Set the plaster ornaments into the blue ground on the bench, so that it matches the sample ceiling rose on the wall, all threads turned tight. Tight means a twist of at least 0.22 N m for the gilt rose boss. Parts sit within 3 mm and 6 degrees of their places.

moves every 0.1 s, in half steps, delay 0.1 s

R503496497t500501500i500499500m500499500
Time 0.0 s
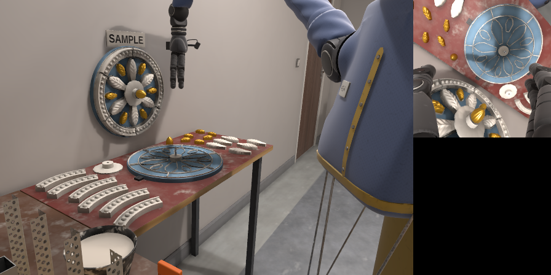C516 R473533559499600499501499400153t500408677i515590678m485590678e574418596

R510502501500502500500t500509500i500491500m500491500
R523512508500504500500t500512500i500488500m500488500
R543528520500508500500t500511500i500489500m500489500
R564542529500512500500t500509499i500490499m500490499
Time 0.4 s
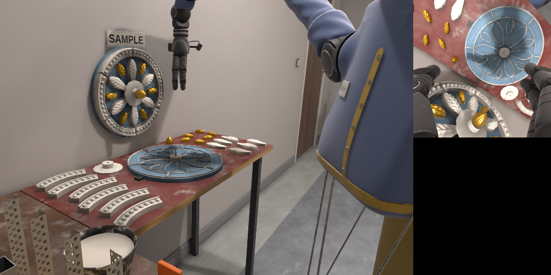C516 R474534560500600499500499400143t500416677i515582679m485582679e575419598

R579552536501516501500t500507500i500489500m500489500
R588558542500518500500t500506500i500489500m500489500
R588560542501518499500t500506500i500489500m500489500
R584558538501518499500t500507500i500489500m500489500
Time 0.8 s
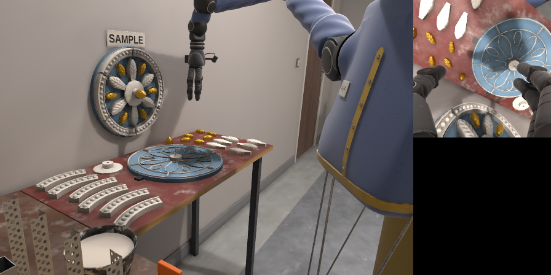C516 R492548570499600499487499401118t500427677i515567678m485567678e589431610

R578554535501516499500t500507500i500489500m500489500e567566544
R574550534501514499500t500508500i500489500m500489500e564518515
R574548534501514499500t500508500i500489500m500489500e558462484
R579548536501516499500t500509500i500488500m500488500e559442471
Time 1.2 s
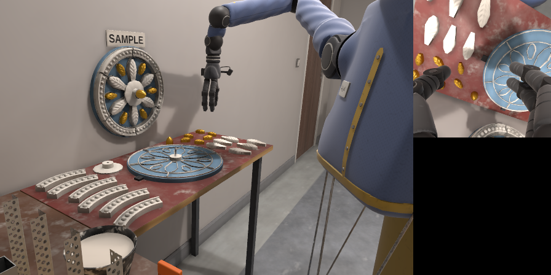C516 R507559577499600499477499403099t500434677i515556678m485556678e604443619

R589556541501518499500t500509500i500488500m500488500e568474486
R594560545500520500500t500509500i500488500m500488500e575506501
R594564548500520500500t500509500i500489500m500489500e572512504
R592564546503520500500t500511500i500495500m500495500e564504498
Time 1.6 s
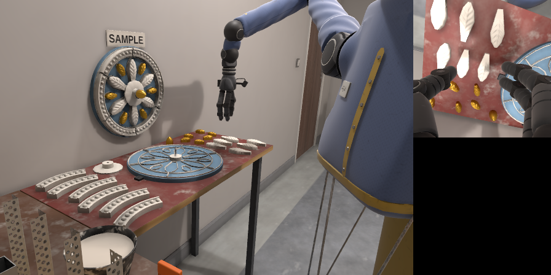C516 R527574587500600499462499407072t500446677i515541678m485541678e619436615

R592562543503518500500t500511500i500496500m500496500e555498493
R594562542501518499500t500512500
R594562542500520500500t500501499i500497499m500497499
R584556541500518500500t500505499i500493499m500493499
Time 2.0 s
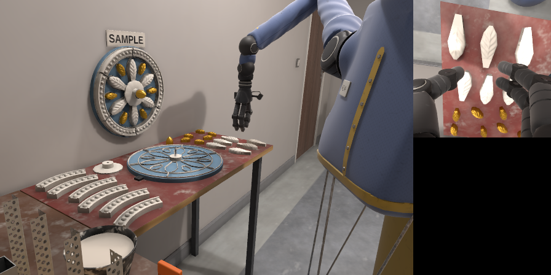C516 R547589598500600499450500414054t500459677i515536678m485536678e632436614

R572546535501514499500i500498500m500498500
R552532524501510499500t500509499i500496499m500496499
R533520513501508501500t500503500i500503500m500503500
R517508506
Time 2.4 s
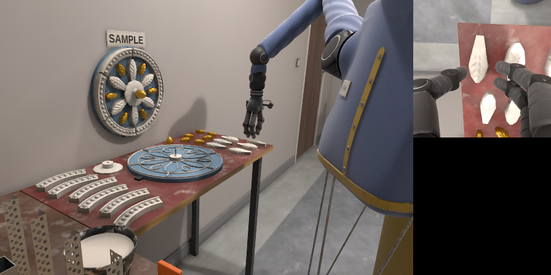C516 R561598605500600499441499419045t500464676i515531677m485531677e639435613

R507500501
hold
R500498497
hold
hold
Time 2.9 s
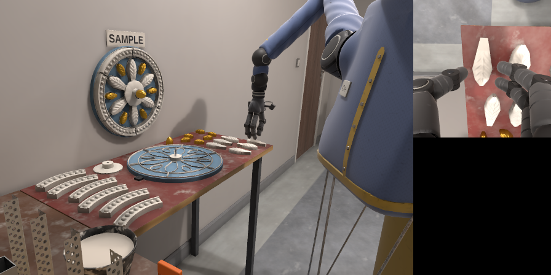C516 R562599605500600500440500420048t500464676i515534678m485534678e640435612

hold
R501494496
hold
hold
hold
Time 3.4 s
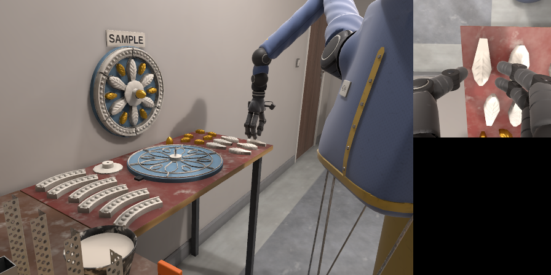C516 R562599605500600500440500420048t500464676i515534678m485534678e640435612

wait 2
Re492502506
R501498499e489500511
Re490500513
R500500497500500500500e487500516
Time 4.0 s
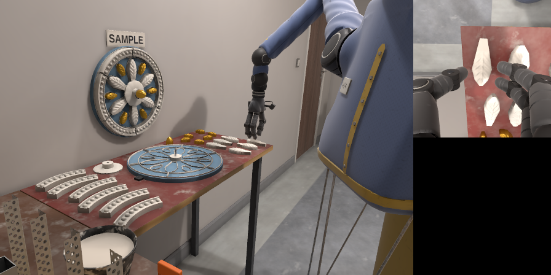C516 R562599605500600500440500420048t500464676i515534678m485534678e639434613

Re485498516
Re483494517
Re485494518
Re485494518
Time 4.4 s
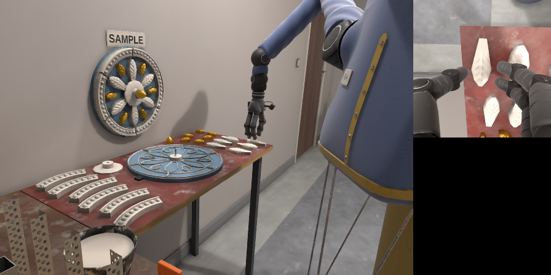C516 R562599605500600500440500420048t500464676i515534678m485534678e636432616

Re483494520
Re482494521
Re480492520
Re482492518
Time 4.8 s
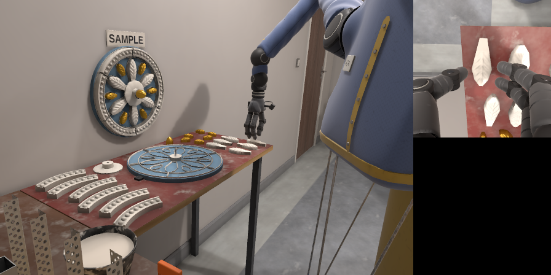C516 R562599605500600500440500420048t500464676i515534678m485534678e633430619

Re483492517
Re483494517
R501494499e483492517
Re482492516
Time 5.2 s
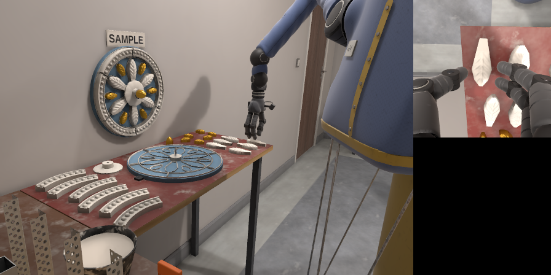C516 R562599605500600500440500420048t500464676i515534678m485534678e629428623

Re483494514
Re486496511
Re487496510
Re489498509
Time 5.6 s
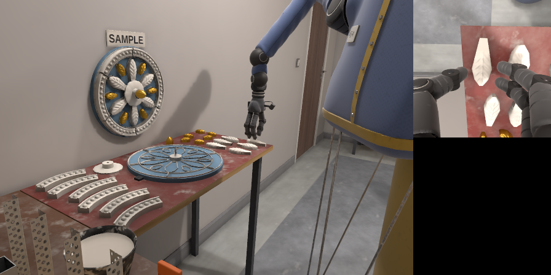C516 R562599605500600500440500420048t500464676i515534678m485534678e626426626

Re492498509
hold
R501494499e496498504
hold
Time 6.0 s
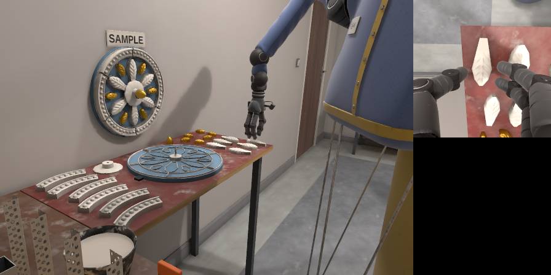C516 R562599605500600500440500420048t500464676i515534678m485534678e624425627

hold
hold
hold
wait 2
Re504508501
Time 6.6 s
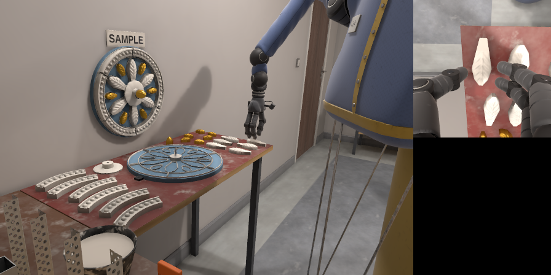C516 R562599605500600500440500420048t500464676i515534678m485534678e624424627

Re514516503
Re521520504
Re521522504
Re518522504
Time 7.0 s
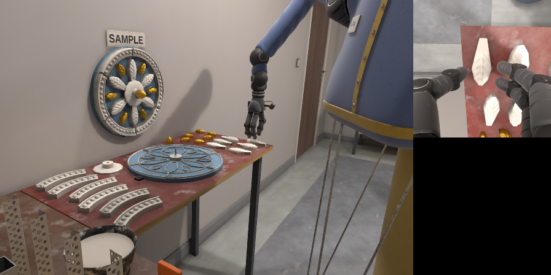C516 R562599605500600500440500420048t500464676i515534678m485534678e627427628

Re517520503
Re517520503
Re517522503
Re517522503
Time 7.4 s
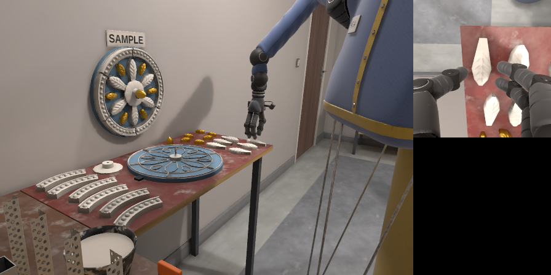C516 R562599605500600500440500420048t500464676i515534678m485534678e631430628

R503498497e520522503
Re516522501
Re516520501
Re516522501
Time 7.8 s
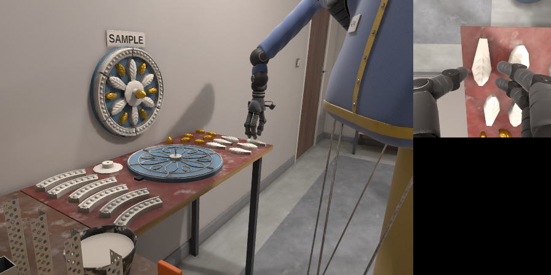C516 R562599605500600500440500420048t500464676i515534678m485534678e636434629

Re516522501
R501498499e513522501
Re513522501
Re516522501
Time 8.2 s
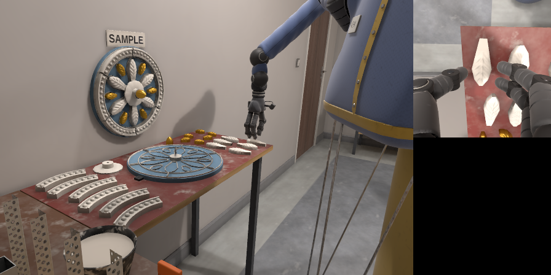C516 R562599605500600500440500420048t500464676i515534678m485534678e639439629

Re516522501
Re514524500
Re514522500
Re514522500
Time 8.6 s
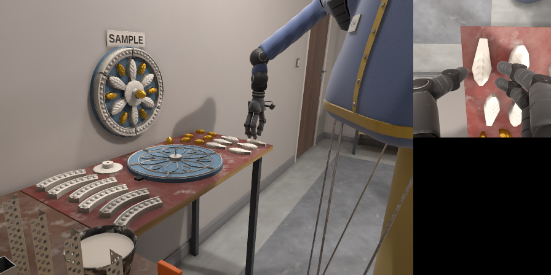C516 R562599605500600500440500420048t500464676i515534678m485534678e643443629

Re514520500
Re511520500
Re514520500
R500498497e514522500
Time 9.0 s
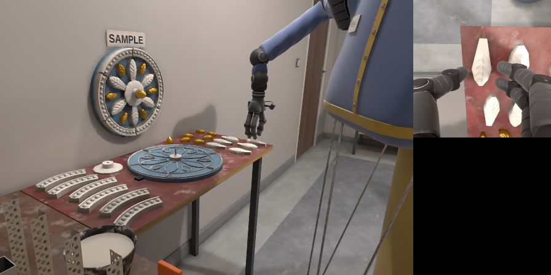C516 R562599605500600500440500420048t500464676i515534678m485534678e647447629

Re516528499
Re516524499
Re513522499
Re513522499
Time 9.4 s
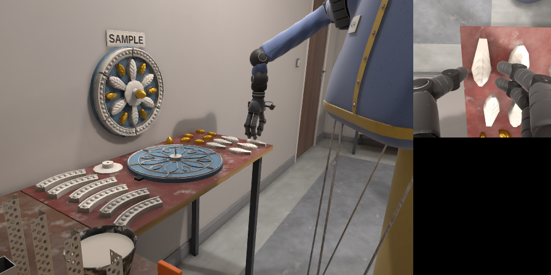C516 R562599605500600500440500420048t500464676i515534678m485534678e650452628

Re513524499
Re513524499
Re514528497
Re511528497
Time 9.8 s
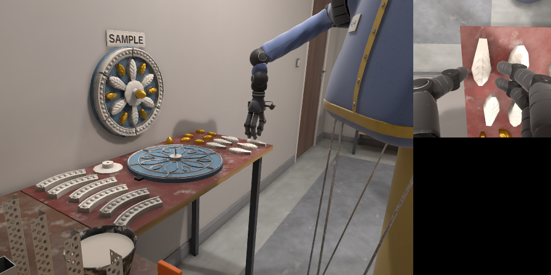C516 R562599605500600500440500420048t500464676i515534678m485534678e653457628

Re511528497
R500498497e514526497
Re514530497
Re511524497
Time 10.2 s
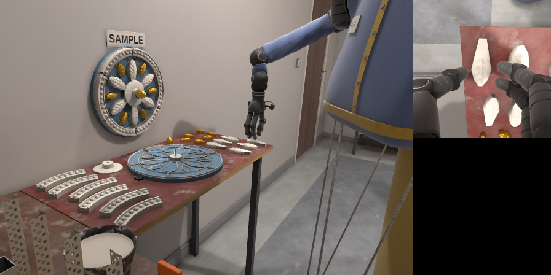C516 R562599605500600500440500420048t500464676i515534678m485534678e656463627

hold
hold
hold
hold
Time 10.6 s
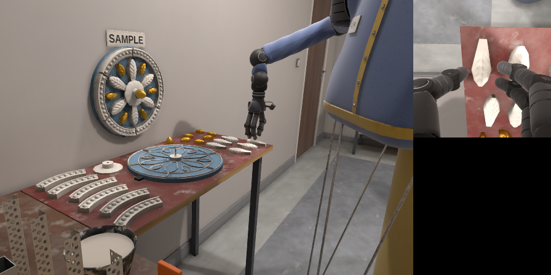C516 R562599605500600500440500420048t500464676i515534678m485534678e658466627

R499508501
R499518504500498500500
R499526504
R499528501t500503500i500497500m500497500
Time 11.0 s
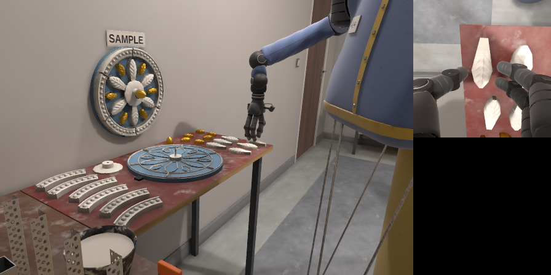C516 R562601606500600500441500419048t500464676i515534678m485534678e656466627

R501524499t500504500i500496500m500496500
R501518499e493506501
R501508499t500504500i500496500m500496500e499510499
Rt500504500i500496500m500496500e501506499
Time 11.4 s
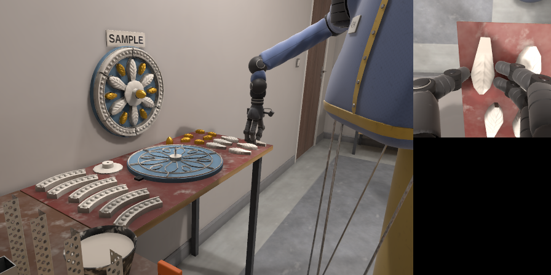C516 R562607606500600500441500419041t500468676i515531678m485531677e653467628

hold
Rt500504500i500496500m500496500
Rt500502500i500499500m500499500
Rt500507498i500495499m500495499
Rt500513496i500491498m500491498
Rt500515495i500490497m500490497
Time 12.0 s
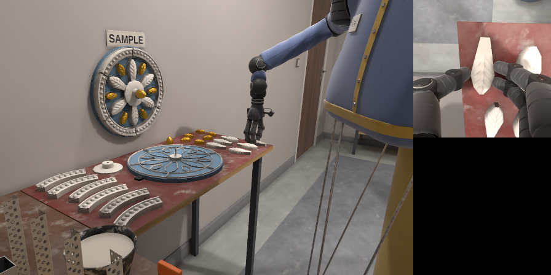C516 R562607606500600500441500419037t500469677i515528678m485529678e654467628

Ri500489497m500489497
R501492499
R501482496
R497470480m500489497
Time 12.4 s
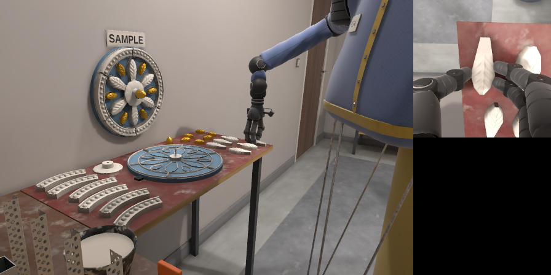C516 R562607606500600500441500419034t500472676i515527678m485528678e654467628

R493458459
R486448432e484502504
R476438408e469504511
R466432393e444504517
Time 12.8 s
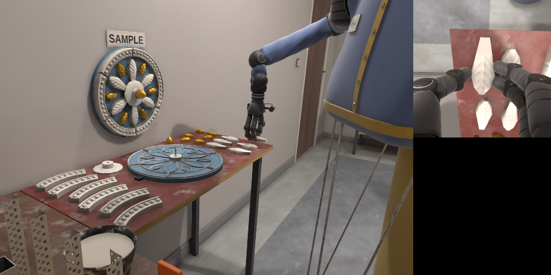C516 R560599598500600500441500419034t500472676i515527678m485528677e654467628

R456430386e414504522
R443442384e383506525
R434458387499498499500e360508522
R427474400499494499500
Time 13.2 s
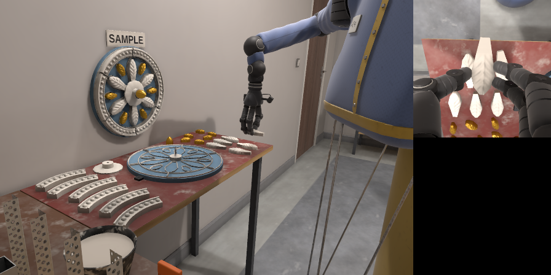C516 R551585575499600501441500419034t500472676i515527678m485528677e636468632

R425484408499490499500
R420492415499482499500
R416494423499474499500
R408496428500468500500
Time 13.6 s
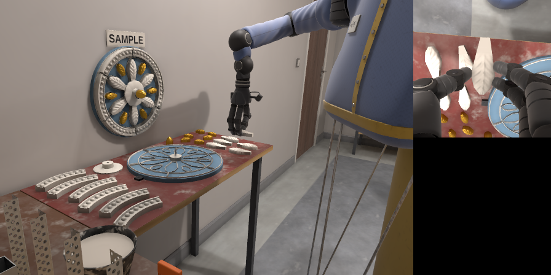C516 R534582555500600500447500415034t500472676i515527678m485528677e600468633

R399500434500462500500e360496471
R394502437499460501500
R389504444499460501500
R387508450499458501500
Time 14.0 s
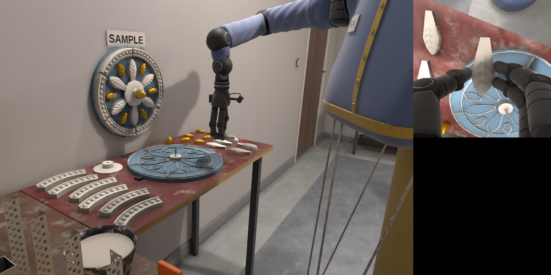C516 R512582540501600500472500404034t500472676i515527678m485528677e567468627

R384510455499458501500e399500454
R381514461500460503500e405500451
R378516467500460503500e412504449
R380520471500460503500e415504447
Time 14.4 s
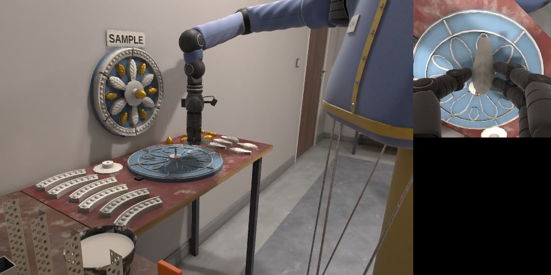C516 R486585530501600500503500400034t500472676i515527678m485528677e543468616

R378522475500460503500
R387524481500462503500
R407526486500468503500
R433528490500478503500
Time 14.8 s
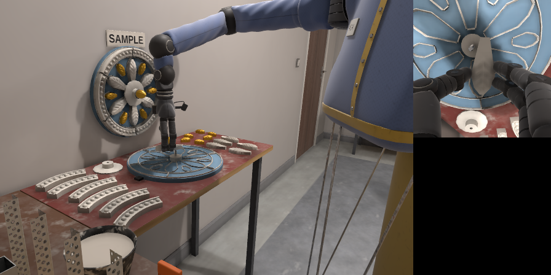C516 R460591525501600500532499405034t500472676i515527678m485528677e525470603

R459524496501486504500
R482514499
R496504499500498503500
hold
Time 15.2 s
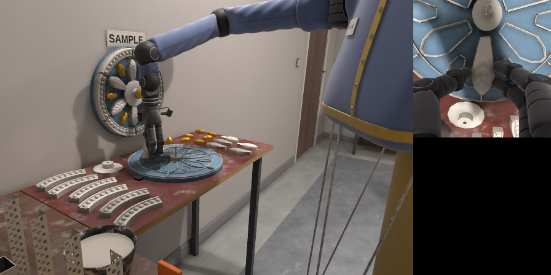C516 R449597523501600500544500410034t500472676i515527678m485528677e518472597

hold
hold
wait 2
R503496500
hold
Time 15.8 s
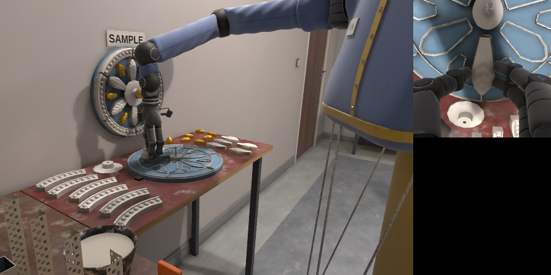C516 R449597523500600500544500410034t500472676i515527678m485528677e518472598

hold
R503498497
R504506496
R503516494500502500500
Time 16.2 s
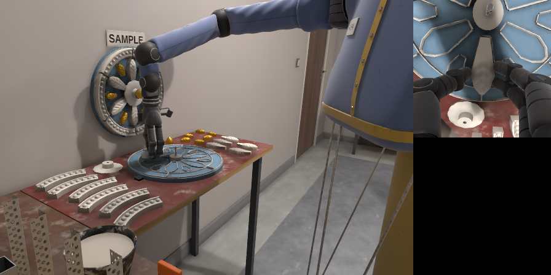C516 R449597523500600500544500410034t500472676i515527678m485528677e519472598

R501522496
R501522496t500510498i500492498m500491498
R503516497t500503499i500497499m500497499
R501510499t500499500i500501500m500501500
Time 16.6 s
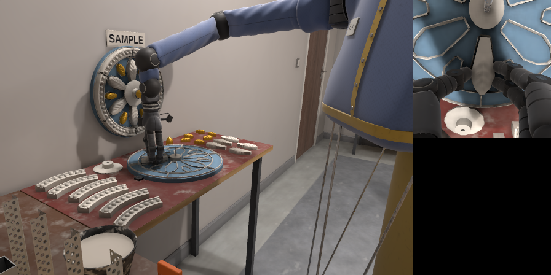C516 R450602523500600500543500410034t500471676i515527678m485528678e518475597

Rt500498500i500502500m500502500
R501500499t500497500i500503500m500503500
Rt500496500i500504500m500504500
Rt500496500i500504500m500504500
R501492499t500495500i500505500m500504500
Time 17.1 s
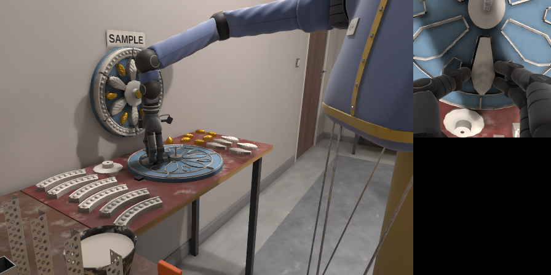C516 R450603523500600500543500410038t500470676i515529677m485530677e518476597

R503484500t500494500m500504500
R503472500m500501500
R501462496t500499502i500499501m500498501
R491456483500496500500t500503500i500498500m500498500
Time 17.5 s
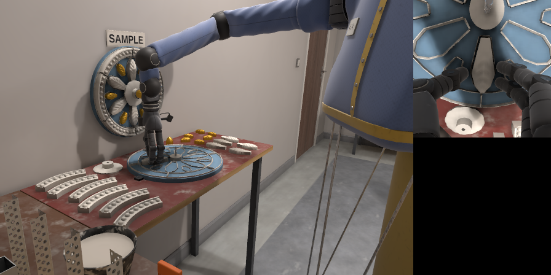C516 R450600523500600500543500410047t500464675i515534677m485534677e518475597

R480458466501492499500t500501501i500498501m500498501
R464474442501484499500t500503500i500497500m500497500e449488452
R450494422500478500500t500508499i500493499m500493499e436494434
R439502408500474500500t500502500i500498500m500498500
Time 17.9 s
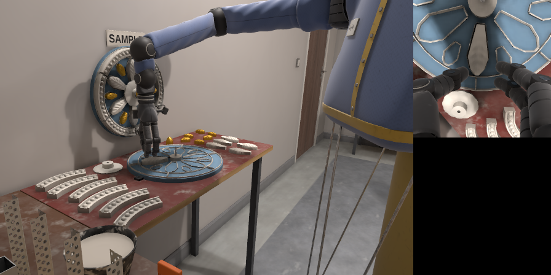C516 R445593516500600500549500413044t500466676i515532678m485532678e513471592

R433502400501470501500t500499500i500502500m500501500
R435510398501470501500
R433508397501470501500e430506397
R433510394500470503500i500501500e432508390
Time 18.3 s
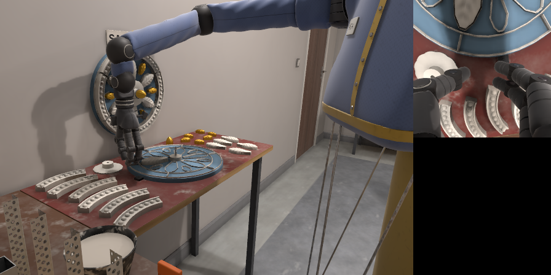C516 R431595495501600500566500425040t500468676i515531678m485530678e497472573

R433510397500470503500e442510391
R442508411500474503500e453510403
R456514428500480503500e464516420
R470508453500486503500e477508444
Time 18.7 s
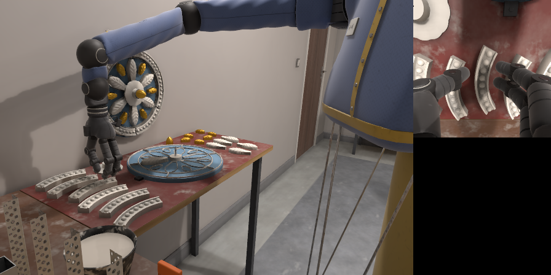C516 R416598474501600500581500441042t500467676i515532678m485531678e484473550

R483504472499492501500e487506465
R494502486499496501500e494508483
Re497514494
hold
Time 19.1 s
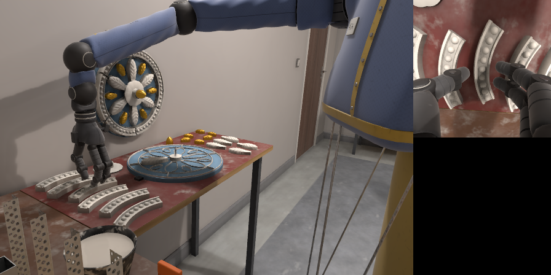C516 R412600467501600500585499447042t500467676i515532678m485531678e480474541

hold
hold
hold
R501506499
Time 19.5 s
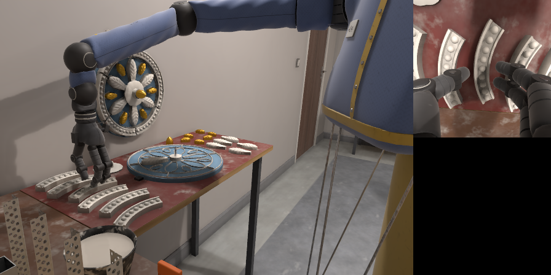C516 R412600467500600500585500447042t500467676i515532678m485531678e481474542

R500516500501500501500
R501524499
R501524499t500503500i500496500m500496500
R503518500t500504500i500495500m500495500
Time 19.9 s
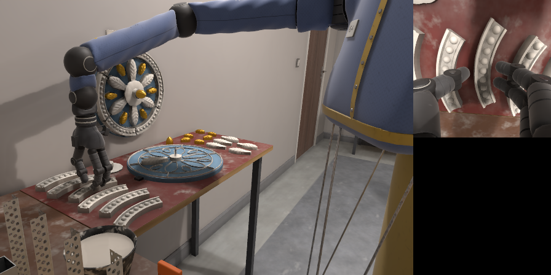C516 R411603467500600500585500447042t500467676i515532678m485531678e480476541

R503508500
Rt500504500i500495500m500495500
Rt500504500i500495500m500501500
R501498499m500501500
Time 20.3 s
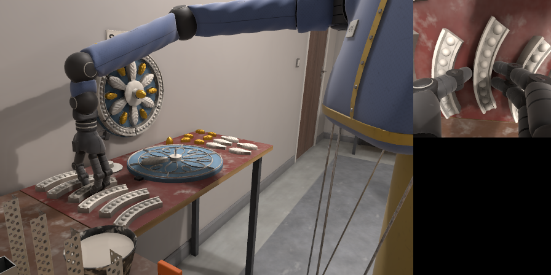C516 R411606467500600500585501447033t500471676i515527678m485527678e480478541

Rt500501499i500499499m500498499
Rt500507498i500494498m500493498
Rt500512496i500490497m500488497
R503490497t500513496i500489497
R506482500t500513496i500489497m500489497
R511470511500506500500
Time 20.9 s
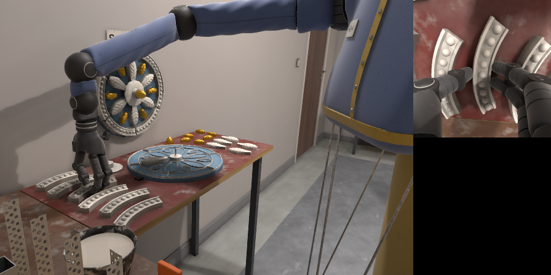C516 R411606467500600500585501447029t500474676i515525678m485525677e480478541

R524460527500514500500
R543446548500522500500e524474564
R558436566500530500500e531446579
R570436580499538499500
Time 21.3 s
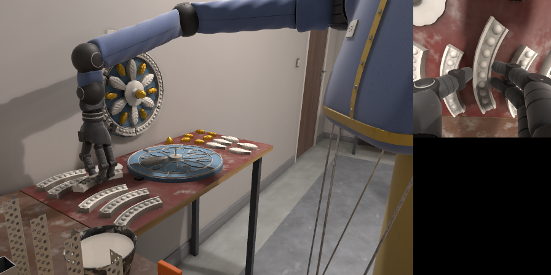C516 R416598473499600501579501439028t500474676i515525678m485524678e484473550

R575438586499542499500
R581458592500542497500
R580476590500542497500
R577490590500542497500
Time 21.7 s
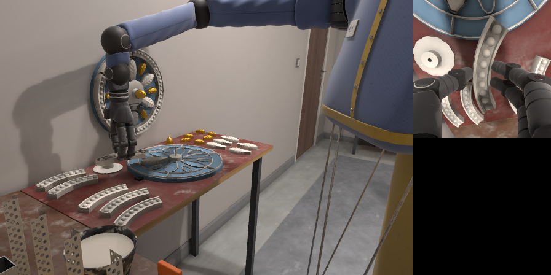C516 R430587489498600500561501421028t500474676i515525678m485524678e496466573

R577492590500544497500
R580492590500544497500
R580494590501542499500
R580498590501542499500
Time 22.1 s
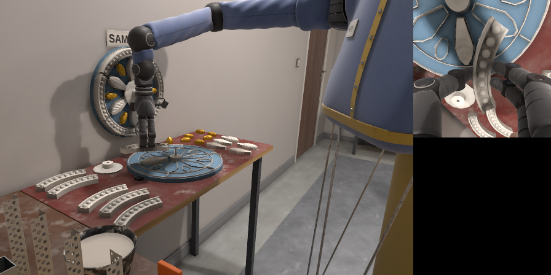C516 R448585512499600500529500404028t500474676i515525678m485524678e513467593

R578500589500542497500
R578502589500542497500
R578504589500542500500
R578508589500542500500
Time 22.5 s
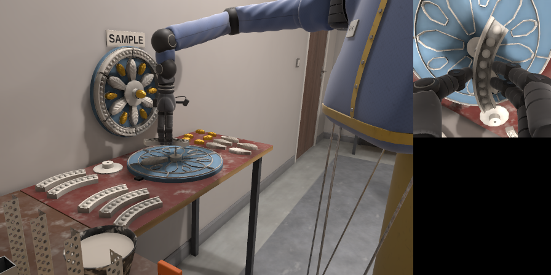C516 R465585532500600500498500400028t500474676i515525678m485524678e534470610

R578510589501542499500
R578514589500542497500
R575520589500542500500
R567524575500536500500
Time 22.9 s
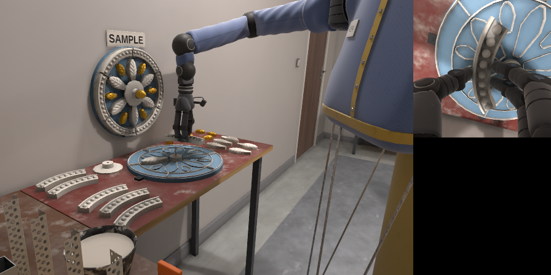C516 R479588549500600500470500405028t500474676i515525678m485524678e557472623

R554524559501530499500
R537522542501520499500
R521518524500512500500e520478508
R510508510
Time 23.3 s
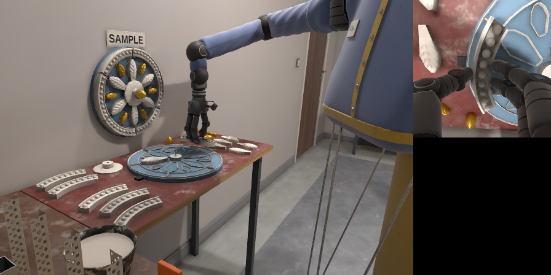C516 R493594566500600500446500416028t500474676i515525678m485524678e574473628

hold
hold
hold
R503506497e496492499
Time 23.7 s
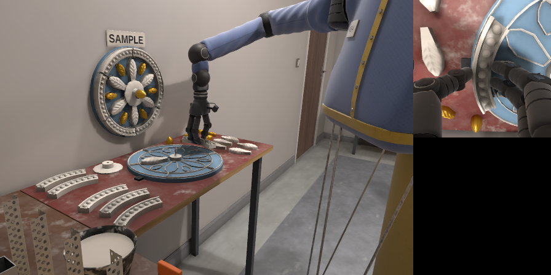C516 R494596568500600500444500417028t500474676i515525678m485524678e574470629

R503514497e492494497
R500522497e487498496
R501524499t500510497i500492498m500492498e496508499
R501514499t500503499i500497499m500497499
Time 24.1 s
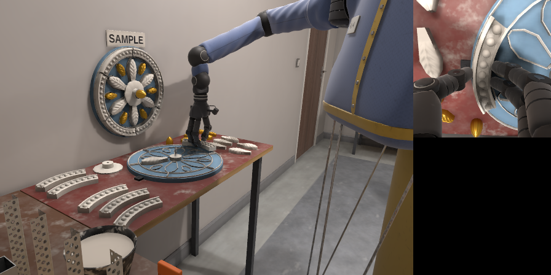C516 R494600568500600500444500417028t500474676i515525678m485524678e572469628

R504508499t500499500i500501500m500501500
R503502497t500498500i500502500m500502500
Rt500497500i500503500m500503500
Rt500496500i500504500m500504500
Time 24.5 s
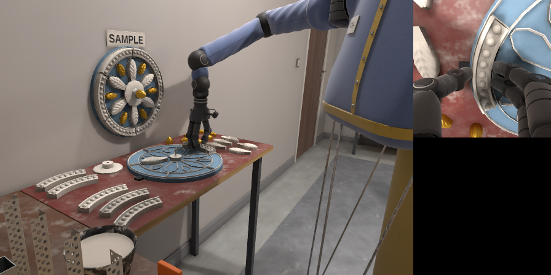C516 R494602568500600500444500417032t500472676i515526678m485526678e572470628

Rm500505500
R501490499t500499500
R500482497i500503500m500505501
R503472497
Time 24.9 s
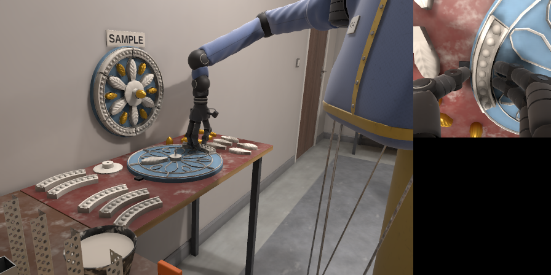C516 R494602568500600500444500417038t500468676i515529678m485529677e572470628

R504462499t500496500i500505500m500504500
R510458510m500503500
R518460524t500496500
R531476542
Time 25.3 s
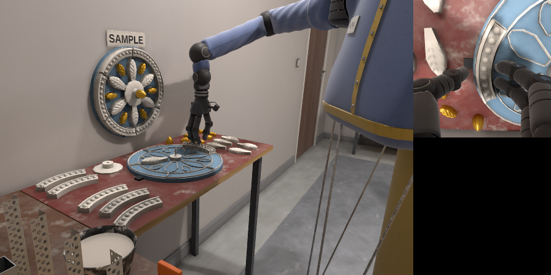C516 R496594569500600500444500417046t500465676i515534678m485533678e576469629

R546494559m500501500
R555508572
R557512579
R560514582501498499500
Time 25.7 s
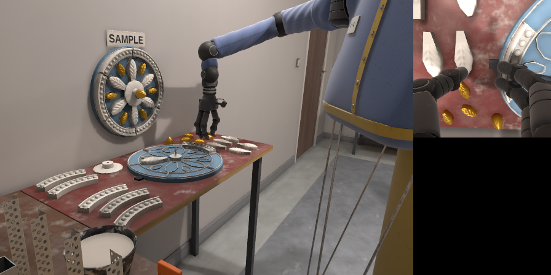C516 R505594583500600500444500417048t500464676i515535678m485534678e591469632

R558516580
R553518569
R543516556501500501500e562506500
R528510537e540506500
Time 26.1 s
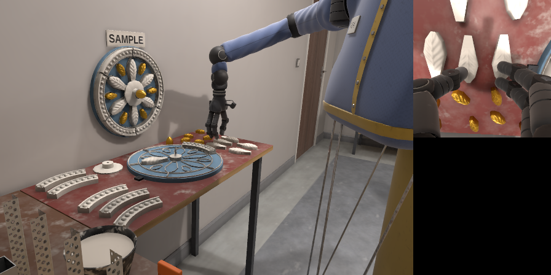C516 R516598598501600500445500416048t500464676i515535678m485534678e609469634

R517506520e521506498
R509504508
hold
R501496499
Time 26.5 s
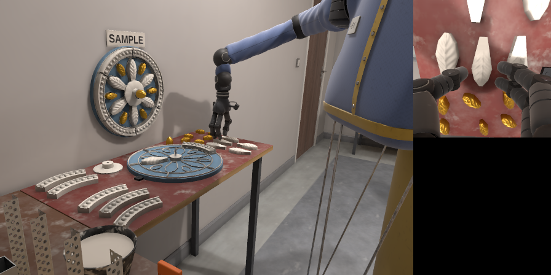C516 R520600605500600500445500416048t500464676i515535678m485534678e615470634

hold
hold
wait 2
R500496497
hold
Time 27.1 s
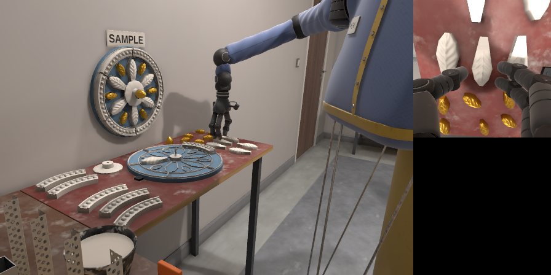C516 R520600605500600500445500416048t500464676i515535678m485534678e615470634

hold
hold
R497506503500498500500
R494518506
R494526503500498500500
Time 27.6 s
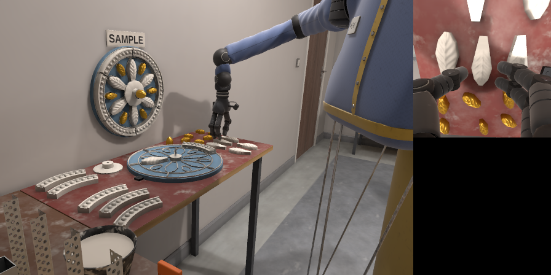C516 R519600605500600500446500416048t500464676i515535678m485534678e614470634

R499526501t500503500i500496500m500496500
R500522500t500504500i500495500
R503516497t500504500m500496500
R503508497t500504500i500495500m500496500
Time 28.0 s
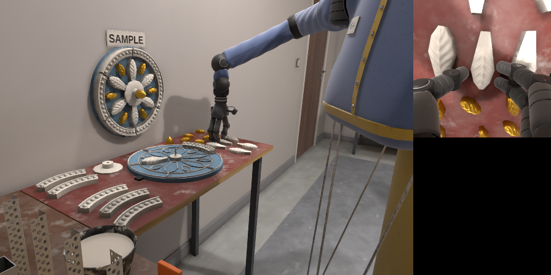C516 R518607606500600500446500416043t500466676i515532678m485532678e610470634

Rt500504500m500496500
Ri500496500
Rt500504500i500496500m500496500
Rt500505500m500496500
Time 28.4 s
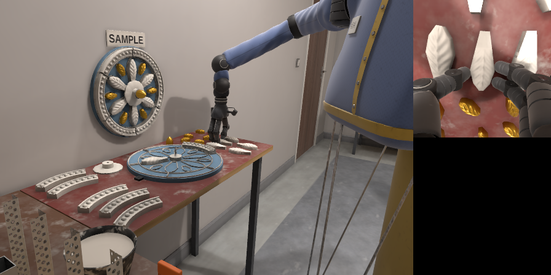C516 R518607606500600500446500416038t500469676i515530678m485528678e610470634

Ri500495500
Rt500501500i500501500m500496500
Rt500505498i500496499m500497499
Rt500511497i500492498m500494498
Rt500516495i500489497m500490497
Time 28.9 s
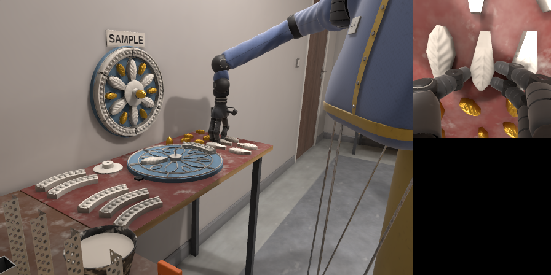C516 R518607606500600500446500416035t500470676i515529678m485525678e610470634

R504502499
R503494497i500489497
R501482496m500490497
R490468487
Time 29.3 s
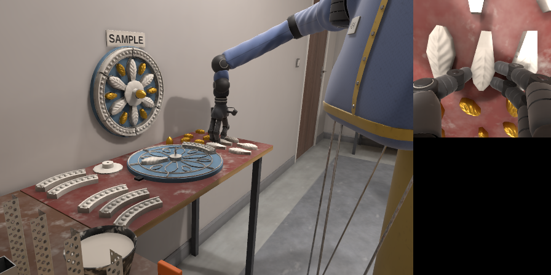C516 R518607606500600500446500416032t500472676i515529677m485525677e610470634

R474456475t500509497i500492498m500493498
R453450456
R436450442
R421464432t500510497i500491498m500492498
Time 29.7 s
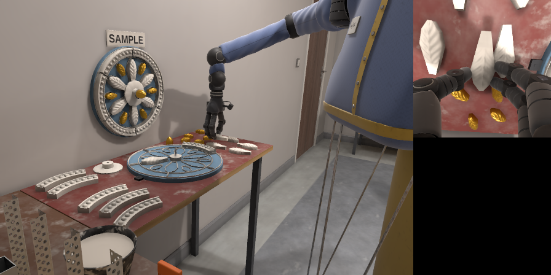C516 R510598599500600500446500416033t500472676i515529677m485525677e606470634

R415482427500502500500t500512497i500490498m500491498
R412492424t500509497i500492498m500493498e381494481
R412496424e381490475
R412494424
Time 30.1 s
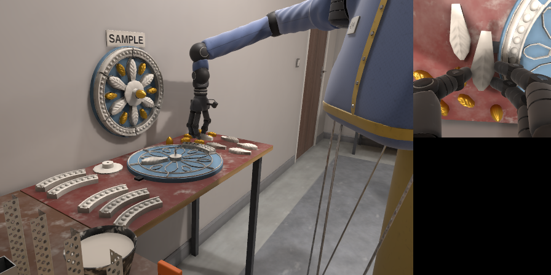C516 R491595583500600500445500416033t500472676i515528678m485525678e584469631

R415496424t500510497
R413498423500502500500t500509497i500492498
R412498421t500509498
R411498423e395498450
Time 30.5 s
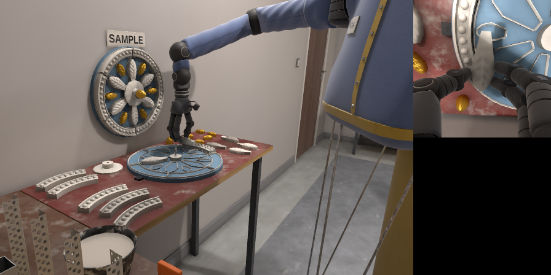C516 R472595567501600500445501417033t500472676i515528678m485525678e558468623

R413500425t500511497i500491498m500492498e399496445
R425500434t500510497i500492498m500493498
R443502446t500512497i500491498m500492498
R462504465t500513496i500489497m500491497
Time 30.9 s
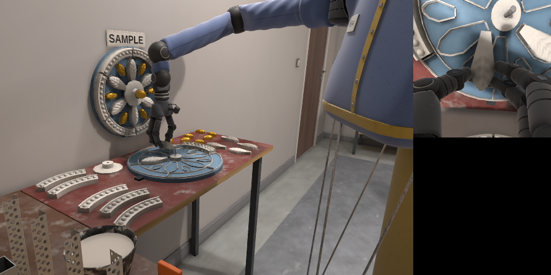C516 R454596552501600500445501417033t500472676i515528678m485525678e536467612

R477502477t500511497i500490498
R491498489t500509497i500492498m500493498
hold
hold
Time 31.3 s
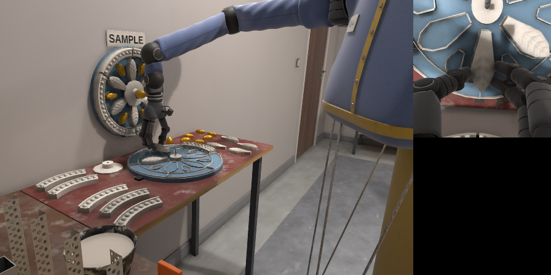C516 R449597548501600500445501417032t500472676i515528678m485525677e530468607

hold
R500506500
R500516500
R501522499
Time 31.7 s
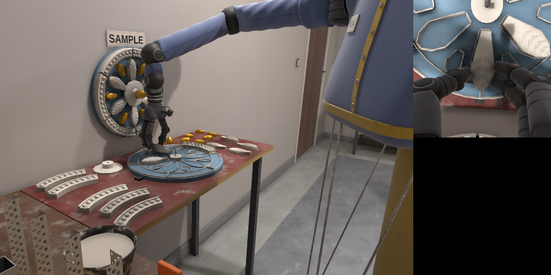C516 R449598548500600500445500417033t500472676i515528678m485525677e530469607

R501522499t500507498i500494499m500495499
R501518499t500502500i500498500m500498500
R501510499t500499500i500501500m500501500
Rt500498500i500502500m500502500
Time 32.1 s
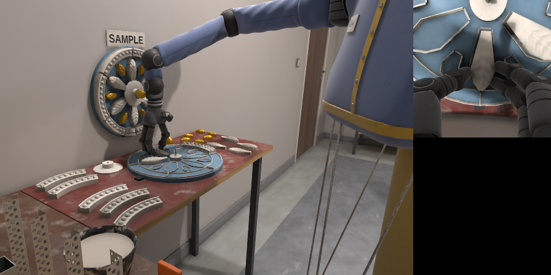C516 R449603548500600500445500417034t500471677i515529678m485525678e529471606

Rt500497500i500504500m500504500
Rt500496500i500505500m500504500
Rt500494500i500506500m500508500
R504492499t500494500i500507500m500509500
R503484497t500494500m500509500
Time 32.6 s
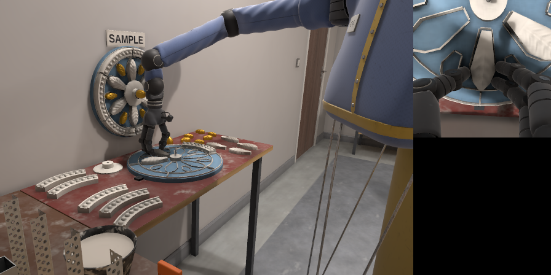C516 R449603548500600500445500417041t500467676i515532678m485529678e529472606

R503472497m500503500e503488503
R504462499t500498500i500499500m500499500e504484504
R516452507t500501500i500497500e516480513
R530450518t500502500
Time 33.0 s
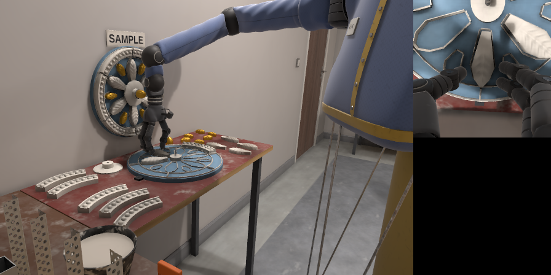C516 R449598548500600500445500417052t500462676i515537678m485536678e530469607

R552466532500498500500
R571482542500496500500
R585494553500496500500
R592498558501496499500
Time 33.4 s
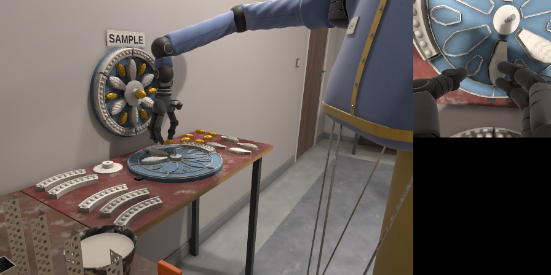C516 R460591555499600500446500416049t500464676i515534678m485535678e542466615

R596502559501496499500e598500546
R595504558499496499500e599500542
R596506559499496499500
R598510560
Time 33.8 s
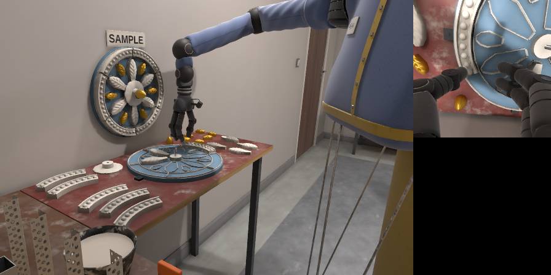C516 R479592568499600500449500414048t500464676i515534678m485535678e563466625

R595514560501496499500
R592516558501496499500
R581518549500496500500
R567518541
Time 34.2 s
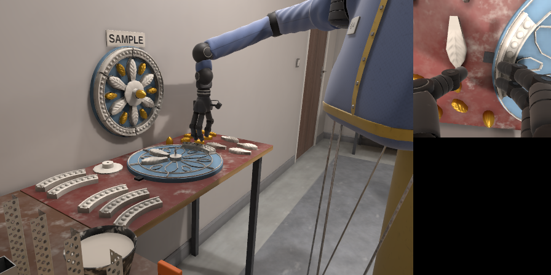C516 R500595582500600500451500413048t500464676i515534678m485535678e587469632

R547516527
R527510515
R511504506
R506500500
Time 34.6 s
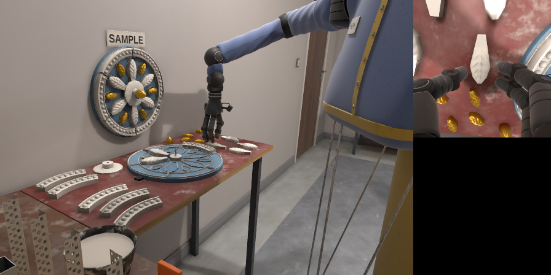C516 R510599588499600500452500412048t500464676i515534678m485535678e599470633

hold
hold
R503506500500498500500
R503516500
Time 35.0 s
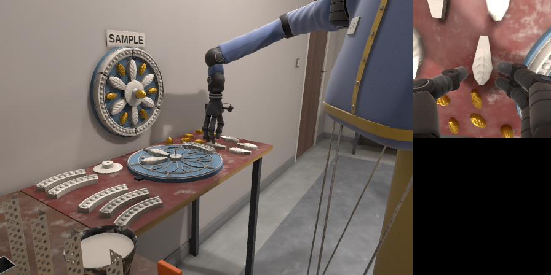C516 R511600589500600500452500412048t500464676i515534678m485535678e600470633

R503524497501498499500
R501524499t500504500i500497500m500497500
R501518499t500505500i500496500m500496500
R501510499i500496500m500496500
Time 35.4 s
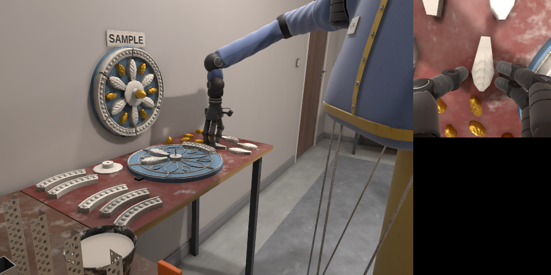C516 R511606589501600501453501412045t500465676i515533678m485533678e597471633

Rt500504500i500496500m500496500
R503498497t500504500i500496500m500496500
Rt500504500i500496500m500496500
Rt500499500i500501500m500496500
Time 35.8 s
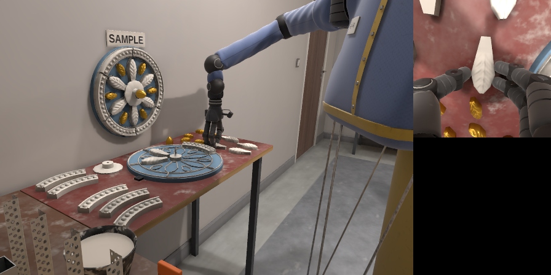C516 R511607589500600501453501412037t500470677i515529678m485529678e596471633

Rt500503499i500498500m500499500
R501496499t500509497i500494498m500495498
R501490499t500515495i500490497m500491497
R500482497500502500500t500515495i500490497m500490497
R490470487500510500500t500514496i500489497m500490497
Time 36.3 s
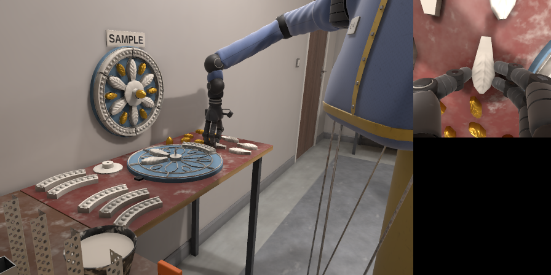C516 R511606589500600501453501412034t500472676i515528677m485528677e597471633

R476460476500522500500
R453450459500540500500
R436448445500556500500e428488490
R422464434500566500500e402488482
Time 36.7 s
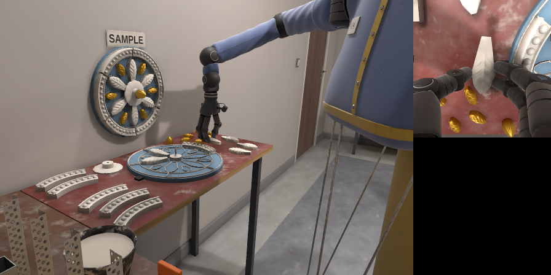C516 R506599584500600500439500421034t500472676i515528677m485528677e592470632

R415484430500572500500e390492475
R415496427500576500500e385498468
R416498428500574500500e390500464
R429502438500566500500e409502466
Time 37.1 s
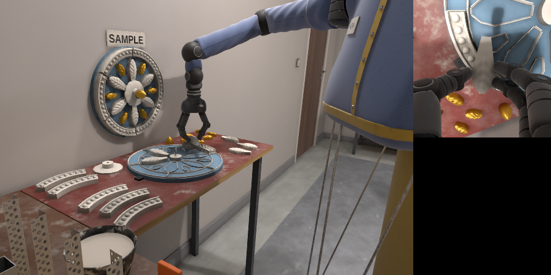C516 R485594568500600500405500469034t500472676i515528677m485528677e569468627

R443502446501554501500
R463502463500536503500
R479502479499520501500
R491500492499510501500
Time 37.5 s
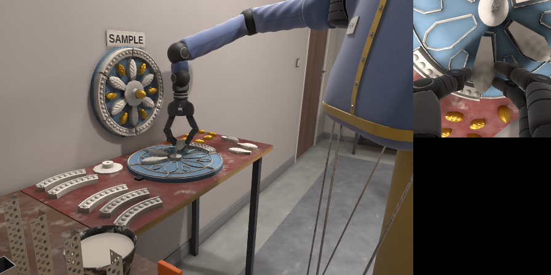C516 R474596559501600501400501502034t500472676i515528677m485528677e553468621

hold
hold
hold
R503506497
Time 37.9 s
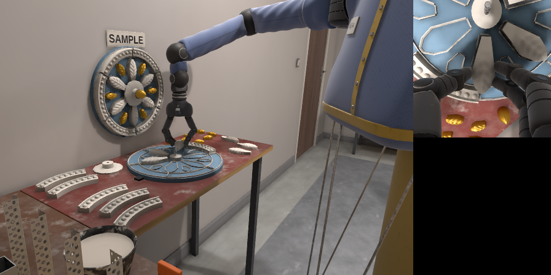C516 R473596558500600500400500507034t500472676i515528677m485528677e551469620

R504516499
R504524499
R504524499t500510497i500492498m500492498
R504518499t500503499i500497499m500497499
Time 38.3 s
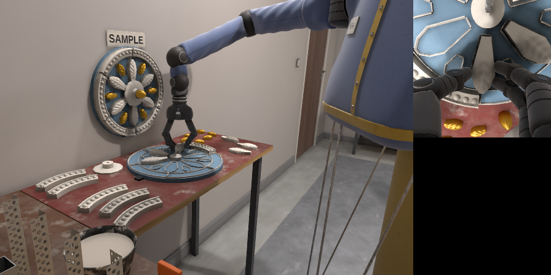C516 R473601557500600500400500506034t500472676i515528677m485528677e551470620

R501508499t500499500i500501500m500501500
R501502499t500498500i500502500m500502500
Rt500497500i500504500m500504500
Rt500496500i500504500m500504500
Rt500496500i500504500m500504500
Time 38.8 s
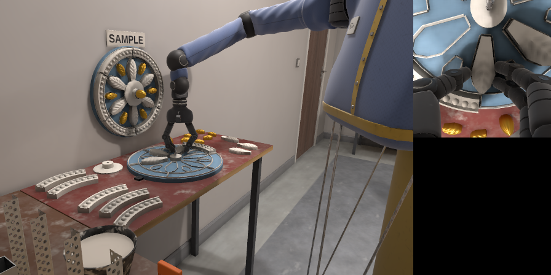C516 R473603558500600500400500506037t500470676i515530678m485530678e550471619

R503492497t500495500i500502500m500502500
R504482499
R504470499t500495501
R503462500
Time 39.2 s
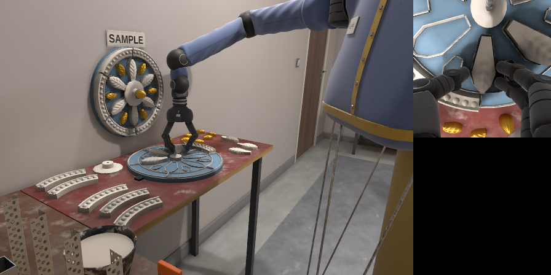C516 R473602558500600500400500506045t500466676i515533677m485533678e551471620

R513458510500494500500t500499500i500501500m500501500e517484508
R528460523501486499500
R551474545500478500500
R570490563500470500500t500500501i500501501
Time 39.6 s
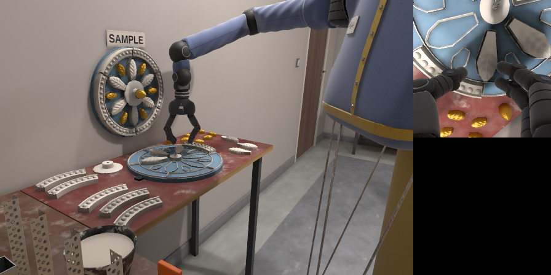C516 R476594560500600500400500501047t500464676i515533677m485534678e556468622

R585500579500462500500
R592504583501458499500
R595506586501458499500
R592506586500458500500
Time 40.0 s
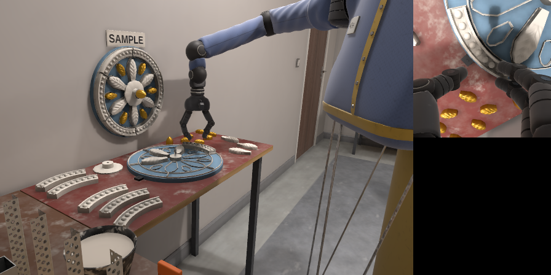C516 R493593577500600500403500475048t500464677i515535678m485534678e579469630

R592506586500458500500
R594508587501458499500
R594510587501458499500e622506502
R591510584500460500500e617510498
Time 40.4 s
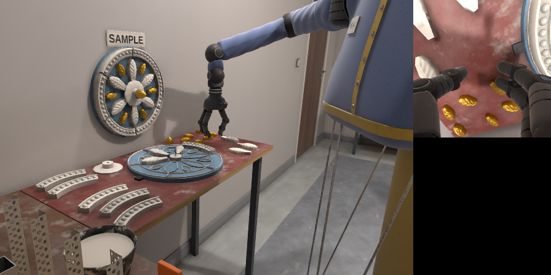C516 R513596596500600500416500445048t500464677i515535678m485534678e607469634

R581510572500464500500
R565510559503470500500
R543508539503480500500
R526506523501488499500
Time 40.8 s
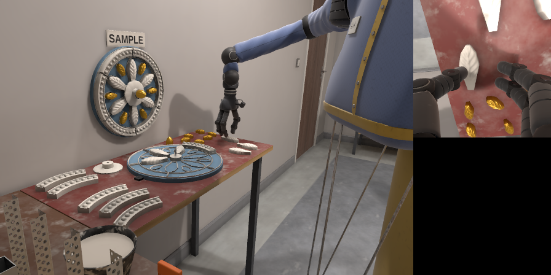C516 R531598613500600500434500425048t500464677i515535678m485534678e629471633

R513502510
hold
hold
hold
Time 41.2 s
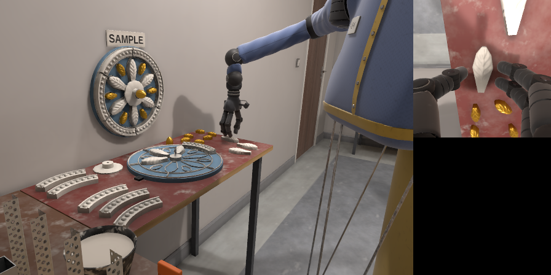C516 R534600616500600500438500421048t500464677i515534678m485534678e632470633

R503506497
R503516497
R503524497500500503500
R501524499t500505500i500495500m500497501
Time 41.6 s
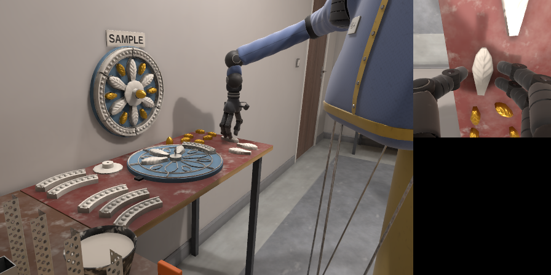C516 R534603616500600501438501422048t500464677i515534678m485534678e631470633

R503518497t500506500m500496501
R503510497500500500500t500506500i500494500
R501502499t500506500i500494500m500494500
Rt500501500i500494500m500494500
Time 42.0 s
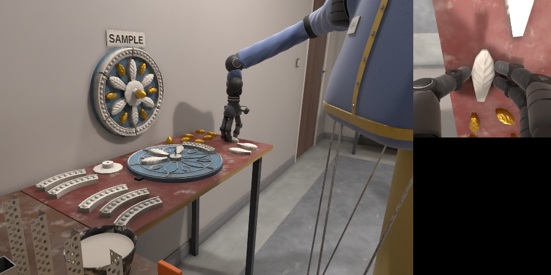C516 R534607616500600500438500421038t500470677i515529678m485531679e630470633

Ri500499500m500494500
Rt500505499i500497499m500497499
Rt500512497i500494498m500495498
Rt500517495i500489497m500491497
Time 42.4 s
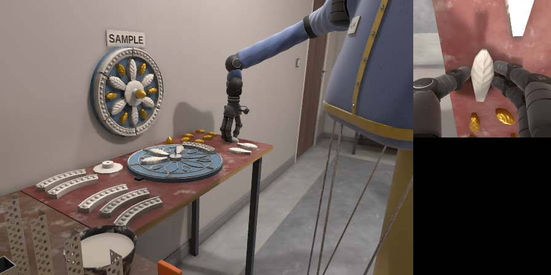C516 R534607616500600500438500421036t500470677i515528679m485528679e630470633

R501490499t500517494i500488496m500489496
R500482494t500517494i500487496m500488496
R493470482500494500500e500504500
R483460466500484500500t500516495e489508500
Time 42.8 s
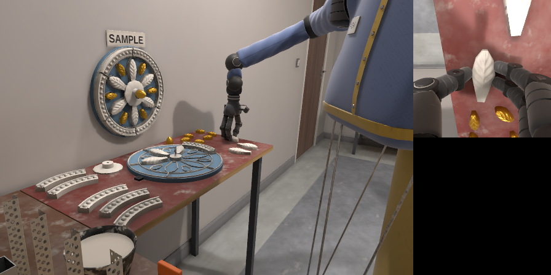C516 R534605616499600500438500421033t500472677i515528678m485528678e630470633

R469450441500474500500
R454448418500464500500
R444466400501456499500
R440484393501452499500
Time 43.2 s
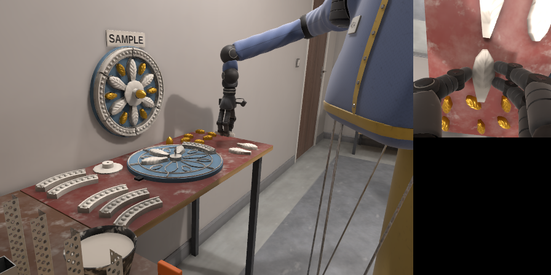C516 R525595602499600501457500410033t500472677i515528678m485528678e624470633

R437494387499450499500
R437496387499450499500
R439496389500450500500
R440498390500450500500
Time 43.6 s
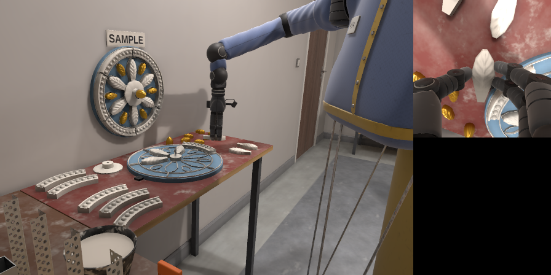C516 R513594581500600501489501401033t500472677i515528678m485528678e599469633

R439498389499452501500e374498474
R440500390499452501500e375496467
R449500404500458500500e388496465
R460504421499466499500
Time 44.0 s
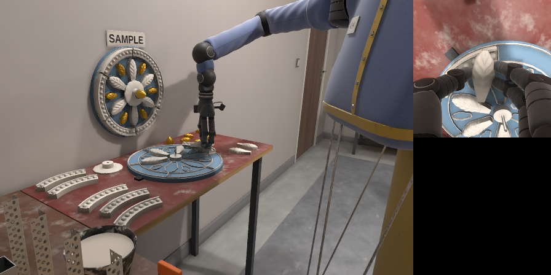C516 R500595557499600501525501403033t500472677i515528678m485528678e571469628

R473502448499476501500
R487500470499486501500
R497498486
R500498494
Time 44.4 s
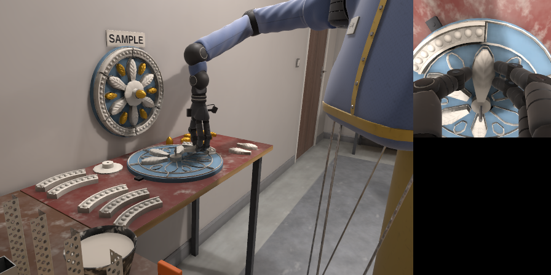C516 R493596544500600501544501410033t500472677i515528678m485528678e556469622

hold
hold
R500506497
R501516499500498500500
R501524499
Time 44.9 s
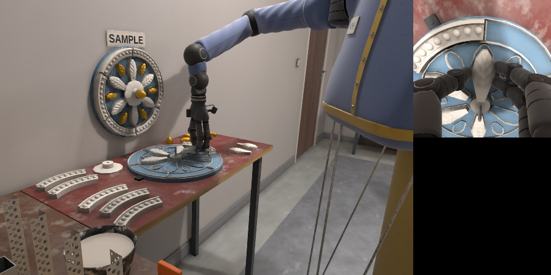C516 R492597544499600500544501410033t500472677i515528678m485528678e555470622

R501526499t500512496i500490497m500491497
R501518499t500504499i500496499m500497499
R501508499t500499500i500501500m500501500
Rt500498500i500502500m500502500
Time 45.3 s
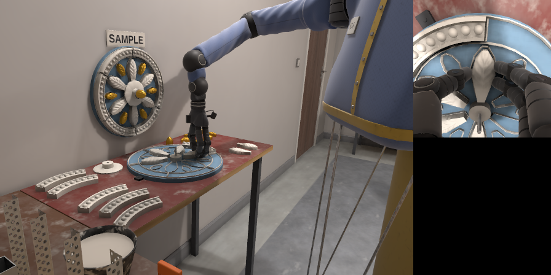C516 R492603544500600500545500411034t500472677i515528678m485528678e554472621

Rt500497500i500503500m500503500
R501500499t500496500i500504500m500504500
Rt500492500i500506500m500506500
R501492499t500491500m500504500
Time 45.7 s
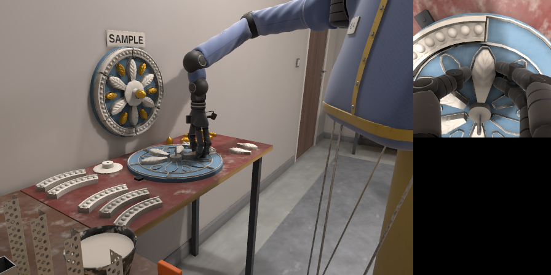C516 R492603544500600500545500411039t500470676i515531678m485531678e554472621

R501484499t500490501m500505501
R503472500t500491501i500501500
R506462500t500497501i500499500m500501500
R516456507500506500500t500502500m500499500e526482511
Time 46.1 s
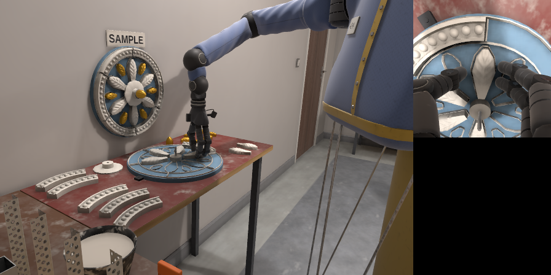C516 R492600544500600500545500411052t500461677i515536678m485535678e555471621

R528460517500514500500
R548474534500522500500t500503500
R568492548500530500500
R582500559500538500500
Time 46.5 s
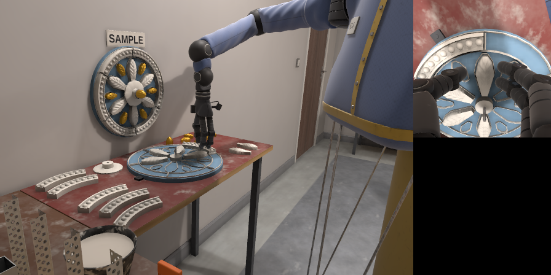C516 R498593549499600500536500407050t500463677i515535678m485535678e564468625

R589504563501540499500
R591504565501542499500
R591506565500542500500
R591508565500542500500
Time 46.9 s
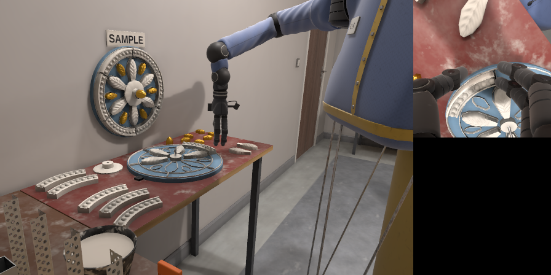C516 R517594563499600501507501400048t500464677i515535678m485535678e590470632

R592508566500542500500
R591508565500542500500e637500498
R589510563501542499500e630504491
R578512555501536499500
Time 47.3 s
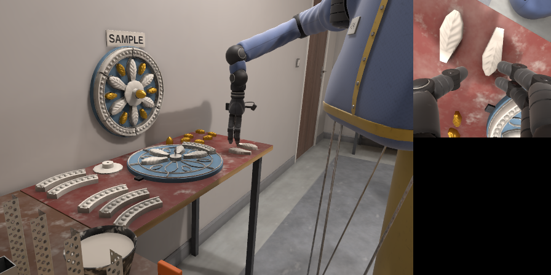C516 R536596578499600500475500403048t500464677i515535678m485535678e620470634

R562512545500530500500
R545510531500520500500
R526504517500512500500
R511500506
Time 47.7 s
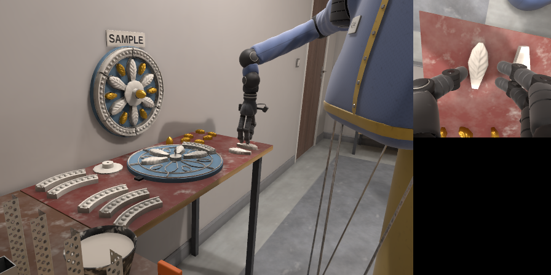C516 R550599588499600500454500411048t500464677i515535678m485534678e640470631

hold
hold
hold
R503508497501504499500
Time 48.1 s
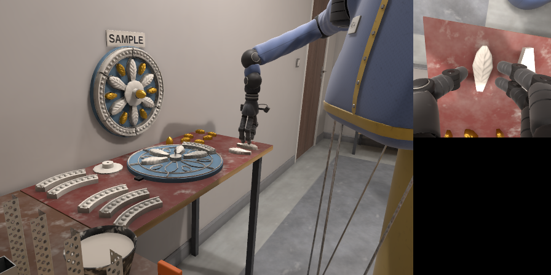C516 R552600589500600500452500412048t500464677i515535678m485534678e642469631

R503518497501508499500
R503526497500506500500e492506500
R503526497500504500500t500505500i500495500m500495500
R503518497t500506500i500494500m500494500
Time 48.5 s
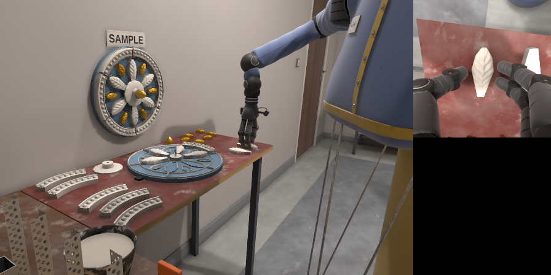C516 R552605589500600501448501414048t500464677i515535678m485534678e639470631

R503510497t500506500
Rt500506500i500494500m500494500
R501498499t500501500i500494500m500494500
R501498499t500501500i500499500m500499500
Rt500507498i500496498m500496498
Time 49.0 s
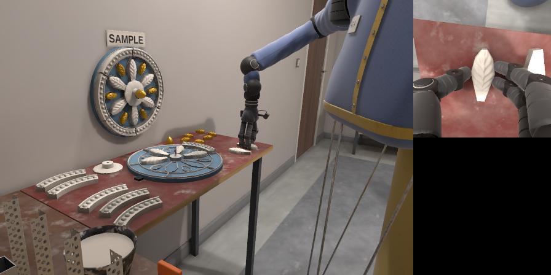C516 R552607589500600501448501415036t500469677i515528679m485527679e637470632

Rt500514496i500492497m500493497
Rt500517494i500488496m500489496
R501490499
R500482494m500488497
R490470484
R476462470
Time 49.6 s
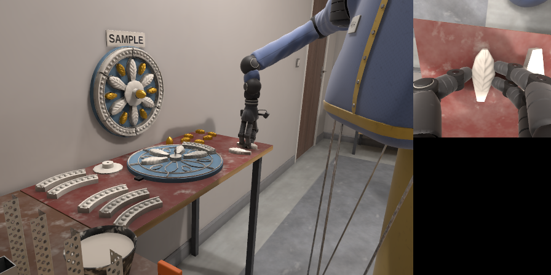C516 R552606589500600501448501415033t500472676i515528678m485527678e638470632

R459452451
R442450431500502500500e424506512
R429464418
R422484411
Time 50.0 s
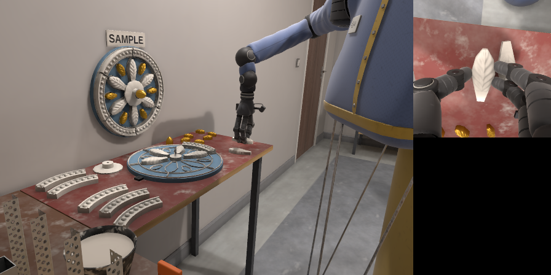C516 R544596579500600501448500415033t500472676i515528678m485527678e627470633

R420494410500502500500
R422496408
R423496410
R423496410500502500500e356498472
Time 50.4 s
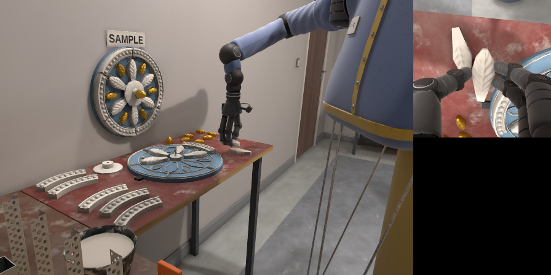C516 R526595560500600501446501416033t500472676i515528678m485527678e594470633

R423496410e358494464
R422498408e364492458
R423500407497502500500
R425500411
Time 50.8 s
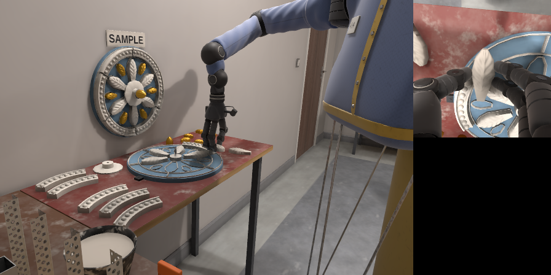C516 R509595540500600501445501416033t500472676i515528678m485527678e561469624

R435502421
R447502437
R464502456
R480502475
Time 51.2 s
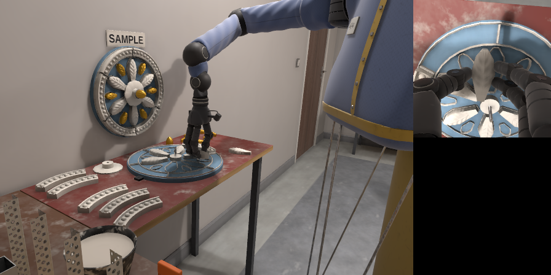C516 R494596523501600500445501417033t500472676i515528678m485527678e538470612

R493500487500502503500
hold
hold
hold
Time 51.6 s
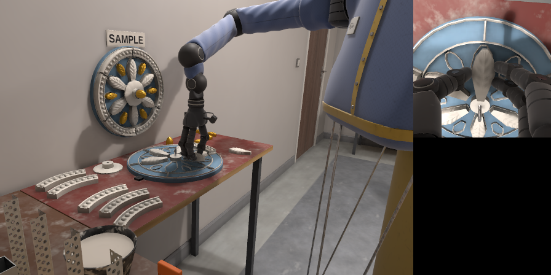C516 R491597520500600500444500417033t500472676i515528678m485527678e534471610

R500506500500498500500
R501516501
R501522501500498500500e500510497
R501524499t500511497i500490498m500491498e497506497
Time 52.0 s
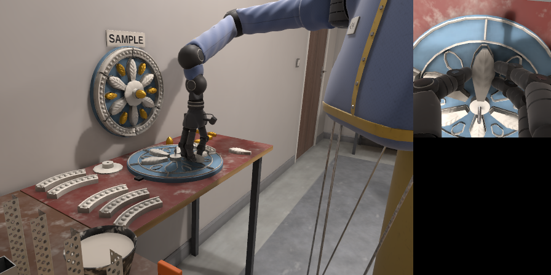C516 R491599520500600500445500417033t500472676i515528678m485527678e534472610

R503518497t500504499i500497499m500497499e500506500
R503510497t500499500i500501500m500501500e504506504
Rt500498500i500502500m500502500e506508503
Rt500497500i500503500m500503500
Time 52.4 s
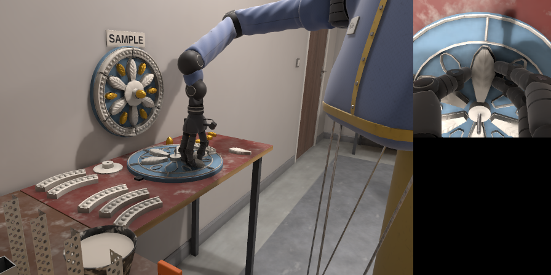C516 R491603520500600500445500416035t500471677i515529678m485528678e533473609

Rt500496500i500504500m500504500
Rt500493500i500506500m500506500
R503492500t500492500i500506500m500507500
R503484500t500491501i500505500m500507500
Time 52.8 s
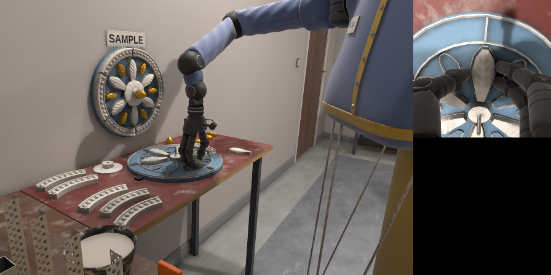C516 R491603520500600500445500416039t500470676i515533678m485530678e533473609

R503472500t500491501i500501500
R503462500t500497501i500499500m500500501
R514458511501498499500t500501500i500498500m500498500
R527460524501496499500t500503500
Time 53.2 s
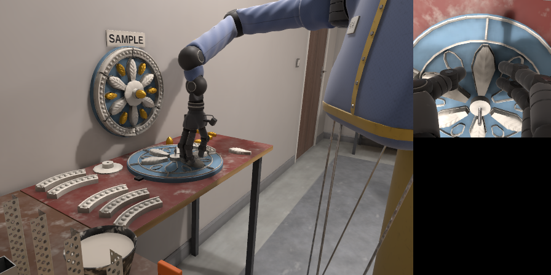C516 R491598521500600500445500416054t500461677i515536678m485537678e535471610

R545474545500494500500e569484544
R565492565500492500500
R578502580500490500500
R582504587500488500500
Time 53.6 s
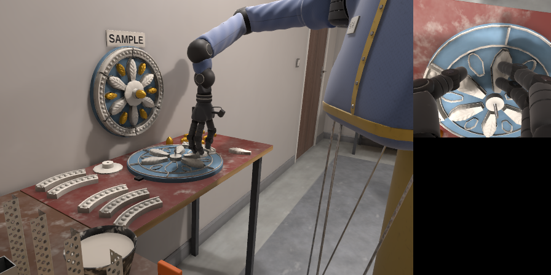C516 R500593530500600500449500414049t500463677i515535678m485535678e548468618

R587508589500488500500
R587510589501490499500
R587512589501490499500
R582512587501488499500
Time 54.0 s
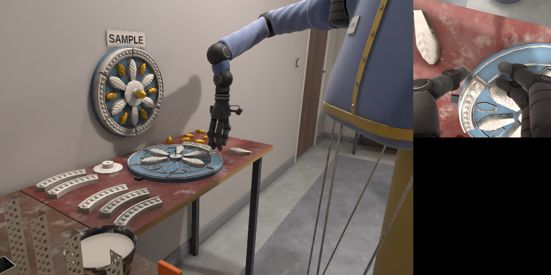C516 R518595550500600500456500410049t500463677i515535678m485535678e579470630

R572512575501490501500
R560512562501492501500
R543510542
R524506524501498499500
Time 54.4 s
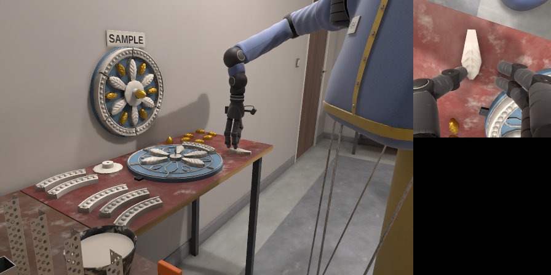C516 R534599567499600500464500407049t500463677i515535678m485535678e608470634

R511502508
hold
hold
R500508497
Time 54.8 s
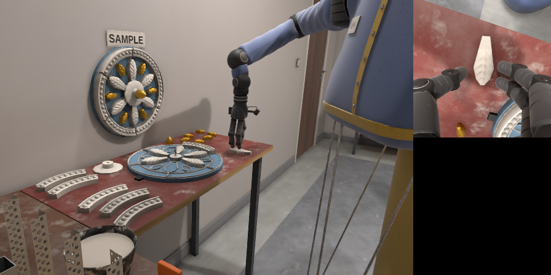C516 R537600571500600501464501407049t500463677i515535678m485535678e613470634

R501518496
R501524496
R500526497t500504500i500496500m500496500
R501520499t500505500i500495500m500495500
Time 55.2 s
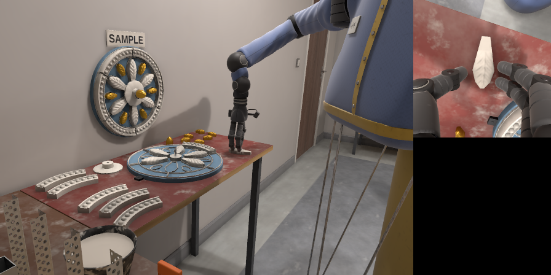C516 R537604571500600501464501407049t500463677i515535678m485535678e610470634

R501510499t500505500i500495500
R503502497t500505500i500495500m500495500
R503498497t500505500i500495500m500495500
Rt500505500i500495500
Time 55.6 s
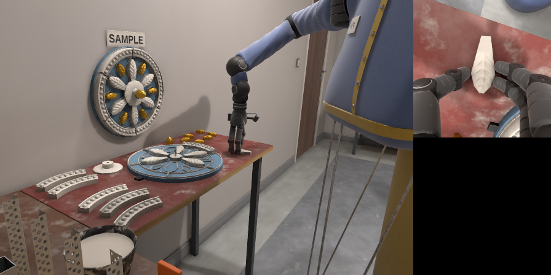C516 R537607571500600501464501407040t500468677i515530678m485530678e608470634

Rt500503499i500498499m500499499
Rt500508497i500494498m500495498
Rt500514495i500490497m500491497
R501490499t500515495i500488497m500489497
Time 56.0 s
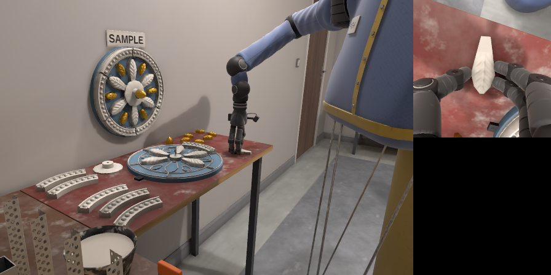C516 R537607571500600501464501407035t500471676i515528678m485528678e608470634

R499482496m500489497
R489470486500492500500
R476462473500480500500m500489497
R455452455500462500500
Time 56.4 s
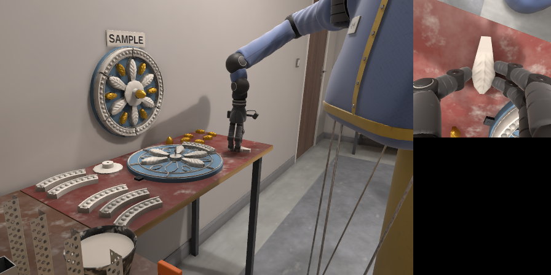C516 R535603569500600501468500405034t500472676i515528678m485528678e608470634

R435450438500448500500
R422466428501438499500
R415484421501432499500
R411492417500430500500
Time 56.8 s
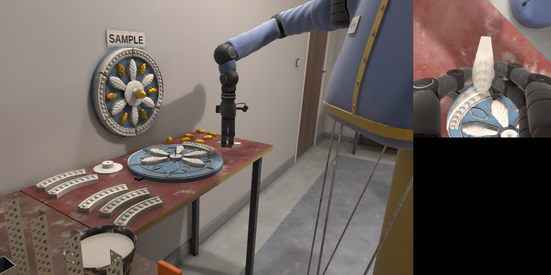C516 R520595556500600501509501400034t500472676i515528678m485528678e590471632

R415496418500430500500e360480460
R413496420500430500500e363472454
R406494416500424503500
R409496416500426500500
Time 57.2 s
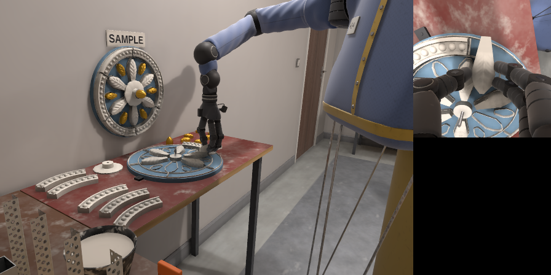C516 R503595541500600500552500414034t500472676i515528678m485528678e559469623

R415498418500430500500
R415500418500430500500e394494434
R415502421499432501500
R425502428499440501500
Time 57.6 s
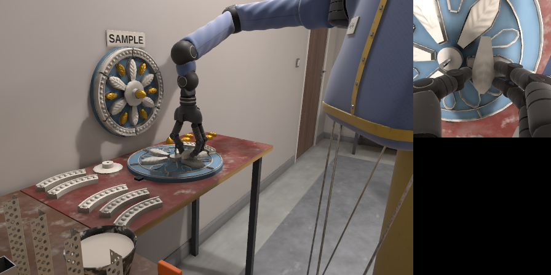C516 R484595523500600501589500454034t500472676i515528678m485528678e532467609

R442502442500452503500
R460502461500466503500
R479502479499480501500e476498482
R493500490
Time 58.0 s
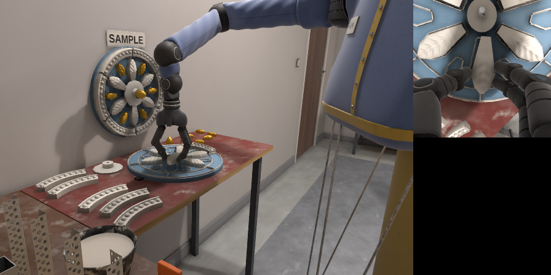C516 R469596510500600501600500491034t500472676i515528678m485528678e517467597

hold
hold
R501496499501500501500
hold
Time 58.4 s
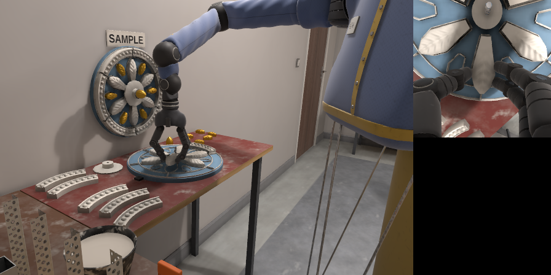C516 R469596509500600500600500493034t500472676i515528678m485528678e516466596

R501498496
R503506497
R503514497500498500500
R501522499
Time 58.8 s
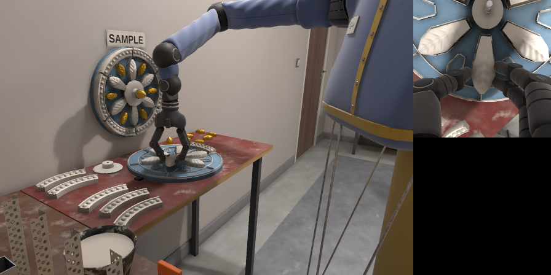C516 R469598509499600501600501493034t500472676i515528678m485528678e516467595

R500524497t500510497i500491497m500492498
R501518499t500503499i500497499m500497499
R503510497t500499500i500501500m500501500
Rt500498500i500502500m500502500
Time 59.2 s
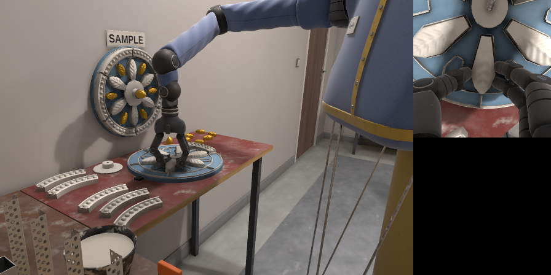C516 R469602509500600501600500494034t500472676i515528678m485528678e515470594

Rt500497500i500503500m500504500
Rt500496500i500504500m500504500
R501498499t500494500i500505500m500505500
R501492499t500492501i500505500m500503500
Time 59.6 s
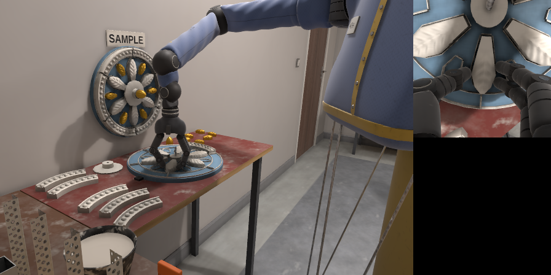C516 R469603509500600501600500494039t500470676i515531678m485532678e515470594

R501484499t500491501i500506500
R501472499t500491501i500504500
R499462496t500499501i500497500m500497500
R494456483500504500500t500505500i500496500m500498500
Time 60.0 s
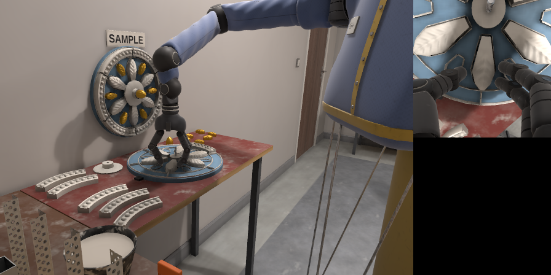C516 R469600509499600501600501494051t500462676i515536678m485534678e515469595

R486458463500510500500t500503500i500497500
R474476438500516500500t500503499i500498500m500498500e455490455
R463492415500520500500t500508498i500494499m500493499e435502432
R456502397500524500500t500503500i500499500m500499500e426510415
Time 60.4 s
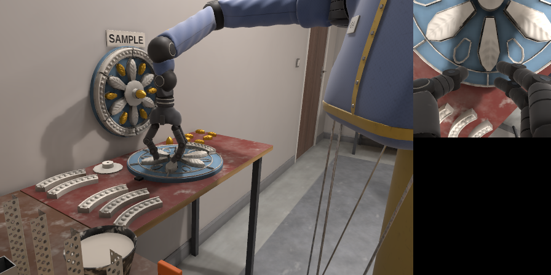C516 R465593501499600500599501487045t500465676i515533678m485532678e511466590

R453506388500528500500t500507499i500495499m500496499
R451506387500528500500t500497501i500502501m500503501
R451508387501528501500
R453510386500528503500e440522396
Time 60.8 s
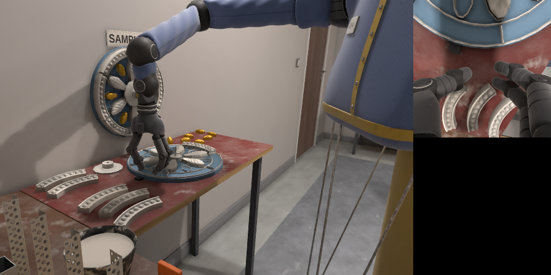C516 R453595475500600500594500465037t500470676i515530678m485529677e495468570

R454512387499528501500i500501500
R457512401499524501500
R464512420500520503500
R479510448500514503500
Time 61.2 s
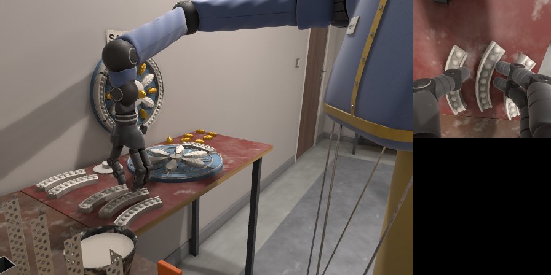C516 R444598453500600501585500448042t500467676i515531678m485531678e483473548

R489506469500508503500
R497502486
R500498494
hold
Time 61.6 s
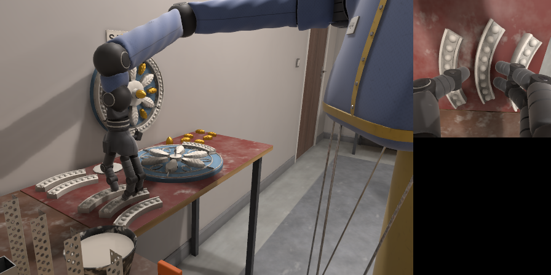C516 R441600447500600501582501443042t500467676i515531678m485531678e480476540

R501498499500500500500
hold
R503506497
R504516499
R504524499
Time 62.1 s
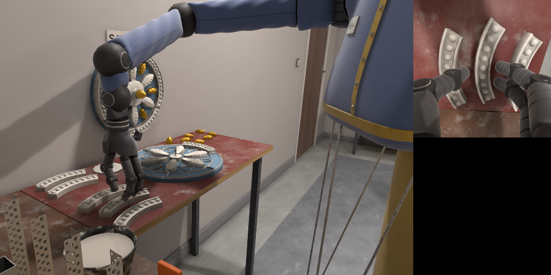C516 R441600447500600501582501443042t500467676i515531678m485531678e480476540

R503524497499500499500t500504500i500496500m500496500
R503518497i500495500m500495500e500510497
R501510499t500504500m500495500
Rt500504500i500495500m500495500
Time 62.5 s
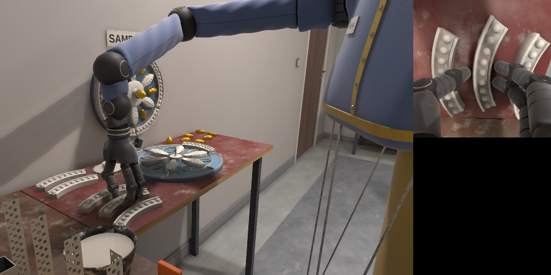C516 R441606447501600500582500443037t500470676i515529678m485529678e480479539

Rt500504500i500495500m500495500
Rt500504500i500495500m500499500
Rt500502499i500498499m500498499
Rt500508498i500494498m500494498
Rt500513495i500490496m500489496
R501492499t500514495m500489496
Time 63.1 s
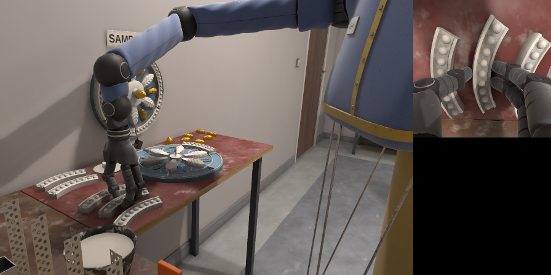C516 R441606447500600500582500443031t500472677i515525678m485526678e480479539

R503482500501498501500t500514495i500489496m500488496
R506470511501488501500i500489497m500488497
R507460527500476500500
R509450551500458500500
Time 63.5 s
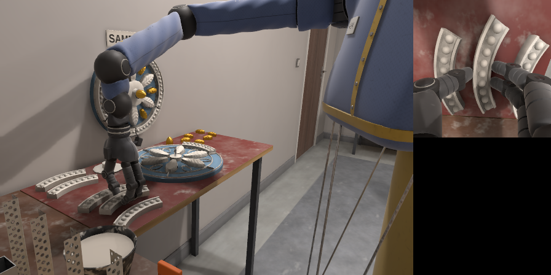C516 R441603448500600501584501446028t500474676i515524678m485524678e480477540

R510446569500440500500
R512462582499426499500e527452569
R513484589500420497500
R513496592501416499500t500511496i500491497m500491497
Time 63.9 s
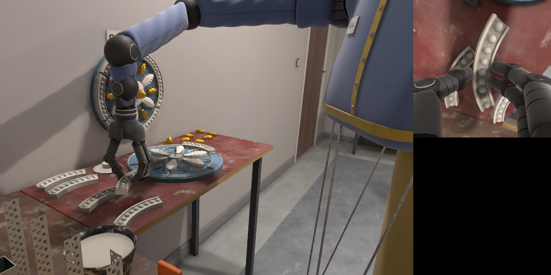C516 R443594462499600500599501486020t500478675i515521677m485521677e485467554

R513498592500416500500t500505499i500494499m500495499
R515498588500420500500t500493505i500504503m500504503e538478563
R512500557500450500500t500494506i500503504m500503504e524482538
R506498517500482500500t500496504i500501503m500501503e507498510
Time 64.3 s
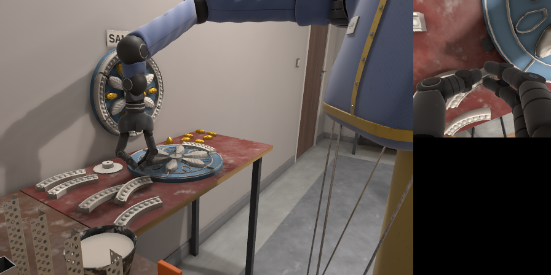C516 R445594482499600500589501546002t500488672i515512675m485512675e494461568

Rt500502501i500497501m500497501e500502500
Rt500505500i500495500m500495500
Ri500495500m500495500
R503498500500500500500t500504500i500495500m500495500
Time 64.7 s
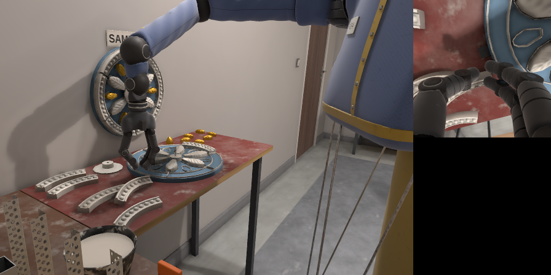C516 R446594485499600500585501553006t500485676i515513678m485513678e495460570

R503498497499502501500t500493500i500507500m500507500
R504498490497510506500t500484500i500517500m500517500
R506498480496522510500t500480500i500521500m500522500
R506502469493536516500m500516500
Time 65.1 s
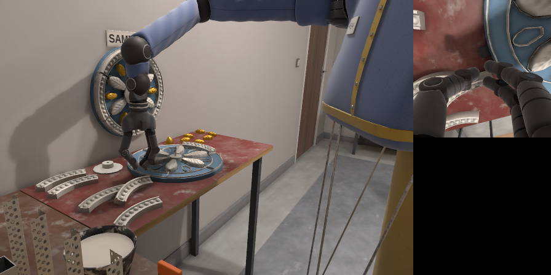C516 R446594484498600499586503550012t500481677i515516678m485516678e495460571

R505504458493548521500
R507504450493556527500
R508504446496560530500e480524472
R508504446500558531500e466528449
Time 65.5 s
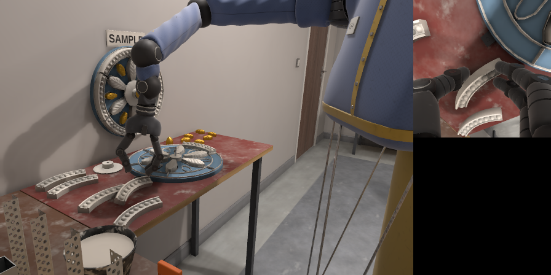C516 R446595476482598497597518519042t500467676i515531678m485531678e495466571

R508506446502556530500e459538431
R508506452503550525500e456534417
R505504460506542523500e450504397
R503500472507530516500e456482405
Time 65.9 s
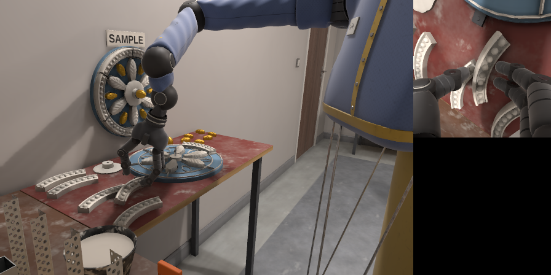C516 R447597466464593508590537479042t500467676i515531678m485532678e487472557

R501498482506518508500e470478434
R504498493503510503500e486488469
R503496497501504501500
hold
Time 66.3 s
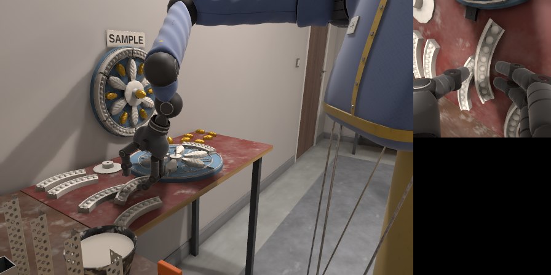C516 R447597462458589517583545466042t500467676i515531678m485532678e481468542

hold
Re496492496
R503498497501500501500e493482487
R501498496503500503500e493482482
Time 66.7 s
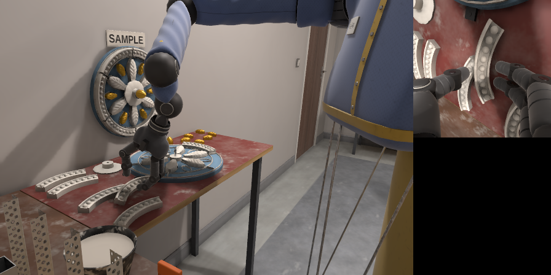C516 R447597462458589517583545466042t500467676i515531678m485532678e480467541

Re494482483
R499506501
R496516504
R489516503
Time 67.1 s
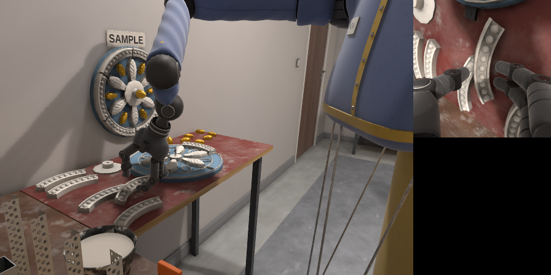C516 R447598462457588519582547467042t500467676i515531678m485532678e479463537

R492522503t500504500i500495500m500496500
R494516503t500505500m500495500
R497508500i500495500m500495500
Rt500505500i500495500m500495500
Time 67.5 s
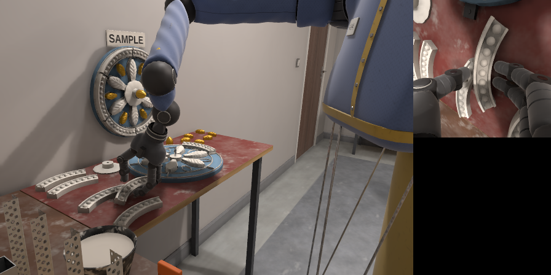C516 R445603463457589519582546467037t500470676i515528678m485529678e479466538

R501498499t500505500i500495500m500495500
Rt500501500i500499500m500499500
R501498499t500504498i500496498m500496498
Rt500510496i500491497m500492497
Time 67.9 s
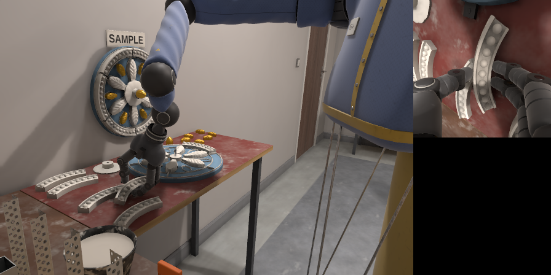C516 R444603463457589518582546467031t500473677i515526679m485526679e479467538

Rt500515495i500488496m500488496
R503490497m500489497
R503482500500498500500
R503470508500490497500
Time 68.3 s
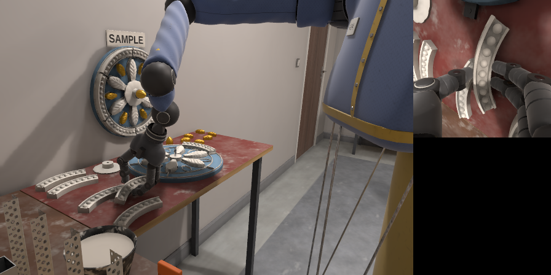C516 R444602463457589518582546467028t500474676i515525678m485525678e479467538

R504462518499478493500e523468562
R506460534496462487500e543460602
R506466548496448482500e564472634
R504478558497440477500e570480631
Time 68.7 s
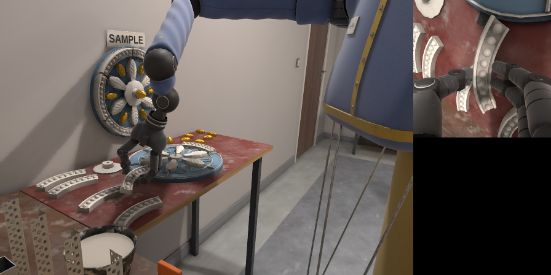C516 R445596469461592509590540485028t500474676i515525678m485525678e484460550

R504488558498438476500
R503494557501434476500
R504496561504430476500
R506498562508428475500e530490541
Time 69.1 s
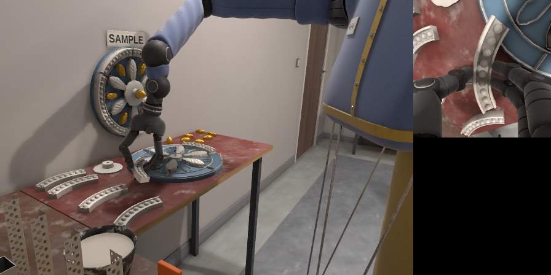C516 R446594481477597495592523530028t500474676i515525678m485525678e497455572

R503498562511428477500e516504521
R503502557513436479500
R504504547513446484500e496502496
R503502531510460490500e496514496
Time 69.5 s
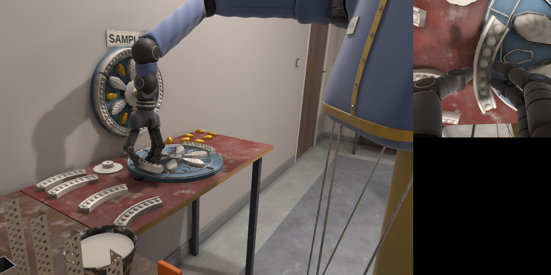C516 R447595494496600496568506573028t500474676i515525678m485525678e501454578

R506504520508476494500e496520496
R503502508506490497500e496516496
R501496501
hold
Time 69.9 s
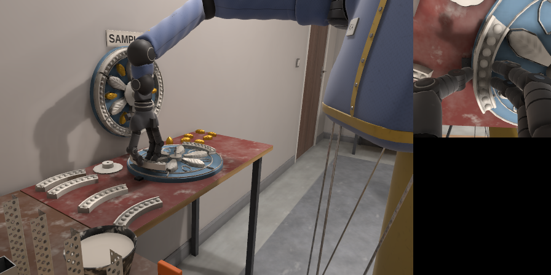C516 R448596499500600500556500583028t500474676i515525678m485525678e500456578

hold
R503506497
R503516497500498500500
R503524497
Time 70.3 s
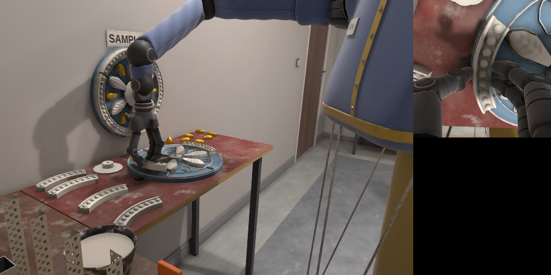C516 R448597498500600500556500583028t500474676i515525678m485525678e500457577

R504526499t500510497i500491498m500492498
R504518499t500503499i500497499m500497499
R501508499t500499500i500501500m500501500
Rt500498500i500502500m500502500
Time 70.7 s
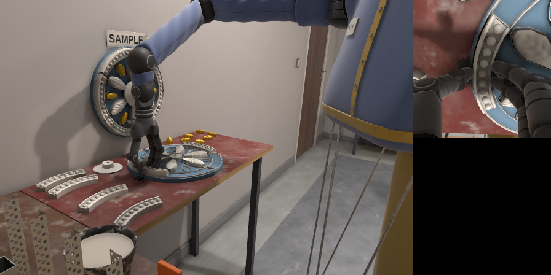C516 R448602498500600500555500583029t500474676i515525678m485525678e499460576

Rt500497500i500504500m500503500
Rt500496500i500505500m500504500
Rt500495500i500507500m500504500
R504492499t500497500m500505500
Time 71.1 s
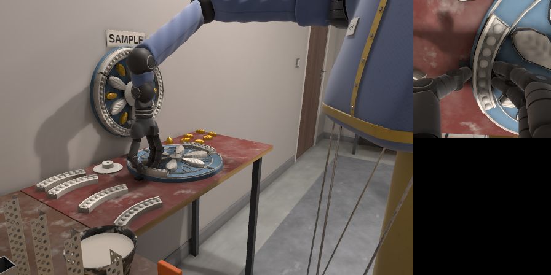C516 R448602498500600500555500583035t500470676i515527677m485528678e499460576

R504484499i500507501m500505500
R501472499i500507501m500503500
R499462496500502500500i500501500m500501500
R487456490500512500500i500499500m500499500
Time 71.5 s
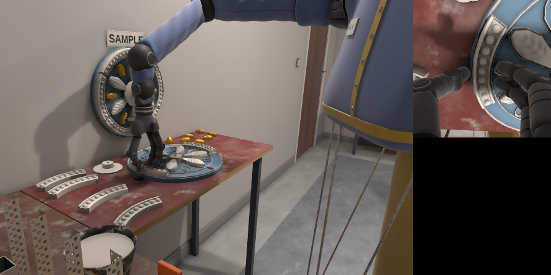C516 R448599498500600500556500583043t500468676i515533678m485532678e500459577

R472460483501524501500t500499500i500497500
R449476472500544500500i500498500e474500463
R429494464500562500500
R412502455500574500500
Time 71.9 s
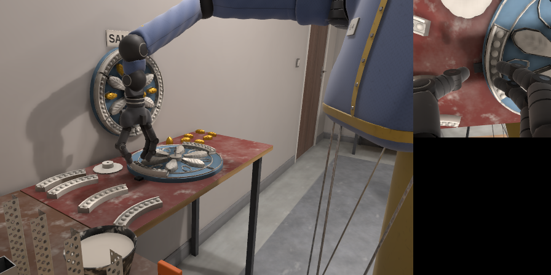C516 R440592494500600500575500567043t500467676i515532678m485532678e498456574

R405506451501580501500
R401508449501582501500
R402510451501584501500
R404512452501584504500e459544414
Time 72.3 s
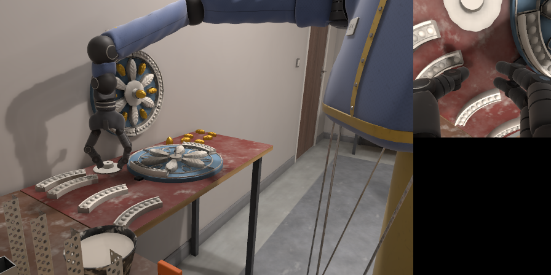C516 R419594484501600500599499512043t500467676i515532678m485532678e488463559

R405512451501582504500e460542407
R416512457501572504500
R433516465503558503500
R453508476501540504500
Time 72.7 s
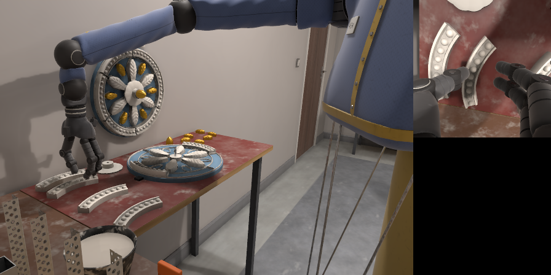C516 R399598474501600500590499456043t500467676i515532678m485531678e480472540

R476506485500522503500
R491500494500510503500
R499498499
hold
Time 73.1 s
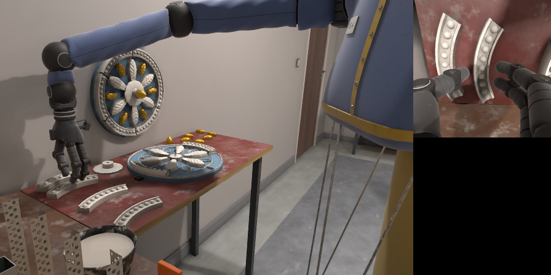C516 R394599472500600500582500442043t500467676i515532678m485531678e478476532

hold
R503506500
R503516500
R503524500
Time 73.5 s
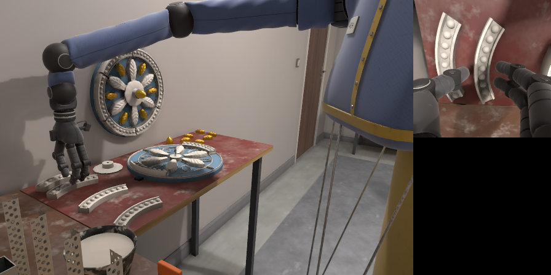C516 R394601472500600500582500443043t500467676i515532678m485531678e478477532

R501524499t500503500i500496500m500496500
R501518499t500504500i500495500
R503508497t500504500m500496500
R503502497t500504500i500495500m500496500
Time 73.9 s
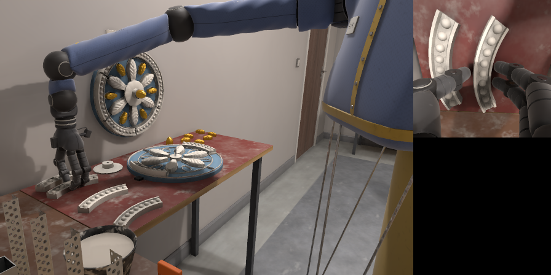C516 R394606472500600500582500443037t500469676i515528678m485528678e478480531

Rt500504500i500495500m500496500
Rt500504500m500496500
Rt500500501i500499500m500500501
Rt500505499i500496499m500496499
R501496499t500511496i500492497m500492497
R501490499t500514494i500489496m500489496
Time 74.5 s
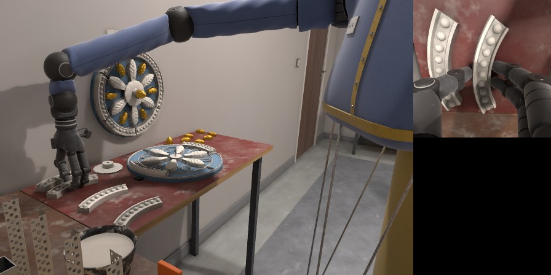C516 R394606472500600500582500443030t500473677i515525678m485526678e478480531

R504482501t500513495
R511470511501496501500t500514496i500488497m500489497
R518460527501492501500
R531448551500488500500
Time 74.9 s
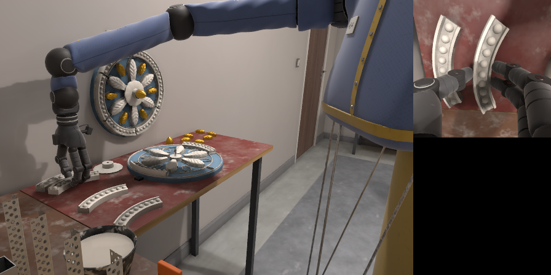C516 R395602474499600501583501444028t500474676i515525678m485525678e478478533

R544446569501482499500i500488496
R553460586501480499500e531466585
R556482592501478499500e539478586
R557494596500476500500e544486592
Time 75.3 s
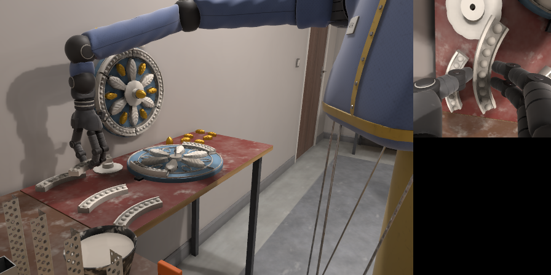C516 R404594490498600501590502456028t500474676i515524678m485525678e484470551

R558496595500476497500e546490585
R560496596501476499500e550490583
R560496596501476499500e551490582
R558498597500476500500e558490580
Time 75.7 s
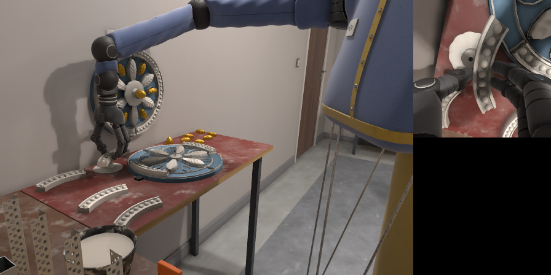C516 R416593511498600502596503473028t500474676i515524678m485525678e495466571

R557502593500478500500e558494575
R548502582501480499500
R538502563501484499500
R528502542500490500500
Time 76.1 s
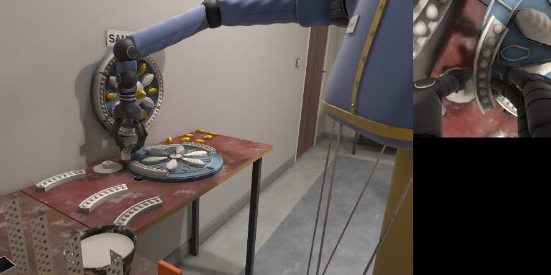C516 R427595531498600502599503489028t500474676i515524678m485525678e508464587

R518500524500494500500
R509500508
R503498500
hold
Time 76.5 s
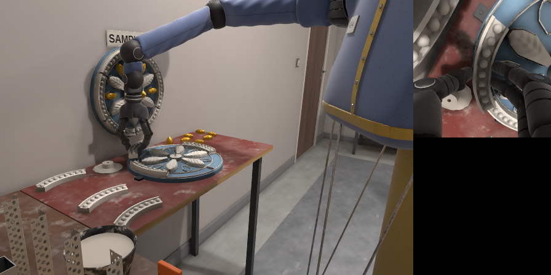C516 R430595536497600501600503493028t500474676i515524678m485525678e513464593

hold
R503504500
R503514500
R503522497
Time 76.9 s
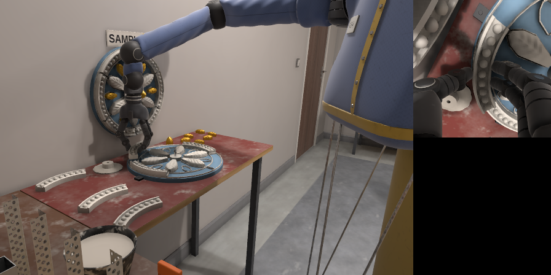C516 R430596536498600502600503493028t500474676i515524678m485525678e513464592

R501522496t500510497i500491498m500492498
R501518499t500504499i500497499m500497499
R501510499t500499500i500501500m500501500
Rt500498500i500502500m500502500
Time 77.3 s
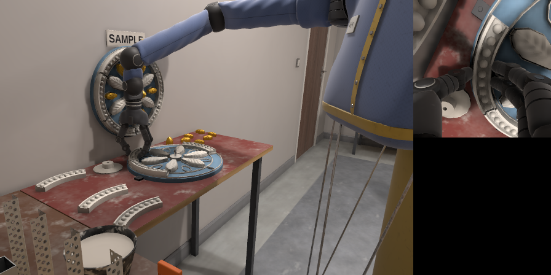C516 R430602536498600502600502493029t500473677i515525678m485525678e512467592

R503496497t500497500i500503500m500503500
Rt500496500i500505500m500505500
Rt500495500i500507500m500506500
R503490497t500497500i500508500m500507500
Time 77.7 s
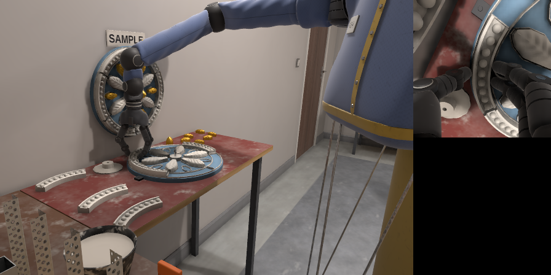C516 R430602536498600502600503493036t500469677i515527678m485527678e512467591

R504482499m500506501
R501472499i500505501
R503462497t500496500i500504500m500504500
R511458483500502500500t500487500i500511500m500511500
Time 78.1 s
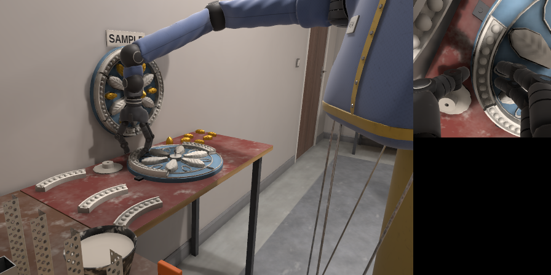C516 R430598536497600501600503493045t500467677i515534678m485534678e512466592

R518460465500504500500t500479500i500518500m500519500e497482497
R531472438500508500500t500482500i500517500m500517500e489486489
R541488416500514500500
R542498395500516500500
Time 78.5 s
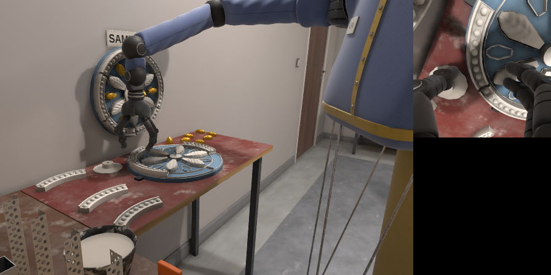C516 R435591526497600501599503488081t500447677i515551678m485551678e512462592

R541502382500516500500
R528502375500518500500
R509502377499518499500
R478506383499518499500e433512414
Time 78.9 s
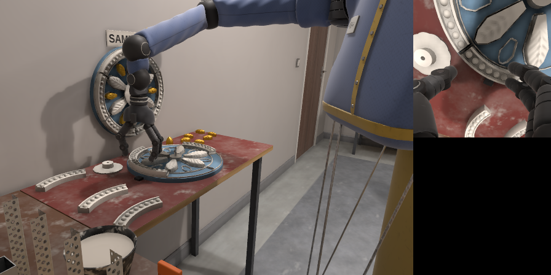C516 R441592501497600502597504475086t500445677i515553678m485553678e504465583

R447508394500518500500e432510401
R416506417500518500500e439516403
R397508442499518501500e447520411
R384508469499518501500e457522418
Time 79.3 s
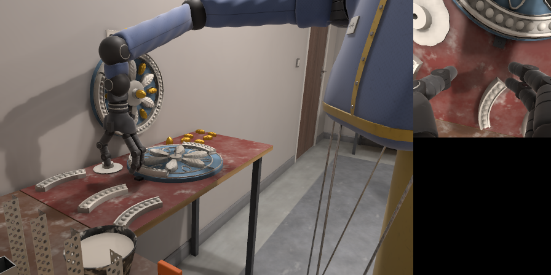C516 R431594482498600502593503464086t500445677i515553678m485553678e490468563

R378508484500518503500e461522417
R376506498500518503500e467518417
R380508505500516503500
R394504510500514506500
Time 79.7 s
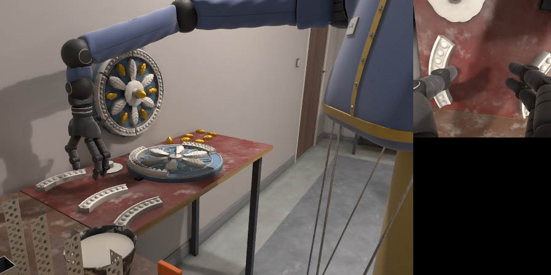C516 R401597478499600502586502450086t500445677i515553678m485553678e481471544

R415506512501512504500
R442504513501508504500
R468500507501504504500
R486498506501502504500
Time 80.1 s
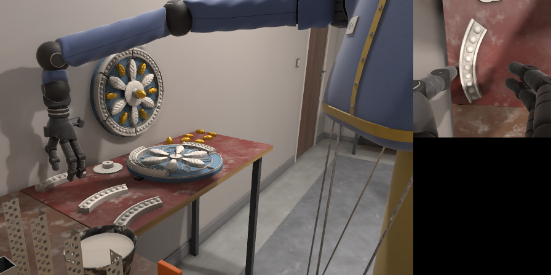C516 R385599479498600502582502443086t500445677i515553678m485553678e477475529

hold
hold
R500506503
R501518504
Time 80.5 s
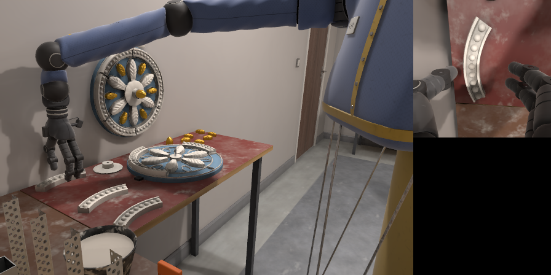C516 R384599479497600502582504443085t500446677i515553678m485553678e477476528

R501528504t500498499
R501530504
R501524504499500499500
R503514503
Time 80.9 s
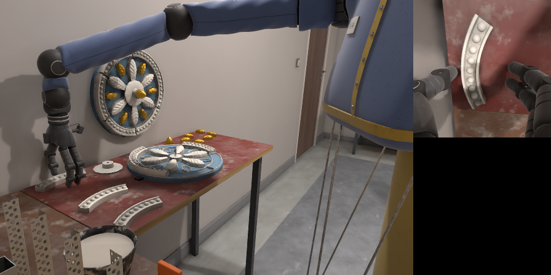C516 R384605479496600503582505443085t500446676i515553678m485553678e477479527

R506504500t500498500
R510500496
R517500491
R523498486t500501500
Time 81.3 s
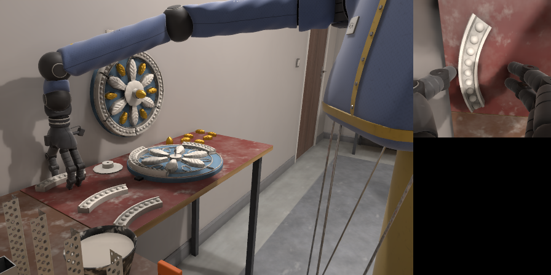C516 R385606479496600502582504443086t500444676i515553678m485552678e477480528

R525498486500500500500m500502500
R523498486
R516498490
Ri500501500
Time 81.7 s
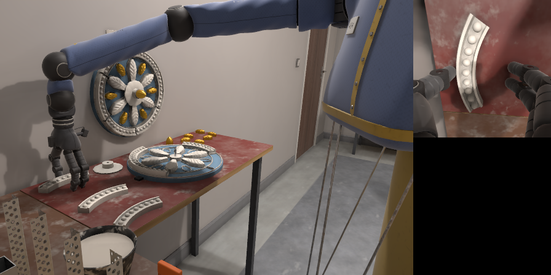C516 R389606476497600502582504442087t500444676i515553678m485553678e477480530

R499498501t500502500
R492498506
R486496511t500501500
R484496513m500499500
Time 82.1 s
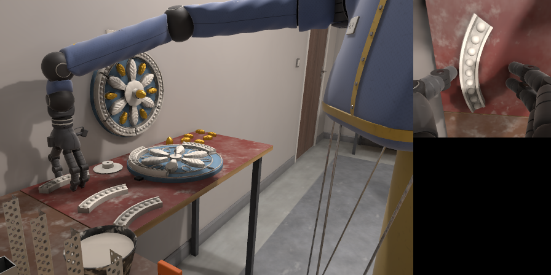C516 R388606477497600502582504443086t500446676i515554678m485554678e477480530

R486496511t500499500
R489496509t500505500i500496500m500496500
R492496506i500495500m500495500
R494498503t500505500i500495500m500495500
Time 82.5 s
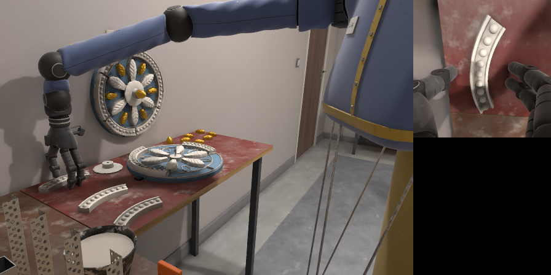C516 R384606480497600502582504443083t500447676i515553678m485553678e477480528

Rt500505500i500495500m500495500
Rt500505500i500495500m500495500
Rt500505500i500495500m500495500
Rt500505500i500495500m500495500
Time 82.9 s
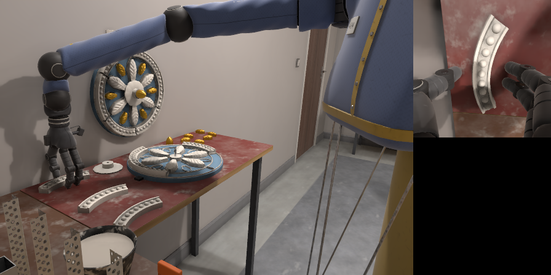C516 R384606480496600502582504443071t500454676i515547678m485547678e477480527

Rt500505500i500495500m500495500
Rt500505500i500495500m500495500
Rt500505500i500495500m500495500
Rt500505500i500495500m500495500
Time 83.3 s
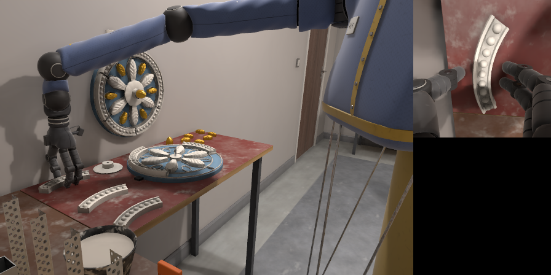C516 R384606480497600502582504443061t500459676i515543678m485542678e477480527

Rt500505500i500495500m500495500
Rt500505500i500495500m500495500
Rt500505500i500495500m500495500
Rt500505500i500495500m500495500
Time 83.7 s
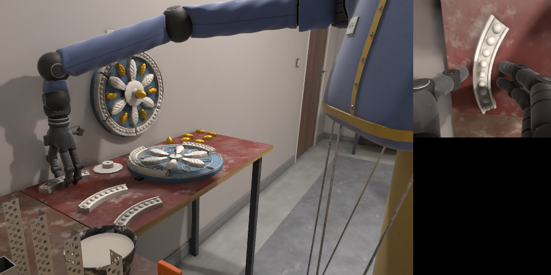C516 R384606480497600502582504443049t500466677i515537678m485536678e477480527

Rt500505500i500495500m500495500
Rt500505500i500495500m500495500
Rt500505500i500495500m500495500
Rt500505500i500495500m500495500
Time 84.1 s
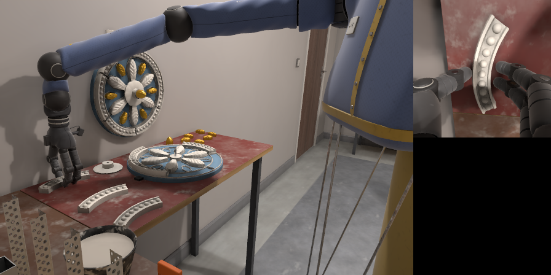C516 R384606480497600502582504443037t500472676i515531678m485531678e477480527

Rt500499500i500495500m500495500
Rt500498500i500495500m500495500
Ri500495500m500501500
Rt500507498i500497499m500497499
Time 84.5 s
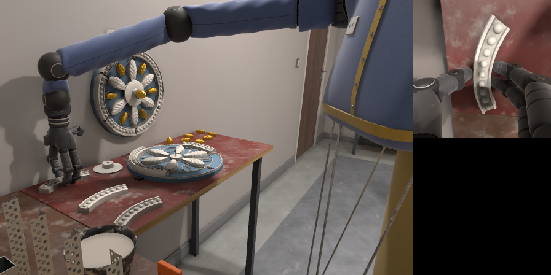C516 R384606480497600502582504443032t500472677i515527678m485527678e477480527

Rt500513497i500495498m500493498
Rt500517495i500491497m500489497
Ri500490497
Ri500488496m500488496
hold
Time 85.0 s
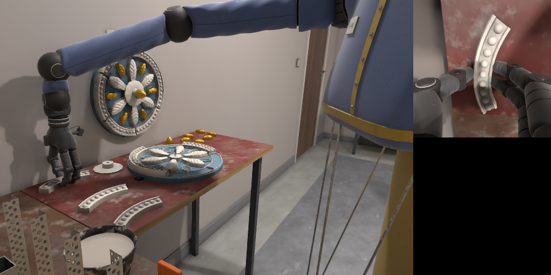C516 R384606480497600502582504443028t500475676i515526678m485526678e477480527

hold
R503488497m500489497
R506480500
R520468506500502500500e504480518
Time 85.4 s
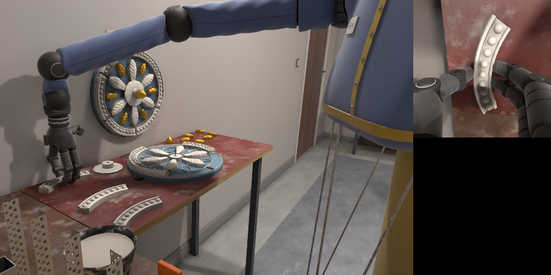C516 R384605480497600502582504443028t500475676i515526678m485526678e477480528

R537460514500506500500
R562450525500508500500
R586448535500510500500
R602464548500512500500
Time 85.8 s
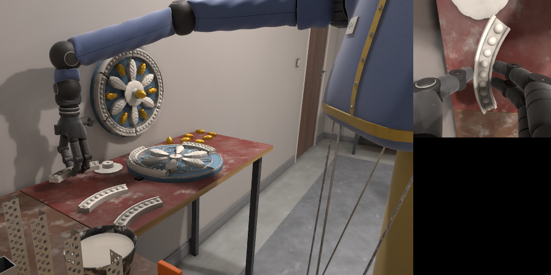C516 R391598483496600502580504440028t500475676i515526678m485526678e480474539

R608484556499514499500
R608494565500516497500e554496602
R604496569500516497500
R598496575500514497500
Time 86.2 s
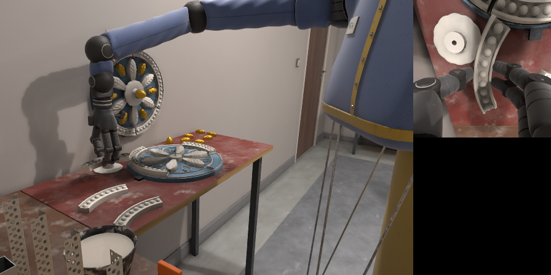C516 R416594497495600503572506431028t500475676i515526678m485526678e491470564

R594496584500514497500
R585496590500516497500
R580498596500516497500e575496586
R571498602500514497500
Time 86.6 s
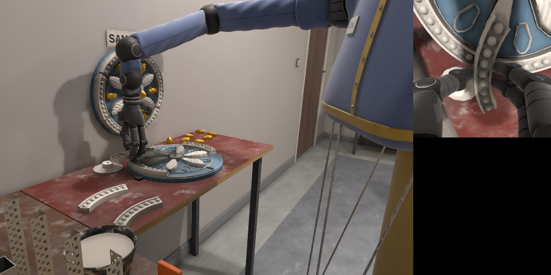C516 R435594516496600503564505423028t500475676i515526678m485526678e506470585

R561496606499514499500
R554500610499514499500
R546500613501516499500
R536500617501516499500e571496553
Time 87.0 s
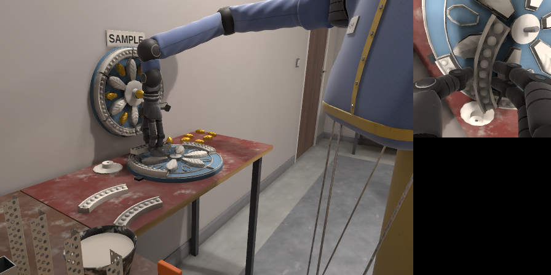C516 R447594540496600503555505417028t500475676i515526678m485526678e524470603

R529500613500514500500e567498546
R520500602501512499500e557502537
R514500585503510500500e543504525
R507502555503508500500e527502515
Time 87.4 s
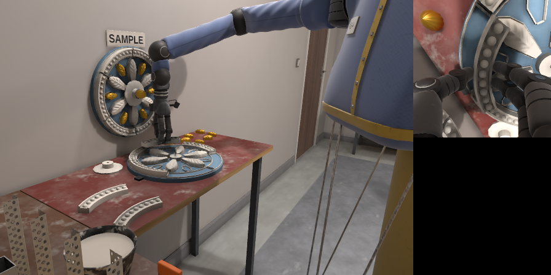C516 R452595564497600504546504411028t500475676i515526678m485526678e540469614

R504500533
hold
R501496501
hold
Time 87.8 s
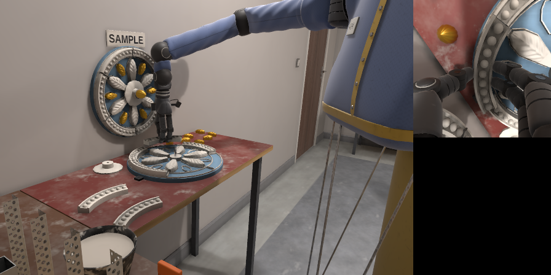C516 R453595570497600504544505410028t500475676i515526678m485526678e544469616

hold
R501506499
R501516499
R500522497
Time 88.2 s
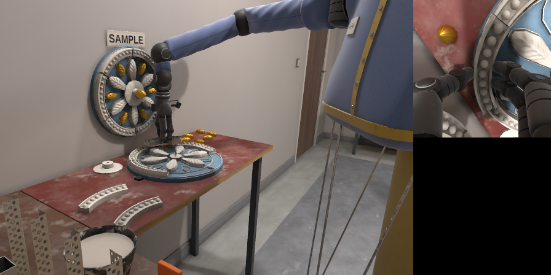C516 R453597571497600505544505410028t500475676i515526678m485526678e543469616

R500522497499500501500t500510497i500492498m500491498
R503516497t500504499i500497499m500497499
R504508499t500499500i500501500m500501500
R503502497t500498500i500502500m500502500
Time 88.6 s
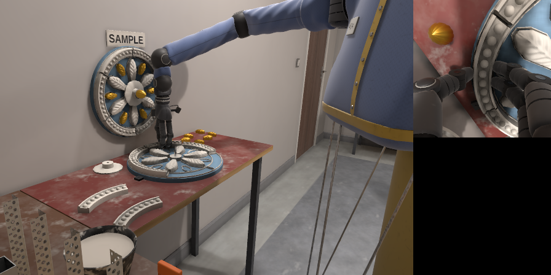C516 R453602570497600504544505410029t500475677i515526678m485526678e543472615

Rt500497500i500504500m500503500
Rt500497500i500505501m500505500
Rt500495500i500507501m500506500
R501490499i500508501m500507501
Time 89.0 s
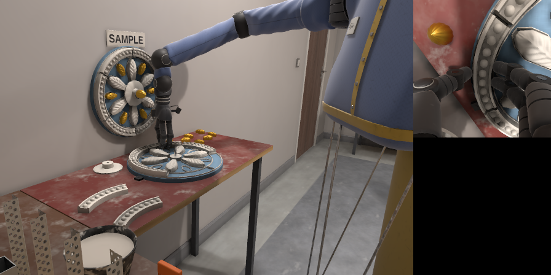C516 R453602571497600504544505410034t500471677i515526677m485528677e543472615

R501482496i500510501m500508501
R501472496i500508501m500504501
R504462499t500505500i500497500m500496500
R516458507t500505500i500495500
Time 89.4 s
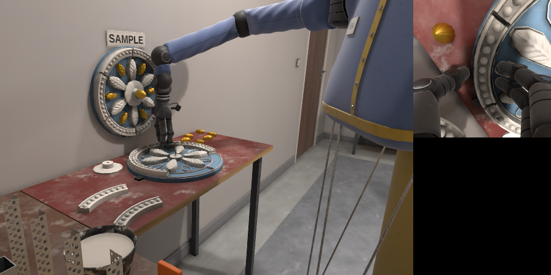C516 R453598570497600504544505410046t500467677i515536678m485535678e543471616

R527458518m500494500
R544474535499502499500i500495500m500495500e544488524
R560494551t500502500i500499500m500499500
R567506566497502497500t500506498i500496499m500496499
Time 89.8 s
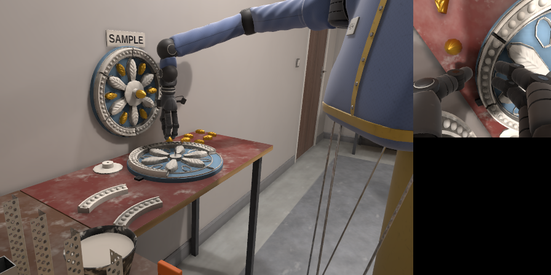C516 R460592576497600504543504410034t500472677i515529678m485528678e551468620

R567512578497504497500t500499500i500497500m500499500
R558516589497504497500t500498500
R546516590
R534516582499502499500
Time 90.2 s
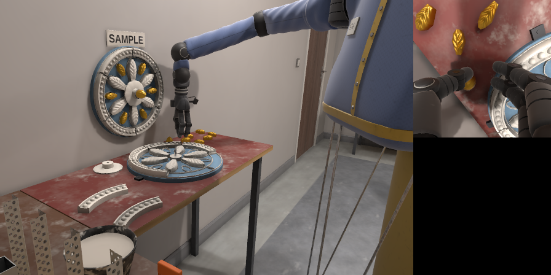C516 R473596594499600501541502409032t500473676i515527678m485527678e567469626

R523514568499502499500e528498508
R513512547
R507506527
R506502511
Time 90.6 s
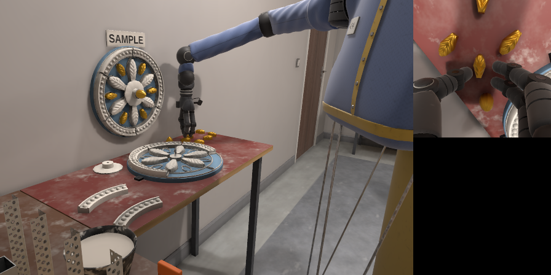C516 R477599607500600500541500409032t500472676i515526678m485527678e575469629

hold
hold
hold
R500506497
R499518499
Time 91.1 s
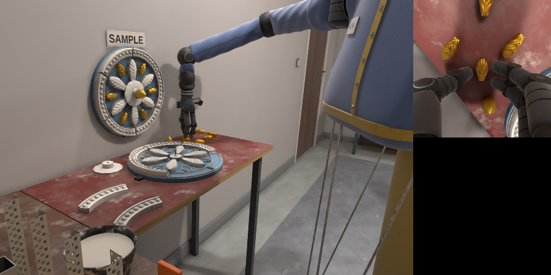C516 R477600609500600500541500409032t500472676i515526678m485527678e576470629

R500524500
R501526499t500504500i500496500m500496500
R501518499500500500500i500495500m500495500
R504510499t500504500i500495500m500495500
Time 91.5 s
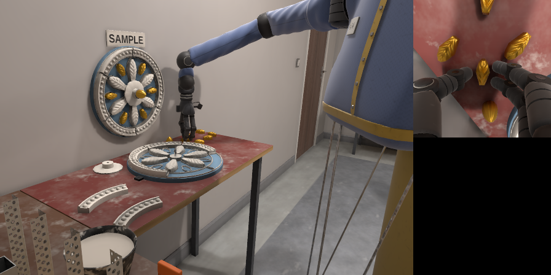C516 R477604609500600500541500409032t500472676i515526678m485527678e573471628

Rt500504500i500495500m500495500
Rt500504500i500495500m500495500
Rt500504500i500495500m500495500
Rt500501500i500499500m500499500
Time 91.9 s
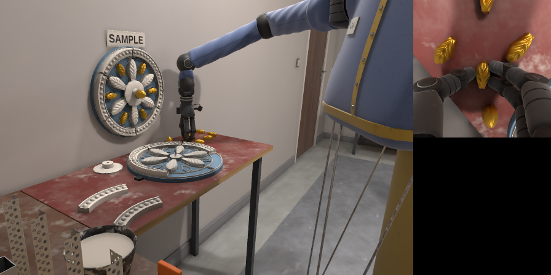C516 R477607609500600500541500409020t500477677i515520678m485520678e573471628

Rt500505498i500496498m500496498
Rt500511496i500492497m500492497
R500490497t500515494i500489496m500489496
R501482496
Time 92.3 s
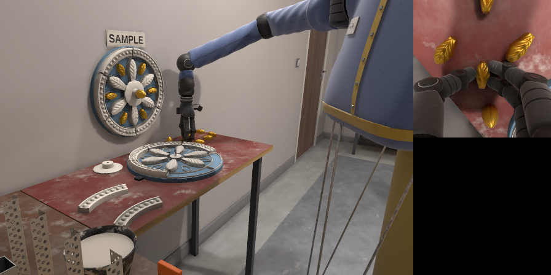C516 R477607609500600500541500409018t500479676i515518678m485519678e573471628

R504470482500494500500i500489496m500488496
R511460463500488500500
R515450436500482500500t500509497i500492497m500491497
R519446412500474500500
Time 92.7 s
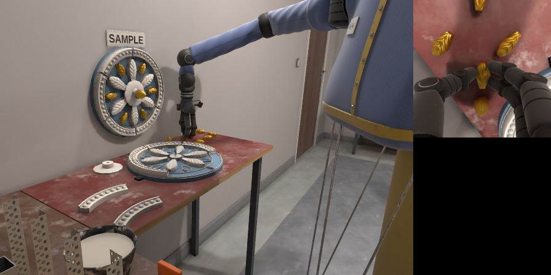C516 R478600603500600500546500411017t500479676i515518678m485519678e575470629

R521462394500468500500t500511496i500491497m500490497e486490497
R525486384499464499500t500513495i500490496m500489496
R524498380499462499500t500514495i500489496m500488496
R525502384499464499500t500512496i500491497m500490497
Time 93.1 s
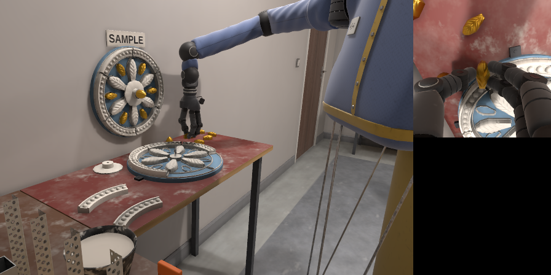C516 R482594584499600501564501423017t500479676i515518678m485519678e573469628

R524502397499468499500t500513495i500490497m500489496
R521502416499476499500t500511496i500491497m500490497e460498486
R515504442499484499500t500510496i500492497m500491497e473502490
R508504466500490500500e487506496
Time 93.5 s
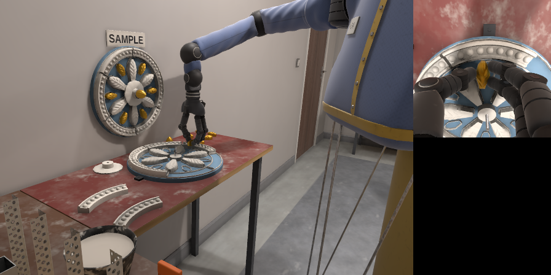C516 R487596561500600501581501441017t500479676i515518678m485519678e564469625

R504502484t500509497i500493498e497504500
R503498494497498500500e499496499
Re503500500
hold
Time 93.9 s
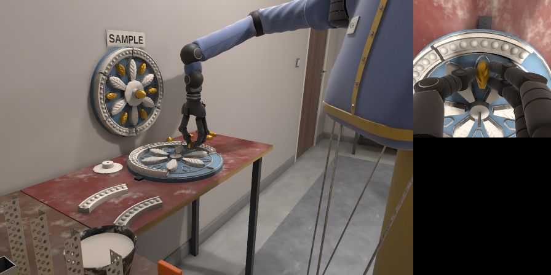C516 R487597558500600500583500444017t500479676i515518678m485519678e562469624

R501498499
R501506499500502500500
R501514499500504500500
R500520497501504501500
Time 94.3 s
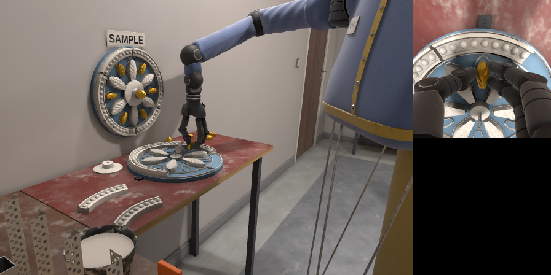C516 R487597558500600500582500443017t500479676i515518678m485519678e562469624

R501524499t500507498i500494498m500494498
R501518499500502500500t500502499i500498499m500498499
R503508497t500499500i500501500m500501500
R503502497t500498500i500502500m500502500
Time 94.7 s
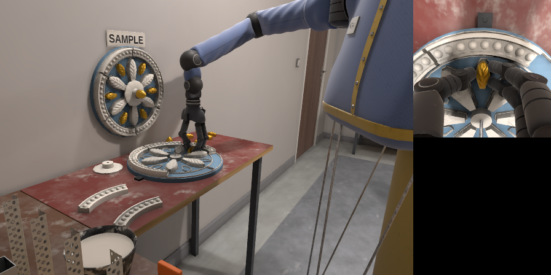C516 R487602558500600500581500442018t500479676i515519678m485520678e560471624

R503500500t500497500i500504500m500503500
R504500504t500496500i500505500m500505500
R506498506t500495500i500507500m500507500
Rt500497500i500505500
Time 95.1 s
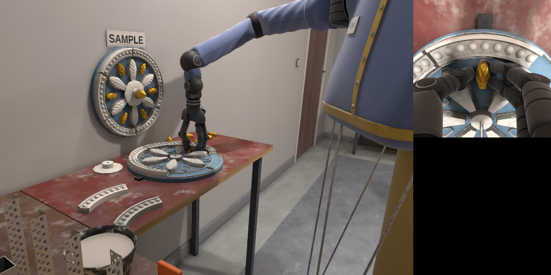C516 R487603558500600500581500441024t500475676i515522678m485522678e561471624

R503494500i500502500m500504500
R501488499
R503482497
R503470497m500499500
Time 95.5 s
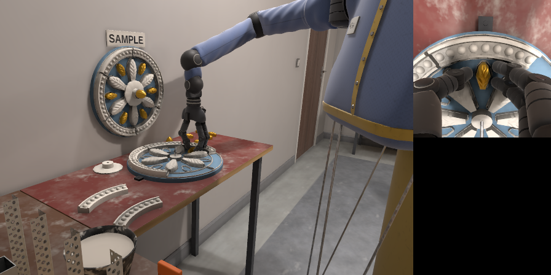C516 R487602559500600500581500441032t500473677i515526678m485527678e561471624

R501462501500502500500i500501500
R501458516500514500500
R504460535501528499500
R509478565501550499500
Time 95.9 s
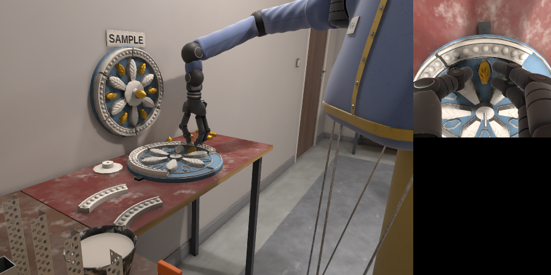C516 R488594561500600500577500436032t500473677i515527678m485526678e565469626

R512498593501570501500
R515512613501584501500
R516518620500590500500
R513518609500584500500
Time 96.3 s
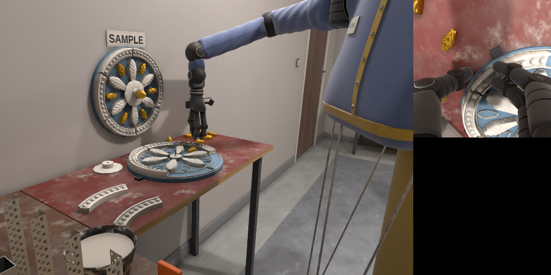C516 R490594579500600500540500408032t500473677i515527678m485526678e578470630

R512518588501568501500
R507514558503546500500
R504508533503526500500
R501504513
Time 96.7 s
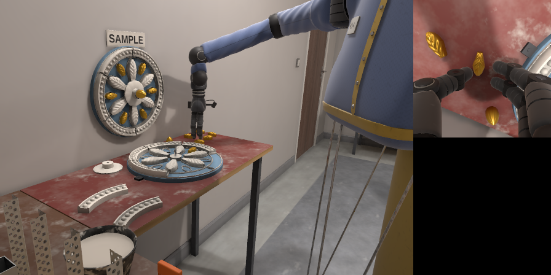C516 R492599600500600500487500401032t500473677i515527678m485526678e587471632

R503498503501502501500
hold
hold
R500508497
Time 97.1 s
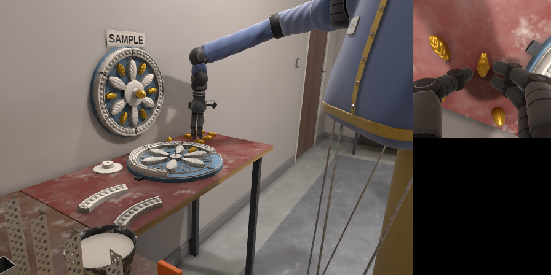C516 R492600601500600500485500401032t500473677i515527678m485526678e588471632

R499518496500502500500
R500524497e484500499
R501526499t500504500i500496500m500497500
R501518499t500505500i500495500m500496500
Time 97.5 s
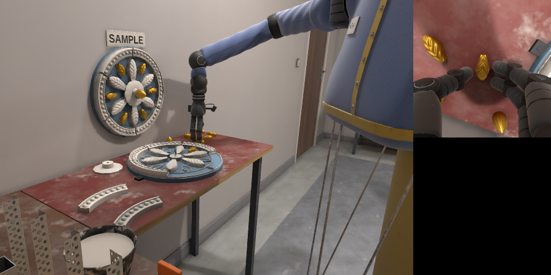C516 R492604601500600500484500401032t500473677i515527678m485526678e586471631

R503512497m500496500
Rt500505500i500495500m500496500
Rt500505500i500495500m500496500
Rt500505500i500495500m500496500
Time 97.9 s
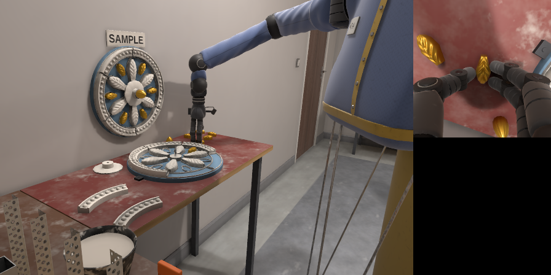C516 R492607601500600500484500401021t500478677i515522678m485522678e584471631

Rt500499500i500500499m500496500
Ri500500499m500499500
Rt500507498i500495498m500497499
R501490499t500513496i500490498m500494498
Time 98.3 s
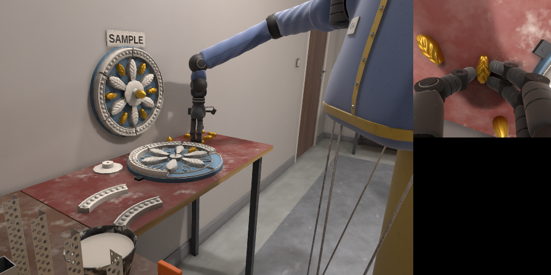C516 R492607601500600500484500401020t500478677i515521678m485519678e584471631

R501482496
R494470480500494500500i500490497
R487460462500486500500m500493497
R476448434500478500500i500489496
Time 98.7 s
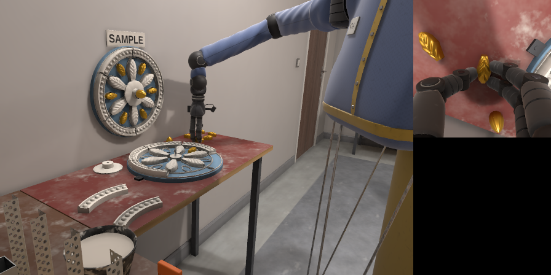C516 R490603599499600500487500401017t500481677i515521679m485519678e585471631

R466440410500470500500
R457432390501462499500e428486482
R454432381501458499500t500512495i500489496m500492497e414482476
R453452377499456499500t500514495i500487496m500491497e402484471
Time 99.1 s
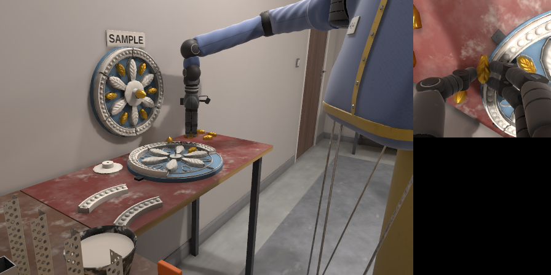C516 R482590579499600501511501401016t500481677i515521678m485519677e575469629

R453478377499456499500t500514494
R453492377500458500500t500512495i500488496m500492497
R453498377500458500500t500509496i500490496m500494498
R453502377499458499500e391498442
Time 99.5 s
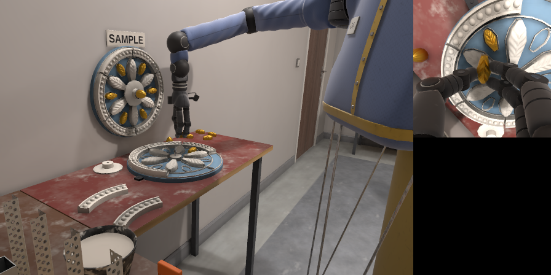C516 R472586552499600501542501409016t500481676i515521678m485518677e553467621

R454508379499458499500e391498437
R453514377499456501500i500491497e394506431
R456520380499458501500t500511496i500490497e401512427
R461526394499464501500
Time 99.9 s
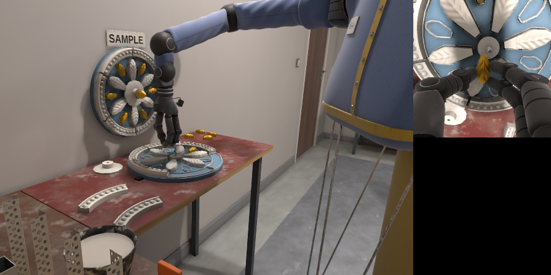C516 R461589526500600501569500428016t500481676i515520678m485518677e528466606

R469528415499470501500t500512496i500489497m500492498
R480526444499480501500t500514495i500487496m500491497
R489522466499488501500
R497512486
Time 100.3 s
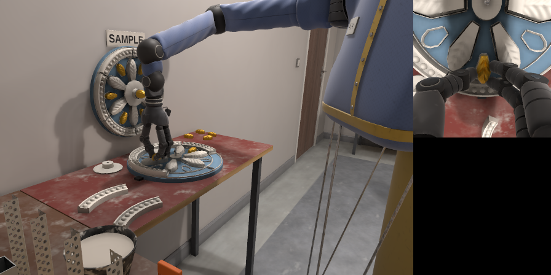C516 R455595510500600500582500443016t500481676i515521678m485518678e513470593

Rt500509497i500490497m500494498
R501496499
hold
R500500497
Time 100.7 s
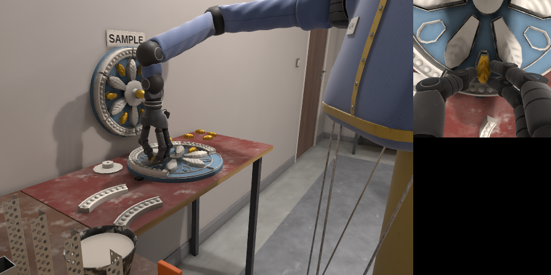C516 R454596509500600500583500444016t500481677i515521678m485518678e512471591

R500506497
R500516497501502501500
R501522496501504501500
R501524496t500507497i500492497m500495498
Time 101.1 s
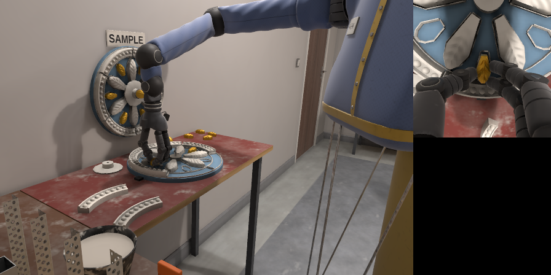C516 R454599508499600500582501443016t500481677i515521678m485518678e511472591

R503518497t500503499i500497499m500498499
R501510499500500500500t500499500i500501500m500501500
Rt500498500i500502500m500503500
Rt500497500i500504500m500504500
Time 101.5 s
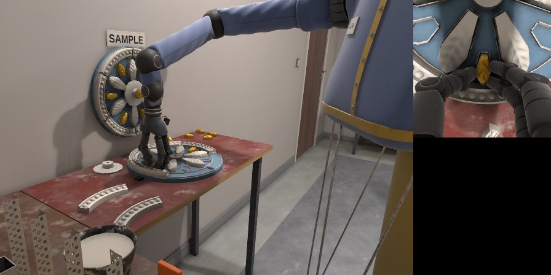C516 R454603508500600500582500442019t500479677i515521678m485519677e511474590

Rt500496500i500505500m500505500
R499500499t500493500i500506500m500505500
R499498499t500492500m500505501
R501496499t500492500i500505500e499496499
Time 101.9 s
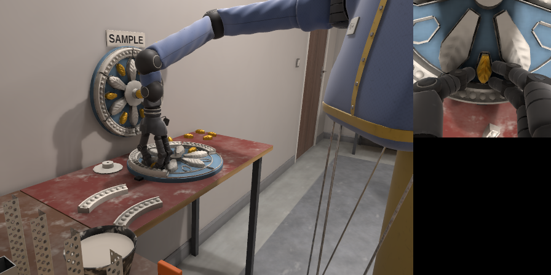C516 R453603508500600500582500442027t500475676i515526678m485523677e510475590

R503490497m500504501
R503482497t500499500m500505501
R503470497t500502500i500499500m500504501
R501462496t500497500i500502500m500508500
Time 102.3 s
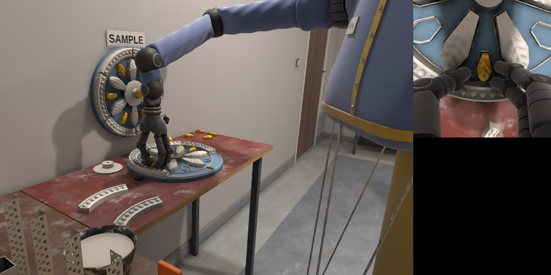C516 R453601508499600500582501443036t500470676i515530678m485527678e510473590

R496458484t500497500m500505500
R484460468
R470474445500498500500m500500499
R460492424m500499500e443500435
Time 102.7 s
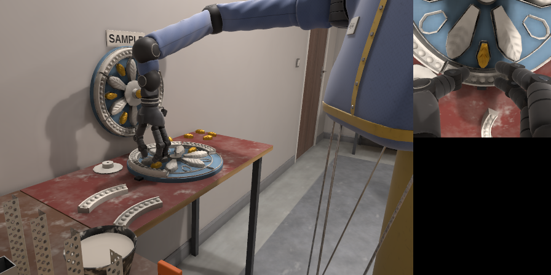C516 R452594505499600500582501442042t500467676i515531678m485532678e509470588

R454504407501498499500e437504418
R449504398500496500500e433510408
R447506397
R450512400501498501500
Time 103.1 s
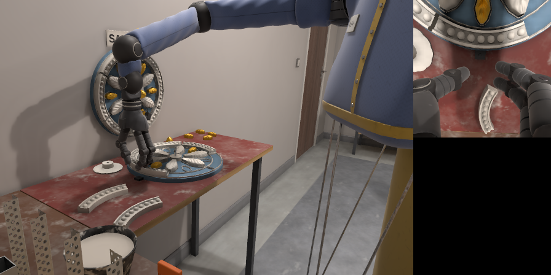C516 R441593486500600500583500444042t500467676i515531678m485532678e496470572

R449510398500498503500
R450514400500496503500
R456514411e461516411
R464510428e470510425
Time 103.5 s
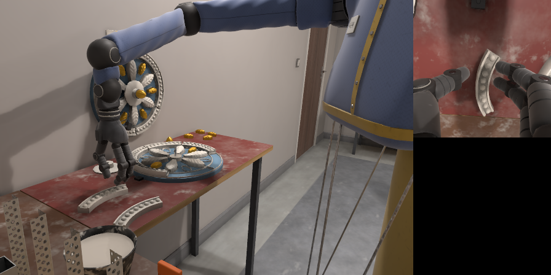C516 R429597462500600500584500446042t500467676i515531678m485531678e484474551

R477508452
R486504472
R496502487
R500498494
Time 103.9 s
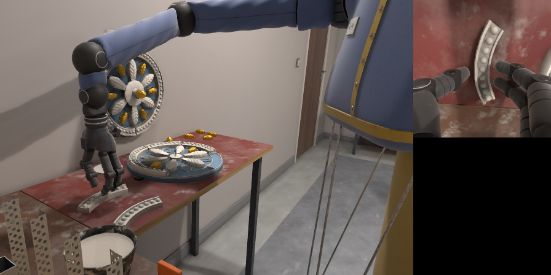C516 R424599453500600500584500446042t500467676i515531678m485531678e480475538

R501498499500498500500
hold
hold
R503506497
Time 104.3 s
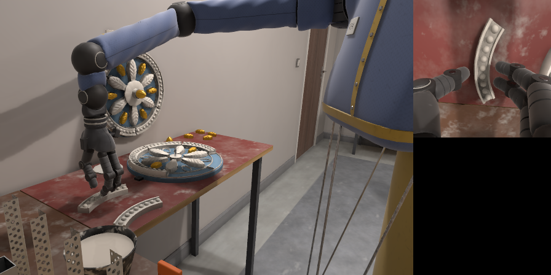C516 R424600453500600500585500447042t500467676i515531678m485531678e479476538

R503516497
R503522500
R503524500t500503500i500496500m500496500
R503520500t500504500m500495500
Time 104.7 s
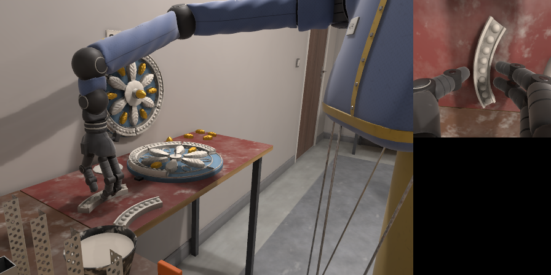C516 R424604453500600500585500447042t500467676i515531678m485531678e479478537

R501510499t500504500i500495500m500495500
R501502499499498501500t500504500i500496500m500495500
Rt500504500i500496500m500495500
Rt500504500i500496500m500499500
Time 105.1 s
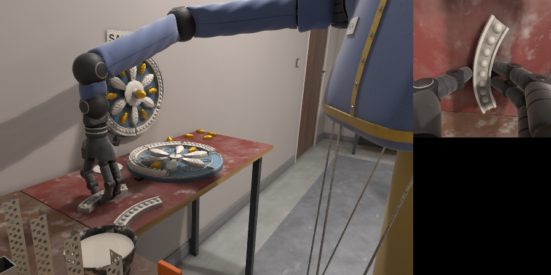C516 R424606453500600500585500448032t500472676i515526678m485526678e479480537

Rt500502499i500499499m500498499
Rt500507498i500495499m500494498
R501496499t500512496i500491497m500489497
R501490499t500514496i500489497m500488497
R504482499501498501500t500514495m500488496
R514470506501488501500i500489496
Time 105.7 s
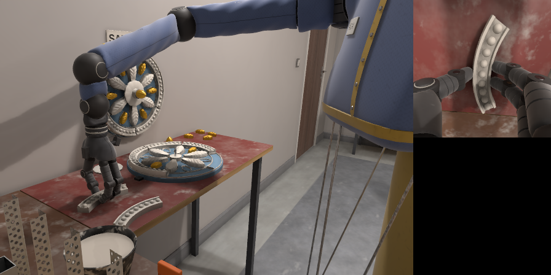C516 R424606453500600500585500448029t500474676i515525678m485524678e480479538

R528460514500472500500
R548450528500448500500i500489497e513454544
R565448539501428499500e517448554
R578462546501414499500e523454562
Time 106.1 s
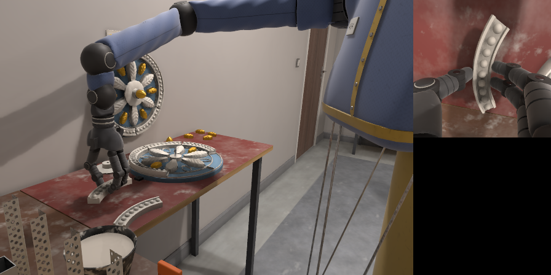C516 R429598456499600500595501467028t500474676i515524678m485524678e481472544

R586484552500408497500e530466566
R586492555500404497500e531468562
R591500556500402497500e534474565
R586496555501402499500
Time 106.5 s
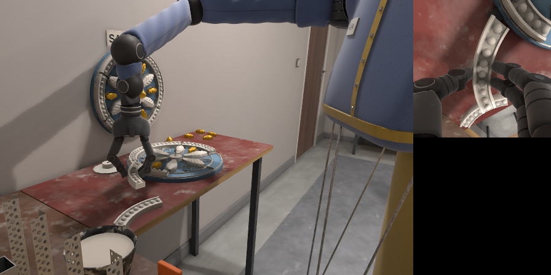C516 R447594468499600500594501534028t500474676i515525678m485524678e488463558

R588496553501404499500
R588498553500402497500
R588498553500402497500e541482558
R589500555501402499500e541480555
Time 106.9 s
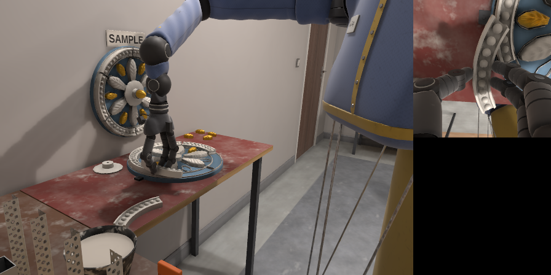C516 R465594480499600500547501588028t500474676i515525678m485524678e496458572

R585500553501404499500e544486558
R574500545500418497500e541496552
R562504537500432497500e544528555
R541504524501454499500e533534541
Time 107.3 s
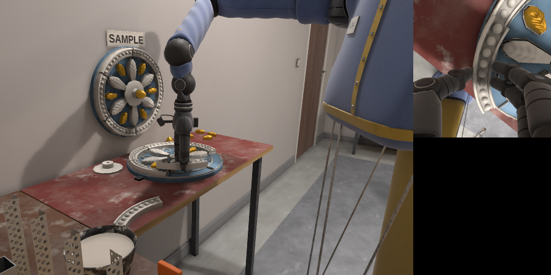C516 R483595492499600500479500598028t500474676i515525678m485524678e505455583

R526504514501472499500
R510500504
hold
R503496497
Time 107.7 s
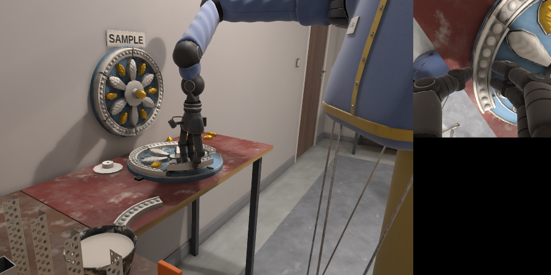C516 R489596496500600500456500590028t500474676i515525678m485524678e509459588

R503496497500500500500
R501498499
R503506500500498500500
R504514501
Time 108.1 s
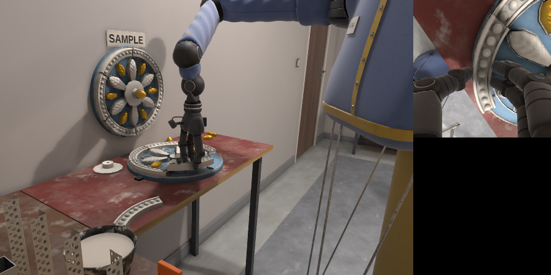C516 R489596496500600500456500590028t500474676i515525678m485524678e509459589

R503520500
R501522499t500510497i500491498m500491498
R503518497t500503499i500497499m500497499
R503510497t500499500i500501500m500501500
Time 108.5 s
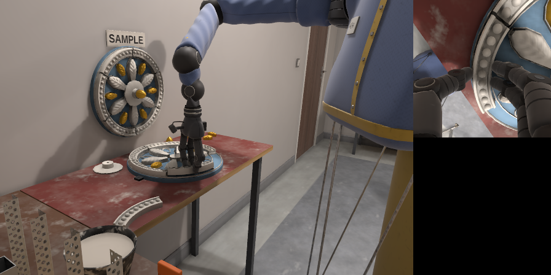C516 R489601496500600500456500590028t500474676i515525678m485524678e509462588

Rt500498500i500502500m500502500
Rt500497500i500503500m500503500
Rt500496500i500505500m500504500
R501496499t500496500i500506500m500505500
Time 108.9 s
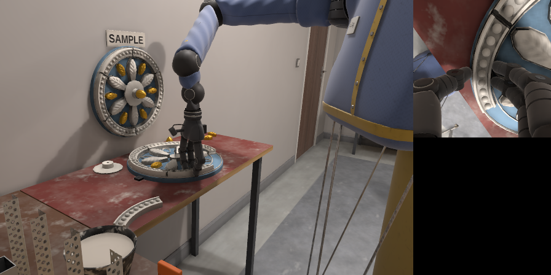C516 R489602496500600500456500590032t500472676i515526678m485526678e509463588

R501490499i500507500
R501484499i500507501
R501472499i500503500
R501462496500498500500m500499500
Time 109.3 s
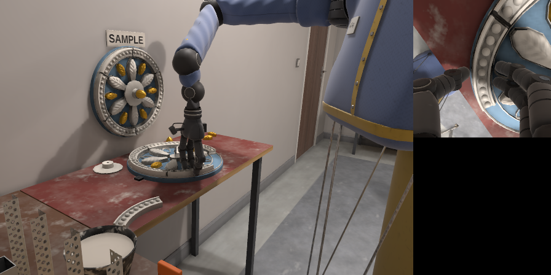C516 R489601496500600500456500590042t500467676i515532678m485531678e509462588

R496458484500496500500i500497500m500499500e497474494
R486462469501492501500
R471476446501486501500
R462492428501482499500
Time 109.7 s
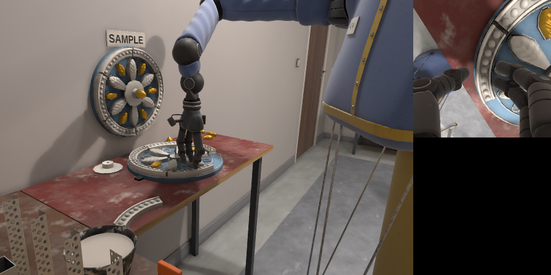C516 R488594494499600500454500589042t500467676i515532678m485531678e507457586

R453502414501478499500e437498418
R450504405500476500500
R449506401499476501500
R447508403499476501500
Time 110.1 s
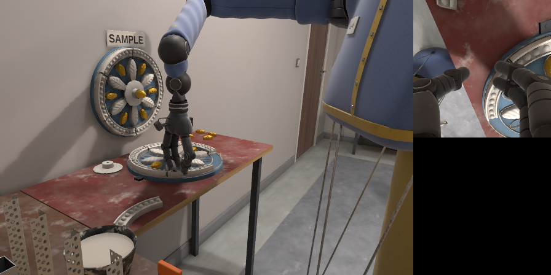C516 R477593475500600501439500580041t500467676i515531678m485531678e494456569

R447508403499476501500
R449508404499476501500e456506403
R447510403499474501500
R447512405500476503500
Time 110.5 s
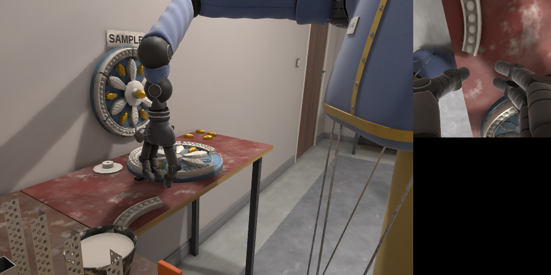C516 R466595454500600500426500567041t500467676i515531678m485531678e483458548

R456512417500480503500
R466510432499482501500
R477508455499488501500
R487504473499494501500
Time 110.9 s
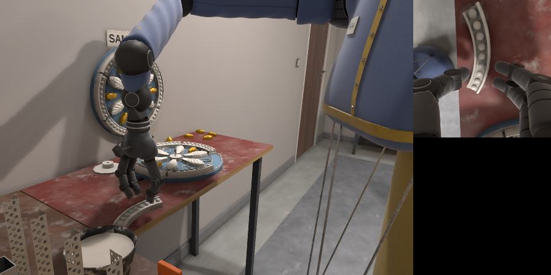C516 R457598438500600500417500556041t500467676i515531678m485531678e477460529

R494500486
R500498494
hold
hold
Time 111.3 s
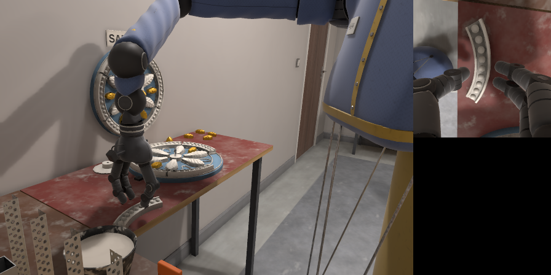C516 R454599433500600500415500552041t500467676i515531678m485531678e476461526

hold
hold
R503500500
hold
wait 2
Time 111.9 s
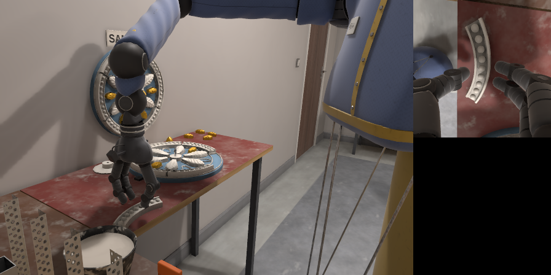C516 R454600433500600499415500552041t500467676i515531678m485531678e476461526

R501506499501500501500
R501516499
R503524497
R501524499t500504500i500496500m500495500
R501518499i500495500
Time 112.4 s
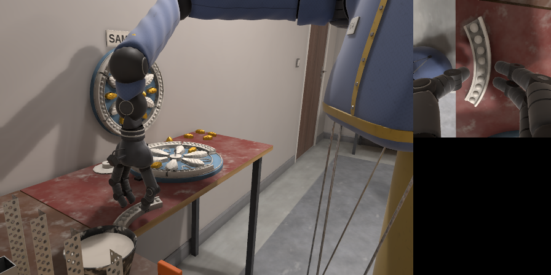C516 R454603433500600500415500552041t500467676i515531678m485531678e475463525

R501510499t500504500i500495500m500495500
Rt500504500i500495500m500495500
Rt500504500i500495500m500495500
R503498500t500504500i500495500m500494500
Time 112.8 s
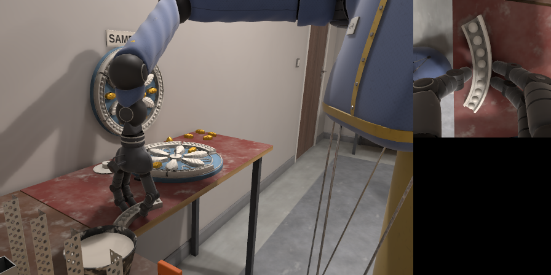C516 R454606433499600500415500552031t500472676i515525678m485525678e475465524

Rt500501500i500499500m500499500
Rt500506498i500496498m500495498
Rt500511496i500492497m500491497
R501492499t500515495i500489496m500488496
R503482500500502500500t500514495m500489496
R511470514500512500500t500514495i500489497m500488496
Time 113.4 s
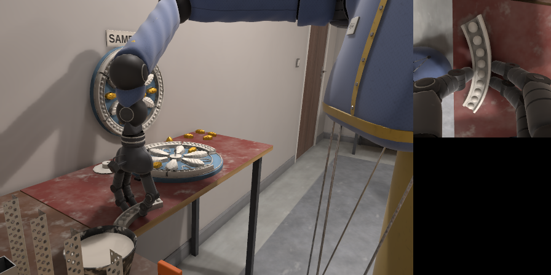C516 R454606433499600500415500552026t500474676i515523678m485523678e475465525

R521460532500526500500
R537450556500546500500
R551448579500566500500e532482596
R564466597500578500500e540494607
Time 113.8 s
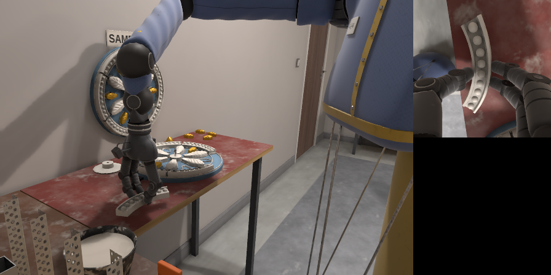C516 R458598440499600500427499568026t500475676i515523678m485522678e478462535

R567484606500584500500
R568494607500586497500
R568496607500588497500
R570498609501590499500
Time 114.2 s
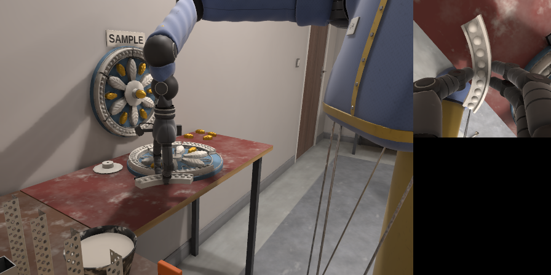C516 R470594460498600500471500596026t500475676i515523678m485522678e489462560

R570498609501588499500
R570498609501588499500
R571498610501588499500
R570498609501586499500e598500603
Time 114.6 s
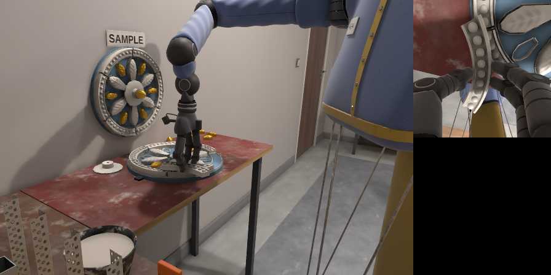C516 R486594487499600500545501589026t500475676i515523678m485522678e506466585

R570500609500588500500e611496601
R568500607500588500500e623504600
R570502606501586499500e628510593
R558500592501574499500e618508577
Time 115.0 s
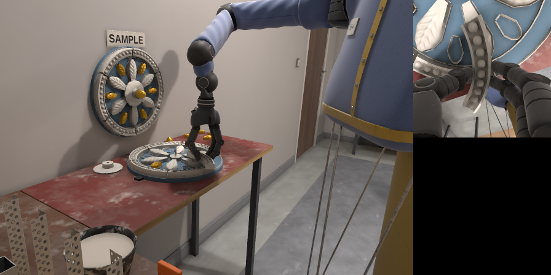C516 R501594512499600500590501543026t500475676i515523678m485522678e530467607

R548504573501560499500e602510562
R533502549501542499500e572504541
R518500527501524499500
R509500511501510499500
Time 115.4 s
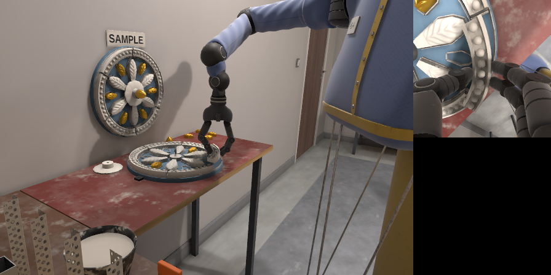C516 R511595529499600500600501498026t500475676i515523678m485522678e551468620

R504498501
hold
hold
R501506499
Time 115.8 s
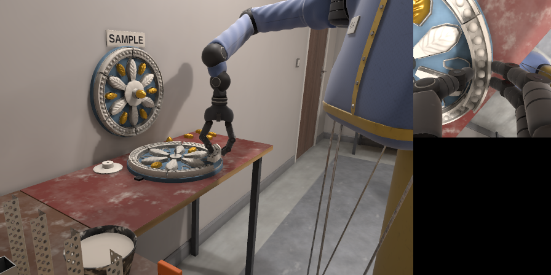C516 R512596530500600500600500493026t500475676i515523678m485522678e553468621

R501516499501498501500
R503524497
R501526496t500510496i500492497m500491497
R500520497t500504499i500497499m500497499
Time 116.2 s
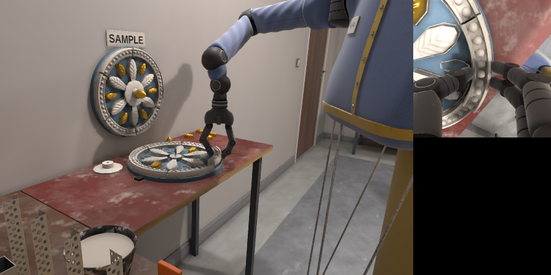C516 R513600531499600501600501494026t500475676i515523678m485522678e552470620

R501510499t500499500i500501500m500501500
Rt500497500i500502500m500502500
R501504499t500496501i500503500m500503500
Rt500495501i500504500m500504500
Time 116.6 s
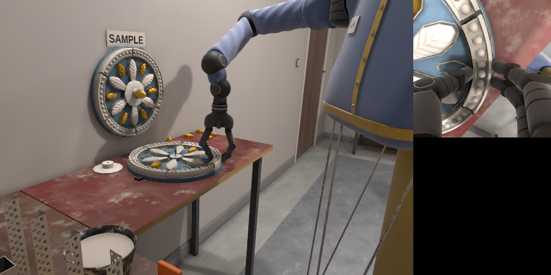C516 R512602530499600501600501494029t500474676i515525678m485525678e552471620

R501500499t500492502i500506500m500506500
R501494499t500490502i500504500
R501486499t500491502
R500472497t500499500
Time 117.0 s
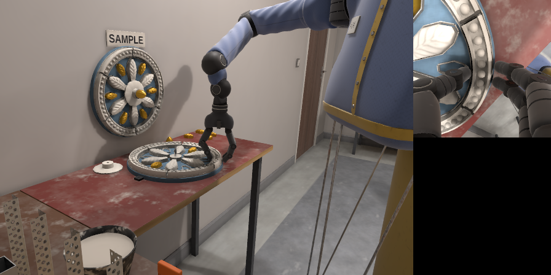C516 R512602530499600501600501494037t500470676i515529678m485529678e552471620

R503462500t500505500i500496500m500496500
R501458513499506499500
R499460533500512500500t500506500
R496474561500522500500t500505499i500496499m500496499e574488531
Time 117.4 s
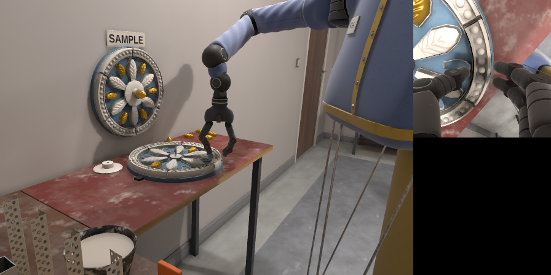C516 R512596532499600500600501492037t500469677i515528678m485529678e555469622

R495490585500532500500t500502500i500499500m500499500e592494535
R493500603500538500500e603502535
R491504615500542500500i500501500e603506529
R492504616500542500500e596506522
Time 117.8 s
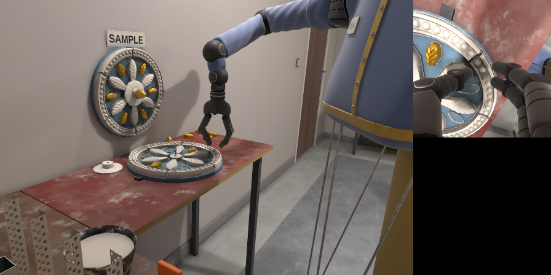C516 R511593550499600500596501471032t500472677i515526678m485526678e573467628

R492504616503542500500
R491504615503542500500
R491506617503544500500
R493508617501544501500
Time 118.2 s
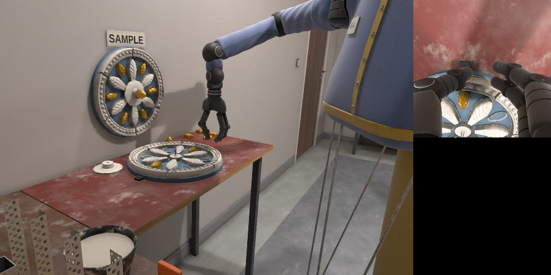C516 R509594575500600500582500442032t500472677i515526678m485526678e592469632

R492510616501542501500
R491508617501542501500
R491510615503542500500
R493510598503536500500
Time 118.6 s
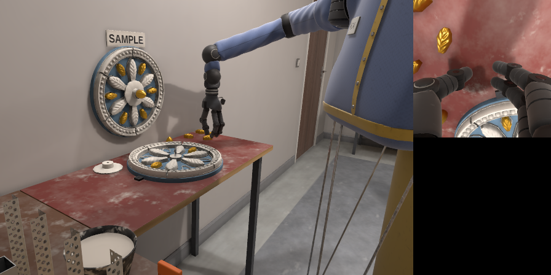C516 R507597602500600499559500419032t500472677i515526678m485526678e602470634

R495508579504530501500
R497506554501520501500
R499504530501512501500
R500500511
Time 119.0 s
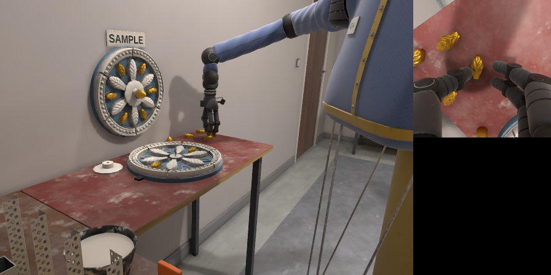C516 R505599620500600499539499408032t500472677i515526678m485526678e605470634

hold
hold
hold
hold
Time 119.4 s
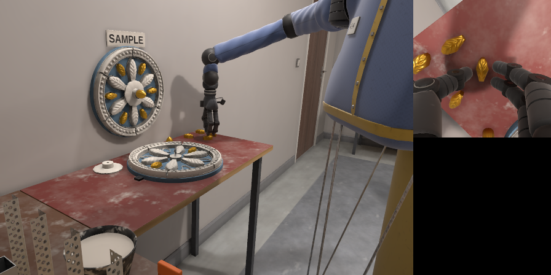C516 R505600621499600500537500407032t500472677i515526678m485526678e605470634

R500496497
hold
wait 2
R501504499
R501516499500502500500
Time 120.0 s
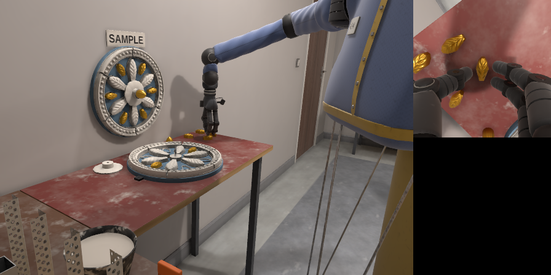C516 R505600621499600500537500407032t500472677i515526678m485526678e604470634

R503524500
R503524500t500505500i500496501m500495500
R503518497t500506500m500494500
R503510497t500506500i500495500m500494500
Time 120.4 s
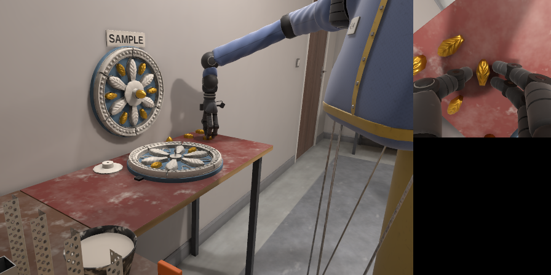C516 R505605622500600500536500407031t500473677i515526678m485526678e602470634

Rt500506500i500494500m500494500
Rt500506500i500494500m500494500
Rt500501500i500494500m500499500
Rt500504498i500497498m500496498
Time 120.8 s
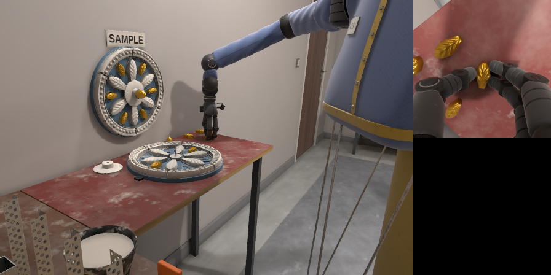C516 R505607622499600500536500407019t500479677i515520679m485520679e602470634

Rt500510496i500494497m500492497
Rt500516494i500491496m500488496
R500490497t500514495m500489496
R500482494
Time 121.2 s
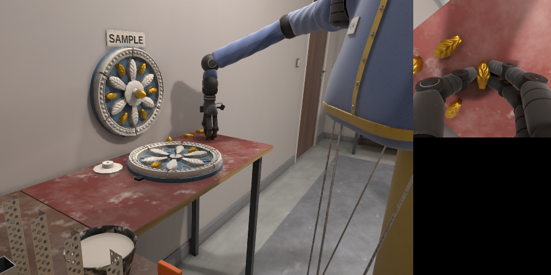C516 R505607622499600500536500407017t500480677i515519678m485520678e602470634

R501470482501502499500t500511496i500493498m500490497
R501460462501506499500
R498450436500510500500i500492497m500489496
R497448412500512500500m500490496
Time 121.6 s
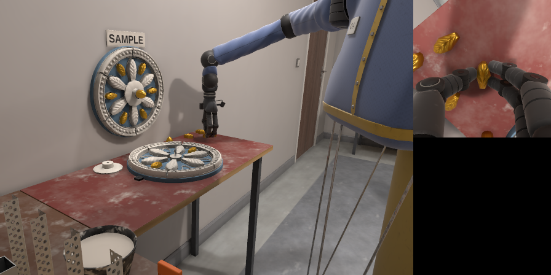C516 R504601618500600501534501406017t500480677i515519678m485520679e603470634

R498466394500514500500t500512495i500491497m500489496
R497486384499516499500t500514495i500490497m500488496
R497496381499516499500t500515494i500489496m500487495
R494496381499516499500
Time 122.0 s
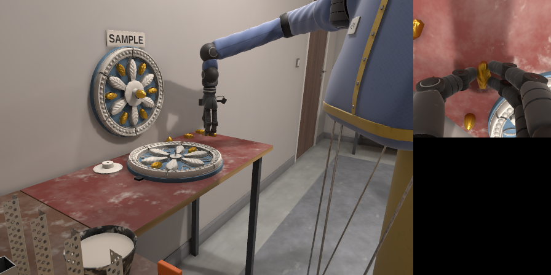C516 R504595599499600501526501403017t500480677i515519678m485520678e598470633

R495496380499516499500
R495496380499516499500
R498498380497516500500
R498498380499516501500e405474476
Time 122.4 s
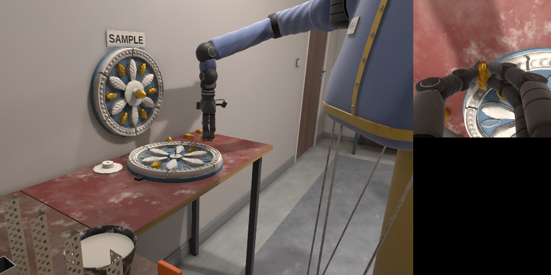C516 R502594571500600501512501401017t500480677i515519678m485520678e583471631

R497500381500518500500e392468469
R494500373500520500500e381476461
R495502388499514499500e402496459
R500502415497510500500
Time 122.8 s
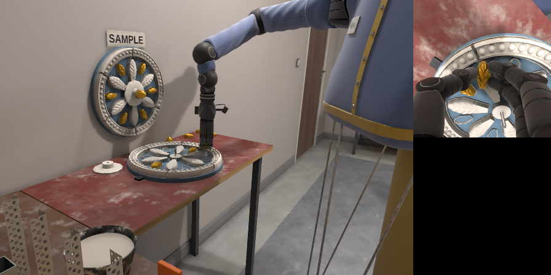C516 R501595545499600502499502400016t500480677i515519678m485520678e560467624

R501504445497508500500
R501502467t500513495i500491497m500488496
R501500484500502500500t500510496i500493498m500490497
hold
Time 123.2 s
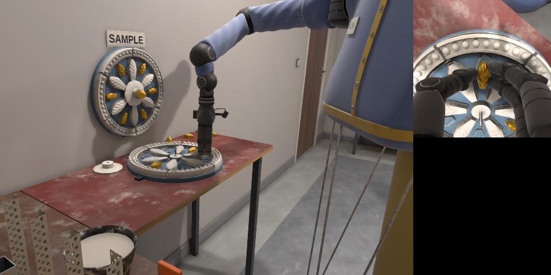C516 R500596532500600500493500400017t500480677i515519678m485520678e548468618

hold
hold
R503506500
R501516501
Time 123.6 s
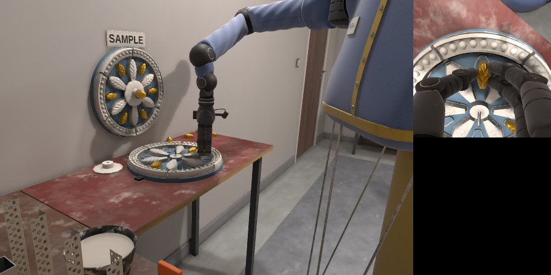C516 R500597531500600501493501400017t500480677i515519678m485520678e547468618

R501522501
R501524499t500508497i500494498m500492497
R501518499t500503499i500498499m500497499
R503510497t500499500i500501500m500501500
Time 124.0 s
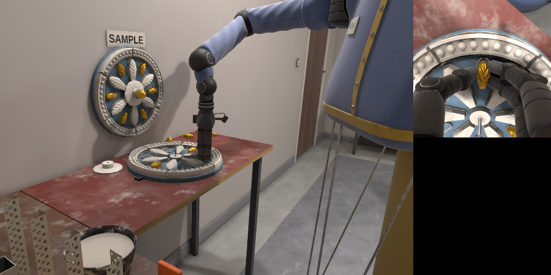C516 R500601532500600501493501400017t500480677i515519678m485520678e546471617

R503502497t500498500i500502500m500502500
R504500499t500497500i500504500m500504500
Rt500496500i500505500m500505500
R506498500t500494500i500507500m500507500
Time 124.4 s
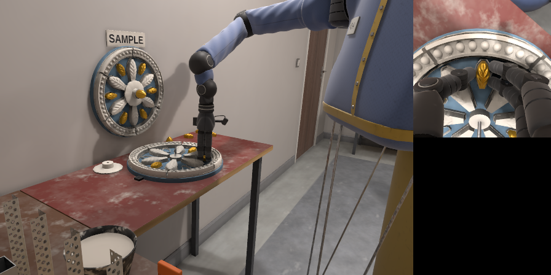C516 R500603532500600501493501400021t500477677i515521678m485521678e547471617

Rt500493500i500504500m500508500
R504494499
R503488497t500496499m500506500
R500482497t500500499m500504501
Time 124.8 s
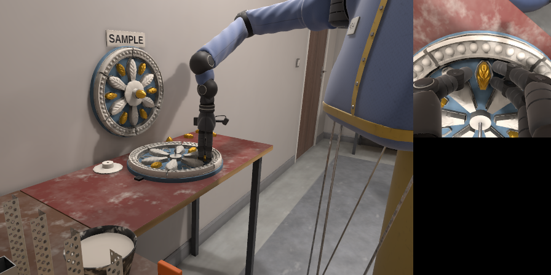C516 R501603532500600501493501400033t500471677i515526678m485527678e547471618

R501472499t500502500m500500501e507484504
R503464500m500497500
R503458514500504500500
R504460535500506500500
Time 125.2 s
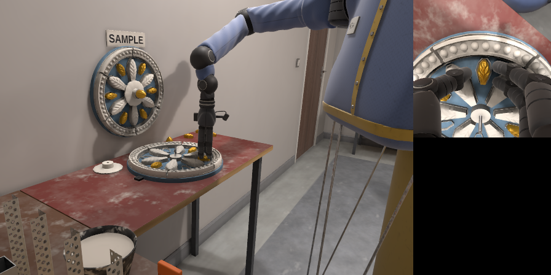C516 R501598532500600501493501400034t500471676i515526678m485529678e548468618

R507474564500508500500
R509490588500512500500m500499500
R510500606500514500500
R509502616501516499500
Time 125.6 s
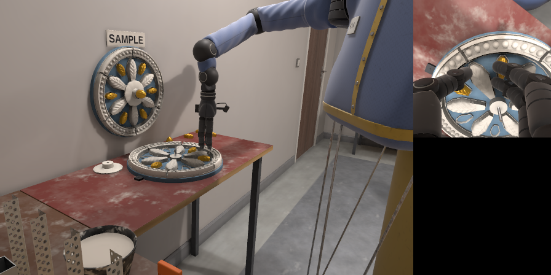C516 R502592545499600500486500401033t500472677i515526678m485527678e563467625

R509502619501516499500
R509502622501516501500
R510502620501516501500
R510504620503516500500
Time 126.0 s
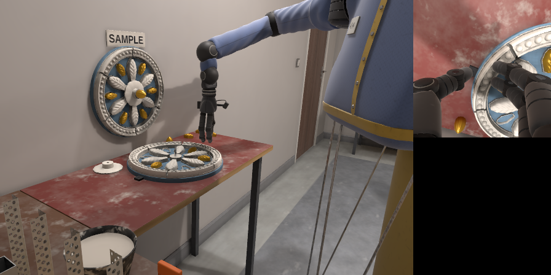C516 R504594572500600500475500403032t500472677i515526678m485527678e585469631

R510506620503516500500
R509506619501516501500
R510506620501516501500
R510506620501516501500
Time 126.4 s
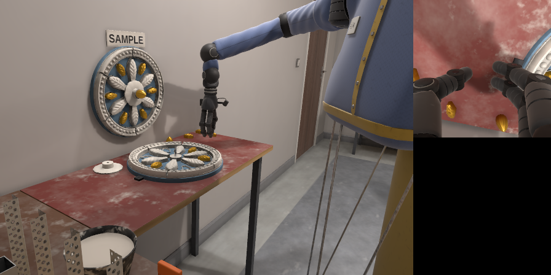C516 R506595598500600500463500407032t500472677i515526678m485527678e600469633

R510506620503516500500
R509508619503516500500e520506500
R507508603501514501500e510506499
R506508582501512501500e504504499
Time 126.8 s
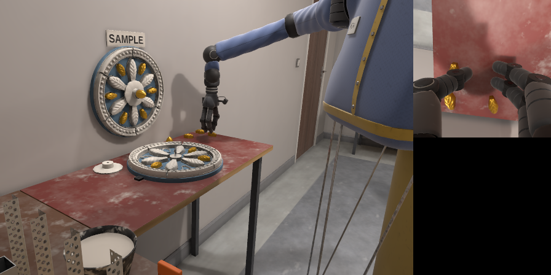C516 R508597625500600499452500412032t500472677i515526678m485527678e608470634

R504504555503508500500e496500499
R504502530503504500500e493502499
R503498511e496500499
Re496500499
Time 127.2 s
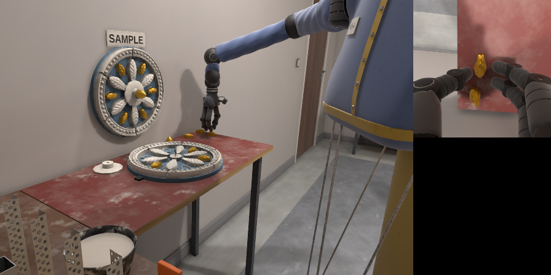C516 R508599639500600499447500415032t500472677i515526678m485527678e609470634

hold
hold
R501508499
R500518500
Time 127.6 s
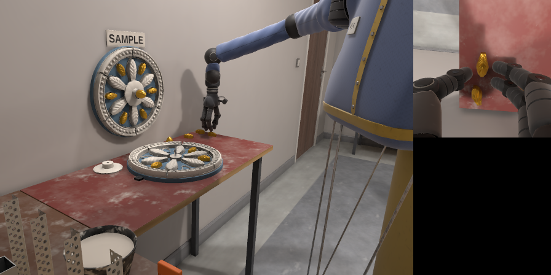C516 R509599639500600500447500415032t500472677i515526678m485527678e609470634

R499526499
R500526497t500504500i500496500m500496500
R503518497501500501500t500505500i500495500m500495500
R503510497t500505500
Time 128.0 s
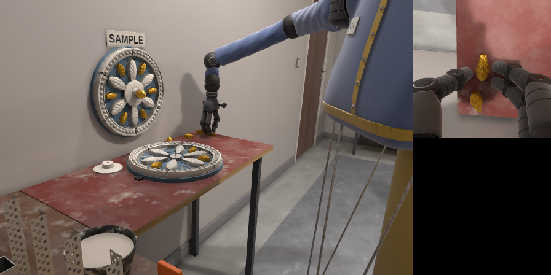C516 R508605639500600500447500415031t500473677i515526678m485526678e606470634

Rt500505500i500495500m500495500
Rt500505500i500495500m500495500
Rt500505500i500495500m500495500
Rt500499500i500500499m500495500
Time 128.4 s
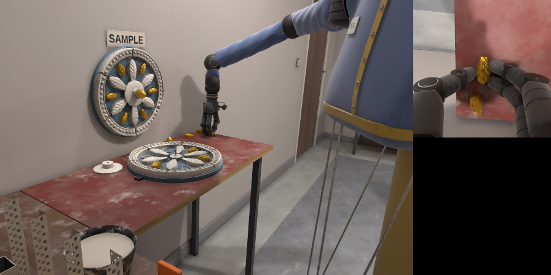C516 R508607639500600501447500415020t500478677i515521678m485520678e606470634

Rt500504498i500497499m500498499
Rt500509496i500493497m500495497
R501492499t500515494i500489496m500492496
R501482496500502500500t500513495i500490497m500492497
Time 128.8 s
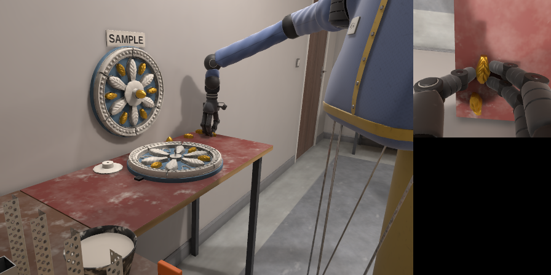C516 R508607639500600501447500415018t500479676i515520678m485518678e606470634

R493470482500504500500t500510497i500492498m500494498
R481460465500506500500t500509497
R466450444500510500500i500491497
R453448422500516500500t500510497m500493498
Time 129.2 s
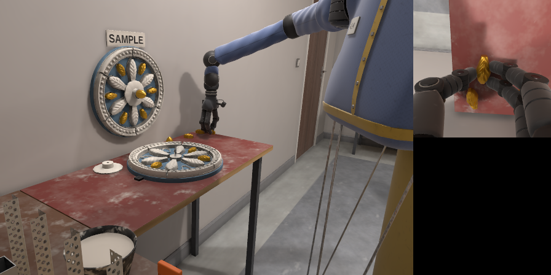C516 R506602636500600500445500417017t500480676i515520678m485518677e606470634

R443464407500518500500
R439484397500520500500t500512496i500490497m500492498
R437494393499520499500t500513495i500488496m500491497
R437496396499520499500m500490497
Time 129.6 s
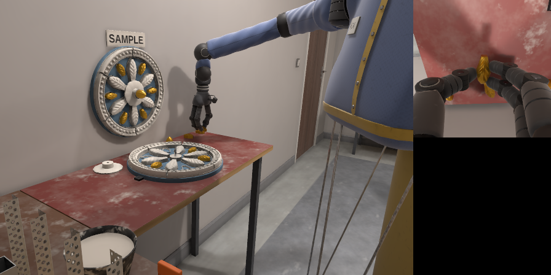C516 R494595617499600501434500425017t500480676i515520678m485518678e595469633

R437494396500522500500t500513495
R437496396500522500500
R437498393499520501500
R436498394499520501500
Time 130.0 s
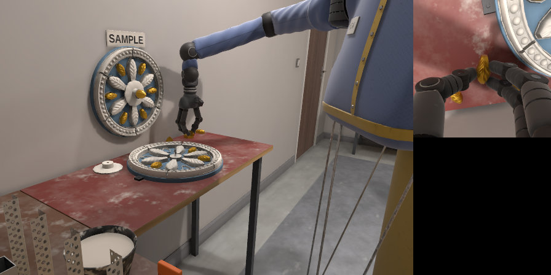C516 R480595594500600501423501436016t500480676i515520678m485518678e575470629

R437500396500522500500e390474461
R439500397500520500500e390472455
R442498405499518501500e406486458
R454502421499516501500e428500465
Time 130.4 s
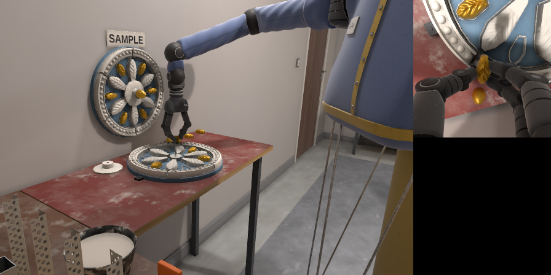C516 R466595572500600501414500449016t500480676i515520678m485518678e553467621

R474502452499510501500
R484500470499506501500t500511496i500489497m500492497
R496500487t500513495i500488496m500491497
R500498494t500509497i500491497m500494498
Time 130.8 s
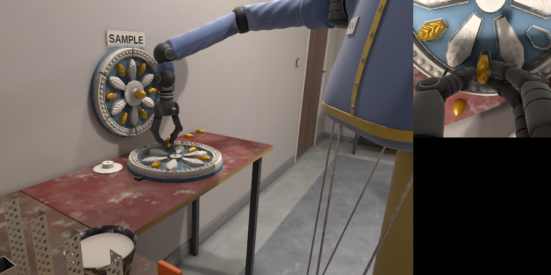C516 R459596560500600500410500456016t500480676i515520678m485518678e542467615

hold
hold
R501504501500498500500
R500514503
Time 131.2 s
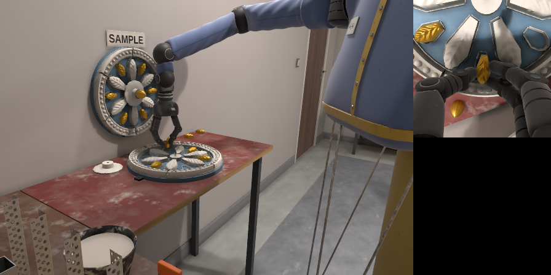C516 R458597560500600500410500457017t500480677i515520678m485518678e542467615

R501522501
R503524500t500507497i500493497m500495498
R503518500t500502499i500498499m500498499
R501508499t500499500i500501500m500501500
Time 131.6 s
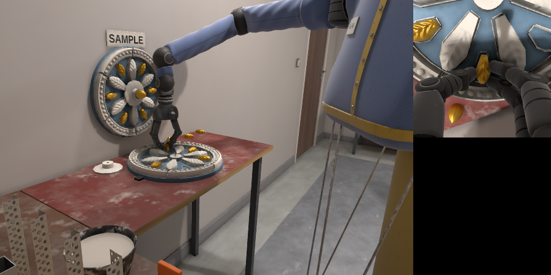C516 R458601560500600500410500456017t500480677i515520678m485518678e541469614

Rt500498500i500502500m500503500
Rt500497500i500503500m500504500
R503500500t500496500i500504500m500505500
R503498503t500494500i500506500m500506500
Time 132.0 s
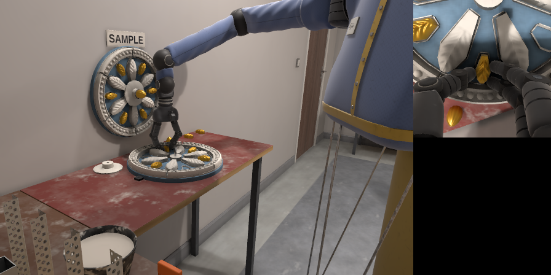C516 R458603560500600500410500456021t500477677i515522678m485520678e541470614

Rt500494500i500506500
R500494500t500494500i500505500
R500488500i500504500m500503501
R501482499t500500501i500504501m500504501
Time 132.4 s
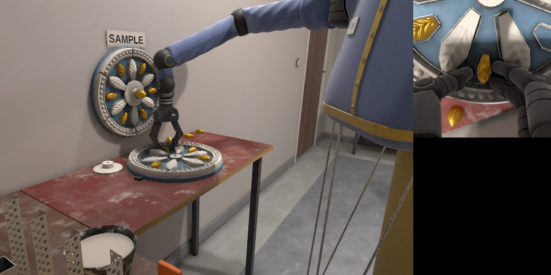C516 R458603561500600500410500456031t500472676i515526678m485524677e541470614

R501472499t500502500i500500501
R503460500501498499500t500501500i500499500m500501500
R507456516501492499500t500501500i500497500
R511458534500486500500
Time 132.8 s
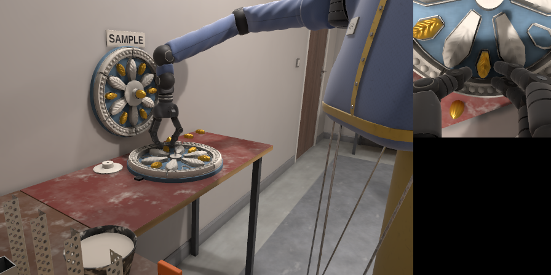C516 R458597561500600500411500455034t500472677i515529678m485527678e542468615

R521476561501476501500
R527492586501464501500
R533502603501456499500e558494527
R534506613503454500500e561494527
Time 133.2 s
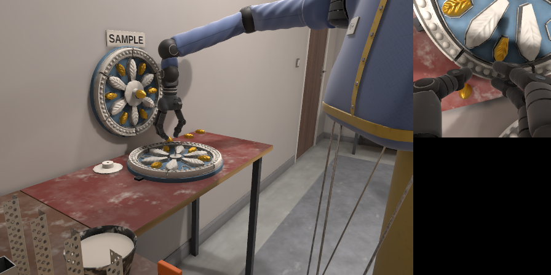C516 R462593574499600501420500440033t500472677i515527678m485527678e552466621

R536506614503452500500e562500528
R539508617503452500500e562504525
R537510619501450501500e559506522
R537512613501452501500e555508515
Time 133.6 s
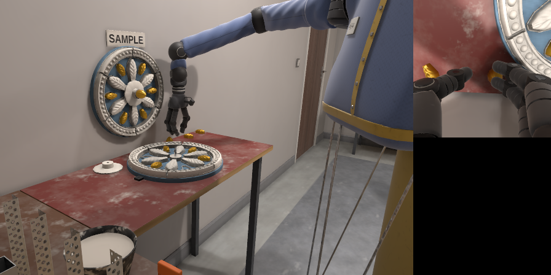C516 R469595600499600501447501415033t500472677i515527678m485527678e567465626

R533514600503458503500e544508515
R527512583504466501500
R519508555503476500500
R511504531501486501500
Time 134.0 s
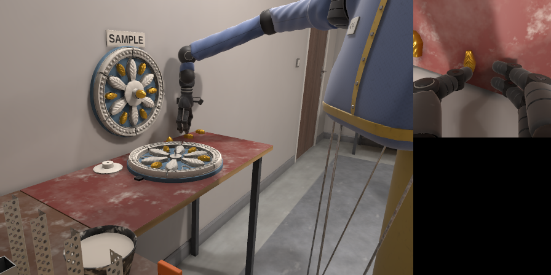C516 R476598622498600501476501403033t500472677i515526678m485527678e577467630

R506500511501494501500
hold
hold
hold
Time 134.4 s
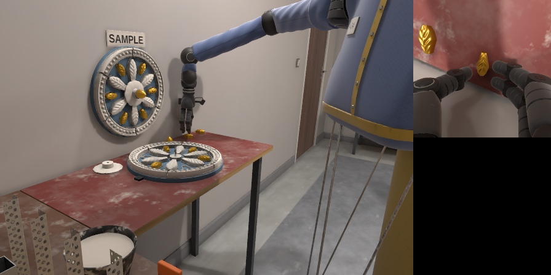C516 R477599627497600501482501402033t500472677i515526678m485527678e579467630

R501508499501504501500
R501518499501506501500
R501524499501506501500
R501526499t500505500i500495500m500496500
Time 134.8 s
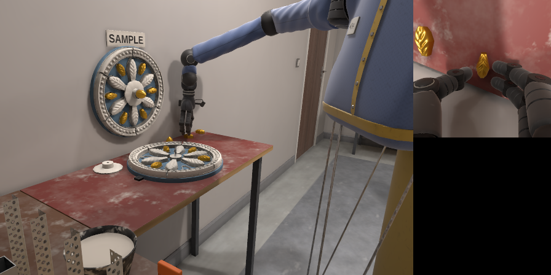C516 R477602627497600502479502402033t500472677i515526678m485527678e579468630

R504520499m500495500
R501510499t500506500i500494500m500495500
R503502497t500505500i500494500m500495500
Rt500505500i500495500m500495500
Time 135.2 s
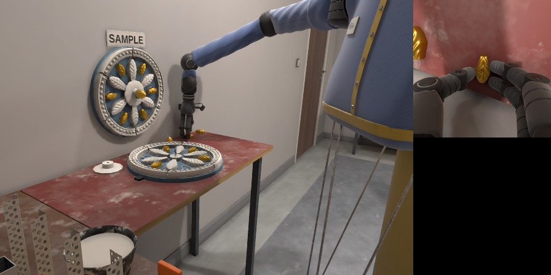C516 R477606627497600503479502402022t500477677i515522678m485522678e577469629

Rt500501500i500499500m500495500
Rm500495500
Rt500503499i500498499m500499500
R503498500t500509497i500494498m500497498
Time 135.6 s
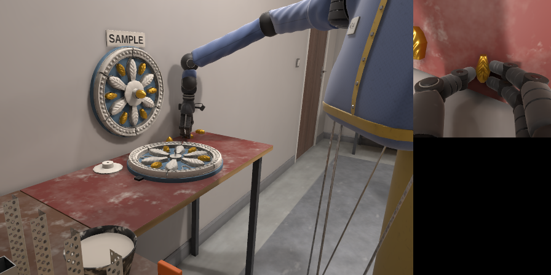C516 R477606627497600502478502402019t500478677i515521678m485518678e577469629

R503492500t500514495i500489497m500493497
R501484496t500516494i500487496m500489496
R496470479
R489458460500498500500i500486495
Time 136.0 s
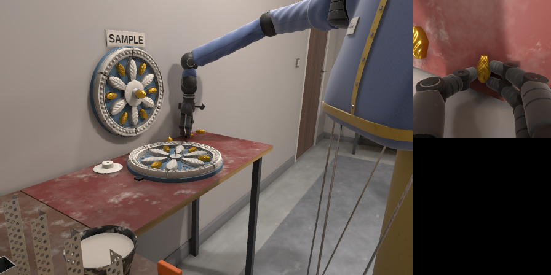C516 R477605626497600503478502402016t500481677i515520678m485518678e578469630

R476450434e472486494
R467448411501496499500t500512495i500488496m500492497e456482487
R459464391501494499500t500514495i500487496m500491497e438486483
R457484381499494499500t500512495i500488496m500492497e426494475
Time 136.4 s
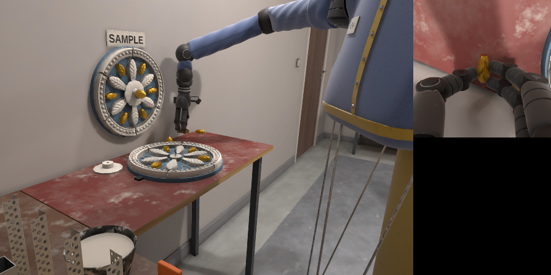C516 R472596614496600503480502402016t500481677i515520678m485517678e574466629

R454494379499494499500t500513495e419496473
R456496380500494500500t500514495i500487496m500491497e418496469
R457496379500494500500e416494465
R456496377e414498459
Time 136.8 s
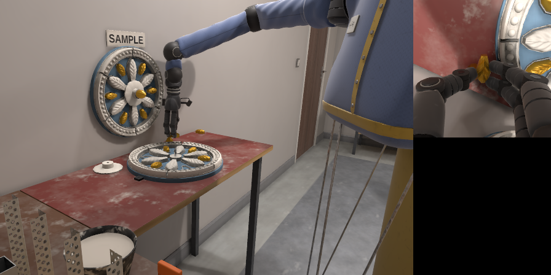C516 R461594585497600503485503401016t500481677i515520678m485517678e558464623

R454496379497494500500e415504455
R454496381497494500500e414502451
R456498380500494500500t500514494i500486495m500490496e412502444
R456500380500494500500e412504441
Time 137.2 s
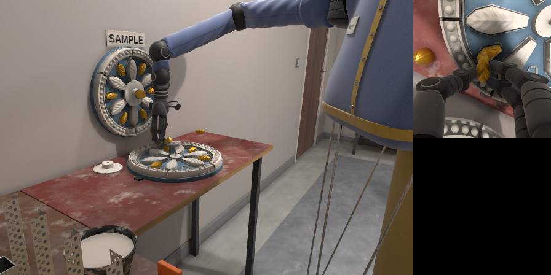C516 R451594559497600502489502401016t500481677i515520679m485517678e539464613

R463504396e428512448
R470500417499496501500e443504455
R483504444
R489500466t500510497i500490497m500494498
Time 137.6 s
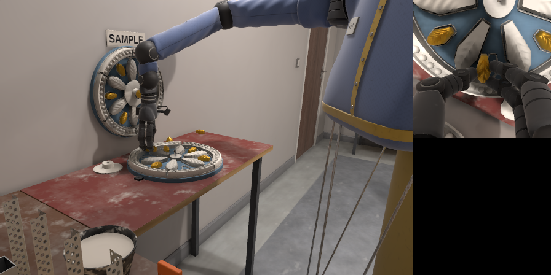C516 R443596538497600502493502400015t500481676i515520679m485517678e522464601

R496498484
R500498494i500489496
Rt500510496
hold
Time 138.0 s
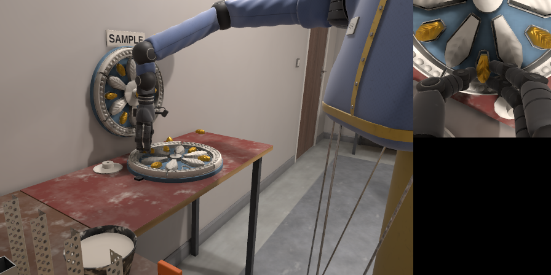C516 R441596535497600502493502400016t500480677i515520679m485518678e519464598

R503498497
R501506499500502500500
R500514500
R500520500500502500500
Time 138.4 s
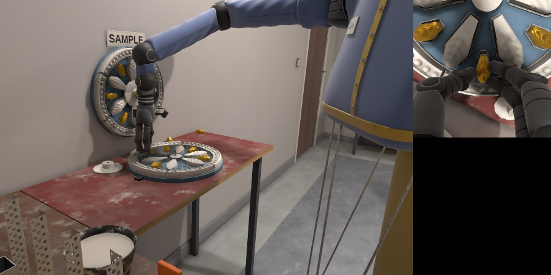C516 R441598535497600502492502400016t500480677i515520678m485518678e519465598

R499522499t500508497i500492497m500495498
R501518499t500503499i500497499m500498499
R503510497t500499500i500501500m500501500
Rt500498500i500502500m500502500
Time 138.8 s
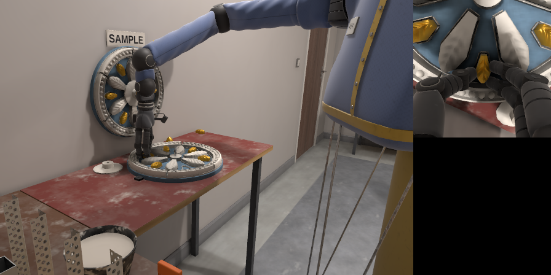C516 R441602535497600502491502400017t500480677i515520678m485518678e518468597

R501500499t500497500i500503500m500503500
R501500501t500496500i500505500m500505500
Rt500494499i500507500m500506500
Ri500507500
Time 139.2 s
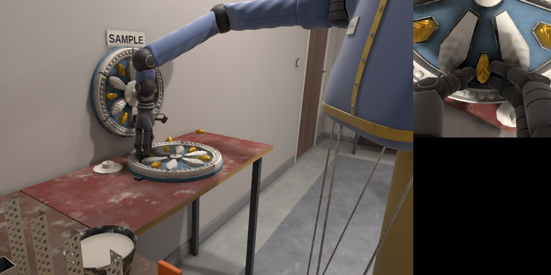C516 R441603536497600502491501400024t500476677i515523678m485522678e518468597

R501494499t500497500i500507501
R501488499m500503500
R501480496
R503470497i500501500
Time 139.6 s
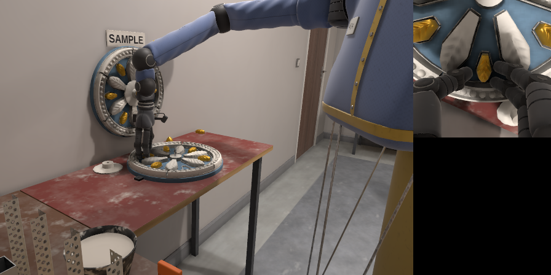C516 R441602536497600502491501400033t500472677i515529678m485526678e518468598

R504462501i500498500
R511458514i500497500e516480513
R523460531500502500500e528480523
R540474556500504500500i500498500e551490539
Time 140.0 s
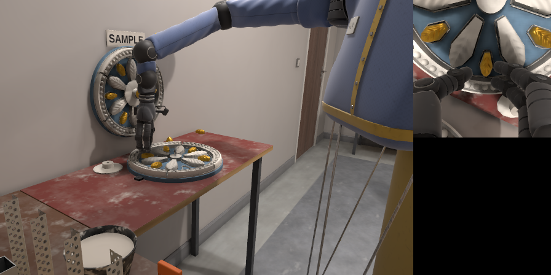C516 R442594538496600502491502400033t500472677i515528678m485527678e521464600

R555490578500504500500e568502553
R564496594499506499500e584506558
R564498606500506497500e588502559
R567506609500506497500e592514555
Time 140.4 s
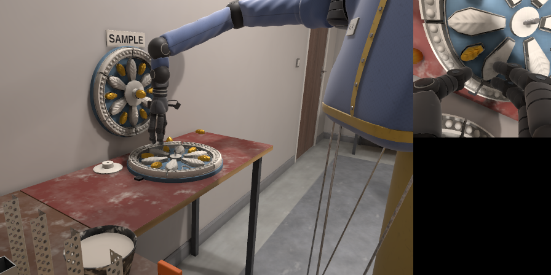C516 R454592556497600501487501401032t500472677i515527678m485527678e536462611

R563500610500506500500e595502552
R564504611501506499500e594510545
R560500613501506499500e592510541
R558506614500506497500e586514535
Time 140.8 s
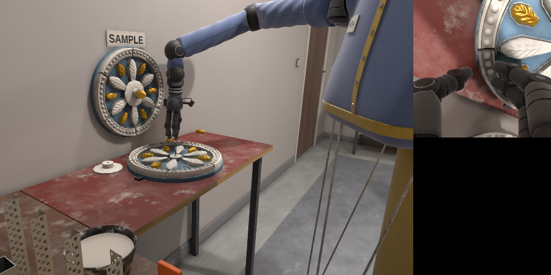C516 R465593578497600501484501401032t500472677i515527678m485527678e556463622

R556502614e581508529
R554504616500506500500e579512525
R551506616500506500500e574512519
R550506617501506499500e559510514
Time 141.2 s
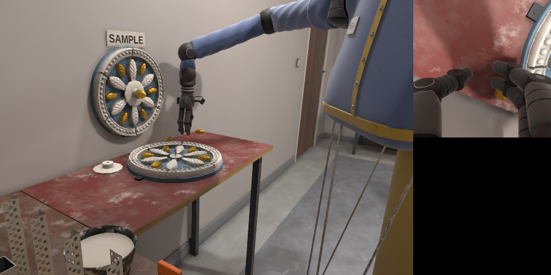C516 R479595607499600500479500402032t500472677i515527678m485527678e576466629

R547506617501506499500e551508511
R546506619500506500500
R543506616500506500500
R537506602
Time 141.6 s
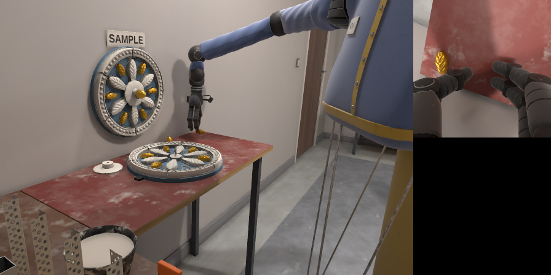C516 R488597630499600500475499403032t500472677i515527678m485527678e590468632

R530506583503504500500
R519504555
R511502531503502500500
R507500513
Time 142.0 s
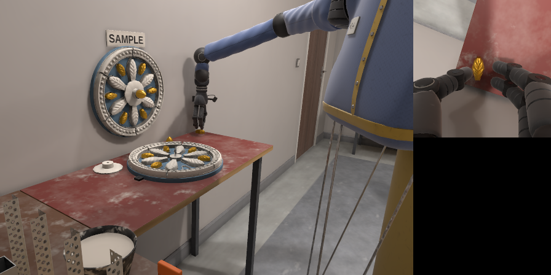C516 R494599649499600499473499404032t500472677i515527678m485527678e594469633

hold
hold
hold
R501506499
R500516500501498499500
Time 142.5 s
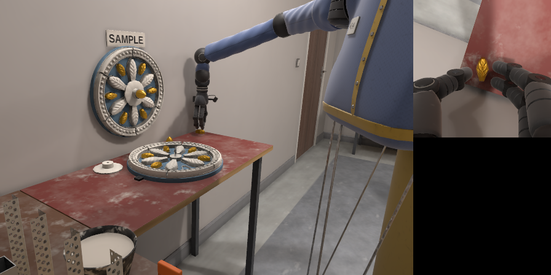C516 R495600650499600500472500404032t500472677i515527678m485527678e595469633

R499522499
R500524497500498500500t500505500i500495500m500497501
R503518497m500496501
R504510499t500506500i500495500m500496500
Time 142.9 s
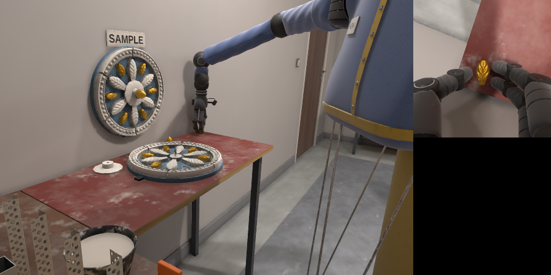C516 R494605650500600500473500404031t500473677i515526678m485526678e591470632

R503502497t500505500i500495500m500494500
Rt500505500i500495500m500494500
Rt500506500i500494500
Rt500504499i500498499m500498499
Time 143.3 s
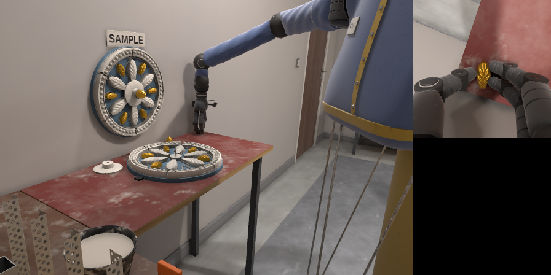C516 R495607650500600500474500404020t500479677i515520679m485521679e591470632

Rt500509496i500494497m500494497
R501496499t500514494i500490496m500490496
R501490499t500515494i500489496m500488496
R503482494t500512495m500489496
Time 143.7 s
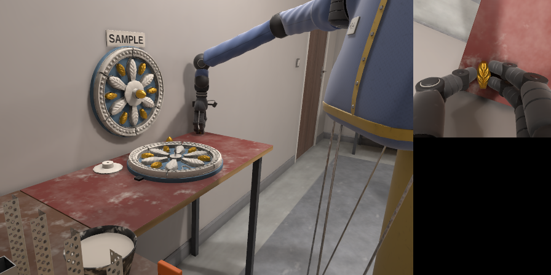C516 R495607650500600500474500404017t500480677i515519678m485521678e591470632

R500470480500504500500t500510496i500492497m500491497
R498460462500506500500
R497452435500510500500
R495450408500514500500t500511496i500491497
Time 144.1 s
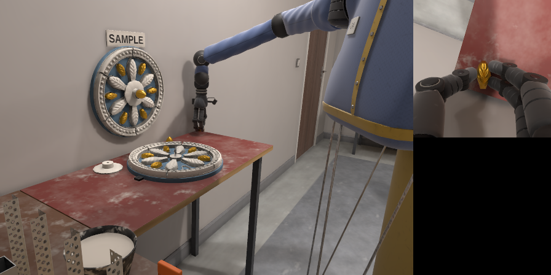C516 R494601647500600500471500404017t500481676i515519678m485521678e594469633

R492464391500518500500t500512496i500490497m500489497
R492484383500520500500t500514494i500489496m500488496
R492494380499520499500e469494497
R494496378499520499500e462492496
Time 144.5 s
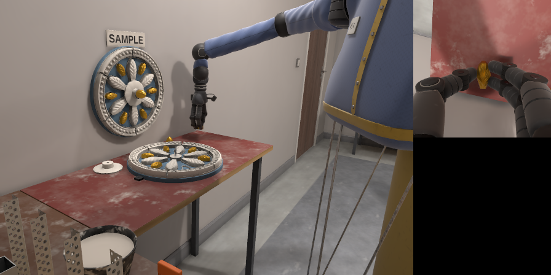C516 R493594625499600501459501409017t500481676i515519678m485520678e595469633

R492496377497520500500e458494495
R492496377497520500500e452494495
R495496377497522500500
R494494378499522499500
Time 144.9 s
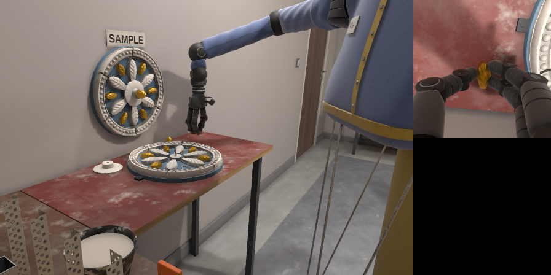C516 R491595602500600501448501415016t500481676i515519678m485520678e586467631

R492496377499520499500
R491498378499518501500e431496482
R494498378499520501500e425494479
R494496378497520500500e422498473
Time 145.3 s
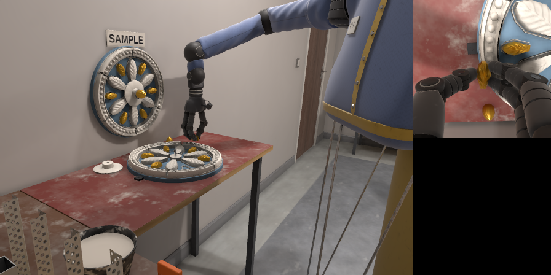C516 R489594573500600501434501425016t500481676i515519678m485520678e571466628

R494498378499520499500e414502468
R492498380499520499500e411502462
R492498380499520501500e411500457
R494500378499520501500e409504452
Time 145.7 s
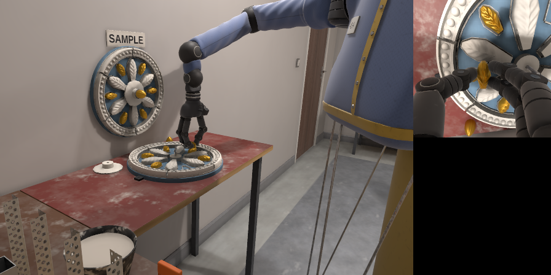C516 R487595550500600501424501435016t500481676i515519678m485520678e552466620

R495500380499520499500e405506445
R494500384499520499500e411508445
R495502397499518501500e425510448
R497502415499514501500e440508455
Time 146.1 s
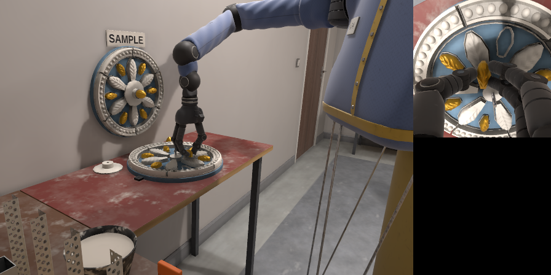C516 R485595521500600501414501449016t500481676i515519678m485520678e530466607

R498500442499510501500e462508468
R498500465
R501500484499502499500t500509497i500492498m500491497
hold
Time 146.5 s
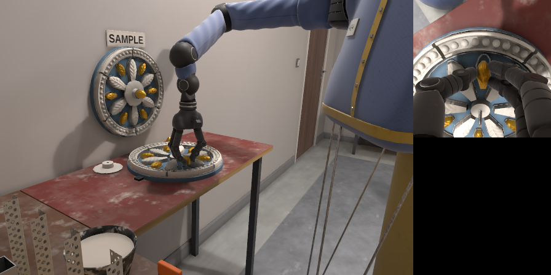C516 R484597507499600501410500456016t500481676i515519678m485520678e520468599

hold
Ri500492497
hold
hold
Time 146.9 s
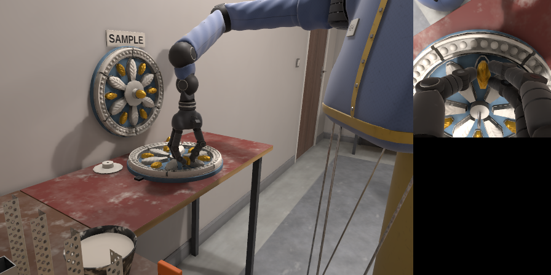C516 R484596507500600500410500456017t500480677i515519678m485520678e519468599

hold
R504498499
hold
R501498499
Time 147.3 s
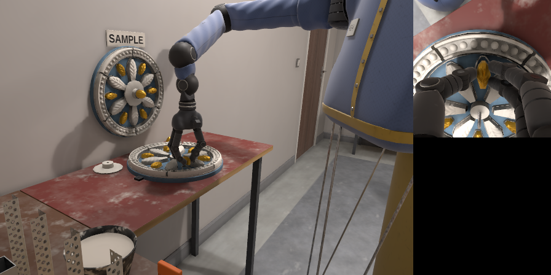C516 R484596507500600500410500456017t500480677i515519678m485520678e519468599

hold
hold
R503506500500504500500
R503516500501508501500
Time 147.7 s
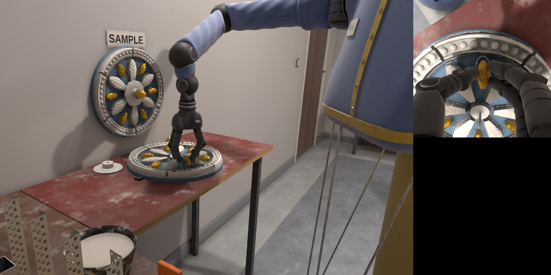C516 R484597507500600500410500456017t500480677i515519678m485520678e519468599

R503524500
R501524499500502500500t500508497i500494498m500493497
R501518499t500503499i500498499m500498499
R503510497t500499500i500501500m500501500
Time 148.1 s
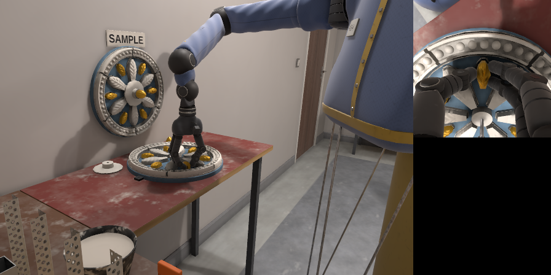C516 R484602507500600501408500460017t500480677i515519678m485520678e519471598

R503504497t500498500i500502500m500502500
R503502497t500497500i500503500m500504500
R503500494t500496499i500505500m500505500
R503500492t500494500i500507500m500507501
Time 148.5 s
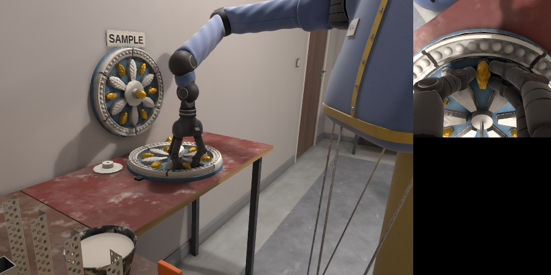C516 R484603507500600500408500460022t500477677i515521678m485522677e519472598

R503498492t500494500m500507501
R503496494m500507501
R500490497i500503500m500507501
R500482497t500501500i500501500
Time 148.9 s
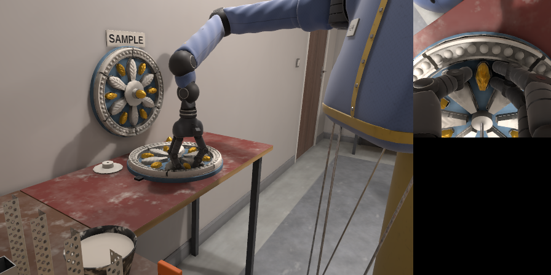C516 R485603506500600500408500460033t500471677i515527678m485526678e518472598

R501470499i500499500m500505501
R500462500t500495500i500505500m500507500e507478507
R486458500t500493500i500506500m500504500e503476506
R467458502t500494500m500502500e500478500
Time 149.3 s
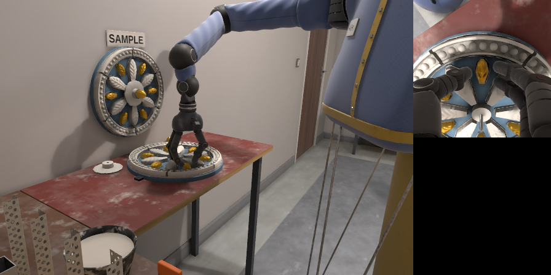C516 R484597506500600500408500460039t500470677i515529678m485533678e519469598

R442472504e490486490
R415486506500502500500m500499500e480492480
R400496507e473498473
R391498510e469494469
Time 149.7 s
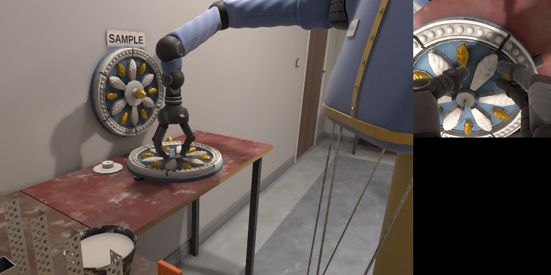C516 R472592507500600500408500460046t500466677i515533678m485534678e516465596

R388500510501502501500
R390500512
R390502512e463506461
R387502512500502503500e460502455
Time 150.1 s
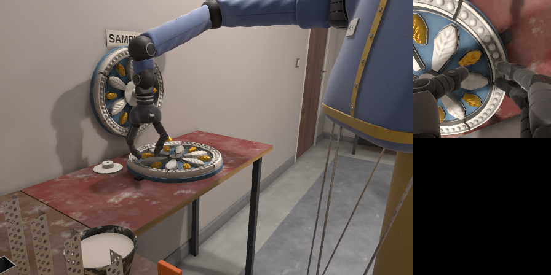C516 R445593510501600500408501461046t500465677i515533678m485533678e509464588

R385504510e457508449
R391506510e456510445
R404508509
R421504509501502504500
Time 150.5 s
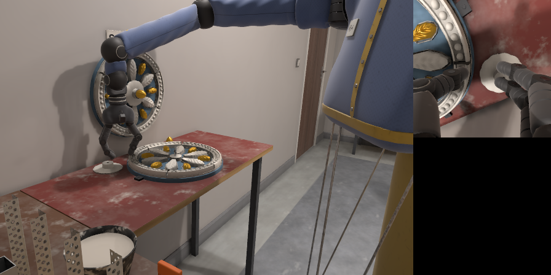C516 R423594512501600500407501462046t500465677i515533678m485533678e499465577

R449506506
R472504503
R489500500
R499498499
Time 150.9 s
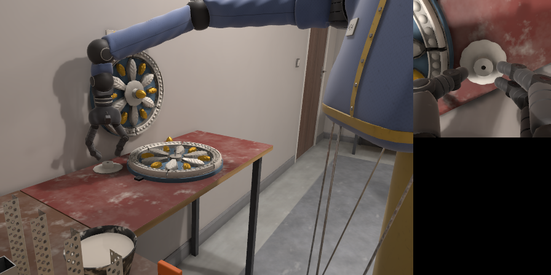C516 R410596514500600500407500463046t500465677i515533678m485533678e494467570

hold
hold
R503508497
R504522499500502500500
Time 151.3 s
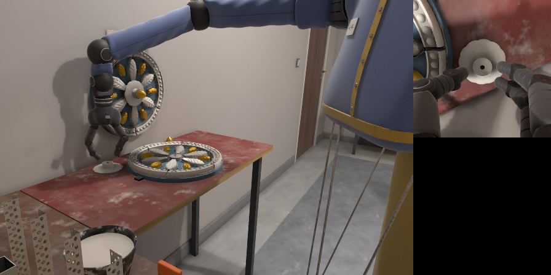C516 R409596514500600500407500463046t500465677i515533678m485533678e494467569

R504532499
R501532499t500504500i500496500m500495500e493520487
R503524497t500505500i500495500
R503512497t500505500m500494500
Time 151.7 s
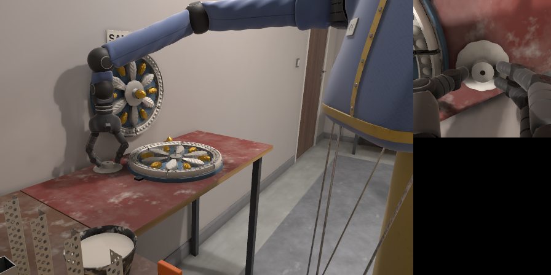C516 R410603514500600500407500464042t500467677i515532678m485531678e493471568

Rt500505500i500495500m500494500
Rt500505500i500495500m500494500
R501496499t500505500m500494500
Rt500499500i500501500m500498500
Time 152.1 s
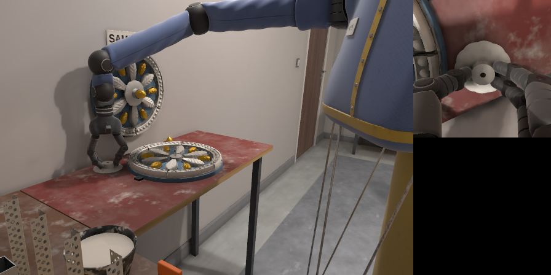C516 R410604514500600500407500464031t500472677i515527678m485525679e493472568

Rt500505498i500496499m500496498
Rt500511496i500492498m500492497
R503490497
R503482497
R501470499
R506460500
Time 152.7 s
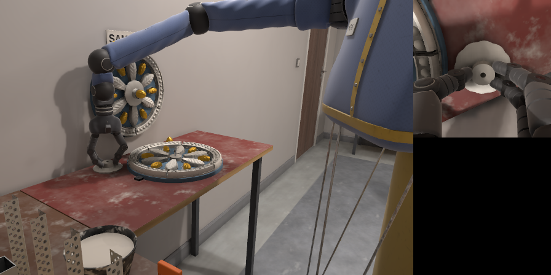C516 R410603514500600500407500464029t500474676i515526678m485524678e494471568

R518446504t500511497i500492498m500492498
R535436510t500512496i500491497m500491497
R562428517500498500500t500514496i500489497m500490497e537458551
R586432524501496499500t500514495m500489496
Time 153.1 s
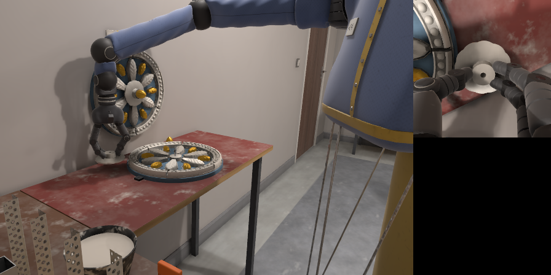C516 R412595515500600500407500464029t500474676i515526678m485524678e497466574

R603454529501496499500
R612480532500496497500
R616496533500496497500e568500573
R615498532500494497500e570500569
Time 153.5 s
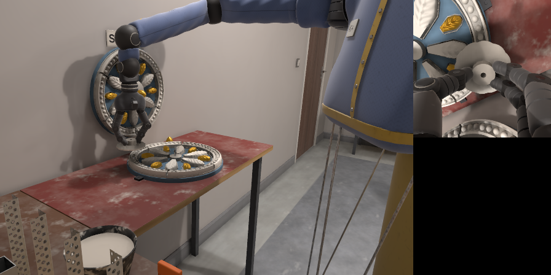C516 R431584521499600501408499461028t500474676i515526678m485524678e510460590

R616500533e574506568
R613504533500496497500e574510562
R601504529e565508551
R582504522500496497500e554508539
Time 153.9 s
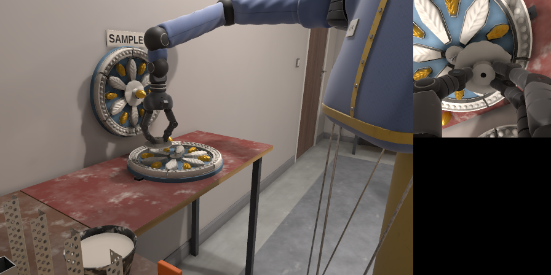C516 R458584529499600501409499458028t500474676i515526678m485524678e526460604

R555504512e538508530
R533504507e521508515
R514500503e509502506
Re504502504
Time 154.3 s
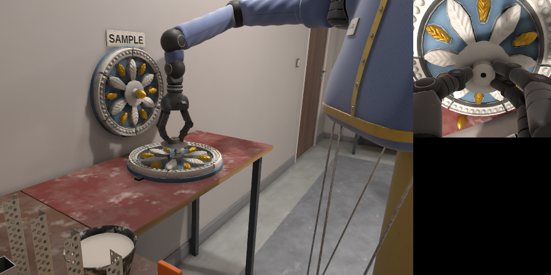C516 R470585533499600501410499456028t500474676i515526678m485524678e535461611

hold
hold
hold
hold
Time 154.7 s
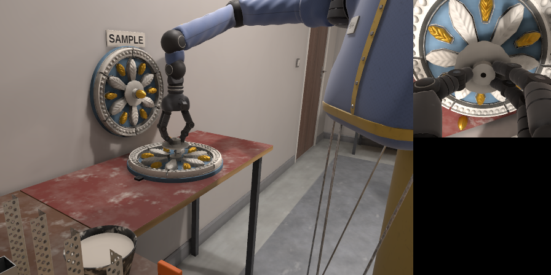C516 R471586534500600501410500456028t500474676i515526678m485524678e535461611

hold
R501496496
hold
hold
hold
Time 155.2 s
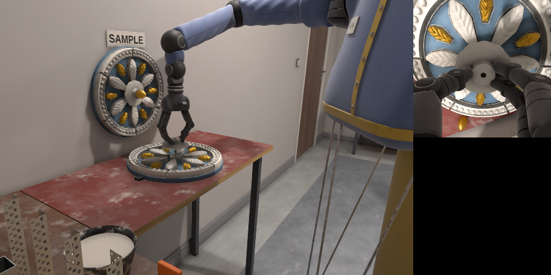C516 R471586533500600501410500456028t500474676i515526678m485524678e535461611

R501500499
R503504497499498501500
R503504497
R503502500t500513496i500488496m500489497
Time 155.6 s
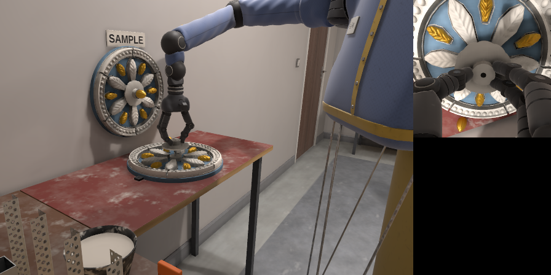C516 R471587533500600500410500456028t500474676i515526678m485524678e535461611

R501502499
R503502497
R503502497
R501502499
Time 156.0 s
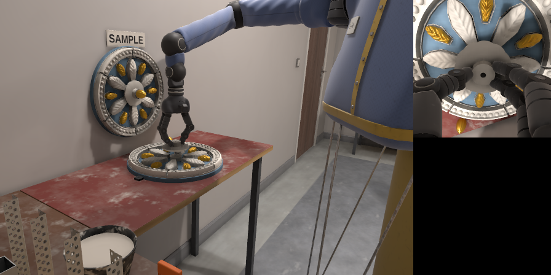C516 R471588533500600500410500456028t500474676i515526678m485523678e535462611

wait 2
R503496497
hold
R503498497
R501508499
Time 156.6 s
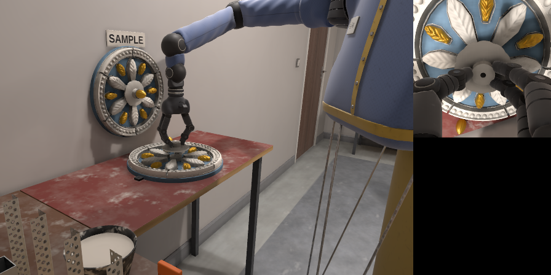C516 R471589533500600500410500456028t500474676i515526678m485523678e535462611

R501520499
R503528497
R503530497t500510497i500491498m500492498
R503522500t500504499i500497499m500497499
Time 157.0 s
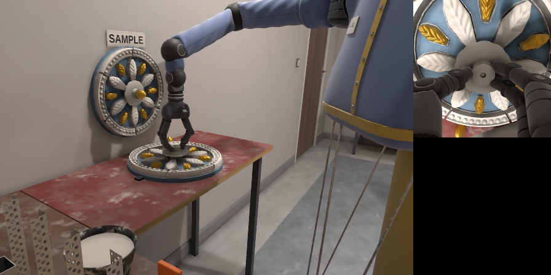C516 R471594533500600500410500455028t500474676i515526678m485523678e534464610

R503512500t500499500i500501500m500501500
R501502499t500498500i500502500m500502500
Rt500497500i500503500m500503500
Rt500496500i500504500m500504500
Rt500493500i500506500m500508500
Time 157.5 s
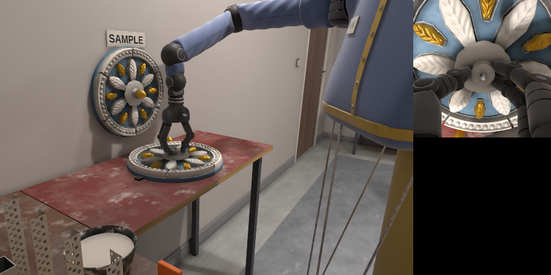C516 R471597533500600500410500456033t500471677i515528678m485526678e534466610

R501490499t500495500i500504500
R503482497
R503470497
R501462501501498499500t500504500i500496500m500495500
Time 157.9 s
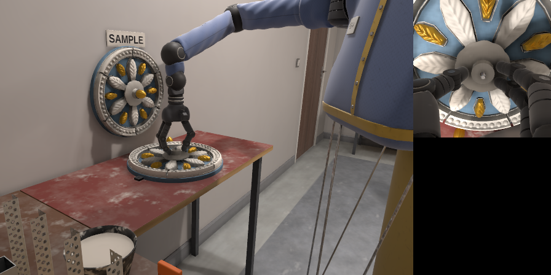C516 R471595533499600500410500456045t500465677i515533678m485533678e534466610

R497458514501490499500t500503499i500498499m500497499
R493460530503478500500t500507498i500495499m500494499
R489474557504460501500t500501500i500499500m500499500e528482517
R485492578504446501500t500506499i500496499m500495499e537484522
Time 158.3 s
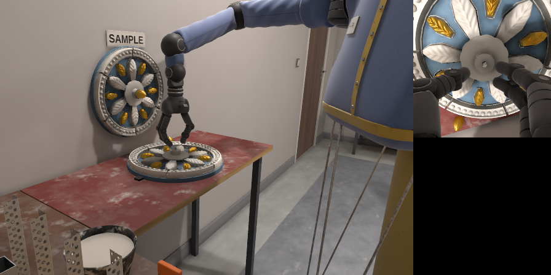C516 R471589536500600501413500451040t500468676i515530678m485530678e537463612

R481502593503436503500t500500501i500499501m500499501e547496527
R481506602504432504500t500503500i500497500m500497500e551500528
R481510602504432504500t500498501i500500501m500501501e550502527
R481508599504432504500m500501500
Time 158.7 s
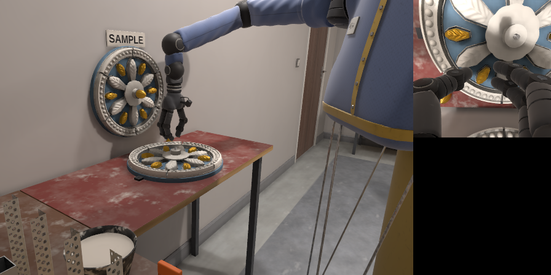C516 R466588557497600502446500416033t500472676i515528678m485527678e547460618

R481510599506432506500
R482510598504432507500
R483512593503436506500
R485512584503444506500e530504513
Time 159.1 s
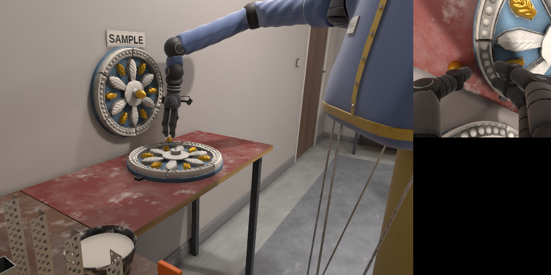C516 R461591579493600502494502400035t500471676i515528678m485528678e557462623

R486510562501456504500e516500507
R493506538501472504500e508500503
R497504520501486504500e504502501
Re504506501
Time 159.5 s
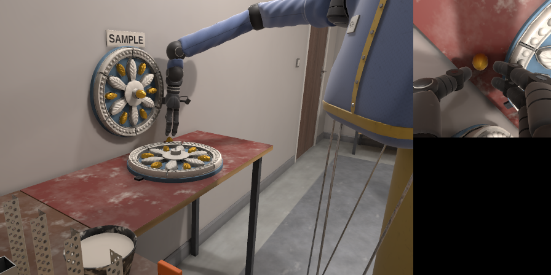C516 R458594593490599499527502404035t500471676i515528678m485528678e561462624

hold
R503496497500500500500
hold
hold
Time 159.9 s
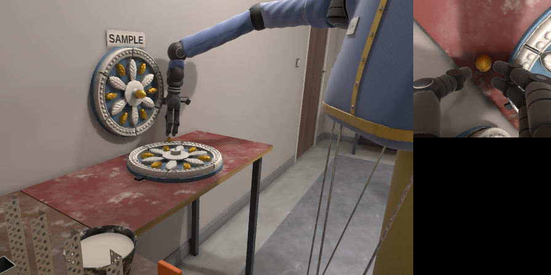C516 R458594595489599499529503404035t500471676i515528678m485528678e563462625

hold
R500506497
R499518496
R500528497500498500500
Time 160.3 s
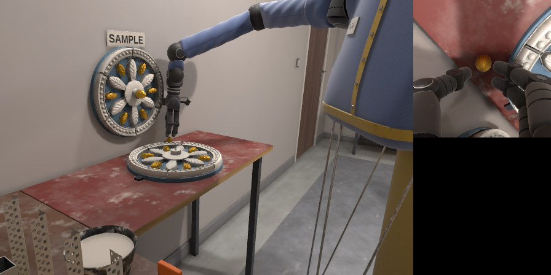C516 R458595594489599499529503404035t500471676i515528678m485528678e562462625

R500534497e487530496
R500534497
R504528499t500504500i500496500m500496500
R503516497t500505500i500495500m500495500
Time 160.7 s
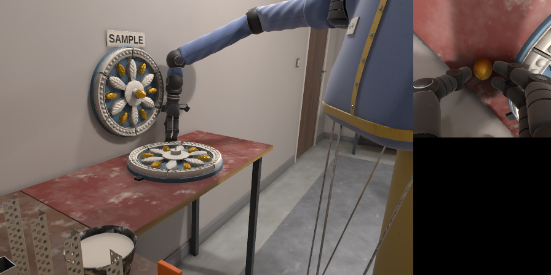C516 R458603594490599499530502405035t500471676i515528678m485528678e560467624

R503508497i500495500
R501502499t500499500i500495500m500495500
R501500499t500499500i500500499m500495500
Rm500495500
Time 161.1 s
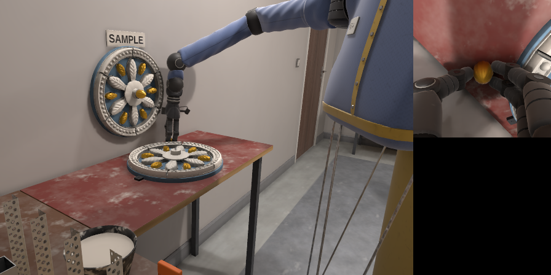C516 R458605594489599499530502405028t500473677i515524679m485522678e559468624

Ri500499500m500500499
Rt500507498i500494499m500496499
Rt500512496i500489498m500493497
R501490499i500491498
R503482497501498499500t500512496i500490497m500492497
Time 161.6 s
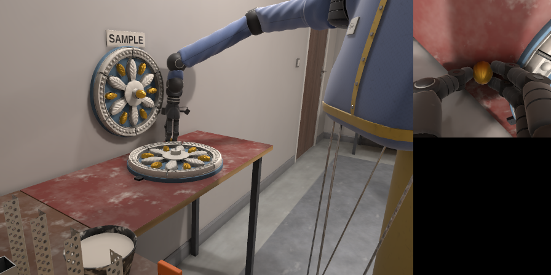C516 R458606594489599499530502405025t500474676i515523678m485520678e559468623

R507470490500486500500
R511460480500470500500t500512496i500489496
R518446467500448500500t500513496m500492498
R524436456500428500500t500514495i500487496m500490497
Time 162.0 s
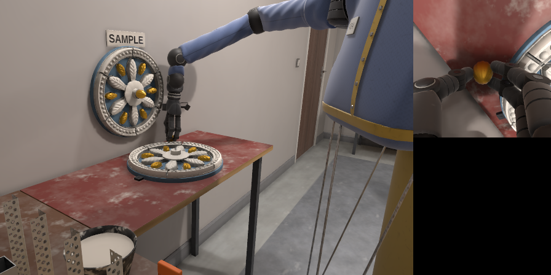C516 R459599591490599498545503411024t500474676i515523678m485520677e561466624

R529432448500414500500t500516494i500486495m500489496e517478506
R531434440499404499500t500517494e503474500
R529456439500400497500e492484497
R528482438500400497500e479490493
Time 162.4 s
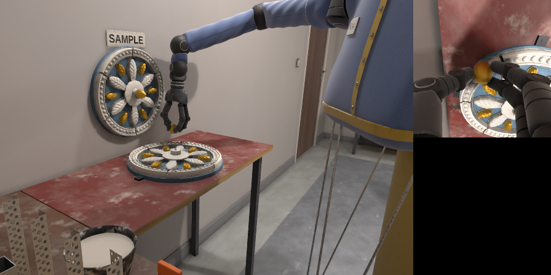C516 R465586580493599492591503458024t500475676i515522678m485519677e566462626

R528496438500400497500e467490487
R525494435499400499500e462484485
R524496433499400499500e456486482
R521496433499402499500e455490480
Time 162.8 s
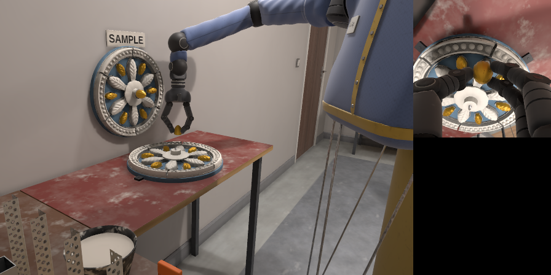C516 R470585568500600490597502523024t500475676i515522678m485519677e560459624

R518496433500402500500e449488475
R514496432500400500500e442482471
R510496431499400499500e432478464
R507498431499400499500e429480458
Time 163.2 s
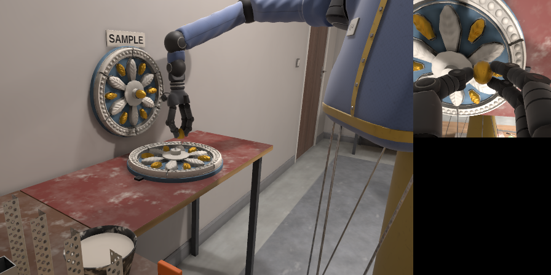C516 R474585552507600494548502588024t500475676i515522678m485519677e549455618

R500500432500402500500e428484454
R493500434500404500500e426484449
R488500441499416499500e433486451
R487502453499432499500e446490458
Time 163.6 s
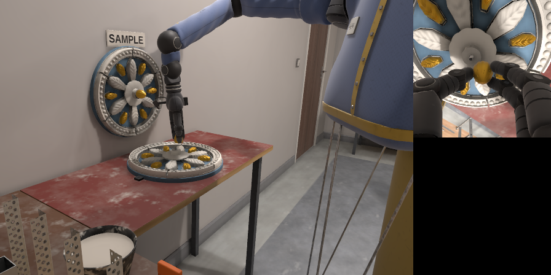C516 R473586538510599501477502597024t500475676i515522678m485519677e533450608

R490502470500452500500
R494502483499472501500
R499502493499488501500
hold
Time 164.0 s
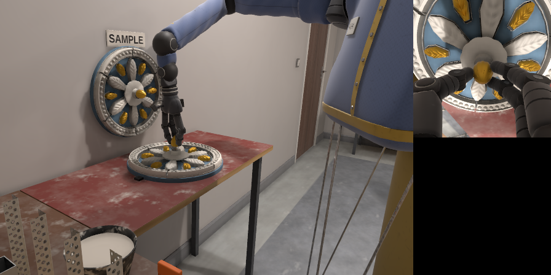C516 R471587533510599503448502585024t500475676i515522678m485519677e524448601

hold
hold
R503494500
R506494503
hold
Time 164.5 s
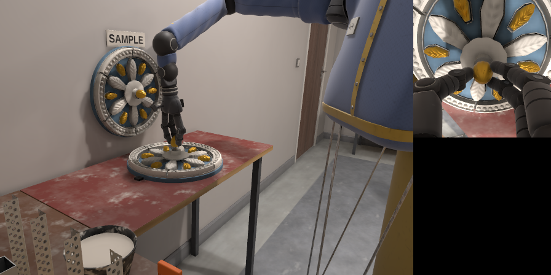C516 R471587533510599503448502585024t500475676i515522678m485519677e524448601

R503500500
R501502499
R501504499
R501504499
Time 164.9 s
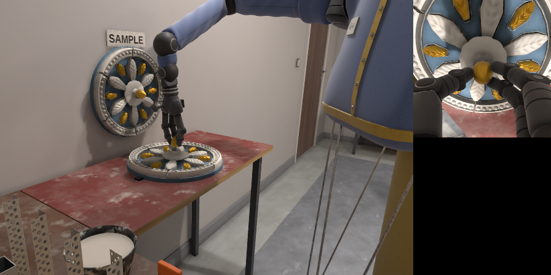C516 R471588533510599503448502585024t500475676i515522678m485519677e525449602

R501504499
R503502497
R503502497
hold
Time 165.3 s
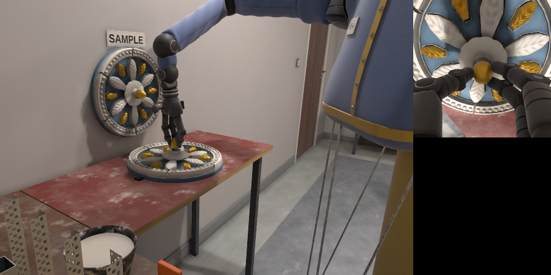C516 R471589533510599503448502585024t500475676i515522678m485519677e525449602

hold
hold
R501500499
R501502499
R503502497
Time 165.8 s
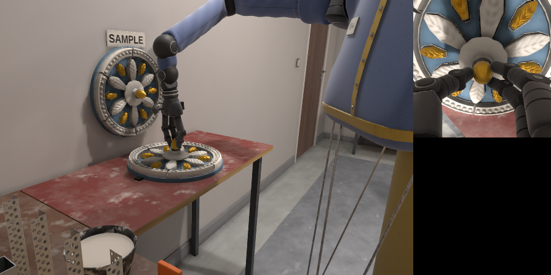C516 R471590533510599503448502585024t500475676i515522678m485519677e524450602

R501502499501506501500
R501500499501534501500
R501500499500566500500
R503500500500588500500e520520517
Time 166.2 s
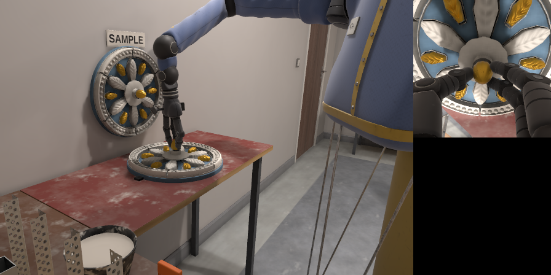C516 R471590533510599503457502590023t500475676i515522678m485519677e525451602

R503500500500600500500
R501500499501602501500
R503500500501602501500e533526527
R503500500501602501500
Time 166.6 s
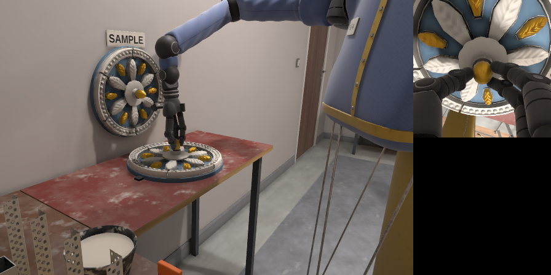C516 R471590533509600495534502594023t500475676i515522678m485519677e530455607

R503500500499600501500e534520522
R503500500499598501500
R501500499501598501500
R501500499501598501500e521518515
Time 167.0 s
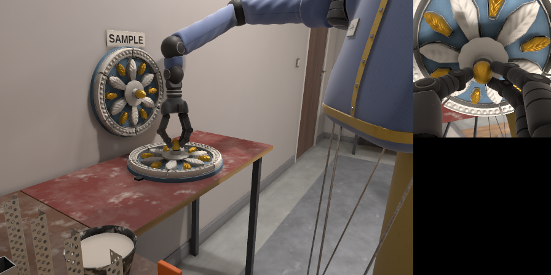C516 R471590533502600490588503547023t500475676i515522678m485519677e537459612

R503500497501596501500
R503500497500594500500
R503498500499594501500
R504500499500592503500
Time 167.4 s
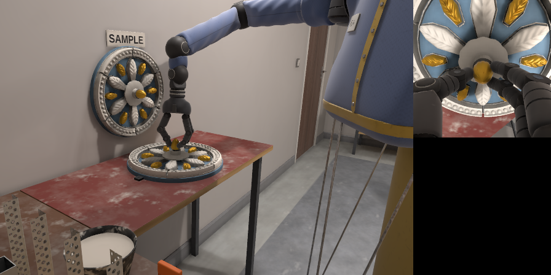C516 R471590533496600491599503487023t500475676i515523678m485519677e541462614

R503500497501588501500
R503500497500588500500i500486495m500491497e491500494
R503500497500590500500
R503500497500590500500
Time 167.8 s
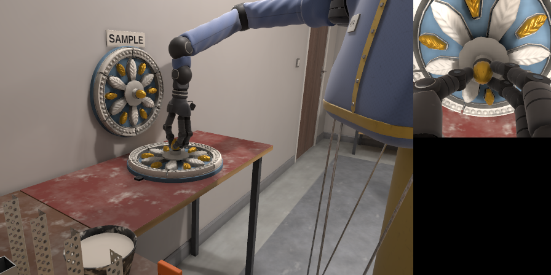C516 R471590533490599496563503422023t500475676i515522678m485519677e542464615

R501500499501590501500e482506490
R501500499501590501500
R501500499500588500500
R501500499500588500500e474506486
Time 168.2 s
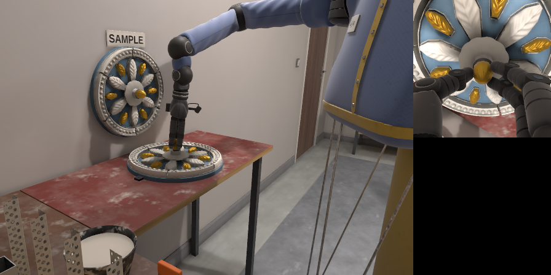C516 R471591533489599503509504400023t500475676i515522678m485519677e538465613

R501500499501588499500
R500500497501590499500
R500500497501590501500e476506485
R501500499501592501500
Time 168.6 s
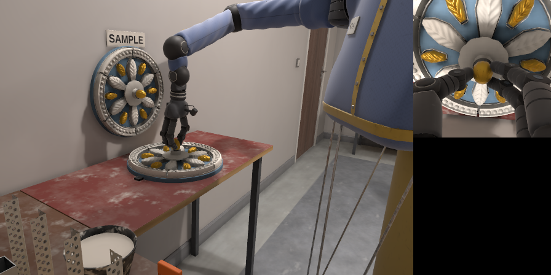C516 R471591533494599509439503421023t500475676i515522678m485519677e533466609

R501500499501592501500e480506486
R501500499500594500500
R500500500500596500500
R501500499500594500500e486494492
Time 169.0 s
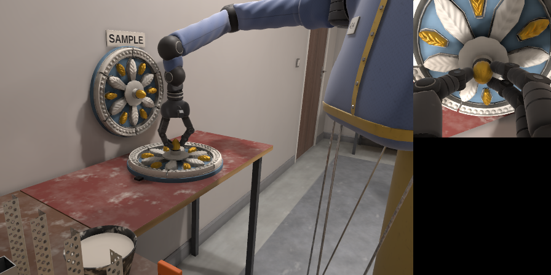C516 R471591533499599511405503470023t500475676i515522678m485519677e529467606

R501500499501590501500
R500500497501572501500
R501500499500536500500
hold
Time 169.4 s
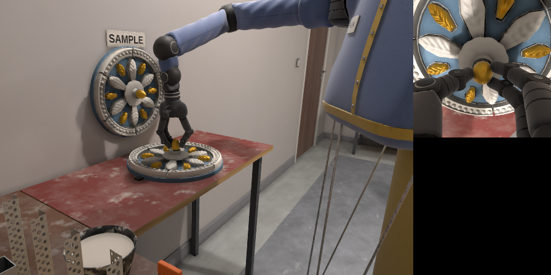C516 R471591533506599509406502535023t500475676i515522677m485519677e527467605

hold
Rt500514495i500489496m500493498
R500500500500496500500t500505499i500496499m500497500
Rt500499500i500501500m500501500
R501500499501490501500t500498500i500502500m500502500e496482499
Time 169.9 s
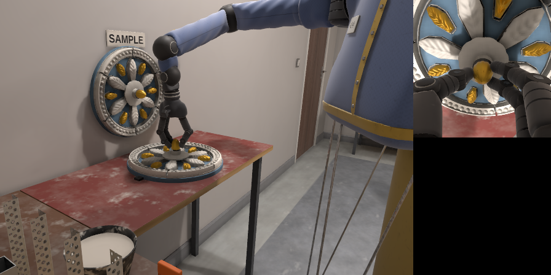C516 R471591533507599509407503536024t500474676i515523678m485519677e527467605

R501500499500460500500t500497500i500503500m500504500
R501498499497428500500t500497500i500504500m500505500
R504498499497412500500t500495500i500506500m500510500e513492510
R504496499497408500500t500495500m500508501
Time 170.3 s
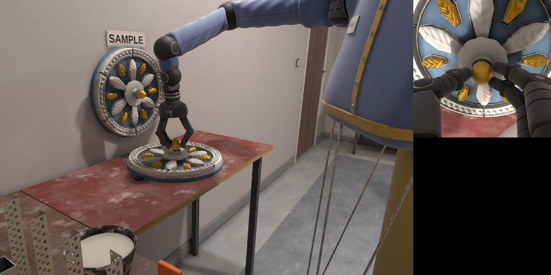C516 R471591533504599510400503508031t500471677i515525678m485522677e527464605

R503494497497408500500t500498500m500506501
R504496499497408500500e521494515
R501498499497410500500i500501500
R500496500499410499500
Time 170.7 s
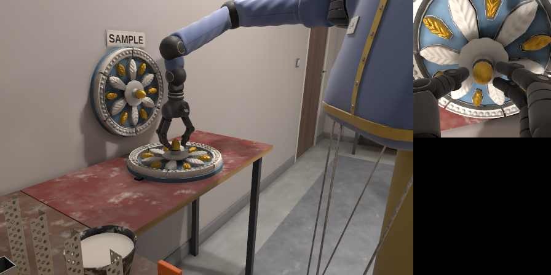C516 R471591533498600508419503442041t500467677i515530678m485530678e530462607

R503496500497410497500e517494511
R501496499497410497500
R500496497499410499500
R501498499500410497500
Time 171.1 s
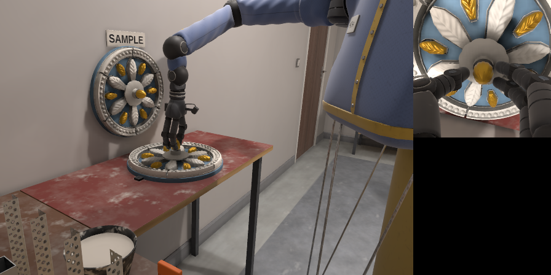C516 R471591534495600504473503404041t500467677i515531678m485530678e533461610

R501496499500410497500e509492506
R501496499500408497500
R501496499500406497500
R500496497500406497500e499490499
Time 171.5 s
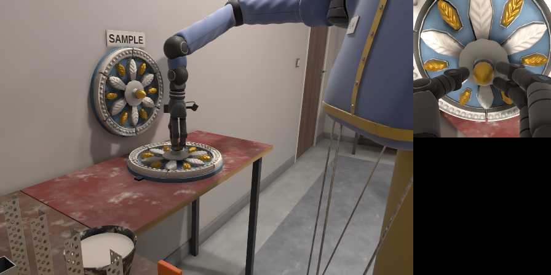C516 R471591534496600501532502405041t500467677i515531678m485530678e535459610

R500498497500406497500
R500496497503406497500
R503496497503404497500e489488492
R503496497501402499500
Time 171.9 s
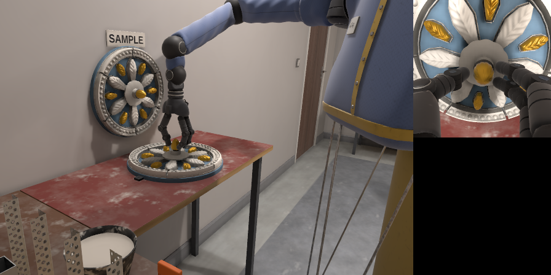C516 R470591533498600499590501457041t500467677i515531678m485530678e533457609

R501496496501402499500e490490493
R501498496503404500500
R501498496501404501500e491486492
R503498497500404500500
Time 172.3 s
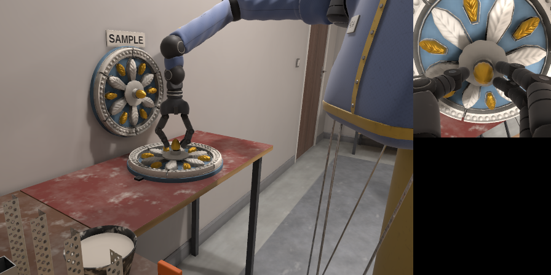C516 R470591533500600501596500529041t500467677i515531678m485530678e531454607

R503494497500402500500
R504496496500400500500e496488496
R506498497501402499500t500505500i500496500m500495500
R503496497501404499500
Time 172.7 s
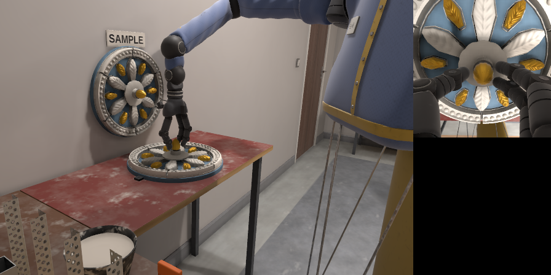C516 R470591533499600500559500581041t500467677i515531678m485530678e530451606

R504498499499402499500t500505500i500496500m500495500e497488494
R504496499499404499500t500505500i500496500m500495500e509512508
R503494497500410500500t500505500i500496500m500495500e516544518
R503498500500440500500t500505500i500496500m500500501
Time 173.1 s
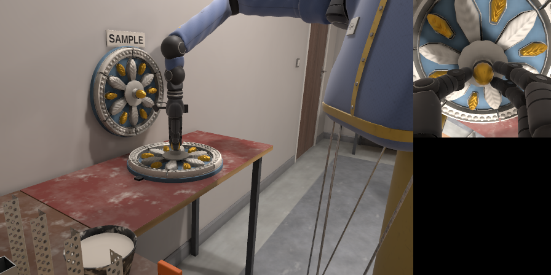C516 R471590533500600501481499598031t500473677i515527678m485525678e529450606

R501500499500474500500t500499500i500496500m500501500
Rt500505498i500498499m500496498
R501498499500502500500t500511496i500493498m500490497
R501496499500528500500t500513495i500492497m500489497
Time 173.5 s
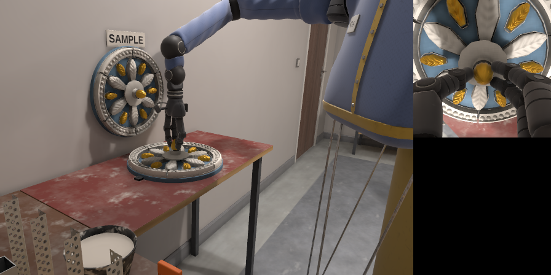C516 R471591533500600501454500589027t500475677i515524678m485524678e530454607

R501496499501562501500t500512496
R501496499501586501500t500513496
R501496499501596501500t500514495i500491497m500489496
R501496499500598500500t500516494i500490497m500487496e507512507
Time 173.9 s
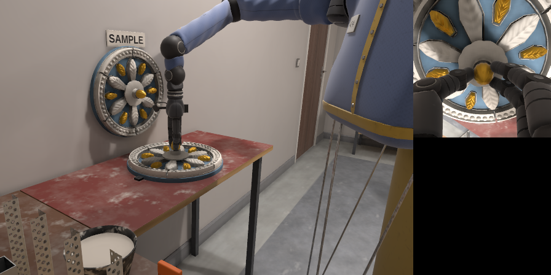C516 R471591533500600501484499599024t500476676i515523677m485523678e531456608

R501496499500596500500t500517494i500489497
R501496499501598501500
R501496499501600501500e507514504
R500496500501598501500
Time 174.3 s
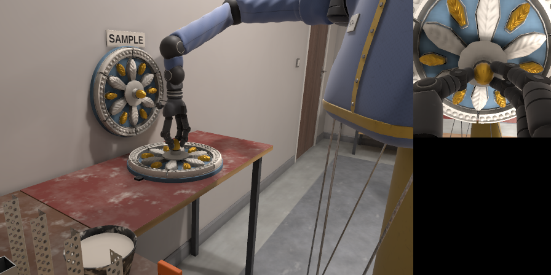C516 R470591533500600501561500579024t500477676i515522677m485523678e532459609

R503496500500598500500
R501496499500598500500e503510503
R503496500501598501500
R501496499501594501500
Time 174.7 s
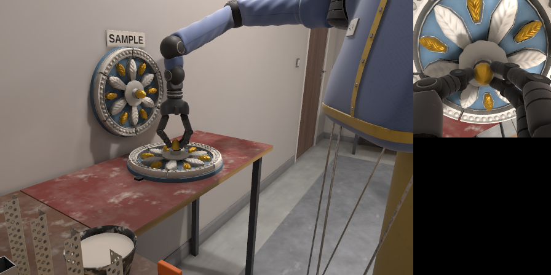C516 R470591533500600500599500517024t500477676i515522678m485523678e533461609

R503496500500590500500
R503496500500590500500
R503496500501592501500
R504496499501594501500
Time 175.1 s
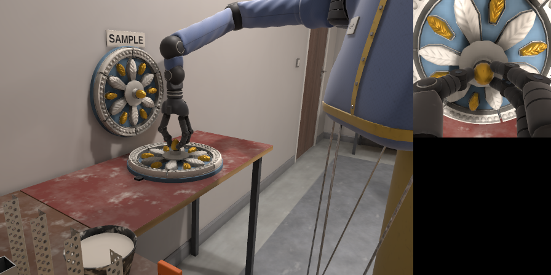C516 R470591534500600501587500450024t500477676i515522678m485523678e534464610

R503496497501596501500
R503496497500594500500
R503496497500592500500
R503496497501594501500
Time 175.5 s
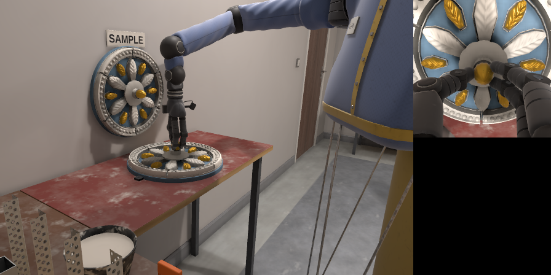C516 R471591534500600501533501405024t500477676i515522678m485523678e536468611

R503496497501594501500
R503496497500594503500
R503496497501594501500e492468497
R501496499500594500500
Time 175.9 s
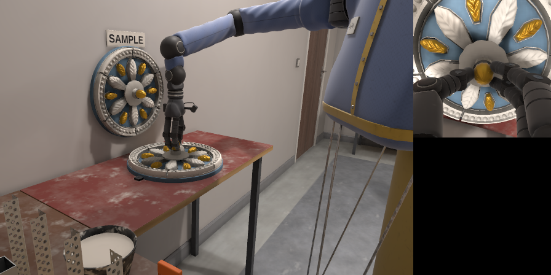C516 R471591534500600501463501407024t500477676i515522678m485523678e537471612

R500496497500598500500
R503496497501596501500
R501496499501594501500e501504501
R500496497499592501500
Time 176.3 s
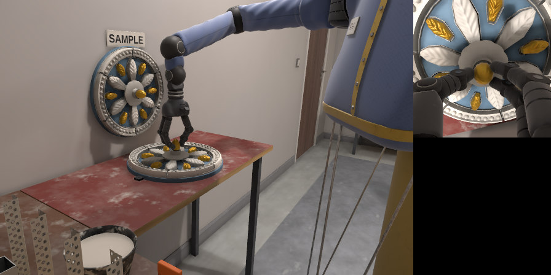C516 R472591533500600501411501454023t500477676i515522678m485523678e535468611

R500496497499592501500
R501496499501590501500
R501496499501570501500e499502499
R501496499500534500500
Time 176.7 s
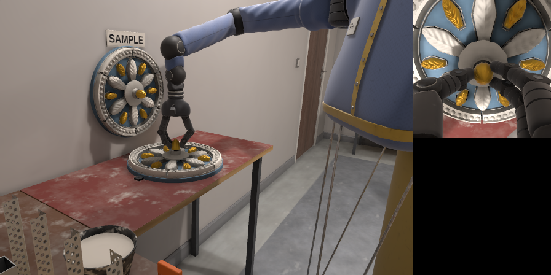C516 R472591533500600501402500520023t500477676i515522678m485522678e536470611

hold
hold
Rt500513495i500492497m500490497
R501496499501496501500t500504499i500497499m500497499
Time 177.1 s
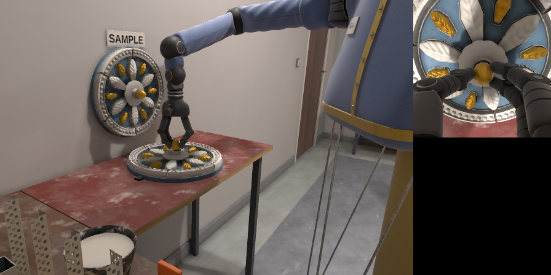C516 R471591533500600500406500535023t500477676i515522678m485523678e536469611

Rt500499500i500501500m500501500
R501496499500490500500t500498500i500502500m500502500
R503498500500460500500t500497500i500503500m500503500
R503498500500428500500t500496500i500504500m500504500
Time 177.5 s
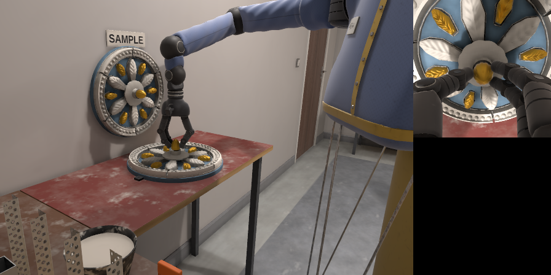C516 R471591533500600501404500528028t500474677i515524678m485524678e536469611

R503498500500412500500t500496500i500505500m500505500e500494500
R501496499500408500500
R501496499501406499500i500502500m500502500
R503496500501406499500e499496499
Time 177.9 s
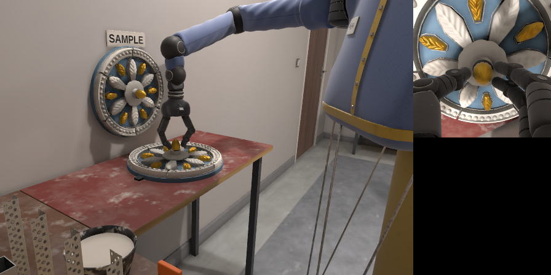C516 R471591533500600501407500464037t500470677i515529678m485529678e536468611

R500498500500406500500
R500496500500406500500e500490500
R501498499500406500500
R500496497500406500500
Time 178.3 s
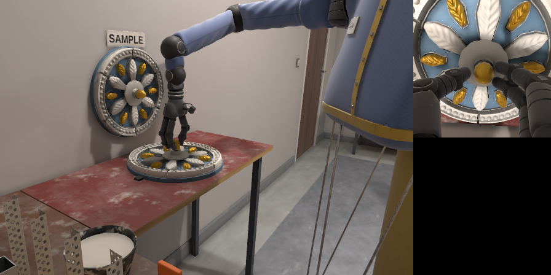C516 R471591534500600501453501412037t500469677i515529678m485529678e535466611

R501498499501406499500e497492500
R499496499501406499500
R500496497500406500500
R501498499500406500500e501490501
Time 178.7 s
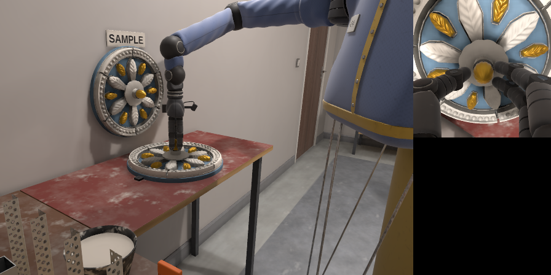C516 R471591534500600501522501402037t500469677i515529678m485529678e534464610

R501496499500406500500
R500496497500404500500
R501498496501402499500e497494497
R501496496501402499500
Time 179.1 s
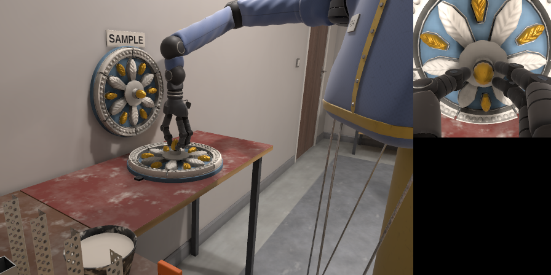C516 R471591534499600501581501441037t500469677i515529678m485529678e534462610

R501496496500404500500e497488497
R501494496499404499500
R501498496500402500500
R503498497500402500500
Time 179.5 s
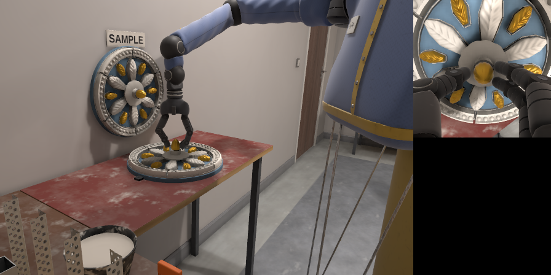C516 R470591533500600501599500511037t500469677i515529678m485529678e532459609

R503496497500402500500e499490499
R503496497500404500500
R504496496500404500500
R504498496500402500500e497490497
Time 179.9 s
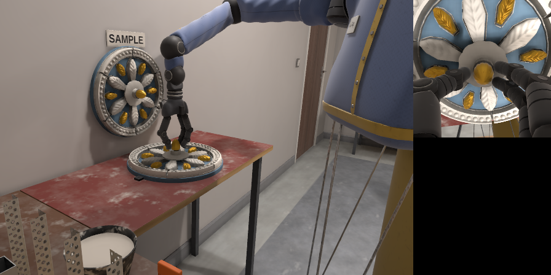C516 R470591533500600501573500568037t500469677i515529678m485529678e532457608

R503498497500402500500
R503496497501402499500
R504498499500404497500t500506500i500496500m500494500
R504496499499406499500e506512503
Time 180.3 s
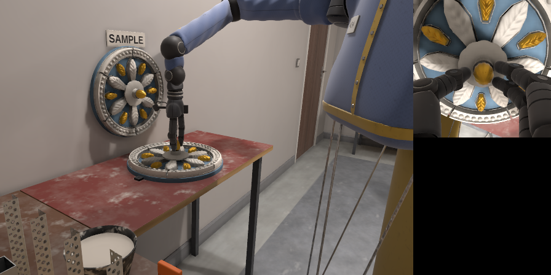C516 R471591533500600501499499600037t500470677i515529678m485529678e531455607

R504496499500418500500i500496500m500494500
R503496500500452500500t500506500i500496500m500494500
Rt500501499i500500501m500499499
Rt500508497i500496499m500494498
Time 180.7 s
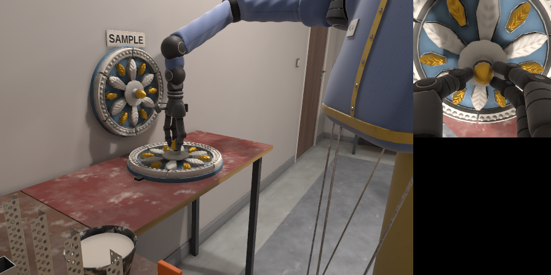C516 R471591533500600501453500588027t500474677i515525678m485523679e531456608

R500498497501510501500t500515494i500491497m500490496
R500496497501540501500t500519493i500487495m500486495
R500496497500572500500i500489496
R499496499500592500500i500489496m500486495
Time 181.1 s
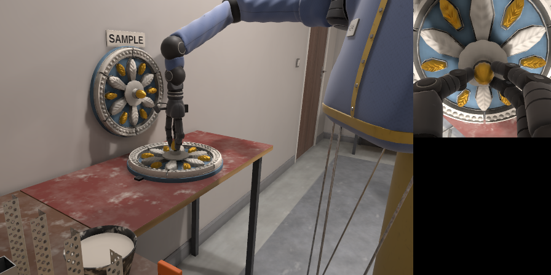C516 R471591533500600501471499596024t500476676i515523677m485523678e531456608

R499496499501598501500e504512507
R500496500501600501500
R500496500501600501500
R500496500501600501500e509512506
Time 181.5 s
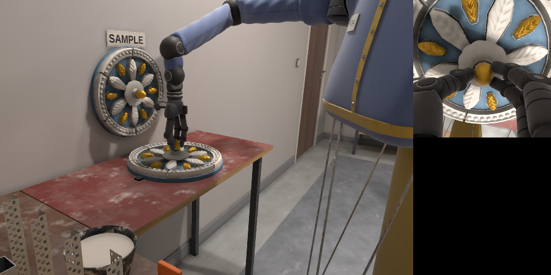C516 R471591533500600500534499594024t500476676i515523677m485523678e532459608

R500496500501598501500
R500494500501596501500
R501496501501594501500e504508504
R503496500501592501500
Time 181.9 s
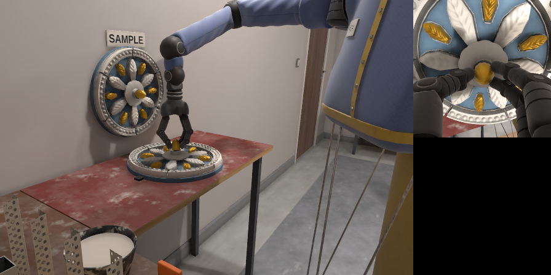C516 R470591533500600501592500539024t500476676i515523677m485523678e533462609

R503496500500594500500
R503496500500596500500
R503496500501596501500
R503496500501596501500
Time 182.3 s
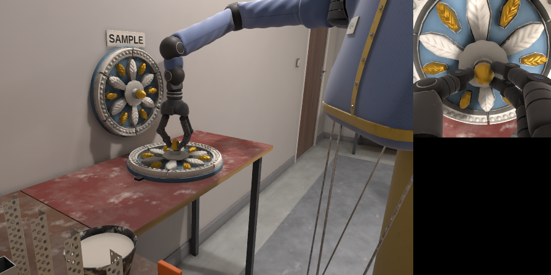C516 R470591533500600501598500478024t500476676i515523677m485523678e534464610

R504496499500596500500
R504496499500594500500
R504496499501592501500
R504496499501594501500
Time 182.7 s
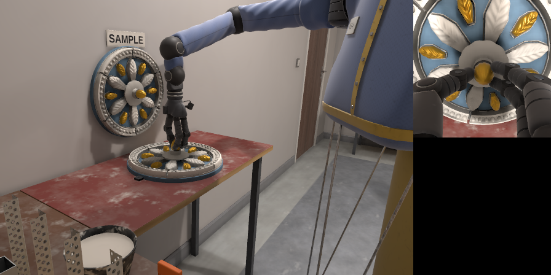C516 R471591534500600501552501414024t500476676i515523677m485523678e535468611

R503496497500594500500e496478499
R503496497500594500500
R503496497501594501500e497494500
R503494497501594501500
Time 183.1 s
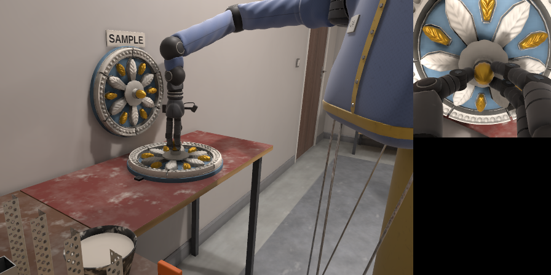C516 R471591534500600501484501401024t500476676i515523677m485523678e535466611

R503494497499594501500
R503496497499594501500
R503496497501594501500e500506500
R501496496501594501500
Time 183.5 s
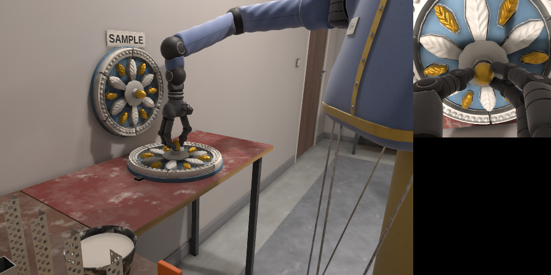C516 R472591534500600501423501436024t500476676i515523677m485523678e536469611

R501496496500594500500
R500496497499592501500e507510504
R500496497500592503500
R500496497501586501500
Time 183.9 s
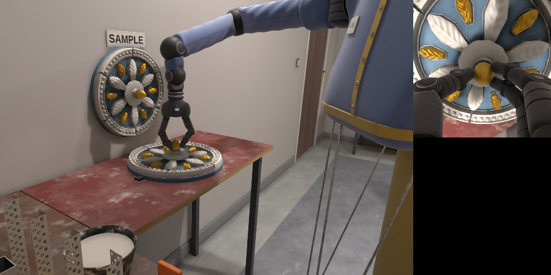C516 R472591533500600501400500500024t500476676i515523677m485522678e536470611

R500496497500556500500
hold
hold
Rt500518493i500490497
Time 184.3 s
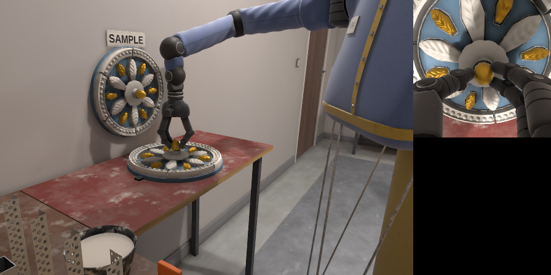C516 R472591533501600501406500533024t500476676i515523677m485523678e536471611

Rt500514495i500492498m500489497
Rt500506498i500497499m500496499
R500494500501498501500t500499500i500501500m500501500
R500496500501496501500t500498500i500502500m500502500
R501496499500490500500t500497500i500503500m500503500e500496500
R501496499500464500500t500497500i500504500m500504500e501494501
R501498499500432500500i500503500
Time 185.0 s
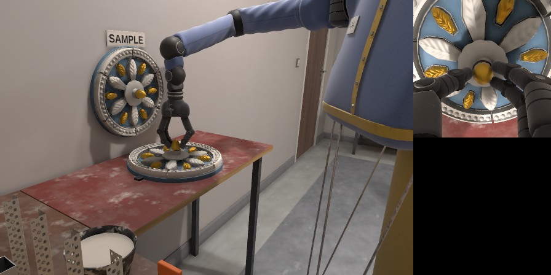C516 R471591533500600501404500527030t500472677i515525677m485525678e536471611

R503498500500412500500t500498500i500501500m500503500e500492500
R503496500500406500500i500501500
R501496499500406500500
R501498499501406499500t500499500i500501501e500498500
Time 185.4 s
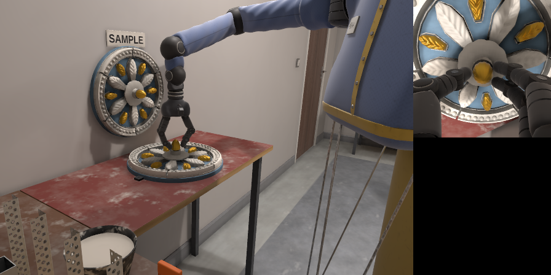C516 R471591533500600501407500463035t500470677i515527677m485528678e536469611

R500496500501408499500
R501496499500408500500e496490499
R501498499500406500500i500501500
R500496500500406500500
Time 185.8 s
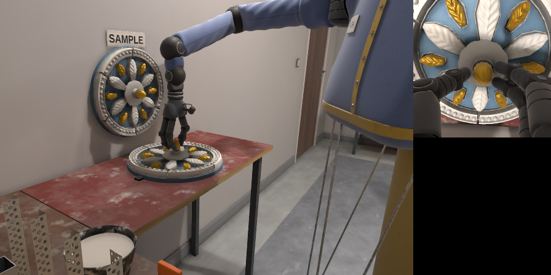C516 R471592534500600501453501412037t500470677i515529678m485529678e535467611

R501496499499406499500e500490500
R501498499501406499500
R499496496500406500500
R501498496500406500500e499492499
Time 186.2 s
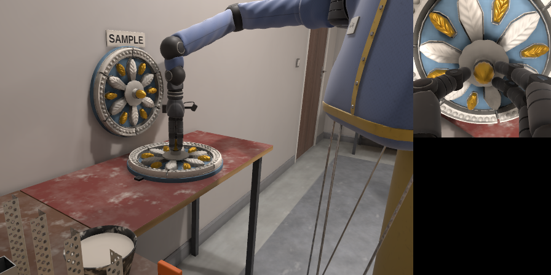C516 R471591534500600501522501402037t500469677i515529678m485529678e535465610

R501496499500406500500
R500496497500404500500
R500498497500402500500e497494497
R501496496500402500500
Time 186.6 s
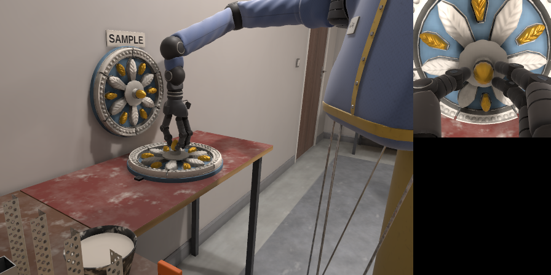C516 R470591533500600501581501441037t500469677i515529678m485529678e534464610

R503496497501404499500
R503496497501404499500e497490500
R501496496500402500500
R501498496500402500500e496490496
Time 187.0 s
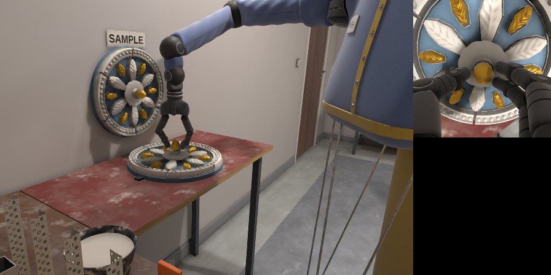C516 R470591533500600501600500501037t500469677i515529678m485529678e533461609

R503500497500402500500
R503494497500402500500e501488501
R503494497500404500500
R504498496500404500500
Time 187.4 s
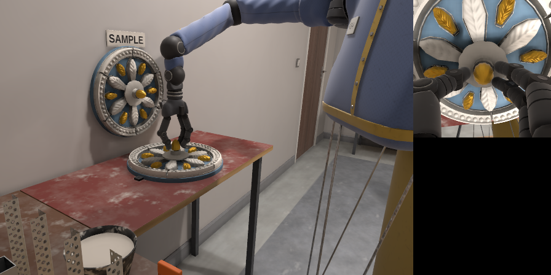C516 R470591533500600501566500575037t500469677i515529678m485529678e532459609

R504500496499402499500e499490499
R503496497499402499500
R504496499501404499500t500505500i500496500m500496500
R504496499500408500500i500495500m500495500
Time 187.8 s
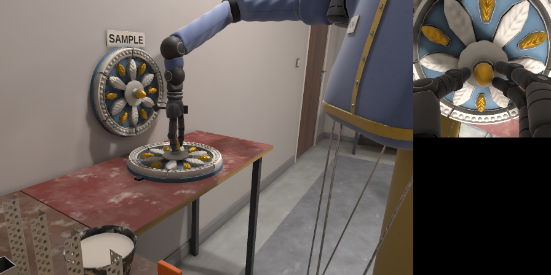C516 R471591533500600500499500600037t500470677i515529678m485529678e531456608

R504496499500416500500t500505500i500495500m500495500e500488500
R504496499500448500500t500505500i500495500m500495500
Rt500501500i500495500m500495500
R501498499i500499500m500499500
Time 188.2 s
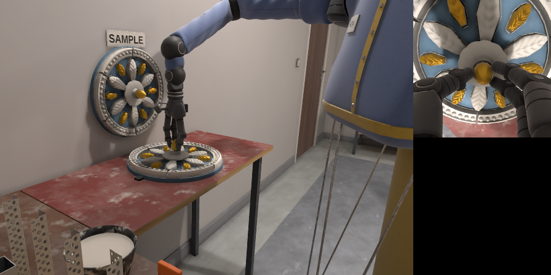C516 R471591533500600501452499588027t500475677i515524678m485524678e530454607

R501498499500506500500t500507497i500495498m500495498
R501498499500536500500t500515495i500491497m500491497
R500498497500572500500t500519492i500487495m500486495
R500496497501590501500t500518493e506512506
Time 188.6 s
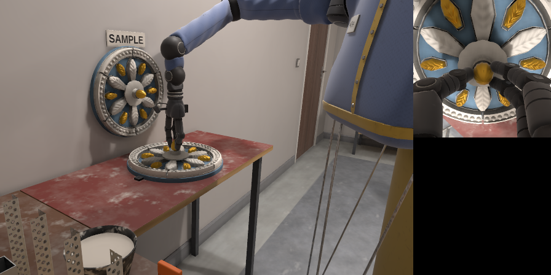C516 R471591533500600500469500595024t500476676i515523678m485523678e531454607

R500496500501596501500
R500496500501598501500
R500496500500598500500e507512507
R500496500500598500500
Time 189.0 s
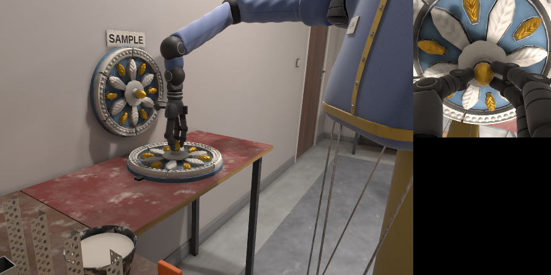C516 R471591533500600501539499592024t500477676i515522678m485522678e532458608

R500496500501598501500
R501496499501598501500e507512507
R501496499501598501500
R501496499501598501500
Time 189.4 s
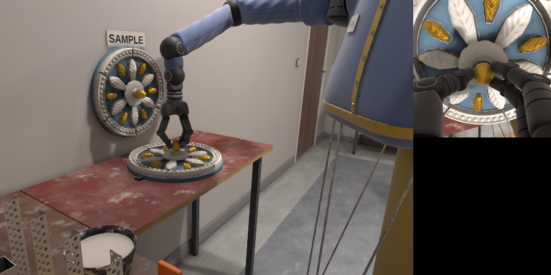C516 R470591533500600500587500550024t500477676i515522678m485522678e533460609

R501496499501598501500e507512504
R503496500500598500500
R503496500500598500500e506512506
R503496500501596501500
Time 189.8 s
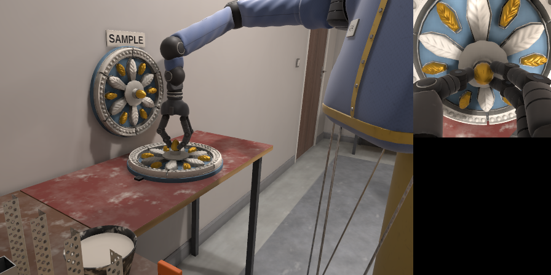C516 R470591533500600501595500470023t500477676i515522677m485522678e534462610

R501496499501596501500
R503496500500594500500
R501496499500594500500e504508504
R503496497501592501500
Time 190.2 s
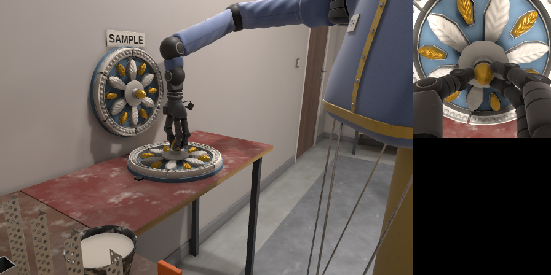C516 R471592534500600501552501414023t500477676i515523678m485522678e534465610

R503496497501594501500e503508503
R503496497501594501500
R503496497500594500500e503506503
R503496497499594501500
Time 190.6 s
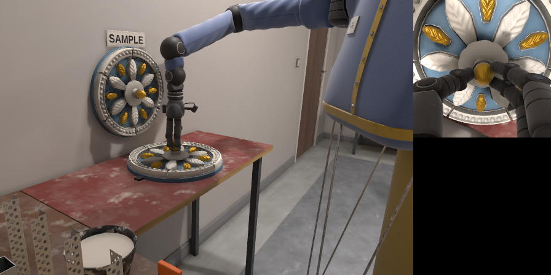C516 R471592534500600501483501401023t500477676i515522677m485522678e535466611

R503496497501594501500
R503496497501594501500
R500496497500592500500
R500496497500594500500e501502501
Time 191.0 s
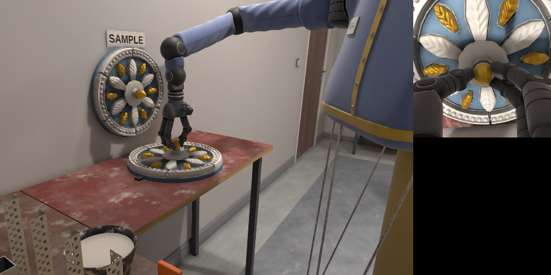C516 R471592534500600501430501429023t500477676i515522677m485522678e535469611

R500496497501594501500
R500496497501594501500
R500496497500592503500e506512503
R500496497500584503500
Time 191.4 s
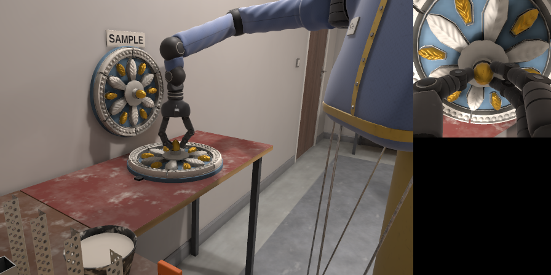C516 R472592533501600501400501500023t500477676i515522677m485522678e535470611

R501496499500552500500
R501496499500518500500
hold
hold
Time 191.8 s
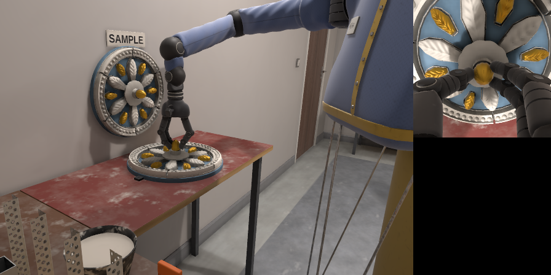C516 R472592533500600501405500532023t500477676i515522677m485522678e536471611

R500496500500498500500t500513496i500491498m500490497
R500496500500496500500t500504499i500497499m500496499
Rt500499500i500501500m500501500
R501496499501490501500t500498500i500502500m500502500
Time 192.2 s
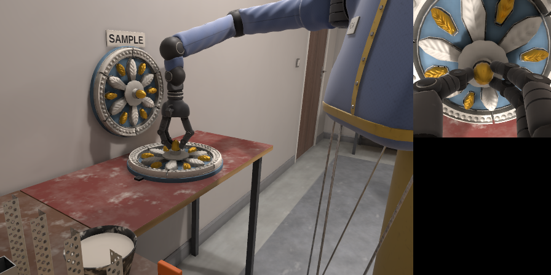C516 R471592533501600501405500531025t500475677i515523678m485522678e536471611

R501496499500460500500t500497500i500504500m500504500e500494500
R503498500500430500500t500497500i500504500m500505500
R503498500500414500500t500498499
R503496500500406500500e500492500
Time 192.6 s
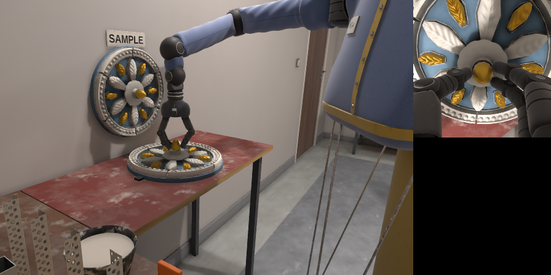C516 R471592533500600501400500495033t500472677i515526678m485527678e536470611

R501496499500404500500t500499500i500501500
R501496499500406500500i500501500m500501500
R501498499501406499500i500501500e496492499
R500496500500404500500t500499500i500501500
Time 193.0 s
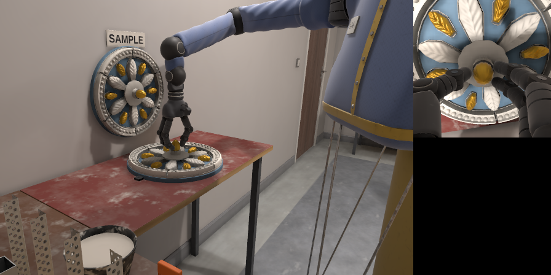C516 R471592534500600501428501431035t500470676i515528678m485528678e536469611

R499496499500404500500
R501494499501404499500e494490497
R501498499501402499500
R500498497500402500500e499492499
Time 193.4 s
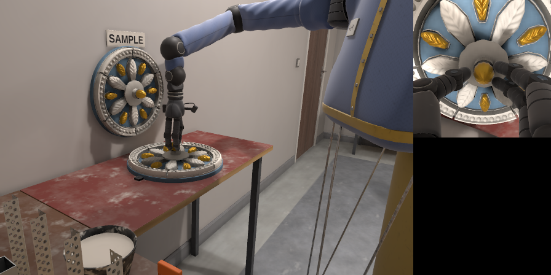C516 R471591534500600501483501401037t500470676i515528678m485529678e535467611

R500500497500402500500
R500494497500404500500e499490499
R501496499500404497500
R500496497500402500500
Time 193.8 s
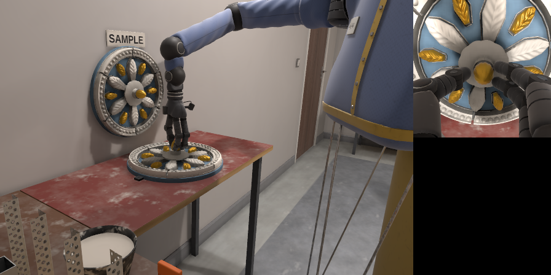C516 R471592534500600501561501421037t500470676i515529678m485529678e534464610

R501498496500402500500e497494497
R503498497500404500500
R501496496500404500500e496492496
R503496497500402500500
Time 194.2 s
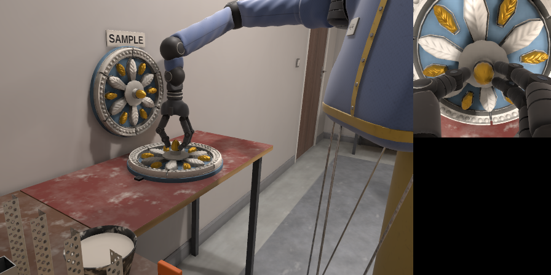C516 R470592533500600501598501482037t500470676i515529678m485529678e533463610

R501496496500402500500e497488497
R501498496500404500500
R501496496500402500500
R503496497500402500500e497490497
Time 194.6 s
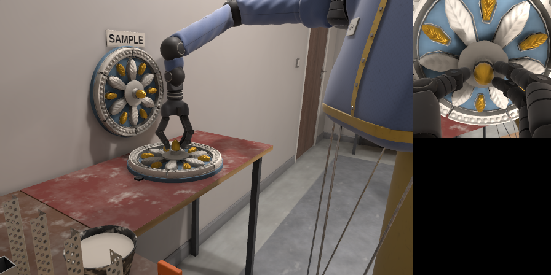C516 R470592533499600501585500553037t500470676i515529678m485529678e532460609

R504496499501402499500
R504496496501404499500
R504498496499404499500m500499500e499492499
R504498499499406499500t500505500i500496500m500495500
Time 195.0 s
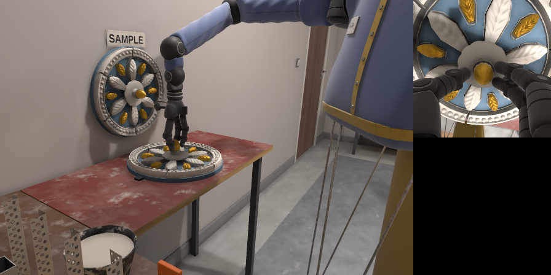C516 R471592533500600501528499596037t500470676i515529678m485529678e531458608

R503496500500412500500
R504496499500436500500i500496500m500495500e500490500
Rt500504500i500496500m500495500
R503498497500494500500t500499500i500496500m500495500
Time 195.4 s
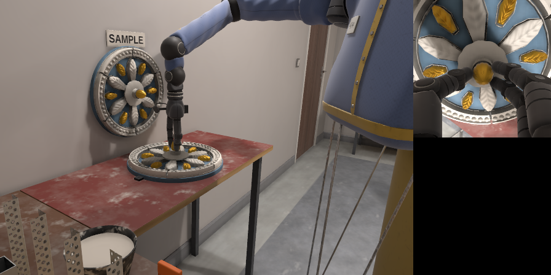C516 R471592533500600501476499597029t500473677i515525678m485524678e531455607

R501498499500500500500t500499500i500499500m500499500
R500496497500524500500t500508497i500495498m500494497
R500496497500558500500t500517494i500489496m500489496
R500498497501582501500t500523492i500485495m500484494
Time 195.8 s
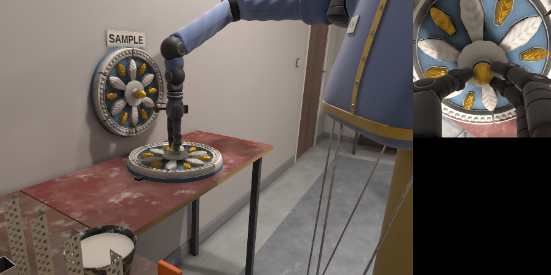C516 R471592533500600501480500598027t500473676i515523678m485523678e531455607

R501496499501594501500t500521492m500483494e507512507
R500496500501596501500
R500496500500598500500i500485495
R500496500500596500500e507514504
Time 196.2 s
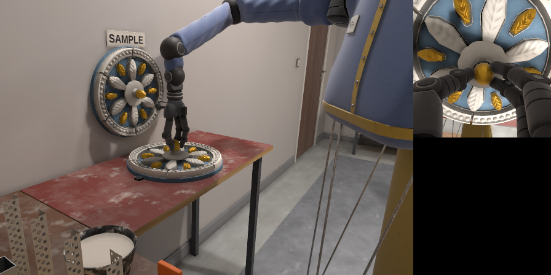C516 R470592533500600501552499585024t500476676i515522677m485523678e531458608

R500496500501598501500
R501496499501598501500e504510504
R501496499501596501500
R501496499500596500500
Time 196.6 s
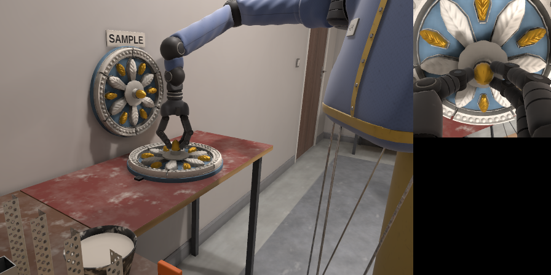C516 R470592533500600500596500529024t500476676i515522678m485523678e533460609

R503496500500598500500
R503496500501596501500
R503496500501596501500e504508501
R501496499500596500500
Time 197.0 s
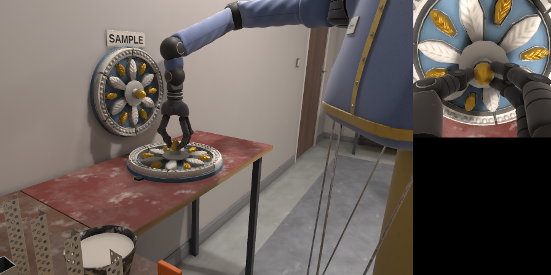C516 R470592534499600501591501458024t500476676i515522678m485523678e534464610

R501496499500596500500e504506504
R501496499501596501500
R503496497501598501500
R503496497500598500500e504512504
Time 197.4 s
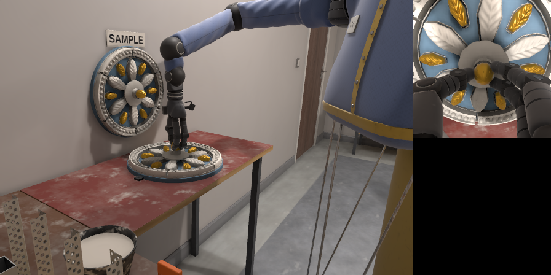C516 R471592534500600501548501412024t500477676i515522678m485523678e534465610

R501496499499596501500
R503496497501596501500
R503496497501596501500e501508501
R500496497501596501500
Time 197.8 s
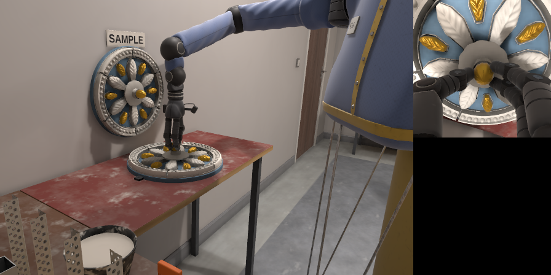C516 R471592534500600501468501405023t500476676i515522677m485522678e535467611

R500496497500592500500
R500496497499582501500e507510504
R501498499500568503500
R501498499501558501500
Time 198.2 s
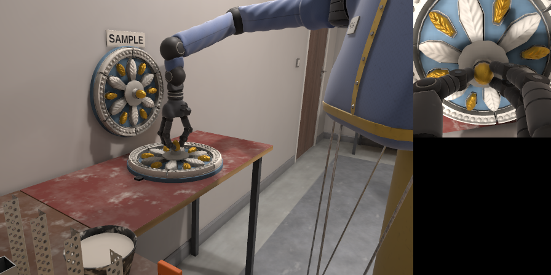C516 R472592533500600501418501442023t500476676i515521677m485523678e535469611

R499498501500540500500t500519493i500489496m500481494
R497498503500520500500
hold
R499498504500504503500
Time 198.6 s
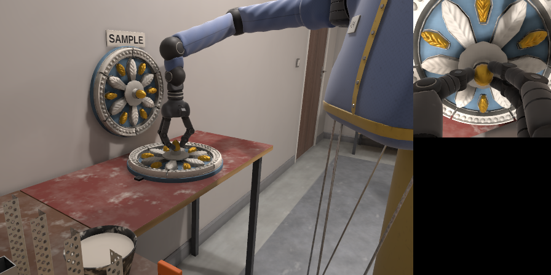C516 R472592533501600501407501462022t500477676i515518677m485524678e535470611

Rm500480493
hold
Rt500510496i500495498m500488496
Rt500501500i500499500m500499500
R499498504500500500500t500499500i500501500m500501500
Rt500498500i500503500m500503500
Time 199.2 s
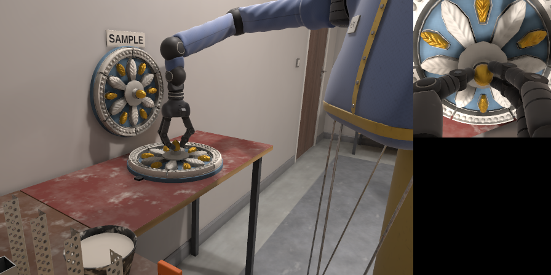C516 R472592533500600501407501462023t500476676i515518677m485524679e536470611

R499496504501500501500t500497500i500504500m500504500
R500488503t500493500i500509500m500507500
R503472500t500488500i500514500m500509499
R507456496t500492500i500514500m500506499e506472506
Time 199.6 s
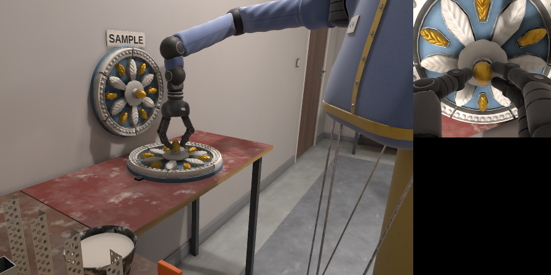C516 R471591533500600501407501462030t500473676i515523678m485527679e536469611

R511442491i500507500e503452500
R517434486i500501500m500501500e504456501
R524430482e508466503
R537428474e514472508
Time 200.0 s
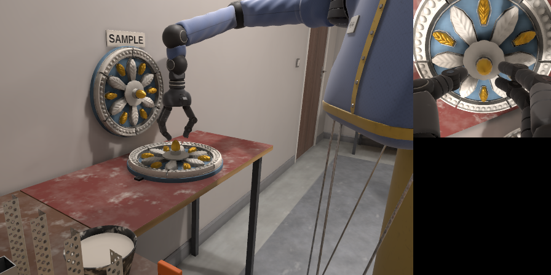C516 R473579532499600501408500462049t500464676i515536678m485534678e537461612

R548422469e514468508
R548434466e506456500
R541450470e503450497
R528468477e501458496
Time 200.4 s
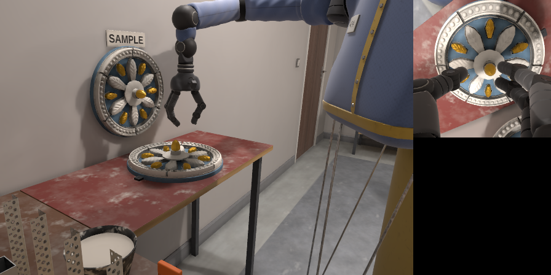C516 R482565527499600501407499462048t500464676i515535678m485534678e539453613

R517482486e503470500
R510494493e501486499
hold
hold
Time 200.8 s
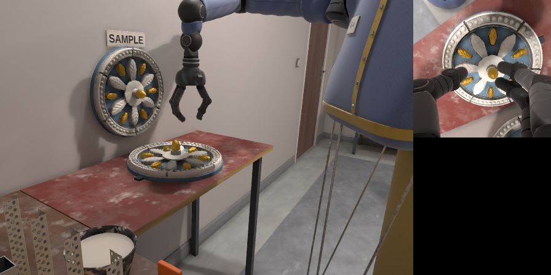C516 R486561524499600501407500462048t500464676i515535678m485534678e539446611

hold
hold
hold
hold
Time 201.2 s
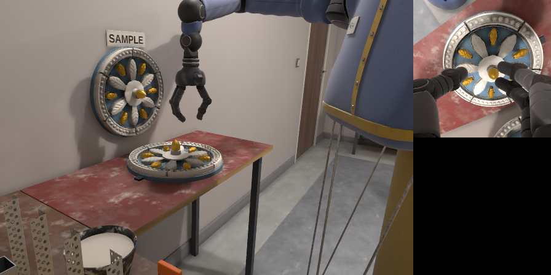C516 R486561524500600501407500462048t500464676i515535678m485534678e539446611

hold
hold
hold
hold
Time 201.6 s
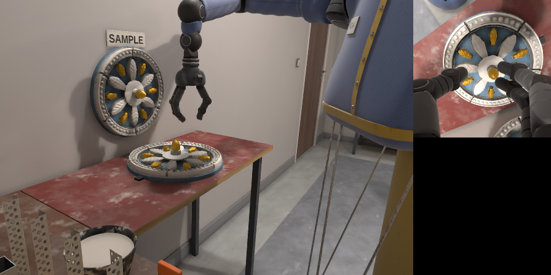C516 R486561524500600501407500462048t500464676i515535678m485534678e539446611

done
